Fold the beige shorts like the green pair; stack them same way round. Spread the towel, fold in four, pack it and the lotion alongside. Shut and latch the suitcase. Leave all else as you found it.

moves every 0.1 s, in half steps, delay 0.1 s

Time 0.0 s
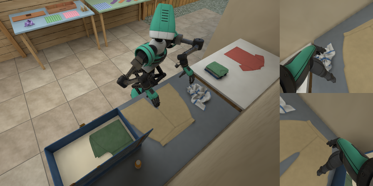C552 R532732412500600499575499434096t515488623i521606624m504606625r487607622l472604602e466740469 L609732473500600500425500566096t515512623i521394624m504394625r487393622l472396602e644692556

hold
B499498501
B497493504
B494486509
B490478514
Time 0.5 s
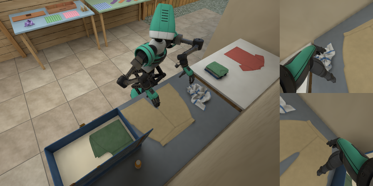C552 R532732411500600499576499435096t515488623i521606624m504606625r487607622l472604602e465740468 L608732473500600500424500565096t515512623i521394624m504394625r487393622l472396602e643692556

B487471518
B485465521
B483461523
B482457526
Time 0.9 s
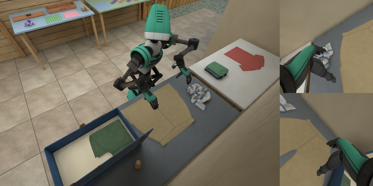C552 R527732405500600499579499439096t515488623i521606624m504606625r487607622l472604602e459740460 L600732471500600500421500561096t515512623i521394624m504394625r487393622l472396602e633692556

B481455527
B481454528
B481455527
B482457526
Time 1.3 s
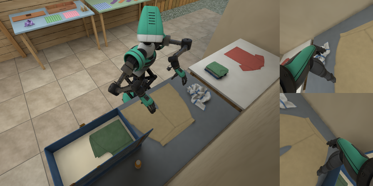C552 R521732396501600499583499445096t515488623i521606624m504606625r487607622l472604602e450740445 L589732467500600500417500555096t515512623i521394624m504394625r487393622l472396602e616692554

B483461524
L502500501 B485465522
B488470519
B490477514
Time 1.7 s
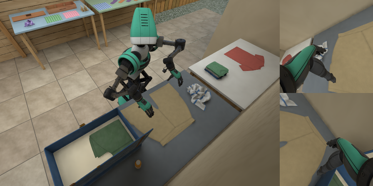C552 R517732388501600499587499451096t515488623i521606624m504606625r487607622l472604602e442740432 L580732463500600500413500549096t515512623i521394624m504394625r487393622l472396602e600692552

B493484510
B496492505
hold
hold
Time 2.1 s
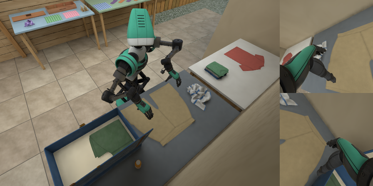C552 R516733384501600499588499453096t515488623i521606624m504606625r487607622l472604602e439740425 L577732461500600500412500547096t515512623i521394624m504394625r487393622l472396602e593692550

hold
hold
hold
R511500501500498500500t500503501i500497501m500497500r500497500l500498501 L499500502500506500500t500497501i500503501m500503500r500503500l500502501
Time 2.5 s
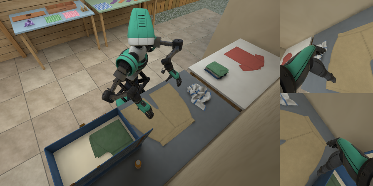C552 R516732385501600499588499453096t515488623i521606624m504606625r487607622l472604602e439740425 L577732462500600500412500547096t515512623i521394624m504394625r487393622l472396602e593692550

R526500506498496500500t500508501i500492501m500491500r500491500l500494503 L502500510500512500500t500492501i500508501m500509500r500509500l500506503
R546500509496494501500t500512501i500489501m500488500r500488500l500492504 L506500515500520500500t500488501i500511501m500512500r500512500l500508504
R559500512494490501500t500512500i500488500m500488500r500488500 L507502519500526500500t500488500i500512500m500512500r500512500
R572502515494488501500t500511500i500489500m500488500r500488500l501495502 L506504523500532500500t500489500i500511500m500512500r500512500l500505502
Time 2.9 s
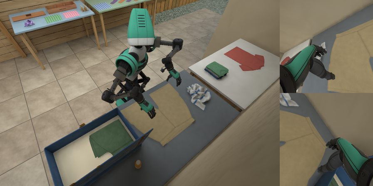C552 R522733386500600498590499456082t515498625i521595626m504596625r488596622l472597606e440737423 L578732464500600500417500556082t515502625i521405626m504404625r488404622l472402606e594693553

R579504517494488500500t500512500i500489500m500488500r500488500l501493503 L507506527500536500500t500488500i500511500m500512500r500512500l501507503
R583506516494486500500t500513500i500489500m500488500r500488500l500488503 L507508527500538500500t500487500i500511500m500512500r500512500l501512503
R583506516494486500500t500511500i500489500m500489500r500490500l500485502 L507510527500538500500t500495500i500501500m500501500r500505500
R576506516494488500500t500509500i500496500m500498500r500495500l500491500 L506512525500536500500t501483498i500507499m500503499r500504500l500509500
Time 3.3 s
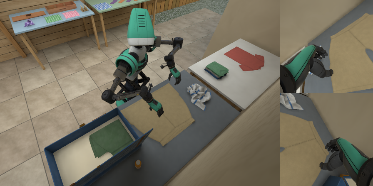C552 R538734388499600493593499464052t515513624i521581626m504581625r488580622l472586610e443727416 L579733469500600500434500575053t515487624i521419626m504419625r488419622l473414610e597696564

R570508515494488500500t500499500i500499500m500499500l500502499 L506512523500532500500t500498500i500504500m500504500l500501499
R558510510494490500500t500499500i500499500m500499500r500499500l500499500e516424475 L503512520500528500500t500493499i500506499r500502500l500503500e501508543
R547508507495492497500t501513498i500490499m500494499l500497500 L503510518500524500500t499505500i500501500
R543506506497494497500t500502500i500498500m500498500r500499500l500498500 L503510514500522500500r500501500
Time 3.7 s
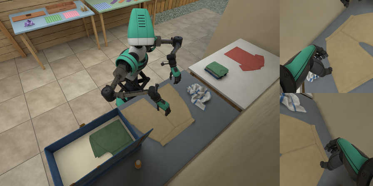C552 R551736390498599489596498472045t515517624i521577626m504577625r488577622l472581609e446710409 L580736473501600500452500588042t515480624i521424625m504422625r488421622l473419609e598699574

R543506508498492499500t500509498i500496499m500497499l500498500 L503508512500520502500t500504501
R550510508496490501500t499494500i500504500m500501500l500499500 L504512516500524502500
R563512511494488500500 L506518523500530500500
R572516515492488500500t500494501 L507522527500536500500
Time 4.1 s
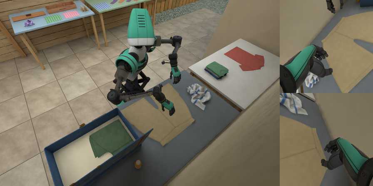C552 R561737392499599486597498478037t515522623i521574625m504575625r488576622l472578609e457718408 L581738476500600500467500594046t515484625i521423625m504423625r488422622l473421610e598701579

R576518516492486500500 L505524528500538500500
R574520514492486502500 L505524528500538500500
R571520513494486500500 L505526528500538500500
R571522511494486500500 L504526526500540500500
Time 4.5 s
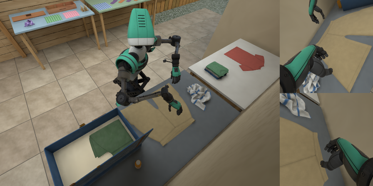C552 R576741394499598481599498487042t515518624i521575625m504575625r488576622l472578609e473726409 L582743482501600500493500600046t515484625i521423625m504423625r488422622l473421610e597704588

R569522511494486500500 L504528526500540500500
R569524513492486500500 L505530528500538500500e493510522
R569526513492488500500 L503532528500538502500
R569526511492488500500 L503532528500538500500
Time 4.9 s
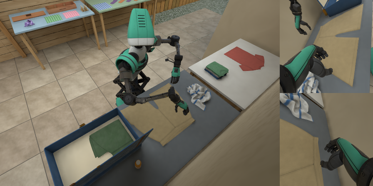C552 R591746396501597476600498497042t515518624i521575625m504575625r488576622l472578609e486729411 L583749487501600500521500598046t515484625i521423625m504423625r488422622l473421610e595708593

R567526512494486500500 L504530526500540500500
R565528512494486500500 L504530526500540500500
R565530510494486500500 L503532526500538500500
R565532510492486500500 L503536528500536500500
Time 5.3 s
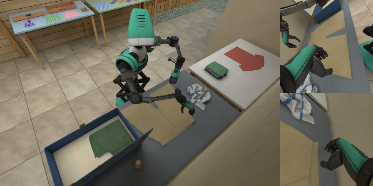C552 R605752398502596472600499507042t515518624i521575625m504575625r488576622l472578609e499730416 L584755492500600500547500588046t515484625i521423625m504423625r488422622l473421610e594711596

R565536510492488500500 L503540528502532500500
R563542511493490498500 L503548528502530500500
R561554511493490498500 L503552526500528500500
R554560509493492498500 L500554525500526500500
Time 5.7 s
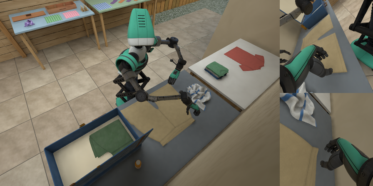C552 R618760400505595468599500515042t515518624i521575625m504575625r488576622l472578609e510730421 L585764498500600500565500576046t515484625i521423625m504423625r488422622l473421610e593715597

R550560508493494498500 L500550523500524500500e496512499
R539550507495494497500 L501542518502518500500
R528536505 L501528512500514500500
R515522502500498498500 L500518508500508500500
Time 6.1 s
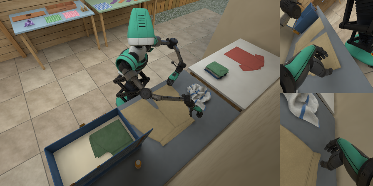C552 R627771402507593464598501520042t515518624i521575625m504575625r488576622l472578609e518730428 L585774502500600500576500565046t515484625i521423625m504423625r488422622l473421610e592718597

R506508499
R500502500
L498500500
hold
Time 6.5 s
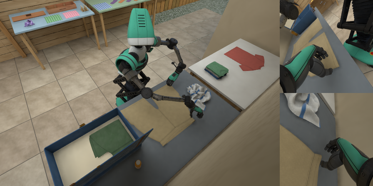C552 R629773402507593464598500521042t515518624i521575625m504575625r488576622l472578609e520730430 L585775503500600500578500563046t515484625i521423625m504423625r488422622l473421610e592719597

R498508499 L500506500
R498520499 L500516500
R499530496 L498524499
R500532498 L498526499
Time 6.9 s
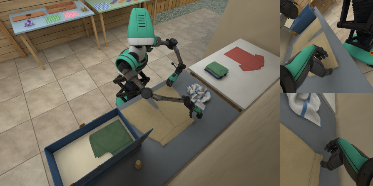C552 R628775401507593464598500521042t515518624i521575625m504575625r488576622l472578609e520730430 L585778503500600500578500563046t515484625i521423625m504423625r488422622l473421610e592720597

R498532499 L498526499
R498532499 L498526500
R498524499 L498520500
R500512500
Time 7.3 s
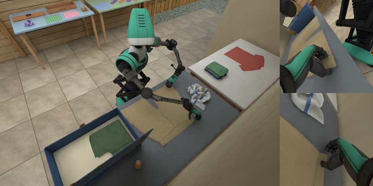C552 R628782401507593464598500521042t515518624i521575625m504575625r488576622l472578609e520732432 L585783502500600500578500563046t515484625i521423625m504423625r488422622l473421610e592722596

hold
hold
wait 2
R500502500 L500502500
R500506500 L500506500
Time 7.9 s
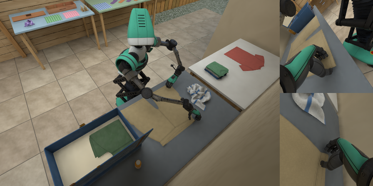C552 R628783401508593464598500521042t515518624i521575625m504575625r488576622l472578609e520732432 L585783502500600500577500563046t515484625i521423625m504423625r488422622l473421610e591722596

R500508500 L500510500
R498508500 L500510500i500499500
R500506500
Li500498501m500499501
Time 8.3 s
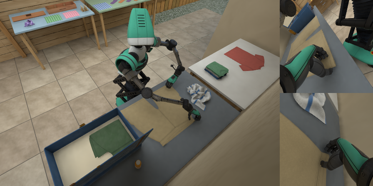C552 R628784401508593464598500521042t515518624i521576625m504575625r488576622l472578609e521733433 L585784502500600499577501563045t515484625i521424625m504424625r488422622l473421610e591723596

Lm500498501
Li500497501
Rt500503500i500498500m500498500r500497500l500497500 Lt500497500i500501501m500502501r500503500l500501500
R498502499t500505500i500496500m500496500r500495500l500495500 L500508500499500502500t500494499i500504500m500504500r500505500l500503500
Rt500505500m500496500r500495500l500495500 L500506498495500505500t500494500i500505500m500505500r500505500
R495502497t501505500i500496500m500496500r500495500l500495500 L500506498497500505500t500495500i500506500m500505500r500505500l500503500
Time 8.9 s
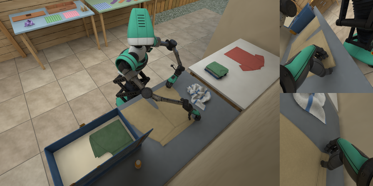C552 R628784401508593464598500521039t514520624i521574625m504573625r488574622l472575609e520733433 L584784502498600498577502563041t515481624i521426626m504425625r488425622l473422610e591723596

Rt500504500i500496500m500496500r500495500l500495500 L497506497i500505500m500505500r500505500l500503500
R495502497t500504500i500496500m500496500r500495500l500495500 L495506497t499495500i500506500m500505500r500505500l500503500
R495502497t500504500i501496500m500496500r500495500l500495500 L493506496t499494500i500506500m500505500r500505500l500503500
R495502497t501505500i501496500m500496500r500495500l500495500 L493506496t500493500i500506500m500505500r500505500l500504500
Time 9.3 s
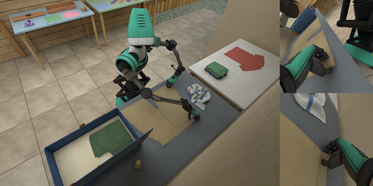C552 R627784401508593464598500521030t514524624i520570625m504568625r488567622l472569609e520733432 L584784502497600497577504563034t515481625i521432626m504432625r488431622l473426610e591723596

R495504497t500505500i500495500m500496500r500495500l500495500 L493506496t500492499i500506499m500505500r500505500l500504500
R495504497t500505500i500495500m500496500r500495500l500494500 Lt500491499i500507499m500505500r500505500l500504500
R495504497t500505500i500495500m500496500r500495500l500494500 L493506498t500492499i500506500m500505500r500505500l500505500
R495504497t500505500i500495500m500496500r500494500l501494500 L493506496t500493500m500505500r500505500l500505500
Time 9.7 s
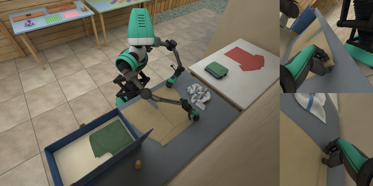C552 R627784401508593464598500521021t515529625i521566625m504564625r488561622l472562609e518734431 L583784501497600497577504563023t515476625i521439625m504438625r488438622l473430610e591724596

R495504497t500506500i500494500m500495500r500494500l501494500 Lt500494500i500505500m500505500r500505500l500505500
R493504498498500500500t500506500i500494500m500495500r500494500l500494500 L495506497t500494500i500505500m500505500r500505500l500506500
Rt500506499i500493499m500495500r500494500l500495500 L495506497t500492499i500506500m500505500r500506500l500506500
Rt500507499i500493499m500495500r500494500l500495500 L495506497t500492499i500506499m500506499r500506500l500506500
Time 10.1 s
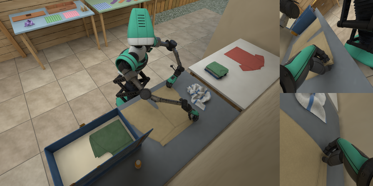C552 R626784400508593464598500521009t515535625i521560626m504558625r488553622l472554609e517735431 L582784500497600497577505563012t515471625i521445626m504443626r488444622l473437610e591724595

Rt500506500i500493500m500495500 L495506497t500492500i500506499m500506500r500506500l500506500
Rm500494500 Li500505499m500505500r500506499l500506500
Rt501508499i500492499m500494499 Lt500498499m500506500l500506499
Rt501504499i500491498m500493499 Lt501486496i499506498m500504498l500506499
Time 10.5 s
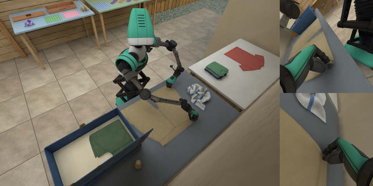C552 R625784400508593463598499521002t514537626i521555627m504553626r488548622l472549609e517735430 L581784500497600497577505563004t514468626i521450626m504448626r487451622l472445610e591724595

Rt501514496i500491497m500496498r500499500 Lt503470489i498513495m500508496r500501500
Rt503530488i498483494m501492496 Lt506457479i498519490m501511493
Rt505545477i497478489m501488493 L502508501500500500500t507456477i499523488m501512493
Rt506547474i498476488m501487492
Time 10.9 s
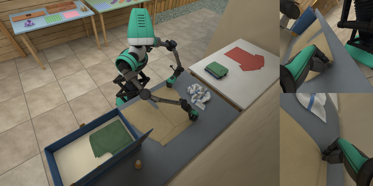C552 R625784400508593463598500521001t514536626i521552626m504552627r488547622l472549609e517735430 L581783500496600497578505563000t513464625i518450625m503450626r487453622l472451609e591724595

Ri498474487
Rt506545475m504487493
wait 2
R500502498 L499502502
R498496499 L496492501e504490501
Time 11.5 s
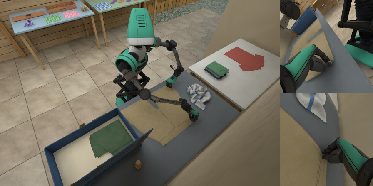C552 R625784400508593463598500521000t516540626i522554627m501551626r488547622l472549609e517735430 L581783499497600496577505563000t515463625i521450626m509449626r487453622l472451609e591724595

R497488497 L493478498
R495480495 L492462494
R495472495t504538481i497477489m504489494 L488452493
R493470496t502530487i497481492m503491495 L487450491
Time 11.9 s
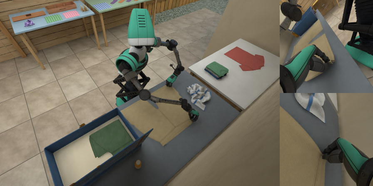C552 R625781400508593463598500521000t516540625i522554627m501551626r488547622l472549609e516735429 L580778499496600497577505563000t515463625i521450626m509449626r487453622l472451609e592722595

R492470494t501524491i498484494m502492496 L485452489499500502500
R490470492m501492496 L486452487
R487472491m502492496 L484454486497500505500
R487472491 L481456484
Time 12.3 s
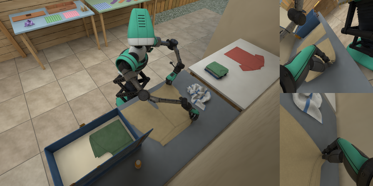C552 R623775398508593463598500521000t516540626i524554627m503552626r488547622l472549609e514734427 L577768496495600496577506563000t515463625i521450626m509449626r487453622l472451609e593719594

R487474489e487488483 L480458485499500502500e508484490
R487474489e487488483 L479458483499500502500
R482476488 L479458481
R482478488 L477460481499500502500
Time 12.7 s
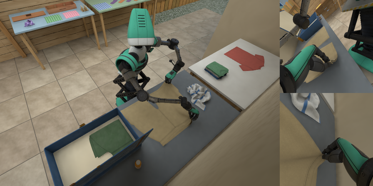C552 R620770396508593463598500520000t516540626i523554627m504552627r488547622l472549609e512732424 L573760493493600495577509563000t515463625i521450626m509448626r487453622l472451609e594717592

R484480487 L477464481
R485484489 L477468483498500500500
R487488491 L482476486498500500500
R492492494 L487484489
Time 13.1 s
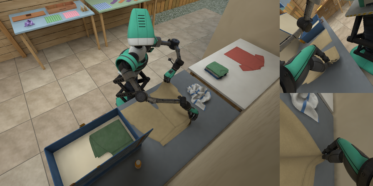C552 R617766394508593463598500520000t516540626i523554627m504552627r488547622l472549609e509731422 L568753489493600494577510563000t515463625i521450626m509448626r487453622l472451609e595715588

R497496497 L492492494
hold
hold
hold
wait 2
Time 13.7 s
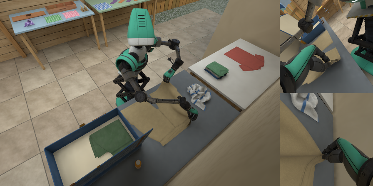C552 R616766393508593463598500520000t516540626i523554627m504552627r488547622l472549609e508731421 L567752488492599493577510563000t515463625i521450626m509448626r487453622l472451609e596714587

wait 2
B499497500
B495490500
B491481500
B487472500
B484464500
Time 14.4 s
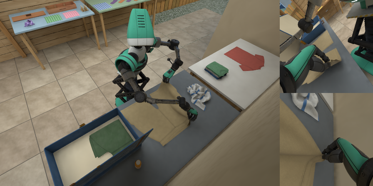C552 R614766391507593463598500521000t516540626i523554627m504552627r488547622l472549609e505731419 L565752487492599493577511563000t515463625i521450626m509448626r487453622l472451609e593714585

B481457501
B479453501
B478451501
R498498500 B477451500
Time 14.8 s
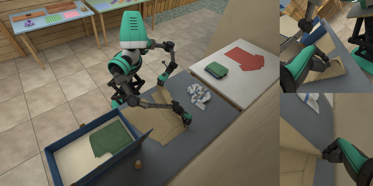C552 R599766380508593463598500521000t516540626i523554627m504552627r488547622l472549609e491731408 L550752475492599493577510563000t515463625i521450626m509448626r487453622l472451609e578714574

B478452500
B479455500
B481459500
B483465500
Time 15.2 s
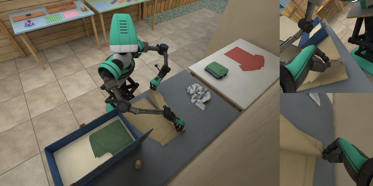C552 R582766367508593463598500521000t516540626i523554627m504552627r488547622l472549609e473731394 L532751462493600493577510563000t515463625i521450626m509448626r487453622l472451609e561714561

B487472500
B491480500
B496489500
hold
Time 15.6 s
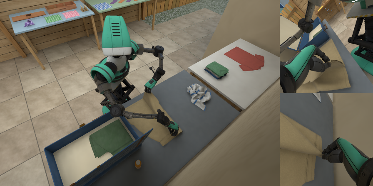C552 R571766359508593464598500521000t516540626i523554627m504552627r488547622l472549609e463731386 L521751454493600494577510563000t515463625i521450626m509448626r487453622l472451609e550714553

hold
hold
hold
hold
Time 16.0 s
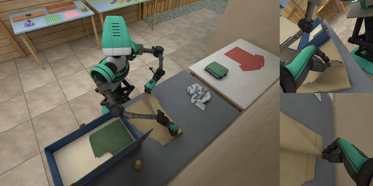C552 R571766359508593463598500521000t516540626i523554627m504552627r488547622l472549609e462731386 L522752454492599493577510563000t515463625i521450626m509448626r487453622l472451609e550714552

hold
hold
hold
hold
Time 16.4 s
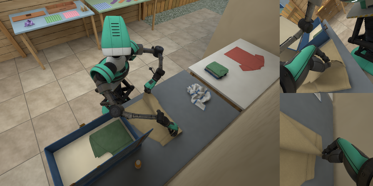C552 R570766358508593463598500521000t516540626i523554627m504552627r488547622l472549609e462731386 L521752453492599493577510563000t515463625i521450626m509448626r487453622l472451609e550714552

hold
R498498499 L493498496
R495498497 L487496491
R493498496 L480496485
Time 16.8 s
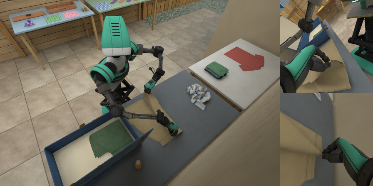C552 R570766358508593463598500521000t516540626i523554627m504552627r488547622l472549609e462731386 L520751453492599493577510563000t515463625i521450626m509448626r487453622l472451609e550714552

R492498494 L472496480499500502500
R490498492 L465496476
R489498490 L462496473499500502500
R487500491 L460496471
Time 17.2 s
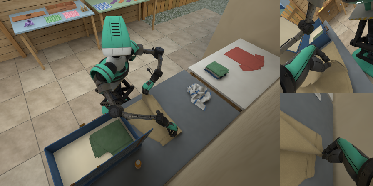C552 R569765357508593463598500521000t516540626i523554627m504552627r488547622l472549609e461731385 L515751449491599493577511563000t515463625i521450626m509448626r487453622l472451609e550715548

R490502492 L460496471498500500500
R490506492 L460498471497500503500
R490508492 L460498471e500498469
R490510492 L460500471e502496467
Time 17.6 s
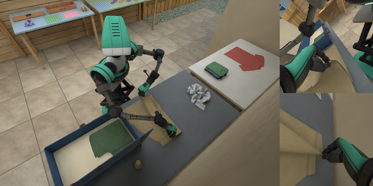C552 R566766355508593463598500521000t516540626i523554627m504552627r488547622l472549609e459732384 L506751443490599492577513563000t515463625i521450626m509448626r487453622l472451609e551716541

R490512492 L459502469498500500500e499498463
R490514494 L459512469e497506464
R492512494 L459514469
R493514496 L458524472
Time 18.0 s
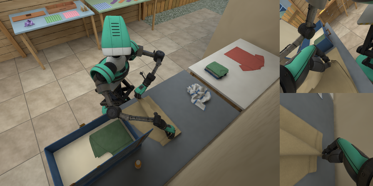C552 R565769354508593463598500521000t516540626i523554627m504552627r488547622l472549609e457733384 L498752437489599491577514562000t515463625i521450626m509448626r487453622l472451609e550715533

R492514494 L457528470
R492512494 L460532471
R492512494 L462532471
R495512495 L464532472
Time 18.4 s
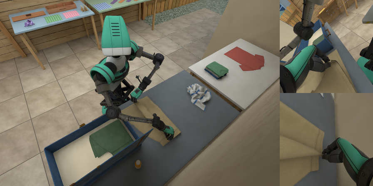C552 R563772353508593463598500521000t516540626i523554627m504552627r488547622l472549609e455734384 L490758431489599492577514563000t515463625i521450626m509448626r487453622l472451609e548718525

R495512495 L464534474
R493514496 L467536477e488512470
R493514496 L470538479e489512472
R495514497 L472540478
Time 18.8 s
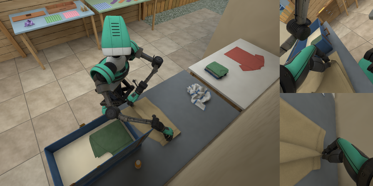C552 R562775352508593463598500521000t516540626i523554627m504552627r488547622l472549609e454735383 L483765425489599492577514562000t515463625i521450626m509448626r487453622l472451609e546721518

R497512497 L472542480
R495512497 L475540484
R496512499 L478536487
R498508499 L485528489
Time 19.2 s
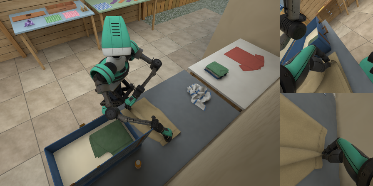C552 R561778351508593463598500521000t516540626i523554627m504552627r488547622l472549609e453736384 L478774422489599491577514563000t515463625i521450626m509449626r487453622l472451609e543725513

R498506499 L490520492
L495510495
hold
hold
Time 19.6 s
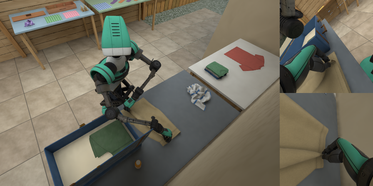C552 R561779351508593463598500521000t516540626i523554627m504552626r488547622l472549609e453736384 L476777420489599491577514563000t515463625i521450626m509449626r487453622l472451609e541727511

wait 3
R498504499 L496506499
R495508497 L491514496
R495512495 L486520495
R495510495 L488518495
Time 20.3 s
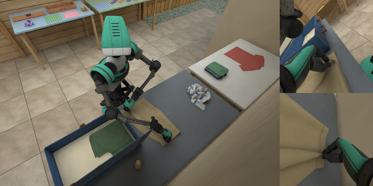C552 R560780351508593463598500521000t516540626i523554627m504552626r488547622l472549609e453736384 L475779420489599491577514563000t515463625i521450626m509449626r487453622l472451609e540728511

R495508497 L491512498
hold
hold
R500500500 L500500500
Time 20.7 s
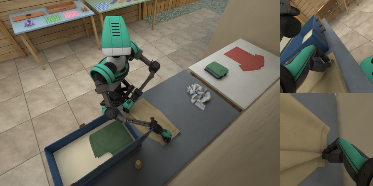C552 R559781350508593463598500521000t516540626i523554627m504552626r488547622l472549609e452737384 L473781419489599491577514563000t515463625i521450626m509448626r487453622l472451609e539729510

Lt505460478i497523488
Rt500515495i497492497m501498498r499506500l499505501 Lt504471486i499514493m496507495r500494501l499495501
Rt499498498i498505499m500509499r500513500l498516501 Lt501494496i500494500m496495498r499483502l498488501
Rt499485499i498512500m500515499r499520500l500521500 Lt499511500i497483500m498486499r500483500l500482501
Rt499483499i499516499m500513499r500514500 Lt499517501i494482500m499487499l501484500
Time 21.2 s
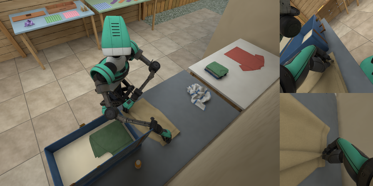C552 R559781350508593463598500521003t515539625i522557626m504558626r487556622l471560611e452737384 L474781419489599491577514563000t515459623i525446626m505445625r487442623l471443610e539729510

Rt500486500i499512499m500510500r501509500 Lt500518502i497486499m499487500r501492499
Rt500495500i500505499m500504500r501505500l501503499 Lt500507500i499494499m499494500r500494499l501495499
Li500499500
Ri500499500 Lt500499500
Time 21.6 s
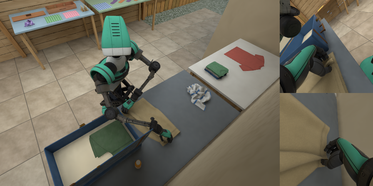C552 R559781350508593463598500521031t515524625i521570625m504570625r488569622l472572609e452737384 L473781419489599491577514563032t515477624i520430625m504431625r487431621l472429609e539729510

hold
L500500500
R498500499 L498500499
R493500496 L497500497
R490500492 L495500495
R487498489 L493500496
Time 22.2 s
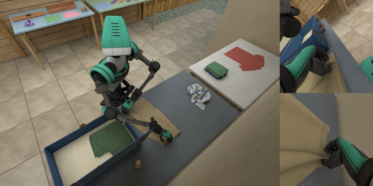C552 R559781350508593463598500521030t515524625i521569625m504570625r488570622l472572609e452737384 L473781419489599491577514563031t515476624i521431625m504431625r487430621l472429609e539730509

R485498489 L490498494
R485496489 L490496492
R485494489 L490494492
R487492489 L492492492
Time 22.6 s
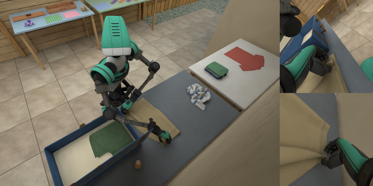C552 R556781348508593463598500521030t515524625i521569625m504570625r488570622l472572609e449737383 L471781418489599491577514563031t515476624i521431625m504431625r487430621l472429609e538730508

R488486493 L495486495e502486491
R490478494 L495478497
R495466495 L498466500
R500458498 L500458502
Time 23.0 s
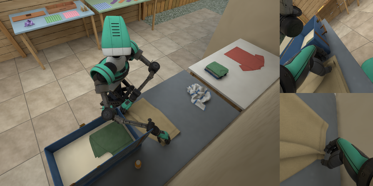C552 R554779346508593463598500521030t515524625i521569625m504570625r488570622l472572609e447736381 L470778416489599491577514563031t515476624i521431625m504431625r487430621l472429609e538727506

R503452503 L505454505
R506452507 L508454508
R508454508 L512454507
R510458508 L510458508
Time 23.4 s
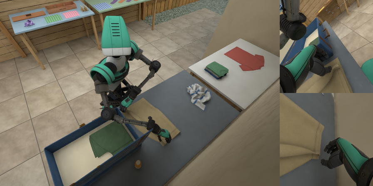C552 R554770346508593463598500521030t515524625i521569625m504570625r488570622l472572609e447733380 L471770417489599491577514563031t515476624i521431625m504431625r487430621l472429609e540724506

R508474506 L508474506
L503490503
hold
hold
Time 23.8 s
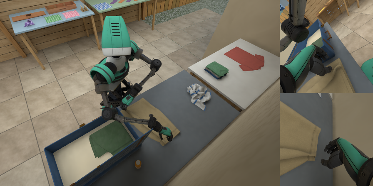C552 R555764347508593463598500521030t515524625i521569625m504570625r488570622l472572609e449732380 L473764418489599491577514563031t515476624i521431625m504431625r487430621l472429609e541722508

R494488501t500495500i500505500m500505500r500505500l500505500 L506498499
R486474502502504500500t500490500i500511500m500510500r500511500l500509500 L514498497499500502500
R474456503504508501500t500485500i500515500m500515500r500515500l500514500 L521496495499498502500
R463444501505512503500t500485500i500515500m500515500r500514500l501512500 L529496493499498502500
R457432503507516502500r500509500 L535496491497498503500
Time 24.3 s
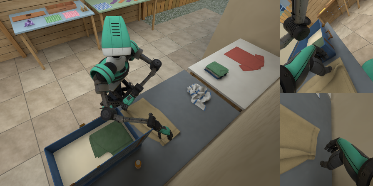C552 R553760347507593465598500518050t515515625i521580626m504580625r488580622l472582609e447731378 L475764418488599491576515563031t515476624i521431625m504431625r487430621l472429609e541722508

R451426502508518500500 L539498490497498503500
R447428501508518500500l499502499e464472480 L540498488497496503500e505502513
R444434500509516502500 L540498488497496505500e505502511
R442442500509516502500 L540498488495498505500e502504510
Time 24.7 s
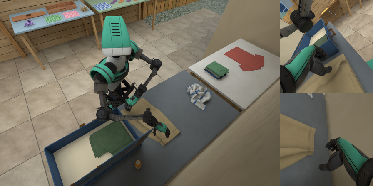C552 R543746348503595469600499506069t515505625i521589625m504589625r488589622l473589609e440726375 L482763415486598488575518564031t515476624i521431625m504431625r487430621l472429609e542723511

R442448500509518502500 L540500488495498503500e500508508
R440456499508520500500 L538498486497496503500
R438464499508520500500 L536500487497496503500
R437468497508520500500 L533500485497496503500
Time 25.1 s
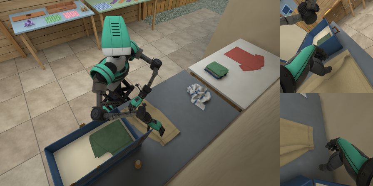C552 R531735348499597474600499494070t515505625i521589625m504589625r488589622l472591608e432722372 L490763412483598485573522565031t515476624i521431625m504431625r487430621l472429609e543724513

R437468495510522498500 L533502485497496503500
R435470496510522498500 L533506485497496503500
R431472497510522498500 L533508485497496503500
R431474495510520498500 L531510486497496503500
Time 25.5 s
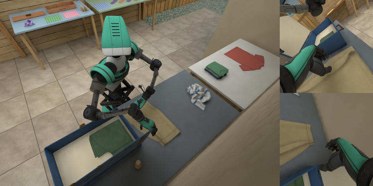C552 R518729348498598481598498479070t515505625i521589625m504589625r488589622l472591608e420718371 L497763409482597482571526566031t515476624i521431625m504431625r487430621l472429609e542726513

R430474493510520498500 L531514486497494503500
R428476492508520498500 L531518486497494503500
R431478495508520500500e402368529 L531520486497494503500
R431482497508520500500e409346548 L530522486
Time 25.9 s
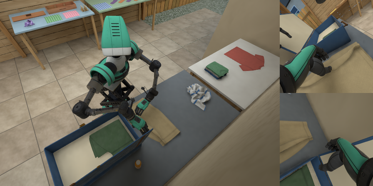C552 R504724347498599487593497465070t515505625i521589625m504589625r488589622l472591608e403706373 L504766406480596479568529568031t515476624i521431625m504431625r487430621l472429609e541729513

R426482492510522498500 L530522486497496503500
R418484488509524496500 L529526484497494503500
R418488488509522496500 L529528484497494503500
R425492488510520498500 L525526485498494500500
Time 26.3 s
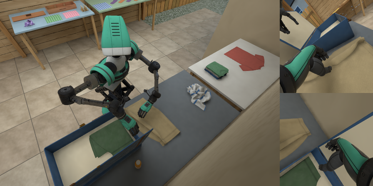C552 R489720346498600493587498451070t515505625i521589625m504589625r488589622l472591608e387679384 L510771402478595477565532569031t515476624i521431625m504431625r487430621l472429609e539732512

R433494490508518498500 L519524487498496500500
R449496492506514499500 L516518490498496500500
R464498495504510501500 L513514493
R481500497 L507508496498498500500
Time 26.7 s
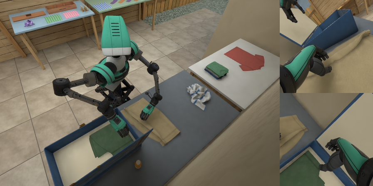C552 R475719344500600499580499440070t515505625i521589625m504589625r488589622l472591608e378673395 L514776399478594475562533571031t515476624i521431625m504431625r487430621l472429609e536734510

hold
R500500500500500500500
hold
hold
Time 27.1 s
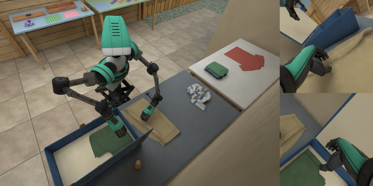C552 R472719344500600500579500438070t515505625i521589625m504589625r488589622l472591608e377672396 L515777399478594474561534571031t515476624i521431625m504431625r487430621l472429609e536735509

L500502500
L500508500
L498516499e499502496
L497518497
L495514495
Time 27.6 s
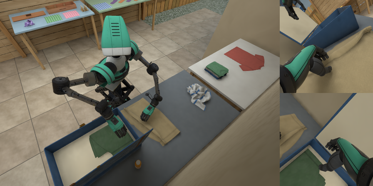C552 R473719344500600500579500438070t515505625i521589625m504589625r488589622l472591608e377673396 L515779399478594474561534571031t515476624i521431625m504431625r487430621l472429609e535735509

L492510492
L489506488
L485502483
L480500478
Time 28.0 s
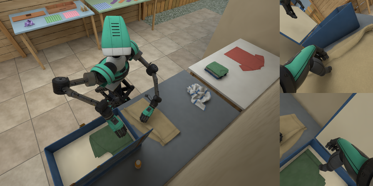C552 R473719344500600500579500438070t515505625i521589625m504589625r488589622l472591608e377673396 L513781397478594474561534571031t515476624i521431625m504431625r487430621l472429609e534736507

L480500476
L480500476
L482500478e492488477
L480500478t501498500e494484477
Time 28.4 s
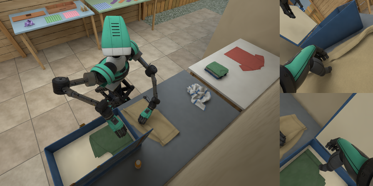C552 R473719344500600500579500438070t515505625i521589625m504589625r488589622l472591608e377673396 L509781392478594474561534571032t515477624i521431625m504431625r487430621l472429609e532736503

L482498478e492486477
L480500476e490490476
L480500476e488488476
L480500478t500498500e488488476
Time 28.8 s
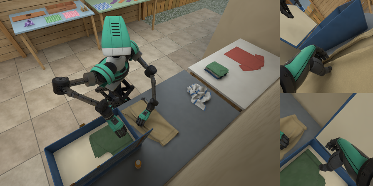C552 R473719344500600500579500438070t515505625i521589625m504589625r488589622l472591608e377673396 L505781387478594474561534571031t515476625i521431625m504431625r487430621l472429609e530733498

L480498478e486490477
L482498478e484494477
L480500478e482496478
R500498500 L482500480t501498499
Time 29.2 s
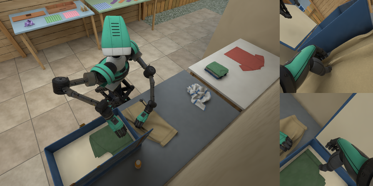C552 R473719344500600500579500438070t515505625i521589625m504589625r488589622l472591608e377673396 L501781383478594474561534571031t515476625i521431625m504431625r487430621l472429609e527730493

L485500481
L486498485
L486498487
L489492488
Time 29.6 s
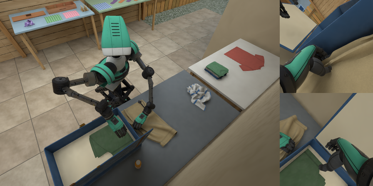C552 R473719344500600500579500438070t515505625i521589625m504589625r488589622l472591608e377673396 L498781379478594474561534571030t515475624i521431625m504431625r487430621l472429609e523730489

L491484488t500499500
L496476491
L497472495
L502472500t500501500
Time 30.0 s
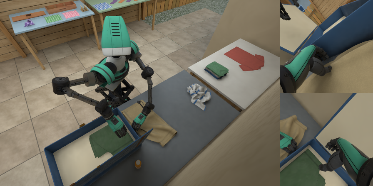C552 R473719344500600500579500438070t515505625i521589625m504589625r488589622l472591608e377673396 L496777377478594474561534571029t515474624i521431625m504431625r487430621l472429609e522728487

L504474501
L505474503
L505474505
L508476506
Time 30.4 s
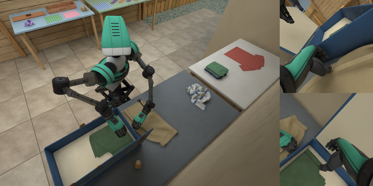C552 R473719344500600500579500438070t515505625i521589625m504589625r488589622l472591608e377673396 L497772378478594474561534571030t515475624i521431625m504431625r487430621l472429609e524726488

L510480508
L508484506
L506488507
hold
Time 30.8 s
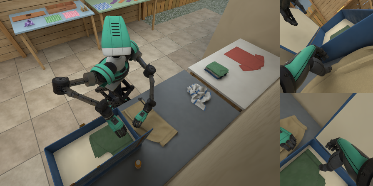C552 R473719344500600500579500438070t515505625i521589625m504589625r488589622l472591608e377673396 L499768379478594474561534571030t515475624i521431625m504431625r487430621l472429609e526725490

hold
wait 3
R504500501 L502498501 B500500499
R511500501500498500500 L509498502500498500500 B499501495
R521498501500496500500 L517498504500496500500e510494506 B499502491
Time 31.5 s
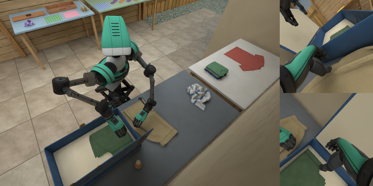C552 R473719344500600500579500438070t515505625i521589625m504589625r488589622l472591608e377673396 L499768379478594474561534571030t515475624i521431625m504431625r487430621l472429609e527725490

R529498501500494500500 L522500507500494500500e513494509 B498503487
R537498501500492500500 L529500507500494500500e514496513 B498503483
R544500501500492500500 L535500508500492500500 B497503480
R546500501500492500500 L535500508500492500500 B497504479
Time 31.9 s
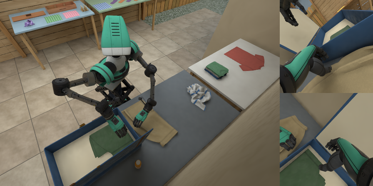C552 R473719344500600500579500439070t515505625i521589625m504589625r488589622l472591608e377675395 L500768379478594474561534571030t515475624i521431625m504431625r487430621l472429609e529724490

R546500501500492500500 L535498508500492500500 B496504479
R544498501500492500500 L535498510500492500500 B497504479
R542498502500492498500 L534498510500492500500 B497504480
R537500499500494498500 L529500507500494500500 B498504483
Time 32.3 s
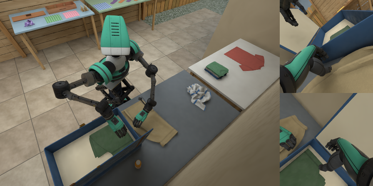C552 R473719344499600500579501439070t515505625i521589625m504589625r488589622l472591608e376680393 L499768379478594474561534571030t515475624i521431625m504431625r487430621l472429609e531724490

R529500499500494500500 L522500505500496500500 B498503487
R519498501 L515500502500496500500 B499501491
hold
R502500500
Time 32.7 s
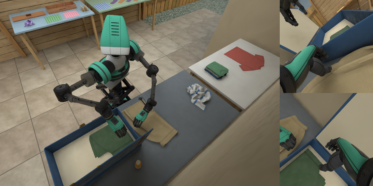C552 R473719344500600500579500439070t515505625i521589625m504589625r488589622l472591608e377687391 L499768379478594474562534571030t515475624i521431625m504431625r487430621l472429609e533724490

hold
hold
hold
hold
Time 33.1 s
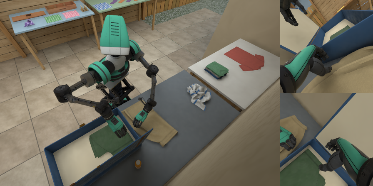C552 R473719344500600500579500438070t515505625i521589625m504589625r488589622l472591608e377687391 L499768379478594474561534571030t515475624i521431625m504431625r487430621l472429609e533724490

hold
R500500502t500499500r500499500l501499501 L505496505502496500500t500506500i500495500m500495500r500495500l500494500
R503502505500502500500t500507500i500496500m500498500 L511494510504490499500t500511500i500489500m500489500r500489500l500489500
R504504509t500501500i500498500 L519490516505484497500t500515500i500485500m500485500r500486500l500485500
R505508513502502500500t500505500i500497500m500497500 L521490519505480497500t500513500i500487500m500487500r500487500
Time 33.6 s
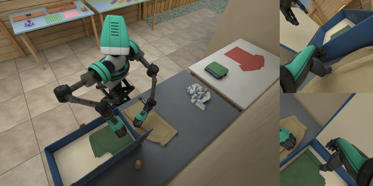C552 R473719344500600500579500438068t515506625i521588625m504589625r488589622l473591609e377687391 L500767380479594475559533574041t515481624i521425625m504425625r487425621l472422609e534723491

R506508515501504498500t500498500i500501500m500499500 L529488524507474496500i500493500l501495500
R508510515 L532488527509470496500
R508510515500504500500 L532486529509470496500l500499500
R508512516502504500500 L532490527509470496500l500498500e526436522
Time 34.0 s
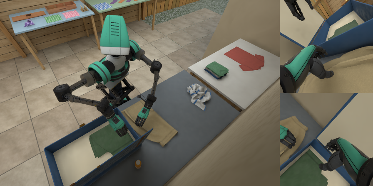C552 R474721347501600501577500437065t515507625i521587625m504587625r488588622l473590609e376686391 L506766384486596477547527584066t515493624i521413626m504413625r487412621l473412609e542716496

R508510516502506500500 L532492527509470496500
R508510516501506498500 L529492526509468496500
R508510515 L529496526510468498500
R508510515500504498500 L529500526511468501500
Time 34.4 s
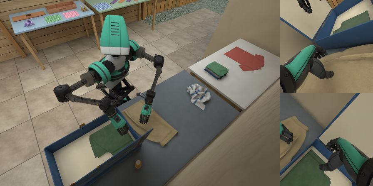C552 R476723350502600502575500434066t515506625i521588625m504587625r488588622l473590609e377687391 L513764390494598481528520594066t515494624i521413626m504413625r487412621l473411609e546704501

R510510516502504500500 L530502528509466504500e508472515
R510510516502504500500 L527502526507464504500
R510510516502504500500 L529504526505464505500
R508510516500504500500 L529506524505466505500
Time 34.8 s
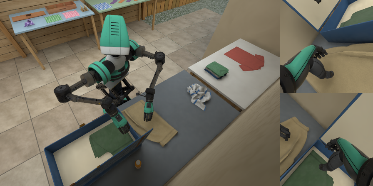C552 R478725353503600503573500432066t515506625i521588625m504587625r488588622l473590609e377687391 L519764395497599485505515599066t515494624i521413626m504413625r487412621l473411609e548698504

R510510516500504498500 L529508524505466505500
R510510516500504498500 L527510524505466505500
R510510516502504500500 L527512524507466504500
R510510516502504500500 L527514524507466502500
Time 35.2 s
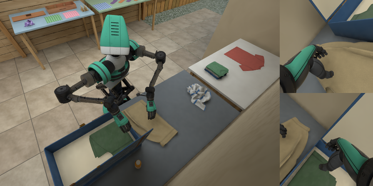C552 R480728356504600503571499430066t515506625i521588625m504587625r488588622l473590609e378688390 L525766400497599488480511597066t515494624i521413626m504413625r487412621l473411609e550699507

R510512516502504500500 L527516524507466502500e503502505
R510510516500504498500 L527518524505466505500e503502505
R512510515501504498500 L524520523505466505500e500504502
R512508515 L524520523505466505500
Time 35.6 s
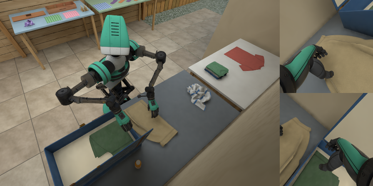C552 R483730359504600504569500428066t515506625i521588625m504587625r488588622l473590609e379692388 L531770405496600492457506590066t515494624i521413626m504413625r487412621l473411609e551700509

R510510514502502500500 L522520521507468502500
R507510513500504500500 L519520518505472503500
R506506509 L513516511505480503500
R506504507 L511512510502486501500
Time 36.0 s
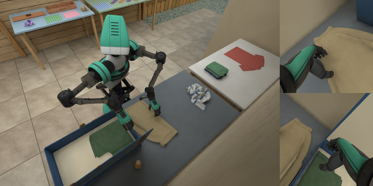C552 R485732362505600504568500426066t515506625i521588625m504587625r488588622l473590609e381697387 L535774409495600494438501578066t515494624i521413626m504413625r487412621l473411609e551702509

hold
R500500502
hold
hold
L498508500502500500500
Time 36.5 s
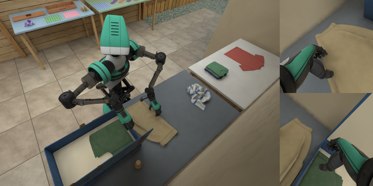C552 R486733363505600504567500426066t515506625i521588625m504587625r488588622l473590609e382699386 L536775411495600495433500574066t515494624i521413626m504413625r487412621l473411609e551703509

L498518499
L498526499503500497500
L498524499
L498524499501500498500
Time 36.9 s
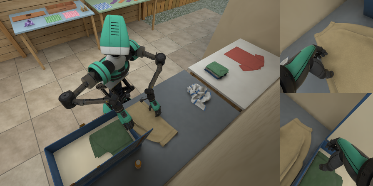C552 R486733363505600504567500426066t515506625i521588625m504587625r488588622l473590609e382699386 L536778410496600496433500574066t515494624i521413626m504413625r487412621l473411609e550705508

L498522500501500498500e495506489
L500514500
L500504500
hold
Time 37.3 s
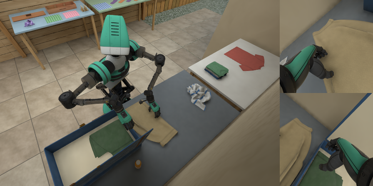C552 R486733363505600504567500426066t515506625i521588625m504587625r488588622l473590609e382699386 L536783410497600498433500574066t515494624i521413626m504412625r487412621l473411609e549706506

hold
hold
L502500501t499500501
L505500505
L508500506
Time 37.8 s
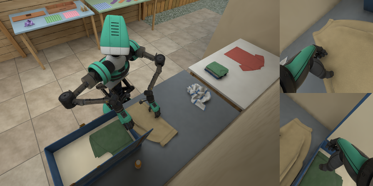C552 R486733363505600504567500426066t515506625i521588625m504587625r488588622l473590609e382699386 L536783410497600498433500574066t515494625i521413626m504412625r487412621l473411609e549706506

L509500510
L511500510t500497500i500502500m500501500r500505500l499503500
L511500512500502500500t500491500i500505500m500503500r500506500l499505500
L511500510t500484499i500509500m500505500l499503499
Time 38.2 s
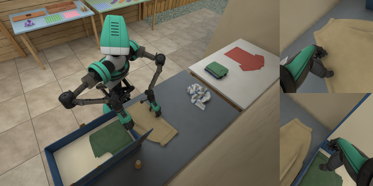C552 R485733363505600504567500426066t515506625i521588625m504587625r488588622l473590609e382699386 L538783412497600498433500574064t515492625i521414626m504413625r487415621l473415610e550706508

L511500510m500505500r500504500l499501498
L511500510i500507500m500506500r500506500l500504498
L509500510t500497499i500506499m500507500r500509500l500508499
L508500508m500507500r500509500l500508500
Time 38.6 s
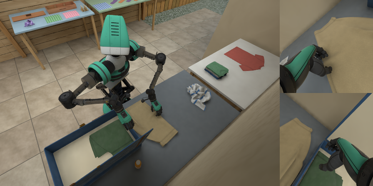C552 R486733363505600504567500426066t515506625i521588625m504587625r488588622l473590609e382699386 L540783414497600498434500575042t516478624i521423626m504420625r487421621l473420609e551706510

L505500505500502500500t500501500i500503500m500505500r500507500l500506500
L503500503r500505500l500504500
Lm500502500l500503500
Li500501500m500502500r500502500
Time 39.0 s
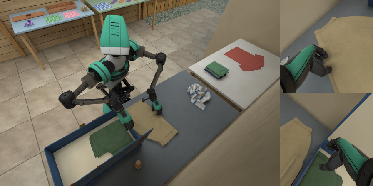C552 R486733363505600504567500426066t515506625i521588625m504587625r488588622l473590609e382699386 L541783415497600497435500576038t516478624i521427625m504425625r487430621l472428609e552706512

L500500500m500502500r500502500l500502500
Lt499501500r500501500
Lt499505500i500497500m500498500r500495501l500496501
Lt500511500i500490500m500491500r500486501l500486501
Lt500514500i500485500m500487500r501486501l500481500
Lt500511500m500488500r500487500
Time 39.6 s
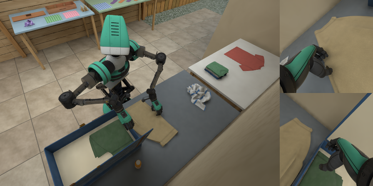C552 R486733363505600504567500426066t515506625i521588625m504587625r488588622l473590609e382699386 L541783415497600498434500576050t515486624i521421625m504421625r487423622l472420610e552706512

Lm500491500r500491499
Lm500494500l500498499
hold
hold
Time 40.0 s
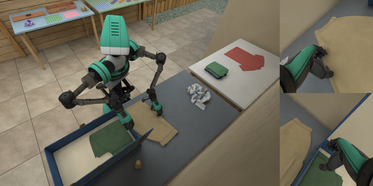C552 R486733363505600504567500426066t515506625i521588625m504587625r488588622l473590609e382699386 L541783415497600498434500576069t515494624i521412625m504410625r487412622l472410609e552706512

L500498500
hold
L500496500m499500500
L500494500
L500490498m500501500
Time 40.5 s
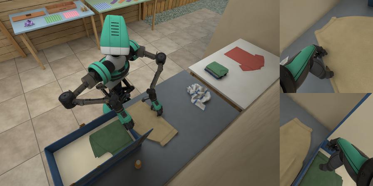C552 R486733363505600504567500426066t515506625i521588625m504587625r488588622l473590609e382699386 L541782415497600498434500576069t515494624i521412625m504409625r487411622l472409608e552706512

L497488497m500502500
L494488493
L489488488
L486492487e494492483
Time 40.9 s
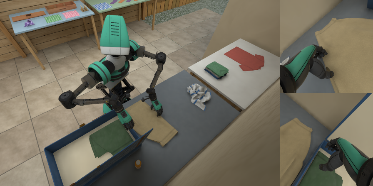C552 R486733363505600504567500426066t515506625i521588625m504587625r488588622l473590609e382699386 L540780414497600498434500576068t515494624i521412625m504411625r487411622l472409608e552705511

L486498487
L491506488
L494512493
L497514497
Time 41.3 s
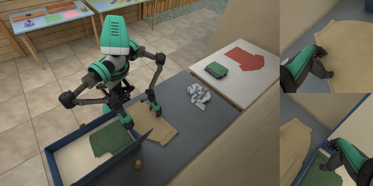C552 R485733363505600504567500426066t515506625i521588625m504587625r488588622l473590609e382699386 L538781411497600498434500575068t515494624i521412625m503411625r487411622l472409608e550704508

L498514499
L500512500
L500510500
hold
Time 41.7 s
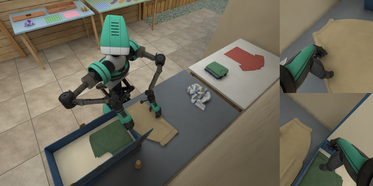C552 R486733363505600504567500426066t515506625i521588625m504587625r488588622l473590609e382699386 L538783411497600498435500576068t515494624i521412625m503411625r487411622l472409608e550706507

Lm501501500
L500502502
hold
L500502502
L503502503i500499500
L506502507
L513502511502502500500t500500501
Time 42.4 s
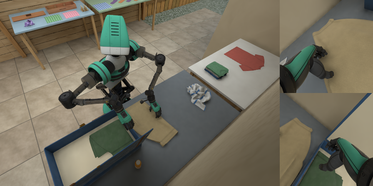C552 R485733363505600504567500426066t515506625i521588625m504587625r488588622l473590609e382699386 L538783411497600497435500576068t515495624i521412625m504411625r488411622l472409608e550706508

L519502516
L519502518500504500500
L519502518
L519502516500504500500t500498500i500502500m499501500r500504500l501504501
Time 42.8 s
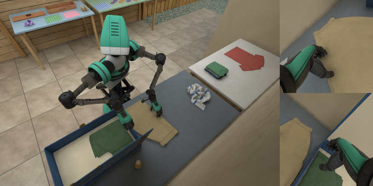C552 R485733363505600504567500426066t515506625i521588625m504587625r488588622l473590609e382699386 L541783413498600497436500577069t516495625i521411625m505412625r488411622l472409608e551706510

L520502515t500492500i500506500m499502500r500506500l501506501
L519500516502504500500t500486499i500508500m500504500e506490515
L519500516i500507500m500504500r500504500l500504500e506490515
L519500516500504502500t499493499i500506500m500506500r500506500l500505500e506494517
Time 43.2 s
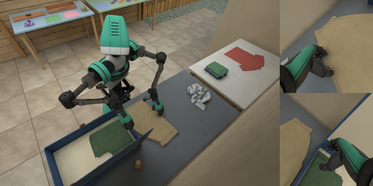C552 R485733363505600504567500426066t515506625i521588625m504587625r488588622l473590609e382699386 L544784416498600498438500578058t516488625i521416625m504414625r488417622l473415609e553705514

L516500514i500505500m500506500r500508500l500507500e506498517
L514500513500502500500t499500500i500505500m500506500r500507500l500507500e504496516
L508500508r500506500l500506500
L505500505t500506500i500497500m500498500r500495500l500495500
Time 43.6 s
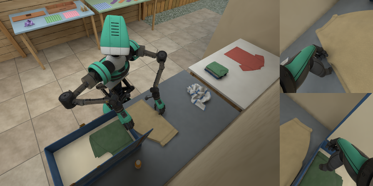C552 R486733363505600504567500426066t515506625i521588625m504587625r488588622l473590609e382699386 L548784419497600498439500579044t515481624i521423625m504421625r488425622l473423609e554704517

Lt500511500i500490500m500492500r500487500l500487500
Lt500512500i500488500m500489500r500486500l500486499
Li500491500r500491500l500493499
Li499495500l500497499
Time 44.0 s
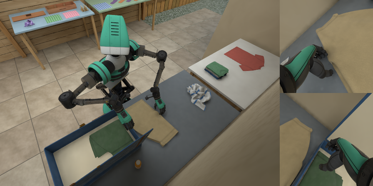C552 R486733363505600504567500426066t515506625i521588625m504587625r488588622l473590609e382699386 L549784420497600498439500580061t515491624i521415625m504415625r488415622l473412609e554704518

Li500499500m500499500l500499500
L500496500t500502500i500499500m500499500r500499500l500499500
L500494500l500499500
L500490500
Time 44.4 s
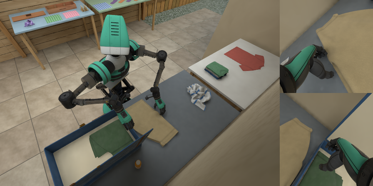C552 R486733363505600504567500426066t515506625i521588625m504587625r488588622l473590609e382699386 L549783420497600498439500580070t515495624i521411625m504411625r488411622l472409609e554704518

L500486498
L500482498500498500500
L500484498
L498488499500496500500
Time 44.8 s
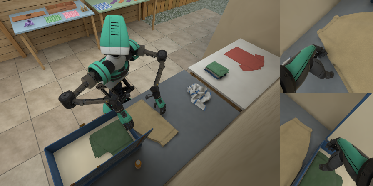C552 R486733363505600504567500426066t515506625i521588625m504587625r488588622l473590609e382699386 L548781419497600498439500579071t515496624i521410625m504411625r488411622l472408608e554703518

L494492493
L489494490500496500500
L486496487
L484498486500496500500
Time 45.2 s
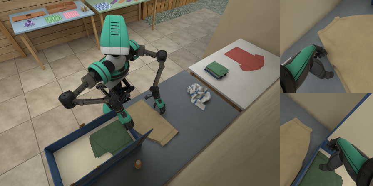C552 R486733363505600504567500426066t515506625i521588625m504587625r488588622l473590609e382699386 L547779418497600498437500577071t515496624i521410625m504411625r488411622l472408608e554703517

L481498484
L481498484500496500500
L481498484
L482502486500498500500
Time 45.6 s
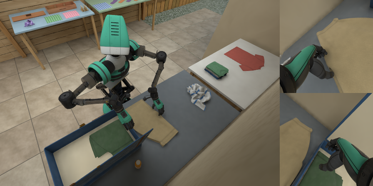C552 R486733363505600504567500426066t515506625i521588625m504587625r488588622l473590609e382699386 L544779415497600498435500576071t515496624i521410625m504411625r488411622l472408608e552703513

L484508487e493500481
L487516491
L495518495
L498520499
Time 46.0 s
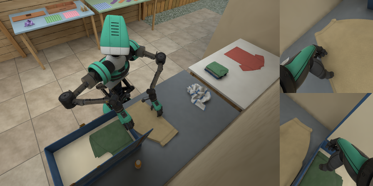C552 R486733363505600504567500426066t515506625i521588625m504587625r488588622l473590609e382699386 L541781413497600498435500576071t515496624i521410625m504411625r488411622l472408608e551704510

L500516500
L500510500
L500506500
hold
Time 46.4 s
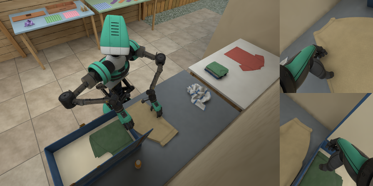C552 R485733363505600504567500426066t515506625i521588625m504587625r488588622l473590609e382699386 L541783412498600498435500576071t515496624i521410625m504411625r488411622l472408608e551706509

L500504502
Li500501500
Lt500495500i500504500m500504500r500504500l500504501
Lt500494500i500505500m500505500r500505500l500505501
Lt500494500i500505500m500505500r500505500l500505500
Lt500494500i500505500m500505500r500505500l500504500
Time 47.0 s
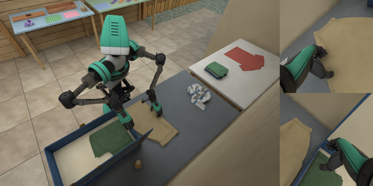C552 R485733363505600504567500426066t515506625i521588625m504587625r488588622l473590609e382699386 L541783412498600497435501576066t515494624i521412625m504413625r488414622l473412609e551706509

Lt500494500i500505500m500505500r500505500l500504500
Li500505500m500505500r500505500l500505500
Lt500495500i500506500m500505500r500505500l500505500
Lt500495500m500505500r500505500l500504500
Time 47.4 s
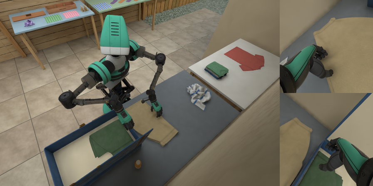C552 R485733363505600504567500426066t515506625i521588625m504587625r488588622l473590609e382699386 L541783412498600497435500576057t515489624i521416625m504418625r488420622l473418609e551706509

Li500505500m500505500r500505500l500505500
Lt500495500i500505500m500505500r500505500l500505500
Lm500505500r500505500l500505500
Lt500495500i500505500m500505500r500505500l500505500
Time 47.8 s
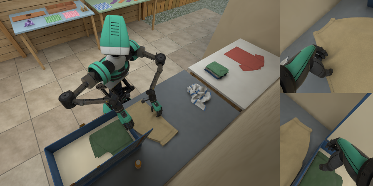C552 R485733363505600504567500426066t515506625i521588625m504587625r488588622l473590609e382699386 L541783412498600497435500576050t515485624i521419625m504423625r488426622l473425609e551706509

Lt500495500i500505500m500505500r500505500l500505500
Lt500495500m500505500r500506500l500505500
Lt500495500i500505500m500505500r500506500l500505500
Lt500495500i500505500m500505500r500506500l500505500
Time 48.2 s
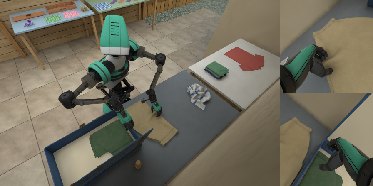C552 R485733363505600504567500426066t515506625i521588625m504587625r488588622l473590609e382699386 L541783412498600497435500576042t515482624i521422625m504429625r488433622l472431609e551706509

Lt500494500i500505500m500505500r500506500l500505500
Lt500494500i500506500m500505500r500506500l500505500
Lt500493500i499506500m500505500r500506500l500505500
Lt499493500i499506500m500505500r500506500l500505500
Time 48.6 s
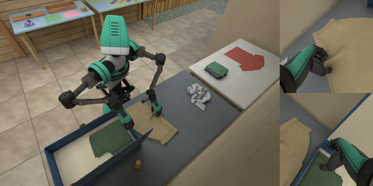C552 R485733363505600504567500426066t515506625i521588625m504587625r488588622l473590609e382699386 L541783412498600497435500576034t516478625i522425626m504434626r488440622l472437609e551706509

Lt499492500i500507500m500506500r500506500l500505500
Lt500492499i500508499m500506499r500506499l500505500
Lt500491499i500508499m500506499r500506499l500506500
Lt500491499i500508499m500506499r500505500l500506500
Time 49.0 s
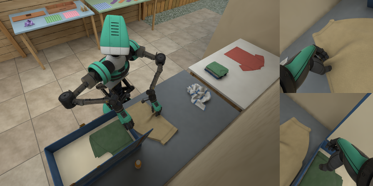C552 R485733363505600504567500426066t515506625i521588625m504587625r488588622l473590609e382699386 L541783412498600497435500576024t515473625i521431626m504439626r487448622l472444609e551706509

Lt500497499m500505500l501506500
Li500507500m500505500
Li500507500m500506500
Li500507499m500507499
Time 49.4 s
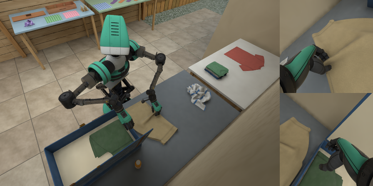C552 R485733363505600504567500426066t515506625i521588625m504587625r488588622l473590609e382699386 L541783412498600497435500576018t515472625i521436626m504444626r487452622l473451610e551706509

Li500509499m500507499
Li500509499m500501499
Li500508499
Li500509499
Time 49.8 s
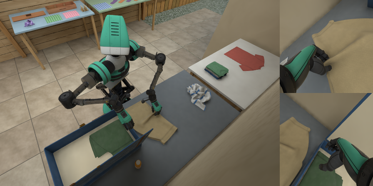C552 R485733363505600504567500426066t515506625i521588625m504587625r488588622l473590609e382699386 L541783412498600497435501576014t515473625i521442626m504447627r487453622l473451609e551706509

Lt500486497i499508497m500505498
Lt502471490i498515493m500509496
Lt504458481i498521489m501513494
Lt505459480i499520490m501512494
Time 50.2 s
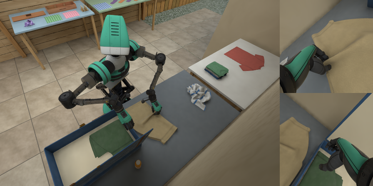C552 R485733363505600504567500426066t515506625i521588625m504587625r488588622l473590609e382699386 L541783412498600497435500576007t515469624i521448625m504448625r487453622l473451609e551706509

Li499520490
Lt505460480i499521490m499514494
Lm500514493
Lt505459479i498523489m501515493
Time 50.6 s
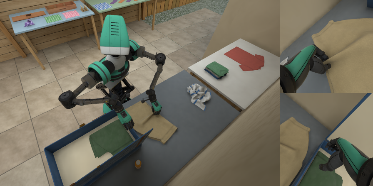C552 R485733363505600504567500426066t515506625i521588625m504587625r488588622l473590609e382699386 L540783412498600497435500576004t516467624i521448625m505448626r487453622l473451609e551706509

Li498523489
Lt505458479i498523489
Lm504514493
Lt505457478i498523488
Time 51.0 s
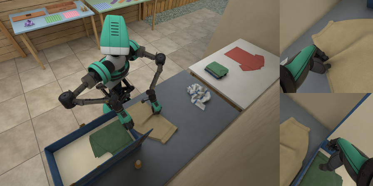C552 R485733363505600504567500426066t515506625i521588625m504587625r488588622l473590609e382699386 L540783412498600497435501576003t516467625i521449626m501450626r487453622l473451609e551706509

Li498524488
Lm503515492
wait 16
R505500503t500498500i500502500m500502500r500501500l500502499 L500508502
R508500506 L500506502
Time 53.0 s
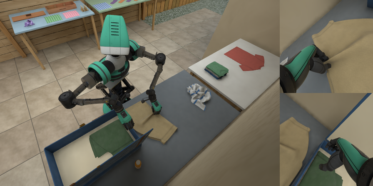C552 R485733363505600504567500426066t515506625i521588625m504587625r488588622l473590609e382699386 L541783412498600497435500576003t516467625i521449626m504449626r487453622l473451609e551705509

R511500512 L503502503
R514500515500502500500l500500501 L505500505
R519500518l500499501 L505498505
R522500521l500499500 L506496507
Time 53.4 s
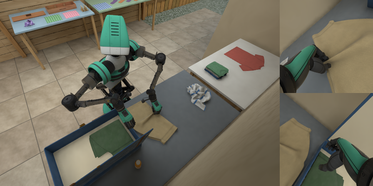C552 R488733366505600504567500425069t515505625i521589625m504589625r488589622l473592608e385705384 L541782413497600498435500576003t516466625i521449626m504449627r487453622l473451609e551705510

R522500521500502500500 L508496506
R522502523 L508498506
R522502523l500499501 L508498506t505458478
R522502523 L506498507
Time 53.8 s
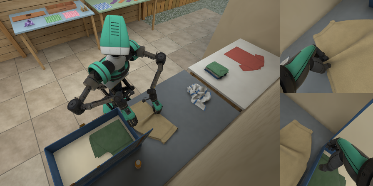C552 R493733370505600504566500425070t515504625i521589625m504589625r488589622l473591608e392714382 L542782414497600498435500576002t516466624i521449626m504449627r487453622l473451609e551705511

R524506521502502500500l500499500 L508500506
R524508521l500501500 L508500506498500500500
R524514523 L508500508
R524514523 L508498508500502502500
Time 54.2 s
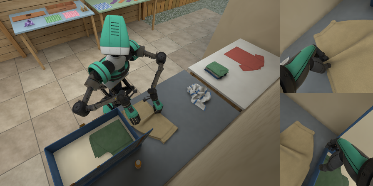C552 R497734374506600505565500424070t515504625i521589625m504589625r488589622l472591609e400720381 L544781415497600497435500576002t516466625i521449626m504449627r487453622l473451609e552705512

R522516521 L508500508
R521516519500502498500 L510500506
R519518518 L508500506498500500500
R516520514 L508498506
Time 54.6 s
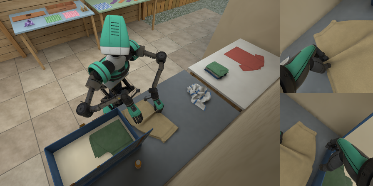C552 R502738379506600505565500424070t515504625i521589625m504589625r488589622l472591608e405724381 L545781416496600497435500576002t516466625i521449626m504449627r487453622l473451609e553705514

R511520512502500500500 L508500508
R509522510 L508500506
R508522508 L508500506500502500500e501492506
R508524508500502500500 L508500506
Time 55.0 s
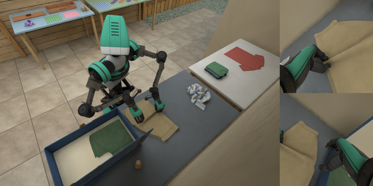C552 R505742381507600506565500424070t515504625i521589625m504589625r488589622l472591608e407726382 L547781417496600496435500576002t516466625i521449626m504449627r487453622l473451609e553705516

R508524508 L508500508
R506528509 L506500507500500502500
R506530509 L508500506
R506532509 L508500506
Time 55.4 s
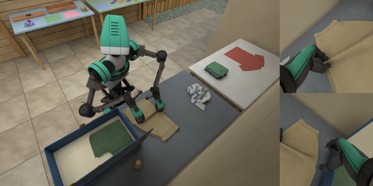C552 R506747383506600506564500423070t515504625i521589625m504589625r488589622l472591608e408728383 L548781418495600497436500577002t516466625i521449626m504449627r487453622l473451609e554704517

R508532506 L508500506
R505534505500502500500 L508500506498502500500
R503536505 L508500506
R503536503 L508500506
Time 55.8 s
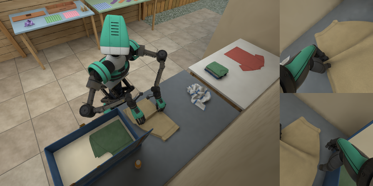C552 R507754384507600506564500423070t515504625i521589625m504589625r488589622l472591608e408731384 L550781420495600496437500577002t516466625i521449626m504449627r487453622l473451609e554704519

R502534501 L506500507
R502530501 L508500506
R500524502
R500516502 L505500503
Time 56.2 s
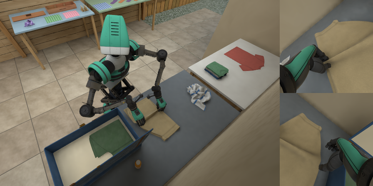C552 R508761384506600506564500423070t515504625i521589625m504589625r488589622l472591608e407733385 L551781421495600496437500577002t516466625i521449626m504449627r487453622l473451609e555704521

hold
R500502500
hold
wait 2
Re498484490
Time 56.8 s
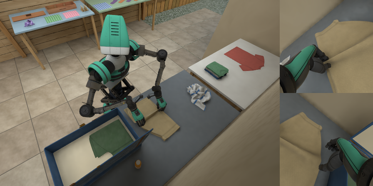C552 R508763384507600506564500423070t515504625i521589625m504589625r488589622l472591608e406733385 L552781421495600496437500577002t516466625i521449626m504449627r487453622l473451609e555704521

Re497462482
R500500500500502500500e497448478
Re497446480
Re498448484
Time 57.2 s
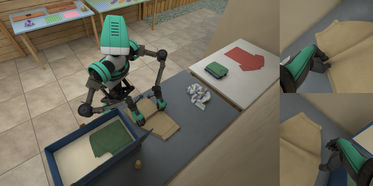C552 R508763384507600506563500422070t515504625i521589625m504589625r488589622l472591608e406727382 L552781421495600496437500577002t516466625i521449626m504449627r487453622l473451609e555704521

Re498454486
Re499456488
Re499460490
Re502460491
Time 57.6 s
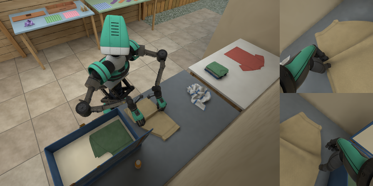C552 R508763384507600506563500422070t515504625i521589625m504589625r488589622l472591608e405718379 L552781421495600496437500577002t516466625i521449626m504449627r487453622l473451609e555704521

Re502462493
Re505464495
Re503464495
hold
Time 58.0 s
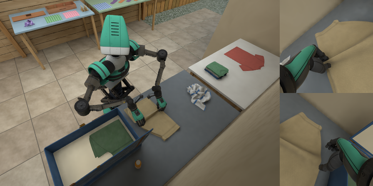C552 R508763384507600506563500422070t515504625i521589625m504589625r488589622l472591608e406710378 L552781421495600496437500577002t516466625i521449626m504449627r487453622l473451609e555704521

Re504486499
hold
hold
hold
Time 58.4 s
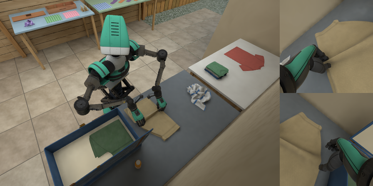C552 R508763384507600506563501422070t515504625i521589625m504589625r488589622l472591608e406706377 L552781421495600496437500577002t516466625i521449626m504449627r487453622l473451609e555704521

R503506503
R506512509498500500500
R509522512
R509530512498500500500
R507536511
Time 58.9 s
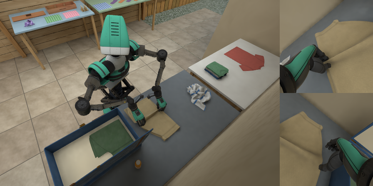C552 R509765386506600505563500422070t515504625i521589625m504589625r488589622l472591608e408707377 L552781421495600496437500577002t516466625i521449626m504449627r487453622l473451609e555704521

R504538507498500500500
R503542505
R503542505
R500536502
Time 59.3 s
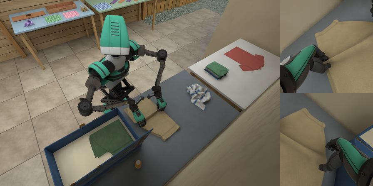C552 R510773387506600504563500423070t515504625i521589625m504589625r488589622l472591608e411710377 L552781421495600496437500577002t516466625i521449626m504449627r487453622l473451609e555704521

R500526502
R498514500
R500504500
hold
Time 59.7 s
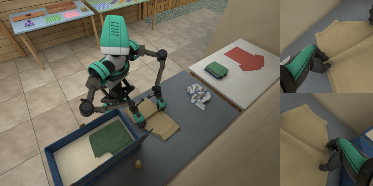C552 R510779388506600504563500423070t515504625i521589625m504589625r488589622l472591608e412712377 L552781421495600496437500577002t516466625i521449626m504449627r487453622l473451609e555704521

hold
R500506502
R500514502500500502500
R500518502
R500516500499500502500
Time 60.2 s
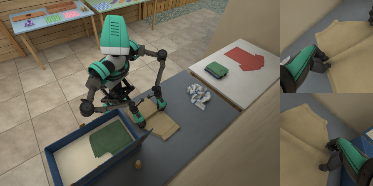C552 R510780388505600504563500423070t515504625i521589625m504589625r488589622l472591608e412713377 L552781421495600496437500577002t516466625i521449626m504449627r487453622l473451609e555704521

R500516500
R502516501e510500499
R502510501t500502500i500498500m500499500r500496500l500496501
Rt500507500i500496500m500497500r500495500l500495501
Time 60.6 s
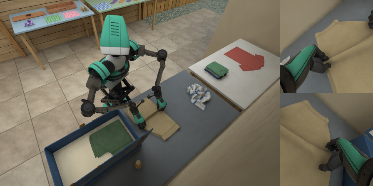C552 R510784388504600504563500423070t515504625i521589625m504589625r488589622l472591608e414714377 L552781421495600496437500577002t516466625i521449626m504449627r487453622l473451609e555704521

Rt501512500i500493500m500496500r500495500l500496500
Rt501509500r500496500l500497500
Rm500496500r500495500l500496500
Rt500511499i500492500m500493500r500494500l500494500
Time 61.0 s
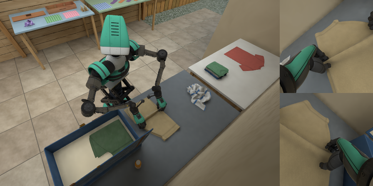C552 R511784388504600504563500423057t516512625i521584625m504585625r488584622l473585609e414714377 L552781421495600496437500577002t516466625i521449626m504449627r487453622l473451609e555704521

Rt501525495i500485498m500489498
Rt503539488i500477496m501485497r500495499l500495500
Rt503534487i500477495m501485497r500492499l500492500
Rt502523490i500482495m500486498r500489500l500489500
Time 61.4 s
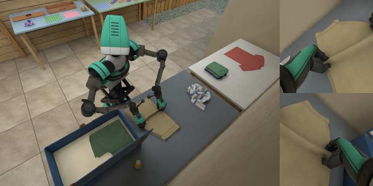C552 R511784388504600504563500423020t517536621i521569624m504574624r488577622l473579609e414714377 L552781421495600496437500577002t516466625i521449626m504449627r487453622l473451609e555704521

Ri499483496m500489499r500489500l500490500
Rt501516493i499482495m500490498r500492500l500493500
Rt502518491i499481494m500489497r500494500l500494500
R498502500t502520490i499480493m500489497r500495500l500495500
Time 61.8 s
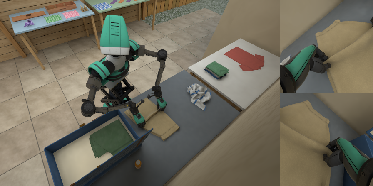C552 R511784388504600504563500423006t517543619i521564624m504565624r488564621l472567609e414714377 L552781421495600496437500577002t516466625i521449626m504449627r487453622l473451609e555704521

Rt502521490m501489497l500496500
Rt502522489i500479492m501489496r500497500l500497500
Ri500478492m501488496r500497500
Rt502523488l500498500
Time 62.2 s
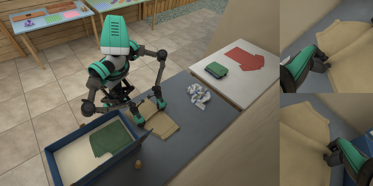C552 R510784388505600503563500423005t518544619i521564625m504563625r488559622l472561609e414714377 L552781421495600496437500577002t516466625i521449626m504449627r487453622l473451609e555704521

hold
Ri500477492m500488496r500498500l500498500
Rt502524487m500487495
Rt502525487i501476491r500498500
Rm500487495r500497499l500499500
Rl500499500
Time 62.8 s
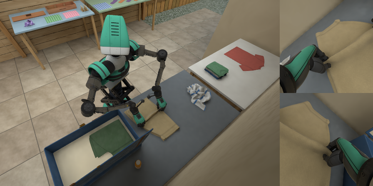C552 R511784388505600503563500423005t518543620i521563626m504562625r487557622l472558609e414714377 L552781421495600496437500577002t516466625i521449626m504449627r487453622l473451609e555704521

Rt502527486l500499500
Ri497476491m501487495l500499500
Rr500498500
Ri499475490l501499500
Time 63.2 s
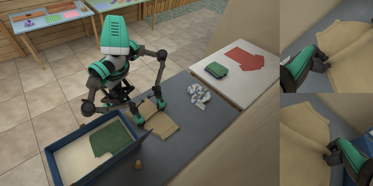C552 R510784388505600503563500423004t518543621i518563626m503560626r487555622l472557609e414714377 L552781421495600496437500577002t516466625i521449626m504449627r487453622l473451609e555704521

Rt502527485i503475490m501487494r500498500l501498500
hold
Rt502528485i504475490
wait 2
Ri504474490r500499500
hold
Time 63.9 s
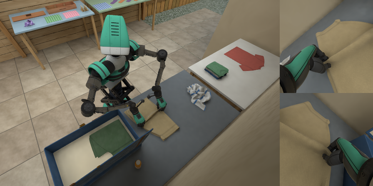C552 R511784388505600504564500423002t519544621i515563626m503558625r487553621l473555609e414714377 L552781421495600496437500577002t516466625i521449626m504449627r487453622l473451609e555704521

Rt500528484m502487494l500499500
Rt496530484r500499500
Rt496531483i490476490l500499500
hold
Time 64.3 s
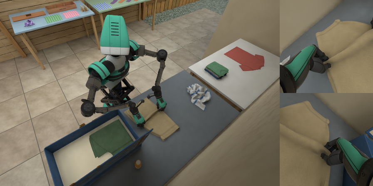C552 R510784388504600504563500422002t525542622i530561626m504557625r487551622l473554609e414714377 L552781421495600496437500577002t516466625i521449626m504449627r487453622l473451609e555704521

Ri489476490m501487495l500499500
R500496502 L500494500
R500488502r500499500 L500486500
R500474502t496532482i489476490m500486493l500499500 L500474500
R500462502r500499500 L500466500e501478504
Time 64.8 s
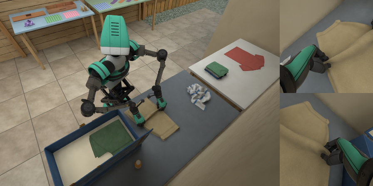C552 R510783388504600504563500422002t525541622i530561626m505557626r487551622l473553609e414713377 L552780421495600496437500577002t516466625i521449626m504449627r487452622l473451609e555703521

R499456502t497532482i494473488 L500462500e501476506
R498460500498502500500t497529483i504472488r500499500 L500464500498502500500e501478506
R498460500498502499500i504473489 L500466500498502499500
R500462500497502497500t497529483 L500466502
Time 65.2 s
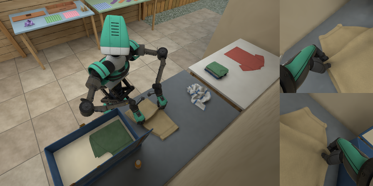C552 R510774388504600503563500422000t524545621i518562626m503553624r487550622l473552609e412711377 L552772421495600495437501578002t516466625i521449626m504449627r487452622l473451609e555699522

R499462502 L499466502498500499500
R499464502499500496500i501472488 L498468500498502499500
R498466500499500496500 L500470500498502499500
R498468500497502497500 L500472500498502499500
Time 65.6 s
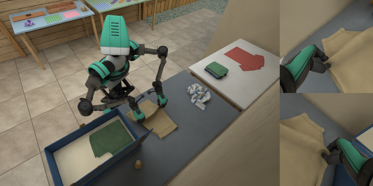C552 R510767388507600502563497422000t525545621i518562627m503553624r487549622l473552609e411709377 L551766421496600493438503578002t516466625i521449626m504449627r487452622l473451609e556696524

R498474500 L500476500498500499500
R500480500 L500482500500500498500
R500488500500500498500 L500490500
hold
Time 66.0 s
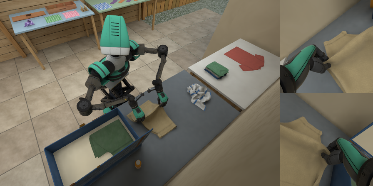C552 R510762388508600500562495422000t525545621i518562627m503553624r487549622l473552609e410708377 L552762421497600492438505579002t516466625i521449626m504449627r487452622l473451609e556695526

hold
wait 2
R498492500 L500490500498500499500
R499482502498502499500 L498482500
R499468502495502497500 L498468500495500497500
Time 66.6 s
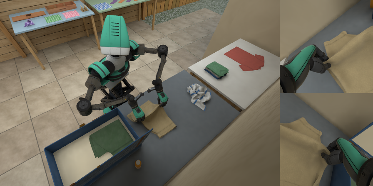C552 R510762388509600500562495422000t525545621i518562627m503553624r487549622l473552609e410708377 L552761421498600492438505579002t516466625i521449626m504449627r487452622l473451609e556694526

R500458502495502495500 L498460500495502495500e499478513
R500450500492500494500 L500450502492502494500
R498444500492500494500 L500446502492502494500
R498444500492502494500 L500444500492500494500
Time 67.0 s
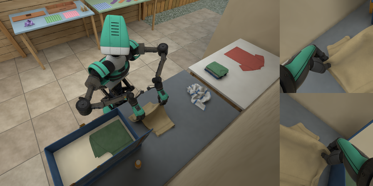C552 R510754388512599496561490421000t525545621i518562627m504552624r487549622l473552609e409705377 L552754420501599488439510579002t516466624i521448626m504449627r487452622l473451609e556691528

R500442500492502494500 L500442498492500494500
R500442502492502494500e500480498 L500442500492502492500
R500442502492502494500 L500442500492502492500e498478517
R500442502490500492500t496529483 L498442500492502494500e496478509
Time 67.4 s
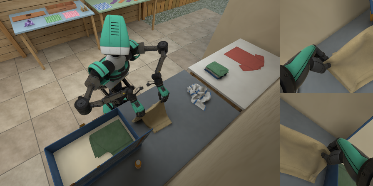C552 R510743388516598490560483422000t525545621i518562627m504552624r487549622l473552609e409703377 L552742420505598482440518578002t516465624i521448626m504449627r487452622l473451609e555688531

R500442500490500492500 L500442498490500494500e496478509
R500444498492500494500 L500444498490500494500e496482509
R500444498492500494500l500499500 L502444500492500494500e499482511
R502440500490500492500 L504440499492500492500e494478510
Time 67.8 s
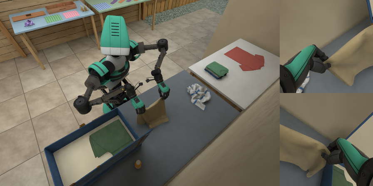C552 R511731388521597484558475423000t525545621i518562627m504552624r487549622l473552609e409700377 L552731420509597476442525577002t516465624i521448626m504449627r487452622l473451609e555684533

R500444500490500494500 L502444500492500492500
R502442500492500494500 L501442498490500494500
R501442498492500492500 L501444498492500494500
R501444498492500492500 L503444497492500494500
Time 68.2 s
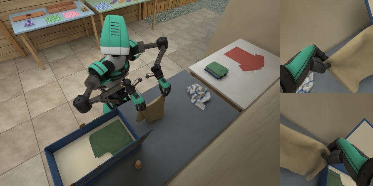C552 R511719387525594478557467425000t525545621i518562627m504552624r487549622l472551609e409697377 L553719419514594470443533576002t516465624i521448626m504449627r487452622l473451609e554680535

R501444498492500492500 L503442497492500492500
R503444497492500494500 L503442495490500492500e494480508
R503444495490500494500 L503444495490500492500i497526487
R503444495490502492500e504478501 L503444495490500494500
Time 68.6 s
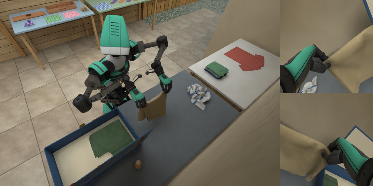C552 R512708386530592473556460427000t525545621i518562627m504552624r487549622l472551609e410694377 L553708418519591464445540573002t516465624i521448626m504449627r487452622l473451609e553677536

R503444495492502492500e502478501 L503444497492500494500
R501448498492500494500e504486501 L503448497492500494500
R501456498492500494500 L501456498492500494500
R501466498495500495500 L501466498495500495500
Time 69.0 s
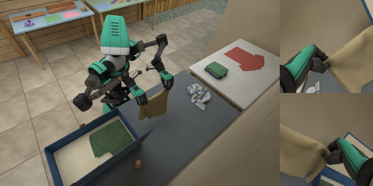C552 R513697385534588467553453429000t525545621i518562627m504552624r487549622l472551609e412691377 L554697417522588459447547571002t517465624i522448626m504449627r487452622l473451609e552674537

R501476498497500497500 L501476498497500497500
R500486500 L502486500498500499500t504459478
R500494500
hold
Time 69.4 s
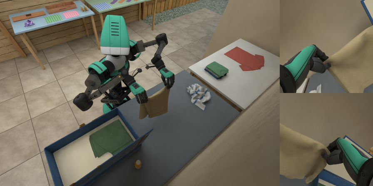C552 R513692385536587465552450431000t525546621i518562627m504552624r487549622l472551609e412690377 L555692416524587456448550569002t517465624i522448626m504449627r487452622l473451609e551672537

hold
hold
hold
hold
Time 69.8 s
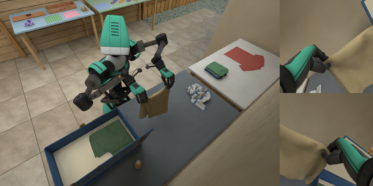C552 R513692385536587465552450431000t525546621i518562627m504552624r487549622l472551609e413690377 L555692416524586456448550569002t517465624i522448626m504448627r487452622l473451609e552673537

hold
hold
hold
hold
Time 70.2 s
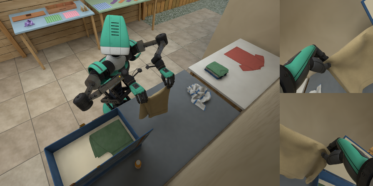C552 R513692385536587465552450431000t525546621i518562627m504552624r487549622l472551609e413690377 L555692416524586456448550569002t517465624i522448626m504448627r487452622l473451609e552673537

hold
hold
hold
hold
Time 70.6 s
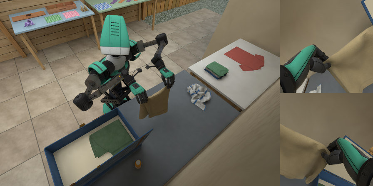C552 R513692384536587465552450431000t525546621i518562627m504552624r487549622l472551609e413690377 L555692416524586456448550569002t517465624i522448626m504448627r487452622l473451609e552673537

hold
hold
hold
hold
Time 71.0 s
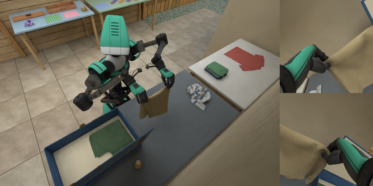C552 R513692384536587465552450431000t525546621i518562627m504552624r487549622l472551609e413690377 L555692416524586456448550569002t517465624i522448626m504448627r487452622l473451609e552673537

hold
hold
hold
hold
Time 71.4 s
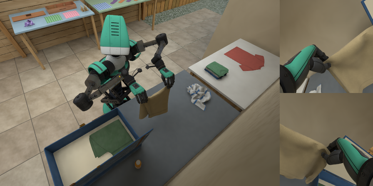C552 R513692384536587465552450431000t525546621i518562627m504552624r487549622l472551609e413690377 L555692416524586456448550569002t517465624i522448626m504448627r487452622l473451609e552673537

hold
hold
B499496500
B497490500
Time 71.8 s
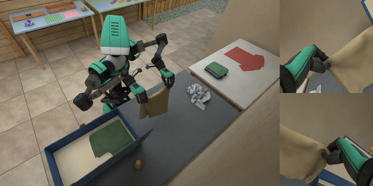C552 R513692384536587465552450431000t525546621i518562627m504552624r487549622l472551609e413690377 L555692416524586456448550569002t517465624i522448626m504448627r487452622l473451609e552673537

B495484500
B493478500
B491472500
R496498499 B489466501
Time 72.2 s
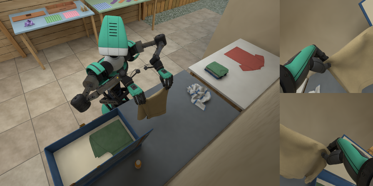C552 R509692381535587465552450431000t525546621i518562627m504552624r487549622l472551609e408690374 L550692413524586456448550569002t517465624i522448626m504448627r487452622l473451609e547673534

B488462501
B486457500
B485453500
B484450500
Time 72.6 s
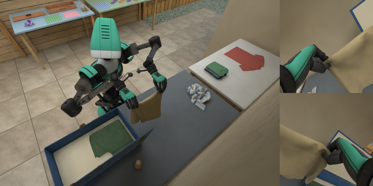C552 R496692372536587465553450431000t525546621i518562627m504552624r487549622l472551609e395690364 L538692403524586456448550569002t517465624i522448626m504448627r487452622l473451609e534673524

B484448501
B483447500
B483445500
B482445500
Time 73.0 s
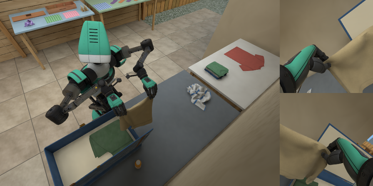C552 R478692359536587465553450431000t525546621i518562627m504552624r487549622l472551609e378690351 L520692390524586456448550569002t517465624i522448626m504448627r487452622l473451609e516673511

B483445501
B483447501
B484449500
B484451500
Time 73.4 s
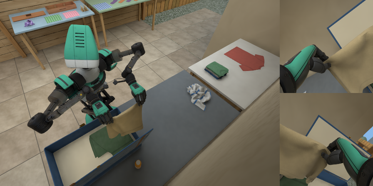C552 R459692345536587465553450431000t525546621i518562627m504552624r487549622l472551609e359690337 L501692376525586456448550569002t517465624i522448626m504448627r487452622l473451609e498673498

B486455500
B487459501
B488464500
B490468500
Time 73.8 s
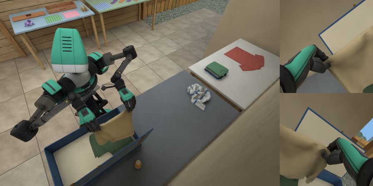C552 R444692333536587465553450431000t525546621i518562627m504552624r487549622l472551609e343690325 L485692364525586456448550569002t517465624i522448626m504448627r487452622l473451609e482673486

B492474500
B494480500
B495486500
B497492500
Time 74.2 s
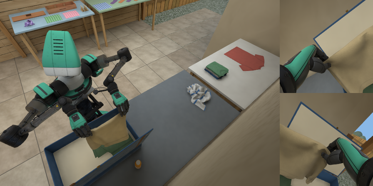C552 R434692326536587465553450431000t525546621i518562627m504552624r487549622l472551609e334690318 L476692357525586456448550569002t517465624i522448626m504448627r487452622l473451609e472673479

hold
hold
hold
hold
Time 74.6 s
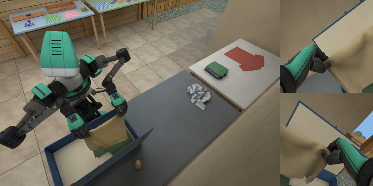C552 R433692325536587465553450431000t525546621i518562627m504552624r487549622l472551609e332690317 L474692357525586456448550569002t517465624i522448626m504448627r487452622l473451609e471673478

hold
hold
L498498500
hold
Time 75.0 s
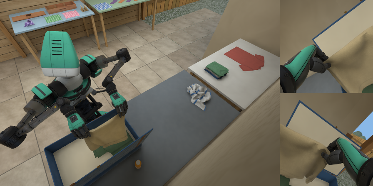C552 R433692325536587465553450431000t525546621i518562627m504552624r487549622l472551609e332690317 L474692356525586456448550569002t517465624i522448626m504448627r487452622l473451609e471673478

hold
hold
hold
hold
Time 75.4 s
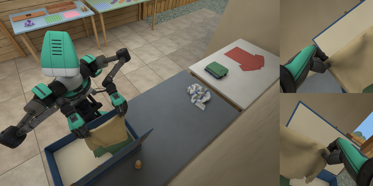C552 R433692325536587465553450431000t525546621i518562627m504552624r487549622l472551609e332690317 L474692356525586456448550569002t517465624i522448626m504448627r487452622l473451609e471673478

hold
hold
hold
hold
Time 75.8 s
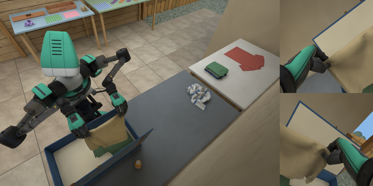C552 R433692325536587465553450431000t525546621i518562627m504552624r487549622l472551609e332690317 L474692356525586456448550569002t517465624i522448626m504448627r487452622l473451609e471673478

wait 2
R500502498 L500504500
R503506495 L503508497
R504512493498498499500 L504516493500500498500
R506516490496496499500 L506520490499498496500
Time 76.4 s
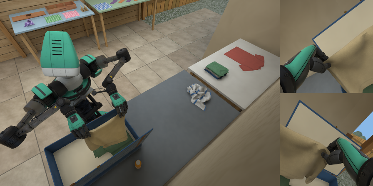C552 R433692324536587465553450431000t525546621i518562627m504552624r487549622l472551609e332690317 L475693356525586456448550569002t517465624i522448626m504448627r487452622l473451609e471673477

R507520488496496499500 L505524488497498497500
R507522488498496499500 L505526488497498497500
R507524488498496499500 L508530490497500497500
R507524488495496497500 L508530490499500496500
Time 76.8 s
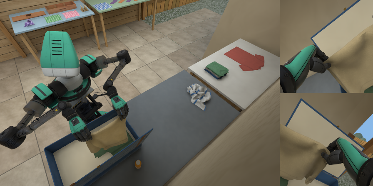C552 R435696322537586464554448434000t525546621i518562627m504552624r487549622l472551609e330692317 L476697354527585455448552568002t517465624i522448626m504448627r487452622l473451609e472675475

R506524490495496497500 L506530490499500496500
R506524490496494499500 L504528491497498495500
R504524491496494499500 L504528493e502508491
R504524493496496499500 L505528495497498497500
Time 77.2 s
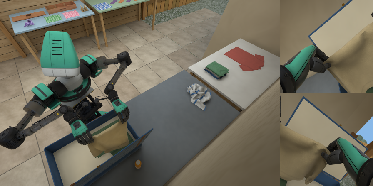C552 R436702320539584463556446437000t525546621i518562627m504552624r487549622l472551609e327695317 L478704351529584454449554567002t517465624i522448626m504448627r487452622l473451609e473679473

R502524493497496497500 L503528495499500496500
R503526495497496497500 L501530496499500496500
R503524495496496499500 L501528496497498497500
R503526495496496499500 L501528498497498495500
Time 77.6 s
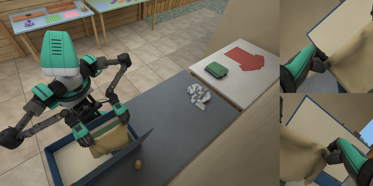C552 R437707318541583462558444441000t525546621i518562627m504552624r487549622l472551609e325697317 L478710350531583453450556566002t517465624i522448626m504448628r487452622l473451609e473681472

R501524496496496499500 L500530500
R500526498495496497500 L500530502499498496500
R500524500 L499530502497498497500
R498528500497498497500 L499528502497500495500e501512498
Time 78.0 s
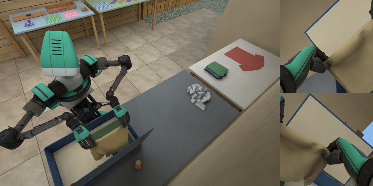C552 R438713317543581460559442444000t526546621i518562627m504552624r487549622l472551609e323699318 L479716350534581452451559564002t517465624i522448626m504448628r487452622l473451609e474685471

R497528503495498497500 L499530502497500495500
R495528505495498495500 L497528503497498495500
R497530505495498495500 L495532503497498497500
R497528503497498495500 L499526502497500497500
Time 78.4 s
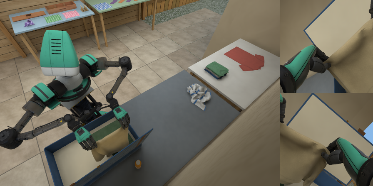C552 R437719317545579459559439447000t526546621i518562627m504552624r487549622l472551609e321701318 L479722350537579451452562563002t517465624i522448626m504448628r487452622l473451609e475689471

R499528502497498497500 L500526502497500497500
R499524502495498497500 L500524502497500495500
R500522500 L500524498495500497500
R501522496497500497500 L503522495497500497500e502514491
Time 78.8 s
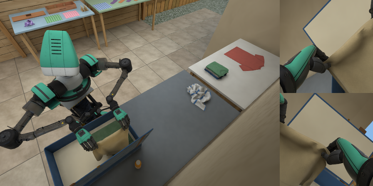C552 R437725318547577457558436450000t526546621i518562627m504552624r487549622l472551609e320703318 L479727350539577449454564561002t517465624i522448626m504448628r487452622l473451609e475693470

R504522491497500497500e500506500 L508522490497500497500e501510487
R507522488497498497500 L511522487
R513514484497498495500 L514518482496500499500
R514520482497500497500 L514522482498500499500
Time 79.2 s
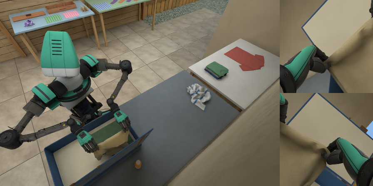C552 R438729316549575456558434452000t526546621i518562627m504552624r487549622l472551609e320704318 L480732348540575447455567560002t517465624i522448626m504448628r487452622l473451609e475695469

R517518479497500497500 L517518479497500497500
R518516475497500497500 L521516476497500497500
R520516472497498497500 L522518472495500497500
R521514470497498497500 L522516472e496512474
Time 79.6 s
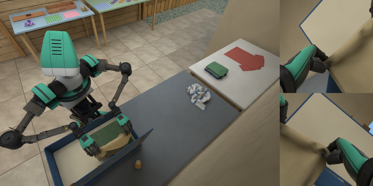C552 R442733312551573454556432454000t526546621i518562627m504552624r487549622l472551609e322706318 L483736344541573446456568558002t517465624i522448626m504448628r487452622l473451609e475699465

R522512472 L520514474497500497500e496508474
R520510474497500497500 L521510476
R515506480 L516508481498500499500
R511502487 L511504487
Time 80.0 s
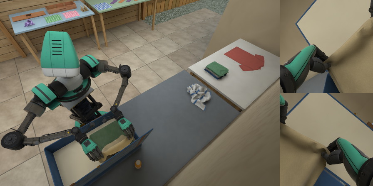C552 R446736306552572454556430455000t526546621i518562627m504552624r487549622l472551609e324708318 L488739338542571444457570557002t517464624i522448626m504448628r487452622l473451609e474702460

R505500495500500498500
L501498498
hold
hold
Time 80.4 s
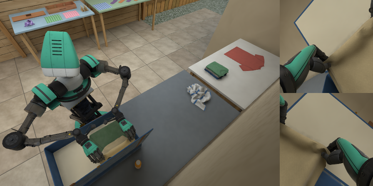C552 R448737304553571453555429456000t526546621i518562627m504552624r487549622l472551609e325708317 L489740336542571444457570556002t517464624i522448626m504448628r487452622l473451609e473703459

hold
hold
hold
R498496500
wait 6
R502490500 L500490500
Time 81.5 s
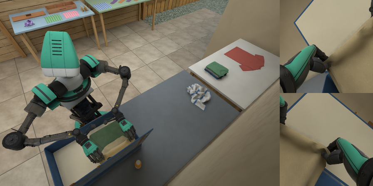C552 R447737304553571453555429456000t526546621i518562627m504552624r487549622l472551609e325708317 L489740336542571444457570556002t517464624i522448626m504448628r487452622l473451609e473703459

R501480498 L502478500
R503466495 L503464497
R503458495 L503456495e499474496
R505452495e502480500 L503452495e500470498
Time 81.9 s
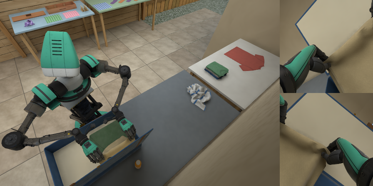C552 R448732303553571453555429456000t526546621i518562627m504552624r487549622l472551609e325707317 L490735335543571444457571556002t517464624i522448626m504448628r487452622l473451609e473701459

R504452493 L503450495e498472499
R504452493 L505452495e498474499
R505454495 L505450495e498474499
R505456495 L503452497e498476499
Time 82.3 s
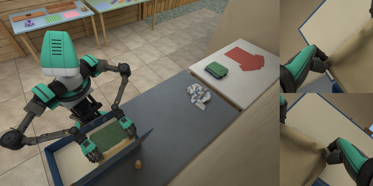C552 R449723302553571453555429456000t526546621i518562627m504552624r487549622l472551609e325703317 L491725334542571444457570556002t517464624i522448626m504448628r487452622l473451609e473695459

R505454495 L505450497e498478499
R503462497 L503460497e498482499
R501472498 L501470498e498484499
R500484498
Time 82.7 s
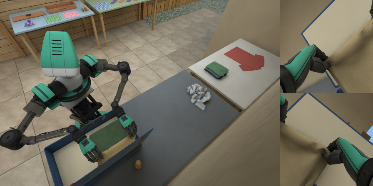C552 R450715301553571453555429456000t526546621i518562627m504552624r487549622l472551609e326701317 L491717333542571444457570557002t517464624i522448626m504448628r487452622l473451609e472691459

R500492500 L500492500
hold
hold
R498498500
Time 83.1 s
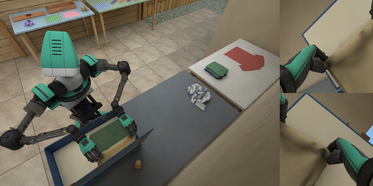C552 R450714300553571453555429456000t526546621i518562627m504552624r487549622l472551609e327701317 L492715333542571444457570557002t517464624i522448626m504448628r487452622l473451609e472689458

hold
hold
L499498502
hold
hold
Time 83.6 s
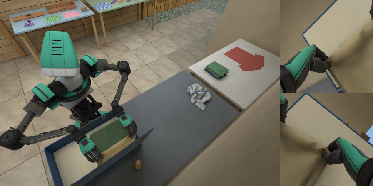C552 R450714300553571453555429456000t526546621i518562627m504552624r487549622l472551609e326701317 L491715333542571444457570557002t517464624i522448626m504448628r487452622l473451609e472689458

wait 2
R498502500 L500504500
R498510500 L500510500
R500518500 L498518500
R500524500 L499524502
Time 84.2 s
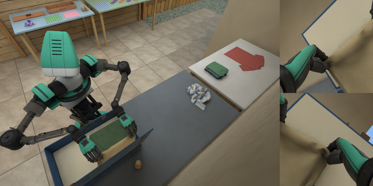C552 R450715300553571453555429456000t526546621i518562627m504552624r487549622l472551609e326701317 L491716333542571444457570557002t517464624i522448626m504448628r487452622l473451609e472690458

R500530502 L500532500
R500534500 L500536500
R500536500 L500536500e500516494
R498536500 L500536500e500514498
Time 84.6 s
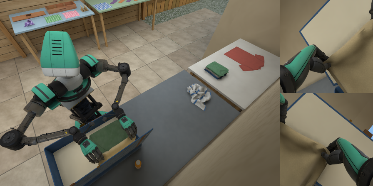C552 R450721300553571453555429456000t526546621i518562627m504552624r487549622l472551609e327703317 L491723333542571444457570557002t517464624i522448626m504448628r487452622l473451609e473694458

R498536500 L500536500e500516498
R500534500 L498536500
R500538500 L499540502
R500536500 L500536500
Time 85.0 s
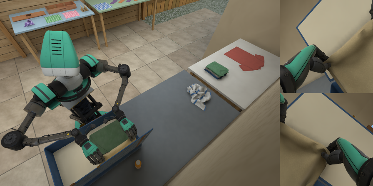C552 R450729300553571453555429456000t526546621i518562627m504552624r487549622l472551609e327705317 L492730333542571444457570556002t517464624i522448626m504448628r487452622l473451609e473697457

R500532500 L500534500
R500528500 L500528500
R498520500 L500522500
R498514500 L500514500
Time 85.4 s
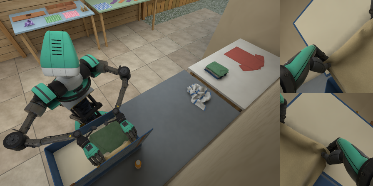C552 R450736300553571453555429456000t526546621i518562627m504552624r487549622l472551609e327708317 L492737333542571444457570556002t517464624i522448626m504448628r487452622l473451609e472702457

L500508500
hold
R500498502
hold
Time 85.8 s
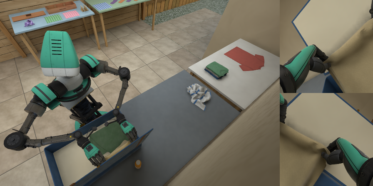C552 R450738300553571453555429456000t526546621i518562627m504552624r487549622l472551609e327708317 L492740333542571444457571556002t517464624i522448626m504448628r487452622l473451609e472704456

hold
hold
hold
R497500503 L497500505e501490498
R492502508502500501500 L492500510502500501500e503490503
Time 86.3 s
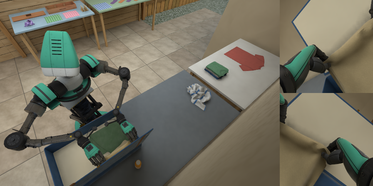C552 R450738300553571453555429456000t526546621i518562627m504552624r487549622l472551609e328708317 L492740333542571444457570556002t517464624i522448626m504448628r487452622l473451609e472704456

R487504514503500503500 L489502513505500503500e502492510
R484502519503502505500 L486502518505500505500e503492512
R481506521504502507500 L481506521505500505500
R479510524506502509500 L479508524507500504500
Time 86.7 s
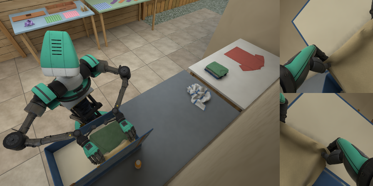C552 R448739303551573454557432454000t526546621i518562627m504552624r487549622l472551609e326708317 L489741336541574446455568558002t517464624i522448626m504448628r487452622l473451609e473702458

R479508524506500509500 L481506523508500506500
R480510526506500507500 L481508523508500506500
R480510526506500507500 L479508524508498506500
R481510523506502509500 L479508524508500506500
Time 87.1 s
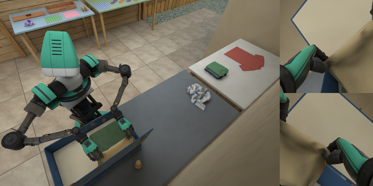C552 R444741308547578457560437451000t526546621i518562627m504552624r487549622l472551609e324708318 L485742341538578450453563562002t517465624i522448626m504448628r487452622l473451609e474700461

R481508523508502508500 L481508521510500506500
R481510523508502508500 L483510521510500506500e502484510
R481510523506500509500e496494501 L481508521510500506500
R483512521506500509500e498492500 L483510521510500506500
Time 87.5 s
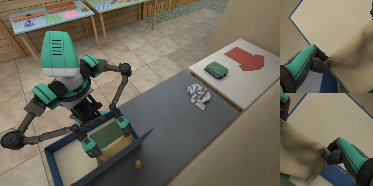C552 R440744313542582461563443447000t526546621i518562627m504552624r487549622l472551609e323707318 L481745345535582455450557565002t517465624i522448626m504448628r487452622l473451609e474699463

R483510521506500509500 L483508521510498506500
R483512521509500510500 L483512521510498508500
R483510521509500510500 L482510519510500508500
R482512519509502510500 L484510519510500506500
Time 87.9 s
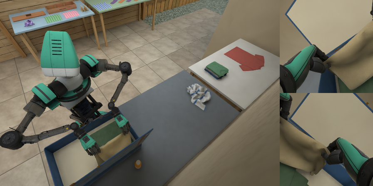C552 R436746318536587466567450445000t526546621i518562627m504552624r487549622l472551609e322706318 L478747350531587461447550569002t517465624i522448626m504448627r487452622l473451609e475697465

R483512521506502509500 L484510519510500506500
R485512520506500509500 L484510519510500506500
R485512520506500509500 L482510519510500508500
R482512519509500510500 L484510519512498507500
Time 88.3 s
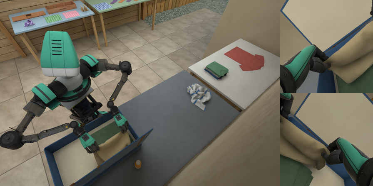C552 R433749322531590470569457442000t526546621i518562627m504552624r487549622l472551609e321706318 L474750354528590467446543572002t517465624i522448626m504449627r487452622l473451609e475696466

R482512519509500510500 L484510519512498505500
R484512519506500509500 L484512519510500506500e498488500
R485514520506502509500 L484514519510500506500
R485514520509502510500 L484512519510500506500
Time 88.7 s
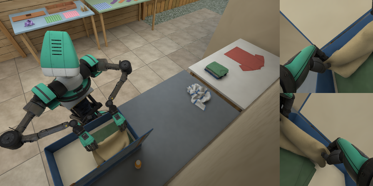C552 R429752326525593474571464440000t526546621i518562627m504552624r487549622l472551609e321706318 L471752358524593474443536574002t517465624i522448626m504449627r487452622l473451609e475694467

R485514520509500510500 L482512519510500508500
R486512518508500508500 L485510520510498508500
R484512519508502508500 L486510518510500506500
R484512519508502508500 L484512519510500506500
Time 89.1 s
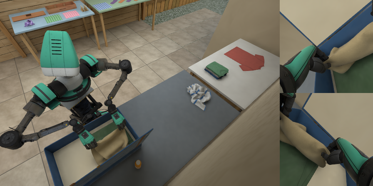C552 R426755330519596480573473437000t526546621i518562627m504552624r487549622l472551609e321706318 L468755362520596480441528576002t517465624i522448626m504449627r487452622l473451609e475693468

R485512520508502508500 L484512519510500508500
R484512519508502508500 L484512519510500508500
R484514519508502508500 L486512518510500506500
R484514519508500508500 L484514519510500506500
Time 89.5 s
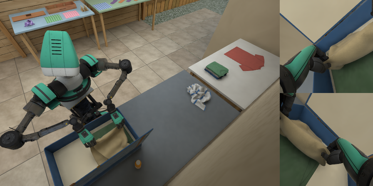C552 R423758334513598485573480435000t526546621i518562627m504552624r487549622l472551609e322706318 L464758366515598487441520578002t517465624i522448626m504449627r487452622l473451609e475693468

R484514519509500510500 L484514519510500508500
R484514519509502510500 L484514519510500508500e500492498
R487514520508502508500e508498498 L486512518510500508500
R487514520508502508500 L486514518510500506500
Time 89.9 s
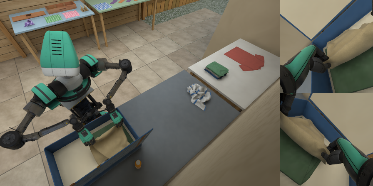C552 R419761338507599491574489433000t526546621i518562627m504552624r487549622l472551609e322707318 L461761370511599493440512579002t517465624i522448626m504449627r487452622l473451609e475693469

R486512518508502508500 L486512518510500506500
R484516519508502508500 L484516519512500507500
R484516519508502508500t495529483 L484514519510500508500
R485516520506502509500 L484516519510500508500
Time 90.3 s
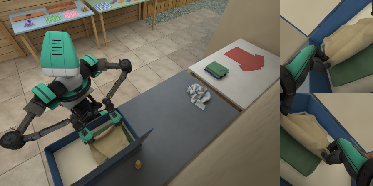C552 R416764342501600497573497432000t526546621i518562627m504552624r487549622l472551609e323707318 L458764374506600501440503580002t517465624i522448626m504449627r487452622l473451609e475693468

R485516520506502509500 L485516520510500506500
R485514520506502509500r500499500 L486518518510500506500
R486514518508504506500 L486516518508500506500
R487512516506504507500 L487514516508500506500
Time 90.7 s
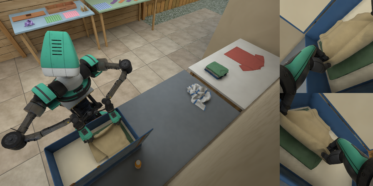C552 R413767346496600502572504431000t526546621i518562627m504552624r487549622l472551609e324708318 L455768378502600507440496580002t517465624i522448626m504449627r487452622l473451609e475693469

R490510511505502505500 L491510513505500505500
R494506508503500503500 L494506508503500503500
R495504505
L499500502
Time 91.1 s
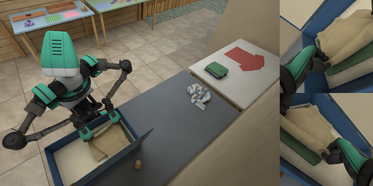C552 R411769348493600505571508430000t526546621i518562627m504552624r487548622l472551609e325708318 L453770380499600510440492579002t517465624i522448626m504449627r487452622l473451609e475694469

hold
hold
R499502502502500501500 L499502502
R499504504503502503500 L497506505
R498508507503502505500 L496510507502500501500
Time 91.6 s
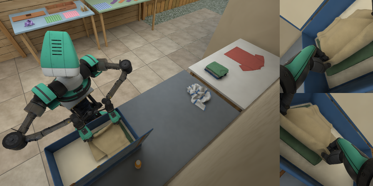C552 R411770349492600505571509430000t526546621i518562627m504552624r487548622l472551609e325708318 L453770380499600510440492579002t517465624i522448626m504449627r487452622l473451609e475695469

R496512507503500505500 L494510510
R494514508505500505500 L494512510
R494514510505500505500 L494512510
R496514509505500505500 L495514512
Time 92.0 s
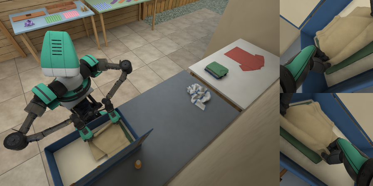C552 R410772350489599508571513430000t526546621i518562627m504552624r487548622l472551609e326709318 L452772382498599511440491579002t517465624i522448626m504449627r487452622l473451609e475696470

R496514509505500505500 L495512512502498501500
R496512507505500505500 L496512509e500498498
R498508507 L496508507
Lt504458478
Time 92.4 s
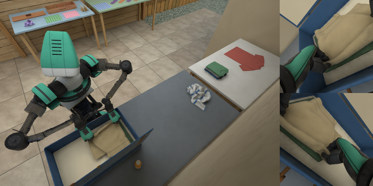C552 R410775352486598512570518431000t526546621i518562627m504552624r487548622l472551609e327710317 L451774383498599511439490579002t517465625i522449626m504449627r487452622l473451609e475697470

R499502502500500502500
hold
hold
hold
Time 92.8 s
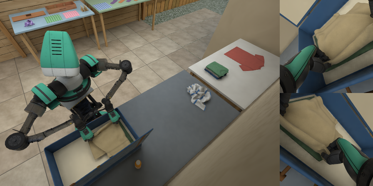C552 R409775352485598512570519431000t526546621i518562627m504552624r487548622l472551609e327710317 L451775384498599511439490579002t517465625i522448626m504448627r487452622l473451609e475696470

Rt495527484i502473489m501493496r500501500l500501500 Lt504460480i497523489m502515492r500499500l499498500
Rt493511494i502485494m501502499r499509501l499507501 Lt501476490i498507497m501503496r499492500l498492501
Rt490488502i503502498m500514501r500518501l499518501 Lt499501498i500489500m501487498r499484501l498478501
Rt489477503i503510499m500515501r500520501l500520500 L500504502t499513500i500485499m501483499r499475501l500478500
Rt489476502i502511499m500517501r501512499l501511499 Lt499517500i500481499m501486498r501483500l501487499
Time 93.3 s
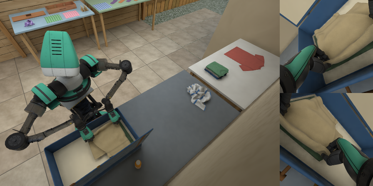C552 R409776352485598512570519431008t521539623i520563625m504561624r487561622l471563611e327710317 L451775384498599511439489579009t516465624i521443626m503440626r486441623l471436611e475696470

Rt494481501i501510500r500508499l501507499 Lt499516500i500482498m501489499r501492498l502493499
Rt499494500i501504500m500505500l500504499 Lt500505500i500487499m501495500r501498499
Rt501501500r500503500 Li500492499
Rm500499500l500502500 Lt500496500i500492499m500499500
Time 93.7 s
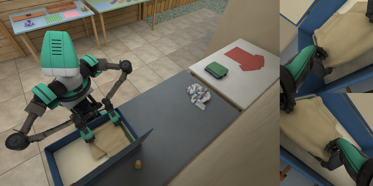C552 R409776352485598512570519431040t514518624i521573625m504573625r487572622l472574609e327710317 L451775384498599512439489579041t515481624i521423624m504427625r487428622l473426610e475697470

R500500500500500498500i500502500m500501500 L498498500498500499500t500490499i500502501m500501500r500502500l500502500
R500500500499500496500t501506500i499499500m500499500r500496500l500496500 Lt501483497i500509501m500504499
R498500500t501511499i499496500m500498500 L496500501498500500500t502476493i500515499m500506498
R499498502500500498500t501515497i500493499m500496499 L496500499498500500500t502481494i500513498m500506498r500502500l500502500
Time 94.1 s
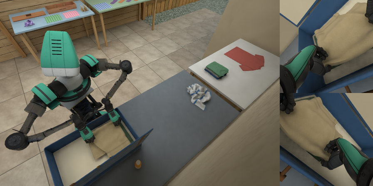C552 R409776352486598512570518431034t515524624i521573625m504573625r487571622l472573609e327710318 L451775384498599511439490579025t516468623i521426625m504430625r487429622l473427610e475697470

R499498502500500498500t501509498i500494499m500496499r500497500l501497500 L496498499496500499500t500494499i500506500m500504500r500504500l500504500
R499496502499500496500t500502500i500497500m500497500r500496500l501496500 L498496500t499504503i500500501r500505500l500504500
R497494503t499489502i500504501m500501501r500502500l500503500 L499494502498500500500t499507503i500498501l500504500
R496490501499500496500t499487502i500506501m500504501r500506500l500506500 L496488501498500500500t499506502i500499500r500504500l500504500
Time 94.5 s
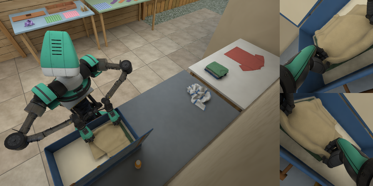C552 R409775353488599511571516431020t516533623i521567625m504569625r487566622l473568609e326710318 L450775384498600508439492579012t516460621i521433624m504434624r487434622l473431610e476697471

R500482500 L498482499496500499500i500499500
R501474498 L499474496t500504501i500499500
R503466497500500498500 L501466496t500503501i500498501m500500501
R504460493 L502458493498500500500t500509502i500500501m500497501r500495500l500495500
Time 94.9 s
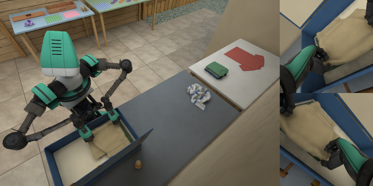C552 R409771352490599511571515431036t515521624i521572625m504572625r487573622l473574609e325709318 L450771384499600506439494579018t515466623i521432625m504435624r488437622l473435610e476696472

R508452490499502496500 L506450490496500501500t500512502i500496501m500493501r500490500l500491500
R511444487 L511444487t500510501i500497500e498470507
R513438484499500496500 L514438482498500499500e497466503
R515434478 L519434477498500499500e496468499
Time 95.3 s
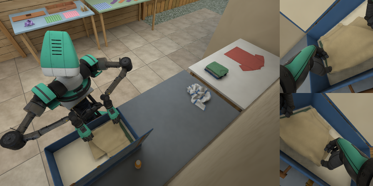C552 R411761350492599510570513430036t515521624i521572625m504573625r487573622l473575609e323706318 L451760381498600504439495579035t515478625i521428626m504428626r487428622l473426610e475692474

R518432475500500498500e500474498 L520432474496500499500e496472499
R522434472500500498500 L522434472l500499500
R524434473499500496500 L524432471
R520442474 L520442474498500500500
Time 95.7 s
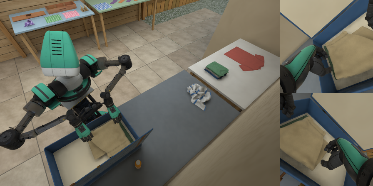C552 R415747345494599510571511430036t515521624i521572625m504573625r487573622l473575609e323702317 L455747376499600502439497579036t515479625i521428625m504428626r487427622l472425610e474686473

R517450479500500498500 L517450479496500499500
R511464485500500498500 L513464484
R506482492
R501494498
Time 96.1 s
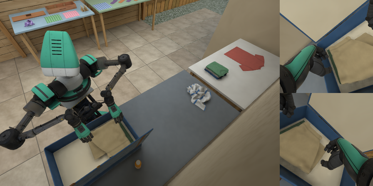C552 R418738341496599509571510430036t515521624i521572625m504573625r487573622l473575609e325699317 L459738372499600501439499580036t515479625i521428625m504428626r487427622l472425610e474683472

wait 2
L500498500
hold
R500502500
hold
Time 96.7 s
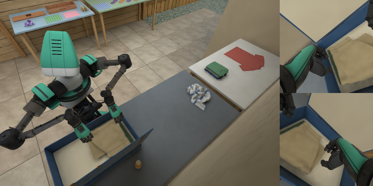C552 R418738341496599509571510430036t515521624i521572625m504573625r487573622l473575609e325699317 L459738372499600501439499580036t515479625i521428625m504428626r487427622l472425610e473682472

hold
hold
hold
B501504500
B503509500
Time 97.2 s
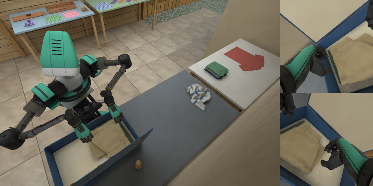C552 R418738341496599509571510430036t515521624i521572625m504573625r487573622l473575609e325699317 L459738372499600501439499579036t515479625i521428625m504428626r487427622l472425610e473682472

B505515500
B507520499
B509526499
B511532499
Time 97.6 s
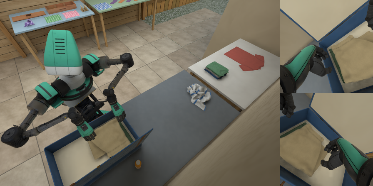C552 R423738344496599510571510430036t515521624i521572625m504573625r487573622l473575609e329699320 L464737375499600501439499580036t515479625i521428625m504428626r487427622l472425610e478682475

B512537500
B513541499
B515546499
L500500502 B517550499
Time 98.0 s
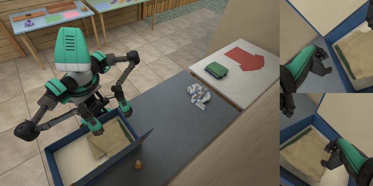C552 R436738354496599510571510430036t515521624i521572625m504573625r487573622l473575609e341699329 L477738385499600501440499580036t515479625i521428625m504428626r487427622l472425610e490682484

B518554499
B519558498
B521562498
B522565498
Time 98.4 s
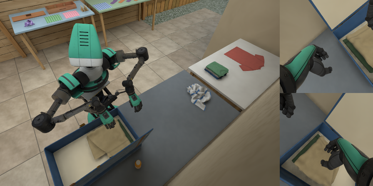C552 R455738367496599510570510430036t515521624i521572625m504573625r487573622l473575609e359699343 L496738398499600501440499580036t515479625i521428625m504428626r487427622l472425610e509683497

B523567499
B523570499
B524572498
B524573498
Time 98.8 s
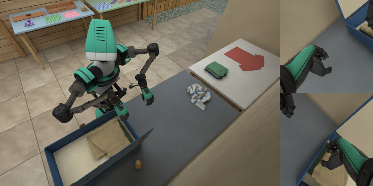C552 R479738384496599510570510429036t515521624i521572625m504573625r487573622l473575609e382699360 L520738415499600501440499580036t515479625i521428625m504428626r487427622l472425610e532683513

B525574498
B525575499
B525576498
B525575498
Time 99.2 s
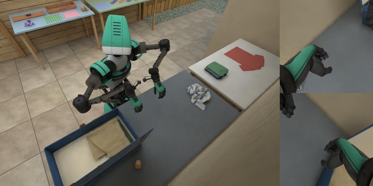C552 R504738403496599510570510429036t515521624i521572625m504573625r487573622l473575609e408699378 L545738433499600501441499580036t515479625i521428625m504428626r487427622l472425610e559683531

B525574498
B525573499
B524572498
B524570498
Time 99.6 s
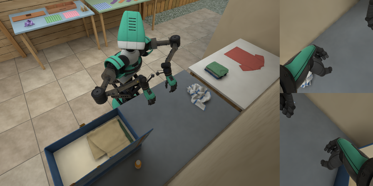C552 R530738421496599510569510429036t515521624i521572625m504573625r487573622l473575609e433699397 L571738451499600500441499581036t515479625i521428625m504428626r487427622l472425610e585683548

B523568498
B522565499
B520562499
B519559499
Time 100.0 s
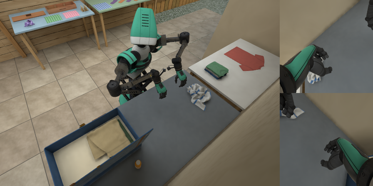C552 R554738437496599509569510428036t515521624i521572625m504573625r487573622l473575609e457699414 L595738467499600500441499581036t515479625i521428625m504428626r487427622l472425610e609683564

B518555499
B517551499
B516547499
B514542499
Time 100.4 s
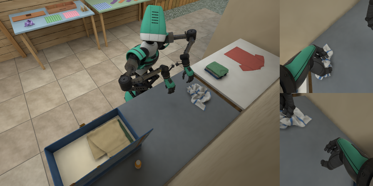C552 R572738450496599509569510428036t515521624i521572625m504573625r487573622l473575609e476699427 L614738480499600500442499581036t515479625i521428625m504428626r487427622l472425610e629683578

B512537499
B511532499
B509527499
B507521499
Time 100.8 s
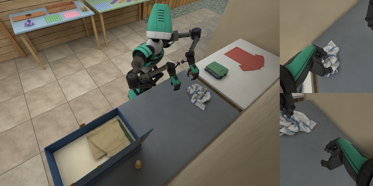C552 R585738458496599509569510428036t515521624i521572625m504573625r487573622l473575609e490699437 L627738488499600500442499581036t515479625i521428625m504428626r487427622l472425610e643683587

B505516500
B504510500
hold
hold
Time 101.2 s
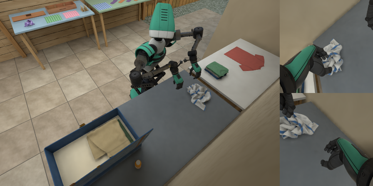C552 R590738462496599509569510428036t515521624i521572625m504573625r487573622l473575609e496699441 L632738492499600500442499581036t515479625i521428625m504428626r487427622l472425610e649683591

hold
hold
hold
hold
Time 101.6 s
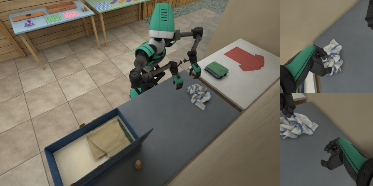C552 R590738461496599510569510428036t515521624i521572625m504573625r487573622l473575609e496699441 L631738491499600501442499581036t515479625i521428625m504428626r487427622l472425610e649683591

R512500497t500497500i500503500m500503500r500503500l500503500 L513500501500496500500t500503500i500497500m500497500r500497500l500497500
R522502490498498499500 L527500499500492500500
R538504486 L546500501500486500500
R551506481495498497500l500501500 L560502501500484500500
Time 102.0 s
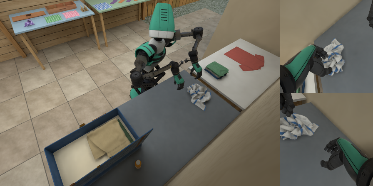C552 R593739460496600509569509428041t515519624i521575625m504575625r487576622l473577609e498699441 L635738491499600500439499579041t515481625i521425625m504425626r487424622l472423610e650683591

R564510477495498495500 L575504502500478500500
R572514473493496496500 L581506500500476500500
R576516472493496496500 L582506498500474498500e500504492
R576518472493496496500e556504500 L581508496500474498500e499500488
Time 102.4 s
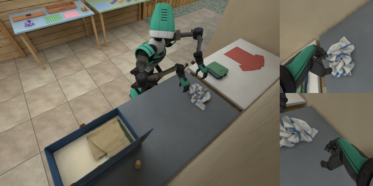C552 R606741455498600505571505429042t515518624i521575625m504575625r487576622l472578609e508701440 L650739491499600500428499569042t515482625i521425625m504425626r487424622l472422610e650685592

R576522472494496493500 L579510492500474498500
R576522472494496493500 L574510491500474498500
R574526473495498495500 L570514490500474498500
R576526472493498496500 L571514488500474500500
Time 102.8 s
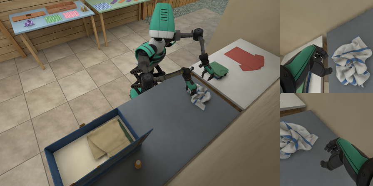C552 R621745449501600501573500431042t515518624i521575625m504576625r487576622l472578609e519703440 L666741489500600500416500554042t515482625i521425625m504425626r487424622l472422610e650686589

R576528472495496495500 L568518485500474500500
R577528472495496495500e557508514 L565518481500474498500e491508457
R579530470498498499500e563506519 L564524477500476498500e488512452
R583534469500498500500e570510525 L566530475500476498500e484520444
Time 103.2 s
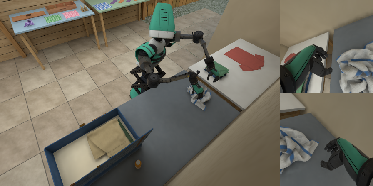C552 R637751443503600497574496433042t515518624i521575625m504576625r487576622l472578609e531705442 L679744485499600500408499538042t515482625i521425625m504425626r487424622l472422610e649688581

R583538469502496501500 L565544473500476498500
R581544469502496501500 L561558472500478498500
R574550473502498501500 L550570477500478498500
R562556476502498501500 L537578484500480498500
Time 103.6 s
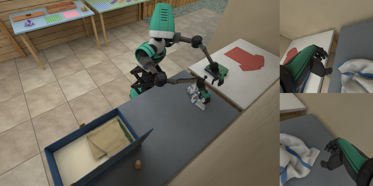C552 R653759436500600499576499435042t515518624i521575625m504576625r487576622l472578609e546708448 L692754480499600500403499523042t515482625i521425625m504425626r487424622l472422610e645694569

R545562482 L525586492500486498500
R530564486 L516586496500492498500
R516558492500500498500 L508574498500496498500
R509544494 L502556500500496500500
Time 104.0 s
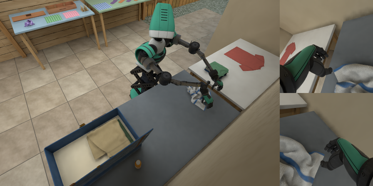C552 R661772433499600500576501435042t515518624i521575625m504576625r487576622l472578609e557713457 L698771478500600500401500514042t515482625i521425625m504425626r487424622l472422610e639705559

R503524497 L500530500
hold
R500500500 L500500500
hold
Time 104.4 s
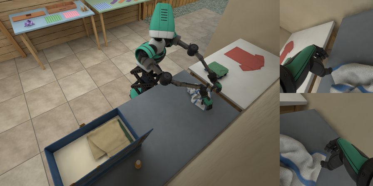C552 R662776432500600500576500435042t515518624i521575625m504576625r487576622l472578609e559716459 L698777477499600500401499512042t515482625i521425625m504425626r487424622l472422610e637710557

hold
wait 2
R500502500 L498502500
R500504500 L496506501
R500508500 L494512501
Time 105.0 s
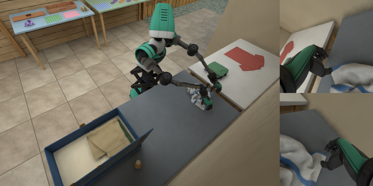C552 R662777432500600500576500435042t515518624i521575625m504576625r487576622l472578609e559716459 L698777477500600500401500512042t515482625i521425625m504425626r487424622l472422610e637710556

R500508500502500501500 L494514501
R500510500 L492514500500500502500
R502510500 L490514501e500498498
R500512500500500502500 L485510500499500504500
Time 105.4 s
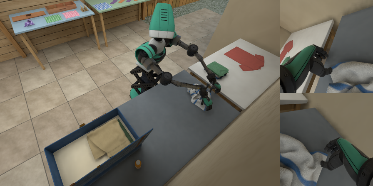C552 R662779432499600501576501435042t515518624i521575625m504576625r487576622l472578609e560717460 L697780478499600500401499512042t515482625i521425625m504425626r487424622l472422610e637711557

R500510500503500503500 L484506500
R500508500 L482502503501500504500
R500508502502500501500 L480502503
R500510500500500502500 L480502503501500504500
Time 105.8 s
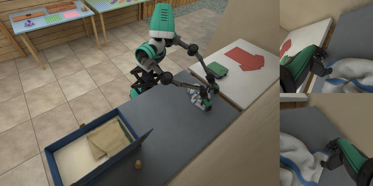C552 R662781432497600502576503435042t515518624i521575625m504576625r487576622l472578609e562718462 L693782478497600500401497513042t515482625i521425625m504425626r487424622l472422610e638710557

R500510500500500502500 L482506503
R500512500500500502500 L486508502
R500514500 L490512501
R500512500 L494512501
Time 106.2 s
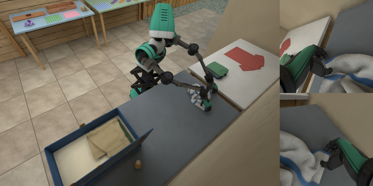C552 R662783432496600503576505435042t515518624i521575625m504576625r487576622l472578609e563719464 L690783478495600501401495512042t515482625i521425625m504425626r487424622l472422610e639710559

R500508500 L496510501
L498506500
hold
L500506500500500502500
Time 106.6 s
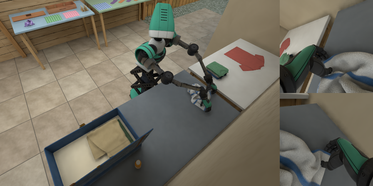C552 R663784432496600503576504435042t515518624i521575625m504575625r487576622l472578609e564719465 L689784478495600500401495512041t515481625i521425625m504425626r487424622l472422610e639711559

Rt501500500 Lm499500500
Lt500502500
Rt501503500i500498500m500498500r500497500l500497500 Lt500497500i500503500m500503500r500503500l500501500
R498506500t500505500i500496500m500495500r500495500l500495500 Lt500495500i500505500m500505500r500505500l500503500
R497506503r500495500l500495500 L498506500m500505500r500506500
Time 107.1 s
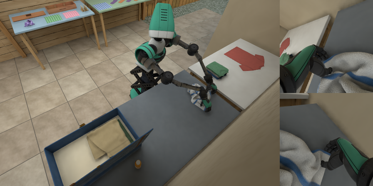C552 R663784432497600503576504435040t515519624i521575625m504574625r487574622l472576609e564719464 L689784478495600500401495512040t515480625i521425625m504426625r487426622l472423610e639711559

R495506503t500504500i500496500m500495500r500495500l500495500 L496506499t500495500i500505500m500505500r500506500l500503500
Rt500504500i500496500m500495500r500495500l500495500 L494506500t500495500i500505500m500505500r500506500l500504500
R496506501t500504500i500496500m500495500r500495500l500495500e497494497 Lt500495500i500505500m500505500r500506500
R497506503t500504500i500495500m500495500r500495500l500495500 L496506501t500495500i500506500m500505500r500506500l500504500
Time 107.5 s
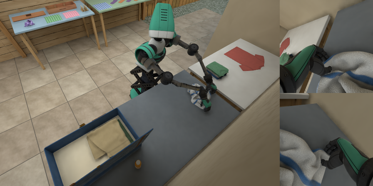C552 R662784432497600503576504435031t515524624i521572625m504567625r487568622l472569609e563719464 L688784478495600500401495512029t515475625i521430626m504433625r487433622l472427610e639711559

R495506503t500505500i500495500m500495500r500495500l500495500 Lt500494500i500506500m500505500r500506500l500505500
Rt500505500i500495500m500495500r500495500l500495500 L498506500t500494500i500506500m500506500r500506500l500505500
R496506501t500505500i500495500m500495500r500495500l500495500 L498506500t500494500i500506500m500506500r500506500l500506500
R496506501t500505500i500495500m500495500r500495500l500495500 L499506502t501492500i500506500m500506500r500506500l500506500
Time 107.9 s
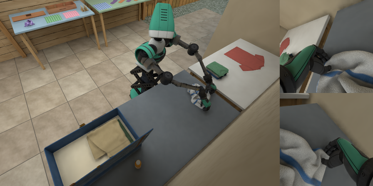C552 R661784433496600503576505435021t515528625i521566625m504561625r487561622l472563609e562718463 L687784478494600501401494513019t514472625i521438626m504440626r487441622l472433610e639710559

R496506501t500506500i500495500m500495500r500495500l500495500 L499506502t501492499i500506500m500506500r500506500l500506500
R496506501t500506500i500495500m500495500r500494500l500495500 Lt501491499i500506500m500506500r500506500l500506500
Rt500507500i500495500m500495500r500494500l501495500 L498508500t500491499i500507500m500506500r500506499l500506500
R498506500t500507499i500494500m500495500r500494500l501495500 Lt500495499i500507499m500506499r500506499l500507500
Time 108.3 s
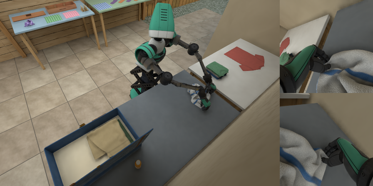C552 R661784434496600503576505435011t515532625i521560626m504555626r487554622l472556609e561718462 L687784479494600500401494512005t515466625i521445626m504447626r487449622l472441610e639710560

Rt500503499i500494500m500494500r500494500l500495500 Lt500498499i500508498m500506499l501507499
Ri500494500m500493499l500495500 L500508500t501488496i499507497m501505497l501507499
Ri500493499m500493498 Lt503472489i498514494m501508495
Ri500493498m500497498 Lt505459480i498521490m501511493
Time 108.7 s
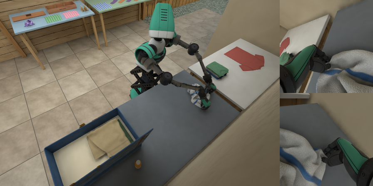C552 R661784434496600503576505435006t515532625i521554626m503552627r487548622l472550609e561718461 L687784479494600500401494512002t515465625i521448626m504449626r487453621l473450609e639710560

Rt501512497m501495498 Lt506458477i498524488m501512493
R498506500t502528490i499488494m501491495
Rt504540481i498481491m502487493 Lt506460478
Rt505542478i497479489m502486492
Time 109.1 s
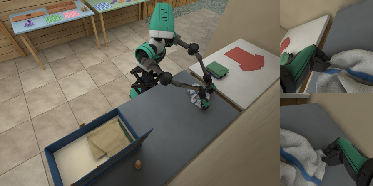C552 R660784434496600503576505435001t515535625i522551625m503551626r487547622l472549609e561718461 L686784479495600500401495512000t515462624i521447626m502450625r487454621l473451609e639710560

hold
Ri497478489m504487493
Rt505540478
Ri497477489m504487493
R500502500t505540478m504487493 L500502500500500498500
R498494500498500499500t505541478i497476488 L500494500499500496500
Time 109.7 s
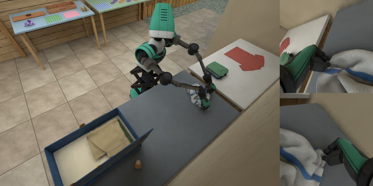C552 R660784434496600503576505435000t516537624i521551626m502549626r487547622l472549609e561718461 L686784479495600500401495512000t515461624i521447626m502450625r487454621l473451609e639710560

R498480499495500495500 L500482498500502492500
R495468497494500491500 L500468498499504490500
R494458500493500489500 L500456498499504488500
R492456500494500491500 L500454498497506488500
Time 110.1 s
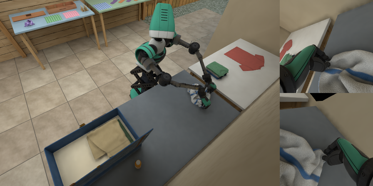C552 R660780433500600500576500435000t516537624i521552626m502549626r487547622l472549609e558717458 L687780478500600500401500514000t515461624i521447626m502450625r487454621l473451609e641708562

R492454500492500492500 L500456498498508490500e510468514
R491456498492500494500 L500458500498508492500
R487456499494500493500 L500456498499508490500
R485454498494500491500 L498456499499508490500m503511494
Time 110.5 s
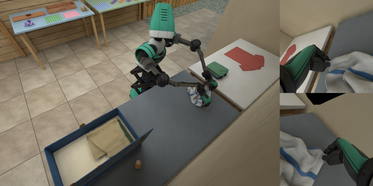C552 R659771433506600494576492436000t516537624i521552626m502549626r487547622l472549609e552714453 L687771478507600498402508519000t515461624i521447626m502450625r487454621l473451609e643702565

R485458498494500493500 L497460497498508492500
R487468499497500495500 L498468499499506494500t505461478
R492480500e489486490 L500482500499504496500
L500492500
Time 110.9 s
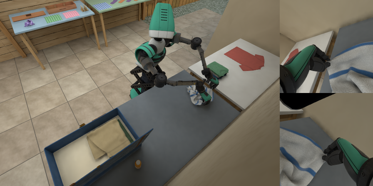C552 R656763433511599491576486436000t516537624i521552626m502549626r487547622l472549609e547712450 L687763478513599497404513524000t516461624i522447626m502450625r487454621l473451609e644698568

R500498500
hold
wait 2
R496490501498502499500 L498492499500502498500
R492480502495502497500 L498482499499506496500
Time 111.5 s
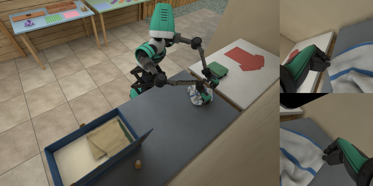C552 R656763433510599491576486436000t516537624i521552626m502549626r487547622l472549609e546711449 L687763478513599496404514524000t516461624i522447626m502450625r487454621l473451609e645697568

R484466504494502493500 L498466499496508493500
R481454507494504491500 L496456499496510491500
R477442508491504490500 L494446500495512489500e506468523
R475438508489506490500 L494438500495516487500e507464527
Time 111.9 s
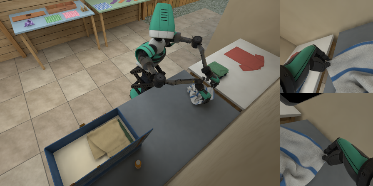C552 R654757433514598487574481435000t516538624i521552626m502549626r487547622l472549609e543709447 L686757477517598494406518529000t516461624i522447626m502451625r487454621l473451609e646695571

R473436507489506490500 L494436500494516485500e505462530
R473436507491506490500 L491436498495516487500m503511494
R473432507491504490500 L491434496495516487500
R473432507489504490500 L491434496495516487500
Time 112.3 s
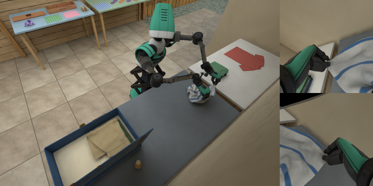C552 R649744435521596480569471434000t516538624i521552626m502549626r487547622l472549609e537705444 L685744476526596487412529538000t516460624i522447626m502451625r487454621l473451609e647688576

R474432504489506488500e473476490 L489434497494516485500
R474434504489506488500 L489434499495514487500
R474434504489506490500 L489432497493514487500
R474434503489504490500 L489432497493514487500e498474523
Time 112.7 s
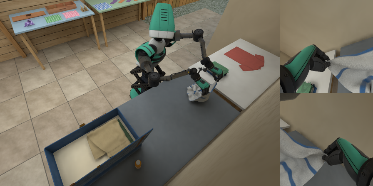C552 R644730436528592472564461434000t516538624i521552626m502549626r487547622l472549609e531701442 L683731476533592481420538546000t516460624i522446626m503450625r487454621l473451609e648683581

R476432502489504490500 L489432497491514488500e498474523
R474430503489504490500 L489430497491512488500e497476521
R474432503490504492500 L487434497491512490500e497480521
R475432500490504492500 L487430497491512490500
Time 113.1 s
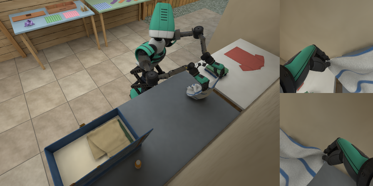C552 R639716436533587464559451436000t516538624i521552626m502549626r487547622l472549609e527697441 L681717475539588472428548550000t516460624i522446626m503450625r487454621l473451609e647678586

R476432502490502492500 L485432498491512490500
R475430500489502490500 L483430496489510488500
R473430501489504490500e481478499 L483428496489510488500
R473432501489504490500e484476500 L483430496489512490500
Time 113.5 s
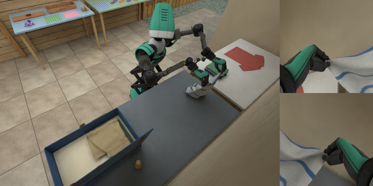C552 R634702436537582457555443439000t516538624i521552626m502549626r487547622l472549609e523694441 L679703474542583463436556552000t516460624i522446627m503450625r487454621l473451609e647674590

R475430498489504490500 L481430497491512490500
R475430498489504490500 L481430497491512488500e493480512
R475430498489502490500 L480428495491512488500e490476511
R475430498489502490500 L480428495489512488500
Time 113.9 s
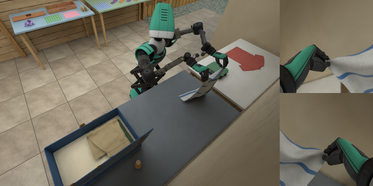C552 R629688436541576450549435442000t516538624i521552626m502549626r487547622l472549609e520689441 L675688472545576454445564553000t516460624i522446627m503450626r487454621l473451609e646671593

R474430496489504490500 L478428495489512490500
R476430496489504490500 L478428495489512490500
R479436497490504492500e486480503 L480432495491510490500
R481444497492502494500 L483442496491508490500
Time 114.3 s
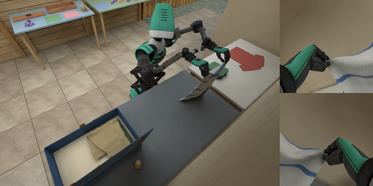C552 R624673435545569444543428446000t516538624i521552626m502549626r487547622l472549609e517686441 L671674471546570445454572552000t516460624i522446627m503450626r487454621l473451609e645668595

R485456498494502493500 L485456498494506493500
R489470497495502495500 L489468499497504495500e494488501
R496484499
hold
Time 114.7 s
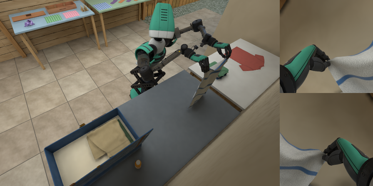C552 R621664434547565440540424449000t516538624i521552626m502549626r487547622l472549609e516684441 L668664470547565440460576551000t516459624i522446627m503450626r487454621l473451609e643666596

L500500500
R500500500
hold
hold
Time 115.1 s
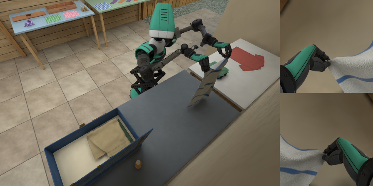C552 R621663434547564439539423449000t516538624i521552626m502549626r487547622l472549609e516683442 L668663470547564440461577551000t516459624i522446627m503450626r487454621l473451609e643665596

hold
hold
hold
hold
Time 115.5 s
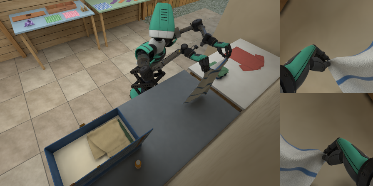C552 R621663434547564439539423449000t516538624i521552626m502549626r487547622l472549609e516683442 L667663470547564440461577551000t516459624i522446627m503450626r487454621l473451609e643665596

hold
hold
hold
hold
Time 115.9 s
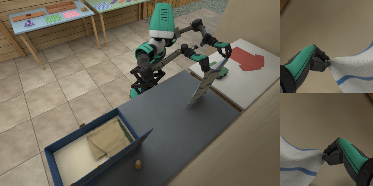C552 R621663434547564439539423449000t516538624i521552626m502549626r487547622l472549609e516683442 L667663470547564440461577551000t516459624i522446627m503450626r487454621l473451609e643665596

hold
hold
hold
hold
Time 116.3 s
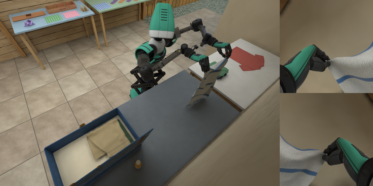C552 R621663434547564439539423449000t516538624i521552626m502549626r487547622l472549609e516683442 L667663470547564440461577551000t516459624i522446627m503450626r487454621l473451609e643665596

hold
hold
hold
hold
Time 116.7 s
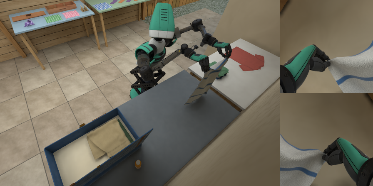C552 R621663434547564439539423449000t516538624i521552626m502549626r487547622l472549609e516683442 L667663470547564440461577551000t516459624i522446627m503450626r487454621l473451609e643665596

hold
hold
hold
hold
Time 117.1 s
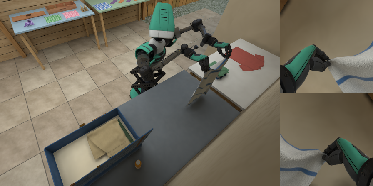C552 R621663434547564439539423449000t516538624i521552626m502549626r487547622l472549609e516683442 L667663470547564440461577551000t516459624i522446627m503450626r487454621l473451609e643665596

hold
hold
hold
hold
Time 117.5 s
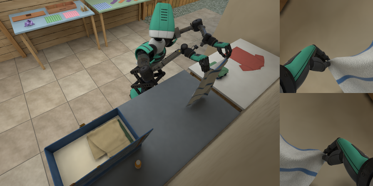C552 R621663434547564439539423449000t516538624i521552626m502549626r487547622l472549609e516683442 L667663470547564440461577551000t516459624i522446627m503450626r487454621l473451609e643665596

hold
hold
hold
hold
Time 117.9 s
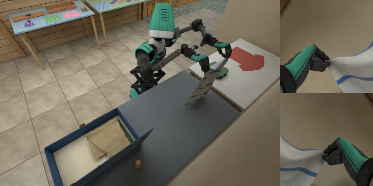C552 R621663434547564439539423449000t516538624i521552626m502549626r487547622l472549609e516683442 L667663470547564440461577551000t516459624i522446627m503450626r487454621l473451609e643665596

hold
hold
hold
hold
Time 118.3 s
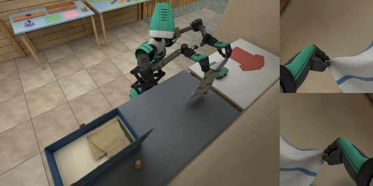C552 R621663434547564439539423449000t516538624i521552626m502549626r487547622l472549609e516683442 L667663470547564440461577551000t516459624i522446627m503450626r487454621l473451609e643665596

hold
hold
hold
hold
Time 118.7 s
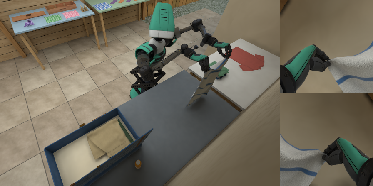C552 R621663434547564439539423449000t516538624i521552626m502549626r487547622l472549609e516683442 L667663470547564440461577551000t516459624i522446627m503450626r487454621l473451609e643665596

hold
hold
hold
hold
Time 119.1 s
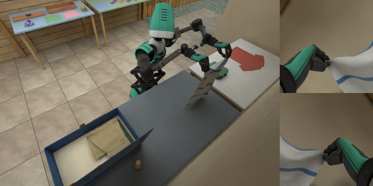C552 R621663434547564439539423449000t516538624i521552626m502549626r487547622l472549609e516683442 L667663470547564440461577551000t516459624i522446627m503450626r487454621l473451609e643665596

hold
hold
hold
hold
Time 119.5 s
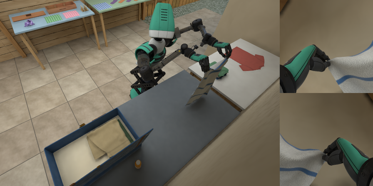C552 R621663434547564439539423449000t516538624i521552626m502549626r487547622l472549609e516683442 L667663470547564440461577551000t516459624i522446627m503450626r487454621l473451609e643665596

hold
hold
hold
hold
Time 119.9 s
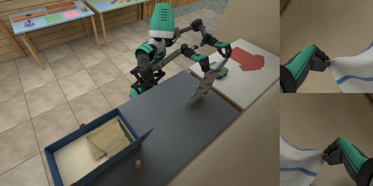C552 R621663434547564439539423449000t516538624i521552626m502549626r487547622l472549609e516683442 L667663470547564440461577551000t516459624i522446627m503450626r487454621l473451609e643665596

hold
hold
hold
hold
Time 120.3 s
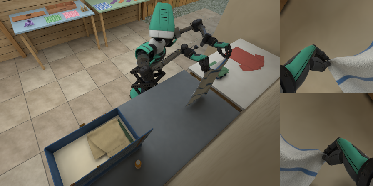C552 R621663434547564439539423449000t516538624i521552626m502549626r487547622l472549609e516683442 L667663470547564440461577551000t516459624i522446627m503450626r487454621l473451609e643665596

hold
hold
hold
hold
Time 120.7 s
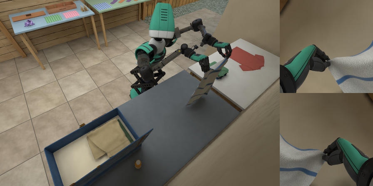C552 R621663434547564439539423449000t516538624i521552626m502549626r487547622l472549609e516683442 L667663470547564440461577551000t516459624i522446627m503450626r487454621l473451609e643665596

hold
R503500497 L503500497
R506500492500500498500 L508500492498502499500
R513500484498500499500 L513502486
R515502478497500497500 L518502481498500499500
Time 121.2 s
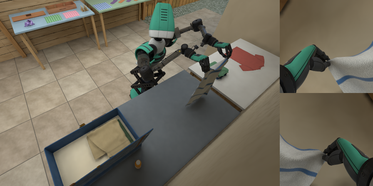C552 R621663433547564439539423449000t516538624i521552626m502549626r487547622l472549609e516684441 L668663469547564439461577551000t516459624i522446627m503450626r487454621l473451609e643666595

R520502472497500497500 L523502476497500497500
R521502470497500497500 L524502473495500497500
R523502469495500497500 L526504473495500497500
R524504471495500497500 L528502474495500497500e499506471
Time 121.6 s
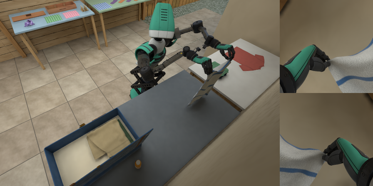C552 R625664428548562438538422451000t516538624i521552626m502549626r487547622l472549609e517685441 L672664464548562438462578549000t516459624i522446627m503450626r487454621l473451609e644667591

R524502471495500497500 L526504473495500497500e497506474
R523502469497500495500 L526502473495500495500
R521500468497500495500e506500500 L526504473
R523502469497500497500 L526502473497500497500
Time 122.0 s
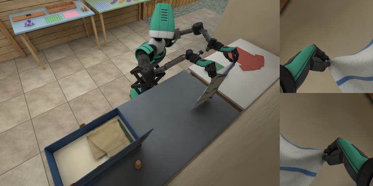C552 R630664421549559436536419453000t516538624i521552626m502549626r487547622l472549609e520686441 L678664459549559436464581547000t516459624i522446627m503450626r487454621l473451609e644669585

R523500469495500497500 L526502473497500497500
R524504471495500497500 L527502475495500495500
R521504470495500495500 L528502474
R523502469 L526502473495500497500
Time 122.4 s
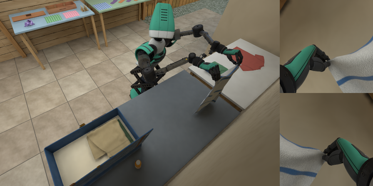C552 R635665415550557435535418455000t516538624i521552626m502549626r487547622l472549609e522687441 L684665453550557435465582545000t516459624i522446627m503450626r487454621l473451609e643672579

R523502469497500495500 L526502473495500497500
R523502469497500495500 L526504473495500495500
R521502470495500497500 L526504473
R521500470495500497500 L526504473495500497500e486508460
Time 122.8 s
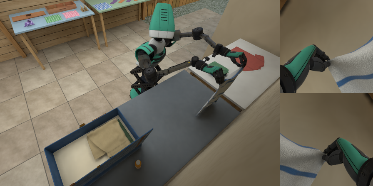C552 R639666408552554433533416457000t516538624i521552626m502549626r487547622l472549609e525688442 L689666447552554433467584542000t516459624i522446627m503450626r487454621l473451609e642675572

R520502472495500497500 L525500475495500497500e483506465
R517502477497500497500 L520500481497500497500e487510466
R513502484497500497500 L515502486
R510500489 L510500491498500499500
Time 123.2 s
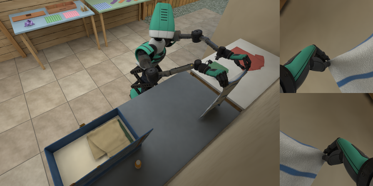C552 R644666402553551432531414460000t516538624i521552626m502549626r487547622l472549609e528689442 L694666441552551432469586541000t516459624i522446627m503450626r487454621l473451609e639677565

R504498493 L505498495
hold
hold
hold
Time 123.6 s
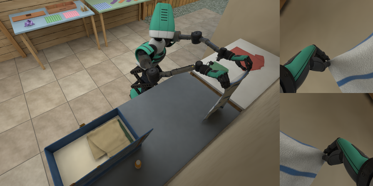C552 R645666400553550431531413460000t516538624i521552626m502549626r487547622l472549609e530690442 L696666440552550431469586540000t516459624i522446627m503450626r487454621l473451609e638679562

hold
hold
hold
hold
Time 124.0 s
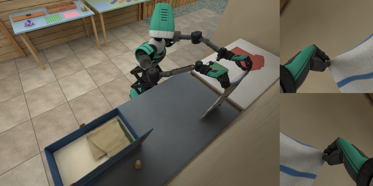C552 R645666401553550431531413461000t516538624i521552626m502549626r487547622l472549609e530690442 L696666440553550431469587540000t516459624i522446627m503450626r487454621l473451609e638679562

hold
hold
hold
hold
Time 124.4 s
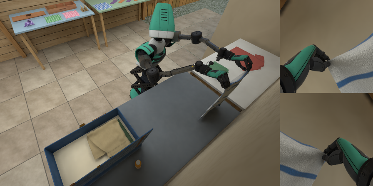C552 R645666401553550431531413461000t516538624i521552626m502549626r487547622l472549609e530690442 L696666440553550431469587540000t516459624i522446627m503450626r487454621l473451609e638679562

hold
hold
hold
hold
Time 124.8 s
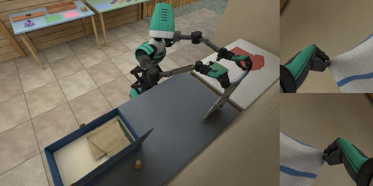C552 R645666401553550431531413461000t516538624i521552626m502549626r487547622l472549609e530690442 L696666440553550431469587540000t516459624i522446627m503450626r487454621l473451609e638679562

hold
hold
R497508505 L499508504
R494518508e489502497 L496518507
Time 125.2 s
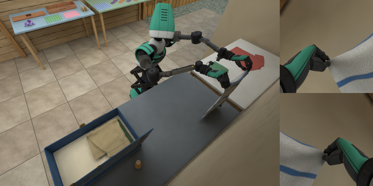C552 R645666401553550431531413461000t516538624i521552626m502549626r487547622l472549609e530690442 L696666440553550431469587540000t516459624i522446627m503450626r487454621l473451609e638679562

R488526511 L491526515
R483530515 L486528518500500500500
R479530524502500501500 L482528527502500501500
R474528529505500503500 L475528531505500503500
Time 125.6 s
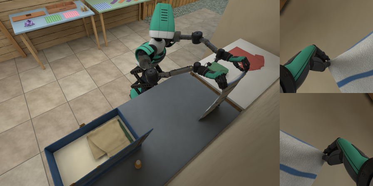C552 R643671403553550431531413461000t516538624i521552626m502549626r487547622l472549609e527691442 L694671442553550431469587540000t516459624i522446627m503450626r487454621l473451609e641681567

R472522536505500505500 L472522536505500503500
R468518537505500505500 L470520537505500503500e516492546
R471516538505500505500 L470518537505500505500e513488542
R470518537505500505500 L470518537505500505500e511490543
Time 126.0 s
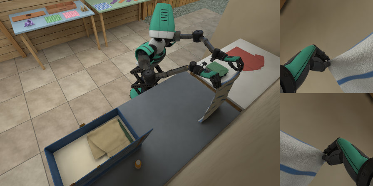C552 R638676409552553433533415458000t516538624i521552626m502549626r487547622l472549609e522693440 L689677449552553433468585542000t516459624i522446627m503450626r487454621l473451609e645682576

R472522536503500505500 L472520534505500505500e512498538
R473522534503500503500 L473520532505500503500e507498537
R477528531505500505500 L476526529505500505500e506500532
R478528528505500505500 L478528528505500505500e506502532
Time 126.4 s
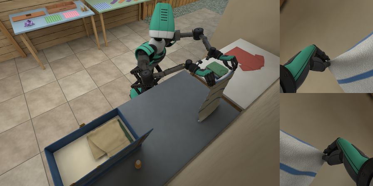C552 R632681417550557435535418455000t516538624i521552626m502549626r487547622l472549609e517694440 L683681456550557435465582545000t516459624i522446627m503450626r487454621l473451609e648681584

R478532526505500505500 L478532526505502505500e507504527
R480534526505502505500 L480536526505502503500
R480534526505500505500 L482536525505500503500
R481538523505500505500 L482540525505500505500
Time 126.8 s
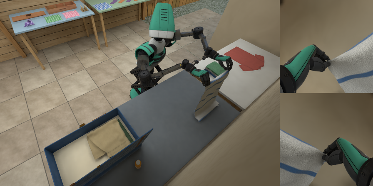C552 R628687422549561437537420452000t516538624i521552626m502549626r487547622l472549609e514695440 L679687462548560437463580548000t516459624i522446627m503450626r487454621l473451609e649682590

R481538521505500503500 L479538524505500505500
R481538523505500503500 L481538523505500505500
R482540525505500505500 L481538521507500504500e503504518
R481538523505500505500e490502501 L483538523e503502518
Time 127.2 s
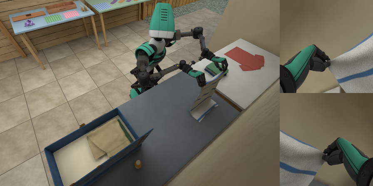C552 R624696427547564439539423450000t516538624i521552626m502548626r487547622l472549609e511697440 L675696467547564439461577550000t516459624i522446627m503450626r487454621l473451609e650684594

R483538521505500505500 L481536521505500503500
R481534521505500505500 L481536523505500505500
R481540523505500505500 L481540523505500505500i497527487
R483538523505502505500 L483538521505500505500
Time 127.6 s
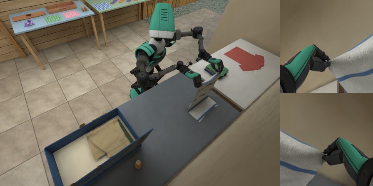C552 R620704432545568442542426447000t516538624i521552626m502548626r487547622l472549609e509698440 L671704472545567442459574553000t516459624i522446627m503450626r487454621l473451609e651685598

R483538521505502505500 L485538520505500505500
R483536521505500505500 L483538521507500504500
R483538521505500505500 L483538523507500504500e500502516
R483538521505500505500 L483536521505500505500
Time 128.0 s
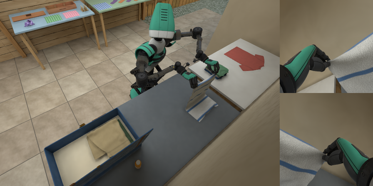C552 R617712437543571444544430444000t516538624i521552626m502548626r487547622l472549609e508701440 L668712476543571444456570556000t516459624i522446627m503451626r487454621l473451609e651688601

R483538521505500505500 L483538521505500505500
R485538520505500505500 L485540520505500505500
R486536518505500503500 L486536518505502503500
R487530516505500503500 L487530516505500503500
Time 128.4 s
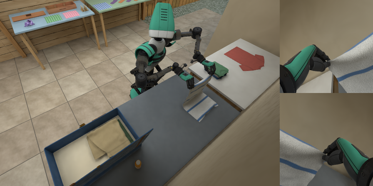C552 R613720441541574447546433441000t516538624i521552626m502548626r487547622l472549609e507703440 L665720481541574447454567559000t516460624i522446627m503451625r487454621l473451609e651690604

R490522511505500503500 L490522511505500503500
R494516508 L494516508
hold
R499502502 L499504502
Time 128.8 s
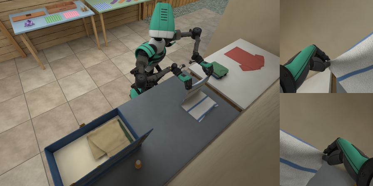C552 R611725444540576449547436440000t516538624i521552626m502548626r487547622l472549609e506704440 L663725483540577449453564560000t516460624i522445627m503451625r487454621l473451609e652692605

hold
hold
R500500500
hold
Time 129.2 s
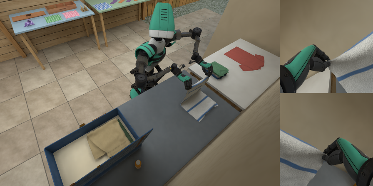C552 R611725444539577449547436439000t516538624i521552626m502548626r487547622l472549609e506704440 L663726483539577449453564561000t516460624i522445627m503451625r487454621l473451609e652692606

hold
hold
B497500500
B487503500
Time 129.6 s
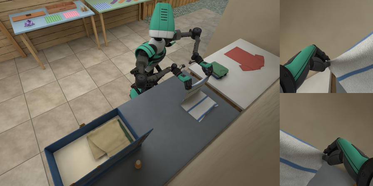C552 R611726444539577449547436439000t516538624i521552626m502548626r487547622l472549609e506705440 L663726483539577449453564561000t516460624i522445627m503451625r487454621l473451609e652692606

B472508500
B457512500
B448514500
B446515500
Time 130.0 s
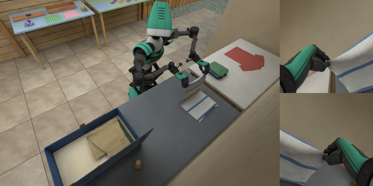C552 R604726453539577449547436439000t516538624i521552626m502548626r487547622l472549609e500705448 L655726493539577449453564561000t516460624i522445627m503451625r487454621l473451609e646692613

B451514500
B462510499
B479506500
hold
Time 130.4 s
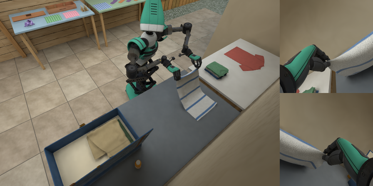C552 R591725470540576449547435440000t516538624i521552626m502548626r487547622l472549609e487704464 L642725510540576449453565560000t516460624i522445627m503451625r487454621l473451609e633692630

hold
hold
hold
hold
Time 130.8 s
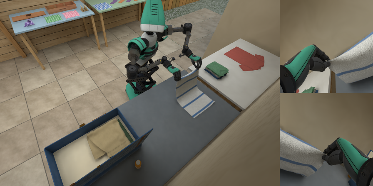C552 R593726469539577449547436439000t516538624i521552626m502548626r487547622l472549609e487705466 L644726508539577449453564561000t516460624i522445627m503451625r487454621l473451609e632692631

hold
hold
hold
hold
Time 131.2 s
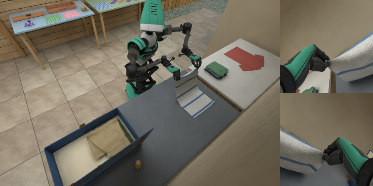C552 R592725470539576449547436440000t516538624i521552626m502548626r487547622l472549609e486704466 L643726509539577449453564561000t516460624i522445627m503451625r487454621l473451609e632692632

hold
hold
hold
R499506502 L499506502
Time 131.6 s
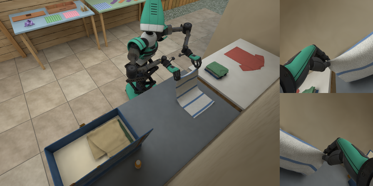C552 R592725470539576449547436440000t516538624i521552626m502548626r487547622l472549609e487704466 L643726509539577449453564561000t516460624i522445627m503451625r487454621l473451609e632692631

R497516503502500501500 L497516503502500501500
R493526506503500503500 L493526506503500503500
R492532508503500503500 L492532508505500503500
R490540511505500503500 L491540513505500503500
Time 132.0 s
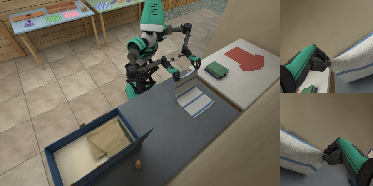C552 R591729471538578450548437439000t516538624i521552626m502548626r487547622l472549609e486705466 L642729510538578450452563561000t516460624i522445627m503451625r487454621l473451609e632693632

R489546513507500504500 L489546513505500505500
R489548513505500505500 L487548514505500505500e500512502
R489548513505500505500 L487548514505500505500e500510502
R487546514505500505500 L487546514505500505500e500510502
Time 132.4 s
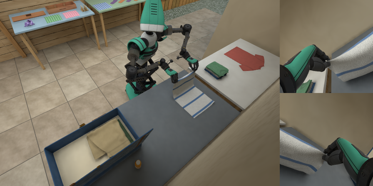C552 R589739473536581453549441436000t516538624i521552626m502548626r487547622l472549609e486708466 L640739513536581453451559564000t516460624i522445627m503451625r487454621l473451609e632696632

R487546514507500504500 L489546515505500505500
R487546514505500505500 L487546516507500504500
R487546514505500505500 L487544516507500504500
R487544516505500505500e502508501 L487544516505500505500
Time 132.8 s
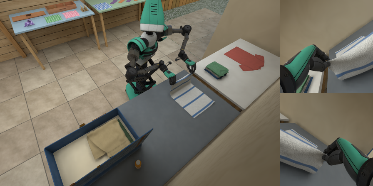C552 R586749476534584457551445434000t516538624i521552626m502548626r487547622l472549609e485711467 L637749516534584457449555566000t516460624i522446627m503451625r487454621l473451609e632699633

R487544516507500504500 L487542516505500505500
R487542516507500504500 L486544516508500506500
R487542516507500504500 L486542516508500506500
R487540516506500507500 L486540516508500506500e500508500
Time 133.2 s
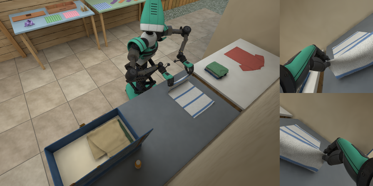C552 R584758479531587461553450432000t516538624i521552626m502548626r487547622l472549609e486714467 L635758519530587461447550569000t516460624i522446627m503451625r487454621l473451609e632702633

R486540516506500507500 L488538518505500505500e500506500
R484538519508500506500 L486538518507500504500
R486536518508500506500 L486538518508500506500
R486536518508500506500 L486536518508500506500
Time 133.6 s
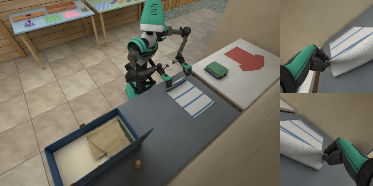C552 R581766483527590465555455429000t516538624i521552626m502548626r487547622l472549609e486717467 L632766523527590465445544571000t516460624i522446627m503451625r487454621l473451609e632704633

R486538518508500506500e505506503 L486538518508500506500
R486540518508500506500 L486540518508500506500
R487540516507500504500 L487540516506500507500
R489542513507500504500 L489542513505500505500
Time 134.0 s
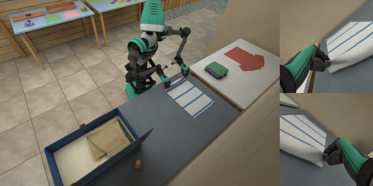C552 R578774487523592470557462427000t516538624i521552626m502548626r487547622l472549609e486718468 L629774527523592470443538573000t516460624i522446627m503451625r487454621l473451609e632707634

R492536508505500503500 L492536508505500503500
R495528505503500503500 L493528506e500506494
R497520505 L497518505502500501500
R497510505502500501500 L499510504
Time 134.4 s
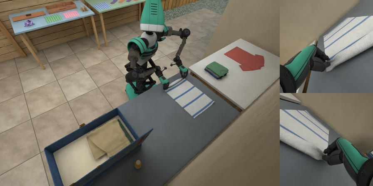C552 R576781489521594472558465426000t516538624i521552626m502548626r487547622l472549609e486721469 L627781529522594472443535574000t516460624i522446627m503451625r487454621l473451609e632710633

hold
hold
hold
R497500503500500502500 L497498503502500501500
R494496508503500503500 L492496508503500503500
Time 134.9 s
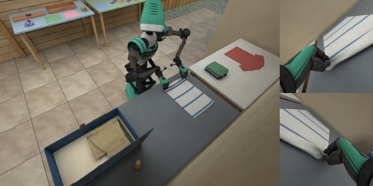C552 R576782489521594473558466426000t516538624i521552626m502548626r487547622l472549609e487722469 L627782529521594473442534574000t516460624i522446627m503451625r487454621l473451609e632710633

R489494513505500505500 L487492514505500505500
R486492518508500506500 L484492519508500506500
R484494519508500506500 L484494519508500508500
R484496519508500506500 L484498519508500508500
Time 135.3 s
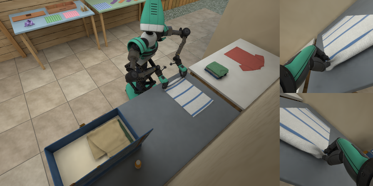C552 R574781492518596477559471424000t516538624i521553626m502548626r487547622l472549609e486721469 L624780532518596477441529575000t516460624i522446627m503451625r487454621l473451609e632708635

R484502519508500508500 L486500518510500508500
R486506518510500508500 L487504516510500506500
R489506515508500506500e503494497 L489506513508500506500
R492506510505500505500 L492506510505500505500
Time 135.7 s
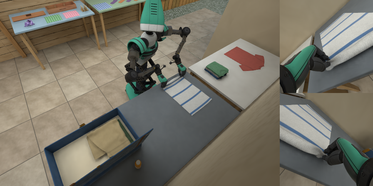C552 R570781496513598483560478423000t516538624i521553626m502548626r487547622l472549609e485721469 L622781536513598483440522577000t516460624i522446627m503451625r487454621l473451609e632707636

hold
L499502502
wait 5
L500502500
hold
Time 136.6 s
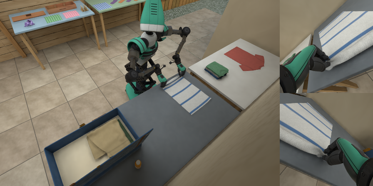C552 R570782497512598485560481423000t516538624i521553626m502548626r487547622l472549609e486720469 L621782537512598485440519577000t516460624i522446627m503451625r487454621l473451609e632706636

hold
hold
Rt504534482i498479490m503491495r500502500l499503501 Lt503467482i498523490m502508495r500497501l499497501
Rt501513494i500499499m502505499r499512501l497512502 Lt501489494i499502498m501493499r499488502l497490502
Rt499486500i500519500m501524500r499530502l498524501 Lt499516500i500483499m500478501r497469502l498473501
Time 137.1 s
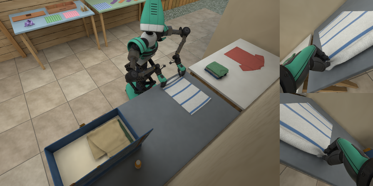C552 R570782497512598485560481423000t516539624i521553626m503549626r487549622l472551610e486720469 L621782537512598485440519577000t516459624i521445627m503450625r487452622l472449609e632707636

Rt498474501i499522500m500527501r500528500l500524500 Lt499527501i500478499m501474501r499472500l501472500
Rt498470501i499520498m501520499l502516499 Lt499531502i500478498m501479500r501482499
Rt499484500i500512498m501511499r501507498l502509499 Lt499525499i500488499m501488499r502493498l502491498
Rt500496500i500505499l502506499 Lt499518498i500497499m500496499l501497499
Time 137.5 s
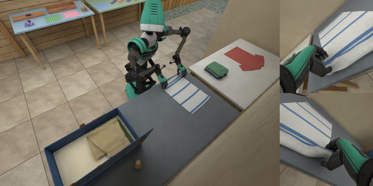C552 R570782497512598485560481423047t515514624i521577626m504576626r487578622l471577610e486720469 L621782537512598485440519577045t515482624i521422625m504423626r486422622l472420610e632706636

Rt500501500l501504499 Lt499514498m500499500
Li500501500
Rt500501500 Lt500505500
Lt500502501
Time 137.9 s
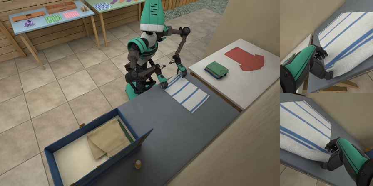C552 R570782497512598485560481423051t515514624i521580625m504579625r487580622l473582609e486720469 L621782537512598485440519577058t515493622i521421625m504420625r487420621l473418609e632706636

Lt500500501
Lt500499501
Lt500499501
Lt500498501
Lt500497501
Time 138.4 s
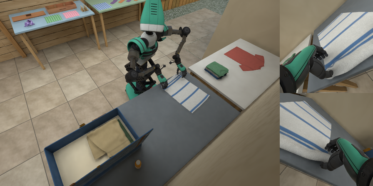C552 R570782497512598485560481423051t515514624i521580625m504579625r487580622l472582609e486720469 L621781537511598485440519577056t515491624i521421625m504420625r487420621l473418609e632706636

Lt500496501
hold
Lt501496500
R500500500 Lt501496500
R499500502 L500502502500500500500t501495500
R499498502502500501500 L499502502502500501500
R499496502505500503500 L499498502e501490496
R499494502505500503500 L499496502502500501500
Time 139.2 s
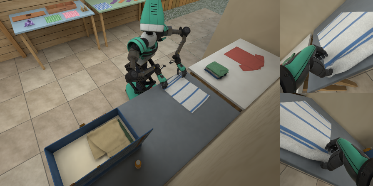C552 R569782498512598485560481422051t515514624i521580625m504579625r487580622l472582609e486720469 L620781537511598486439517578050t515485625i521421625m504420625r487420621l473418609e632706636

R497490503505500503500 L499490502502500501500
R497484503503500503500 L497486503503500503500
R499476502503500505500 L498476500505500503500t500501500
R500470502505500505500 L500470500507500504500t500502500
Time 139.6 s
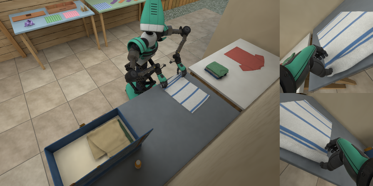C552 R569780498509599488560485422051t515514624i521580625m504579625r487580622l472582609e485719468 L620780538509599488439515578048t515484625i521421625m504420625r487420621l473418609e632704636

R503466497508500506500 L505464495508500506500
R506460490508500506500 L508458490508500506500
R512456482508500506500 L514456482508500506500
R518456475508500506500 L521456476508500506500e501466481
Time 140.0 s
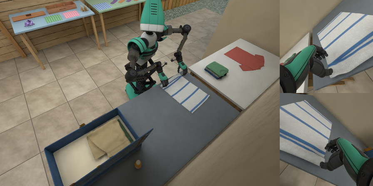C552 R569773498505600493561491421051t515514624i521580625m504579625r487580622l472582609e485716468 L620773537505600493439509579050t515485625i521421625m504420625r487420621l473418609e632699636

R527460466508500506500 L528458466508500506500e501466473
R533464461508498506500 L533462459508500506500e501472465
R540470453507500504500 L537470451505500505500e501480463
R542480448 L541480448e501492454
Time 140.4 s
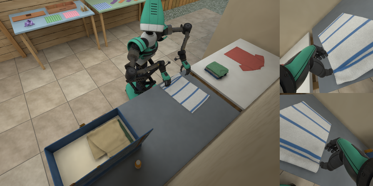C552 R574765491501600498561498421051t515514624i521580625m504579625r487580622l472582609e485711467 L625765531501600499439501579050t515485625i521421625m504420625r487420621l473418609e632693631

R544484445e516488498 L544486445e499494457
R541496448 L542496448
R540494453 L539494451
R530506463 L530506463
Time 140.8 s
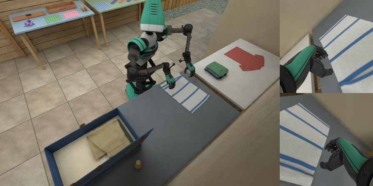C552 R583762480500600500561500421051t515514624i521580625m504580625r487580622l472582609e488709466 L634761520500600500439500579050t515485625i521421625m504420625r487420621l473418609e632691622

R520504474 L520504474
hold
hold
hold
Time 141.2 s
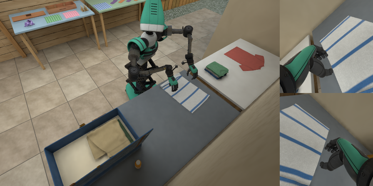C552 R587763474500600500561500421051t515514624i521580625m504580625r487580622l472582609e490710466 L638762514500600500439500579050t515485625i521421625m504420625r487420621l473418609e632693616

hold
R500500500
Rt500503500i500497500m500497500r500497500l500498500 Lt500497500i500502500m500503500r500503500l500503500
R499500502500498500500t500509500i500492500m500492500r500492500l500492500 L499500502t500492500i500508500m500508500r500508500l500508500
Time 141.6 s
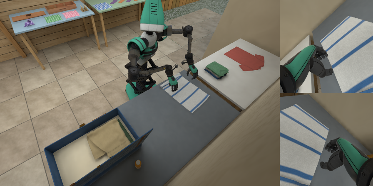C552 R587763475500600500561500421050t515514624i521580625m504579625r487580622l472582609e490710466 L638762514500600500439500579050t515485625i521421625m504421625r487420621l473418609e632693617

R498500509t500512500i500488500m500488500r500488500l500489500 L493500506t500488500i500512500m500512500r500512500l500512500
R497502513t500511500i500488500m500488500r500488500l500489500 L490502509t500488500i500511500m500512500r500512500l500512500
R496506517t500504500i500495500m500496500r500494500l500494500 L486506510500498500500t500498500i500502501m500501500r500505500l500505500
R495508520502498500500t501510498i500495499m500497499r500495500l500494500 L483510513499498502500t500490497i500505499m500503499r500505500l500505500
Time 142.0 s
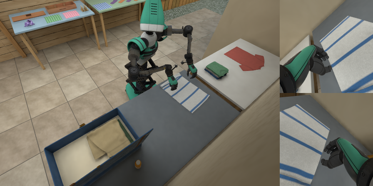C552 R587763476500600500562500421025t515526625i521566625m504566625r487567622l472569609e490710466 L637763515500600500438500579025t515473625i521433625m504434625r487433622l473432609e632693617

R493510522t500501500i500498500m500498500r500498500l500498500 L479510514499498502500t500498500i500502500m500503500r500502500l500502500
R491512523501498498500t500503500i500497500m500496500r500498500l500497500 L479512516t500497500i500505500m500505500r500503500l500503500e501496510
R492514525t501511497i500494499m500497499r500499500l500499500 L479514516500498500500t500498500i500502500m500501500l500501500e501500504
R491516523501498498500t500501500i500499500m500498500 L481514515500498500500t502481494i500511497m500505498e501506506
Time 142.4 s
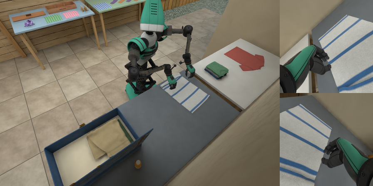C552 R586765481501600501563500422018t515530624i521563625m504563625r487564622l472565609e490711466 L633765518499600499437500578018t515469624i521436625m504436625r487437622l472435609e632694619

R493518522502496500500t500506498i500497499m500498499 L481516515499498502500t500498500i500502500m500501500e501510506
R495516520t501515494i500492497m500495498 L481516513499498502500t501490497i500506498m500504499
R493518522t500500501i500499500m500500501 L481520515t499510503i500495501m500499501
R493518520500498498500t500504499i500498500m500499500e500500502 L481520515500498500500t499508502i500496501
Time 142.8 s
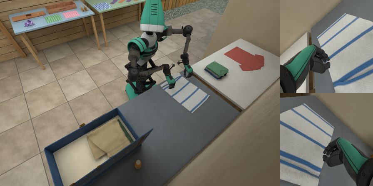C552 R584769486502600501564500423000t516544620i521556623m504559623r487563622l472565609e490713466 L629769521498600498436500577003t516459622i521443624m504439624r487437622l472435609e632695621

R492520518t499488504i500506502m500503501 L483520515499496502500
R492520518502498500500 L483520515
R491524521m500502501 L483522515
R492524518 L481524515
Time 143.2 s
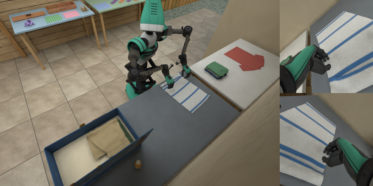C552 R583773490502600502565500424014t515533624i521562625m504562625r487563622l472565609e490714467 L626773524497600498435500576015t515468624i521438625m504438625r487437622l472435609e632697622

R492526518 L481528515
R492528517 L483530515
R492530517 L486530512
R493528512 L490528509
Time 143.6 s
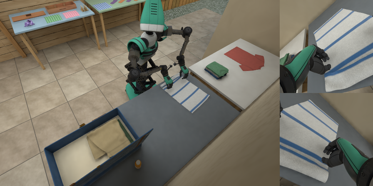C552 R581779493502600502565500424016t515532624i521562625m504563625r487563622l472565609e490717467 L622779527497600498435500576016t515468624i521438625m504438625r487437622l472435609e633700624

R496524507 L493526506
R497518503 L495520505
R497514503 L499512504
R499508502 L499506502
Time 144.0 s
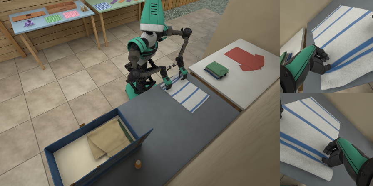C552 R580784495502600502565500424016t515532624i521562625m504563625r487563622l472565609e491719468 L621783528497600498435500576016t515468624i521438625m504438625r487437622l472435609e632703624

hold
hold
hold
R499500502t500494500i500506500m500506500r500505500l500505500 L499502502t500507500i500493500m500493500r500494500l500494500
R497502503t500487500i500513500m500513500r500511500l501510500 L497502505t500515500i500486500m500486500r500489500l500489500
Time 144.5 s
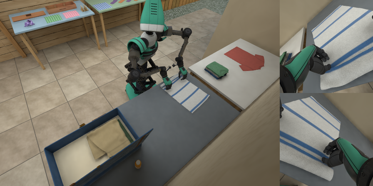C552 R580784495502600502565500424016t515531624i521562625m504563625r487563622l472565609e491719468 L621784529497600497435500576016t515468624i521438625m504438625r487437622l472435609e632703624

R495502503t500479499i500521499m500520499r500511500l500513500 L495502505t500523500i500479500m500479500r501489500l500486500
R495500503t500474499i500525499m500525499r500513500l500517500 L495502505t500528499i500474499m499474499r501487500l500483500
R495500505t501472498i500528498m500528498r500515500l500516499 L495502505t501530497i500471497m500471498r500485501l500483499
R497500505t501477498i500527496m500528497r500518500l500515497 L497502505t501530495i499471495m500471496r500482501l500484496
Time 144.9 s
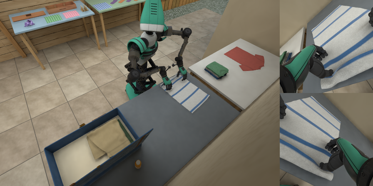C552 R579784496502600502565500424065t515507624i521587625m504587624r487578622l472584610e490720468 L620784530497600497435500576065t515493624i521413625m504414624r488421622l472415610e632703624

R497500505t500487500i500516499m500526496r500520500l500513495 L497502505t501528494i500476495m500471496r500482499l500487495e500496498
R495500505t500493500i500506501m500521496r500517500l500513494 L497500505t500516496i500493500m500475495r500478498l500488494
R495500505i500498502m500501502l500508496 L495500503t499498502i501504503m500497502r500480498
R495500505t500499500m500491504r500506499l500506497 L495500505t499492504m500510505
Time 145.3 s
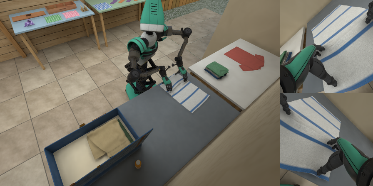C552 R578784497502600502565500424096t515488623i521608623m504618620r487602622l472601604e490720468 L619784531497600497435500576096t516522619i521388621m504379619r488395621l472398604e633703625

R495500505 L495500505i500504502m500514505r499500500
R495500505m500494502 L495500505t500495502r500505501
R495500505m500496502 L493500506502500501500m500506502
R495500505 L493500506m500505501
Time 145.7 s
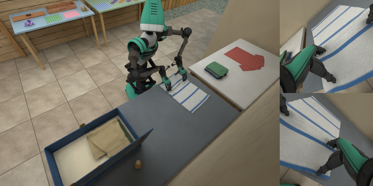C552 R578784498502600502565500424096t515488623i521606624m504608624r487606621l472604603e490720468 L618784532497600497435500576096t515513623i521393624m504391624r487392621l473398603e633703625

R495500505m500497501 L495500505m500505501
R495500505m500496501 L495502505
R495500505 L495502505m500504501
R495502505 L495502505
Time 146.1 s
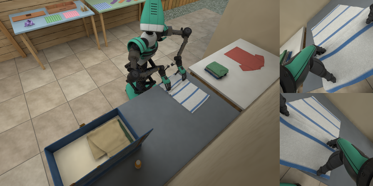C552 R577784499503600502565500424096t515488623i521606624m504607625r487606621l472604603e490720468 L617784533497600498435500576096t515512623i521394624m504393625r488393622l473398603e633703626

R495502505 L495502505
R495502505502500501500 L496502507
R495500505 L496502507
R495500505m499497500 L495502505
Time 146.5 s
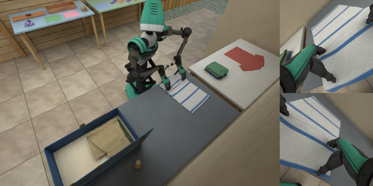C552 R576784500502600502565500424096t515488623i521606624m504607626r487606621l472604603e489720468 L617784534497600498435500576096t515512623i521394624m504394625r488393622l473398603e633703627

R495502505 L495502505m500502501
R495502505 L495502505
R495502505 L493502506
R495500505 L493502506
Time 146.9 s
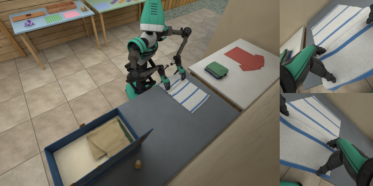C552 R575784501502600503565500424096t515488623i521606624m503606625r487606621l472604603e489720468 L616784535497600498435500576096t515512623i521394624m504393625r488393622l473397603e632703628

R495500505 L495502505
R495502505m501498501 L495502505m500504501
R497502505 L495502505
R495500505m501498501 L496502507
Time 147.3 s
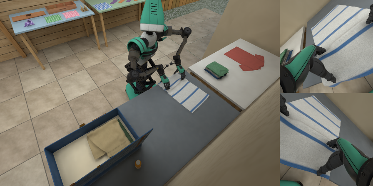C552 R574784502502600503565501424096t515488623i521606624m504606625r487606621l472604603e489721469 L615784536497600498435500576096t515512623i521394624m504393625r488393622l473397603e632703628

R496500507e503494497 L496502507
R495502505m500498500 L495502505m500504501
L497502503
Lm500505501
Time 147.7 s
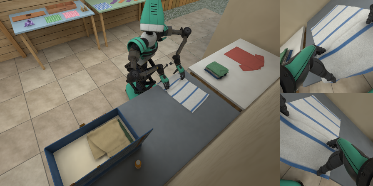C552 R573784503502600503565501424096t515488623i521606624m504607625r487606621l472604603e489720468 L614784537497600498435500576096t515512623i521394624m504393625r488393622l473397603e632704629

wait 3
R500492500t500502501i500498501m500496501r500497500l500498501 L500494500t500498501i500502501m500505500r500503500l500503501
R500480500t500508501i500493501m500491500r500491500l500494503 L500484500t500492502i500508502m500509500r500508500l500507504e500486500
R503468497500500500500t500512501i500489501m500488500r500487500l500490505 L501470498500500500500t500488501i500511501m500512500r500512500l500510505e500478502
R506458492498500499500t500514501i500487500m500489500r500487500l500489504 L507458494t500487501i500512500m500511500r500512500l500511504e501474504
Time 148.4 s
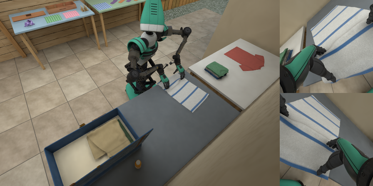C552 R573783503502600503565501424096t515490623i521602625m504602625r487602621l473599605e489719468 L614783537497600498435499576096t515510624i521397625m504398626r488397622l473402606e633703629

R518450483i500489500m500488500r500487500l500488502 L519448485500500498500i500510500m500512500r500512500l500511502
R531444469498500500500i500488500m500488500r500487500l500489501 L530444474i500511500m500512500r500512500l500511500
R543450458499500502500t499503498i500488500m500488500r500488500l500495500 L543450464501500498500t499497498i500512500m500512500r500512500
R546462453t500508499i500494500m500495500r500495500l500496500 L549462459t499492499i500510500m500505500r500506500l499502499
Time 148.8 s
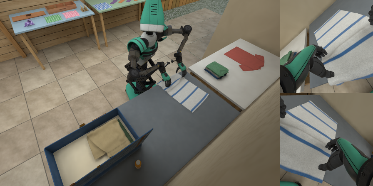C552 R577773499503600502565500424067t515504625i521586625m504586625r487584621l473583609e490716467 L617773534498600498435500576069t516497625i521413626m504414626r488413622l473418610e633698629

R545480451t500511500i500495500m500495500r500497500 L549478459t500490500i500504500m500505500r500505500l499500500e499484473
R545492451t500503500m500498500 L547490459t500499500m500502500r500503500
R543500452498498500500t501514499i500489499m500493499e518492499 L547498459501498498500t501491499i500507499m500506499
R545500449t500503500i500499500m500498500e518492499 L547500457t500498500i500502500m500501500
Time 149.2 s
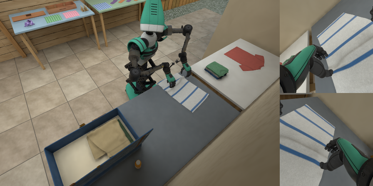C552 R586768489501600501565500424050t515513624i521578625m504579625r487578621l473580609e493714467 L627768525498600499435500576053t515489625i521421626m504422626r488421622l472420609e632694624

R546500447t500511499i500496500m500496500e521494501 L546502455t500495500
R546502447t499497500i500504500m500501500 L548502453m500499500
R546502445 L549504448
R547504443500500500500 L548506446
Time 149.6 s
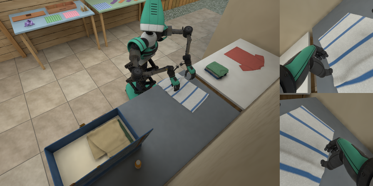C552 R595768479501600501566500425038t515521624i521573625m504575625r487578621l473580609e498713467 L636768516499600500434500575046t515484624i521424626m504423625r488422622l472420609e632695616

R549506440 L550506444500498498500
R551510440 L550508444e486510444
R547510443498498499500 L546510447
R541508450 L541510452
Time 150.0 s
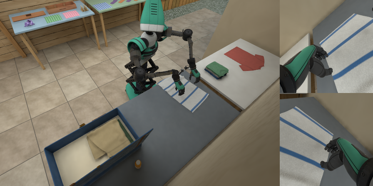C552 R605770466500600501566501425045t515517624i521576625m504576625r487578621l473580609e504714468 L646770504499600500434500575045t515483624i521424626m504423625r488422622l472420609e630698606

R529508462 L532510465
R522506472 L523504476
Re511494501 L511502487
R503500497500500500500
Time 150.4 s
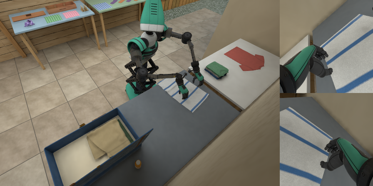C552 R611772457500600500567500426045t515517624i521576625m504576625r487578621l473580609e509715469 L653771496499600500434500575045t515483624i521424626m504423625r488422622l472420609e626701597

hold
hold
hold
R500500500 B504499500
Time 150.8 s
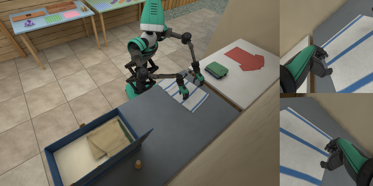C552 R612772457500600500567500426045t515517624i521576625m504576625r487578621l473580609e510714469 L654771496500600499434500575045t515483624i521424626m504423625r488422622l472420609e626701596

B511497500
B519495500
B525493501
B530492501
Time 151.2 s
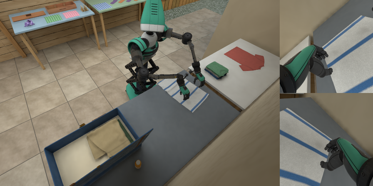C552 R614771454500600500567499426045t515517624i521576625m504576625r487578621l473580609e512714466 L656771493500600499434501575045t515483624i521424626m504423625r488422622l472420609e628701593

L502502500502500500500 B533491501
B534491500
B533491501
B529492501
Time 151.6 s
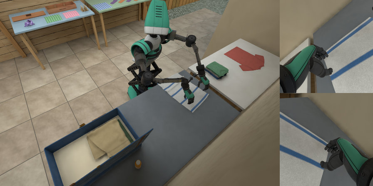C552 R623772443500600500567500426045t515517624i521576625m504576625r487578621l473580609e521714455 L665772482500600500433500575045t515483624i521424626m504423625r488422622l472420609e637701583

B523493501
B516496500
B508498500
hold
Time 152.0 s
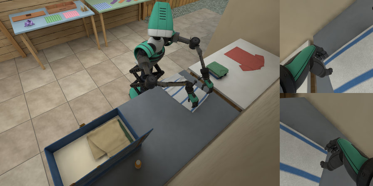C552 R630772435500600500567500426045t515517624i521576625m504576625r487578621l473580609e527714447 L671772474500600500433500575045t515483624i521424626m504423625r488422622l472420609e643701575

hold
hold
hold
hold
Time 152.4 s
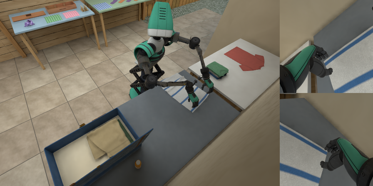C552 R629771435500600500567500426045t515517624i521576625m504576625r487578621l473580609e527714447 L671771474500600500433500575045t515483624i521424626m504423625r488422622l472420609e643701574

R500504500 L499502502
R499506502 L494504508
R499510504500498500500 L491508513500498500500
R501514504 L491512513
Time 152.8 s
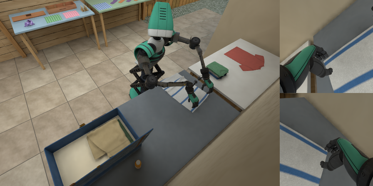C552 R630772435500600500567500426045t515517624i521576625m504576625r487578621l473580609e527714447 L671772474500600500433500575045t515483624i521424626m504423625r488422622l472420609e643701575

R500518502500498500500 L491516513500496500500
R500520502500498500500 L491518513
R500520502 L491518513500498500500
R499520502500498500500 L491520513500498500500
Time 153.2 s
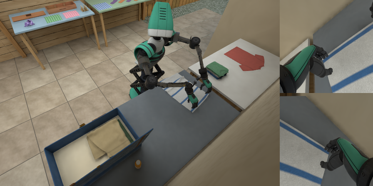C552 R630776436500600500568500427045t515517624i521576625m504576625r487578621l473580609e528715447 L669775477500600500432500573045t515483624i521424626m504423625r488422622l472420609e644702577

R498520500 L490522511
R498522500 L492524510
R499524502 L492524508
R499524502 L494526508
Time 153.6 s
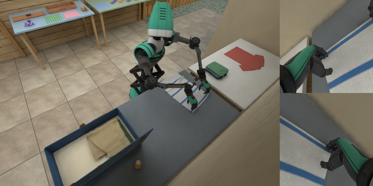C552 R630780436500600500569500428045t515517624i521576625m504576625r487578621l473580609e528717448 L667780479500600500431500572045t515483624i521424626m504423625r488422622l472420609e645704578

R499520502 L493524506
R498514500 L497518505
R500508500
L499508502
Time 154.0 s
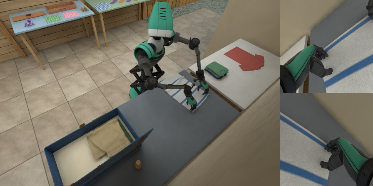C552 R629784436500600500569500428045t515517624i521577625m504576625r487578621l473580609e528719448 L666784480500600500431501572045t515483624i521423626m504423625r488422622l472420609e645706579

Rm499501501
hold
Rt501501501i501501501
L500508500t500501500
R500506498 L501508498
R502506493 L504508493e495498489
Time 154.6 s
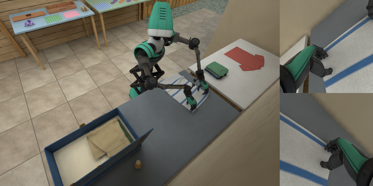C552 R629784436500600500569500428045t515517625i521576626m504577625r487578621l473580609e528719448 L666784480501600499431501572045t515483624i521423626m504423625r488422622l472420609e645706579

R504506491 L506508490m499500501
R505506488500502502500 L509508485500502502500i501499499
R505508486t500501499 L510508483
R507508486500504500500m500502501 L510508481500504500500m500498501
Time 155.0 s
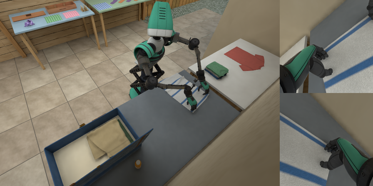C552 R630784435500600500569500427045t515516625i521576626m504576625r487578621l473580609e529719448 L668784479500600500431500573045t515485624i521425625m504425625r488422622l472420609e644706577

R504506484i500502500 L510508483i500498501m500497501
R504506484 L510508483t500498500i500498501m500496501
R504506484502502501500i500503500 L510508483500502500500i500498501
R507506486502504501500 L510508481t501497501m500496501
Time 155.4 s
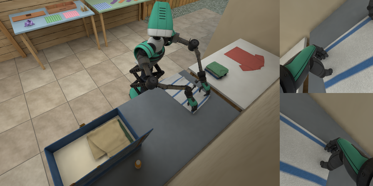C552 R631784432501600499568499426044t515517624i521576626m504576626r487578621l473580609e530719449 L669784475500600500433501574046t514485624i521424625m504424625r488422622l472420609e642707574

R507508486m500503500 L512508482500502502500
R507508486500502502500 L510508483t501497500i500498500
R504506484500502502500 L510508483500502500500m500497501
R504506484 L510508481500504500500
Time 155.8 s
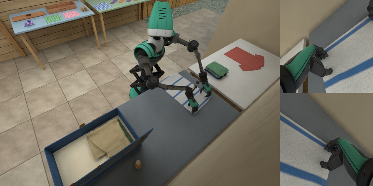C552 R632784430500600500566500425045t515517624i521577625m504577625r487578621l473580609e531719449 L671784472500600500434500575046t515484625i521424625m504423625r488422622l472420609e640708570

R504506484500504500500i500502500 L510508481t501497500i500498501
R506506484 L510508483502502500500
R507508486 L510508483
R507506486500502502500 L510510483500502500500i500498500
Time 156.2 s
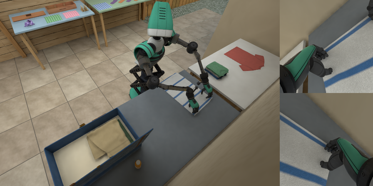C552 R633784427501600500565499424045t515517624i521577625m504577625r487578621l473580609e532719450 L673784469500600500435500576045t515482625i521423626m504423625r488422622l472420609e638710567

R505506486t499500501 L510510481m501497500
R504506484500504502500 L510510481500504500500t501499499
R506508484 L510510481
R506508484m500501501 L510508483
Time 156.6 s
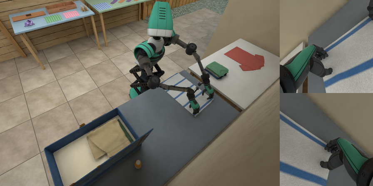C552 R634784425500600500564500423046t515517625i521577625m504577625r487578621l473580609e534719450 L675784465500600500437501577046t515483624i521423626m505422625r488422622l472420609e635712563

R506508484500502500500 L510508483500502502500t501499500i500499500
R505508486t500501499 L510508483m500499501
R505508486502504501500m500502501 L510508481502502500500m499499501
R505508486 L510508483502502500500
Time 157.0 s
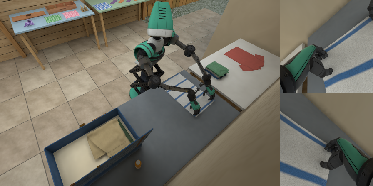C552 R635784423500600499563499422045t515516625i521577625m504576625r487578621l473580609e535719451 L676784462500600499437500578046t515483624i521423626m505423625r488422622l472420609e631714558

R505508486e509496502 L507508486i500498500
R503508489e506494500 L506508490500502500500
R502508491500502500500m500503501 L504510493m500498501
hold
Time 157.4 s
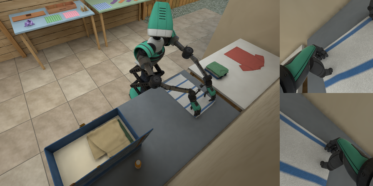C552 R636784421500600500562500421045t515517624i521577625m504576625r487578621l473580609e537719451 L678784460501600500438501579045t516483624i521423625m504423625r488422622l472420609e625716552

hold
Lt500499501
hold
R501506498t500497500i500505500m499506501r500503500l500503500 L500508498t500502501i501495500m500495501r500498500l500497500
R500500498t501496500i500506500m499508501 L500504498t499503500i501494500m500493501r500497500
R500492498 L500496498t499504500
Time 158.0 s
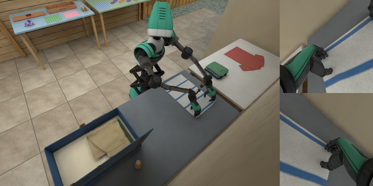C552 R636784421501600500561499421046t515517624i521578625m504577625r487578621l473580609e537719451 L678783459501600500439501579046t516483625i521422625m504423626r488422622l472420609e623716551

R500482500t500497500m500506500 L500484500t500505500i500496500m500494500
R499470502t500499500i500501500m500503500 L499472502
R494460508i500498500m500499499 L496462507t500501499i499501500m500500499
R486458512m500496499 L493458514i500502500m500503499
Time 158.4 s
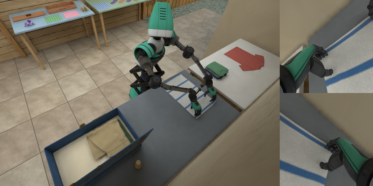C552 R636781421500600500561500421056t515513624i521583625m504585626r487580621l473582609e536717450 L678781459500600500439500579056t515487625i522417625m504416626r488419622l472417609e627714553

R480460519i500498500 L488456519t500499500i500502500
R475462525 L486460526m500502500
R472466530 L483466531500500502500i500501500
R469472531 L482470534
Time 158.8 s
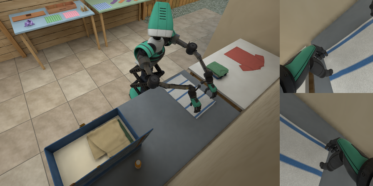C552 R632773424500600500561500421053t515513624i521581625m504581625r487580621l473582609e531715448 L676772463501600500439501579053t515487625i521419625m504419625r488419622l472417609e636708562

R469480531500500502500 L480478534
R469488533e473488490 L478488535
R469496533 L478496535
R469500533 L478500535
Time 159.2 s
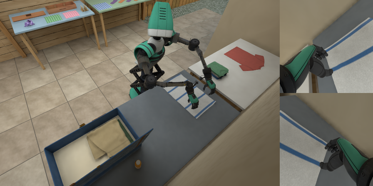C552 R626768431500600500561500421053t515513624i521581625m504581625r487580621l473582609e525713446 L672768470500600500438500579053t515487625i521420625m504419625r488419622l472417609e642703572

R468500535 L476500537
R468500537 L475500539
R466500536 L474500542
R466500536 L473500540
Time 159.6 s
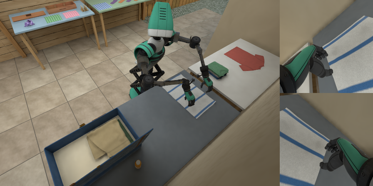C552 R620768438500600500561500421053t515513624i521581625m504581625r487580621l473582609e520712445 L667768477500600500438500579053t515487625i521420625m504419625r488419622l472417609e646702580

R466500536 L474500537
R468498535 L474500537e508490533
R472500534 L476500535
R473502532 L477502533
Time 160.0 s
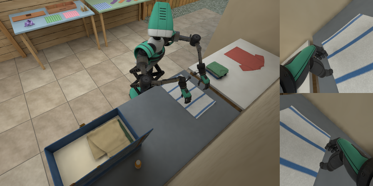C552 R613768445500600500561500421053t515513624i521581625m504581625r487580621l473582609e514713444 L662768486500600500438500579053t515487625i521420625m504419625r488419622l472417609e648701589

R472512530498500500500e485498500 L479512530
R474520527 L480522528
R477528524 L484528525
R482530519 L485528520
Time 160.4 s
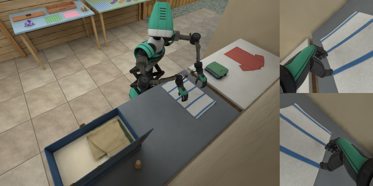C552 R608770452500600499561499421053t515513624i521581625m504581625r487580621l473582609e511713444 L658770492500600500438500579053t515487625i521420625m504419625r488419622l472417609e649700594

R487524514 L489524515
R490516511 L492518510
R495508505
L499502502
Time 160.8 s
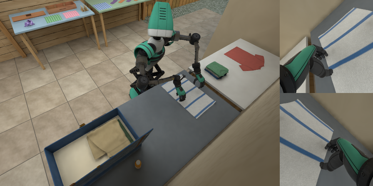C552 R605775455500600500561500421053t515513624i521581625m504581625r487580621l473582609e510715444 L656775495500600500438500579053t515487625i521420625m504419625r488419622l472417609e649703597

R500500500
hold
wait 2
R500504500 L500502500
R500508500 L500508500
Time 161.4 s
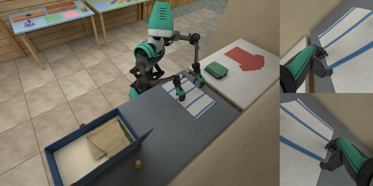C552 R605776455500600500561500421053t515513624i521581625m504581625r487580621l473582609e510715444 L656776496500600500438500579053t515487625i521420625m504419625r488419622l472417609e649703597

R500516500 L500516500
R500520500 L500520500
R500522500 L500522500
R500520500 L500522498
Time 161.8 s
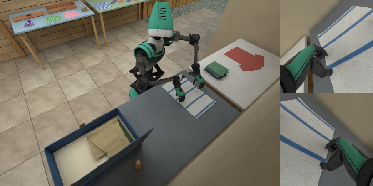C552 R605779455500600500561500421053t515513624i521581625m504581625r487580621l473582609e510716445 L656778495500600500438500579053t515487625i521420625m504419625r488419622l472417609e649704596

R500520500 L500522498
R500522500 L500522498
R500518500 L502516500e499502496
R500512500 L502512500
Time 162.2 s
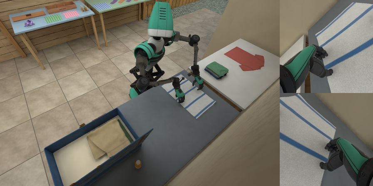C552 R605783455500600500561500421053t515513624i521581625m504581625r487580621l473582609e510718445 L656783495500600500438500579053t515487625i521420625m504419625r488419622l472417609e649707595

hold
hold
Rm501499500
Rt499501501m501499501
Rt500503500i500497500m500498500r500497500l500497500 Lt500497499i500502500m500502500r500503500l501504500
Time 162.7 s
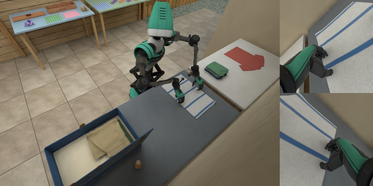C552 R605784455500600500561499421053t515513624i521581625m504581625r487580621l473582609e510718445 L656784495500600500438500579053t515487625i521420625m504420625r488419622l472417609e648707595

Rt500505500i500495500m500495500r500495500l500495500 Lt500495499i500505500m500505500r500505500l501506500
Rl500495500 Lt500495500r500505500l500506500
Rt500505500i500495500m500496500r500495500l500495500 Lt500495500i500505500m500504500r500505500l500505500
Ri500495500m500496500r500495500l500495500 Li500505500m500504500r500505500l500505500
Rt500504500i500495500m500496500r500495500l500495500 Lt500496500i500505500m500504500r500505500l500505500
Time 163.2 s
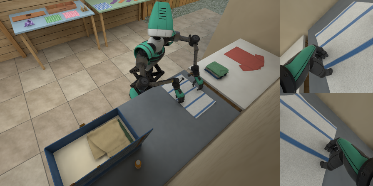C552 R605784455500600500561499421045t515517624i521576625m504576625r487575621l473576609e510718445 L656784495500600500438500579045t515484624i521424625m504424625r488425622l472424609e648707595

Rt500504500i500495500m500496500r500495500l500495500 Lt500496500i500505500m500504500r500505500l500505500
Rt500505500i500495500m500496500r500495500l500495500 Lt500495500i500505500m500504500r500505500l500505500
Rt500505500i500495500m500496500r500495500l500495500 Li500505500m500504501r500505500l500505500
Rt500505500i500495500m500496501r500495500l500495500 Lt501495500i500505500m500504501r500505500l500505500
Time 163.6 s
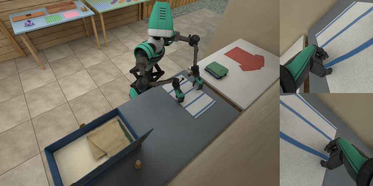C552 R605784455500600500561499421036t515520625i521571625m504571625r487568621l473570609e510718445 L656784495500600500438500579038t514481624i521429625m504429625r488431622l472431609e648707595

Rt500506500i500495500m500496501r500495500l500495500 Lt501495500i500505500m500504500r500505500l500505500
Rt500506500i500495500m500495500r500495500l500495500 Lt500495500i500506500m500505500r500505500l500505500
Rt500506500i500494500m500494500r500495500l500495500 Lt500494500i500506500m500505500r500505500l500505500
Rt500506500i500494500m500495500r500495500l500495500 Lt500494500i500506500m500505500r500505500l500505500
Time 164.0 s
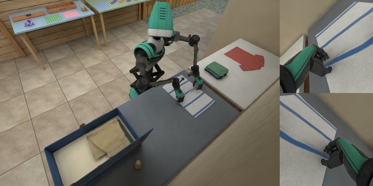C552 R605784455500600500561499421025t515526625i521566626m504566625r487562621l472563609e510718445 L656784495500600500438500579029t515477624i521434626m504434625r488438622l472437609e648707595

Rt500506500i500494500m500495500r500495500l500495500 Lt500494500i500507500m500505500r500505500l500505500
Rt500507500i500494500m500494500r500495500l500495500 Lt500494500i500507500m500505500r500505500l500505500
Rt500507500i500493500m500495500r500495500l500495500 Lt500493500i500507499m500505500r500505500l500505500
Rt500508499i500493499m500494499r500495500l500495500 Lt500493500i500508499m500505500r500505500l500505500
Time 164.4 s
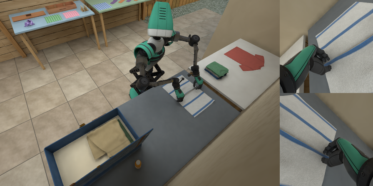C552 R605784455500600500561499421013t515531625i521559626m504560626r487556622l472557609e510718445 L656784495500600500438500579017t515472625i521441626m504440625r488444622l472444609e648707595

Rt500509499i500492499m500494499r500495500l500495500 Lt500492499i500507499m500505500r500505500l500505500
Rt500505499m500494500r500495500l500495500 Lt500496499i500506499m500505500r500505500l501504500
Ri500497499m500495500r500496500 L500508502i499506499m500506500r500504500
Rm500494500 Li499502499m500506499
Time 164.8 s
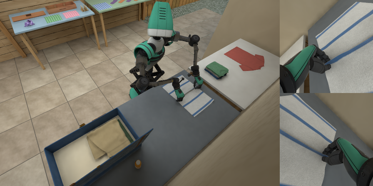C552 R605784455500600500561499421006t515534626i522555627m504554626r487550622l472551609e510718445 L656784495500600500438500579007t515468625i522446626m504446626r488450622l472450609e648707595

Rt500506498i500498499m500496499 Lm500506499
Rt502521493i499489496m500496497 Lt501488497i499507497m500503498
Rt504535485i498481492m501492495 Lt503473490i499515494m501506496
Rt506544476i497476488m501489493 Lt506461481i498522490m501509494
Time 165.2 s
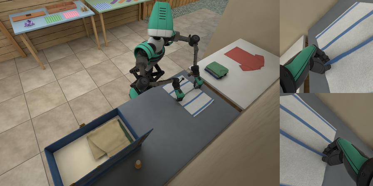C552 R605784455500600500561500421003t515535625i522553626m504551626r487547622l472549609e510718445 L656784495500600500438500579005t514468625i521447626m503449626r488453622l473451609e649707595

Lt506459479i497523489m501511494
hold
Rt506541477 Lt506459479
Lt506459478i497523488m503511495
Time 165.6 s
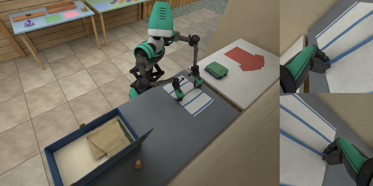C552 R605784455500600500561499421000t515538625i522553626m502550625r487547622l472549609e510718445 L656784495500600500438500579000t514465624i521450626m502450624r488453622l473451609e648707595

hold
Lt506458478i497524488
hold
Lm503512495
Li497524487m503512494
hold
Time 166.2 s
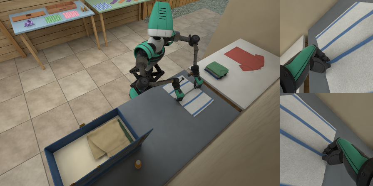C552 R605784455500600500561499421000t515538625i522553626m502550625r487547622l472549609e510718445 L656784495500600500438500579000t515465625i521451625m503451625r488453622l473451609e648707595

hold
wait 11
R500496500 L500498500
R500486500 L500488500
R500472498 L500474500
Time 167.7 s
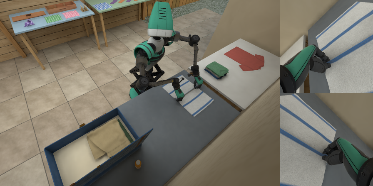C552 R605784455500600500561500421000t515538625i522553626m502550625r487547622l472549609e510718445 L656783495500600500438500579000t515465625i522450625m506451626r488453622l473451609e649707595

R500462498 L500462502
R498458500e499478494 L500458502
R498460500 L500460500
R500462500 L500464498498500499500e501480506
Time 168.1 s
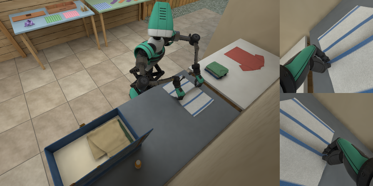C552 R605777455500600500561500421000t515538625i522553626m502550624r487547622l472549609e510715445 L656777495500600500438500579000t515465625i522450625m507450626r488453622l473451609e649704596

R502464500498500499500 L501464498
R502466500 L502464500498500499500
R500466500497500497500 L502466500498500499500
R502468500497500497500 L501468498497500497500
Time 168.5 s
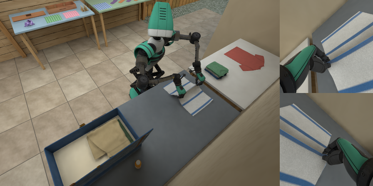C552 R605770455501600499561498421000t515538625i522553626m502550624r487547622l472549609e509712444 L656770495501600499439502579000t515465625i522450626m507450626r488453622l473451609e649700597

R501472498 L501472496497500497500
R501478498498500499500 L501476498
R502482500 L501482498498500499500
R500490500
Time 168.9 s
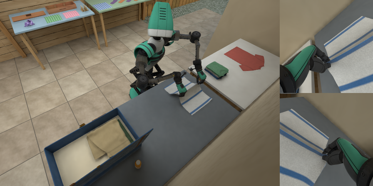C552 R606764454503600497561496421000t515538625i522553626m502550625r487547622l472549609e509711444 L657764494503600497439504579000t515465625i522450626m507450626r488453622l473451609e649699599

hold
hold
hold
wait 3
R500492500498500499500 L500490500
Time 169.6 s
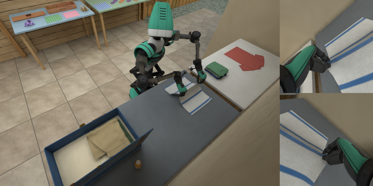C552 R606763454503600496561495421000t515538625i522553626m502550625r487547622l472549609e509711444 L657763494503600496439505579000t515465625i522450626m507450626r488453622l473451609e649698599

R500482500 L500482500498500499500
R501470498495500497500 L501470498495500497500
R503462497495500495500 L503462497495500495500e500482506
R505452495492500494500 L505452495492500494500e499480504
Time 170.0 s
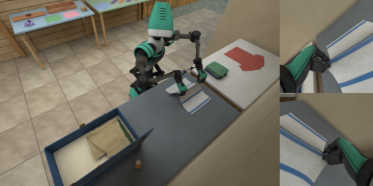C552 R606759454504600494561493421000t515538625i522553626m502550625r487547622l472549609e509710444 L657759493505600494439508579000t515465625i522450626m507450626r488453622l473451609e649697600

R506448492492500494500 L506448492492500494500e500482506
R506448490492500494500 L506448490492500494500e499486504
R508450490492500494500m503490495 L508450490492500494500e499484502
R509452487492500494500 L510452489492500494500e499484502
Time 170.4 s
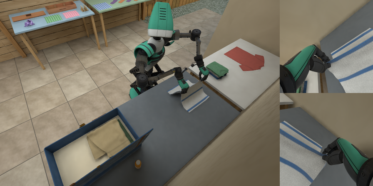C552 R607749452509599489561486422000t515538625i522553626m502550625r487547622l472549609e508707443 L658749492509599489439514578000t516465625i522450626m507450626r488453622l473451609e649694601

R509456487492500494500 L510456489492500494500e499488502
R511456487492500494500 L511456487490500494500e499488502
R513458486490500494500 L513458484490500494500
R513460484490500492500 L514460484490500492500
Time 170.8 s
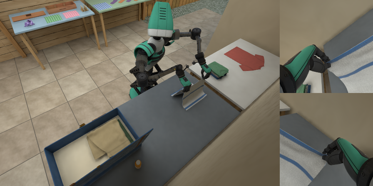C552 R610740449513598483560479423000t516538625i522553626m504551625r487547622l472549609e509704443 L661740489513598483440522577000t516465625i522450626m507450626r488453622l473451609e649691601

R514458482490500492500 L516456481490500492500
R515458480492500492500 L515456480490500492500
R519458477490498492500 L517458477492500492500
R520462474490498492500 L520464474492500492500
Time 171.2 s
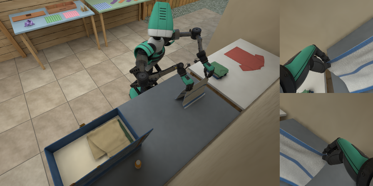C552 R613731445518596477558471424000t516538625i522553626m504551625r487547622l472549609e510703443 L664731485518595476441530575000t516465625i522450626m507450626r488453622l473451609e649689600

R522468474490500492500e508488500 L522466474490500492500
R522474472492500492500 L522472474490500492500
R524478471489500490500 L522478472490500492500
R523486469490500492500 L524488471490500492500
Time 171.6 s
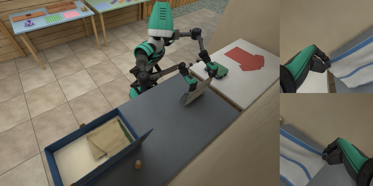C552 R618725439523593470557462427000t516538625i522553626m504551626r487547622l472549609e511701443 L668725479523593470443538573000t516465625i522450626m507450626r488453622l473451609e648688597

R523494469492500492500 L525494469490500492500e498504478
R525498469492500494500 L527500466492500492500e497506474
R527502466492500494500 L527500466492500494500e497506472
R530500463492500494500 L528500464492500494500
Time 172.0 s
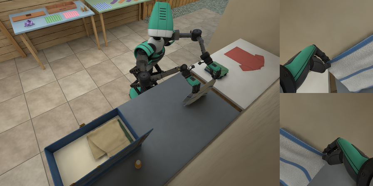C552 R623723432527589465555455430000t516539624i522553626m504551626r487547622l472549609e513702443 L674724472528589465445545571000t516465625i522450626m507450626r488453622l473451609e648689593

R529502462494500493500 L530500463492500494500
R533498461494500493500 L531500461492500494500
R533498459492500494500e521498503 L533500459492500494500
R534500456492500494500 L534500456492500494500
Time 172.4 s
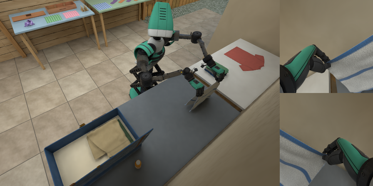C552 R629724424531587461553450432000t516539624i522553626m504552626r487547622l472549609e516703443 L680724464531586460447550568000t516465625i522450626m507450626r488453622l473451609e647692586

R534498456492500494500 L534500456492500494500
R533500459494500493500 L533500459493500496500
R530498463494500493500 L530498463495500495500
R523500469495500495500 L524498473495500495500
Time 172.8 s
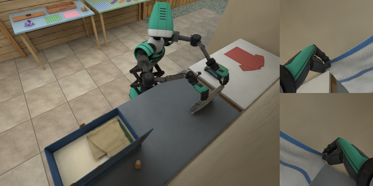C552 R636724415534584457551445434000t516539624i522553626m504552626r487547622l472549609e521703444 L687724454533583456449555566000t516465625i522450626m507450626r488453622l473451609e644695577

R515500480 L516498481
R508498490498500499500 L508498490
R501498498 L501498498
hold
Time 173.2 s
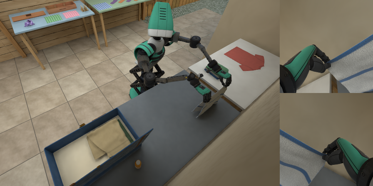C552 R639724411535582455551443435000t516539624i522553626m504552626r487547622l472549609e524704444 L690724451535582455450557565000t516465625i522450626m507450626r488453622l473451609e642696572

hold
hold
hold
hold
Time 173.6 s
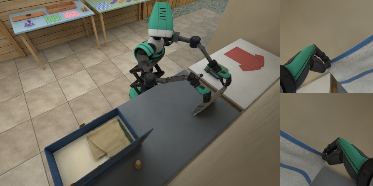C552 R639724411535582455551443435000t516539624i522553626m504552626r487547622l472549609e524704444 L690724451535582455450557565000t516465625i522450626m507450626r488453622l473451609e642696572

hold
hold
hold
hold
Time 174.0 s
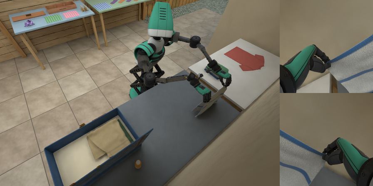C552 R639724411535582455551443435000t516539624i522553626m504552626r487547622l472549609e524704444 L690724451535582455450557565000t516465625i522450626m507450626r488453622l473451609e642696572

hold
hold
hold
hold
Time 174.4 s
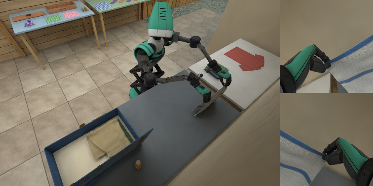C552 R639724411535582455550443435000t516539624i522553626m504552626r487547622l472549609e524704444 L690724451535582455450557565000t516465625i522450626m507450626r488453622l473451609e642696572

hold
hold
hold
hold
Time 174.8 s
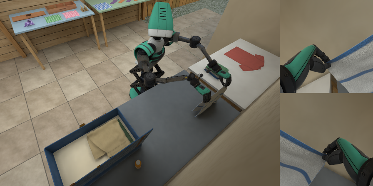C552 R639724411535582455550443435000t516539624i522553626m504552626r487547622l472549609e524704444 L690724451535582455450557565000t516465625i522450626m507450626r488453622l473451609e642696572

hold
hold
hold
hold
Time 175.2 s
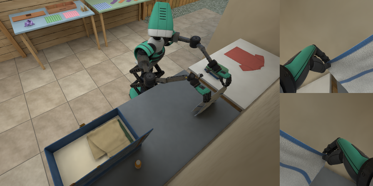C552 R639724411535582455550443435000t516539624i522553626m504552626r487547622l472549609e524704444 L690724451535582455450557565000t516465625i522450626m507450626r488453622l473451609e642696572

hold
hold
hold
hold
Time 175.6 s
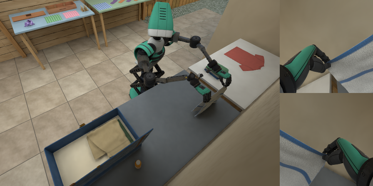C552 R639724411535582455551443435000t516539624i522553626m504552626r487547622l472549609e524704444 L690724451535582455450557565000t516465625i522450626m507450626r488453622l473451609e642696572

hold
hold
hold
hold
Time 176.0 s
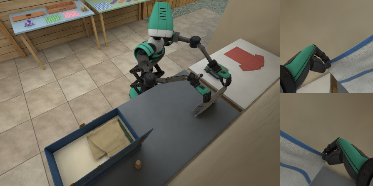C552 R639724411535582455551443435000t516539624i522553626m504552626r487547622l472549609e524704444 L690724451535582455450557565000t516465625i522450626m507450626r488453622l473451609e642696572

hold
hold
R499508502 L499508502e500498502
R495520505 L497520505e501502506
R492532508 L492530508
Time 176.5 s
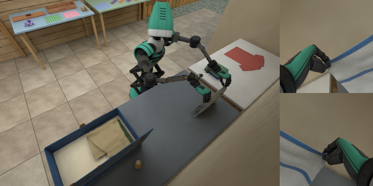C552 R639725411535582455551443435000t516539624i522553626m504552626r487547622l472549609e524704444 L690725451535582455450557565000t516465625i522450626m507450626r488453622l473451609e642696572

R489536513 L487536514
R483534521502500501500 L483532523500500502500
R476528529 L479528530503500503500
R472522534503500503500e481500497 L474520536503500503500
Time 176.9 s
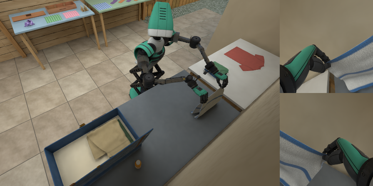C552 R637732415535583456551444435000t516539624i522553626m504552626r487547622l472549609e522707444 L687732454534582455449557565000t516465625i522450626m507450626r488453622l473451609e643699575

R470520537503500503500e481498497 L468518537505500503500
R468514537505500503500 L469516539505500503500
R469516539505500505500 L469516539505500503500
R469514539 L471514538503500503500
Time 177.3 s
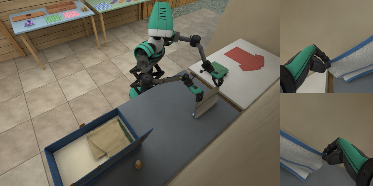C552 R630736422533584458552446433000t516539624i522553626m504552626r487547622l472549609e517708444 L681736462533584458448554567000t516465625i522450626m507450626r488453622l473451609e646700583

R469514539503500503500 L468514537503500503500e508496533
R469514539505500503500 L471516538505500505500
R471516538505500505500 L470516537
R470520537 L472520536505500503500
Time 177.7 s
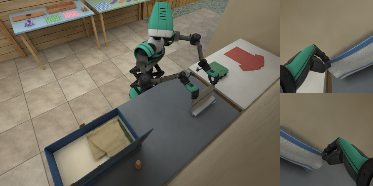C552 R624739430531586460553449432000t516539624i522553626m504552626r487547622l472549609e513709443 L675739470531586460447551568000t516465625i522450626m507450626r488453622l473451609e648700590

R472524534503500503500e485500500 L472524534505500503500
R475526531503500503500 L475524531
R480522526503500503500 L480524526503500503500
R485520520 L485520520
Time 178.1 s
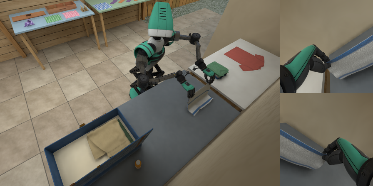C552 R619744437529588462554452431000t516539624i522553626m504552626r487547622l472549609e510709444 L670744477530587462446548569000t516465625i522450626m507450626r488453622l473451609e649702596

R489512513502500501500 L489514513
R494506508 L494506508
hold
hold
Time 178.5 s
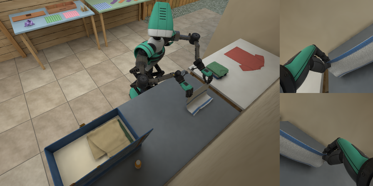C552 R617747440529588463554453430000t516539624i522553626m504551626r487547622l472549609e509710444 L668746479529588463446547569000t516465625i522450626m507450626r488453622l473451609e649703599

hold
hold
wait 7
R498500500 L498500500
R494500508 L494500508
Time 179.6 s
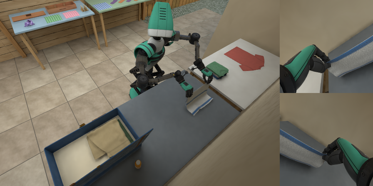C552 R617747440529588463554453430000t516539624i522553626m504551626r487547622l472549609e509710444 L668746479529588463446547569000t516465625i522450626m507450626r488453622l473451609e649703599

R486502516 L486502516502500501500
R478504526 L480504526
R473506532502500501500 L473506532e501494527
R472508534503500503500 L472508536502500501500
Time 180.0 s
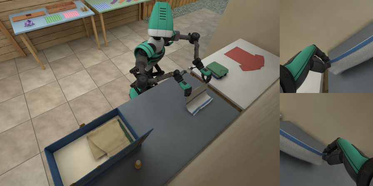C552 R614748444529588463555453430000t516539624i522553626m504551626r487547622l472549609e508711444 L665747483529589464446546570000t516465625i522450626m507450626r488453622l473451609e649703601

R472508534503500503500 L473506534503500503500
R473508534503500503500 L475510533503500503500
R475508531503500503500 L475510531503500503500
R476510529505500503500 L475510531505500503500
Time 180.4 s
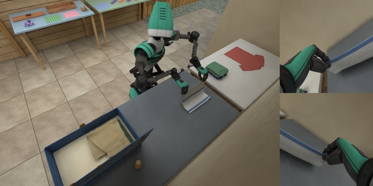C552 R609749451527590465555456429000t516539624i522553626m504551626r487547622l472549609e506711444 L660749490527590465445544571000t516465625i522450626m507450626r488453622l473451609e649703607

R478510528505500503500e498498500 L478510528505500503500
R481508523503500503500 L481508521505500503500
R486506516503500503500 L487506516
R494504508 L494502508
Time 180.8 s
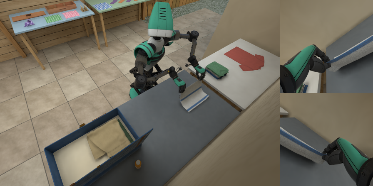C552 R604751456525591467556459428000t516539624i522553626m504551626r487547622l472549609e505711444 L655751495525591468444541572000t516465625i522450626m507450626r488453622l473451609e649704611

R499500502
hold
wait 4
R495506505 L495504505500500502500
R492512510 L492512510
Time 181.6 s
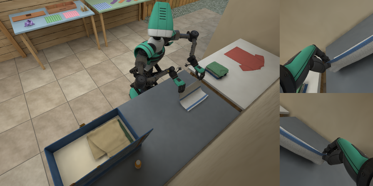C552 R604752456525592468556460428000t516539624i522553626m504551626r487547622l472549609e505712444 L655751496525591468444541572000t516465625i522450626m507450626r488453622l473451609e649704612

R486520516500500502500 L486522518502500501500
R483528521502500501500 L483528523e497508513
R480536526503500503500 L480536526503500503500e498508515
R478540528503500503500 L478540528503500503500e497508513
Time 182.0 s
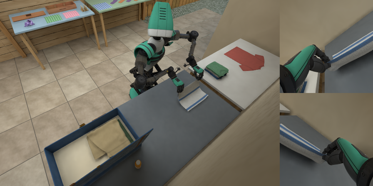C552 R602756459524592469557461428000t516539624i522553626m504551626r487547622l472549609e505713444 L653755499524592469444539572000t516465625i522450626m507450626r488453622l473451609e649705614

R478544526503500503500 L476546529505500503500e497516513
R478546526505500503500 L478546526505500503500e496520516
R478548526 L480548526e495520514
R480546526503500503500 L480546526503500503500
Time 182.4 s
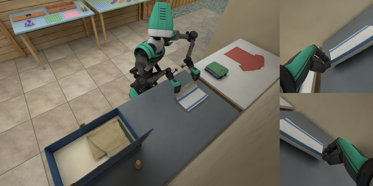C552 R597765465522593471557464427000t516539624i522553626m504551626r487547622l472549609e505717445 L648764505522593471443536573000t516465625i522450626m507450626r488453622l473451609e648708617

R481548523503500503500 L481548523503500503500
R485546520505500503500 L483548521505500503500
R486544516505500503500 L486544518505500503500
R489538513505500503500e505510503 L489538515505500503500
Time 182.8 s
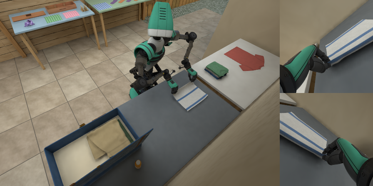C552 R594774470521594474558467426000t516539624i522553626m504551625r487547622l472549609e505721446 L644774510521594474442534574000t516465625i522450625m507450626r488453622l473451609e647712618

R492530510 L492530510
R496520507500500502500 L494520508
R497510505500500502500 L497510503500500502500
hold
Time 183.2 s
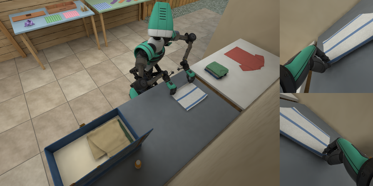C552 R592781472519595475558469425000t516538625i522553626m504551625r487547622l472549609e506723447 L643780512520595475442531575000t516465625i522450625m507450626r488453622l473451609e647715619

hold
hold
Rt504535482i497481491m501493495r500503501l499503501 Lt504463482i497519491m498510494r499497500l499497501
Rt501511495i499500498m500509499r500511501l497515502 Lt501485494i499497500m498494499r498485502l496484503
Rt499483500i499521500m500521501r498528502l499530501 Lt500514500i500474502m498473501r498470501l498471501
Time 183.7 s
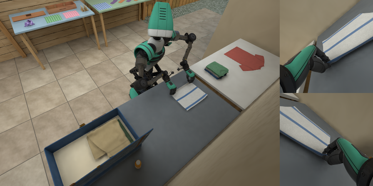C552 R592781473519595476559469425000t516539625i522553626m504551625r487548622l472549610e506724447 L643781512519595476441531575000t515465625i522450626m506450626r488452622l473450610e646715619

Rt499471500i499524500m500525501r500535500l502531499 Lt500527500i500470500m500470501r500471500l501471499
Rt500468500i498524499m501519500r501523498 Lt500531500i499475498m500478499r501483498
Rt500483500i499514499m501514499r502510498l502509498 Lt500516500i499487498m500489498r502490498l502490498
Rt500495500i500506500m500507500 Lt500504500i500495499r501495499
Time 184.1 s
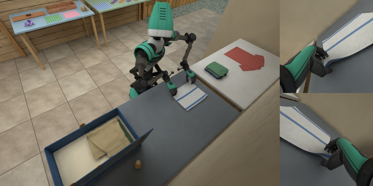C552 R592781473519595476559469425047t515515624i521578626m504576626r487582623l472583610e506724447 L643781512519595476441531575050t515486625i521421626m504421626r487421622l472419610e646715619

Rr500501500 Li500499500m500498500
Rt500501500
hold
hold
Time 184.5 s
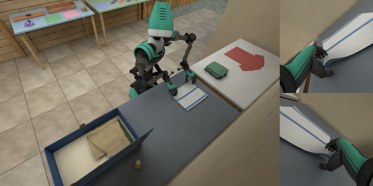C552 R592781473519595476559469425059t515510624i521584626m504583625r488584622l472586609e506723447 L643781512519595476441531575059t515490625i521417625m504416625r488417621l472414609e646715619

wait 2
R498498500 L500498500
hold
R500496500 L500496500
R500496500 L500496502
R500494500 L500494500
hold
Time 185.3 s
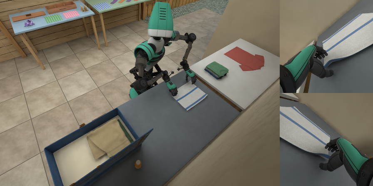C552 R592781473519595476559469425059t515510624i521584626m504583625r488584622l472586609e506723447 L643780512519595476441531575059t515490625i521417625m504417625r488417621l472414609e647715619

hold
hold
R500492500 L500492502500502500500
R500482500502498501500 L500482502502504501500e501484504
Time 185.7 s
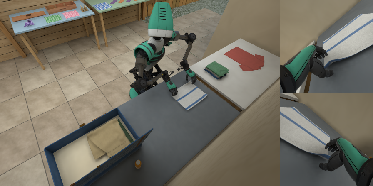C552 R591780472519595476559469425059t515510624i521584626m504583625r488584622l472586609e506723447 L643780512519595476441531575059t515490625i521417625m504417625r488417621l472414609e647715619

R501470498503496503500 L500472500502504501500e503476503
R501464498505494503500 L500468500505506503500
R503464495505490503500 L500468500505508505500
R508468492505486505500 L501468498507514504500
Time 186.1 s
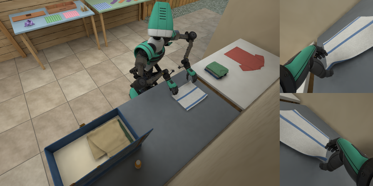C552 R592774472518596479561472426059t515510624i521584626m504583625r488584622l472586609e504720446 L643775512516596477444528578059t515490625i521417625m504417625r488417621l472414609e647711620

R517474485504476507500 L499474496507524502500
R528480479504466509500 L497480495507534502500
R541486467502462510500 L494484491509538502500
R552488460504460507500 L491484488509540502500
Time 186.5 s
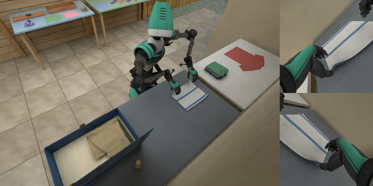C552 R596770469516598484576478438059t515510624i521584626m504583625r488584622l472586609e499715445 L642770511511597480459523588059t515490625i521417625m504417625r488417621l472414609e647706622

R560490454504460507500e503474495 L485488483509540504500e506460484
R565488448504460507500 L485490481509540504500e507456478
R568490450502460508500 L482492480509540502500e506456467
R564492453504460507500 L482492480507540502500
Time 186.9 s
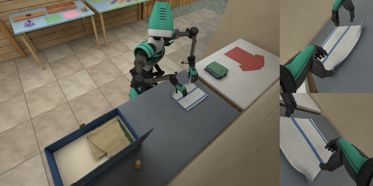C552 R608768459513599490591484461059t515510624i521584626m504583625r488584622l472586609e499709444 L639768508504599484485516598059t515490625i521417625m504417625r488417621l472414609e648698620

R558496458504460507500 L481494482509540502500
R551496464504462507500 L483494482509538502500
R544498472501464506500 L483498482506536500500
R540498479499466502500 L481500482504532501500
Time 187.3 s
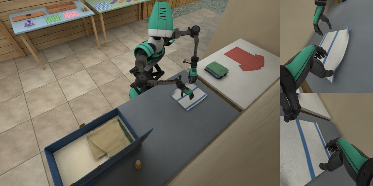C552 R619767451509599496599490487059t515510624i521584626m504583625r488584622l472586609e506707443 L635767504499599490512510599059t515490625i521417625m504417625r488417621l472414609e649690612

R540502486497468503500 L479502483504532499500
R541502490497468503500 L479502483503532497500
R539502492499468502500 L479504483503532497500
R540504496499468502500 L479504481504530499500
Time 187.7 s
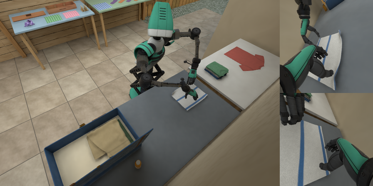C552 R627767448508600496599493509059t515510624i521584626m504583625r488584622l472586609e515707443 L631767501499600493534507594059t515490625i521417625m504417625r488417621l472414609e649693606

R541506500499468502500e554506511 L478504479504530499500
R542506504497468503500 L476506479504532499500
R543506506497468503500 L477508481503532497500
R542508510497468503500 L477510481503532497500
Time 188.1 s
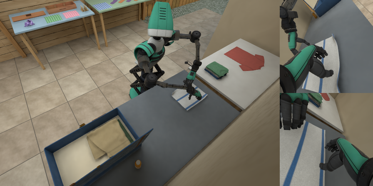C552 R636768447506600496595496531059t515510624i521584626m504583625r488584622l472586609e526708445 L626768497498600496554504584059t515490625i521417625m504417625r488417621l472414609e649698599

R540510512499468502500 L476510479503530497500
R539510515498470500500 L476512479504530499500e493514454
R534512518498472500500 L477512481504528499500e492510459
R527510518498476500500 L479512483502524500500
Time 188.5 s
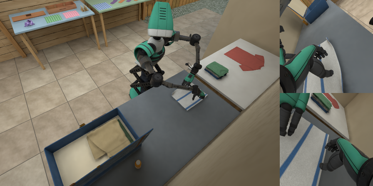C552 R644771450505600496586498551059t515510624i521584626m504583625r488584622l472586609e539712450 L622771493499600499571502571059t515490625i521417625m504417625r488417621l472414609e648701590

R520508515499480502500 L484508486501518498500
R515506511499486502500 L489506490501512498500
R508504506 L493502496500506500500
hold
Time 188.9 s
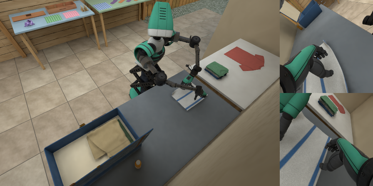C552 R648772452504600495579500561059t515510624i521584626m504583625r488584622l472586609e548714455 L619772491500600500579500562059t515490625i521417625m504417625r488417621l472414609e646703584

L500498500500500500500
hold
L500500500
R500504500 L500506502
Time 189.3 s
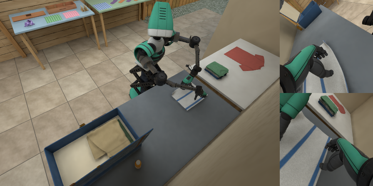C552 R648773453504600495579500561059t515510624i521584626m504583625r488584622l472586609e548714456 L618772490500600500579500561059t515490625i521417625m504417625r488417621l472414609e646704583

R500510500 L500512502
R500520500 L500520500
R498526500502500501500 L498524500
R499530502 L498528500
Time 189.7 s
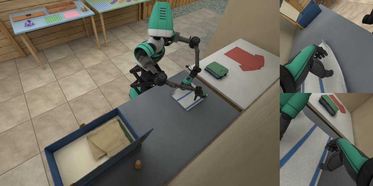C552 R648776452504600495579500561059t515510624i521584626m504583625r488584622l472586609e549715456 L618775490500600500579500562059t515490625i521417625m504417625r488417621l472414609e646705583

R499528502502500501500 L500528500
R500528500 L500528500
R500526500502500501500 L498528500
R500524500 L498522500e499506494
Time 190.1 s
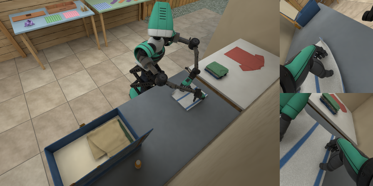C552 R648781453503600497579500561059t515510624i521584626m504583625r488584622l472586609e550718458 L618781491500600500579500562059t515490625i521417625m504417625r488417621l472414609e646708582

R498518500 L500516500
hold
Lt499499500
R500506500i500500499
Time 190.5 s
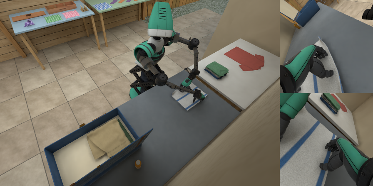C552 R648784453503600497579500561058t514510624i521583626m504583625r488584622l472586609e551719459 L618783490500600499579501562059t515491625i521418625m504417625r488417621l472414609e645709582

hold
Rt501503500i500498500m500497500r500497500l500497500 Lt500497499i500503500m500502500r500503500l500503500
Rt501505500i500494500m500495500r500495500l500494500 Lt500495500i500505500m500505500r500505500l500505500
Rr500495500 Lr500505500l500505500
Rt500505500i500495500m500495500r500495500l500495500 Lt500494500i500505500m500505500r500505500l500505500
Rt500505500i500495500m500495500r500495500l500494500 Li500505500m500504500r500505500l500505500
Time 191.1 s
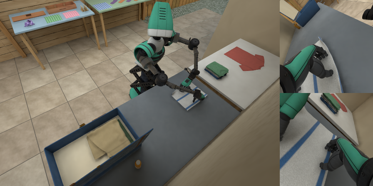C552 R648784453502600497579500561053t515512624i521580625m504580625r488579622l472580609e551720459 L618783490500600499579501562054t515489624i521420625m504420625r488421621l472419609e645709582

Ri500495500m500495500r500495500l500494500 Lt500495500i500505500m500504500r500505500l500505500
Rt501505500i500495500m500495500r500495500l500495500 Lt500495500i500505500m500504500r500505500l500505500
Rt501505500i500495500m500495500r500494500l500495500 Lt500495500i500505500m500504500r500505500l500505500
Rt500505500i500495500m500495500r500494500l500495500 L502510501t500495500i500505500m500504500r500505500l500505500
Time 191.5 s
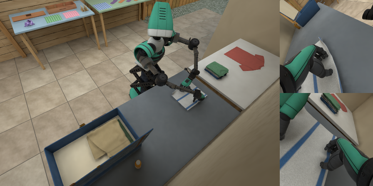C552 R648784453502600497579500561045t515514624i521575625m504574625r488573622l472573609e551720459 L618783490500600499579501562047t515486624i521424625m504424625r488427621l472425609e645709582

Rt500505500i500495500m500495500r500494500l500495500 Lt500495500i500505500m500504501r500505500l500505500
Rt500505500i500495500m500495500r500494500l501495500 Lt500494500i500505500m500504501r500505500l500505500
Rt500506500i500495500m500495500r500494500l501495500 Li500506500m500505500r500505500l500505500
Rt500506500i500495500m500495500r500494500l500495500 Lt500494500i500506500m500506500r500505500l500505500
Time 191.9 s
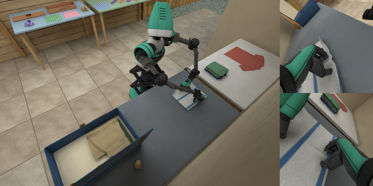C552 R648784453502600497579500561036t515518624i521570625m504569625r488566622l472567609e551720459 L618783490500600499579501562041t515483625i521428626m504427625r488433621l472432609e645709582

Rt500506500i500495500m500495500r500494500l500495500 Lt500494500i500506500m500505500r500505500l500505500
Rt501507500i500495500m500496500r500494500l500495500 Lt500493500i500507500m500505500r500505500l500505500
Rt501507500i500494500m500495500r500494499l500495500 Lt501493500i500507500m500505500r500505500l500506500
Rt500508500i500494500r500494499l500495500 Lt501492499i500507499m500505500r500505500l500506500
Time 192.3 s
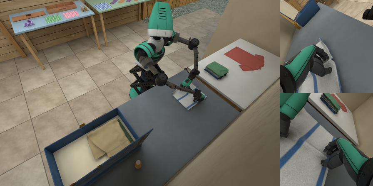C552 R648784453502600497579500561026t515522625i521564626m504563625r487559622l472560609e551719459 L618783490500600499579501562031t514479625i521434626m504433625r488440622l472438609e645709582

Rt500508499i500494499m500496500r500494500l500495500 Lt501492499i500508499m500505500r500505500l501506500
Rt500509499i500493499m500495500r500495500l500495500 Lt500492499i500507499m500505500r500505500l501506500
Rt500505499i500493499r500494500l500495500 Li500506500m500505500r500505500l500506500
Rm500495500r500495499l500495500 Lt500498499i500502499m500505500r500505500l500505500
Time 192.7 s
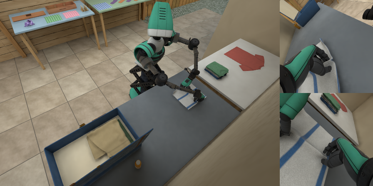C552 R648784453502600497579500561018t515526625i521559626m504558625r487552622l472554609e551719459 L618783490500600499579501562020t515474625i521440626m504439625r487446622l472446609e645709582

Ri500493499m500494499 Lt501498500i500501499m500505500r500506500
Ri500493499m500494499 Lm500505500
Ri499493499m501493499 Lm500506500
Ri499498499m501493499 Lt501489498i500504499m500502499r500497499l500495500
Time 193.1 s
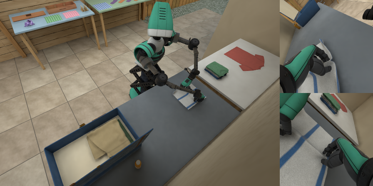C552 R648784453502600497579500561015t515525625i522555626m503555626r487548622l472549609e551719459 L618783490500600499579501561018t514475625i521442625m504443626r487451623l472451609e645709582

Rt501515497i499493497m501496498 Lt503473492i500512496m501506497r500497499l500496500
Rt503531491i499485494m501493496 Lt505460483i499519492m501510494r500498499
Rt505543481i498479490m501489493 Lt506460480i499521490m501512494
R500508498t505544479i498478490m500487493 Lr501502500l500501500
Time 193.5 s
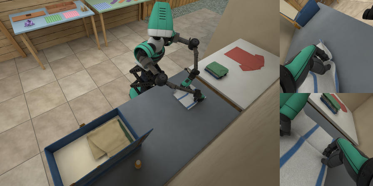C552 R648784453502600497579500561009t515529625i521552625m504554626r487548622l472549609e551719459 L618783490500600499579501561009t515467624i521444625m504444625r487448622l472447609e645709582

Ri497477489m500486493 Lt505464482i500521491m501511495
Ll500502500
Rt505543478i498475488m503485493 Li501522490m500512495r500503499
Lt504463481i498523490m500513495r500504499l500502500
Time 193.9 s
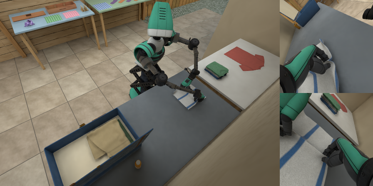C552 R647784453502600498579500561006t515531625i521551626m503553626r487548622l472549609e551719459 L618783490500600499579501561005t516464623i521444625m505446625r488448623l472448610e645709582

Lr500504499
Rt506545477i497476487m503485492 Li499523489r500504499l501502499
Ri497476487m504485492 Lt504461480i497524489m501513494
hold
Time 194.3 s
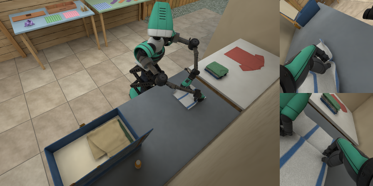C552 R648783453502600498579499561005t515531625i521550626m503551627r487548622l472549609e551719459 L618783490500600499579501562004t516465624i521445626m505447625r487450623l472450609e645709582

Rt505545478 Lr501503499l500501500
Lt503460479
hold
Rt505545477i496475487
hold
Rm503484492
hold
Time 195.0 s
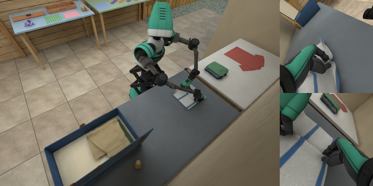C552 R647783453502600498579500561004t516531625i522550626m503551627r487548622l472549609e551719459 L618783490500600499579501562004t517466624i522446626m508448625r487451622l472451609e645709581

hold
Rm502484491
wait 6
R499504496 L500504506
R499496496 L500496506
R501484496e499484494 L501484504
R501472496 L500474502
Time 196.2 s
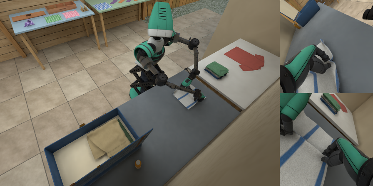C552 R647783453502600498579500562004t516531625i522551626m503551627r487548621l472549609e551719459 L618782490500600499579500562004t517466624i522446626m508448625r487451623l472451609e645709582

R500466498 L499466502
R498464499 L497466503
R500464498 L499464502
R501466498 L500466500
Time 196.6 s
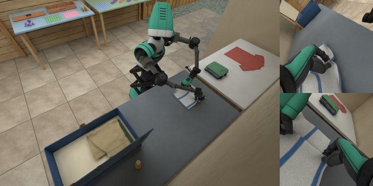C552 R648777453502600498579500561004t516531625i522551626m503551627r487548621l472549609e550716457 L618777490500600500579500561004t518466624i522446626m508448625r487451623l472451609e646706583

R501472498 L500472500
R500478498 L499480502e501484498
R500486498
hold
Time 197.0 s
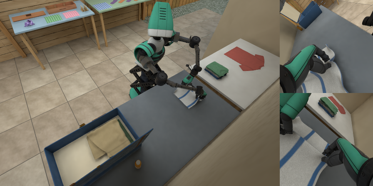C552 R648772453502600498579500561004t516531625i522551626m503551627r487548621l472549609e549714456 L618771490500600500579500561004t518466624i522446626m508448625r487451623l472451609e646703583

L500500500
R500498498
R500496498 L500498500
R500488498 L498490500
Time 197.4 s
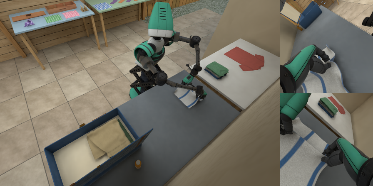C552 R648771453502600498579500561004t516531625i522551626m503551627r487548621l472549609e549713456 L618770490500600500579500561004t518466624i522446626m508448625r487451623l472451609e646703583

R500476498 L498478500
R500462498 L500462502
R500450498 L500450502
R500436498 L498440500
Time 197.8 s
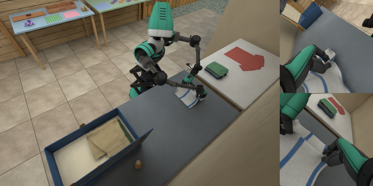C552 R648767453502600498579500561004t516531625i522551626m503551627r487548621l472549609e548712455 L618766490500600500579500561004t518466624i522446626m508448625r487451622l472451609e647701584

R499428496e501462496 L498432500e501466504
R499424496e501458496 L500428500e499462504
R500424498 L500426500e499466502
R500426498 L498428500e499470502
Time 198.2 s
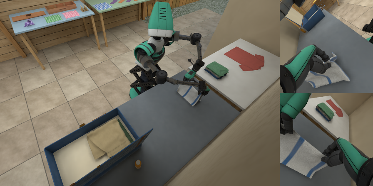C552 R648754453502600498579500561004t516531625i522551626m503551627r487548621l472549609e548705454 L619753490500600500579500561004t518466624i522446626m508448625r487451622l472451609e647695585

R501424498 L500428500e497468505
R501424498 L500426500e496470501
R500424500 L499426502e495468503
R498424499 L499428502e494468501
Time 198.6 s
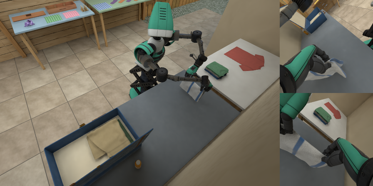C552 R648739453502600498579499561004t516531625i522551626m503551627r487548621l472549609e548699454 L619739490500600500579500561004t518466624i522446626m508448625r487451622l472451609e646689586

R500422498498500500500 L500428500
R500428498 L498430500
R501424498 L500426500
R500430498 L499434502
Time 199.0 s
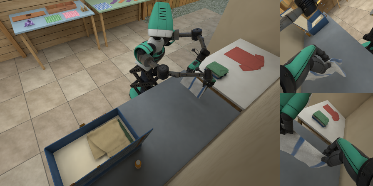C552 R648725453502600498579500561004t516531625i522551626m503551627r487548621l472549609e550692456 L618724490500600500579500561004t518466624i522446626m508448625r487451622l472451609e645683585

R500438498 L498444500e490474494
R500454498 L498458500e492478494
R500468498 L500470500e495486495
R500482498 L500484500e498494499
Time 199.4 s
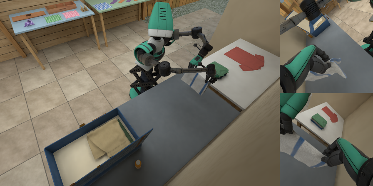C552 R648713453502600498579500561004t516531625i522551626m503551627r487548621l472549609e553687459 L618712490500600500579500561004t518466624i522446626m508448625r487451622l472451609e643678584

R500492498 Le499496502
hold
hold
L499500502
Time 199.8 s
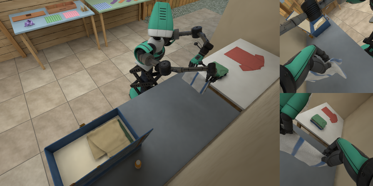C552 R648711453502600498579500561004t516531625i522551626m503551627r487548621l472549609e553686459 L618710490500600500579500561004t518466624i522446626m508448625r487451622l472451609e643677584

hold
hold
hold
hold
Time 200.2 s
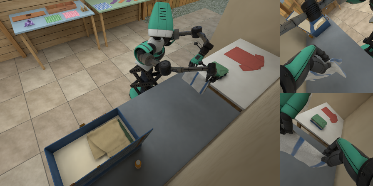C552 R648711453502600498579500561004t516531625i522551626m503551627r487548621l472549609e553686459 L618710490500600500579500561004t518466624i522446626m508448625r487451622l472451609e643677584

hold
hold
hold
hold
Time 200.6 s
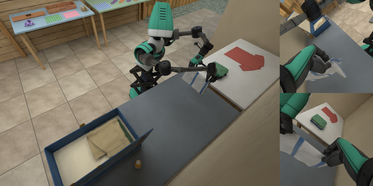C552 R648711453502600498579500561004t516531625i522551626m503551627r487548621l472549609e553686459 L618710490500600500579500561004t518466624i522446626m508448625r487451622l472451609e643677584

hold
hold
hold
hold
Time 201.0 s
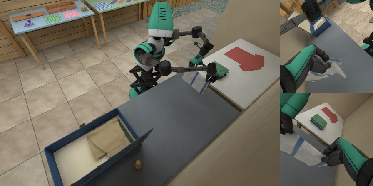C552 R648711453502600498579500561004t516531625i522551626m503551627r487548621l472549609e553686459 L618710490500600500579500561004t518466624i522446626m508448625r487451622l472451609e643677584

hold
hold
hold
hold
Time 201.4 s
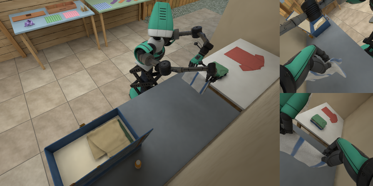C552 R648711453502600498579500561004t516531625i522551626m503551627r487548621l472549609e553686459 L618710490500600500579500561004t518466624i522446626m508448625r487451622l472451609e643677584

hold
hold
hold
hold
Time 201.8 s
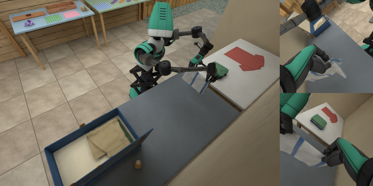C552 R648711453502600498579500561004t516531625i522551626m503551627r487548621l472549609e553686459 L618710490500600500579500561004t518466624i522446626m508448625r487451622l472451609e643677584

hold
hold
hold
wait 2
B499497500
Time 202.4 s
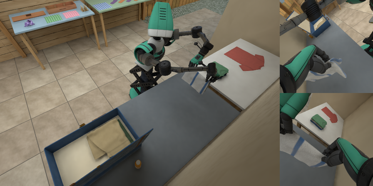C552 R648711453502600498579500561004t516531625i522551626m503551627r487548621l472549609e553686459 L618710490500600500579500561004t518466624i522446626m508448625r487451622l472451609e643677584

B498494500
B497490500
B496487499
B495483499
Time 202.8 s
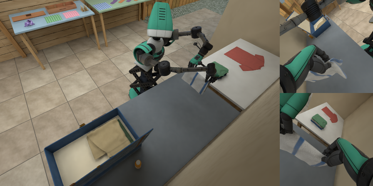C552 R646711451502600498579500561004t516531625i522551626m503551627r487548621l472549609e552686458 L616710489500600500579500561004t518466624i522446626m508448625r487451622l472451609e641677583

B495480499
B494477499
B493474499
B492471499
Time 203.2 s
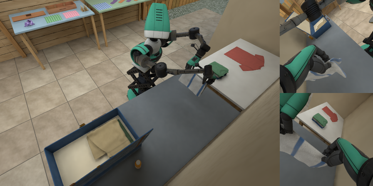C552 R638711446502600498579500561004t516531625i522551626m503551627r487548621l472549609e545686453 L609710483500600500579500561004t518466624i522446626m508448625r487451622l472451609e635677578

B491468499
B490465499
B489463499
B489460499
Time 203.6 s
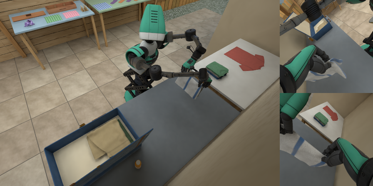C552 R627711437502600498580500561004t516531625i522551626m503551627r487548621l472549609e534686445 L598710475500600500579500561004t518466624i522446626m508448625r487451622l472451609e624677570

B488457498
B487454498
B486452498
B486450498
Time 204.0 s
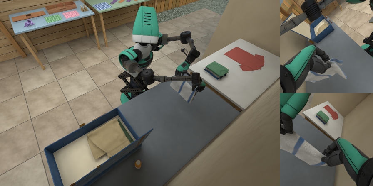C552 R612711425502600498580500560004t516531625i522551626m503551627r487548621l472549609e519686434 L583710463500600500580500560004t518466624i522446626m508448625r487451622l472451609e610677558

B486448498
B485447498
B485445498
B484443498
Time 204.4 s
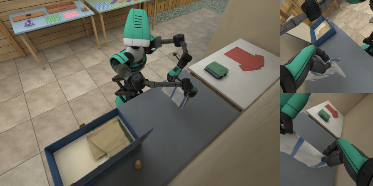C552 R593711412502600498580500560004t516531625i522551626m503551627r487548621l472549609e501686421 L564710450500600500580500560004t518466624i522446626m508448625r487451622l472451609e593677545

B484441498
B483440498
B483439498
B483439498
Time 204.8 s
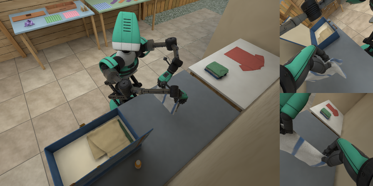C552 R572711396502600498581500559004t516531625i522551626m503551627r487548621l472549609e481686407 L544710434500600500580500560004t518466624i522446626m508448625r487451622l472451609e573677530

B483438497
B482438497
B482437498
B482437498
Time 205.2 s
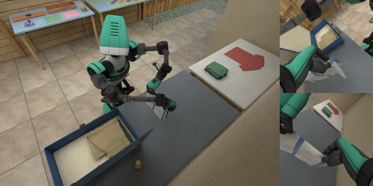C552 R550711380502600498581500559004t516531625i522551626m503551627r487548621l472549609e458686391 L522710418500600500581500559004t518466624i522446626m508448625r487451622l472451609e552677514

B482436498
L500502500 B482437497
B483438498
B483439497
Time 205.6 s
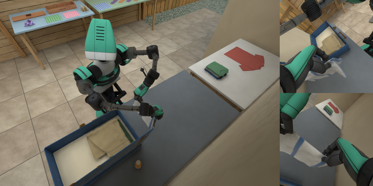C552 R527711364502600498581500558004t516531625i522551626m503551627r487548621l472549609e436686376 L499710402500600500581500558004t518466624i522446626m508448625r487451622l472451609e530677497

B483439498
B483440498
B484441498
B484442497
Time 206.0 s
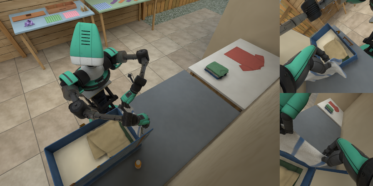C552 R506711348502600498582500558004t516531625i522551626m503551627r487548621l472549609e414686361 L478710387500600500581500558004t518466624i522446626m508448625r487451622l472451609e509677482

B484444498
B485445498
B485447498
B486449498
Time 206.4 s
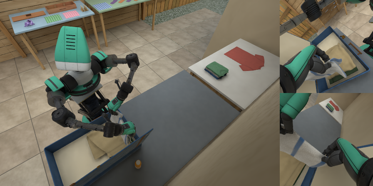C552 R485711334502600498582500557004t516531625i522551626m503551627r487548621l472549609e394686347 L458710373500600500582500557004t518466624i522446626m508448625r487451622l472451609e489677468

B486452498
B487454498
B488456498
B489459499
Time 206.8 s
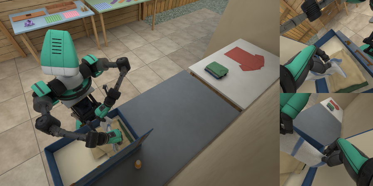C552 R468711322502600498582500557004t516531625i522551626m503551627r487548621l472549609e376686335 L440710361500600500582500557004t518466624i522446626m508448625r487451622l472451609e472677455

B489461499
B490464499
B491467499
B492470499
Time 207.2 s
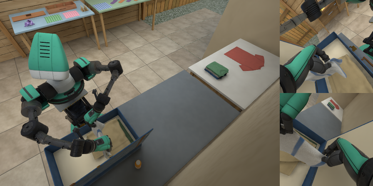C552 R454711313502600498583500556004t516531625i522551626m503551627r487548621l472549609e362686326 L427710352500600500582500557004t518466624i522446626m508448625r487451622l472451609e458677445

B492473499
B493476499
B494479499
B495482499
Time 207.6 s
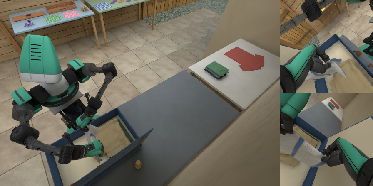C552 R444711306502600498583500556004t516531625i522551626m503551627r487548621l472549609e352686319 L417710345500600500583500556004t518466624i522446626m508448625r487451622l472451609e448677439

B496486499
B497490500
B498493500
B499496500
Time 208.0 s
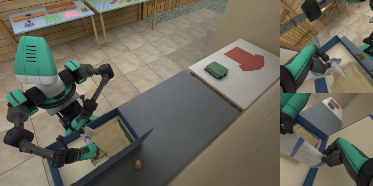C552 R439711303502600498583500556004t516531625i522551626m503551627r487548621l472549609e346686315 L412710342500600500583500556004t518466624i522446626m508448625r487451622l472451609e443677435

hold
hold
hold
R500498500500500500500 L500500500
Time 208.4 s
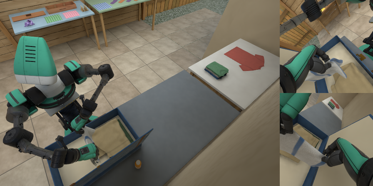C552 R439711303502600498583500556004t516531625i522551626m503551627r487548621l472549609e345686315 L412710342500600500583500556004t518466624i522446626m508448625r487451622l472451609e442677434

hold
L498500500
hold
hold
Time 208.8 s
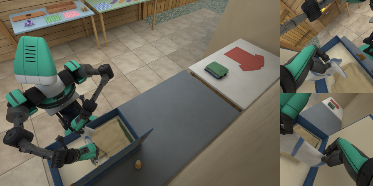C552 R439711303502600498583500556004t516531625i522551626m503551627r487548621l472549609e345686315 L412710342500600500583500556004t518466624i522446626m508448625r487451622l472451609e442677434

hold
hold
hold
hold
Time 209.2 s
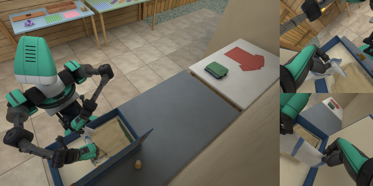C552 R439711303502600498583500556004t516531625i522551626m503551627r487548621l472549609e345686315 L412710342500600500583500556004t518466624i522446626m508448625r487451622l472451609e442677434

hold
hold
hold
hold
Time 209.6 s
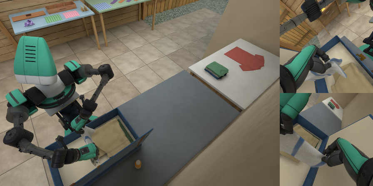C552 R439711303502600498583500556004t516531625i522551626m503551627r487548621l472549609e345686315 L412710342500600500583500556004t518466624i522446626m508448625r487451622l472451609e442677434

hold
hold
R498500499 L498500500
R491500496 L491500498
R482498492 L482500494
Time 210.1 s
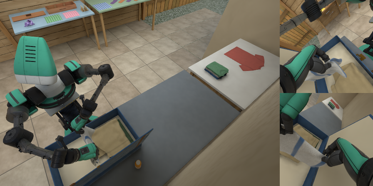C552 R439711303502600498583500556004t516531625i522551626m503551627r487548621l472549609e345686315 L412710342500600500583500556004t518466624i522446626m508448625r487451622l472451609e442677434

R470498487 L468500488
R461498483 L459498484
R449498480500498500500 L449498480500498500500
R445498477 L443500477e485490475
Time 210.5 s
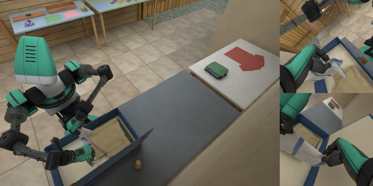C552 R433711300502600498583500556004t516531625i522551626m503551627r487548621l472549609e340687311 L406710339500600500583500556004t518466624i522446626m508448625r487451622l472451609e441676431

R442498476 L440500476e482488471
R442498476 L442500476e480486472
R444500475498498500500 L443500477498498500500
R445500477 L443500477
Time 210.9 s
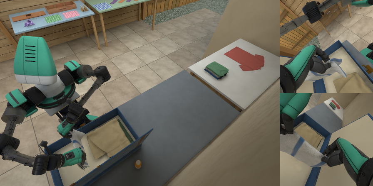C552 R421711296502600498582500557004t516531625i522551626m503551627r487548621l472549609e329688306 L394710335500600500582500557004t518466624i522446626m508448625r487451622l472451609e438674426

R447498478 L445500477500498500500
R447498476 L445500477500498500500
R447498476500498500500e454500489 L445500477e476488469
R447498476 L445500477e472484472
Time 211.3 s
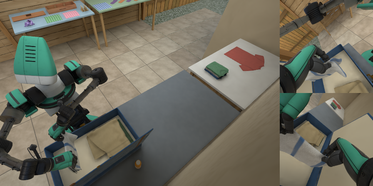C552 R411711291502600497582500558004t516531625i522551626m503551627r487548621l472549609e320690303 L383710330500600500582500558004t518466624i522446626m508448625r487451622l472451609e433673420

R447498478 L445500479500498500500e472488472
R447498478500498500500 L447500478e472492470
R449500478 L447502478500498500500
R448500476 L449502478
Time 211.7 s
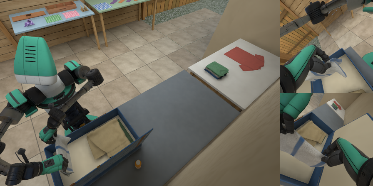C552 R400711287502600497581500559004t516531625i522551626m503551627r487548621l472549609e311691302 L373710326500600500581500559004t518466624i522446626m508448625r487451622l472451609e428671414

R447508476 L445508477
R445514477 L443516477
R447526476 L445526477
R451536477 L449536478
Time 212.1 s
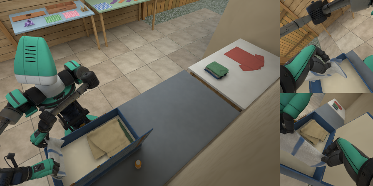C552 R390713283502600497581500559004t516531625i522551626m503551627r487548621l472549609e302693302 L362713321500600500581499559004t518466624i522446626m508448625r487451622l472451609e422671408

R465544484 L463546483e486524479
R479548491 L475550490e496528484
R491556496 L487556497e505536486
R495560497 L494562500
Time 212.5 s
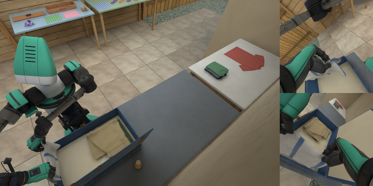C552 R383723280502600498581500559004t516531625i522551626m503551627r487548621l472549609e295696302 L355722318500600500581499559004t518466624i522446626m508448625r487451622l472451609e418675403

R493562496 L491566496e505544488
R487560491 L486564493e503550487
R484556487 L482562488e496552483
R486556487 L482560488e494554483
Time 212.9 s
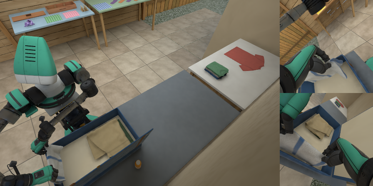C552 R381735279502600497581500559004t516531625i522551626m503551627r487548621l472549609e292700302 L353734317500600500581500559004t518466624i522446626m508448625r487451622l472451609e419683400

R494550491 L490552492e497552488
R501544498 L498546499
R506532500 L505536503
R507522502 L507528504
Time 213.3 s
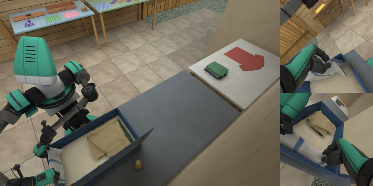C552 R380745277502600497581500559004t516531625i522551626m503551627r487548621l472549609e290703303 L352745315500600500581500559004t518466624i522446626m508448625r487451622l472451609e418693398

R504512501
hold
hold
hold
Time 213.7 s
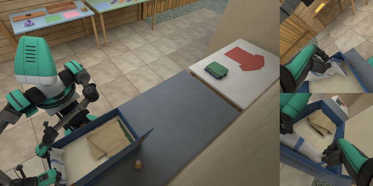C552 R381748277502600497581500559004t516531625i522551626m503551627r487548621l472549609e291704303 L353747315500600500581500559004t518466624i522446626m508448625r487451622l472451609e419695398

hold
hold
hold
hold
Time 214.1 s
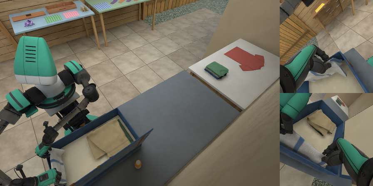C552 R381748277502600497581500559004t516531625i522551626m503551627r487548621l472549609e291704303 L353747316500600500581500559004t518466624i522446626m508448625r487451622l472451609e419695398

hold
hold
hold
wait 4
R507498504 L503502505
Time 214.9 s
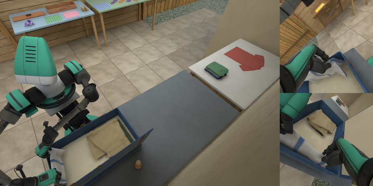C552 R381748277502600497581500559004t516531625i522551626m503551627r487548621l472549609e291704303 L353747316500600500581500559004t518466624i522446626m508448625r487451622l472451609e419695398

R514500507498500500500 L510504508
R521502511e517494496 L519506512499498502500
R528504513497500503500 L529508515
R535506518497500505500 L536510520499500502500
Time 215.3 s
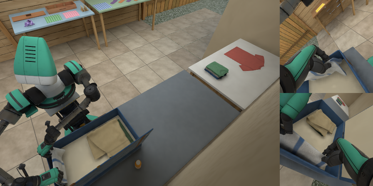C552 R384749279501600497580501559004t516531625i522551626m503551627r487548621l472549609e292704302 L355748317499600499580501559004t518466624i522446626m508448626r487451622l472451609e421695399

R540508521497500505500 L539510523497500503500
R543508522495500503500 L541510523497500503500
R541508523495500503500 L541508523499500502500
R541508523495500505500 L539508523499500504500e528508530
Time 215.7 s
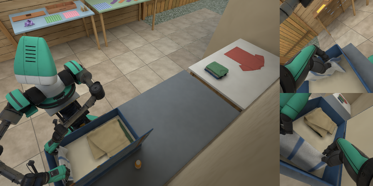C552 R392750283498600494580505559004t516531625i522550626m503551627r487548621l472549609e298704302 L364750321497600497580504559004t518465624i522446626m509448626r487451622l472451609e428698405

R540508521497500505500 L539508523
R542508520497500505500 L541510523497500503500
R540512521495500505500 L539512523497500503500
R540510521495500503500 L539512523499500504500
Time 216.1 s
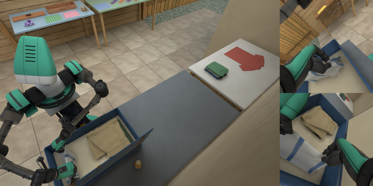C552 R400752287494600492580509559004t516531625i522550626m503551627r487548621l472549609e306704301 L372752325495600495580507559004t518465624i522446626m509448626r487451622l472451609e434700412

R538512519495500503500 L536512522499500504500t503460479
R534516520495500505500t505546477 L534516520
R532520519495500505500e534496504 L530520521497500503500
R527522516 L527522518e515512527
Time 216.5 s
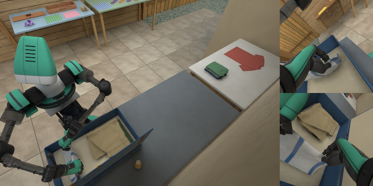C552 R407755291491599489579514559004t516531625i522550626m503551627r487548621l472549609e314705302 L379755329493600494580509559004t518465624i523445626m509448626r487451622l472451609e439704419

R522522515497500503500 L523522517499500502500e512512524
R517516510497500503500 L516516513499500502500e508508516
R512512507497500503500 L511514510
R505506503
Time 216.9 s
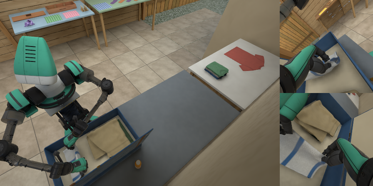C552 R412760293488599488579517559004t516532626i522550626m503551627r487548621l472549609e319705303 L383759332491599492580512559004t518465624i523445626m509448626r487451622l472451609e441707423

L500502502
hold
L498500500
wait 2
R502504501 L503504503
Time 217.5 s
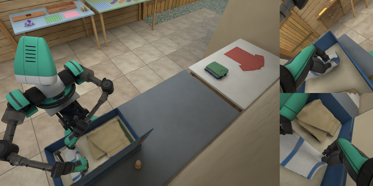C552 R412760294488598487579517558004t516532626i522550626m503551627r487548621l472549609e320705303 L384760332491599492580512559004t518465624i523445626m509448626r487451622l472451609e442707424

R507508504499500502500 L506510507500500502500
R515516509 L511516512499500502500
R518522512497500503500 L516520514499498502500
R518526512497500505500 L518524514499498502500
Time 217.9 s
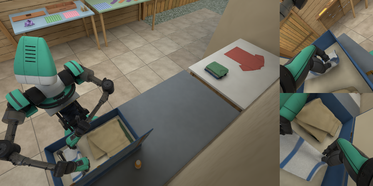C552 R414762295487598486579518558004t516531626i522550626m503551627r487548621l472549609e322705303 L386762333490599492580513558004t518465624i523445626m509448626r487451623l472451609e442709426

R518526512495500505500 L518528514499500502500
R517526510 L516530513499500502500
R517528510497500503500 L516530513499500502500
R515530509497500503500 L513530511i496524488
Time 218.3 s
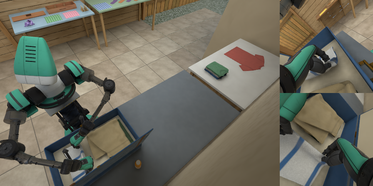C552 R418768297484597484579522558004t516531626i522550626m503551627r487548621l472549609e326707305 L389768336488599491580515559004t518465624i523445626m509448626r487451623l472451609e443713430

R513534509497500503500 L513532511500500502500
R513536509 L513534511
R512534507499500502500 L511536510499500502500e501514510
R510528506 L508530508e500510508
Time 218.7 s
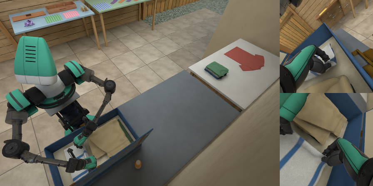C552 R421775299482597483578524558004t516531626i522550626m503551627r487548621l472549609e331710306 L392774338487599490580517558004t518465624i523445626m509448626r487451623l472451609e444717432

R507522502496500501500 L506522507
R502512501498500500500 L503512503
hold
hold
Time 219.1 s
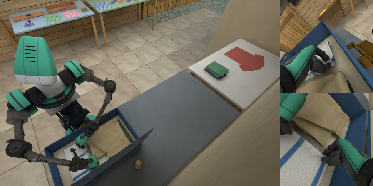C552 R422778300481597482578526557004t516532626i522550626m503551627r487548621l472549609e333712308 L394778338486598489580518558004t518465624i523445626m509448626r487451622l472451609e444719434

R499500496
Rt505545478 Lt503461481i496523489
Rt503534486i498485493m501493495r500505501l499505501 Lt501472488i497515493m496506496r500496500l499494501
Rt500510496i499505499m501511500r500511501l499514501 Lt498495497i498498498m497493499r500489500l498486501
Rt500492499i501513499m501516499r500520501l500521500 Lt497511500i499486499m498485499r500481500l500479501
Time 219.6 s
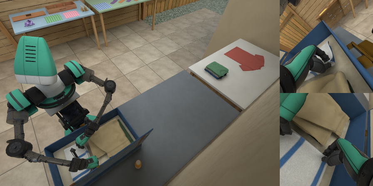C552 R422779300481597482578526557005t515532625i518552626m503552627r487550622l471552610e333712308 L394778338486598489580518558005t517465624i521444626m506446626r487447623l472448610e444719434

Rt500488499i503518500m501514499r500521501 Lt499514500i500485499m498486499r501485499l501485500
Rt500486500i503517499m501513498r500513499l501508499 Lt499514501i500485500m498485500r501490498l501492499
Rt500494500i501509500m500507499l501505499 Lt500506500i500494500m499493500r500495499l501495499
Rt500499500i500501500m500502500 Lt500501500i500499500m500498500
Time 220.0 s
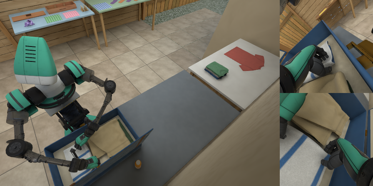C552 R422779300481597482578526557036t515521624i521572625m504571625r487572622l472571609e333712308 L393778338486598490579517558036t515479624i521427625m504428625r488430621l472430610e444719434

Rm500499500 Li500502500
Rt500501500 Lt500499500
Rt500501500
hold
R502498501 L500498502
R506496500500500498500 L503496503
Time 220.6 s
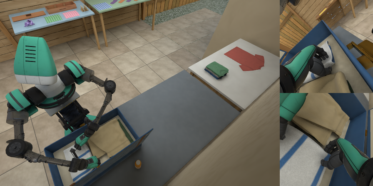C552 R422779300481597482578526557034t515522624i521572626m504571625r487572621l472574609e333712308 L393778338486598490579517558035t515478624i521428625m504428625r487428621l473427609e444719434

R508496500501500498500 L505496505
R508494500505500495500 L507496504501500498500
R510494499506500492500 L508496506
R510494499506500492500 L508494506503500497500
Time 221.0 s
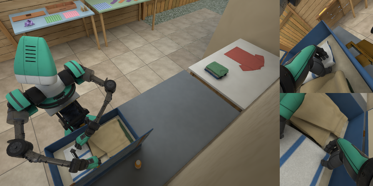C552 R424778300484597484578523558034t515522624i521572626m504571625r487572621l472574609e334712308 L395778339487599490580516558035t515478624i521428625m504428625r487428621l473427609e444718434

R509494502504500493500 L508492506503500497500
R509490504504500493500 L505490505503500495500
R507486502505500495500 L505488505503500495500
R502482501503500495500 L503482503503500495500
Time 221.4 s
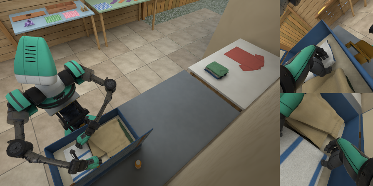C552 R426776300489599487579516558034t515522624i521572626m504571625r487572621l472574609e333713308 L396776340489599492580513559035t515478624i521428625m504428625r487428621l473427609e445717435

R500476502503500495500 L500474502503500497500
R500464500505500495500e492484494 L498464499503500497500
R498454499505500495500 L499454496503500495500
R493440496504500493500 L497440495505500495500
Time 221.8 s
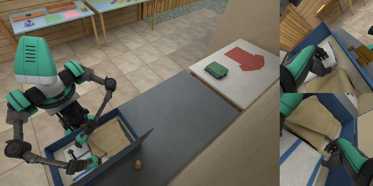C552 R426771300492599490580512559034t515522624i521572626m504571625r487572621l472574609e332712307 L397770341492600494580510559035t515478624i521428625m504428625r487428621l473427609e445713434

R488432495506500492500 L494430491504500493500
R485426491506500492500 L489426488505500495500e497452480
R485428489506500492500 L488428485505500495500e494452477
R484434487506500492500 L487436483505500495500e491458473
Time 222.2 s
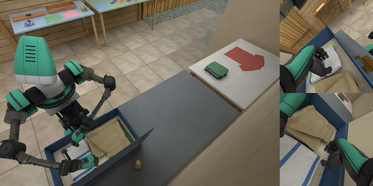C552 R424757299498600494580506559034t515522624i521572626m504571625r487572621l472574609e327707305 L395757339496600497581505559035t515478624i521428625m504428625r487428621l473427609e445705432

R482448488506500492500 L485446483504500493500
R485462489 L488460486
R488474495 L492474492
R494486500 L495488497
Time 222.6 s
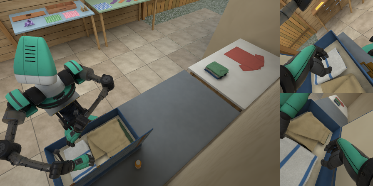C552 R421747297503600497581500559034t515522624i521572626m504571625r487572621l472574609e322705304 L393747336500600500581500559035t515478624i521428625m504428625r487428621l473427609e443698427

hold
hold
hold
hold
B500503495
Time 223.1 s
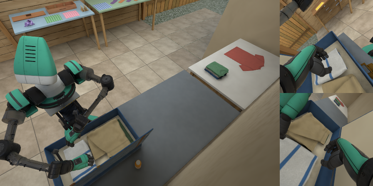C552 R421746297502600497581500559034t515522624i521572626m504571625r487572621l472574609e322704303 L392746336500600500581500559035t515478624i521428625m504428625r487428621l473427609e443697426

B499508486
B498515475
B497521465
B497527455
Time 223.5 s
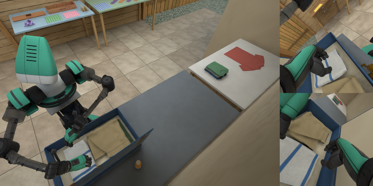C552 R417746296502600497583500555034t515522624i521572626m504571625r487572621l472574609e319704306 L390746336500600500583500555035t515478624i521428625m504428625r487428621l473427609e444697424

B496532446
B496536438
B496540431
B497544425
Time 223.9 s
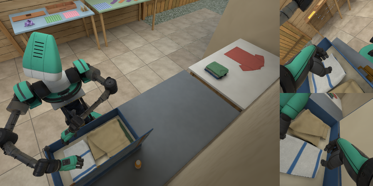C552 R403746295502600497591500541034t515522624i521572626m504571625r487572621l472574609e309704319 L384746339500600500591500541035t515478624i521428625m504428625r487428621l473427609e450697418

B497547420
B496549417
B496550415
B496551414
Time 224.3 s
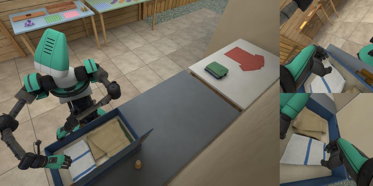C552 R385746298501600496598500520034t515522624i521572626m504571625r487572621l472574609e299704342 L375746344500600500598500520035t515478624i521428625m504428625r487428621l473427609e458697407

B497550414
B496549416
B496547420
B496545425
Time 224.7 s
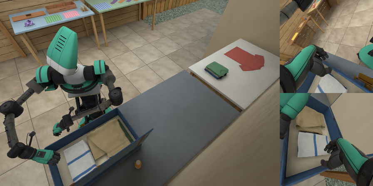C552 R366746304500600496600500496034t515522624i521572626m504571625r487572621l472574609e292704368 L368746352500600500600500496035t515478624i521428625m504428625r487428621l473427609e463697393

B497541430
B497537437
L500500498 B497532445
B497526455
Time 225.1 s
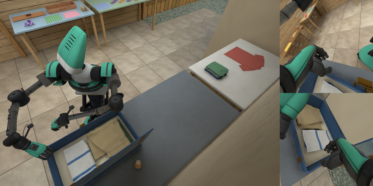C552 R352746313499600496597500477034t515522624i521572626m504571625r487572621l472574609e293704390 L363746360500600500597500477035t515478624i521428625m504428625r487428621l473427609e464697381

B497521464
B498515474
B499509485
hold
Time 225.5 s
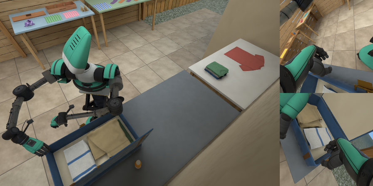C552 R346746318499600496595500467034t515522624i521572626m504571625r487572621l472574609e294704402 L362746364500600500595500467035t515478624i521428625m504428625r487428621l473427609e464697374

hold
hold
hold
hold
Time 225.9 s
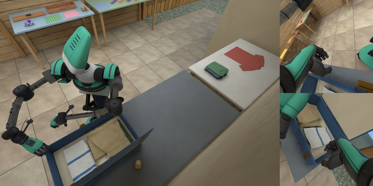C552 R345746318499600496594500467034t515522624i521572626m504571625r487572621l472574609e295704403 L361746363500600500594500467035t515478624i521428625m504428625r487428621l473427609e464697373

hold
hold
hold
hold
Le500526500
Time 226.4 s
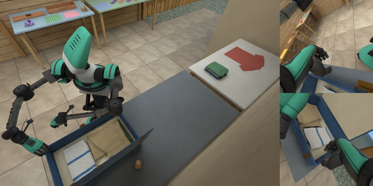C552 R346746318499600496594500467034t515522624i521572626m504571625r487572621l472574609e295704403 L361746363500600500594500467035t515478624i521428625m504428625r487428621l473427609e464697373

Le496558501
Le493578504
Le487582507
Le480582511
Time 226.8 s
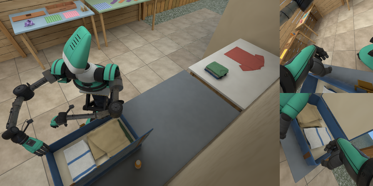C552 R346746318499600496594500467034t515522624i521572626m504571625r487572621l472574609e295704403 L361746363499600500594500467035t515478624i521428625m504428625r487428621l473427609e464707374

L499500502e475580515
Le470578518
L500502502e462576522
Le457574527
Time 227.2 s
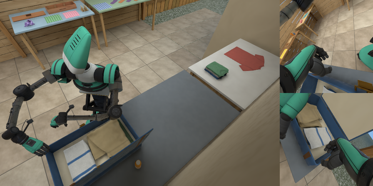C552 R346746318499600496594500467034t515522624i521572626m504571625r487572621l472574609e295704403 L361746364499600500594501467035t515478624i521428625m504428625r487428621l473427609e459723377

Le459558527
Re504522499
Re508538498
Re512546497
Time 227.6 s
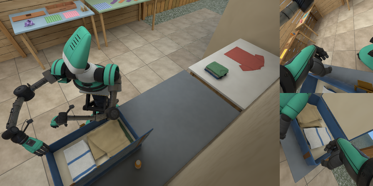C552 R346746318499600496594500467034t515522624i521572626m504571625r487572621l472574609e295705403 L361746363499600499594501467035t515478624i521428625m504428625r487428621l473427609e452735381

Re514544497
Re517544496
R498500500e520544497
Re524540496
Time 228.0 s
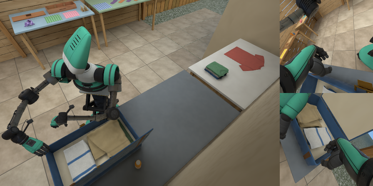C552 R346746318499600497594500467034t515522624i521572626m504571625r487572621l472574609e298715402 L361746363499600499594500467035t515478624i521428625m504428625r487428621l473427609e452735381

Re526540496 Lt500502500i500498500m500498500r500497500l500497500
R499498504500500498500 L512496499500496500500t500508500i500492500m500492500r500492500l500492500
R496496509497502497500 L528492495500494502500t500513500i500487500m500487500r500487500l500486500
R493492514497504495500 L549484492501488504500t500517500i500484500m500484500r500484500l500488500
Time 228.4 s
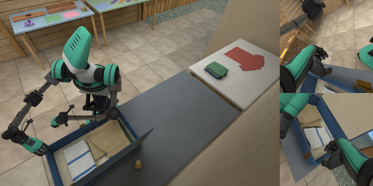C552 R346746319500600496594499467034t515522624i521572626m504571625r487572621l472574609e302722402 L363745363499600499595500469045t515483624i521423625m504423625r487423621l473421610e453735381

R493492520496504491500 L567480489501484506500t500518500i500483500m500483500r500483500l500489498
R490490527495504487500 L585476487500480508500t500514500i500487500m500486500r500487500l500490496
R489490532494504485500 L597474485501478510500m500492500r500492500l500491496
R490492534494506485500 L601472484501476510500i500497500
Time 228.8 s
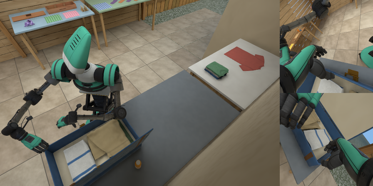C552 R344744323507599492593491464034t515522624i521572626m504571625r487572621l472574609e297725407 L377741360494600499598506480085t515503624i521403626m504403625r487403622l473406607e465737384

R490494534494506485500 L601472484500476508500
R490494534496506483500 L599474485500476508500l499497499
R489494532496506483500 L598474487502476508500e571506544
R491496531494506483500 L594478488502476510500
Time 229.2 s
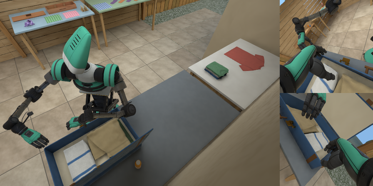C552 R343743329518598488590479461034t515522624i521572626m504571625r487572621l472574609e290729416 L397736357487599497599513497088t515505624i521401626m504402625r487401622l473402606e483738391

R494496533494504485500 L592480489501476510500
R494498533494504485500 L591482491500476508500
R496498532494506483500 L589484494500476508500
R496500532494506483500 L587490494500476508500
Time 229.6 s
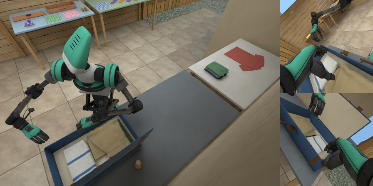C552 R342742336528594482585467459034t515522624i521572626m504571625r487572621l472574609e286731426 L416732355481598495597520514088t515505624i521402626m504402625r487401622l472401605e497739401

R498498532496506483500 L583492495501476510500
R499498529496506484500 L580496498504474509500
R501500529494506485500 L579498501507470511500
R501500529494504483500 L577502503509468512500
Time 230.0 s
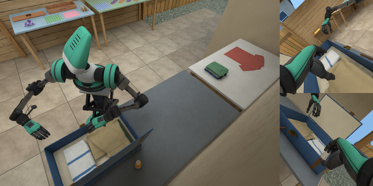C552 R342742342537590477579456457034t515522624i521572626m504571625r487572621l472574609e282733436 L432730354475596493591526531088t515505624i521402626m504402625r487401622l472401605e508738415

R504500530494504483500 L576502505509466512500
R505500528494506483500 L575502510511466512500e502526565
R507502527494506485500 L573502512512464514500e493534560
R509502527495506487500 L574504514512464514500e486536557
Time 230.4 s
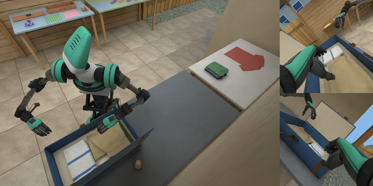C552 R343741347547583470571445457034t515522624i521572626m504571625r487572621l472574609e280735446 L447730355467594492578532554088t515505624i521402626m504402625r487401622l472401605e512740430

R511504526493506487500 L572504517514464513500
R513502526491506490500 L573502519514466513500
R513506528491506490500 L571504521512466514500
R513504528491506490500 L569506522512464514500
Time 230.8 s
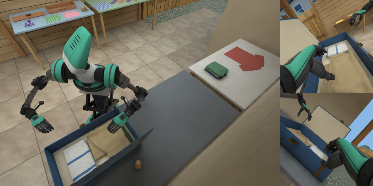C552 R345742352552578464565437457034t515522624i521572626m504571625r487572621l472574609e280737455 L462731358460591491559533574088t515505624i521402626m504402625r487401622l472401605e509747441

R511506528491506490500 L568506522512464514500
R513508528491506490500 L567506520512464514500
R513510528489506490500 L567506520512466514500
R513510528489506490500 L567508518514466513500
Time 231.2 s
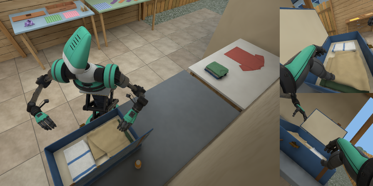C552 R348743358555571456558430458034t515522624i521572626m504571625r487572621l472574609e284742464 L476732362454588487534531588088t515505624i521402626m504402625r487401622l472401605e504753450

R514510530491506488500 L564508517514466513500
R516512529491506488500 L562508515512464514500
R516512529491506490500 L560506516511464512500
R516512529491506490500e539522548 L559508512512466514500
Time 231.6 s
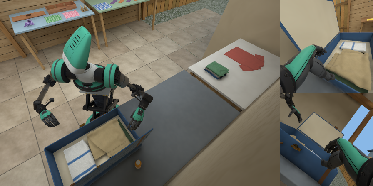C552 R351745363558563449550423461034t515522624i521572626m504571625r487572621l472574609e291749474 L489733365449584482508526596088t515505624i521402626m504402625r487401622l472401605e501755456

R518514529491506490500 L558508508512466514500
R518516529491506490500 L557510504512464514500
R518516529491506490500 L554508501511464512500
R518516530491506490500 L553510497511464512500
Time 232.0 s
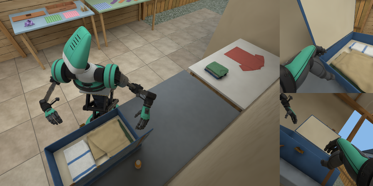C552 R354748369559556442543417464034t515522624i521572626m504571625r487572621l472574609e301753483 L500735366446581476482517597088t515505624i521402626m504402625r487401622l472401605e499756459

R518516530489506488500 L552510493512466514500
R518518530489508488500 L550510487512466514500
R520520530491508490500 L547510482510466514500
R520520530491506490500 L545514476506472515500
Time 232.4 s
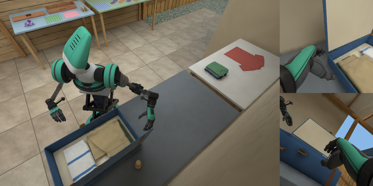C552 R358751375560547435535412469034t515522624i521572626m504571625r487572621l472574609e315757493 L511737363445578470458506591088t515505624i521402626m504402625r487401622l472401605e500755460

R520520530491506490500 L546516470503480518500
R521522532491506488500e563494536 L546524463495492520500
R522522531491506490500e550488535 L547534459489500523500
R522524531491506490500e539484531 L549546457486506524500
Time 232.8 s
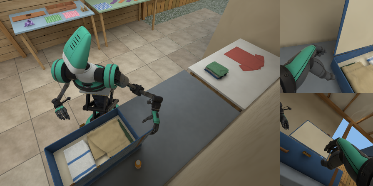C552 R363755381560538430527407473034t515522624i521572626m504571625r487572621l472574609e329757501 L520740357439570463448500585088t515505624i521402626m504402625r487401622l472401605e501755456

R522524529491506490500e530482528 L548552453484506525500
R522524531489506488500e525480525 L547560449484506525500
R522524531489506488500e522482521 L546564447486506524500
R522524529491506490500e515484519 L542562448487506522500
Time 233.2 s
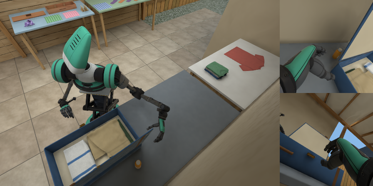C552 R368760387559528424519404479034t515522624i521572626m504571625r487572621l472574609e336754507 L529751346425553460453499588088t515505624i521402626m504402625r487401622l472401605e501755447

R519522524494506491500e518490514 L537558451488504519500
R515516519494504493500 L527544460489504515500
R510512516 L519530470493502512500
R506506509498500499500 L511516485
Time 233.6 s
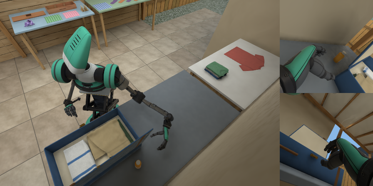C552 R372764392558521421513402483034t515522624i521572626m504571625r487572621l472574609e341751510 L536761337417539460457500590088t515505624i521402626m504402625r487401622l472401605e503753435

hold
R500500500 L500500500
hold
hold
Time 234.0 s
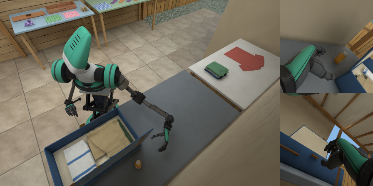C552 R372764393558521421513402484034t515522624i521572626m504571625r487572621l472574609e342751510 L537762336417538459456500590088t515505624i521402626m504402625r487401622l472401605e503752432

L499502496498500500500
L496504491499502502500
L492508484499504502500
L491510480499504504500
L487514474497504505500
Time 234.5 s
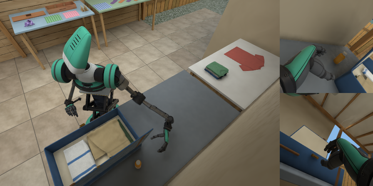C552 R372764393558521421513402484034t515522624i521572626m504571625r487572621l472574609e342751510 L536763334416536460457500590088t515505624i521402626m504402625r487401622l472401605e503751430

L484514469497504505500
L478514464497506505500
L477514465498506507500
L475514465498504507500
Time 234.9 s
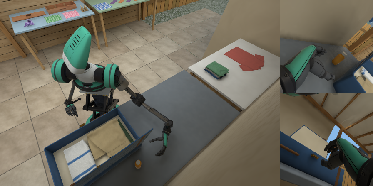C552 R372764393558521421513402484034t515522624i521572626m504571625r487572621l472574609e342751510 L532766328413533463461500592088t515505624i521402626m504402625r487401622l472401605e503750424

L475516465497504505500
L472514464497504505500
L470514462499504504500
L468512463499502504500
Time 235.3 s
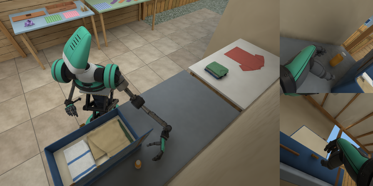C552 R372764393558521421513402484034t515522624i521572626m504571625r487572621l472574609e342751510 L527768321410528465464500593088t515505624i521402626m504402625r487401622l472401605e501748417

L466512463499502502500
L464510466499502502500
L467508469
L473508476500500502500
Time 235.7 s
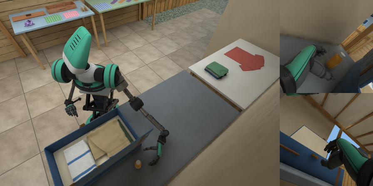C552 R372764393558521421513402484034t515522624i521572626m504571625r487572621l472574609e342751510 L520771314409525467466500594088t515505624i521402626m504402625r487401622l472401605e498746411

L481506482
L489502490
hold
hold
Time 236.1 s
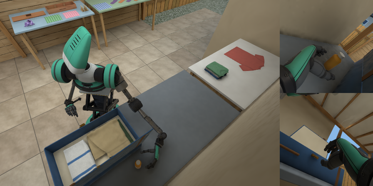C552 R372764393558521421513402484034t515522624i521572626m504571625r487572621l472574609e342751510 L516772310409525467466500594088t515505624i521402626m504402625r487401622l472401605e496747409

hold
L495500495t500495500i500504500m500505500r500504500l500503501
L489500490r500505500
L480500485t500495500i500504500m500505500r500505500
L475500482t500496500m500501500l500502501
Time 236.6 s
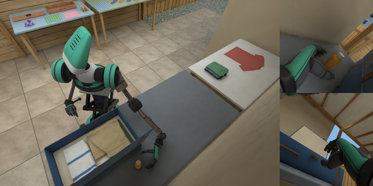C552 R372764393558521421513402484034t515522624i521572626m504571625r487572621l472574609e342751510 L515772309409525467466500594081t515501624i521405626m504405625r487404622l472404606e496747409

L472500480t500487501i500506501m500504500
L472500480498500500500t500498500i500501500m500501500
L472502478t500504500l500501501
L474502480
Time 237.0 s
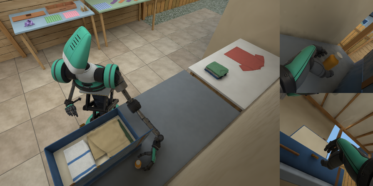C552 R372764393558521421513402484034t515522624i521572626m504571625r487572621l472574609e342751510 L509772305409524467466500594068t515492625i521409626m504409625r487407622l472406607e493748408

L477500483m500499500
L482500488
hold
hold
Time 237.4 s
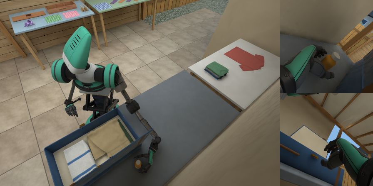C552 R372764393558521421513402484034t515522624i521572626m504571625r487572621l472574609e342751510 L504773301409524467466500594077t515499625i521407626m504408625r487407622l473407608e491749406

L500500500
hold
Lt500499500i500502500m500503500r500503500l500503501
L503498503t500497500i500504500m500505500r500505500l500505501
L504498507i500504500m500505500r500505500l500505501
L506498509t500497500i500504500m500505500r500505500
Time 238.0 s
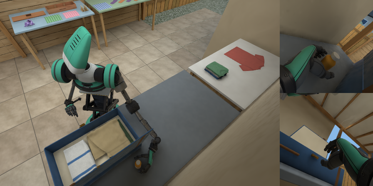C552 R372764393558521421513402484034t515522624i521572626m504571625r487572621l472574609e342751510 L504773301409524467466500594073t515498625i521409626m504410625r487410622l473412610e491749406

L504500509t500497500i500504500m500505500r500505500l499499499
L504500509t500497500i500504500m500505500r500505500l499497498
Lt500497500i500504500m500505500r500505500l499497498
Lt500497500i500504500m500505500r500505500l499497498
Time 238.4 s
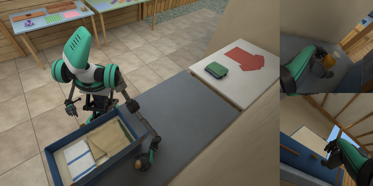C552 R372764393558521421513402484034t515522624i521572626m504571625r487572621l472574609e342751510 L505773303409524467466500594064t515494625i521415626m504417625r487416622l473417611e491750408

Lt500497500i500504500m500505500r500505500l499492498
Lt500496500i500505500m500505500r500505500
Lt500496500i500505500m500505500r500505500
L500500502t500496500i500505500m500505500r500505500
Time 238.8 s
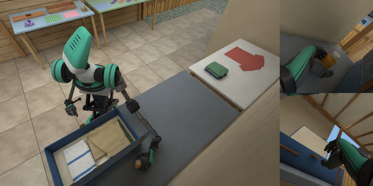C552 R372764393558521421513402484034t515522624i521572626m504571625r487572621l472574609e342751510 L505773303409524467466500594055t515491625i521420626m504423625r487422622l473412609e491750408

Lt500495500i500505500m500505500r500505500
Lt500495500i500506500m500505500r500505500
Lt500495500i500506500m500500499r500505500
Lt500501500i500506500m500499500r500505500
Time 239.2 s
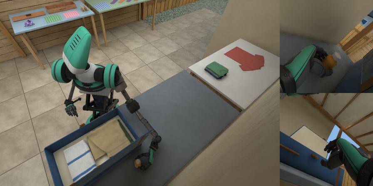C552 R372764393558521421513402484034t515522624i521572626m504571625r487572621l472574609e342751510 L505773304409524467466500594044t515486625i521427626m504428626r487429622l472410609e491750408

Lt500499500i500501500m500501500r500504500
Lt500492499i500503499m500503500r500501500
Lt501483498i500505499m500505499r500501499
Lt501480497i500509498m500505499r500504499l500501500
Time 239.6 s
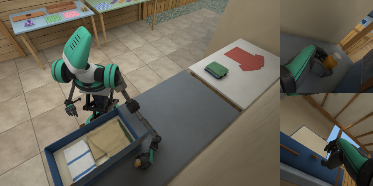C552 R372764393558521421513402484034t515522624i521572626m504571625r487572621l472574609e342751510 L505773304409524467466500594043t515487625i521430626m504429625r487432622l472410609e491750408

Lt501482497r500504499
Lt500482496i499512497m500507498
Ll500502500
L502498500t500482497
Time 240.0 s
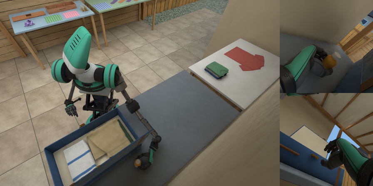C552 R372764393558521421513402484034t515522624i521572626m504571625r487572621l472574609e342751510 L505773304409524467466500594040t516485624i521431625m504430625r487433622l472411609e491750408

L504488501i500510498m500505499
L508478506l500501500
L524472521
L538472536
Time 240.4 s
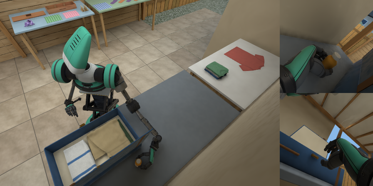C552 R372764393558521421513402483034t515522624i521572626m504571625r487572621l472574609e342751510 L506770304409524467466500594040t516485624i521431626m504430625r487433622l472413609e491750409

L553476546500498500500t499481497l500502500
L558484551501498498500
L563486554
L561490555501498498500
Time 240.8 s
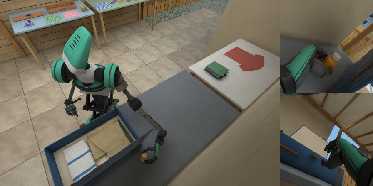C552 R372764393558521421513402484034t515522624i521572626m504571625r487572621l472574609e342751510 L517766314410526466465500594040t515485624i521431626m504430625r487433622l472415609e496750414

L557492552l500501500
L550490549501496498500
L540486545503496495500
L534482543504496491500
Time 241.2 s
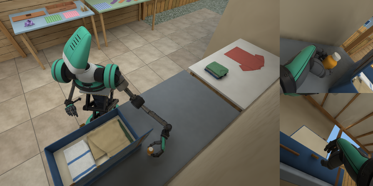C552 R372764393558521421513402484034t515522624i521572626m504571625r487572621l472574609e342751510 L529765324411527464462500593040t515485624i521431626m504430625r487433622l472416609e501749419

L527476543504496491500l500501500
L522472546505494488500
L516468546505494488500
L509464545505494488500e506508554
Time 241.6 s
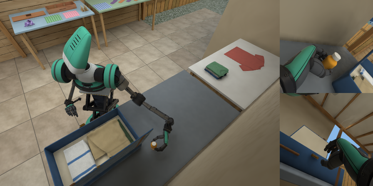C552 R372764393558521421513402484034t515522624i521572626m504571625r487572621l472574609e342751510 L535760333415535462459500591040t515485624i521431626m504430625r487433622l472417609e503750427

L504462540505494488500l500501500
L499462535505494488500
L493462529505494488500
L487464522505494488500
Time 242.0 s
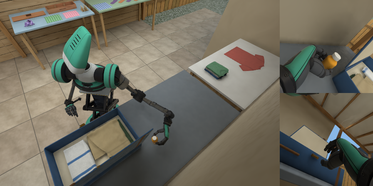C552 R372764393558521421513402484034t515522624i521572626m504571625r487572621l472574609e342751510 L535753340420544459455500589040t515485624i521431626m504430625r487433622l472418609e504752437

L482464517505496488500m501506498l500502500
L480464518508498490500
L476464519508500490500
L472462521506500490500
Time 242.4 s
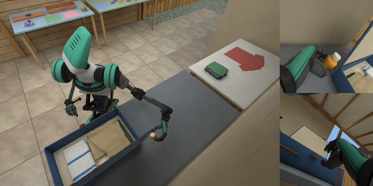C552 R372764393558521421513402484034t515522624i521572626m504571625r487572621l472574609e342751510 L532747344425552459452500588040t515485624i521431626m504430625r487433622l472420609e504753443

L471462522505500488500l500502500
L469462522507500488500
L465462525507500488500
L464462528506498490500
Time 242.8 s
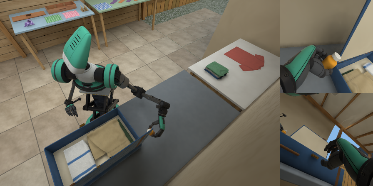C552 R372764393558521421513402484034t515522624i521572626m504571625r487572621l472574609e342751510 L526739349430560461451500587040t515485624i521431626m504430625r487433622l472421609e504753448

L462462528506498490500l500502500
L460462529506500490500
L463464526506500490500
L467470523506500492500
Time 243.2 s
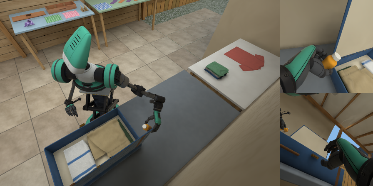C552 R372764393558521421513402484034t515522624i521572626m504571625r487572621l472574609e342751510 L518732355436567463450500587040t515485624i521431625m504430625r487433622l472423609e504752452

L474474519504500493500l501502500
L481482513
L489490507
hold
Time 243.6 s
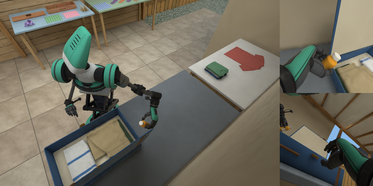C552 R372764393558521421513402484034t515522624i521572626m504571625r487572621l472574609e342751510 L514728359439571464450500587040t515485624i521431625m504430625r487433622l473425609e504752454

hold
hold
Le510490514
Le519472534
Le527458549
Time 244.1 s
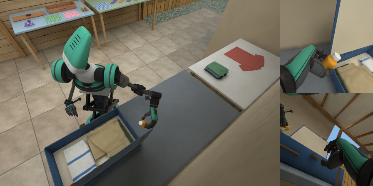C552 R372764393558521421513402484034t515522624i521572626m504571625r487572621l472574609e342751510 L513728359438570464450500587040t515485624i521431625m504430625r487433622l473425609e505751455

L500498502e527450551
Le524450547
Le522446544
L500498500e521444540
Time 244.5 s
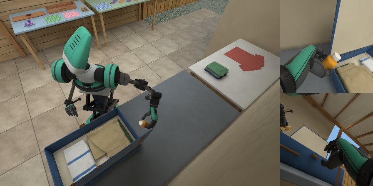C552 R372764393558521421513402484034t515522624i521572626m504571625r487572621l472574609e342751510 L513728359438570465450500587040t515485624i521431625m504430625r487433622l473425609e510742465

Le518444539
Le517442535
L500496500500500498500e514444531
Le513440528
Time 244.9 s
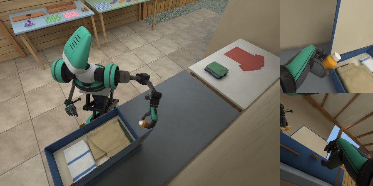C552 R372764393558521421513402484034t515522624i521572626m504571625r487572621l472574609e342751510 L513728359438570465450500587040t515485624i521431625m504430625r487433622l473425609e514730473

Le510444524
hold
hold
Lt501481497l500501500
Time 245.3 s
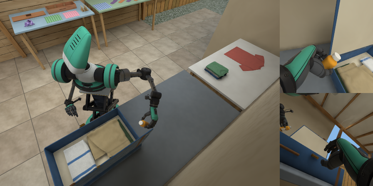C552 R372764393558521421513402484034t515522624i521572626m504571625r487572621l472574609e342751510 L513728359439571465450500587040t515485624i521431625m504430625r487433622l473425609e517720477

hold
hold
L500498500500502498500
L498498500497506495500e499512494
L496496501493512489500e495528489
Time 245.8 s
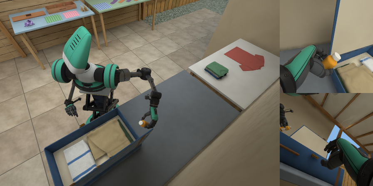C552 R372764393558521421513402484034t515522624i521572626m504571625r487572621l472574609e342751510 L513728359439571465451501587040t515485624i521431625m504430625r487433622l473426609e517720477

L494496500490516486500e494534485
L489494499490518484500e493538481
L486494495489520482500
L482494494489522480500
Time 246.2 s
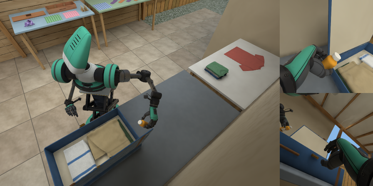C552 R372764393558521421513402484034t515522624i521572626m504571625r487572621l472574609e342751510 L512727359442574466460510591040t515485624i521431625m504430625r487433622l473426609e515727475

L478494493489524480500
L473494492487524481500
L470494489487522481500
L468494488487522481500
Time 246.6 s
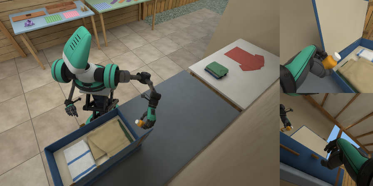C552 R372764393558521421513402484034t515522624i521572626m504571625r487572621l472574609e342751510 L508727358447579469477522595040t515485624i521431625m504430625r487433622l473426609e516729472

L465496486487522481500
L465496486487522481500
L463496485487522481500
L459496484487522481500
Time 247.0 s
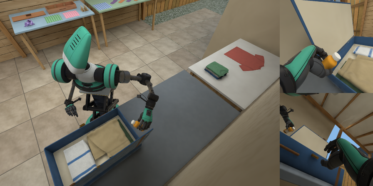C552 R372764393558521421513402484034t515522624i521572626m504571625r487572621l472574609e342751510 L502726355454583469496533594040t515485624i521431625m504430625r487433622l473426609e516730469

L454496483487522481500
L454496481488522478500e513486480
L451496479488522478500e515482478
L451498479487524481500e513486476
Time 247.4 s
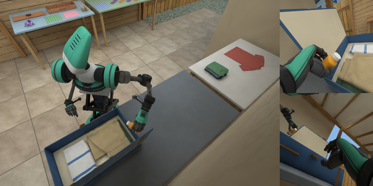C552 R372764393558521421513402484034t515522624i521572626m504571625r487572621l472574609e342751510 L493726351461586468516541590040t515485624i521431625m504430625r487433622l473426609e518729465

L449498480487524481500e512486474
L447498478487522481500
L445498477487522481500
L444496475487522481500
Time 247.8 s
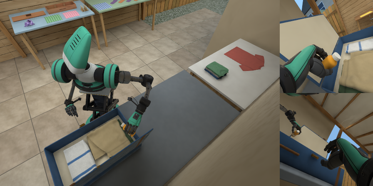C552 R372764393558521421513402484034t515522624i521572626m504571625r487572621l472574609e342751510 L483726347468588466536545582040t515485624i521431625m504430625r487433622l473426609e521725460

L444496475487522481500
L444498475487522481500
L442498476487522481500
L442498476487522481500
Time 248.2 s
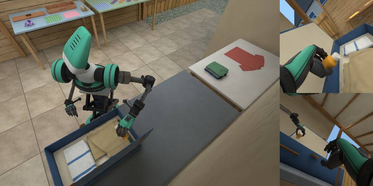C552 R372764393558521421513402484034t515522624i521572626m504571625r487572621l472574609e342751510 L472725342474589462555546570040t515485624i521431625m504430625r487433622l473426609e524720452

L440498476489522480500
L440500474492518484500
L437500473494514485500
L430502466498508490500
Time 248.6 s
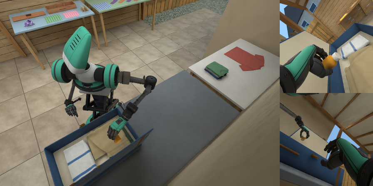C552 R372764393558521421513402484034t515522624i521572626m504571625r487572621l472574609e342751510 L460726337480589458570542557040t515485624i521431625m504430625r487433622l473426609e526711442

L420506463502504491500
L412512456504500493500
L408514453504500493500e465408404
L412514454505500495500e453424405
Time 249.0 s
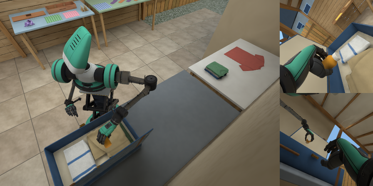C552 R372764393558521421513402484034t515522624i521572626m504571625r487572621l472574609e342751510 L445727330485590460575537555040t515485624i521431626m504430625r487433622l473426609e524694426

L420514461505500495500
L439508470
L458504480501500498500
L479502489
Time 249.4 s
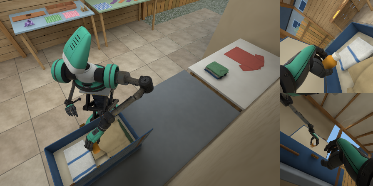C552 R372764393558521421513402483034t515522624i521572626m504571625r487572621l472574609e342751510 L429731322489592463577531556040t515485624i521431626m504430625r487433622l473426609e514680409

hold
hold
hold
hold
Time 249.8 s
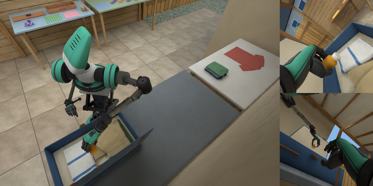C552 R372764393558521421513402483034t515522624i521572626m504571625r487572621l472574609e342751510 L426731321490592463577531556040t515485624i521431625m504430625r487433622l473426609e512679406

hold
B500499496
B500497483
B500494465
B499490448
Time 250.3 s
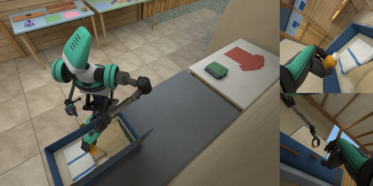C552 R371764393556521420512402483034t515522624i521572626m504571625r487572621l472574609e342751511 L423731320489592463578531555040t515485624i521431625m504430625r487433622l473426609e510679405

B499488437
Lt499481497m500506498r501503499l500501500 B499487432
B499488433
B499489440
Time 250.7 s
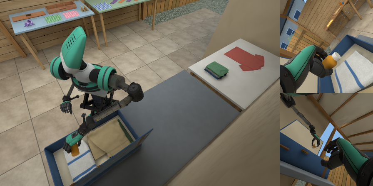C552 R355764400542521412509402481034t515522624i521572626m504571625r487572621l472574609e347751521 L394731319483592466586531541040t515485624i521431625m504430625r487433622l473426609e495679388

B499492453
B500495471
hold
hold
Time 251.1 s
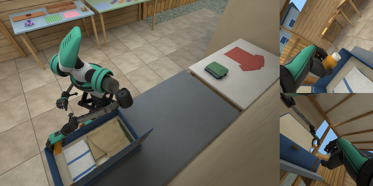C552 R343764408530521407507402480034t515522624i521572626m504571625r487572621l472574609e352751529 L371731322479592468591531529040t515485624i521431625m504430625r488433621l473427609e480679377

hold
hold
hold
L501498496500498500500
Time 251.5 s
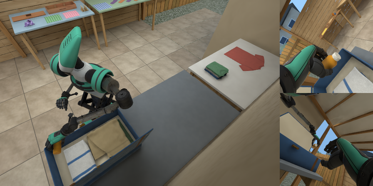C552 R343764407530521407507402480034t515522624i521572626m504571625r487572621l472574609e352751529 L371731322479592468591531529040t515485624i521431625m504430625r488433621l473427609e480679376

L508498490501496498500
L512500481501494496500r500502500l500501500
L514500476501494496500
L515502471503492495500
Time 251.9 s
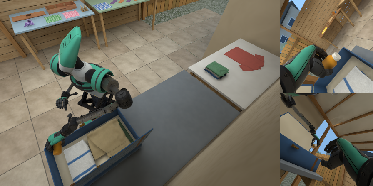C552 R343764407530521407507402480034t515522624i521572626m504571625r487572621l472574609e352751529 L372731320481593468590529531040t515485624i521431625m504430625r488433621l473427609e479678376

L517502469504490493500
L516504467502490493500
L518506466502490493500
L517508469502490493500
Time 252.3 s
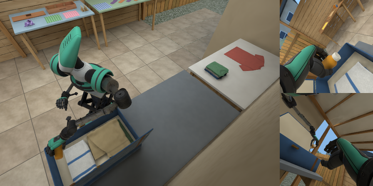C552 R343764407530521407507402480034t515522624i521572626m504571625r487572621l472574609e352751529 L376732314486594469589525537040t515485624i521431625m504430625r488433622l473428609e477677375

L513508472502490493500
L512510472502490493500
L512510472502488493500
L510512475502488493500
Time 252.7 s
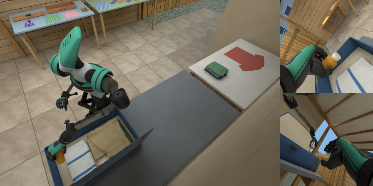C552 R343764407530521407507402480034t515522624i521572626m504571625r487572621l472574609e352751529 L379734307493595471588520544040t515485624i521431625m504430625r488433622l473428609e475676374

L508512475502490493500
L506514476502490493500
L505514478502490493500
L501516481502490493500
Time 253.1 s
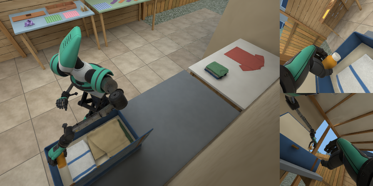C552 R343764407530521407507402480034t515522624i521572626m504571625r487572621l472574609e352751529 L381737302500596472585515551040t515485624i521431625m504430625r488433622l473428609e471675372

L499516482502490493500
L500518484502490493500
L498520484502492493500
L497526486505496495500
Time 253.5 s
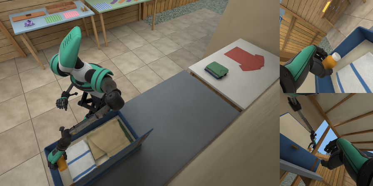C552 R343764407530521407507402480034t515522624i521572626m504571625r487572621l472574609e352751529 L381741298506597475581510557040t515485624i521431625m504430625r488433622l473428609e466674370

L497532486505500495500
L497540486505500495500
L495544487502500493500
L495548489502500493500
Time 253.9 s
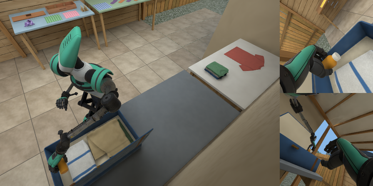C552 R343764407530521407507402480034t515522624i521572626m504571625r487572621l472574609e352751529 L381748295511597478581504559040t515485624i521431625m504430625r488433622l473428609e460676367

L495550489503500495500
L494554491503500497500
L495558495
L493562496
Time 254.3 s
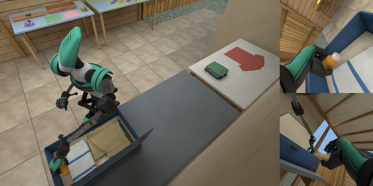C552 R343764407530521407507402480034t515522624i521572626m504571625r487572621l472574609e352751529 L380758293514597480581500559040t515485624i521431625m504430625r488433622l473428609e455680364

L493560496
L490554494
L492546494
L493536496
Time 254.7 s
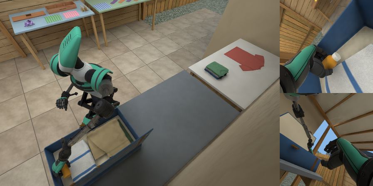C552 R343764407530521407507402480034t515522624i521572626m504571625r487572621l472574609e352751529 L378770292514597481581500559040t515485624i521431625m504430625r488433622l473428609e450685362

L493524496
L493512496
L493504496
hold
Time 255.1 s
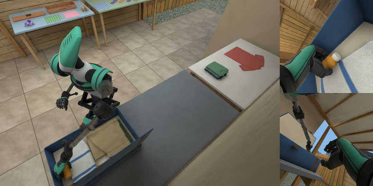C552 R343764408530521407507402480034t515522624i521572626m504571625r487572621l472574609e352751529 L378776291514597480581501559039t515486625i521432625m504431625r488433622l473428609e448688361

hold
hold
hold
hold
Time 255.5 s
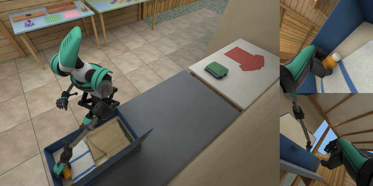C552 R343764408530521407507402480034t515522624i521572626m504571625r487572621l472574609e352751529 L377776291514597480581501559039t515486625i521432625m504431625r488433622l473428609e447688361

hold
hold
hold
hold
hold
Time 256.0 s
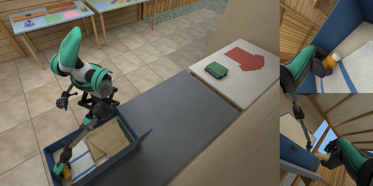C552 R343764407530521407507402480034t515522624i521572626m504571625r487572621l472574609e352751529 L377776291514597480581501559040t515486625i521432625m504431625r488433622l473428609e447688360

hold
hold
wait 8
Lt501480497r500503499l500501500
hold
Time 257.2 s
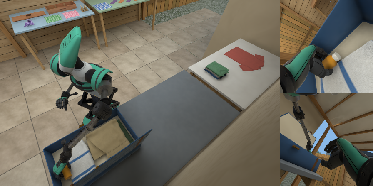C552 R343764407530521407507402480034t515522624i521572626m504571625r487572621l472574609e352751529 L377776291514597480581500559040t515486625i521432625m504431625r488433622l473428609e447688360

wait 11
Lt499480497l500501500
hold
hold
hold
hold
L502502501
L503504503
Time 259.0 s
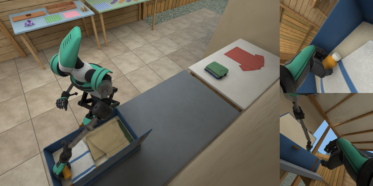C552 R343764407530521407507402480034t515522624i521572626m504571625r487572621l472574609e352751529 L377776291514597480581500559040t515485625i521432625m504431625r487434622l473429609e447688360

L505508505
L505506505
hold
L500502502
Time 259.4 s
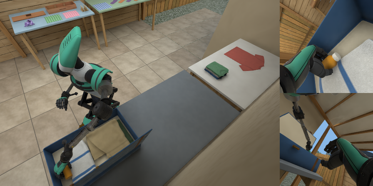C552 R343764407530521407507402480034t515522624i521572626m504571625r487572621l472574609e352751529 L378778292514597480581500559040t515485625i521432626m504431625r487433622l473429609e447688360

hold
hold
L502500501t500485498i500507498m500504498r500502500
L505500503t500495500i500502500m500502500r500501500
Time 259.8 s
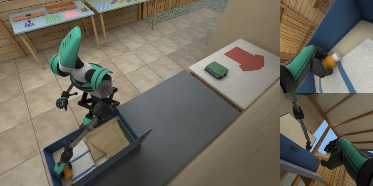C552 R343764407530521407507402480034t515522624i521572626m504571625r487572621l472574609e352751529 L378778292514597480581500559040t515485625i521432626m504431625r487433622l473429609e447688360

L505500505t500501500i500499500m500499500r500499500l500499500
L505500505t500501500i500499500m500499500r500499500l500498500
L505500505t500501500i500498500m500498500r500498500l500497500
L505498503t500502500i500498500m500498500r500497500l500497500
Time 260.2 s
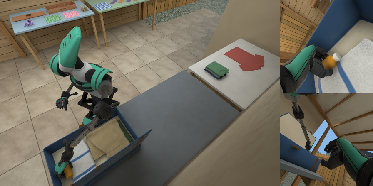C552 R343764407530521407507402480034t515522624i521572626m504571625r487572621l472574609e352751529 L379778293514597480581500559044t515488625i521429626m504429625r487432622l473428609e448688361

L505496503t500505500i500493500m500493500r500493500l500493500
Li500490500m500491500r500486500l500492500
Lt500500499r500489500l500493500
L500498500t500497500r500494500l500495500
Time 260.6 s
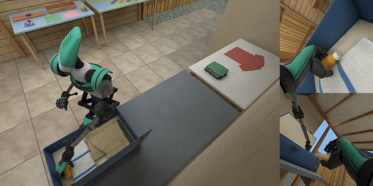C552 R343764407530521407507402480034t515522624i521572626m504571625r487572621l472574609e352751529 L380778293514597480581500559057t515492625i521420626m504420625r487421622l473420609e449687361

Lr500499500
Lt500498500
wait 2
L500488500
L500474500
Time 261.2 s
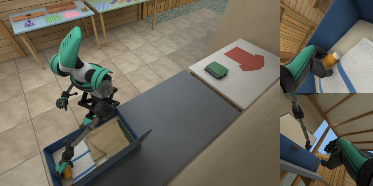C552 R343764407530521407507402480034t515522624i521572626m504571625r487572621l472574609e352751529 L379778293514597480581500559055t515488624i521418626m504418625r487418622l473416609e449687361

L500458502
L503450505499500502500
L507440504
L514438507497500505500
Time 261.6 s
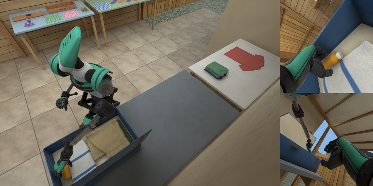C552 R343764407530521407507402480034t515522624i521572626m504571625r487572621l472574609e352751529 L380770293514597480581501559055t515488624i521418626m504418625r487418622l473416609e452684362

L517440510496500507500
L520446513496500507500
L522450515495500505500
L525452516495500505500
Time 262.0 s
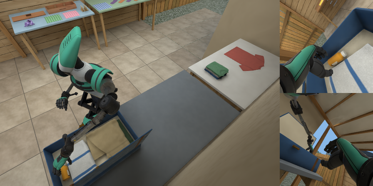C552 R343764407530521407507402480034t515522624i521572626m504571625r487572621l472574609e352751529 L383758295510597477581506559055t515488624i521418626m504418625r487418622l473416609e460679366

L527456518496500507500e554500525
L528458520494500508500
L533462523494500508500
L533464525494500508500
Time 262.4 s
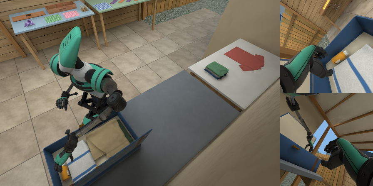C552 R343764407530521407507402480034t515522624i521572626m504571625r487572621l472574609e352751529 L388749298505596473580512558055t515488624i521418626m504418625r487418622l473416609e471678371

L531470525496500507500
L527476524498500507500
L523484519497500505500
L518490512
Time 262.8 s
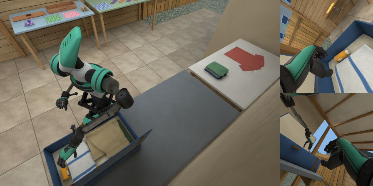C552 R343764407530521407507402480034t515522624i521572626m504571625r487572621l472574609e352751529 L394743303499595469579519558055t515488624i521418626m504418625r487418622l473416609e481680377

L508494506
L502498501500500502500
hold
L500500500500500500500
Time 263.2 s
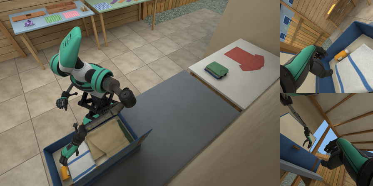C552 R343764407530521407507402480034t515522624i521572626m504571625r487572621l472574609e352751529 L396741305498595469579521558055t515488624i521418626m504418625r487418622l473416609e485682380

L502498501
L513492509498500500500
L527486518497500503500
L547476531495500505500
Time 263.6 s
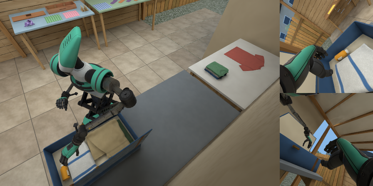C552 R343764407530521407507402480034t515522624i521572626m504571625r487572621l472574609e352751529 L397741305498595468579521557055t515488624i521418626m504418625r487418622l473416609e486682381

L565470543496500507500
L578462554496500509500
L586458561494500510500e556644599
L590458560492500510500
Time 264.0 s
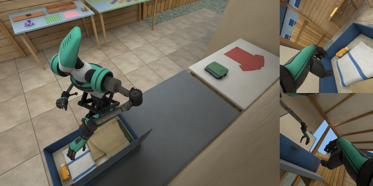C552 R343764407530521407507402480034t515522624i521572626m504571625r487572621l472574609e352751529 L409735313493593465578527557055t515488624i521418626m504419625r487418622l473416609e499698394

L591458559494500510500
L587460556494500510500
L584460555494500510500
L581464550494500510500
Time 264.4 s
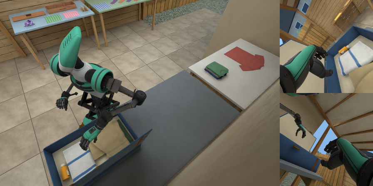C552 R343764407530521407507402480034t515522624i521572626m504571625r487572621l472574609e352751529 L427726324485590459575537555055t515488624i521418626m504419625r487418622l473416609e503725414

L578464546494500510500e483552562
L574468541494500510500
L569470536494500510500
L563472529497498513500
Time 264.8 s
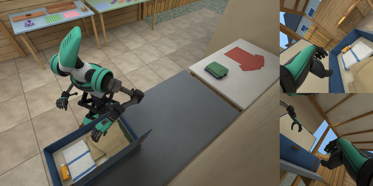C552 R343764407530521407507402480034t515522624i521572626m504571625r487572621l472574609e352751529 L442719334479587455572545552055t515488624i521418626m504419625r487418622l473416609e499738427

L560476524503496518500
L557478523510494524500
L555480521516494529500
L552480520518492530500
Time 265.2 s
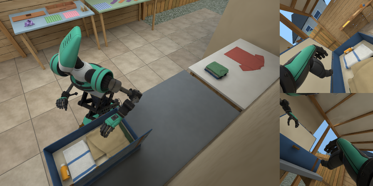C552 R343764407530521407507402480034t515522624i521572626m504571625r487572621l472574609e352751529 L454714339469584455565553555055t515488624i521418626m504419625r487418622l473416609e496743431

L552482520518492530500
L551482520518492530500
L547484521518492530500
L545486522518492530500e501500512
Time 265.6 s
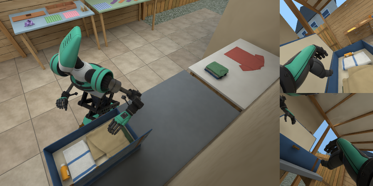C552 R343764407530521407507402480034t515522624i521572626m504571625r487572621l472574609e352751529 L464710343453581464550558565055t515488624i521418626m504419625r487418622l473416609e494745432

L545488522518492530500
L544488520518492530500
L542488520518492530500
L542490520518492530500
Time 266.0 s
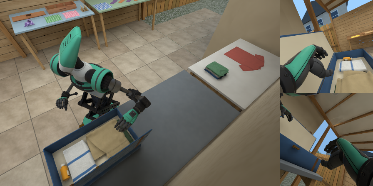C552 R343764407530521407507402480034t515522624i521572626m504571625r487572621l472574609e352751529 L473707348439573471533558575055t515488624i521418626m504419625r487418622l473416609e494746435

L542490520518492530500
L540490519518492530500
L537490517518492530500
L537490515518492530500
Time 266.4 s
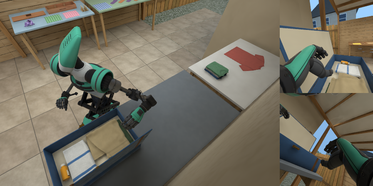C552 R343764407530521407507402480034t515522624i521572626m504571625r487572621l472574609e352751529 L481705352425562476517553583055t515488624i521418626m504419625r487418622l473416609e494746436

L538492513518492530500
L538492513518492530500e503494514
L538492511518492530500e504492516
L535492510518492530500
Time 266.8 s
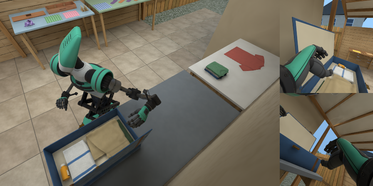C552 R343764407530521407507402480034t515522624i521572626m504571625r487572621l472574609e352751529 L488702355415548478501543590055t515488624i521418626m504419625r487418622l473416609e494745438

L535492508518492530500
L536494505518492530500
L535492501519492532500
L535492499516492531500
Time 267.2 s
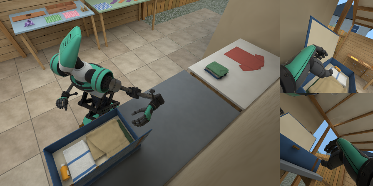C552 R343764407530521407507402480034t515522624i521572626m504571625r487572621l472574609e352751529 L496700356407531479488530595055t515488624i521418626m504419625r487418622l473416609e495744440

L534492497516492531500
L536492495518492530500
L537490491518492530500
L536490487518492530500
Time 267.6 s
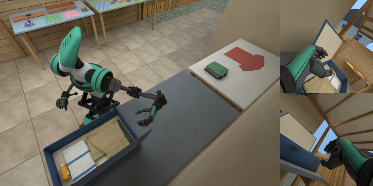C552 R343764407530521407507402480034t515522624i521572626m504571625r487572621l472574609e352751529 L503698356404513476478513597055t515488624i521418626m504419625r487418622l473416609e495743441

L537490484518492530500
L536490480518492530500e511482503
L539488476516492529500
L545486466514492523500
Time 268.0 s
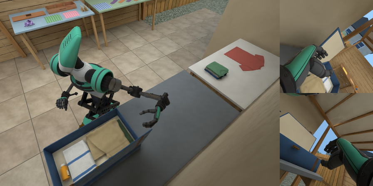C552 R343764407530521407507402480034t515522624i521572626m504571625r487572621l472574609e352751529 L510695352404495472472495596055t515488624i521418626m504419625r487418622l473416609e498740441

L556486453510494516500
L569486437
L575486429
L563488439500500500500
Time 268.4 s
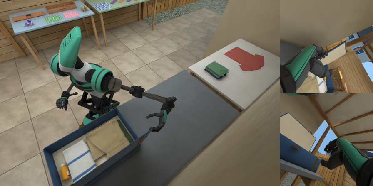C552 R343764408530521407507402480034t515522624i521572626m504571625r487572621l472574609e352751529 L522692343406486468470485594055t515488624i521418626m504419625r487418622l473416609e502733433

L544492456
L523494478
hold
hold
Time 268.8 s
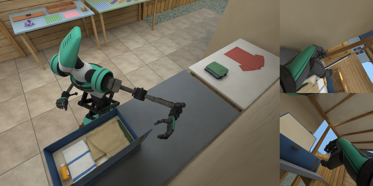C552 R343764407530521407507402480034t515522624i521572626m504571625r487572621l472574609e352751529 L532690333406486468470485594055t515488624i521418626m504419625r487418622l473416609e506722420

L500500500
L500500498t500497500i500503500m500503500r500503500l500503500
L491498498t500492500i500508500m500509500r500509500l500508500
L481494497t500488500i500512500m500511500r500512500l500511500
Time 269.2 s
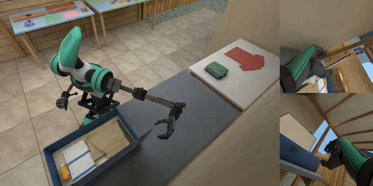C552 R343764407530521407507402480034t515522624i521572626m504571625r487572621l472574609e352751529 L532690333406486468470485594054t515487624i521419626m504419625r487418622l473417609e506722420

L469494493498500499500t500495499i500502499m500501499r500506500l500505500e498514517
L462494487t500501500i500503500m500501500
L458496482t500498500i500503500m500503500r500502500l500502500
L459496477t500496500i500505500m500503500
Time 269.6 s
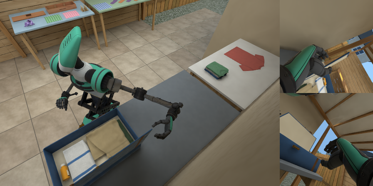C552 R343764407530521407507402480034t515522624i521572626m504571625r487572621l472574609e352751529 L526689331406487468470486594039t515480624i521426625m504426625r487428622l473425609e505724423

L460500473t500499500i500502500l500502500
L460500473t500499500i500502500m500501500l500501500
L467500475t500493499i500504499m500503500
L476500479t500499500i500500499m500502500
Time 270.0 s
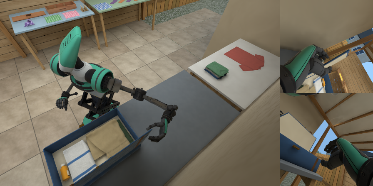C552 R343764407530521407507402480034t515522624i521572626m504571625r487572621l472574609e352751529 L518689326406486468470486594033t515478624i521431626m504429625r487430622l472428609e504727423

L487500489t500500501i500498500
hold
Lt500501500
hold
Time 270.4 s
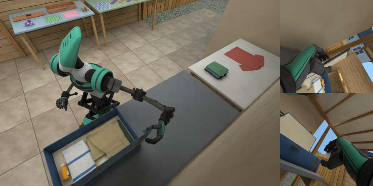C552 R343764407530521407507402480034t515522624i521572626m504571625r487572621l472574609e352751529 L514689324406486468470486594030t515476625i521431625m504431625r487430622l472428609e504728423

Lt500496500i500503500m500502500r500504500l500503500
L500498502498500499500t500495500i500505500m500505500r500506500l500505500
L499498502t500495500i500505500r500506500l500505500
L495498505497500497500t500495500i500505500m500505500l500505500
L492498508497500497500t500496499i500502500m500501500
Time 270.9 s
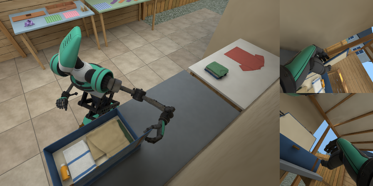C552 R343764407530521407507402480034t515522624i521572626m504571625r487572621l472574609e352751529 L514689324406487468470487594021t515471624i521435625m504436625r487436622l472433609e504728423

L491496513495500497500t500499500i500502500m500501500
L489496515493500496500t500497499i500502499m500501500r500503500l500503500
L487494516493500496500t501491498i500507498m500503499r500505500l500505500
L484494519492500494500t501485495i499510497m500505498
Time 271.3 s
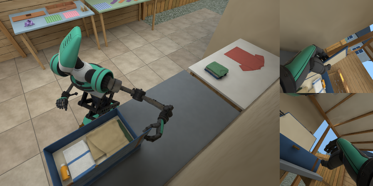C552 R343764407530521407507402480034t515522624i521572626m504571625r487572621l472574609e352751529 L513689326406488468469492595016t515467624i521437625m504437625r487438622l472437609e503730425

L482494525490500492500t501488496r501504499e495514520
L481496530490500492500t499508503i500498501m500499501r501497499l500496500
L476496535487500491500t499511503r500496499
L473498538485502489500t499511503r500496500
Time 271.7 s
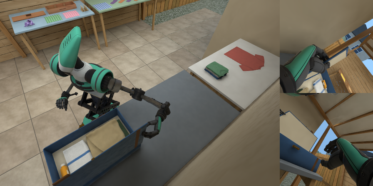C552 R343764407530521407507402480034t515522624i521572626m504571625r487572621l472574609e352751529 L509688331406491468468499595010t515463623i521438625m504438625r488439621l472438609e502733428

L471498538484502487500t500504500r500499500
L471500538484502487500t500499500
L471502538484500487500t500498500
L471504538482500488500t500499500i500502500
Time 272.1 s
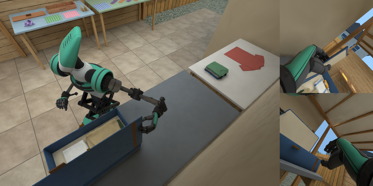C552 R343764407530521407507402480034t515522624i521572626m504571625r487572621l472574609e352751529 L504688339405495470469512594017t515469624i521437626m504437626r488437621l472436609e499739433

L470506537484502487500m500502500
L472506536485502489500i500502499e481524521
L475508533485502489500i500502499
L479508530487500491500m500501499
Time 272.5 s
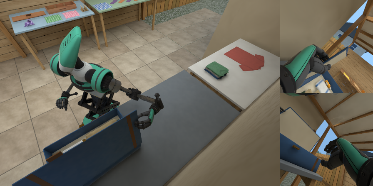C552 R343764407530521407507402480034t515522624i521572626m504571625r487572621l472574609e352751529 L498690347405499470471525592016t515468624i521438626m504438626r488437621l472436609e494745437

L482506525490500492500i500502499
L484506519492500494500
L490504511
hold
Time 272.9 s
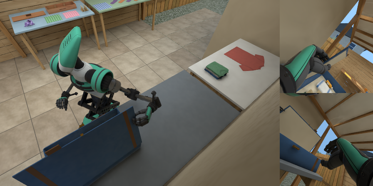C552 R343764407530521407507402480034t515522624i521572626m504571625r487572621l472574609e352751529 L494691351405502470472533590015t515468624i521439625m504439625r488437621l472436609e490749440

Lm500499500
hold
Li500500501
R503500497 L496502507495500497500i500499501
R509500494500498500500 L489506515493500496500
R514500490500496500500 L483508521490500492500
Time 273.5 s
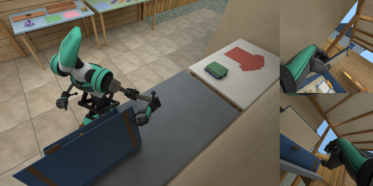C552 R343764407530521407507402480034t515522624i521572626m504571625r487572621l472574609e352751529 L494692352405503470472534590015t515468624i521438626m504438625r488437621l472436609e490750440

R517500487500494500500 L480510526490500492500
R523500484500492500500 L477514531487502489500
R527498483500492500500 L477518533485502489500
R529498482500492500500 L475520533484500487500i500501499
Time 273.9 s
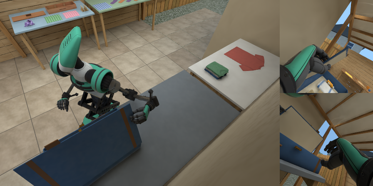C552 R347764405533521408507402481034t515522624i521572626m504571625r487572621l472574609e351753527 L490694357405505470475543587016t515468624i521438626m504438625r488437621l472436609e485754442

R528500480500492500500e485512489 L475522533484500487500
R528500480500492500500e470514489 L475524533484500487500
R526500481500492500500e463514491 L475524531485502489500
R526500481500492500500e470516489 L477526531485502489500
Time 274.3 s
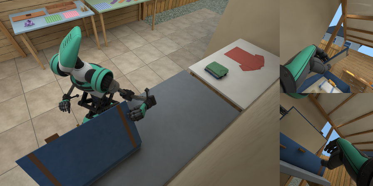C552 R353764401538521410509402481034t515522624i521572626m504571625r487572621l472574609e348756524 L486699364406510468478554581015t515468624i521439625m504438625r488437621l472436609e478759444

R526500481500492500500 L479526530484502487500
R528500480502492500500 L479528530484500487500
R528498480502492500500 L478528528484500487500
R528500480500492500500 L478530528484500487500
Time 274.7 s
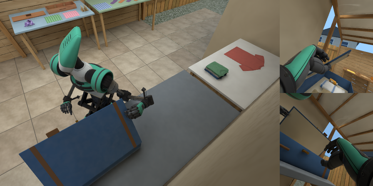C552 R359764397543521412509402482034t515522624i521572626m504571625r487572621l472574609e343759522 L481705370407514467483564575016t515469625i521439625m504438625r488437621l472436609e470764446

R528500480500492500500 L480532526484502487500
R528500480500492500500 L482534525484502487500i500499501
R528500480500492500500 L482534525484502487500
R526500481500492500500 L484534525485500489500t500498499
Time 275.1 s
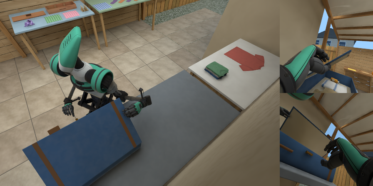C552 R365764393548521415511402482034t515522624i521572626m504571625r487572621l472574609e342762517 L477711375408518466490574567017t515469625i521438625m504438625r488437621l472436609e462767446

R526500481500492500500e486514477 L483536523485500489500
R526500481500492500500e483514475 L483538521484500487500
R528498480500492500500e477514475 L485538520484502487500
R527498483500492500500e478512477 L488534518487502489500
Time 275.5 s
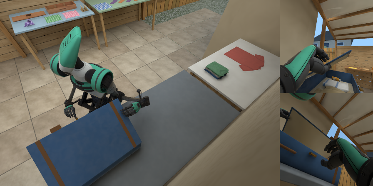C552 R370764389553521418511402483034t515522624i521572626m504571625r487572621l472574609e340765512 L473719380410521463495581558017t515469624i521438626m504438625r488437621l472436609e454770447

R521500486500494500500e478510479 L489530515489502490500t501497500
R516500490500494500500 L493526512490500492500
R510500491 L494520510492500494500
R505500495 L495512505495500495500
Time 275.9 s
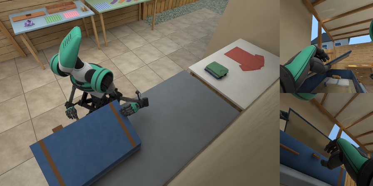C552 R375764386557521420512402483034t515522624i521572626m504571625r487572621l472574609e336767508 L471726383411524461501586551017t515469625i521438626m504438625r488437621l472436609e449771447

Lt500496499
hold
hold
L499506502498500499500
L496516507495500495500
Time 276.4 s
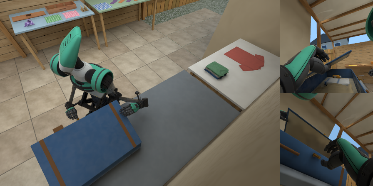C552 R376764385557521421512402483034t515522624i521572626m504571625r487572621l472574609e336767507 L471728384411525461503587548017t515469625i521438626m504438625r488437621l472436609e448771447

L494524510490500494500t500496499
L492528510490500492500
L492534510487500491500
L492536510487500489500
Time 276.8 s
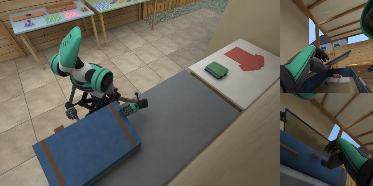C552 R376764385557521421512402483034t515522624i521572626m504571625r487572621l472574609e336767507 L469732385412526459506590543016t515468624i521438626m504438625r488437621l472436609e445771447

L492538510487502489500
L494538510487502489500
L496536509487500489500
L496534509487500491500
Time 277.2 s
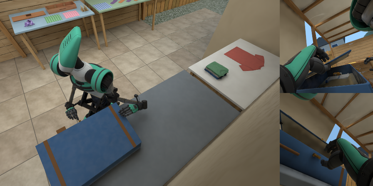C552 R376764385557521421512402483034t515522624i521572626m504571625r487572621l472574609e336767507 L468740387414528457513593534015t515468624i521438626m504438625r488437621l472436609e442772446

L498530507490500492500
L498526507492500492500
L499522504492500492500t501497500
L501518504492500494500e504498507
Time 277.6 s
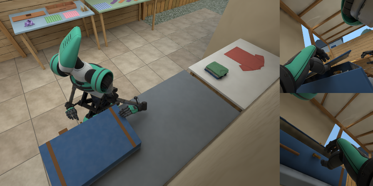C552 R376764385557521421512402483034t515522624i521572626m504571625r487572621l472574609e336767507 L467747389416529454518595527015t515468624i521438626m504438625r488437621l472436609e440772446

L500514502495502495500e505496511
L500510502e505496511
L500506502500500498500e501498506
Le501500504
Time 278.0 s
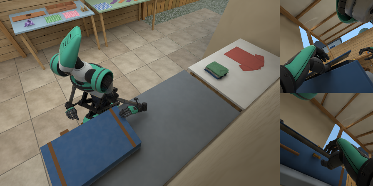C552 R376764385557521421512402483034t515522624i521572626m504571625r487572621l472574609e336767507 L467750389417530454521595523016t515468625i521438626m504438625r488437621l472436609e441771447

hold
Lt500497498
hold
L503498503
L505500505498500499500
L508502506e511498512
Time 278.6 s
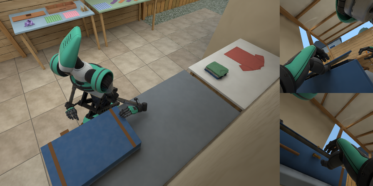C552 R376764385557521421512402483034t515522624i521572626m504571625r487572621l472574609e336767507 L468750389417530453522595523017t515469624i521438626m504438625r488437621l472436609e441771448

L508502506e512496514
L508502508t501496499e512496514
L508500506e508496508
L508502506e508498508
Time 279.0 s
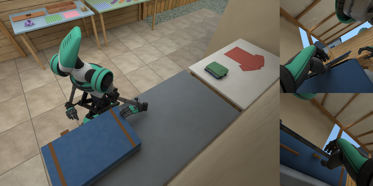C552 R376764385557521421512402483034t515522624i521572626m504571625r487572621l472574609e336767507 L469751390417530453522595522016t515469624i521438626m504438625r488437621l472436609e442771450

L505502505498500499500t500496500e508498506
L505502505e508498506
L505500505e508498506
L505500505t500495499e508498506
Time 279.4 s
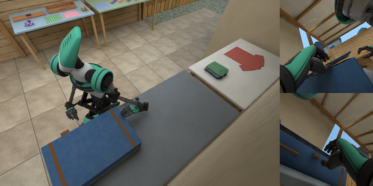C552 R376764385557521421512402483034t515522624i521572626m504571625r487572621l472574609e336767507 L470752391417530453523595521016t515469625i521438626m504438625r488437621l472436609e444770451

L503502503e506498507
L503504503500500498500e506496507
L505504505e508496508
L505502505498500499500e508496508
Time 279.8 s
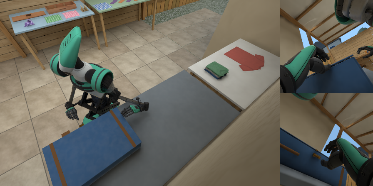C552 R376764385557521421512402483034t515522624i521572626m504571625r487572621l472574609e336767507 L471752392417530453523595521015t515468625i521438626m504438625r488437621l472436609e445770452

L503504503t500502500e506498507
L503504503498500499500t500504500e506496507
L503506503e506496509
L503504503498500499500e509494512
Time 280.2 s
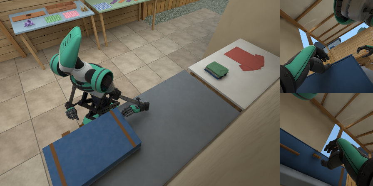C552 R376764385557521421512402483034t515522624i521572626m504571625r487572621l472574609e336767507 L472753393418530452524595520014t515466624i521438626m504438625r488437621l472436609e446769454

L505504503e510494514
L505504503500500498500e512492515
L503504503500500498500e510494516
Le507496511
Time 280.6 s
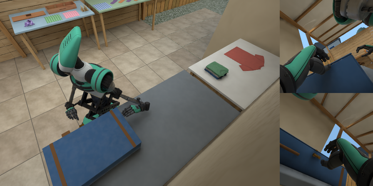C552 R376764385557521421512402483034t515522624i521572626m504571625r487572621l472574609e336767507 L473754393418530452524595518016t515468624i521438626m504438625r488437621l472436609e448768457

hold
hold
hold
hold
Le516484529
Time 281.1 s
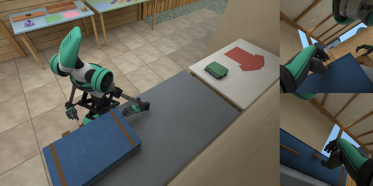C552 R376764385557521421512402483034t515522624i521572626m504571625r487572621l472574609e336767507 L473754394418531452525595518016t515468624i521438626m504438625r488437621l472436609e449767458

Le533468556
L502500501e544456567
Le546452560
Le547446556
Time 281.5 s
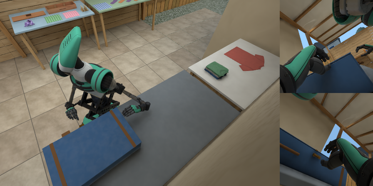C552 R376764385557521421512402483034t515522624i521572626m504571625r487572621l472574609e336767507 L473754394418531452525595518016t515468624i521438626m504438625r488437621l472436609e455762467

Le548442552
L500500500500500498500e551440545
Le553436538
Le554432532
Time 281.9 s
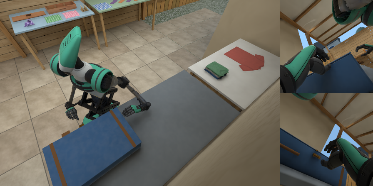C552 R376764385557521421512402483034t515522624i521572626m504571625r487572621l472574609e336767507 L473754394418531452525595518016t515468624i521438626m504438625r488437621l472436609e465751477

Le554430525
L499500502t500503500i500497499m500497500r500497500l500497500e546440517
L498498507500498498500t500509500i500492499m500492500r500492500l500491500e518466514
L494494510501496496500t500513501i500487500m500488501r500489500l500489500e489490515
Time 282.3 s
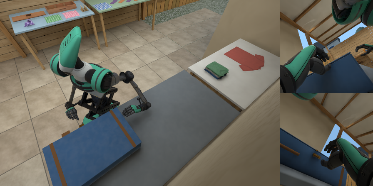C552 R376764385557521421512402483034t515522624i521572626m504571625r487572621l472574609e336767507 L473754394418531452525595518019t515470624i521436625m504436625r488436621l472434609e476738482

L490492517502494493500m500490500r500490500l500490500
L483492523504492491500
L482492525504490491500t500502500e470474535
L479494524504490491500e474464536
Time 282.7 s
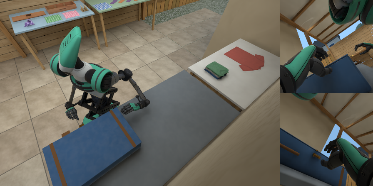C552 R376764385557521421512402483034t515522624i521572626m504571625r487572621l472574609e336767507 L471753397422536448529593521042t515481625i521425625m504425625r488424621l472422609e472735486

L477498522504492491500e480456534
L472500521506494490500e489448530
L472504520506494490500
L472506520506494492500
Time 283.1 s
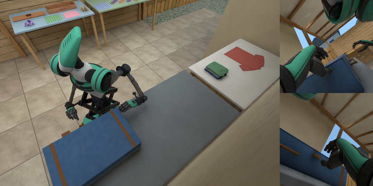C552 R376764385557521421512402483034t515522624i521572626m504571625r487572621l472574609e336767507 L466753402428543446534590526042t515482625i521425625m504424625r488424621l472422609e468726493

L475512515506496492500e465494517
L478520510506498492500e470502512
L487526505505498495500e488502503
L495526503e500500500
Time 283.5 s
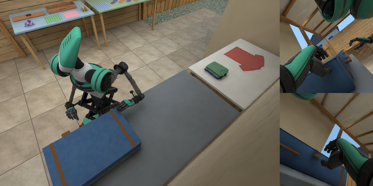C552 R376764385557521421512402483034t515522624i521572626m504571625r487572621l472574609e336768507 L462757405432549445538587531043t515482625i521424625m504424625r488424621l472422609e462723497

L500518502
hold
R500498500 L500500498
Li500501500
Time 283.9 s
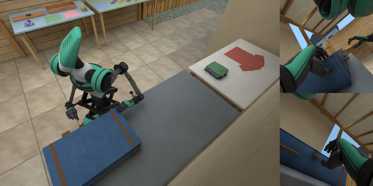C552 R376764385557521421512402483034t515522624i521572626m504571625r487572621l472574609e336767507 L461760405433550445538587531043t515482625i521424626m504424625r488424621l472422609e462724497

hold
hold
hold
L500500498
Lm500501501
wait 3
R501500498t500505500i500495500m500495500r500495500l500495500 Li500501500
R503500495500500498500
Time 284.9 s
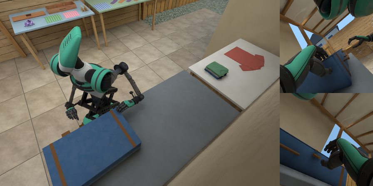C552 R376764385557521421512402483034t515522624i521572626m504571625r487572621l472574609e336767507 L461760405433550445538587531043t515482625i521424626m504424626r488424621l472422609e462724497

R506502492t500501500i500499500m499500500 Lm501501499
R509504487498500499500t500509498i500495498m500498499
R513504484498500499500t500501500i500499500m500499500 Li499502499
R514504482495500497500t500505499i500496500m500498500
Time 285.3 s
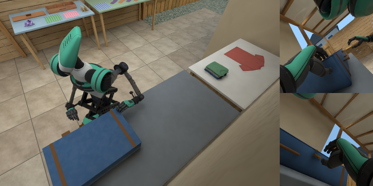C552 R377765384558520421511402484025t515527624i521567625m504568625r487567621l472569609e337768505 L461760405433550445538587531043t515482625i521424626m504424625r488424621l472422609e462724497

R515504480495500497500t501511497i500493499m500496499 L500502500
R515502478497500497500t500498501i500501500m500500501 Li500501500m499501500
R517502477497500497500m500501501
R517502477
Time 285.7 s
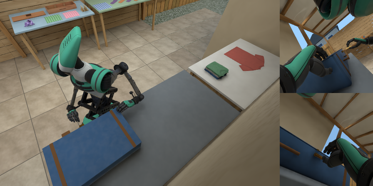C552 R380765379558516420509401487013t516535622i521561625m504565625r487567621l472569609e341770501 L461760405433550445538587531043t515482625i520425625m504424625r488424621l472422609e462724497

R518502475498500499500
R520500472 Lm500502500
R520500472t500499500 L500502498
R519500477e504504476
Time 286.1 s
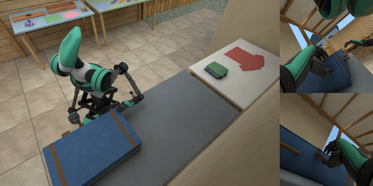C552 R384765374558514420508401489023t515528625i521566625m504566626r487567621l472569609e344771495 L461760405433550445538587531043t515482625i521424625m504424625r488424621l472422609e462724497

R514500482e501504481 Li501502501
R509498487e501502487 L500502500
R504500493
hold
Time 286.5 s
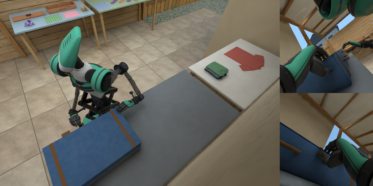C552 R387765370558514420508401489024t515527624i521566625m504566626r487567621l472569609e345772491 L461760405432549445538587531043t515482625i521424626m504424625r488424621l472422609e462724497

Li500503499m500503499
hold
Rt500503500i500498500m500496500r500498500l500497500
R501500498498500499500t500505500i500495500m500494500r500495500l500495500
R503500497495500497500t500505500m500494500
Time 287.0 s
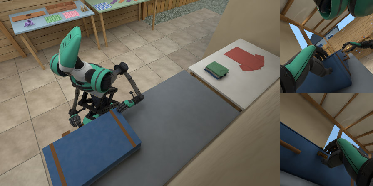C552 R387766370558514420508401489021t515529625i521565625m504564626r487566621l472567609e345772491 L461760405432549445538587531043t515482625i521424625m504424625r488424621l472422609e462724497

R503500497495500495500t500505500i500495500m500494500r500495500l500495500 Lm501503500
R503500497495500495500t500505500i500495500m500494500r500495500l500495500e502502491
Rt500505500i500495500m500494499r500495500l500496500e497502495
Rt500505500i500495500m500494499r500495500l500495500
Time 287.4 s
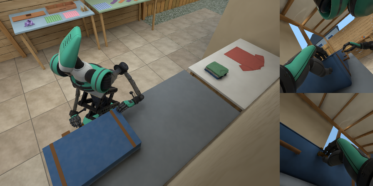C552 R388765369559509420505400493007t515535625i521559625m504557626r487559622l472561609e346772489 L461760405432549445538587531043t515482625i521424625m505424625r488424621l472422609e462724497

Rt500505500i500495500m500499499r500495500l500496500
Rt500500499i500495500r500495500l500495500 Li499503500
Rt501508497i500496498m501495498r500493500l501494500 Lm499503500
Rt502523490i499488494m501491496
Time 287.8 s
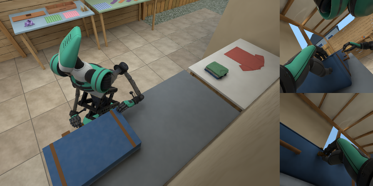C552 R388765369559509420505400493004t515537625i521555626m504557626r487553622l472555609e346772489 L461760405432549445538587531043t515482625i521424626m505424625r488424621l472422609e462724497

Rt504536482i498482490m501487494 Lm499503499
Rt505539479i498480490m501486493l500499500 Lm500503499
R502500500500500500500 Li500504499
Rm500486493
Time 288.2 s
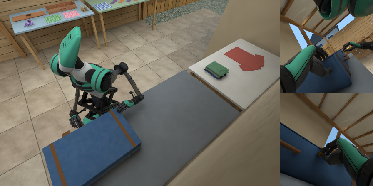C552 R388765369559509420505400493000t516539624i526554625m505555625r487548622l473551609e346772489 L461760405432549445538587531042t515482625i520425626m504425625r488424621l472422609e462724497

Ri495479490
Rt506537479
Li501503500
R500498498499500502500
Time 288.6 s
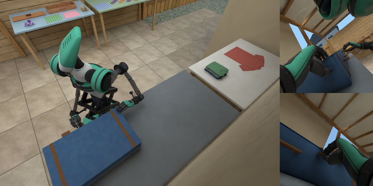C552 R388765370559509420505400493000t515540624i521554625m505555626r487548622l472551609e346772489 L461760405432549445538587531042t515482625i521425625m504425625r488424621l472422609e462724497

R500498498496500507500
R500496500490500511500
R500496500489500515500
R502494500488500518500
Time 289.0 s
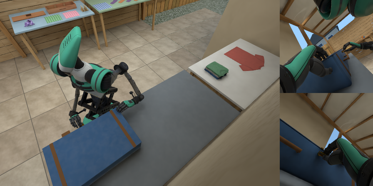C552 R388765370558508419510401497000t515540624i521555625m505554625r487548622l472551609e345772488 L461760405432549445538587531043t515482625i521425625m504425625r488424621l472422609e462724497

R502494500486500518500t507537478m500489494
R502492500483500521500e479502491
R502492501483500523500t506538478m500491496e477502489 Lm501503500
R504490501481500523500e477502491
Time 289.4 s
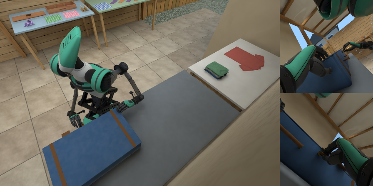C552 R388765369557509418525403507000t517539624i521554625m505552624r487548622l472551609e342773487 L461760404432549445538587531042t515482625i521425625m504425625r488424621l472422609e462724497

R504490501481500523500i499478489m500494497
R505488503481500523500 Li499503499
R507488502481500523500
R507488502481500521500t502539478m499497499
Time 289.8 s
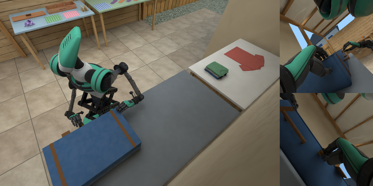C552 R388765369555509417540410518000t519538625i520554625m505549623r487548622l472551609e338773485 L461760404432549445538587531042t515482625i521425625m505425625r488424621l472422609e462724497

R507488504483500521500m499499500 Lm499502499
R507488504486498516500 Li500503500
R507486504489498513500t499540478i499479490m501496497
Lm500502500
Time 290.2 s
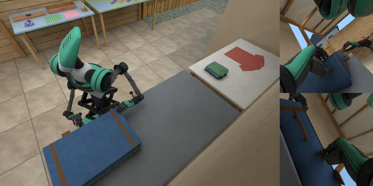C552 R388764370554508416552419526000t521538625i520554625m504547623r487548622l472551609e335773484 L461760404432549445538587531042t515482625i521425625m504425625r488424621l472422609e462724497

hold
Rt495540478 Li500502500
hold
R507490502500498498500t496531485i498485493
R507492502506498490500t498511496i499495498m499500500
R505494503512500481500t500499500i500501500m500501500r500501500l500501500 Lm500501501
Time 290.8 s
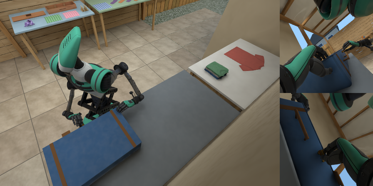C552 R388764369554508416553420527000t523536625i523554625m505544620r487548622l472551609e334773483 L461760404432549445538587531042t515482625i521425625m504425625r488424621l472422609e462724497

R504496501518500473500i500502500m500502500r500502500l500502500
R501500498523500469500t500501499i500504500m501503500r500503500l500503500e519498510
R497502497525500469500t500502499i500504500m500503500r500503500l500503500
R495502497525500469500t498499499i500506501m500508502r500507500l500506500 Li501502501
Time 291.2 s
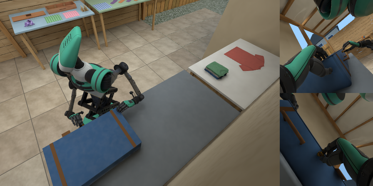C552 R388763369556508417537408516005t523531625i522556625m505547620r487551621l472553609e338773485 L461760405432549445538587531043t515482625i521425625m504424626r488424621l472422609e462724497

R495500497523500469500t495493499i500510500m500515503r500517501l500511500
R495500497522500472500t492490499i499511500m500515503r500514500l500515500 Li501502500m501502499
R493500496518500475500t494493499m499514503r501509500 Li500503499
R495500495515500480500t497498500r500505500l500507500
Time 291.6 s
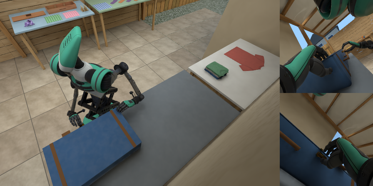C552 R387763369558509419517401501026t517524624i522567625m505562624r487566622l472567609e342772487 L462760405432549445538587531043t515482625i522424626m504424626r488424621l472422609e462724497

R495498495513500484500t499501500m499505501r500503500l500503500
R497496495509500487500
R497496497506500492500 Lm500502500
R500496498
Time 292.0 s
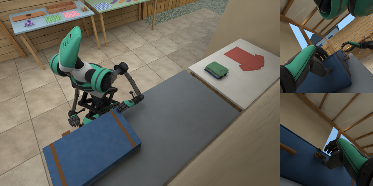C552 R386763368559508420505400494031t515524624i521570625m504569625r487570622l472571609e345772488 L461760405432549445538587531043t515482625i521424626m504424625r488424621l472422609e462724497

hold
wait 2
R502498500498500500500 Lm499503500
R502496500497500503500
R501494498495500505500
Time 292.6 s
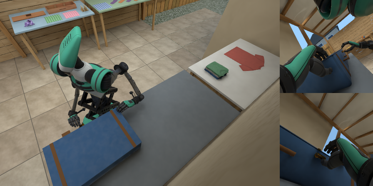C552 R386763368559509420505400493031t515524624i521570625m504569625r487570622l472572609e345772488 L461760405432549445538587531043t515482625i521424626m504424625r488424621l472422609e462724497

R500494500496500507500
R500492500494500510500t500501500
R502492501492500510500 Li499503500
R502492501492500510500e486502495 Lm501503500
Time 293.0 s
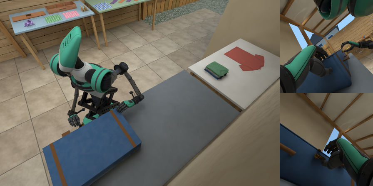C552 R387762368558509419510401496032t515522624i521570625m504569625r487570622l472572609e344772487 L461760405432549445538587531043t515482625i521424625m503425625r488424621l472422609e462724497

R502492501492500508500t499504500e486502495 Li500504499m501503499
R502492501492500508500t499506499
R502492501494500508500t499508499
Rt499509499
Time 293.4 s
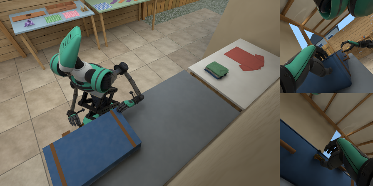C552 R387761368558509419517401502036t515519625i521570625m504569625r487570622l472572609e342772487 L461760405432549445538587531042t515482625i521425625m504425625r488424621l472422609e462724497

Rt499511499 Li500503500m500502500
Rt499513498
Rt499514498
Rt499515497
R502494500t499516497
R502492500t499517497
R502490500t499518496
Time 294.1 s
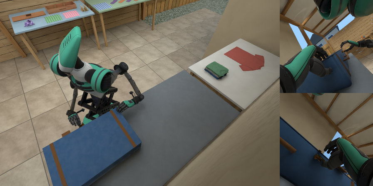C552 R387760368557509419519402502036t515518625i521570625m504569625r487570622l472572609e341772487 L461760404432549445538587531042t515482625i521425625m504425625r488424621l472422609e462724497

R500490500t499520496
R500488500t499522496
R500488500t499524495
R502486501t499525495
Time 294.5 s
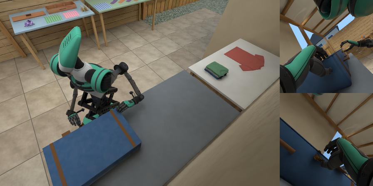C552 R387760368557509419519402502038t516516625i521570625m504569625r487570622l472572609e341772487 L461760404432549445538587531042t515482625i521425625m504425625r488424621l472422609e462724497

R502486501t498527494
Rt499530493
Rt499532493
Rt499534492
Rt499535491
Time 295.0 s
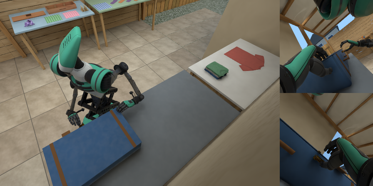C552 R387759368557509419519402502039t515515625i521570625m504569625r487570622l472572609e341772487 L461760404432549445538587531043t515482625i521425625m504424625r488424621l472422609e462724497

R500490500498500500500t499537490
R500490502497500503500t499538489
R500488502t499538489 Lm500503500
R502492501497500505500t501530489
R502506501499500504500t501491504
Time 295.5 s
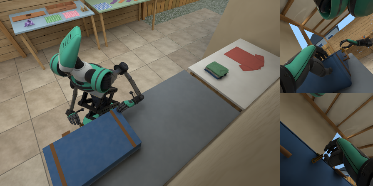C552 R387756369558508419520402504005t514549616i521570625m504569625r487570622l472572609e341772486 L461760405432549445538587531043t515482625i521425625m504424625r488424621l472422609e462724497

R502504501497500505500t501477509
R500502502498500507500t500476508
R502502501496500507500t502481504
R502500501495500505500
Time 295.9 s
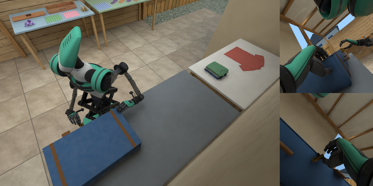C552 R388757369557509418524403506025t515529624i521570625m504569625r487570622l472572609e340773486 L461760404432549445538587531043t515482625i521425625m504424626r488424621l472422609e462724497

Rt500497500
hold
hold
R502498501496500507500t500501500
R503498503491500515500
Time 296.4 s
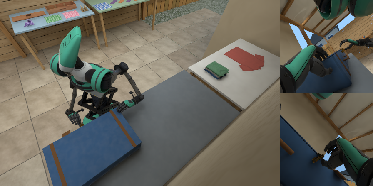C552 R388757369557508418526404508031t515523624i521570625m504569625r487570622l472572609e340773486 L461760405432549445538587531043t515482625i521425625m504424626r488424621l472422609e462724497

R505498505485502520500
R507498504482500525500
R510498506478500528500 Lm500503499
R508498506478500528500e470502489
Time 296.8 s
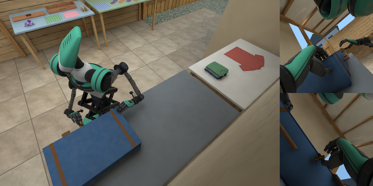C552 R389756370556508417540410518030t515524624i521570625m504569625r487570622l472572609e338773485 L461760405432549445538587531043t515482625i521425625m504424626r488424621l472422609e462724497

R508500508478500528500
R510500508479500530500
R510500506477500531500
R510500506479500530500 Lm501503500
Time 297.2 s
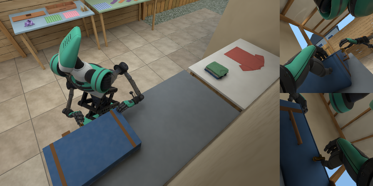C552 R391756371554507416558425531032t515523624i521570625m504569625r487570622l472572609e332773484 L461760404432549445538587531043t515482625i521425625m504425625r488424621l472422609e462724497

R510500506478498528500
R510500508478498528500t501502500
R510504506479500530500t501503500
R510504506479500530500 Lm500504499
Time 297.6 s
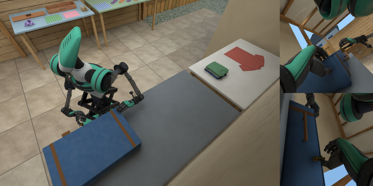C552 R392757372553505415572444542032t514523624i521570625m504569625r487570622l472572609e328773482 L461760404432549445538587531043t515482625i521425625m504424625r488424621l472422609e462724497

R508504506478500528500
R508504506480500526500t501503500
R507504504483500523500
R505504505487500520500e477494491
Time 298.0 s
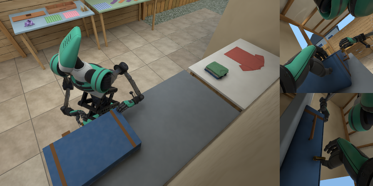C552 R394757373552503414581466548031t514523625i521570625m504569625r487570622l472572609e324772480 L461760404432549445538587531042t515482625i521425625m504425625r488424621l472422609e462724497

R505502503487500516500t502504500
R505502503491498513500
Rt502505499
R502500501499500502500t502506499
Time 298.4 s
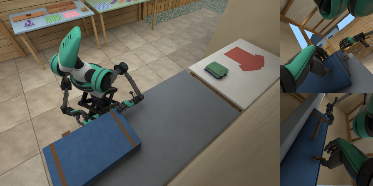C552 R394758374552502414584479550033t514522625i521570625m504569625r487570622l472572609e320771479 L461760404432549445538587531042t515482625i521425625m504425625r488424621l472422609e462724497

hold
Rt503507499
hold
R505500503499500502500t503508498 Lm500503500
R505502505495500505500
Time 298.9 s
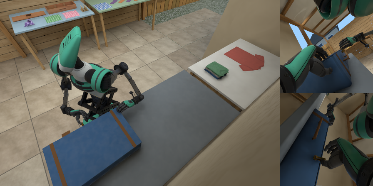C552 R394758374551502414584480550032t514522625i521570625m504569625r487570622l472572609e320771479 L461760404432549445538587531042t515482625i521425625m504425625r488424621l472422609e462724497

R505502505496498507500t503509498
R505502505496498507500
R507502504496500507500t503510498 Lm500503499
R508502506496500507500t503511498
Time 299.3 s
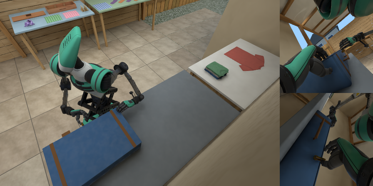C552 R395758374551501414585486551033t514521625i521570625m504569625r487570622l472572609e319771478 L461760404432549445538587531042t515482625i521425625m504425625r488424621l472422609e462724497

R508502506495498505500
R508500506497498505500t504513498
hold
Rt504515498
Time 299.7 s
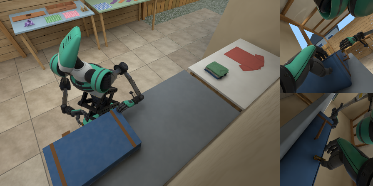C552 R395758374551501414586492551034t515520625i521570625m504569625r487570622l472572609e318771478 L461760404432549445538587531042t515482625i521425625m504425625r488424621l472422609e462724497

hold
Rt503516497
R505502505t503514497i500503500m500504500r500504500l500504500 Lm500502500
R502502501503498495500t503507498i500509500m500509500r500509500l500509500
R498502499506498492500t503500499i500514500m500514500r500513500l500514500
R490500502508500490500t503497499r500511500
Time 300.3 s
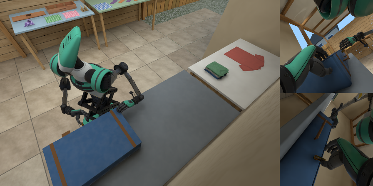C552 R395759374552501414585490551040t515521624i521576625m504576625r487576622l472578609e318771478 L461760404432549445538587531042t515482625i521425625m504425625r488424621l472422609e462724497

R484500508509500487500t502495499 Li500503500
R474500519510500489500t500493500
R468498529508500490500t498492501
R468496535506500490500t498494501
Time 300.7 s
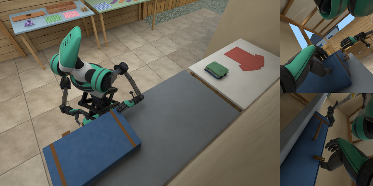C552 R391759377552502415584481551054t517515624i521584625m504584625r487585622l472586609e318771481 L461760405432549445538587531043t515482625i521424626m504424625r488424621l472422609e462724497

R470496535506500490500t498496500
R472496534506500492500 Li500503499
R473498534506500492500
R473498534506500492500 Lm500503499
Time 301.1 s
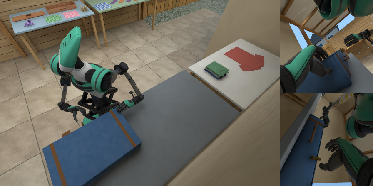C552 R385758384552503415583473550060t515509624i521584625m504584625r487585622l472586609e315769490 L461760405432549445538587531043t515482625i521425625m504424625r488424621l472422609e462724497

R475496533506500490500
R481496530504500493500
R487498522503500495500
R492500510501500498500
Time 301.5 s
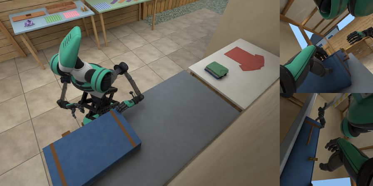C552 R380758390552503415581467548060t515509624i521584625m504584625r487585622l472586609e314767498 L461760404432549445538587531043t515482625i521425625m504424625r488424621l472422609e462724497

Lm501503500
R500500500
hold
L502500500t500503500i500500501m500500499r500497500l500497500
L505488503t500508500i500494501m500494500r500492500l500492500
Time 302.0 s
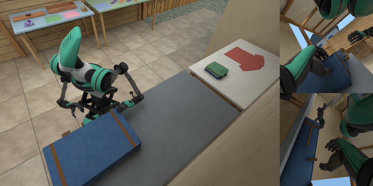C552 R379758391552503415581466548060t515509624i521584625m504584625r487585622l472586609e314766500 L461760404432549445538587531043t515482625i521424625m504424625r488424621l472422609e462724497

L511476503t500508500i500492500m500492500r500492500l501494500
L522470507500502500500t500506500i500493500m500492500l501495500e506496499
L533472506500504500500m500496500l500498500e511502495
L543476508500506500500i500499500e526500489
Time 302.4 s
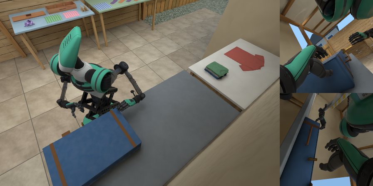C552 R379758391552503415581466548060t515509624i521584625m504584625r487585622l472586609e314766500 L465756406432550446539587531059t515490625i521416626m504416625r488416621l473414610e462723497

L551480506500506500500
L554484509500506500500
L552484509500506500500e527510483
L550484510500506500500e516522483
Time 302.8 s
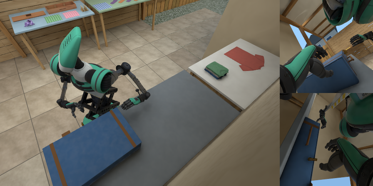C552 R380758391552503415581466548060t515509624i521584625m504584625r487585622l472586609e314767500 L475752407430550449540587529060t515491625i521416626m504415625r488415621l472413610e468723494

L550484510e513530480
L551484512500504500500e517530477
L551484512500506500500e519526477
L542486510e515522480
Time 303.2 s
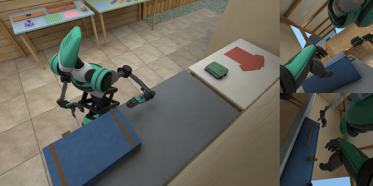C552 R380758391552503415581466548060t515509624i521584625m504584625r487585622l472586609e314766500 L485748409428550451542587528060t515491625i521416626m504415625r488415621l472413610e472728490

L531490507e513514484
L516494504500502500500e504508493
hold
hold
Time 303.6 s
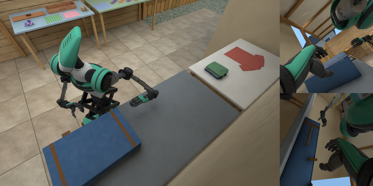C552 R380758391552503415581466548060t515509624i521584625m504584625r487585622l472586609e314766500 L491747411427550453542587527060t515491625i521416626m504415625r488415621l472413610e474731487

hold
hold
hold
hold
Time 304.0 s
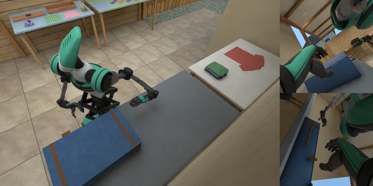C552 R380758391552503415581466548060t515509624i521584625m504584625r487585622l472586609e314766500 L491747411427550453542587527060t515491625i521416626m504415625r488415621l472413610e474731487

hold
hold
L500500500
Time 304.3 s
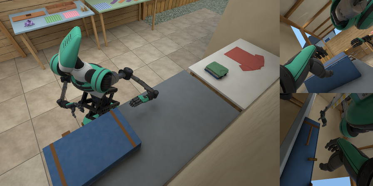C552 R380758391552503415581466548060t515509624i521584625m504584625r487585622l472586609e314766500 L490747411427550453542587527060t515491625i521416626m504415625r488415621l472413610e474731487

done
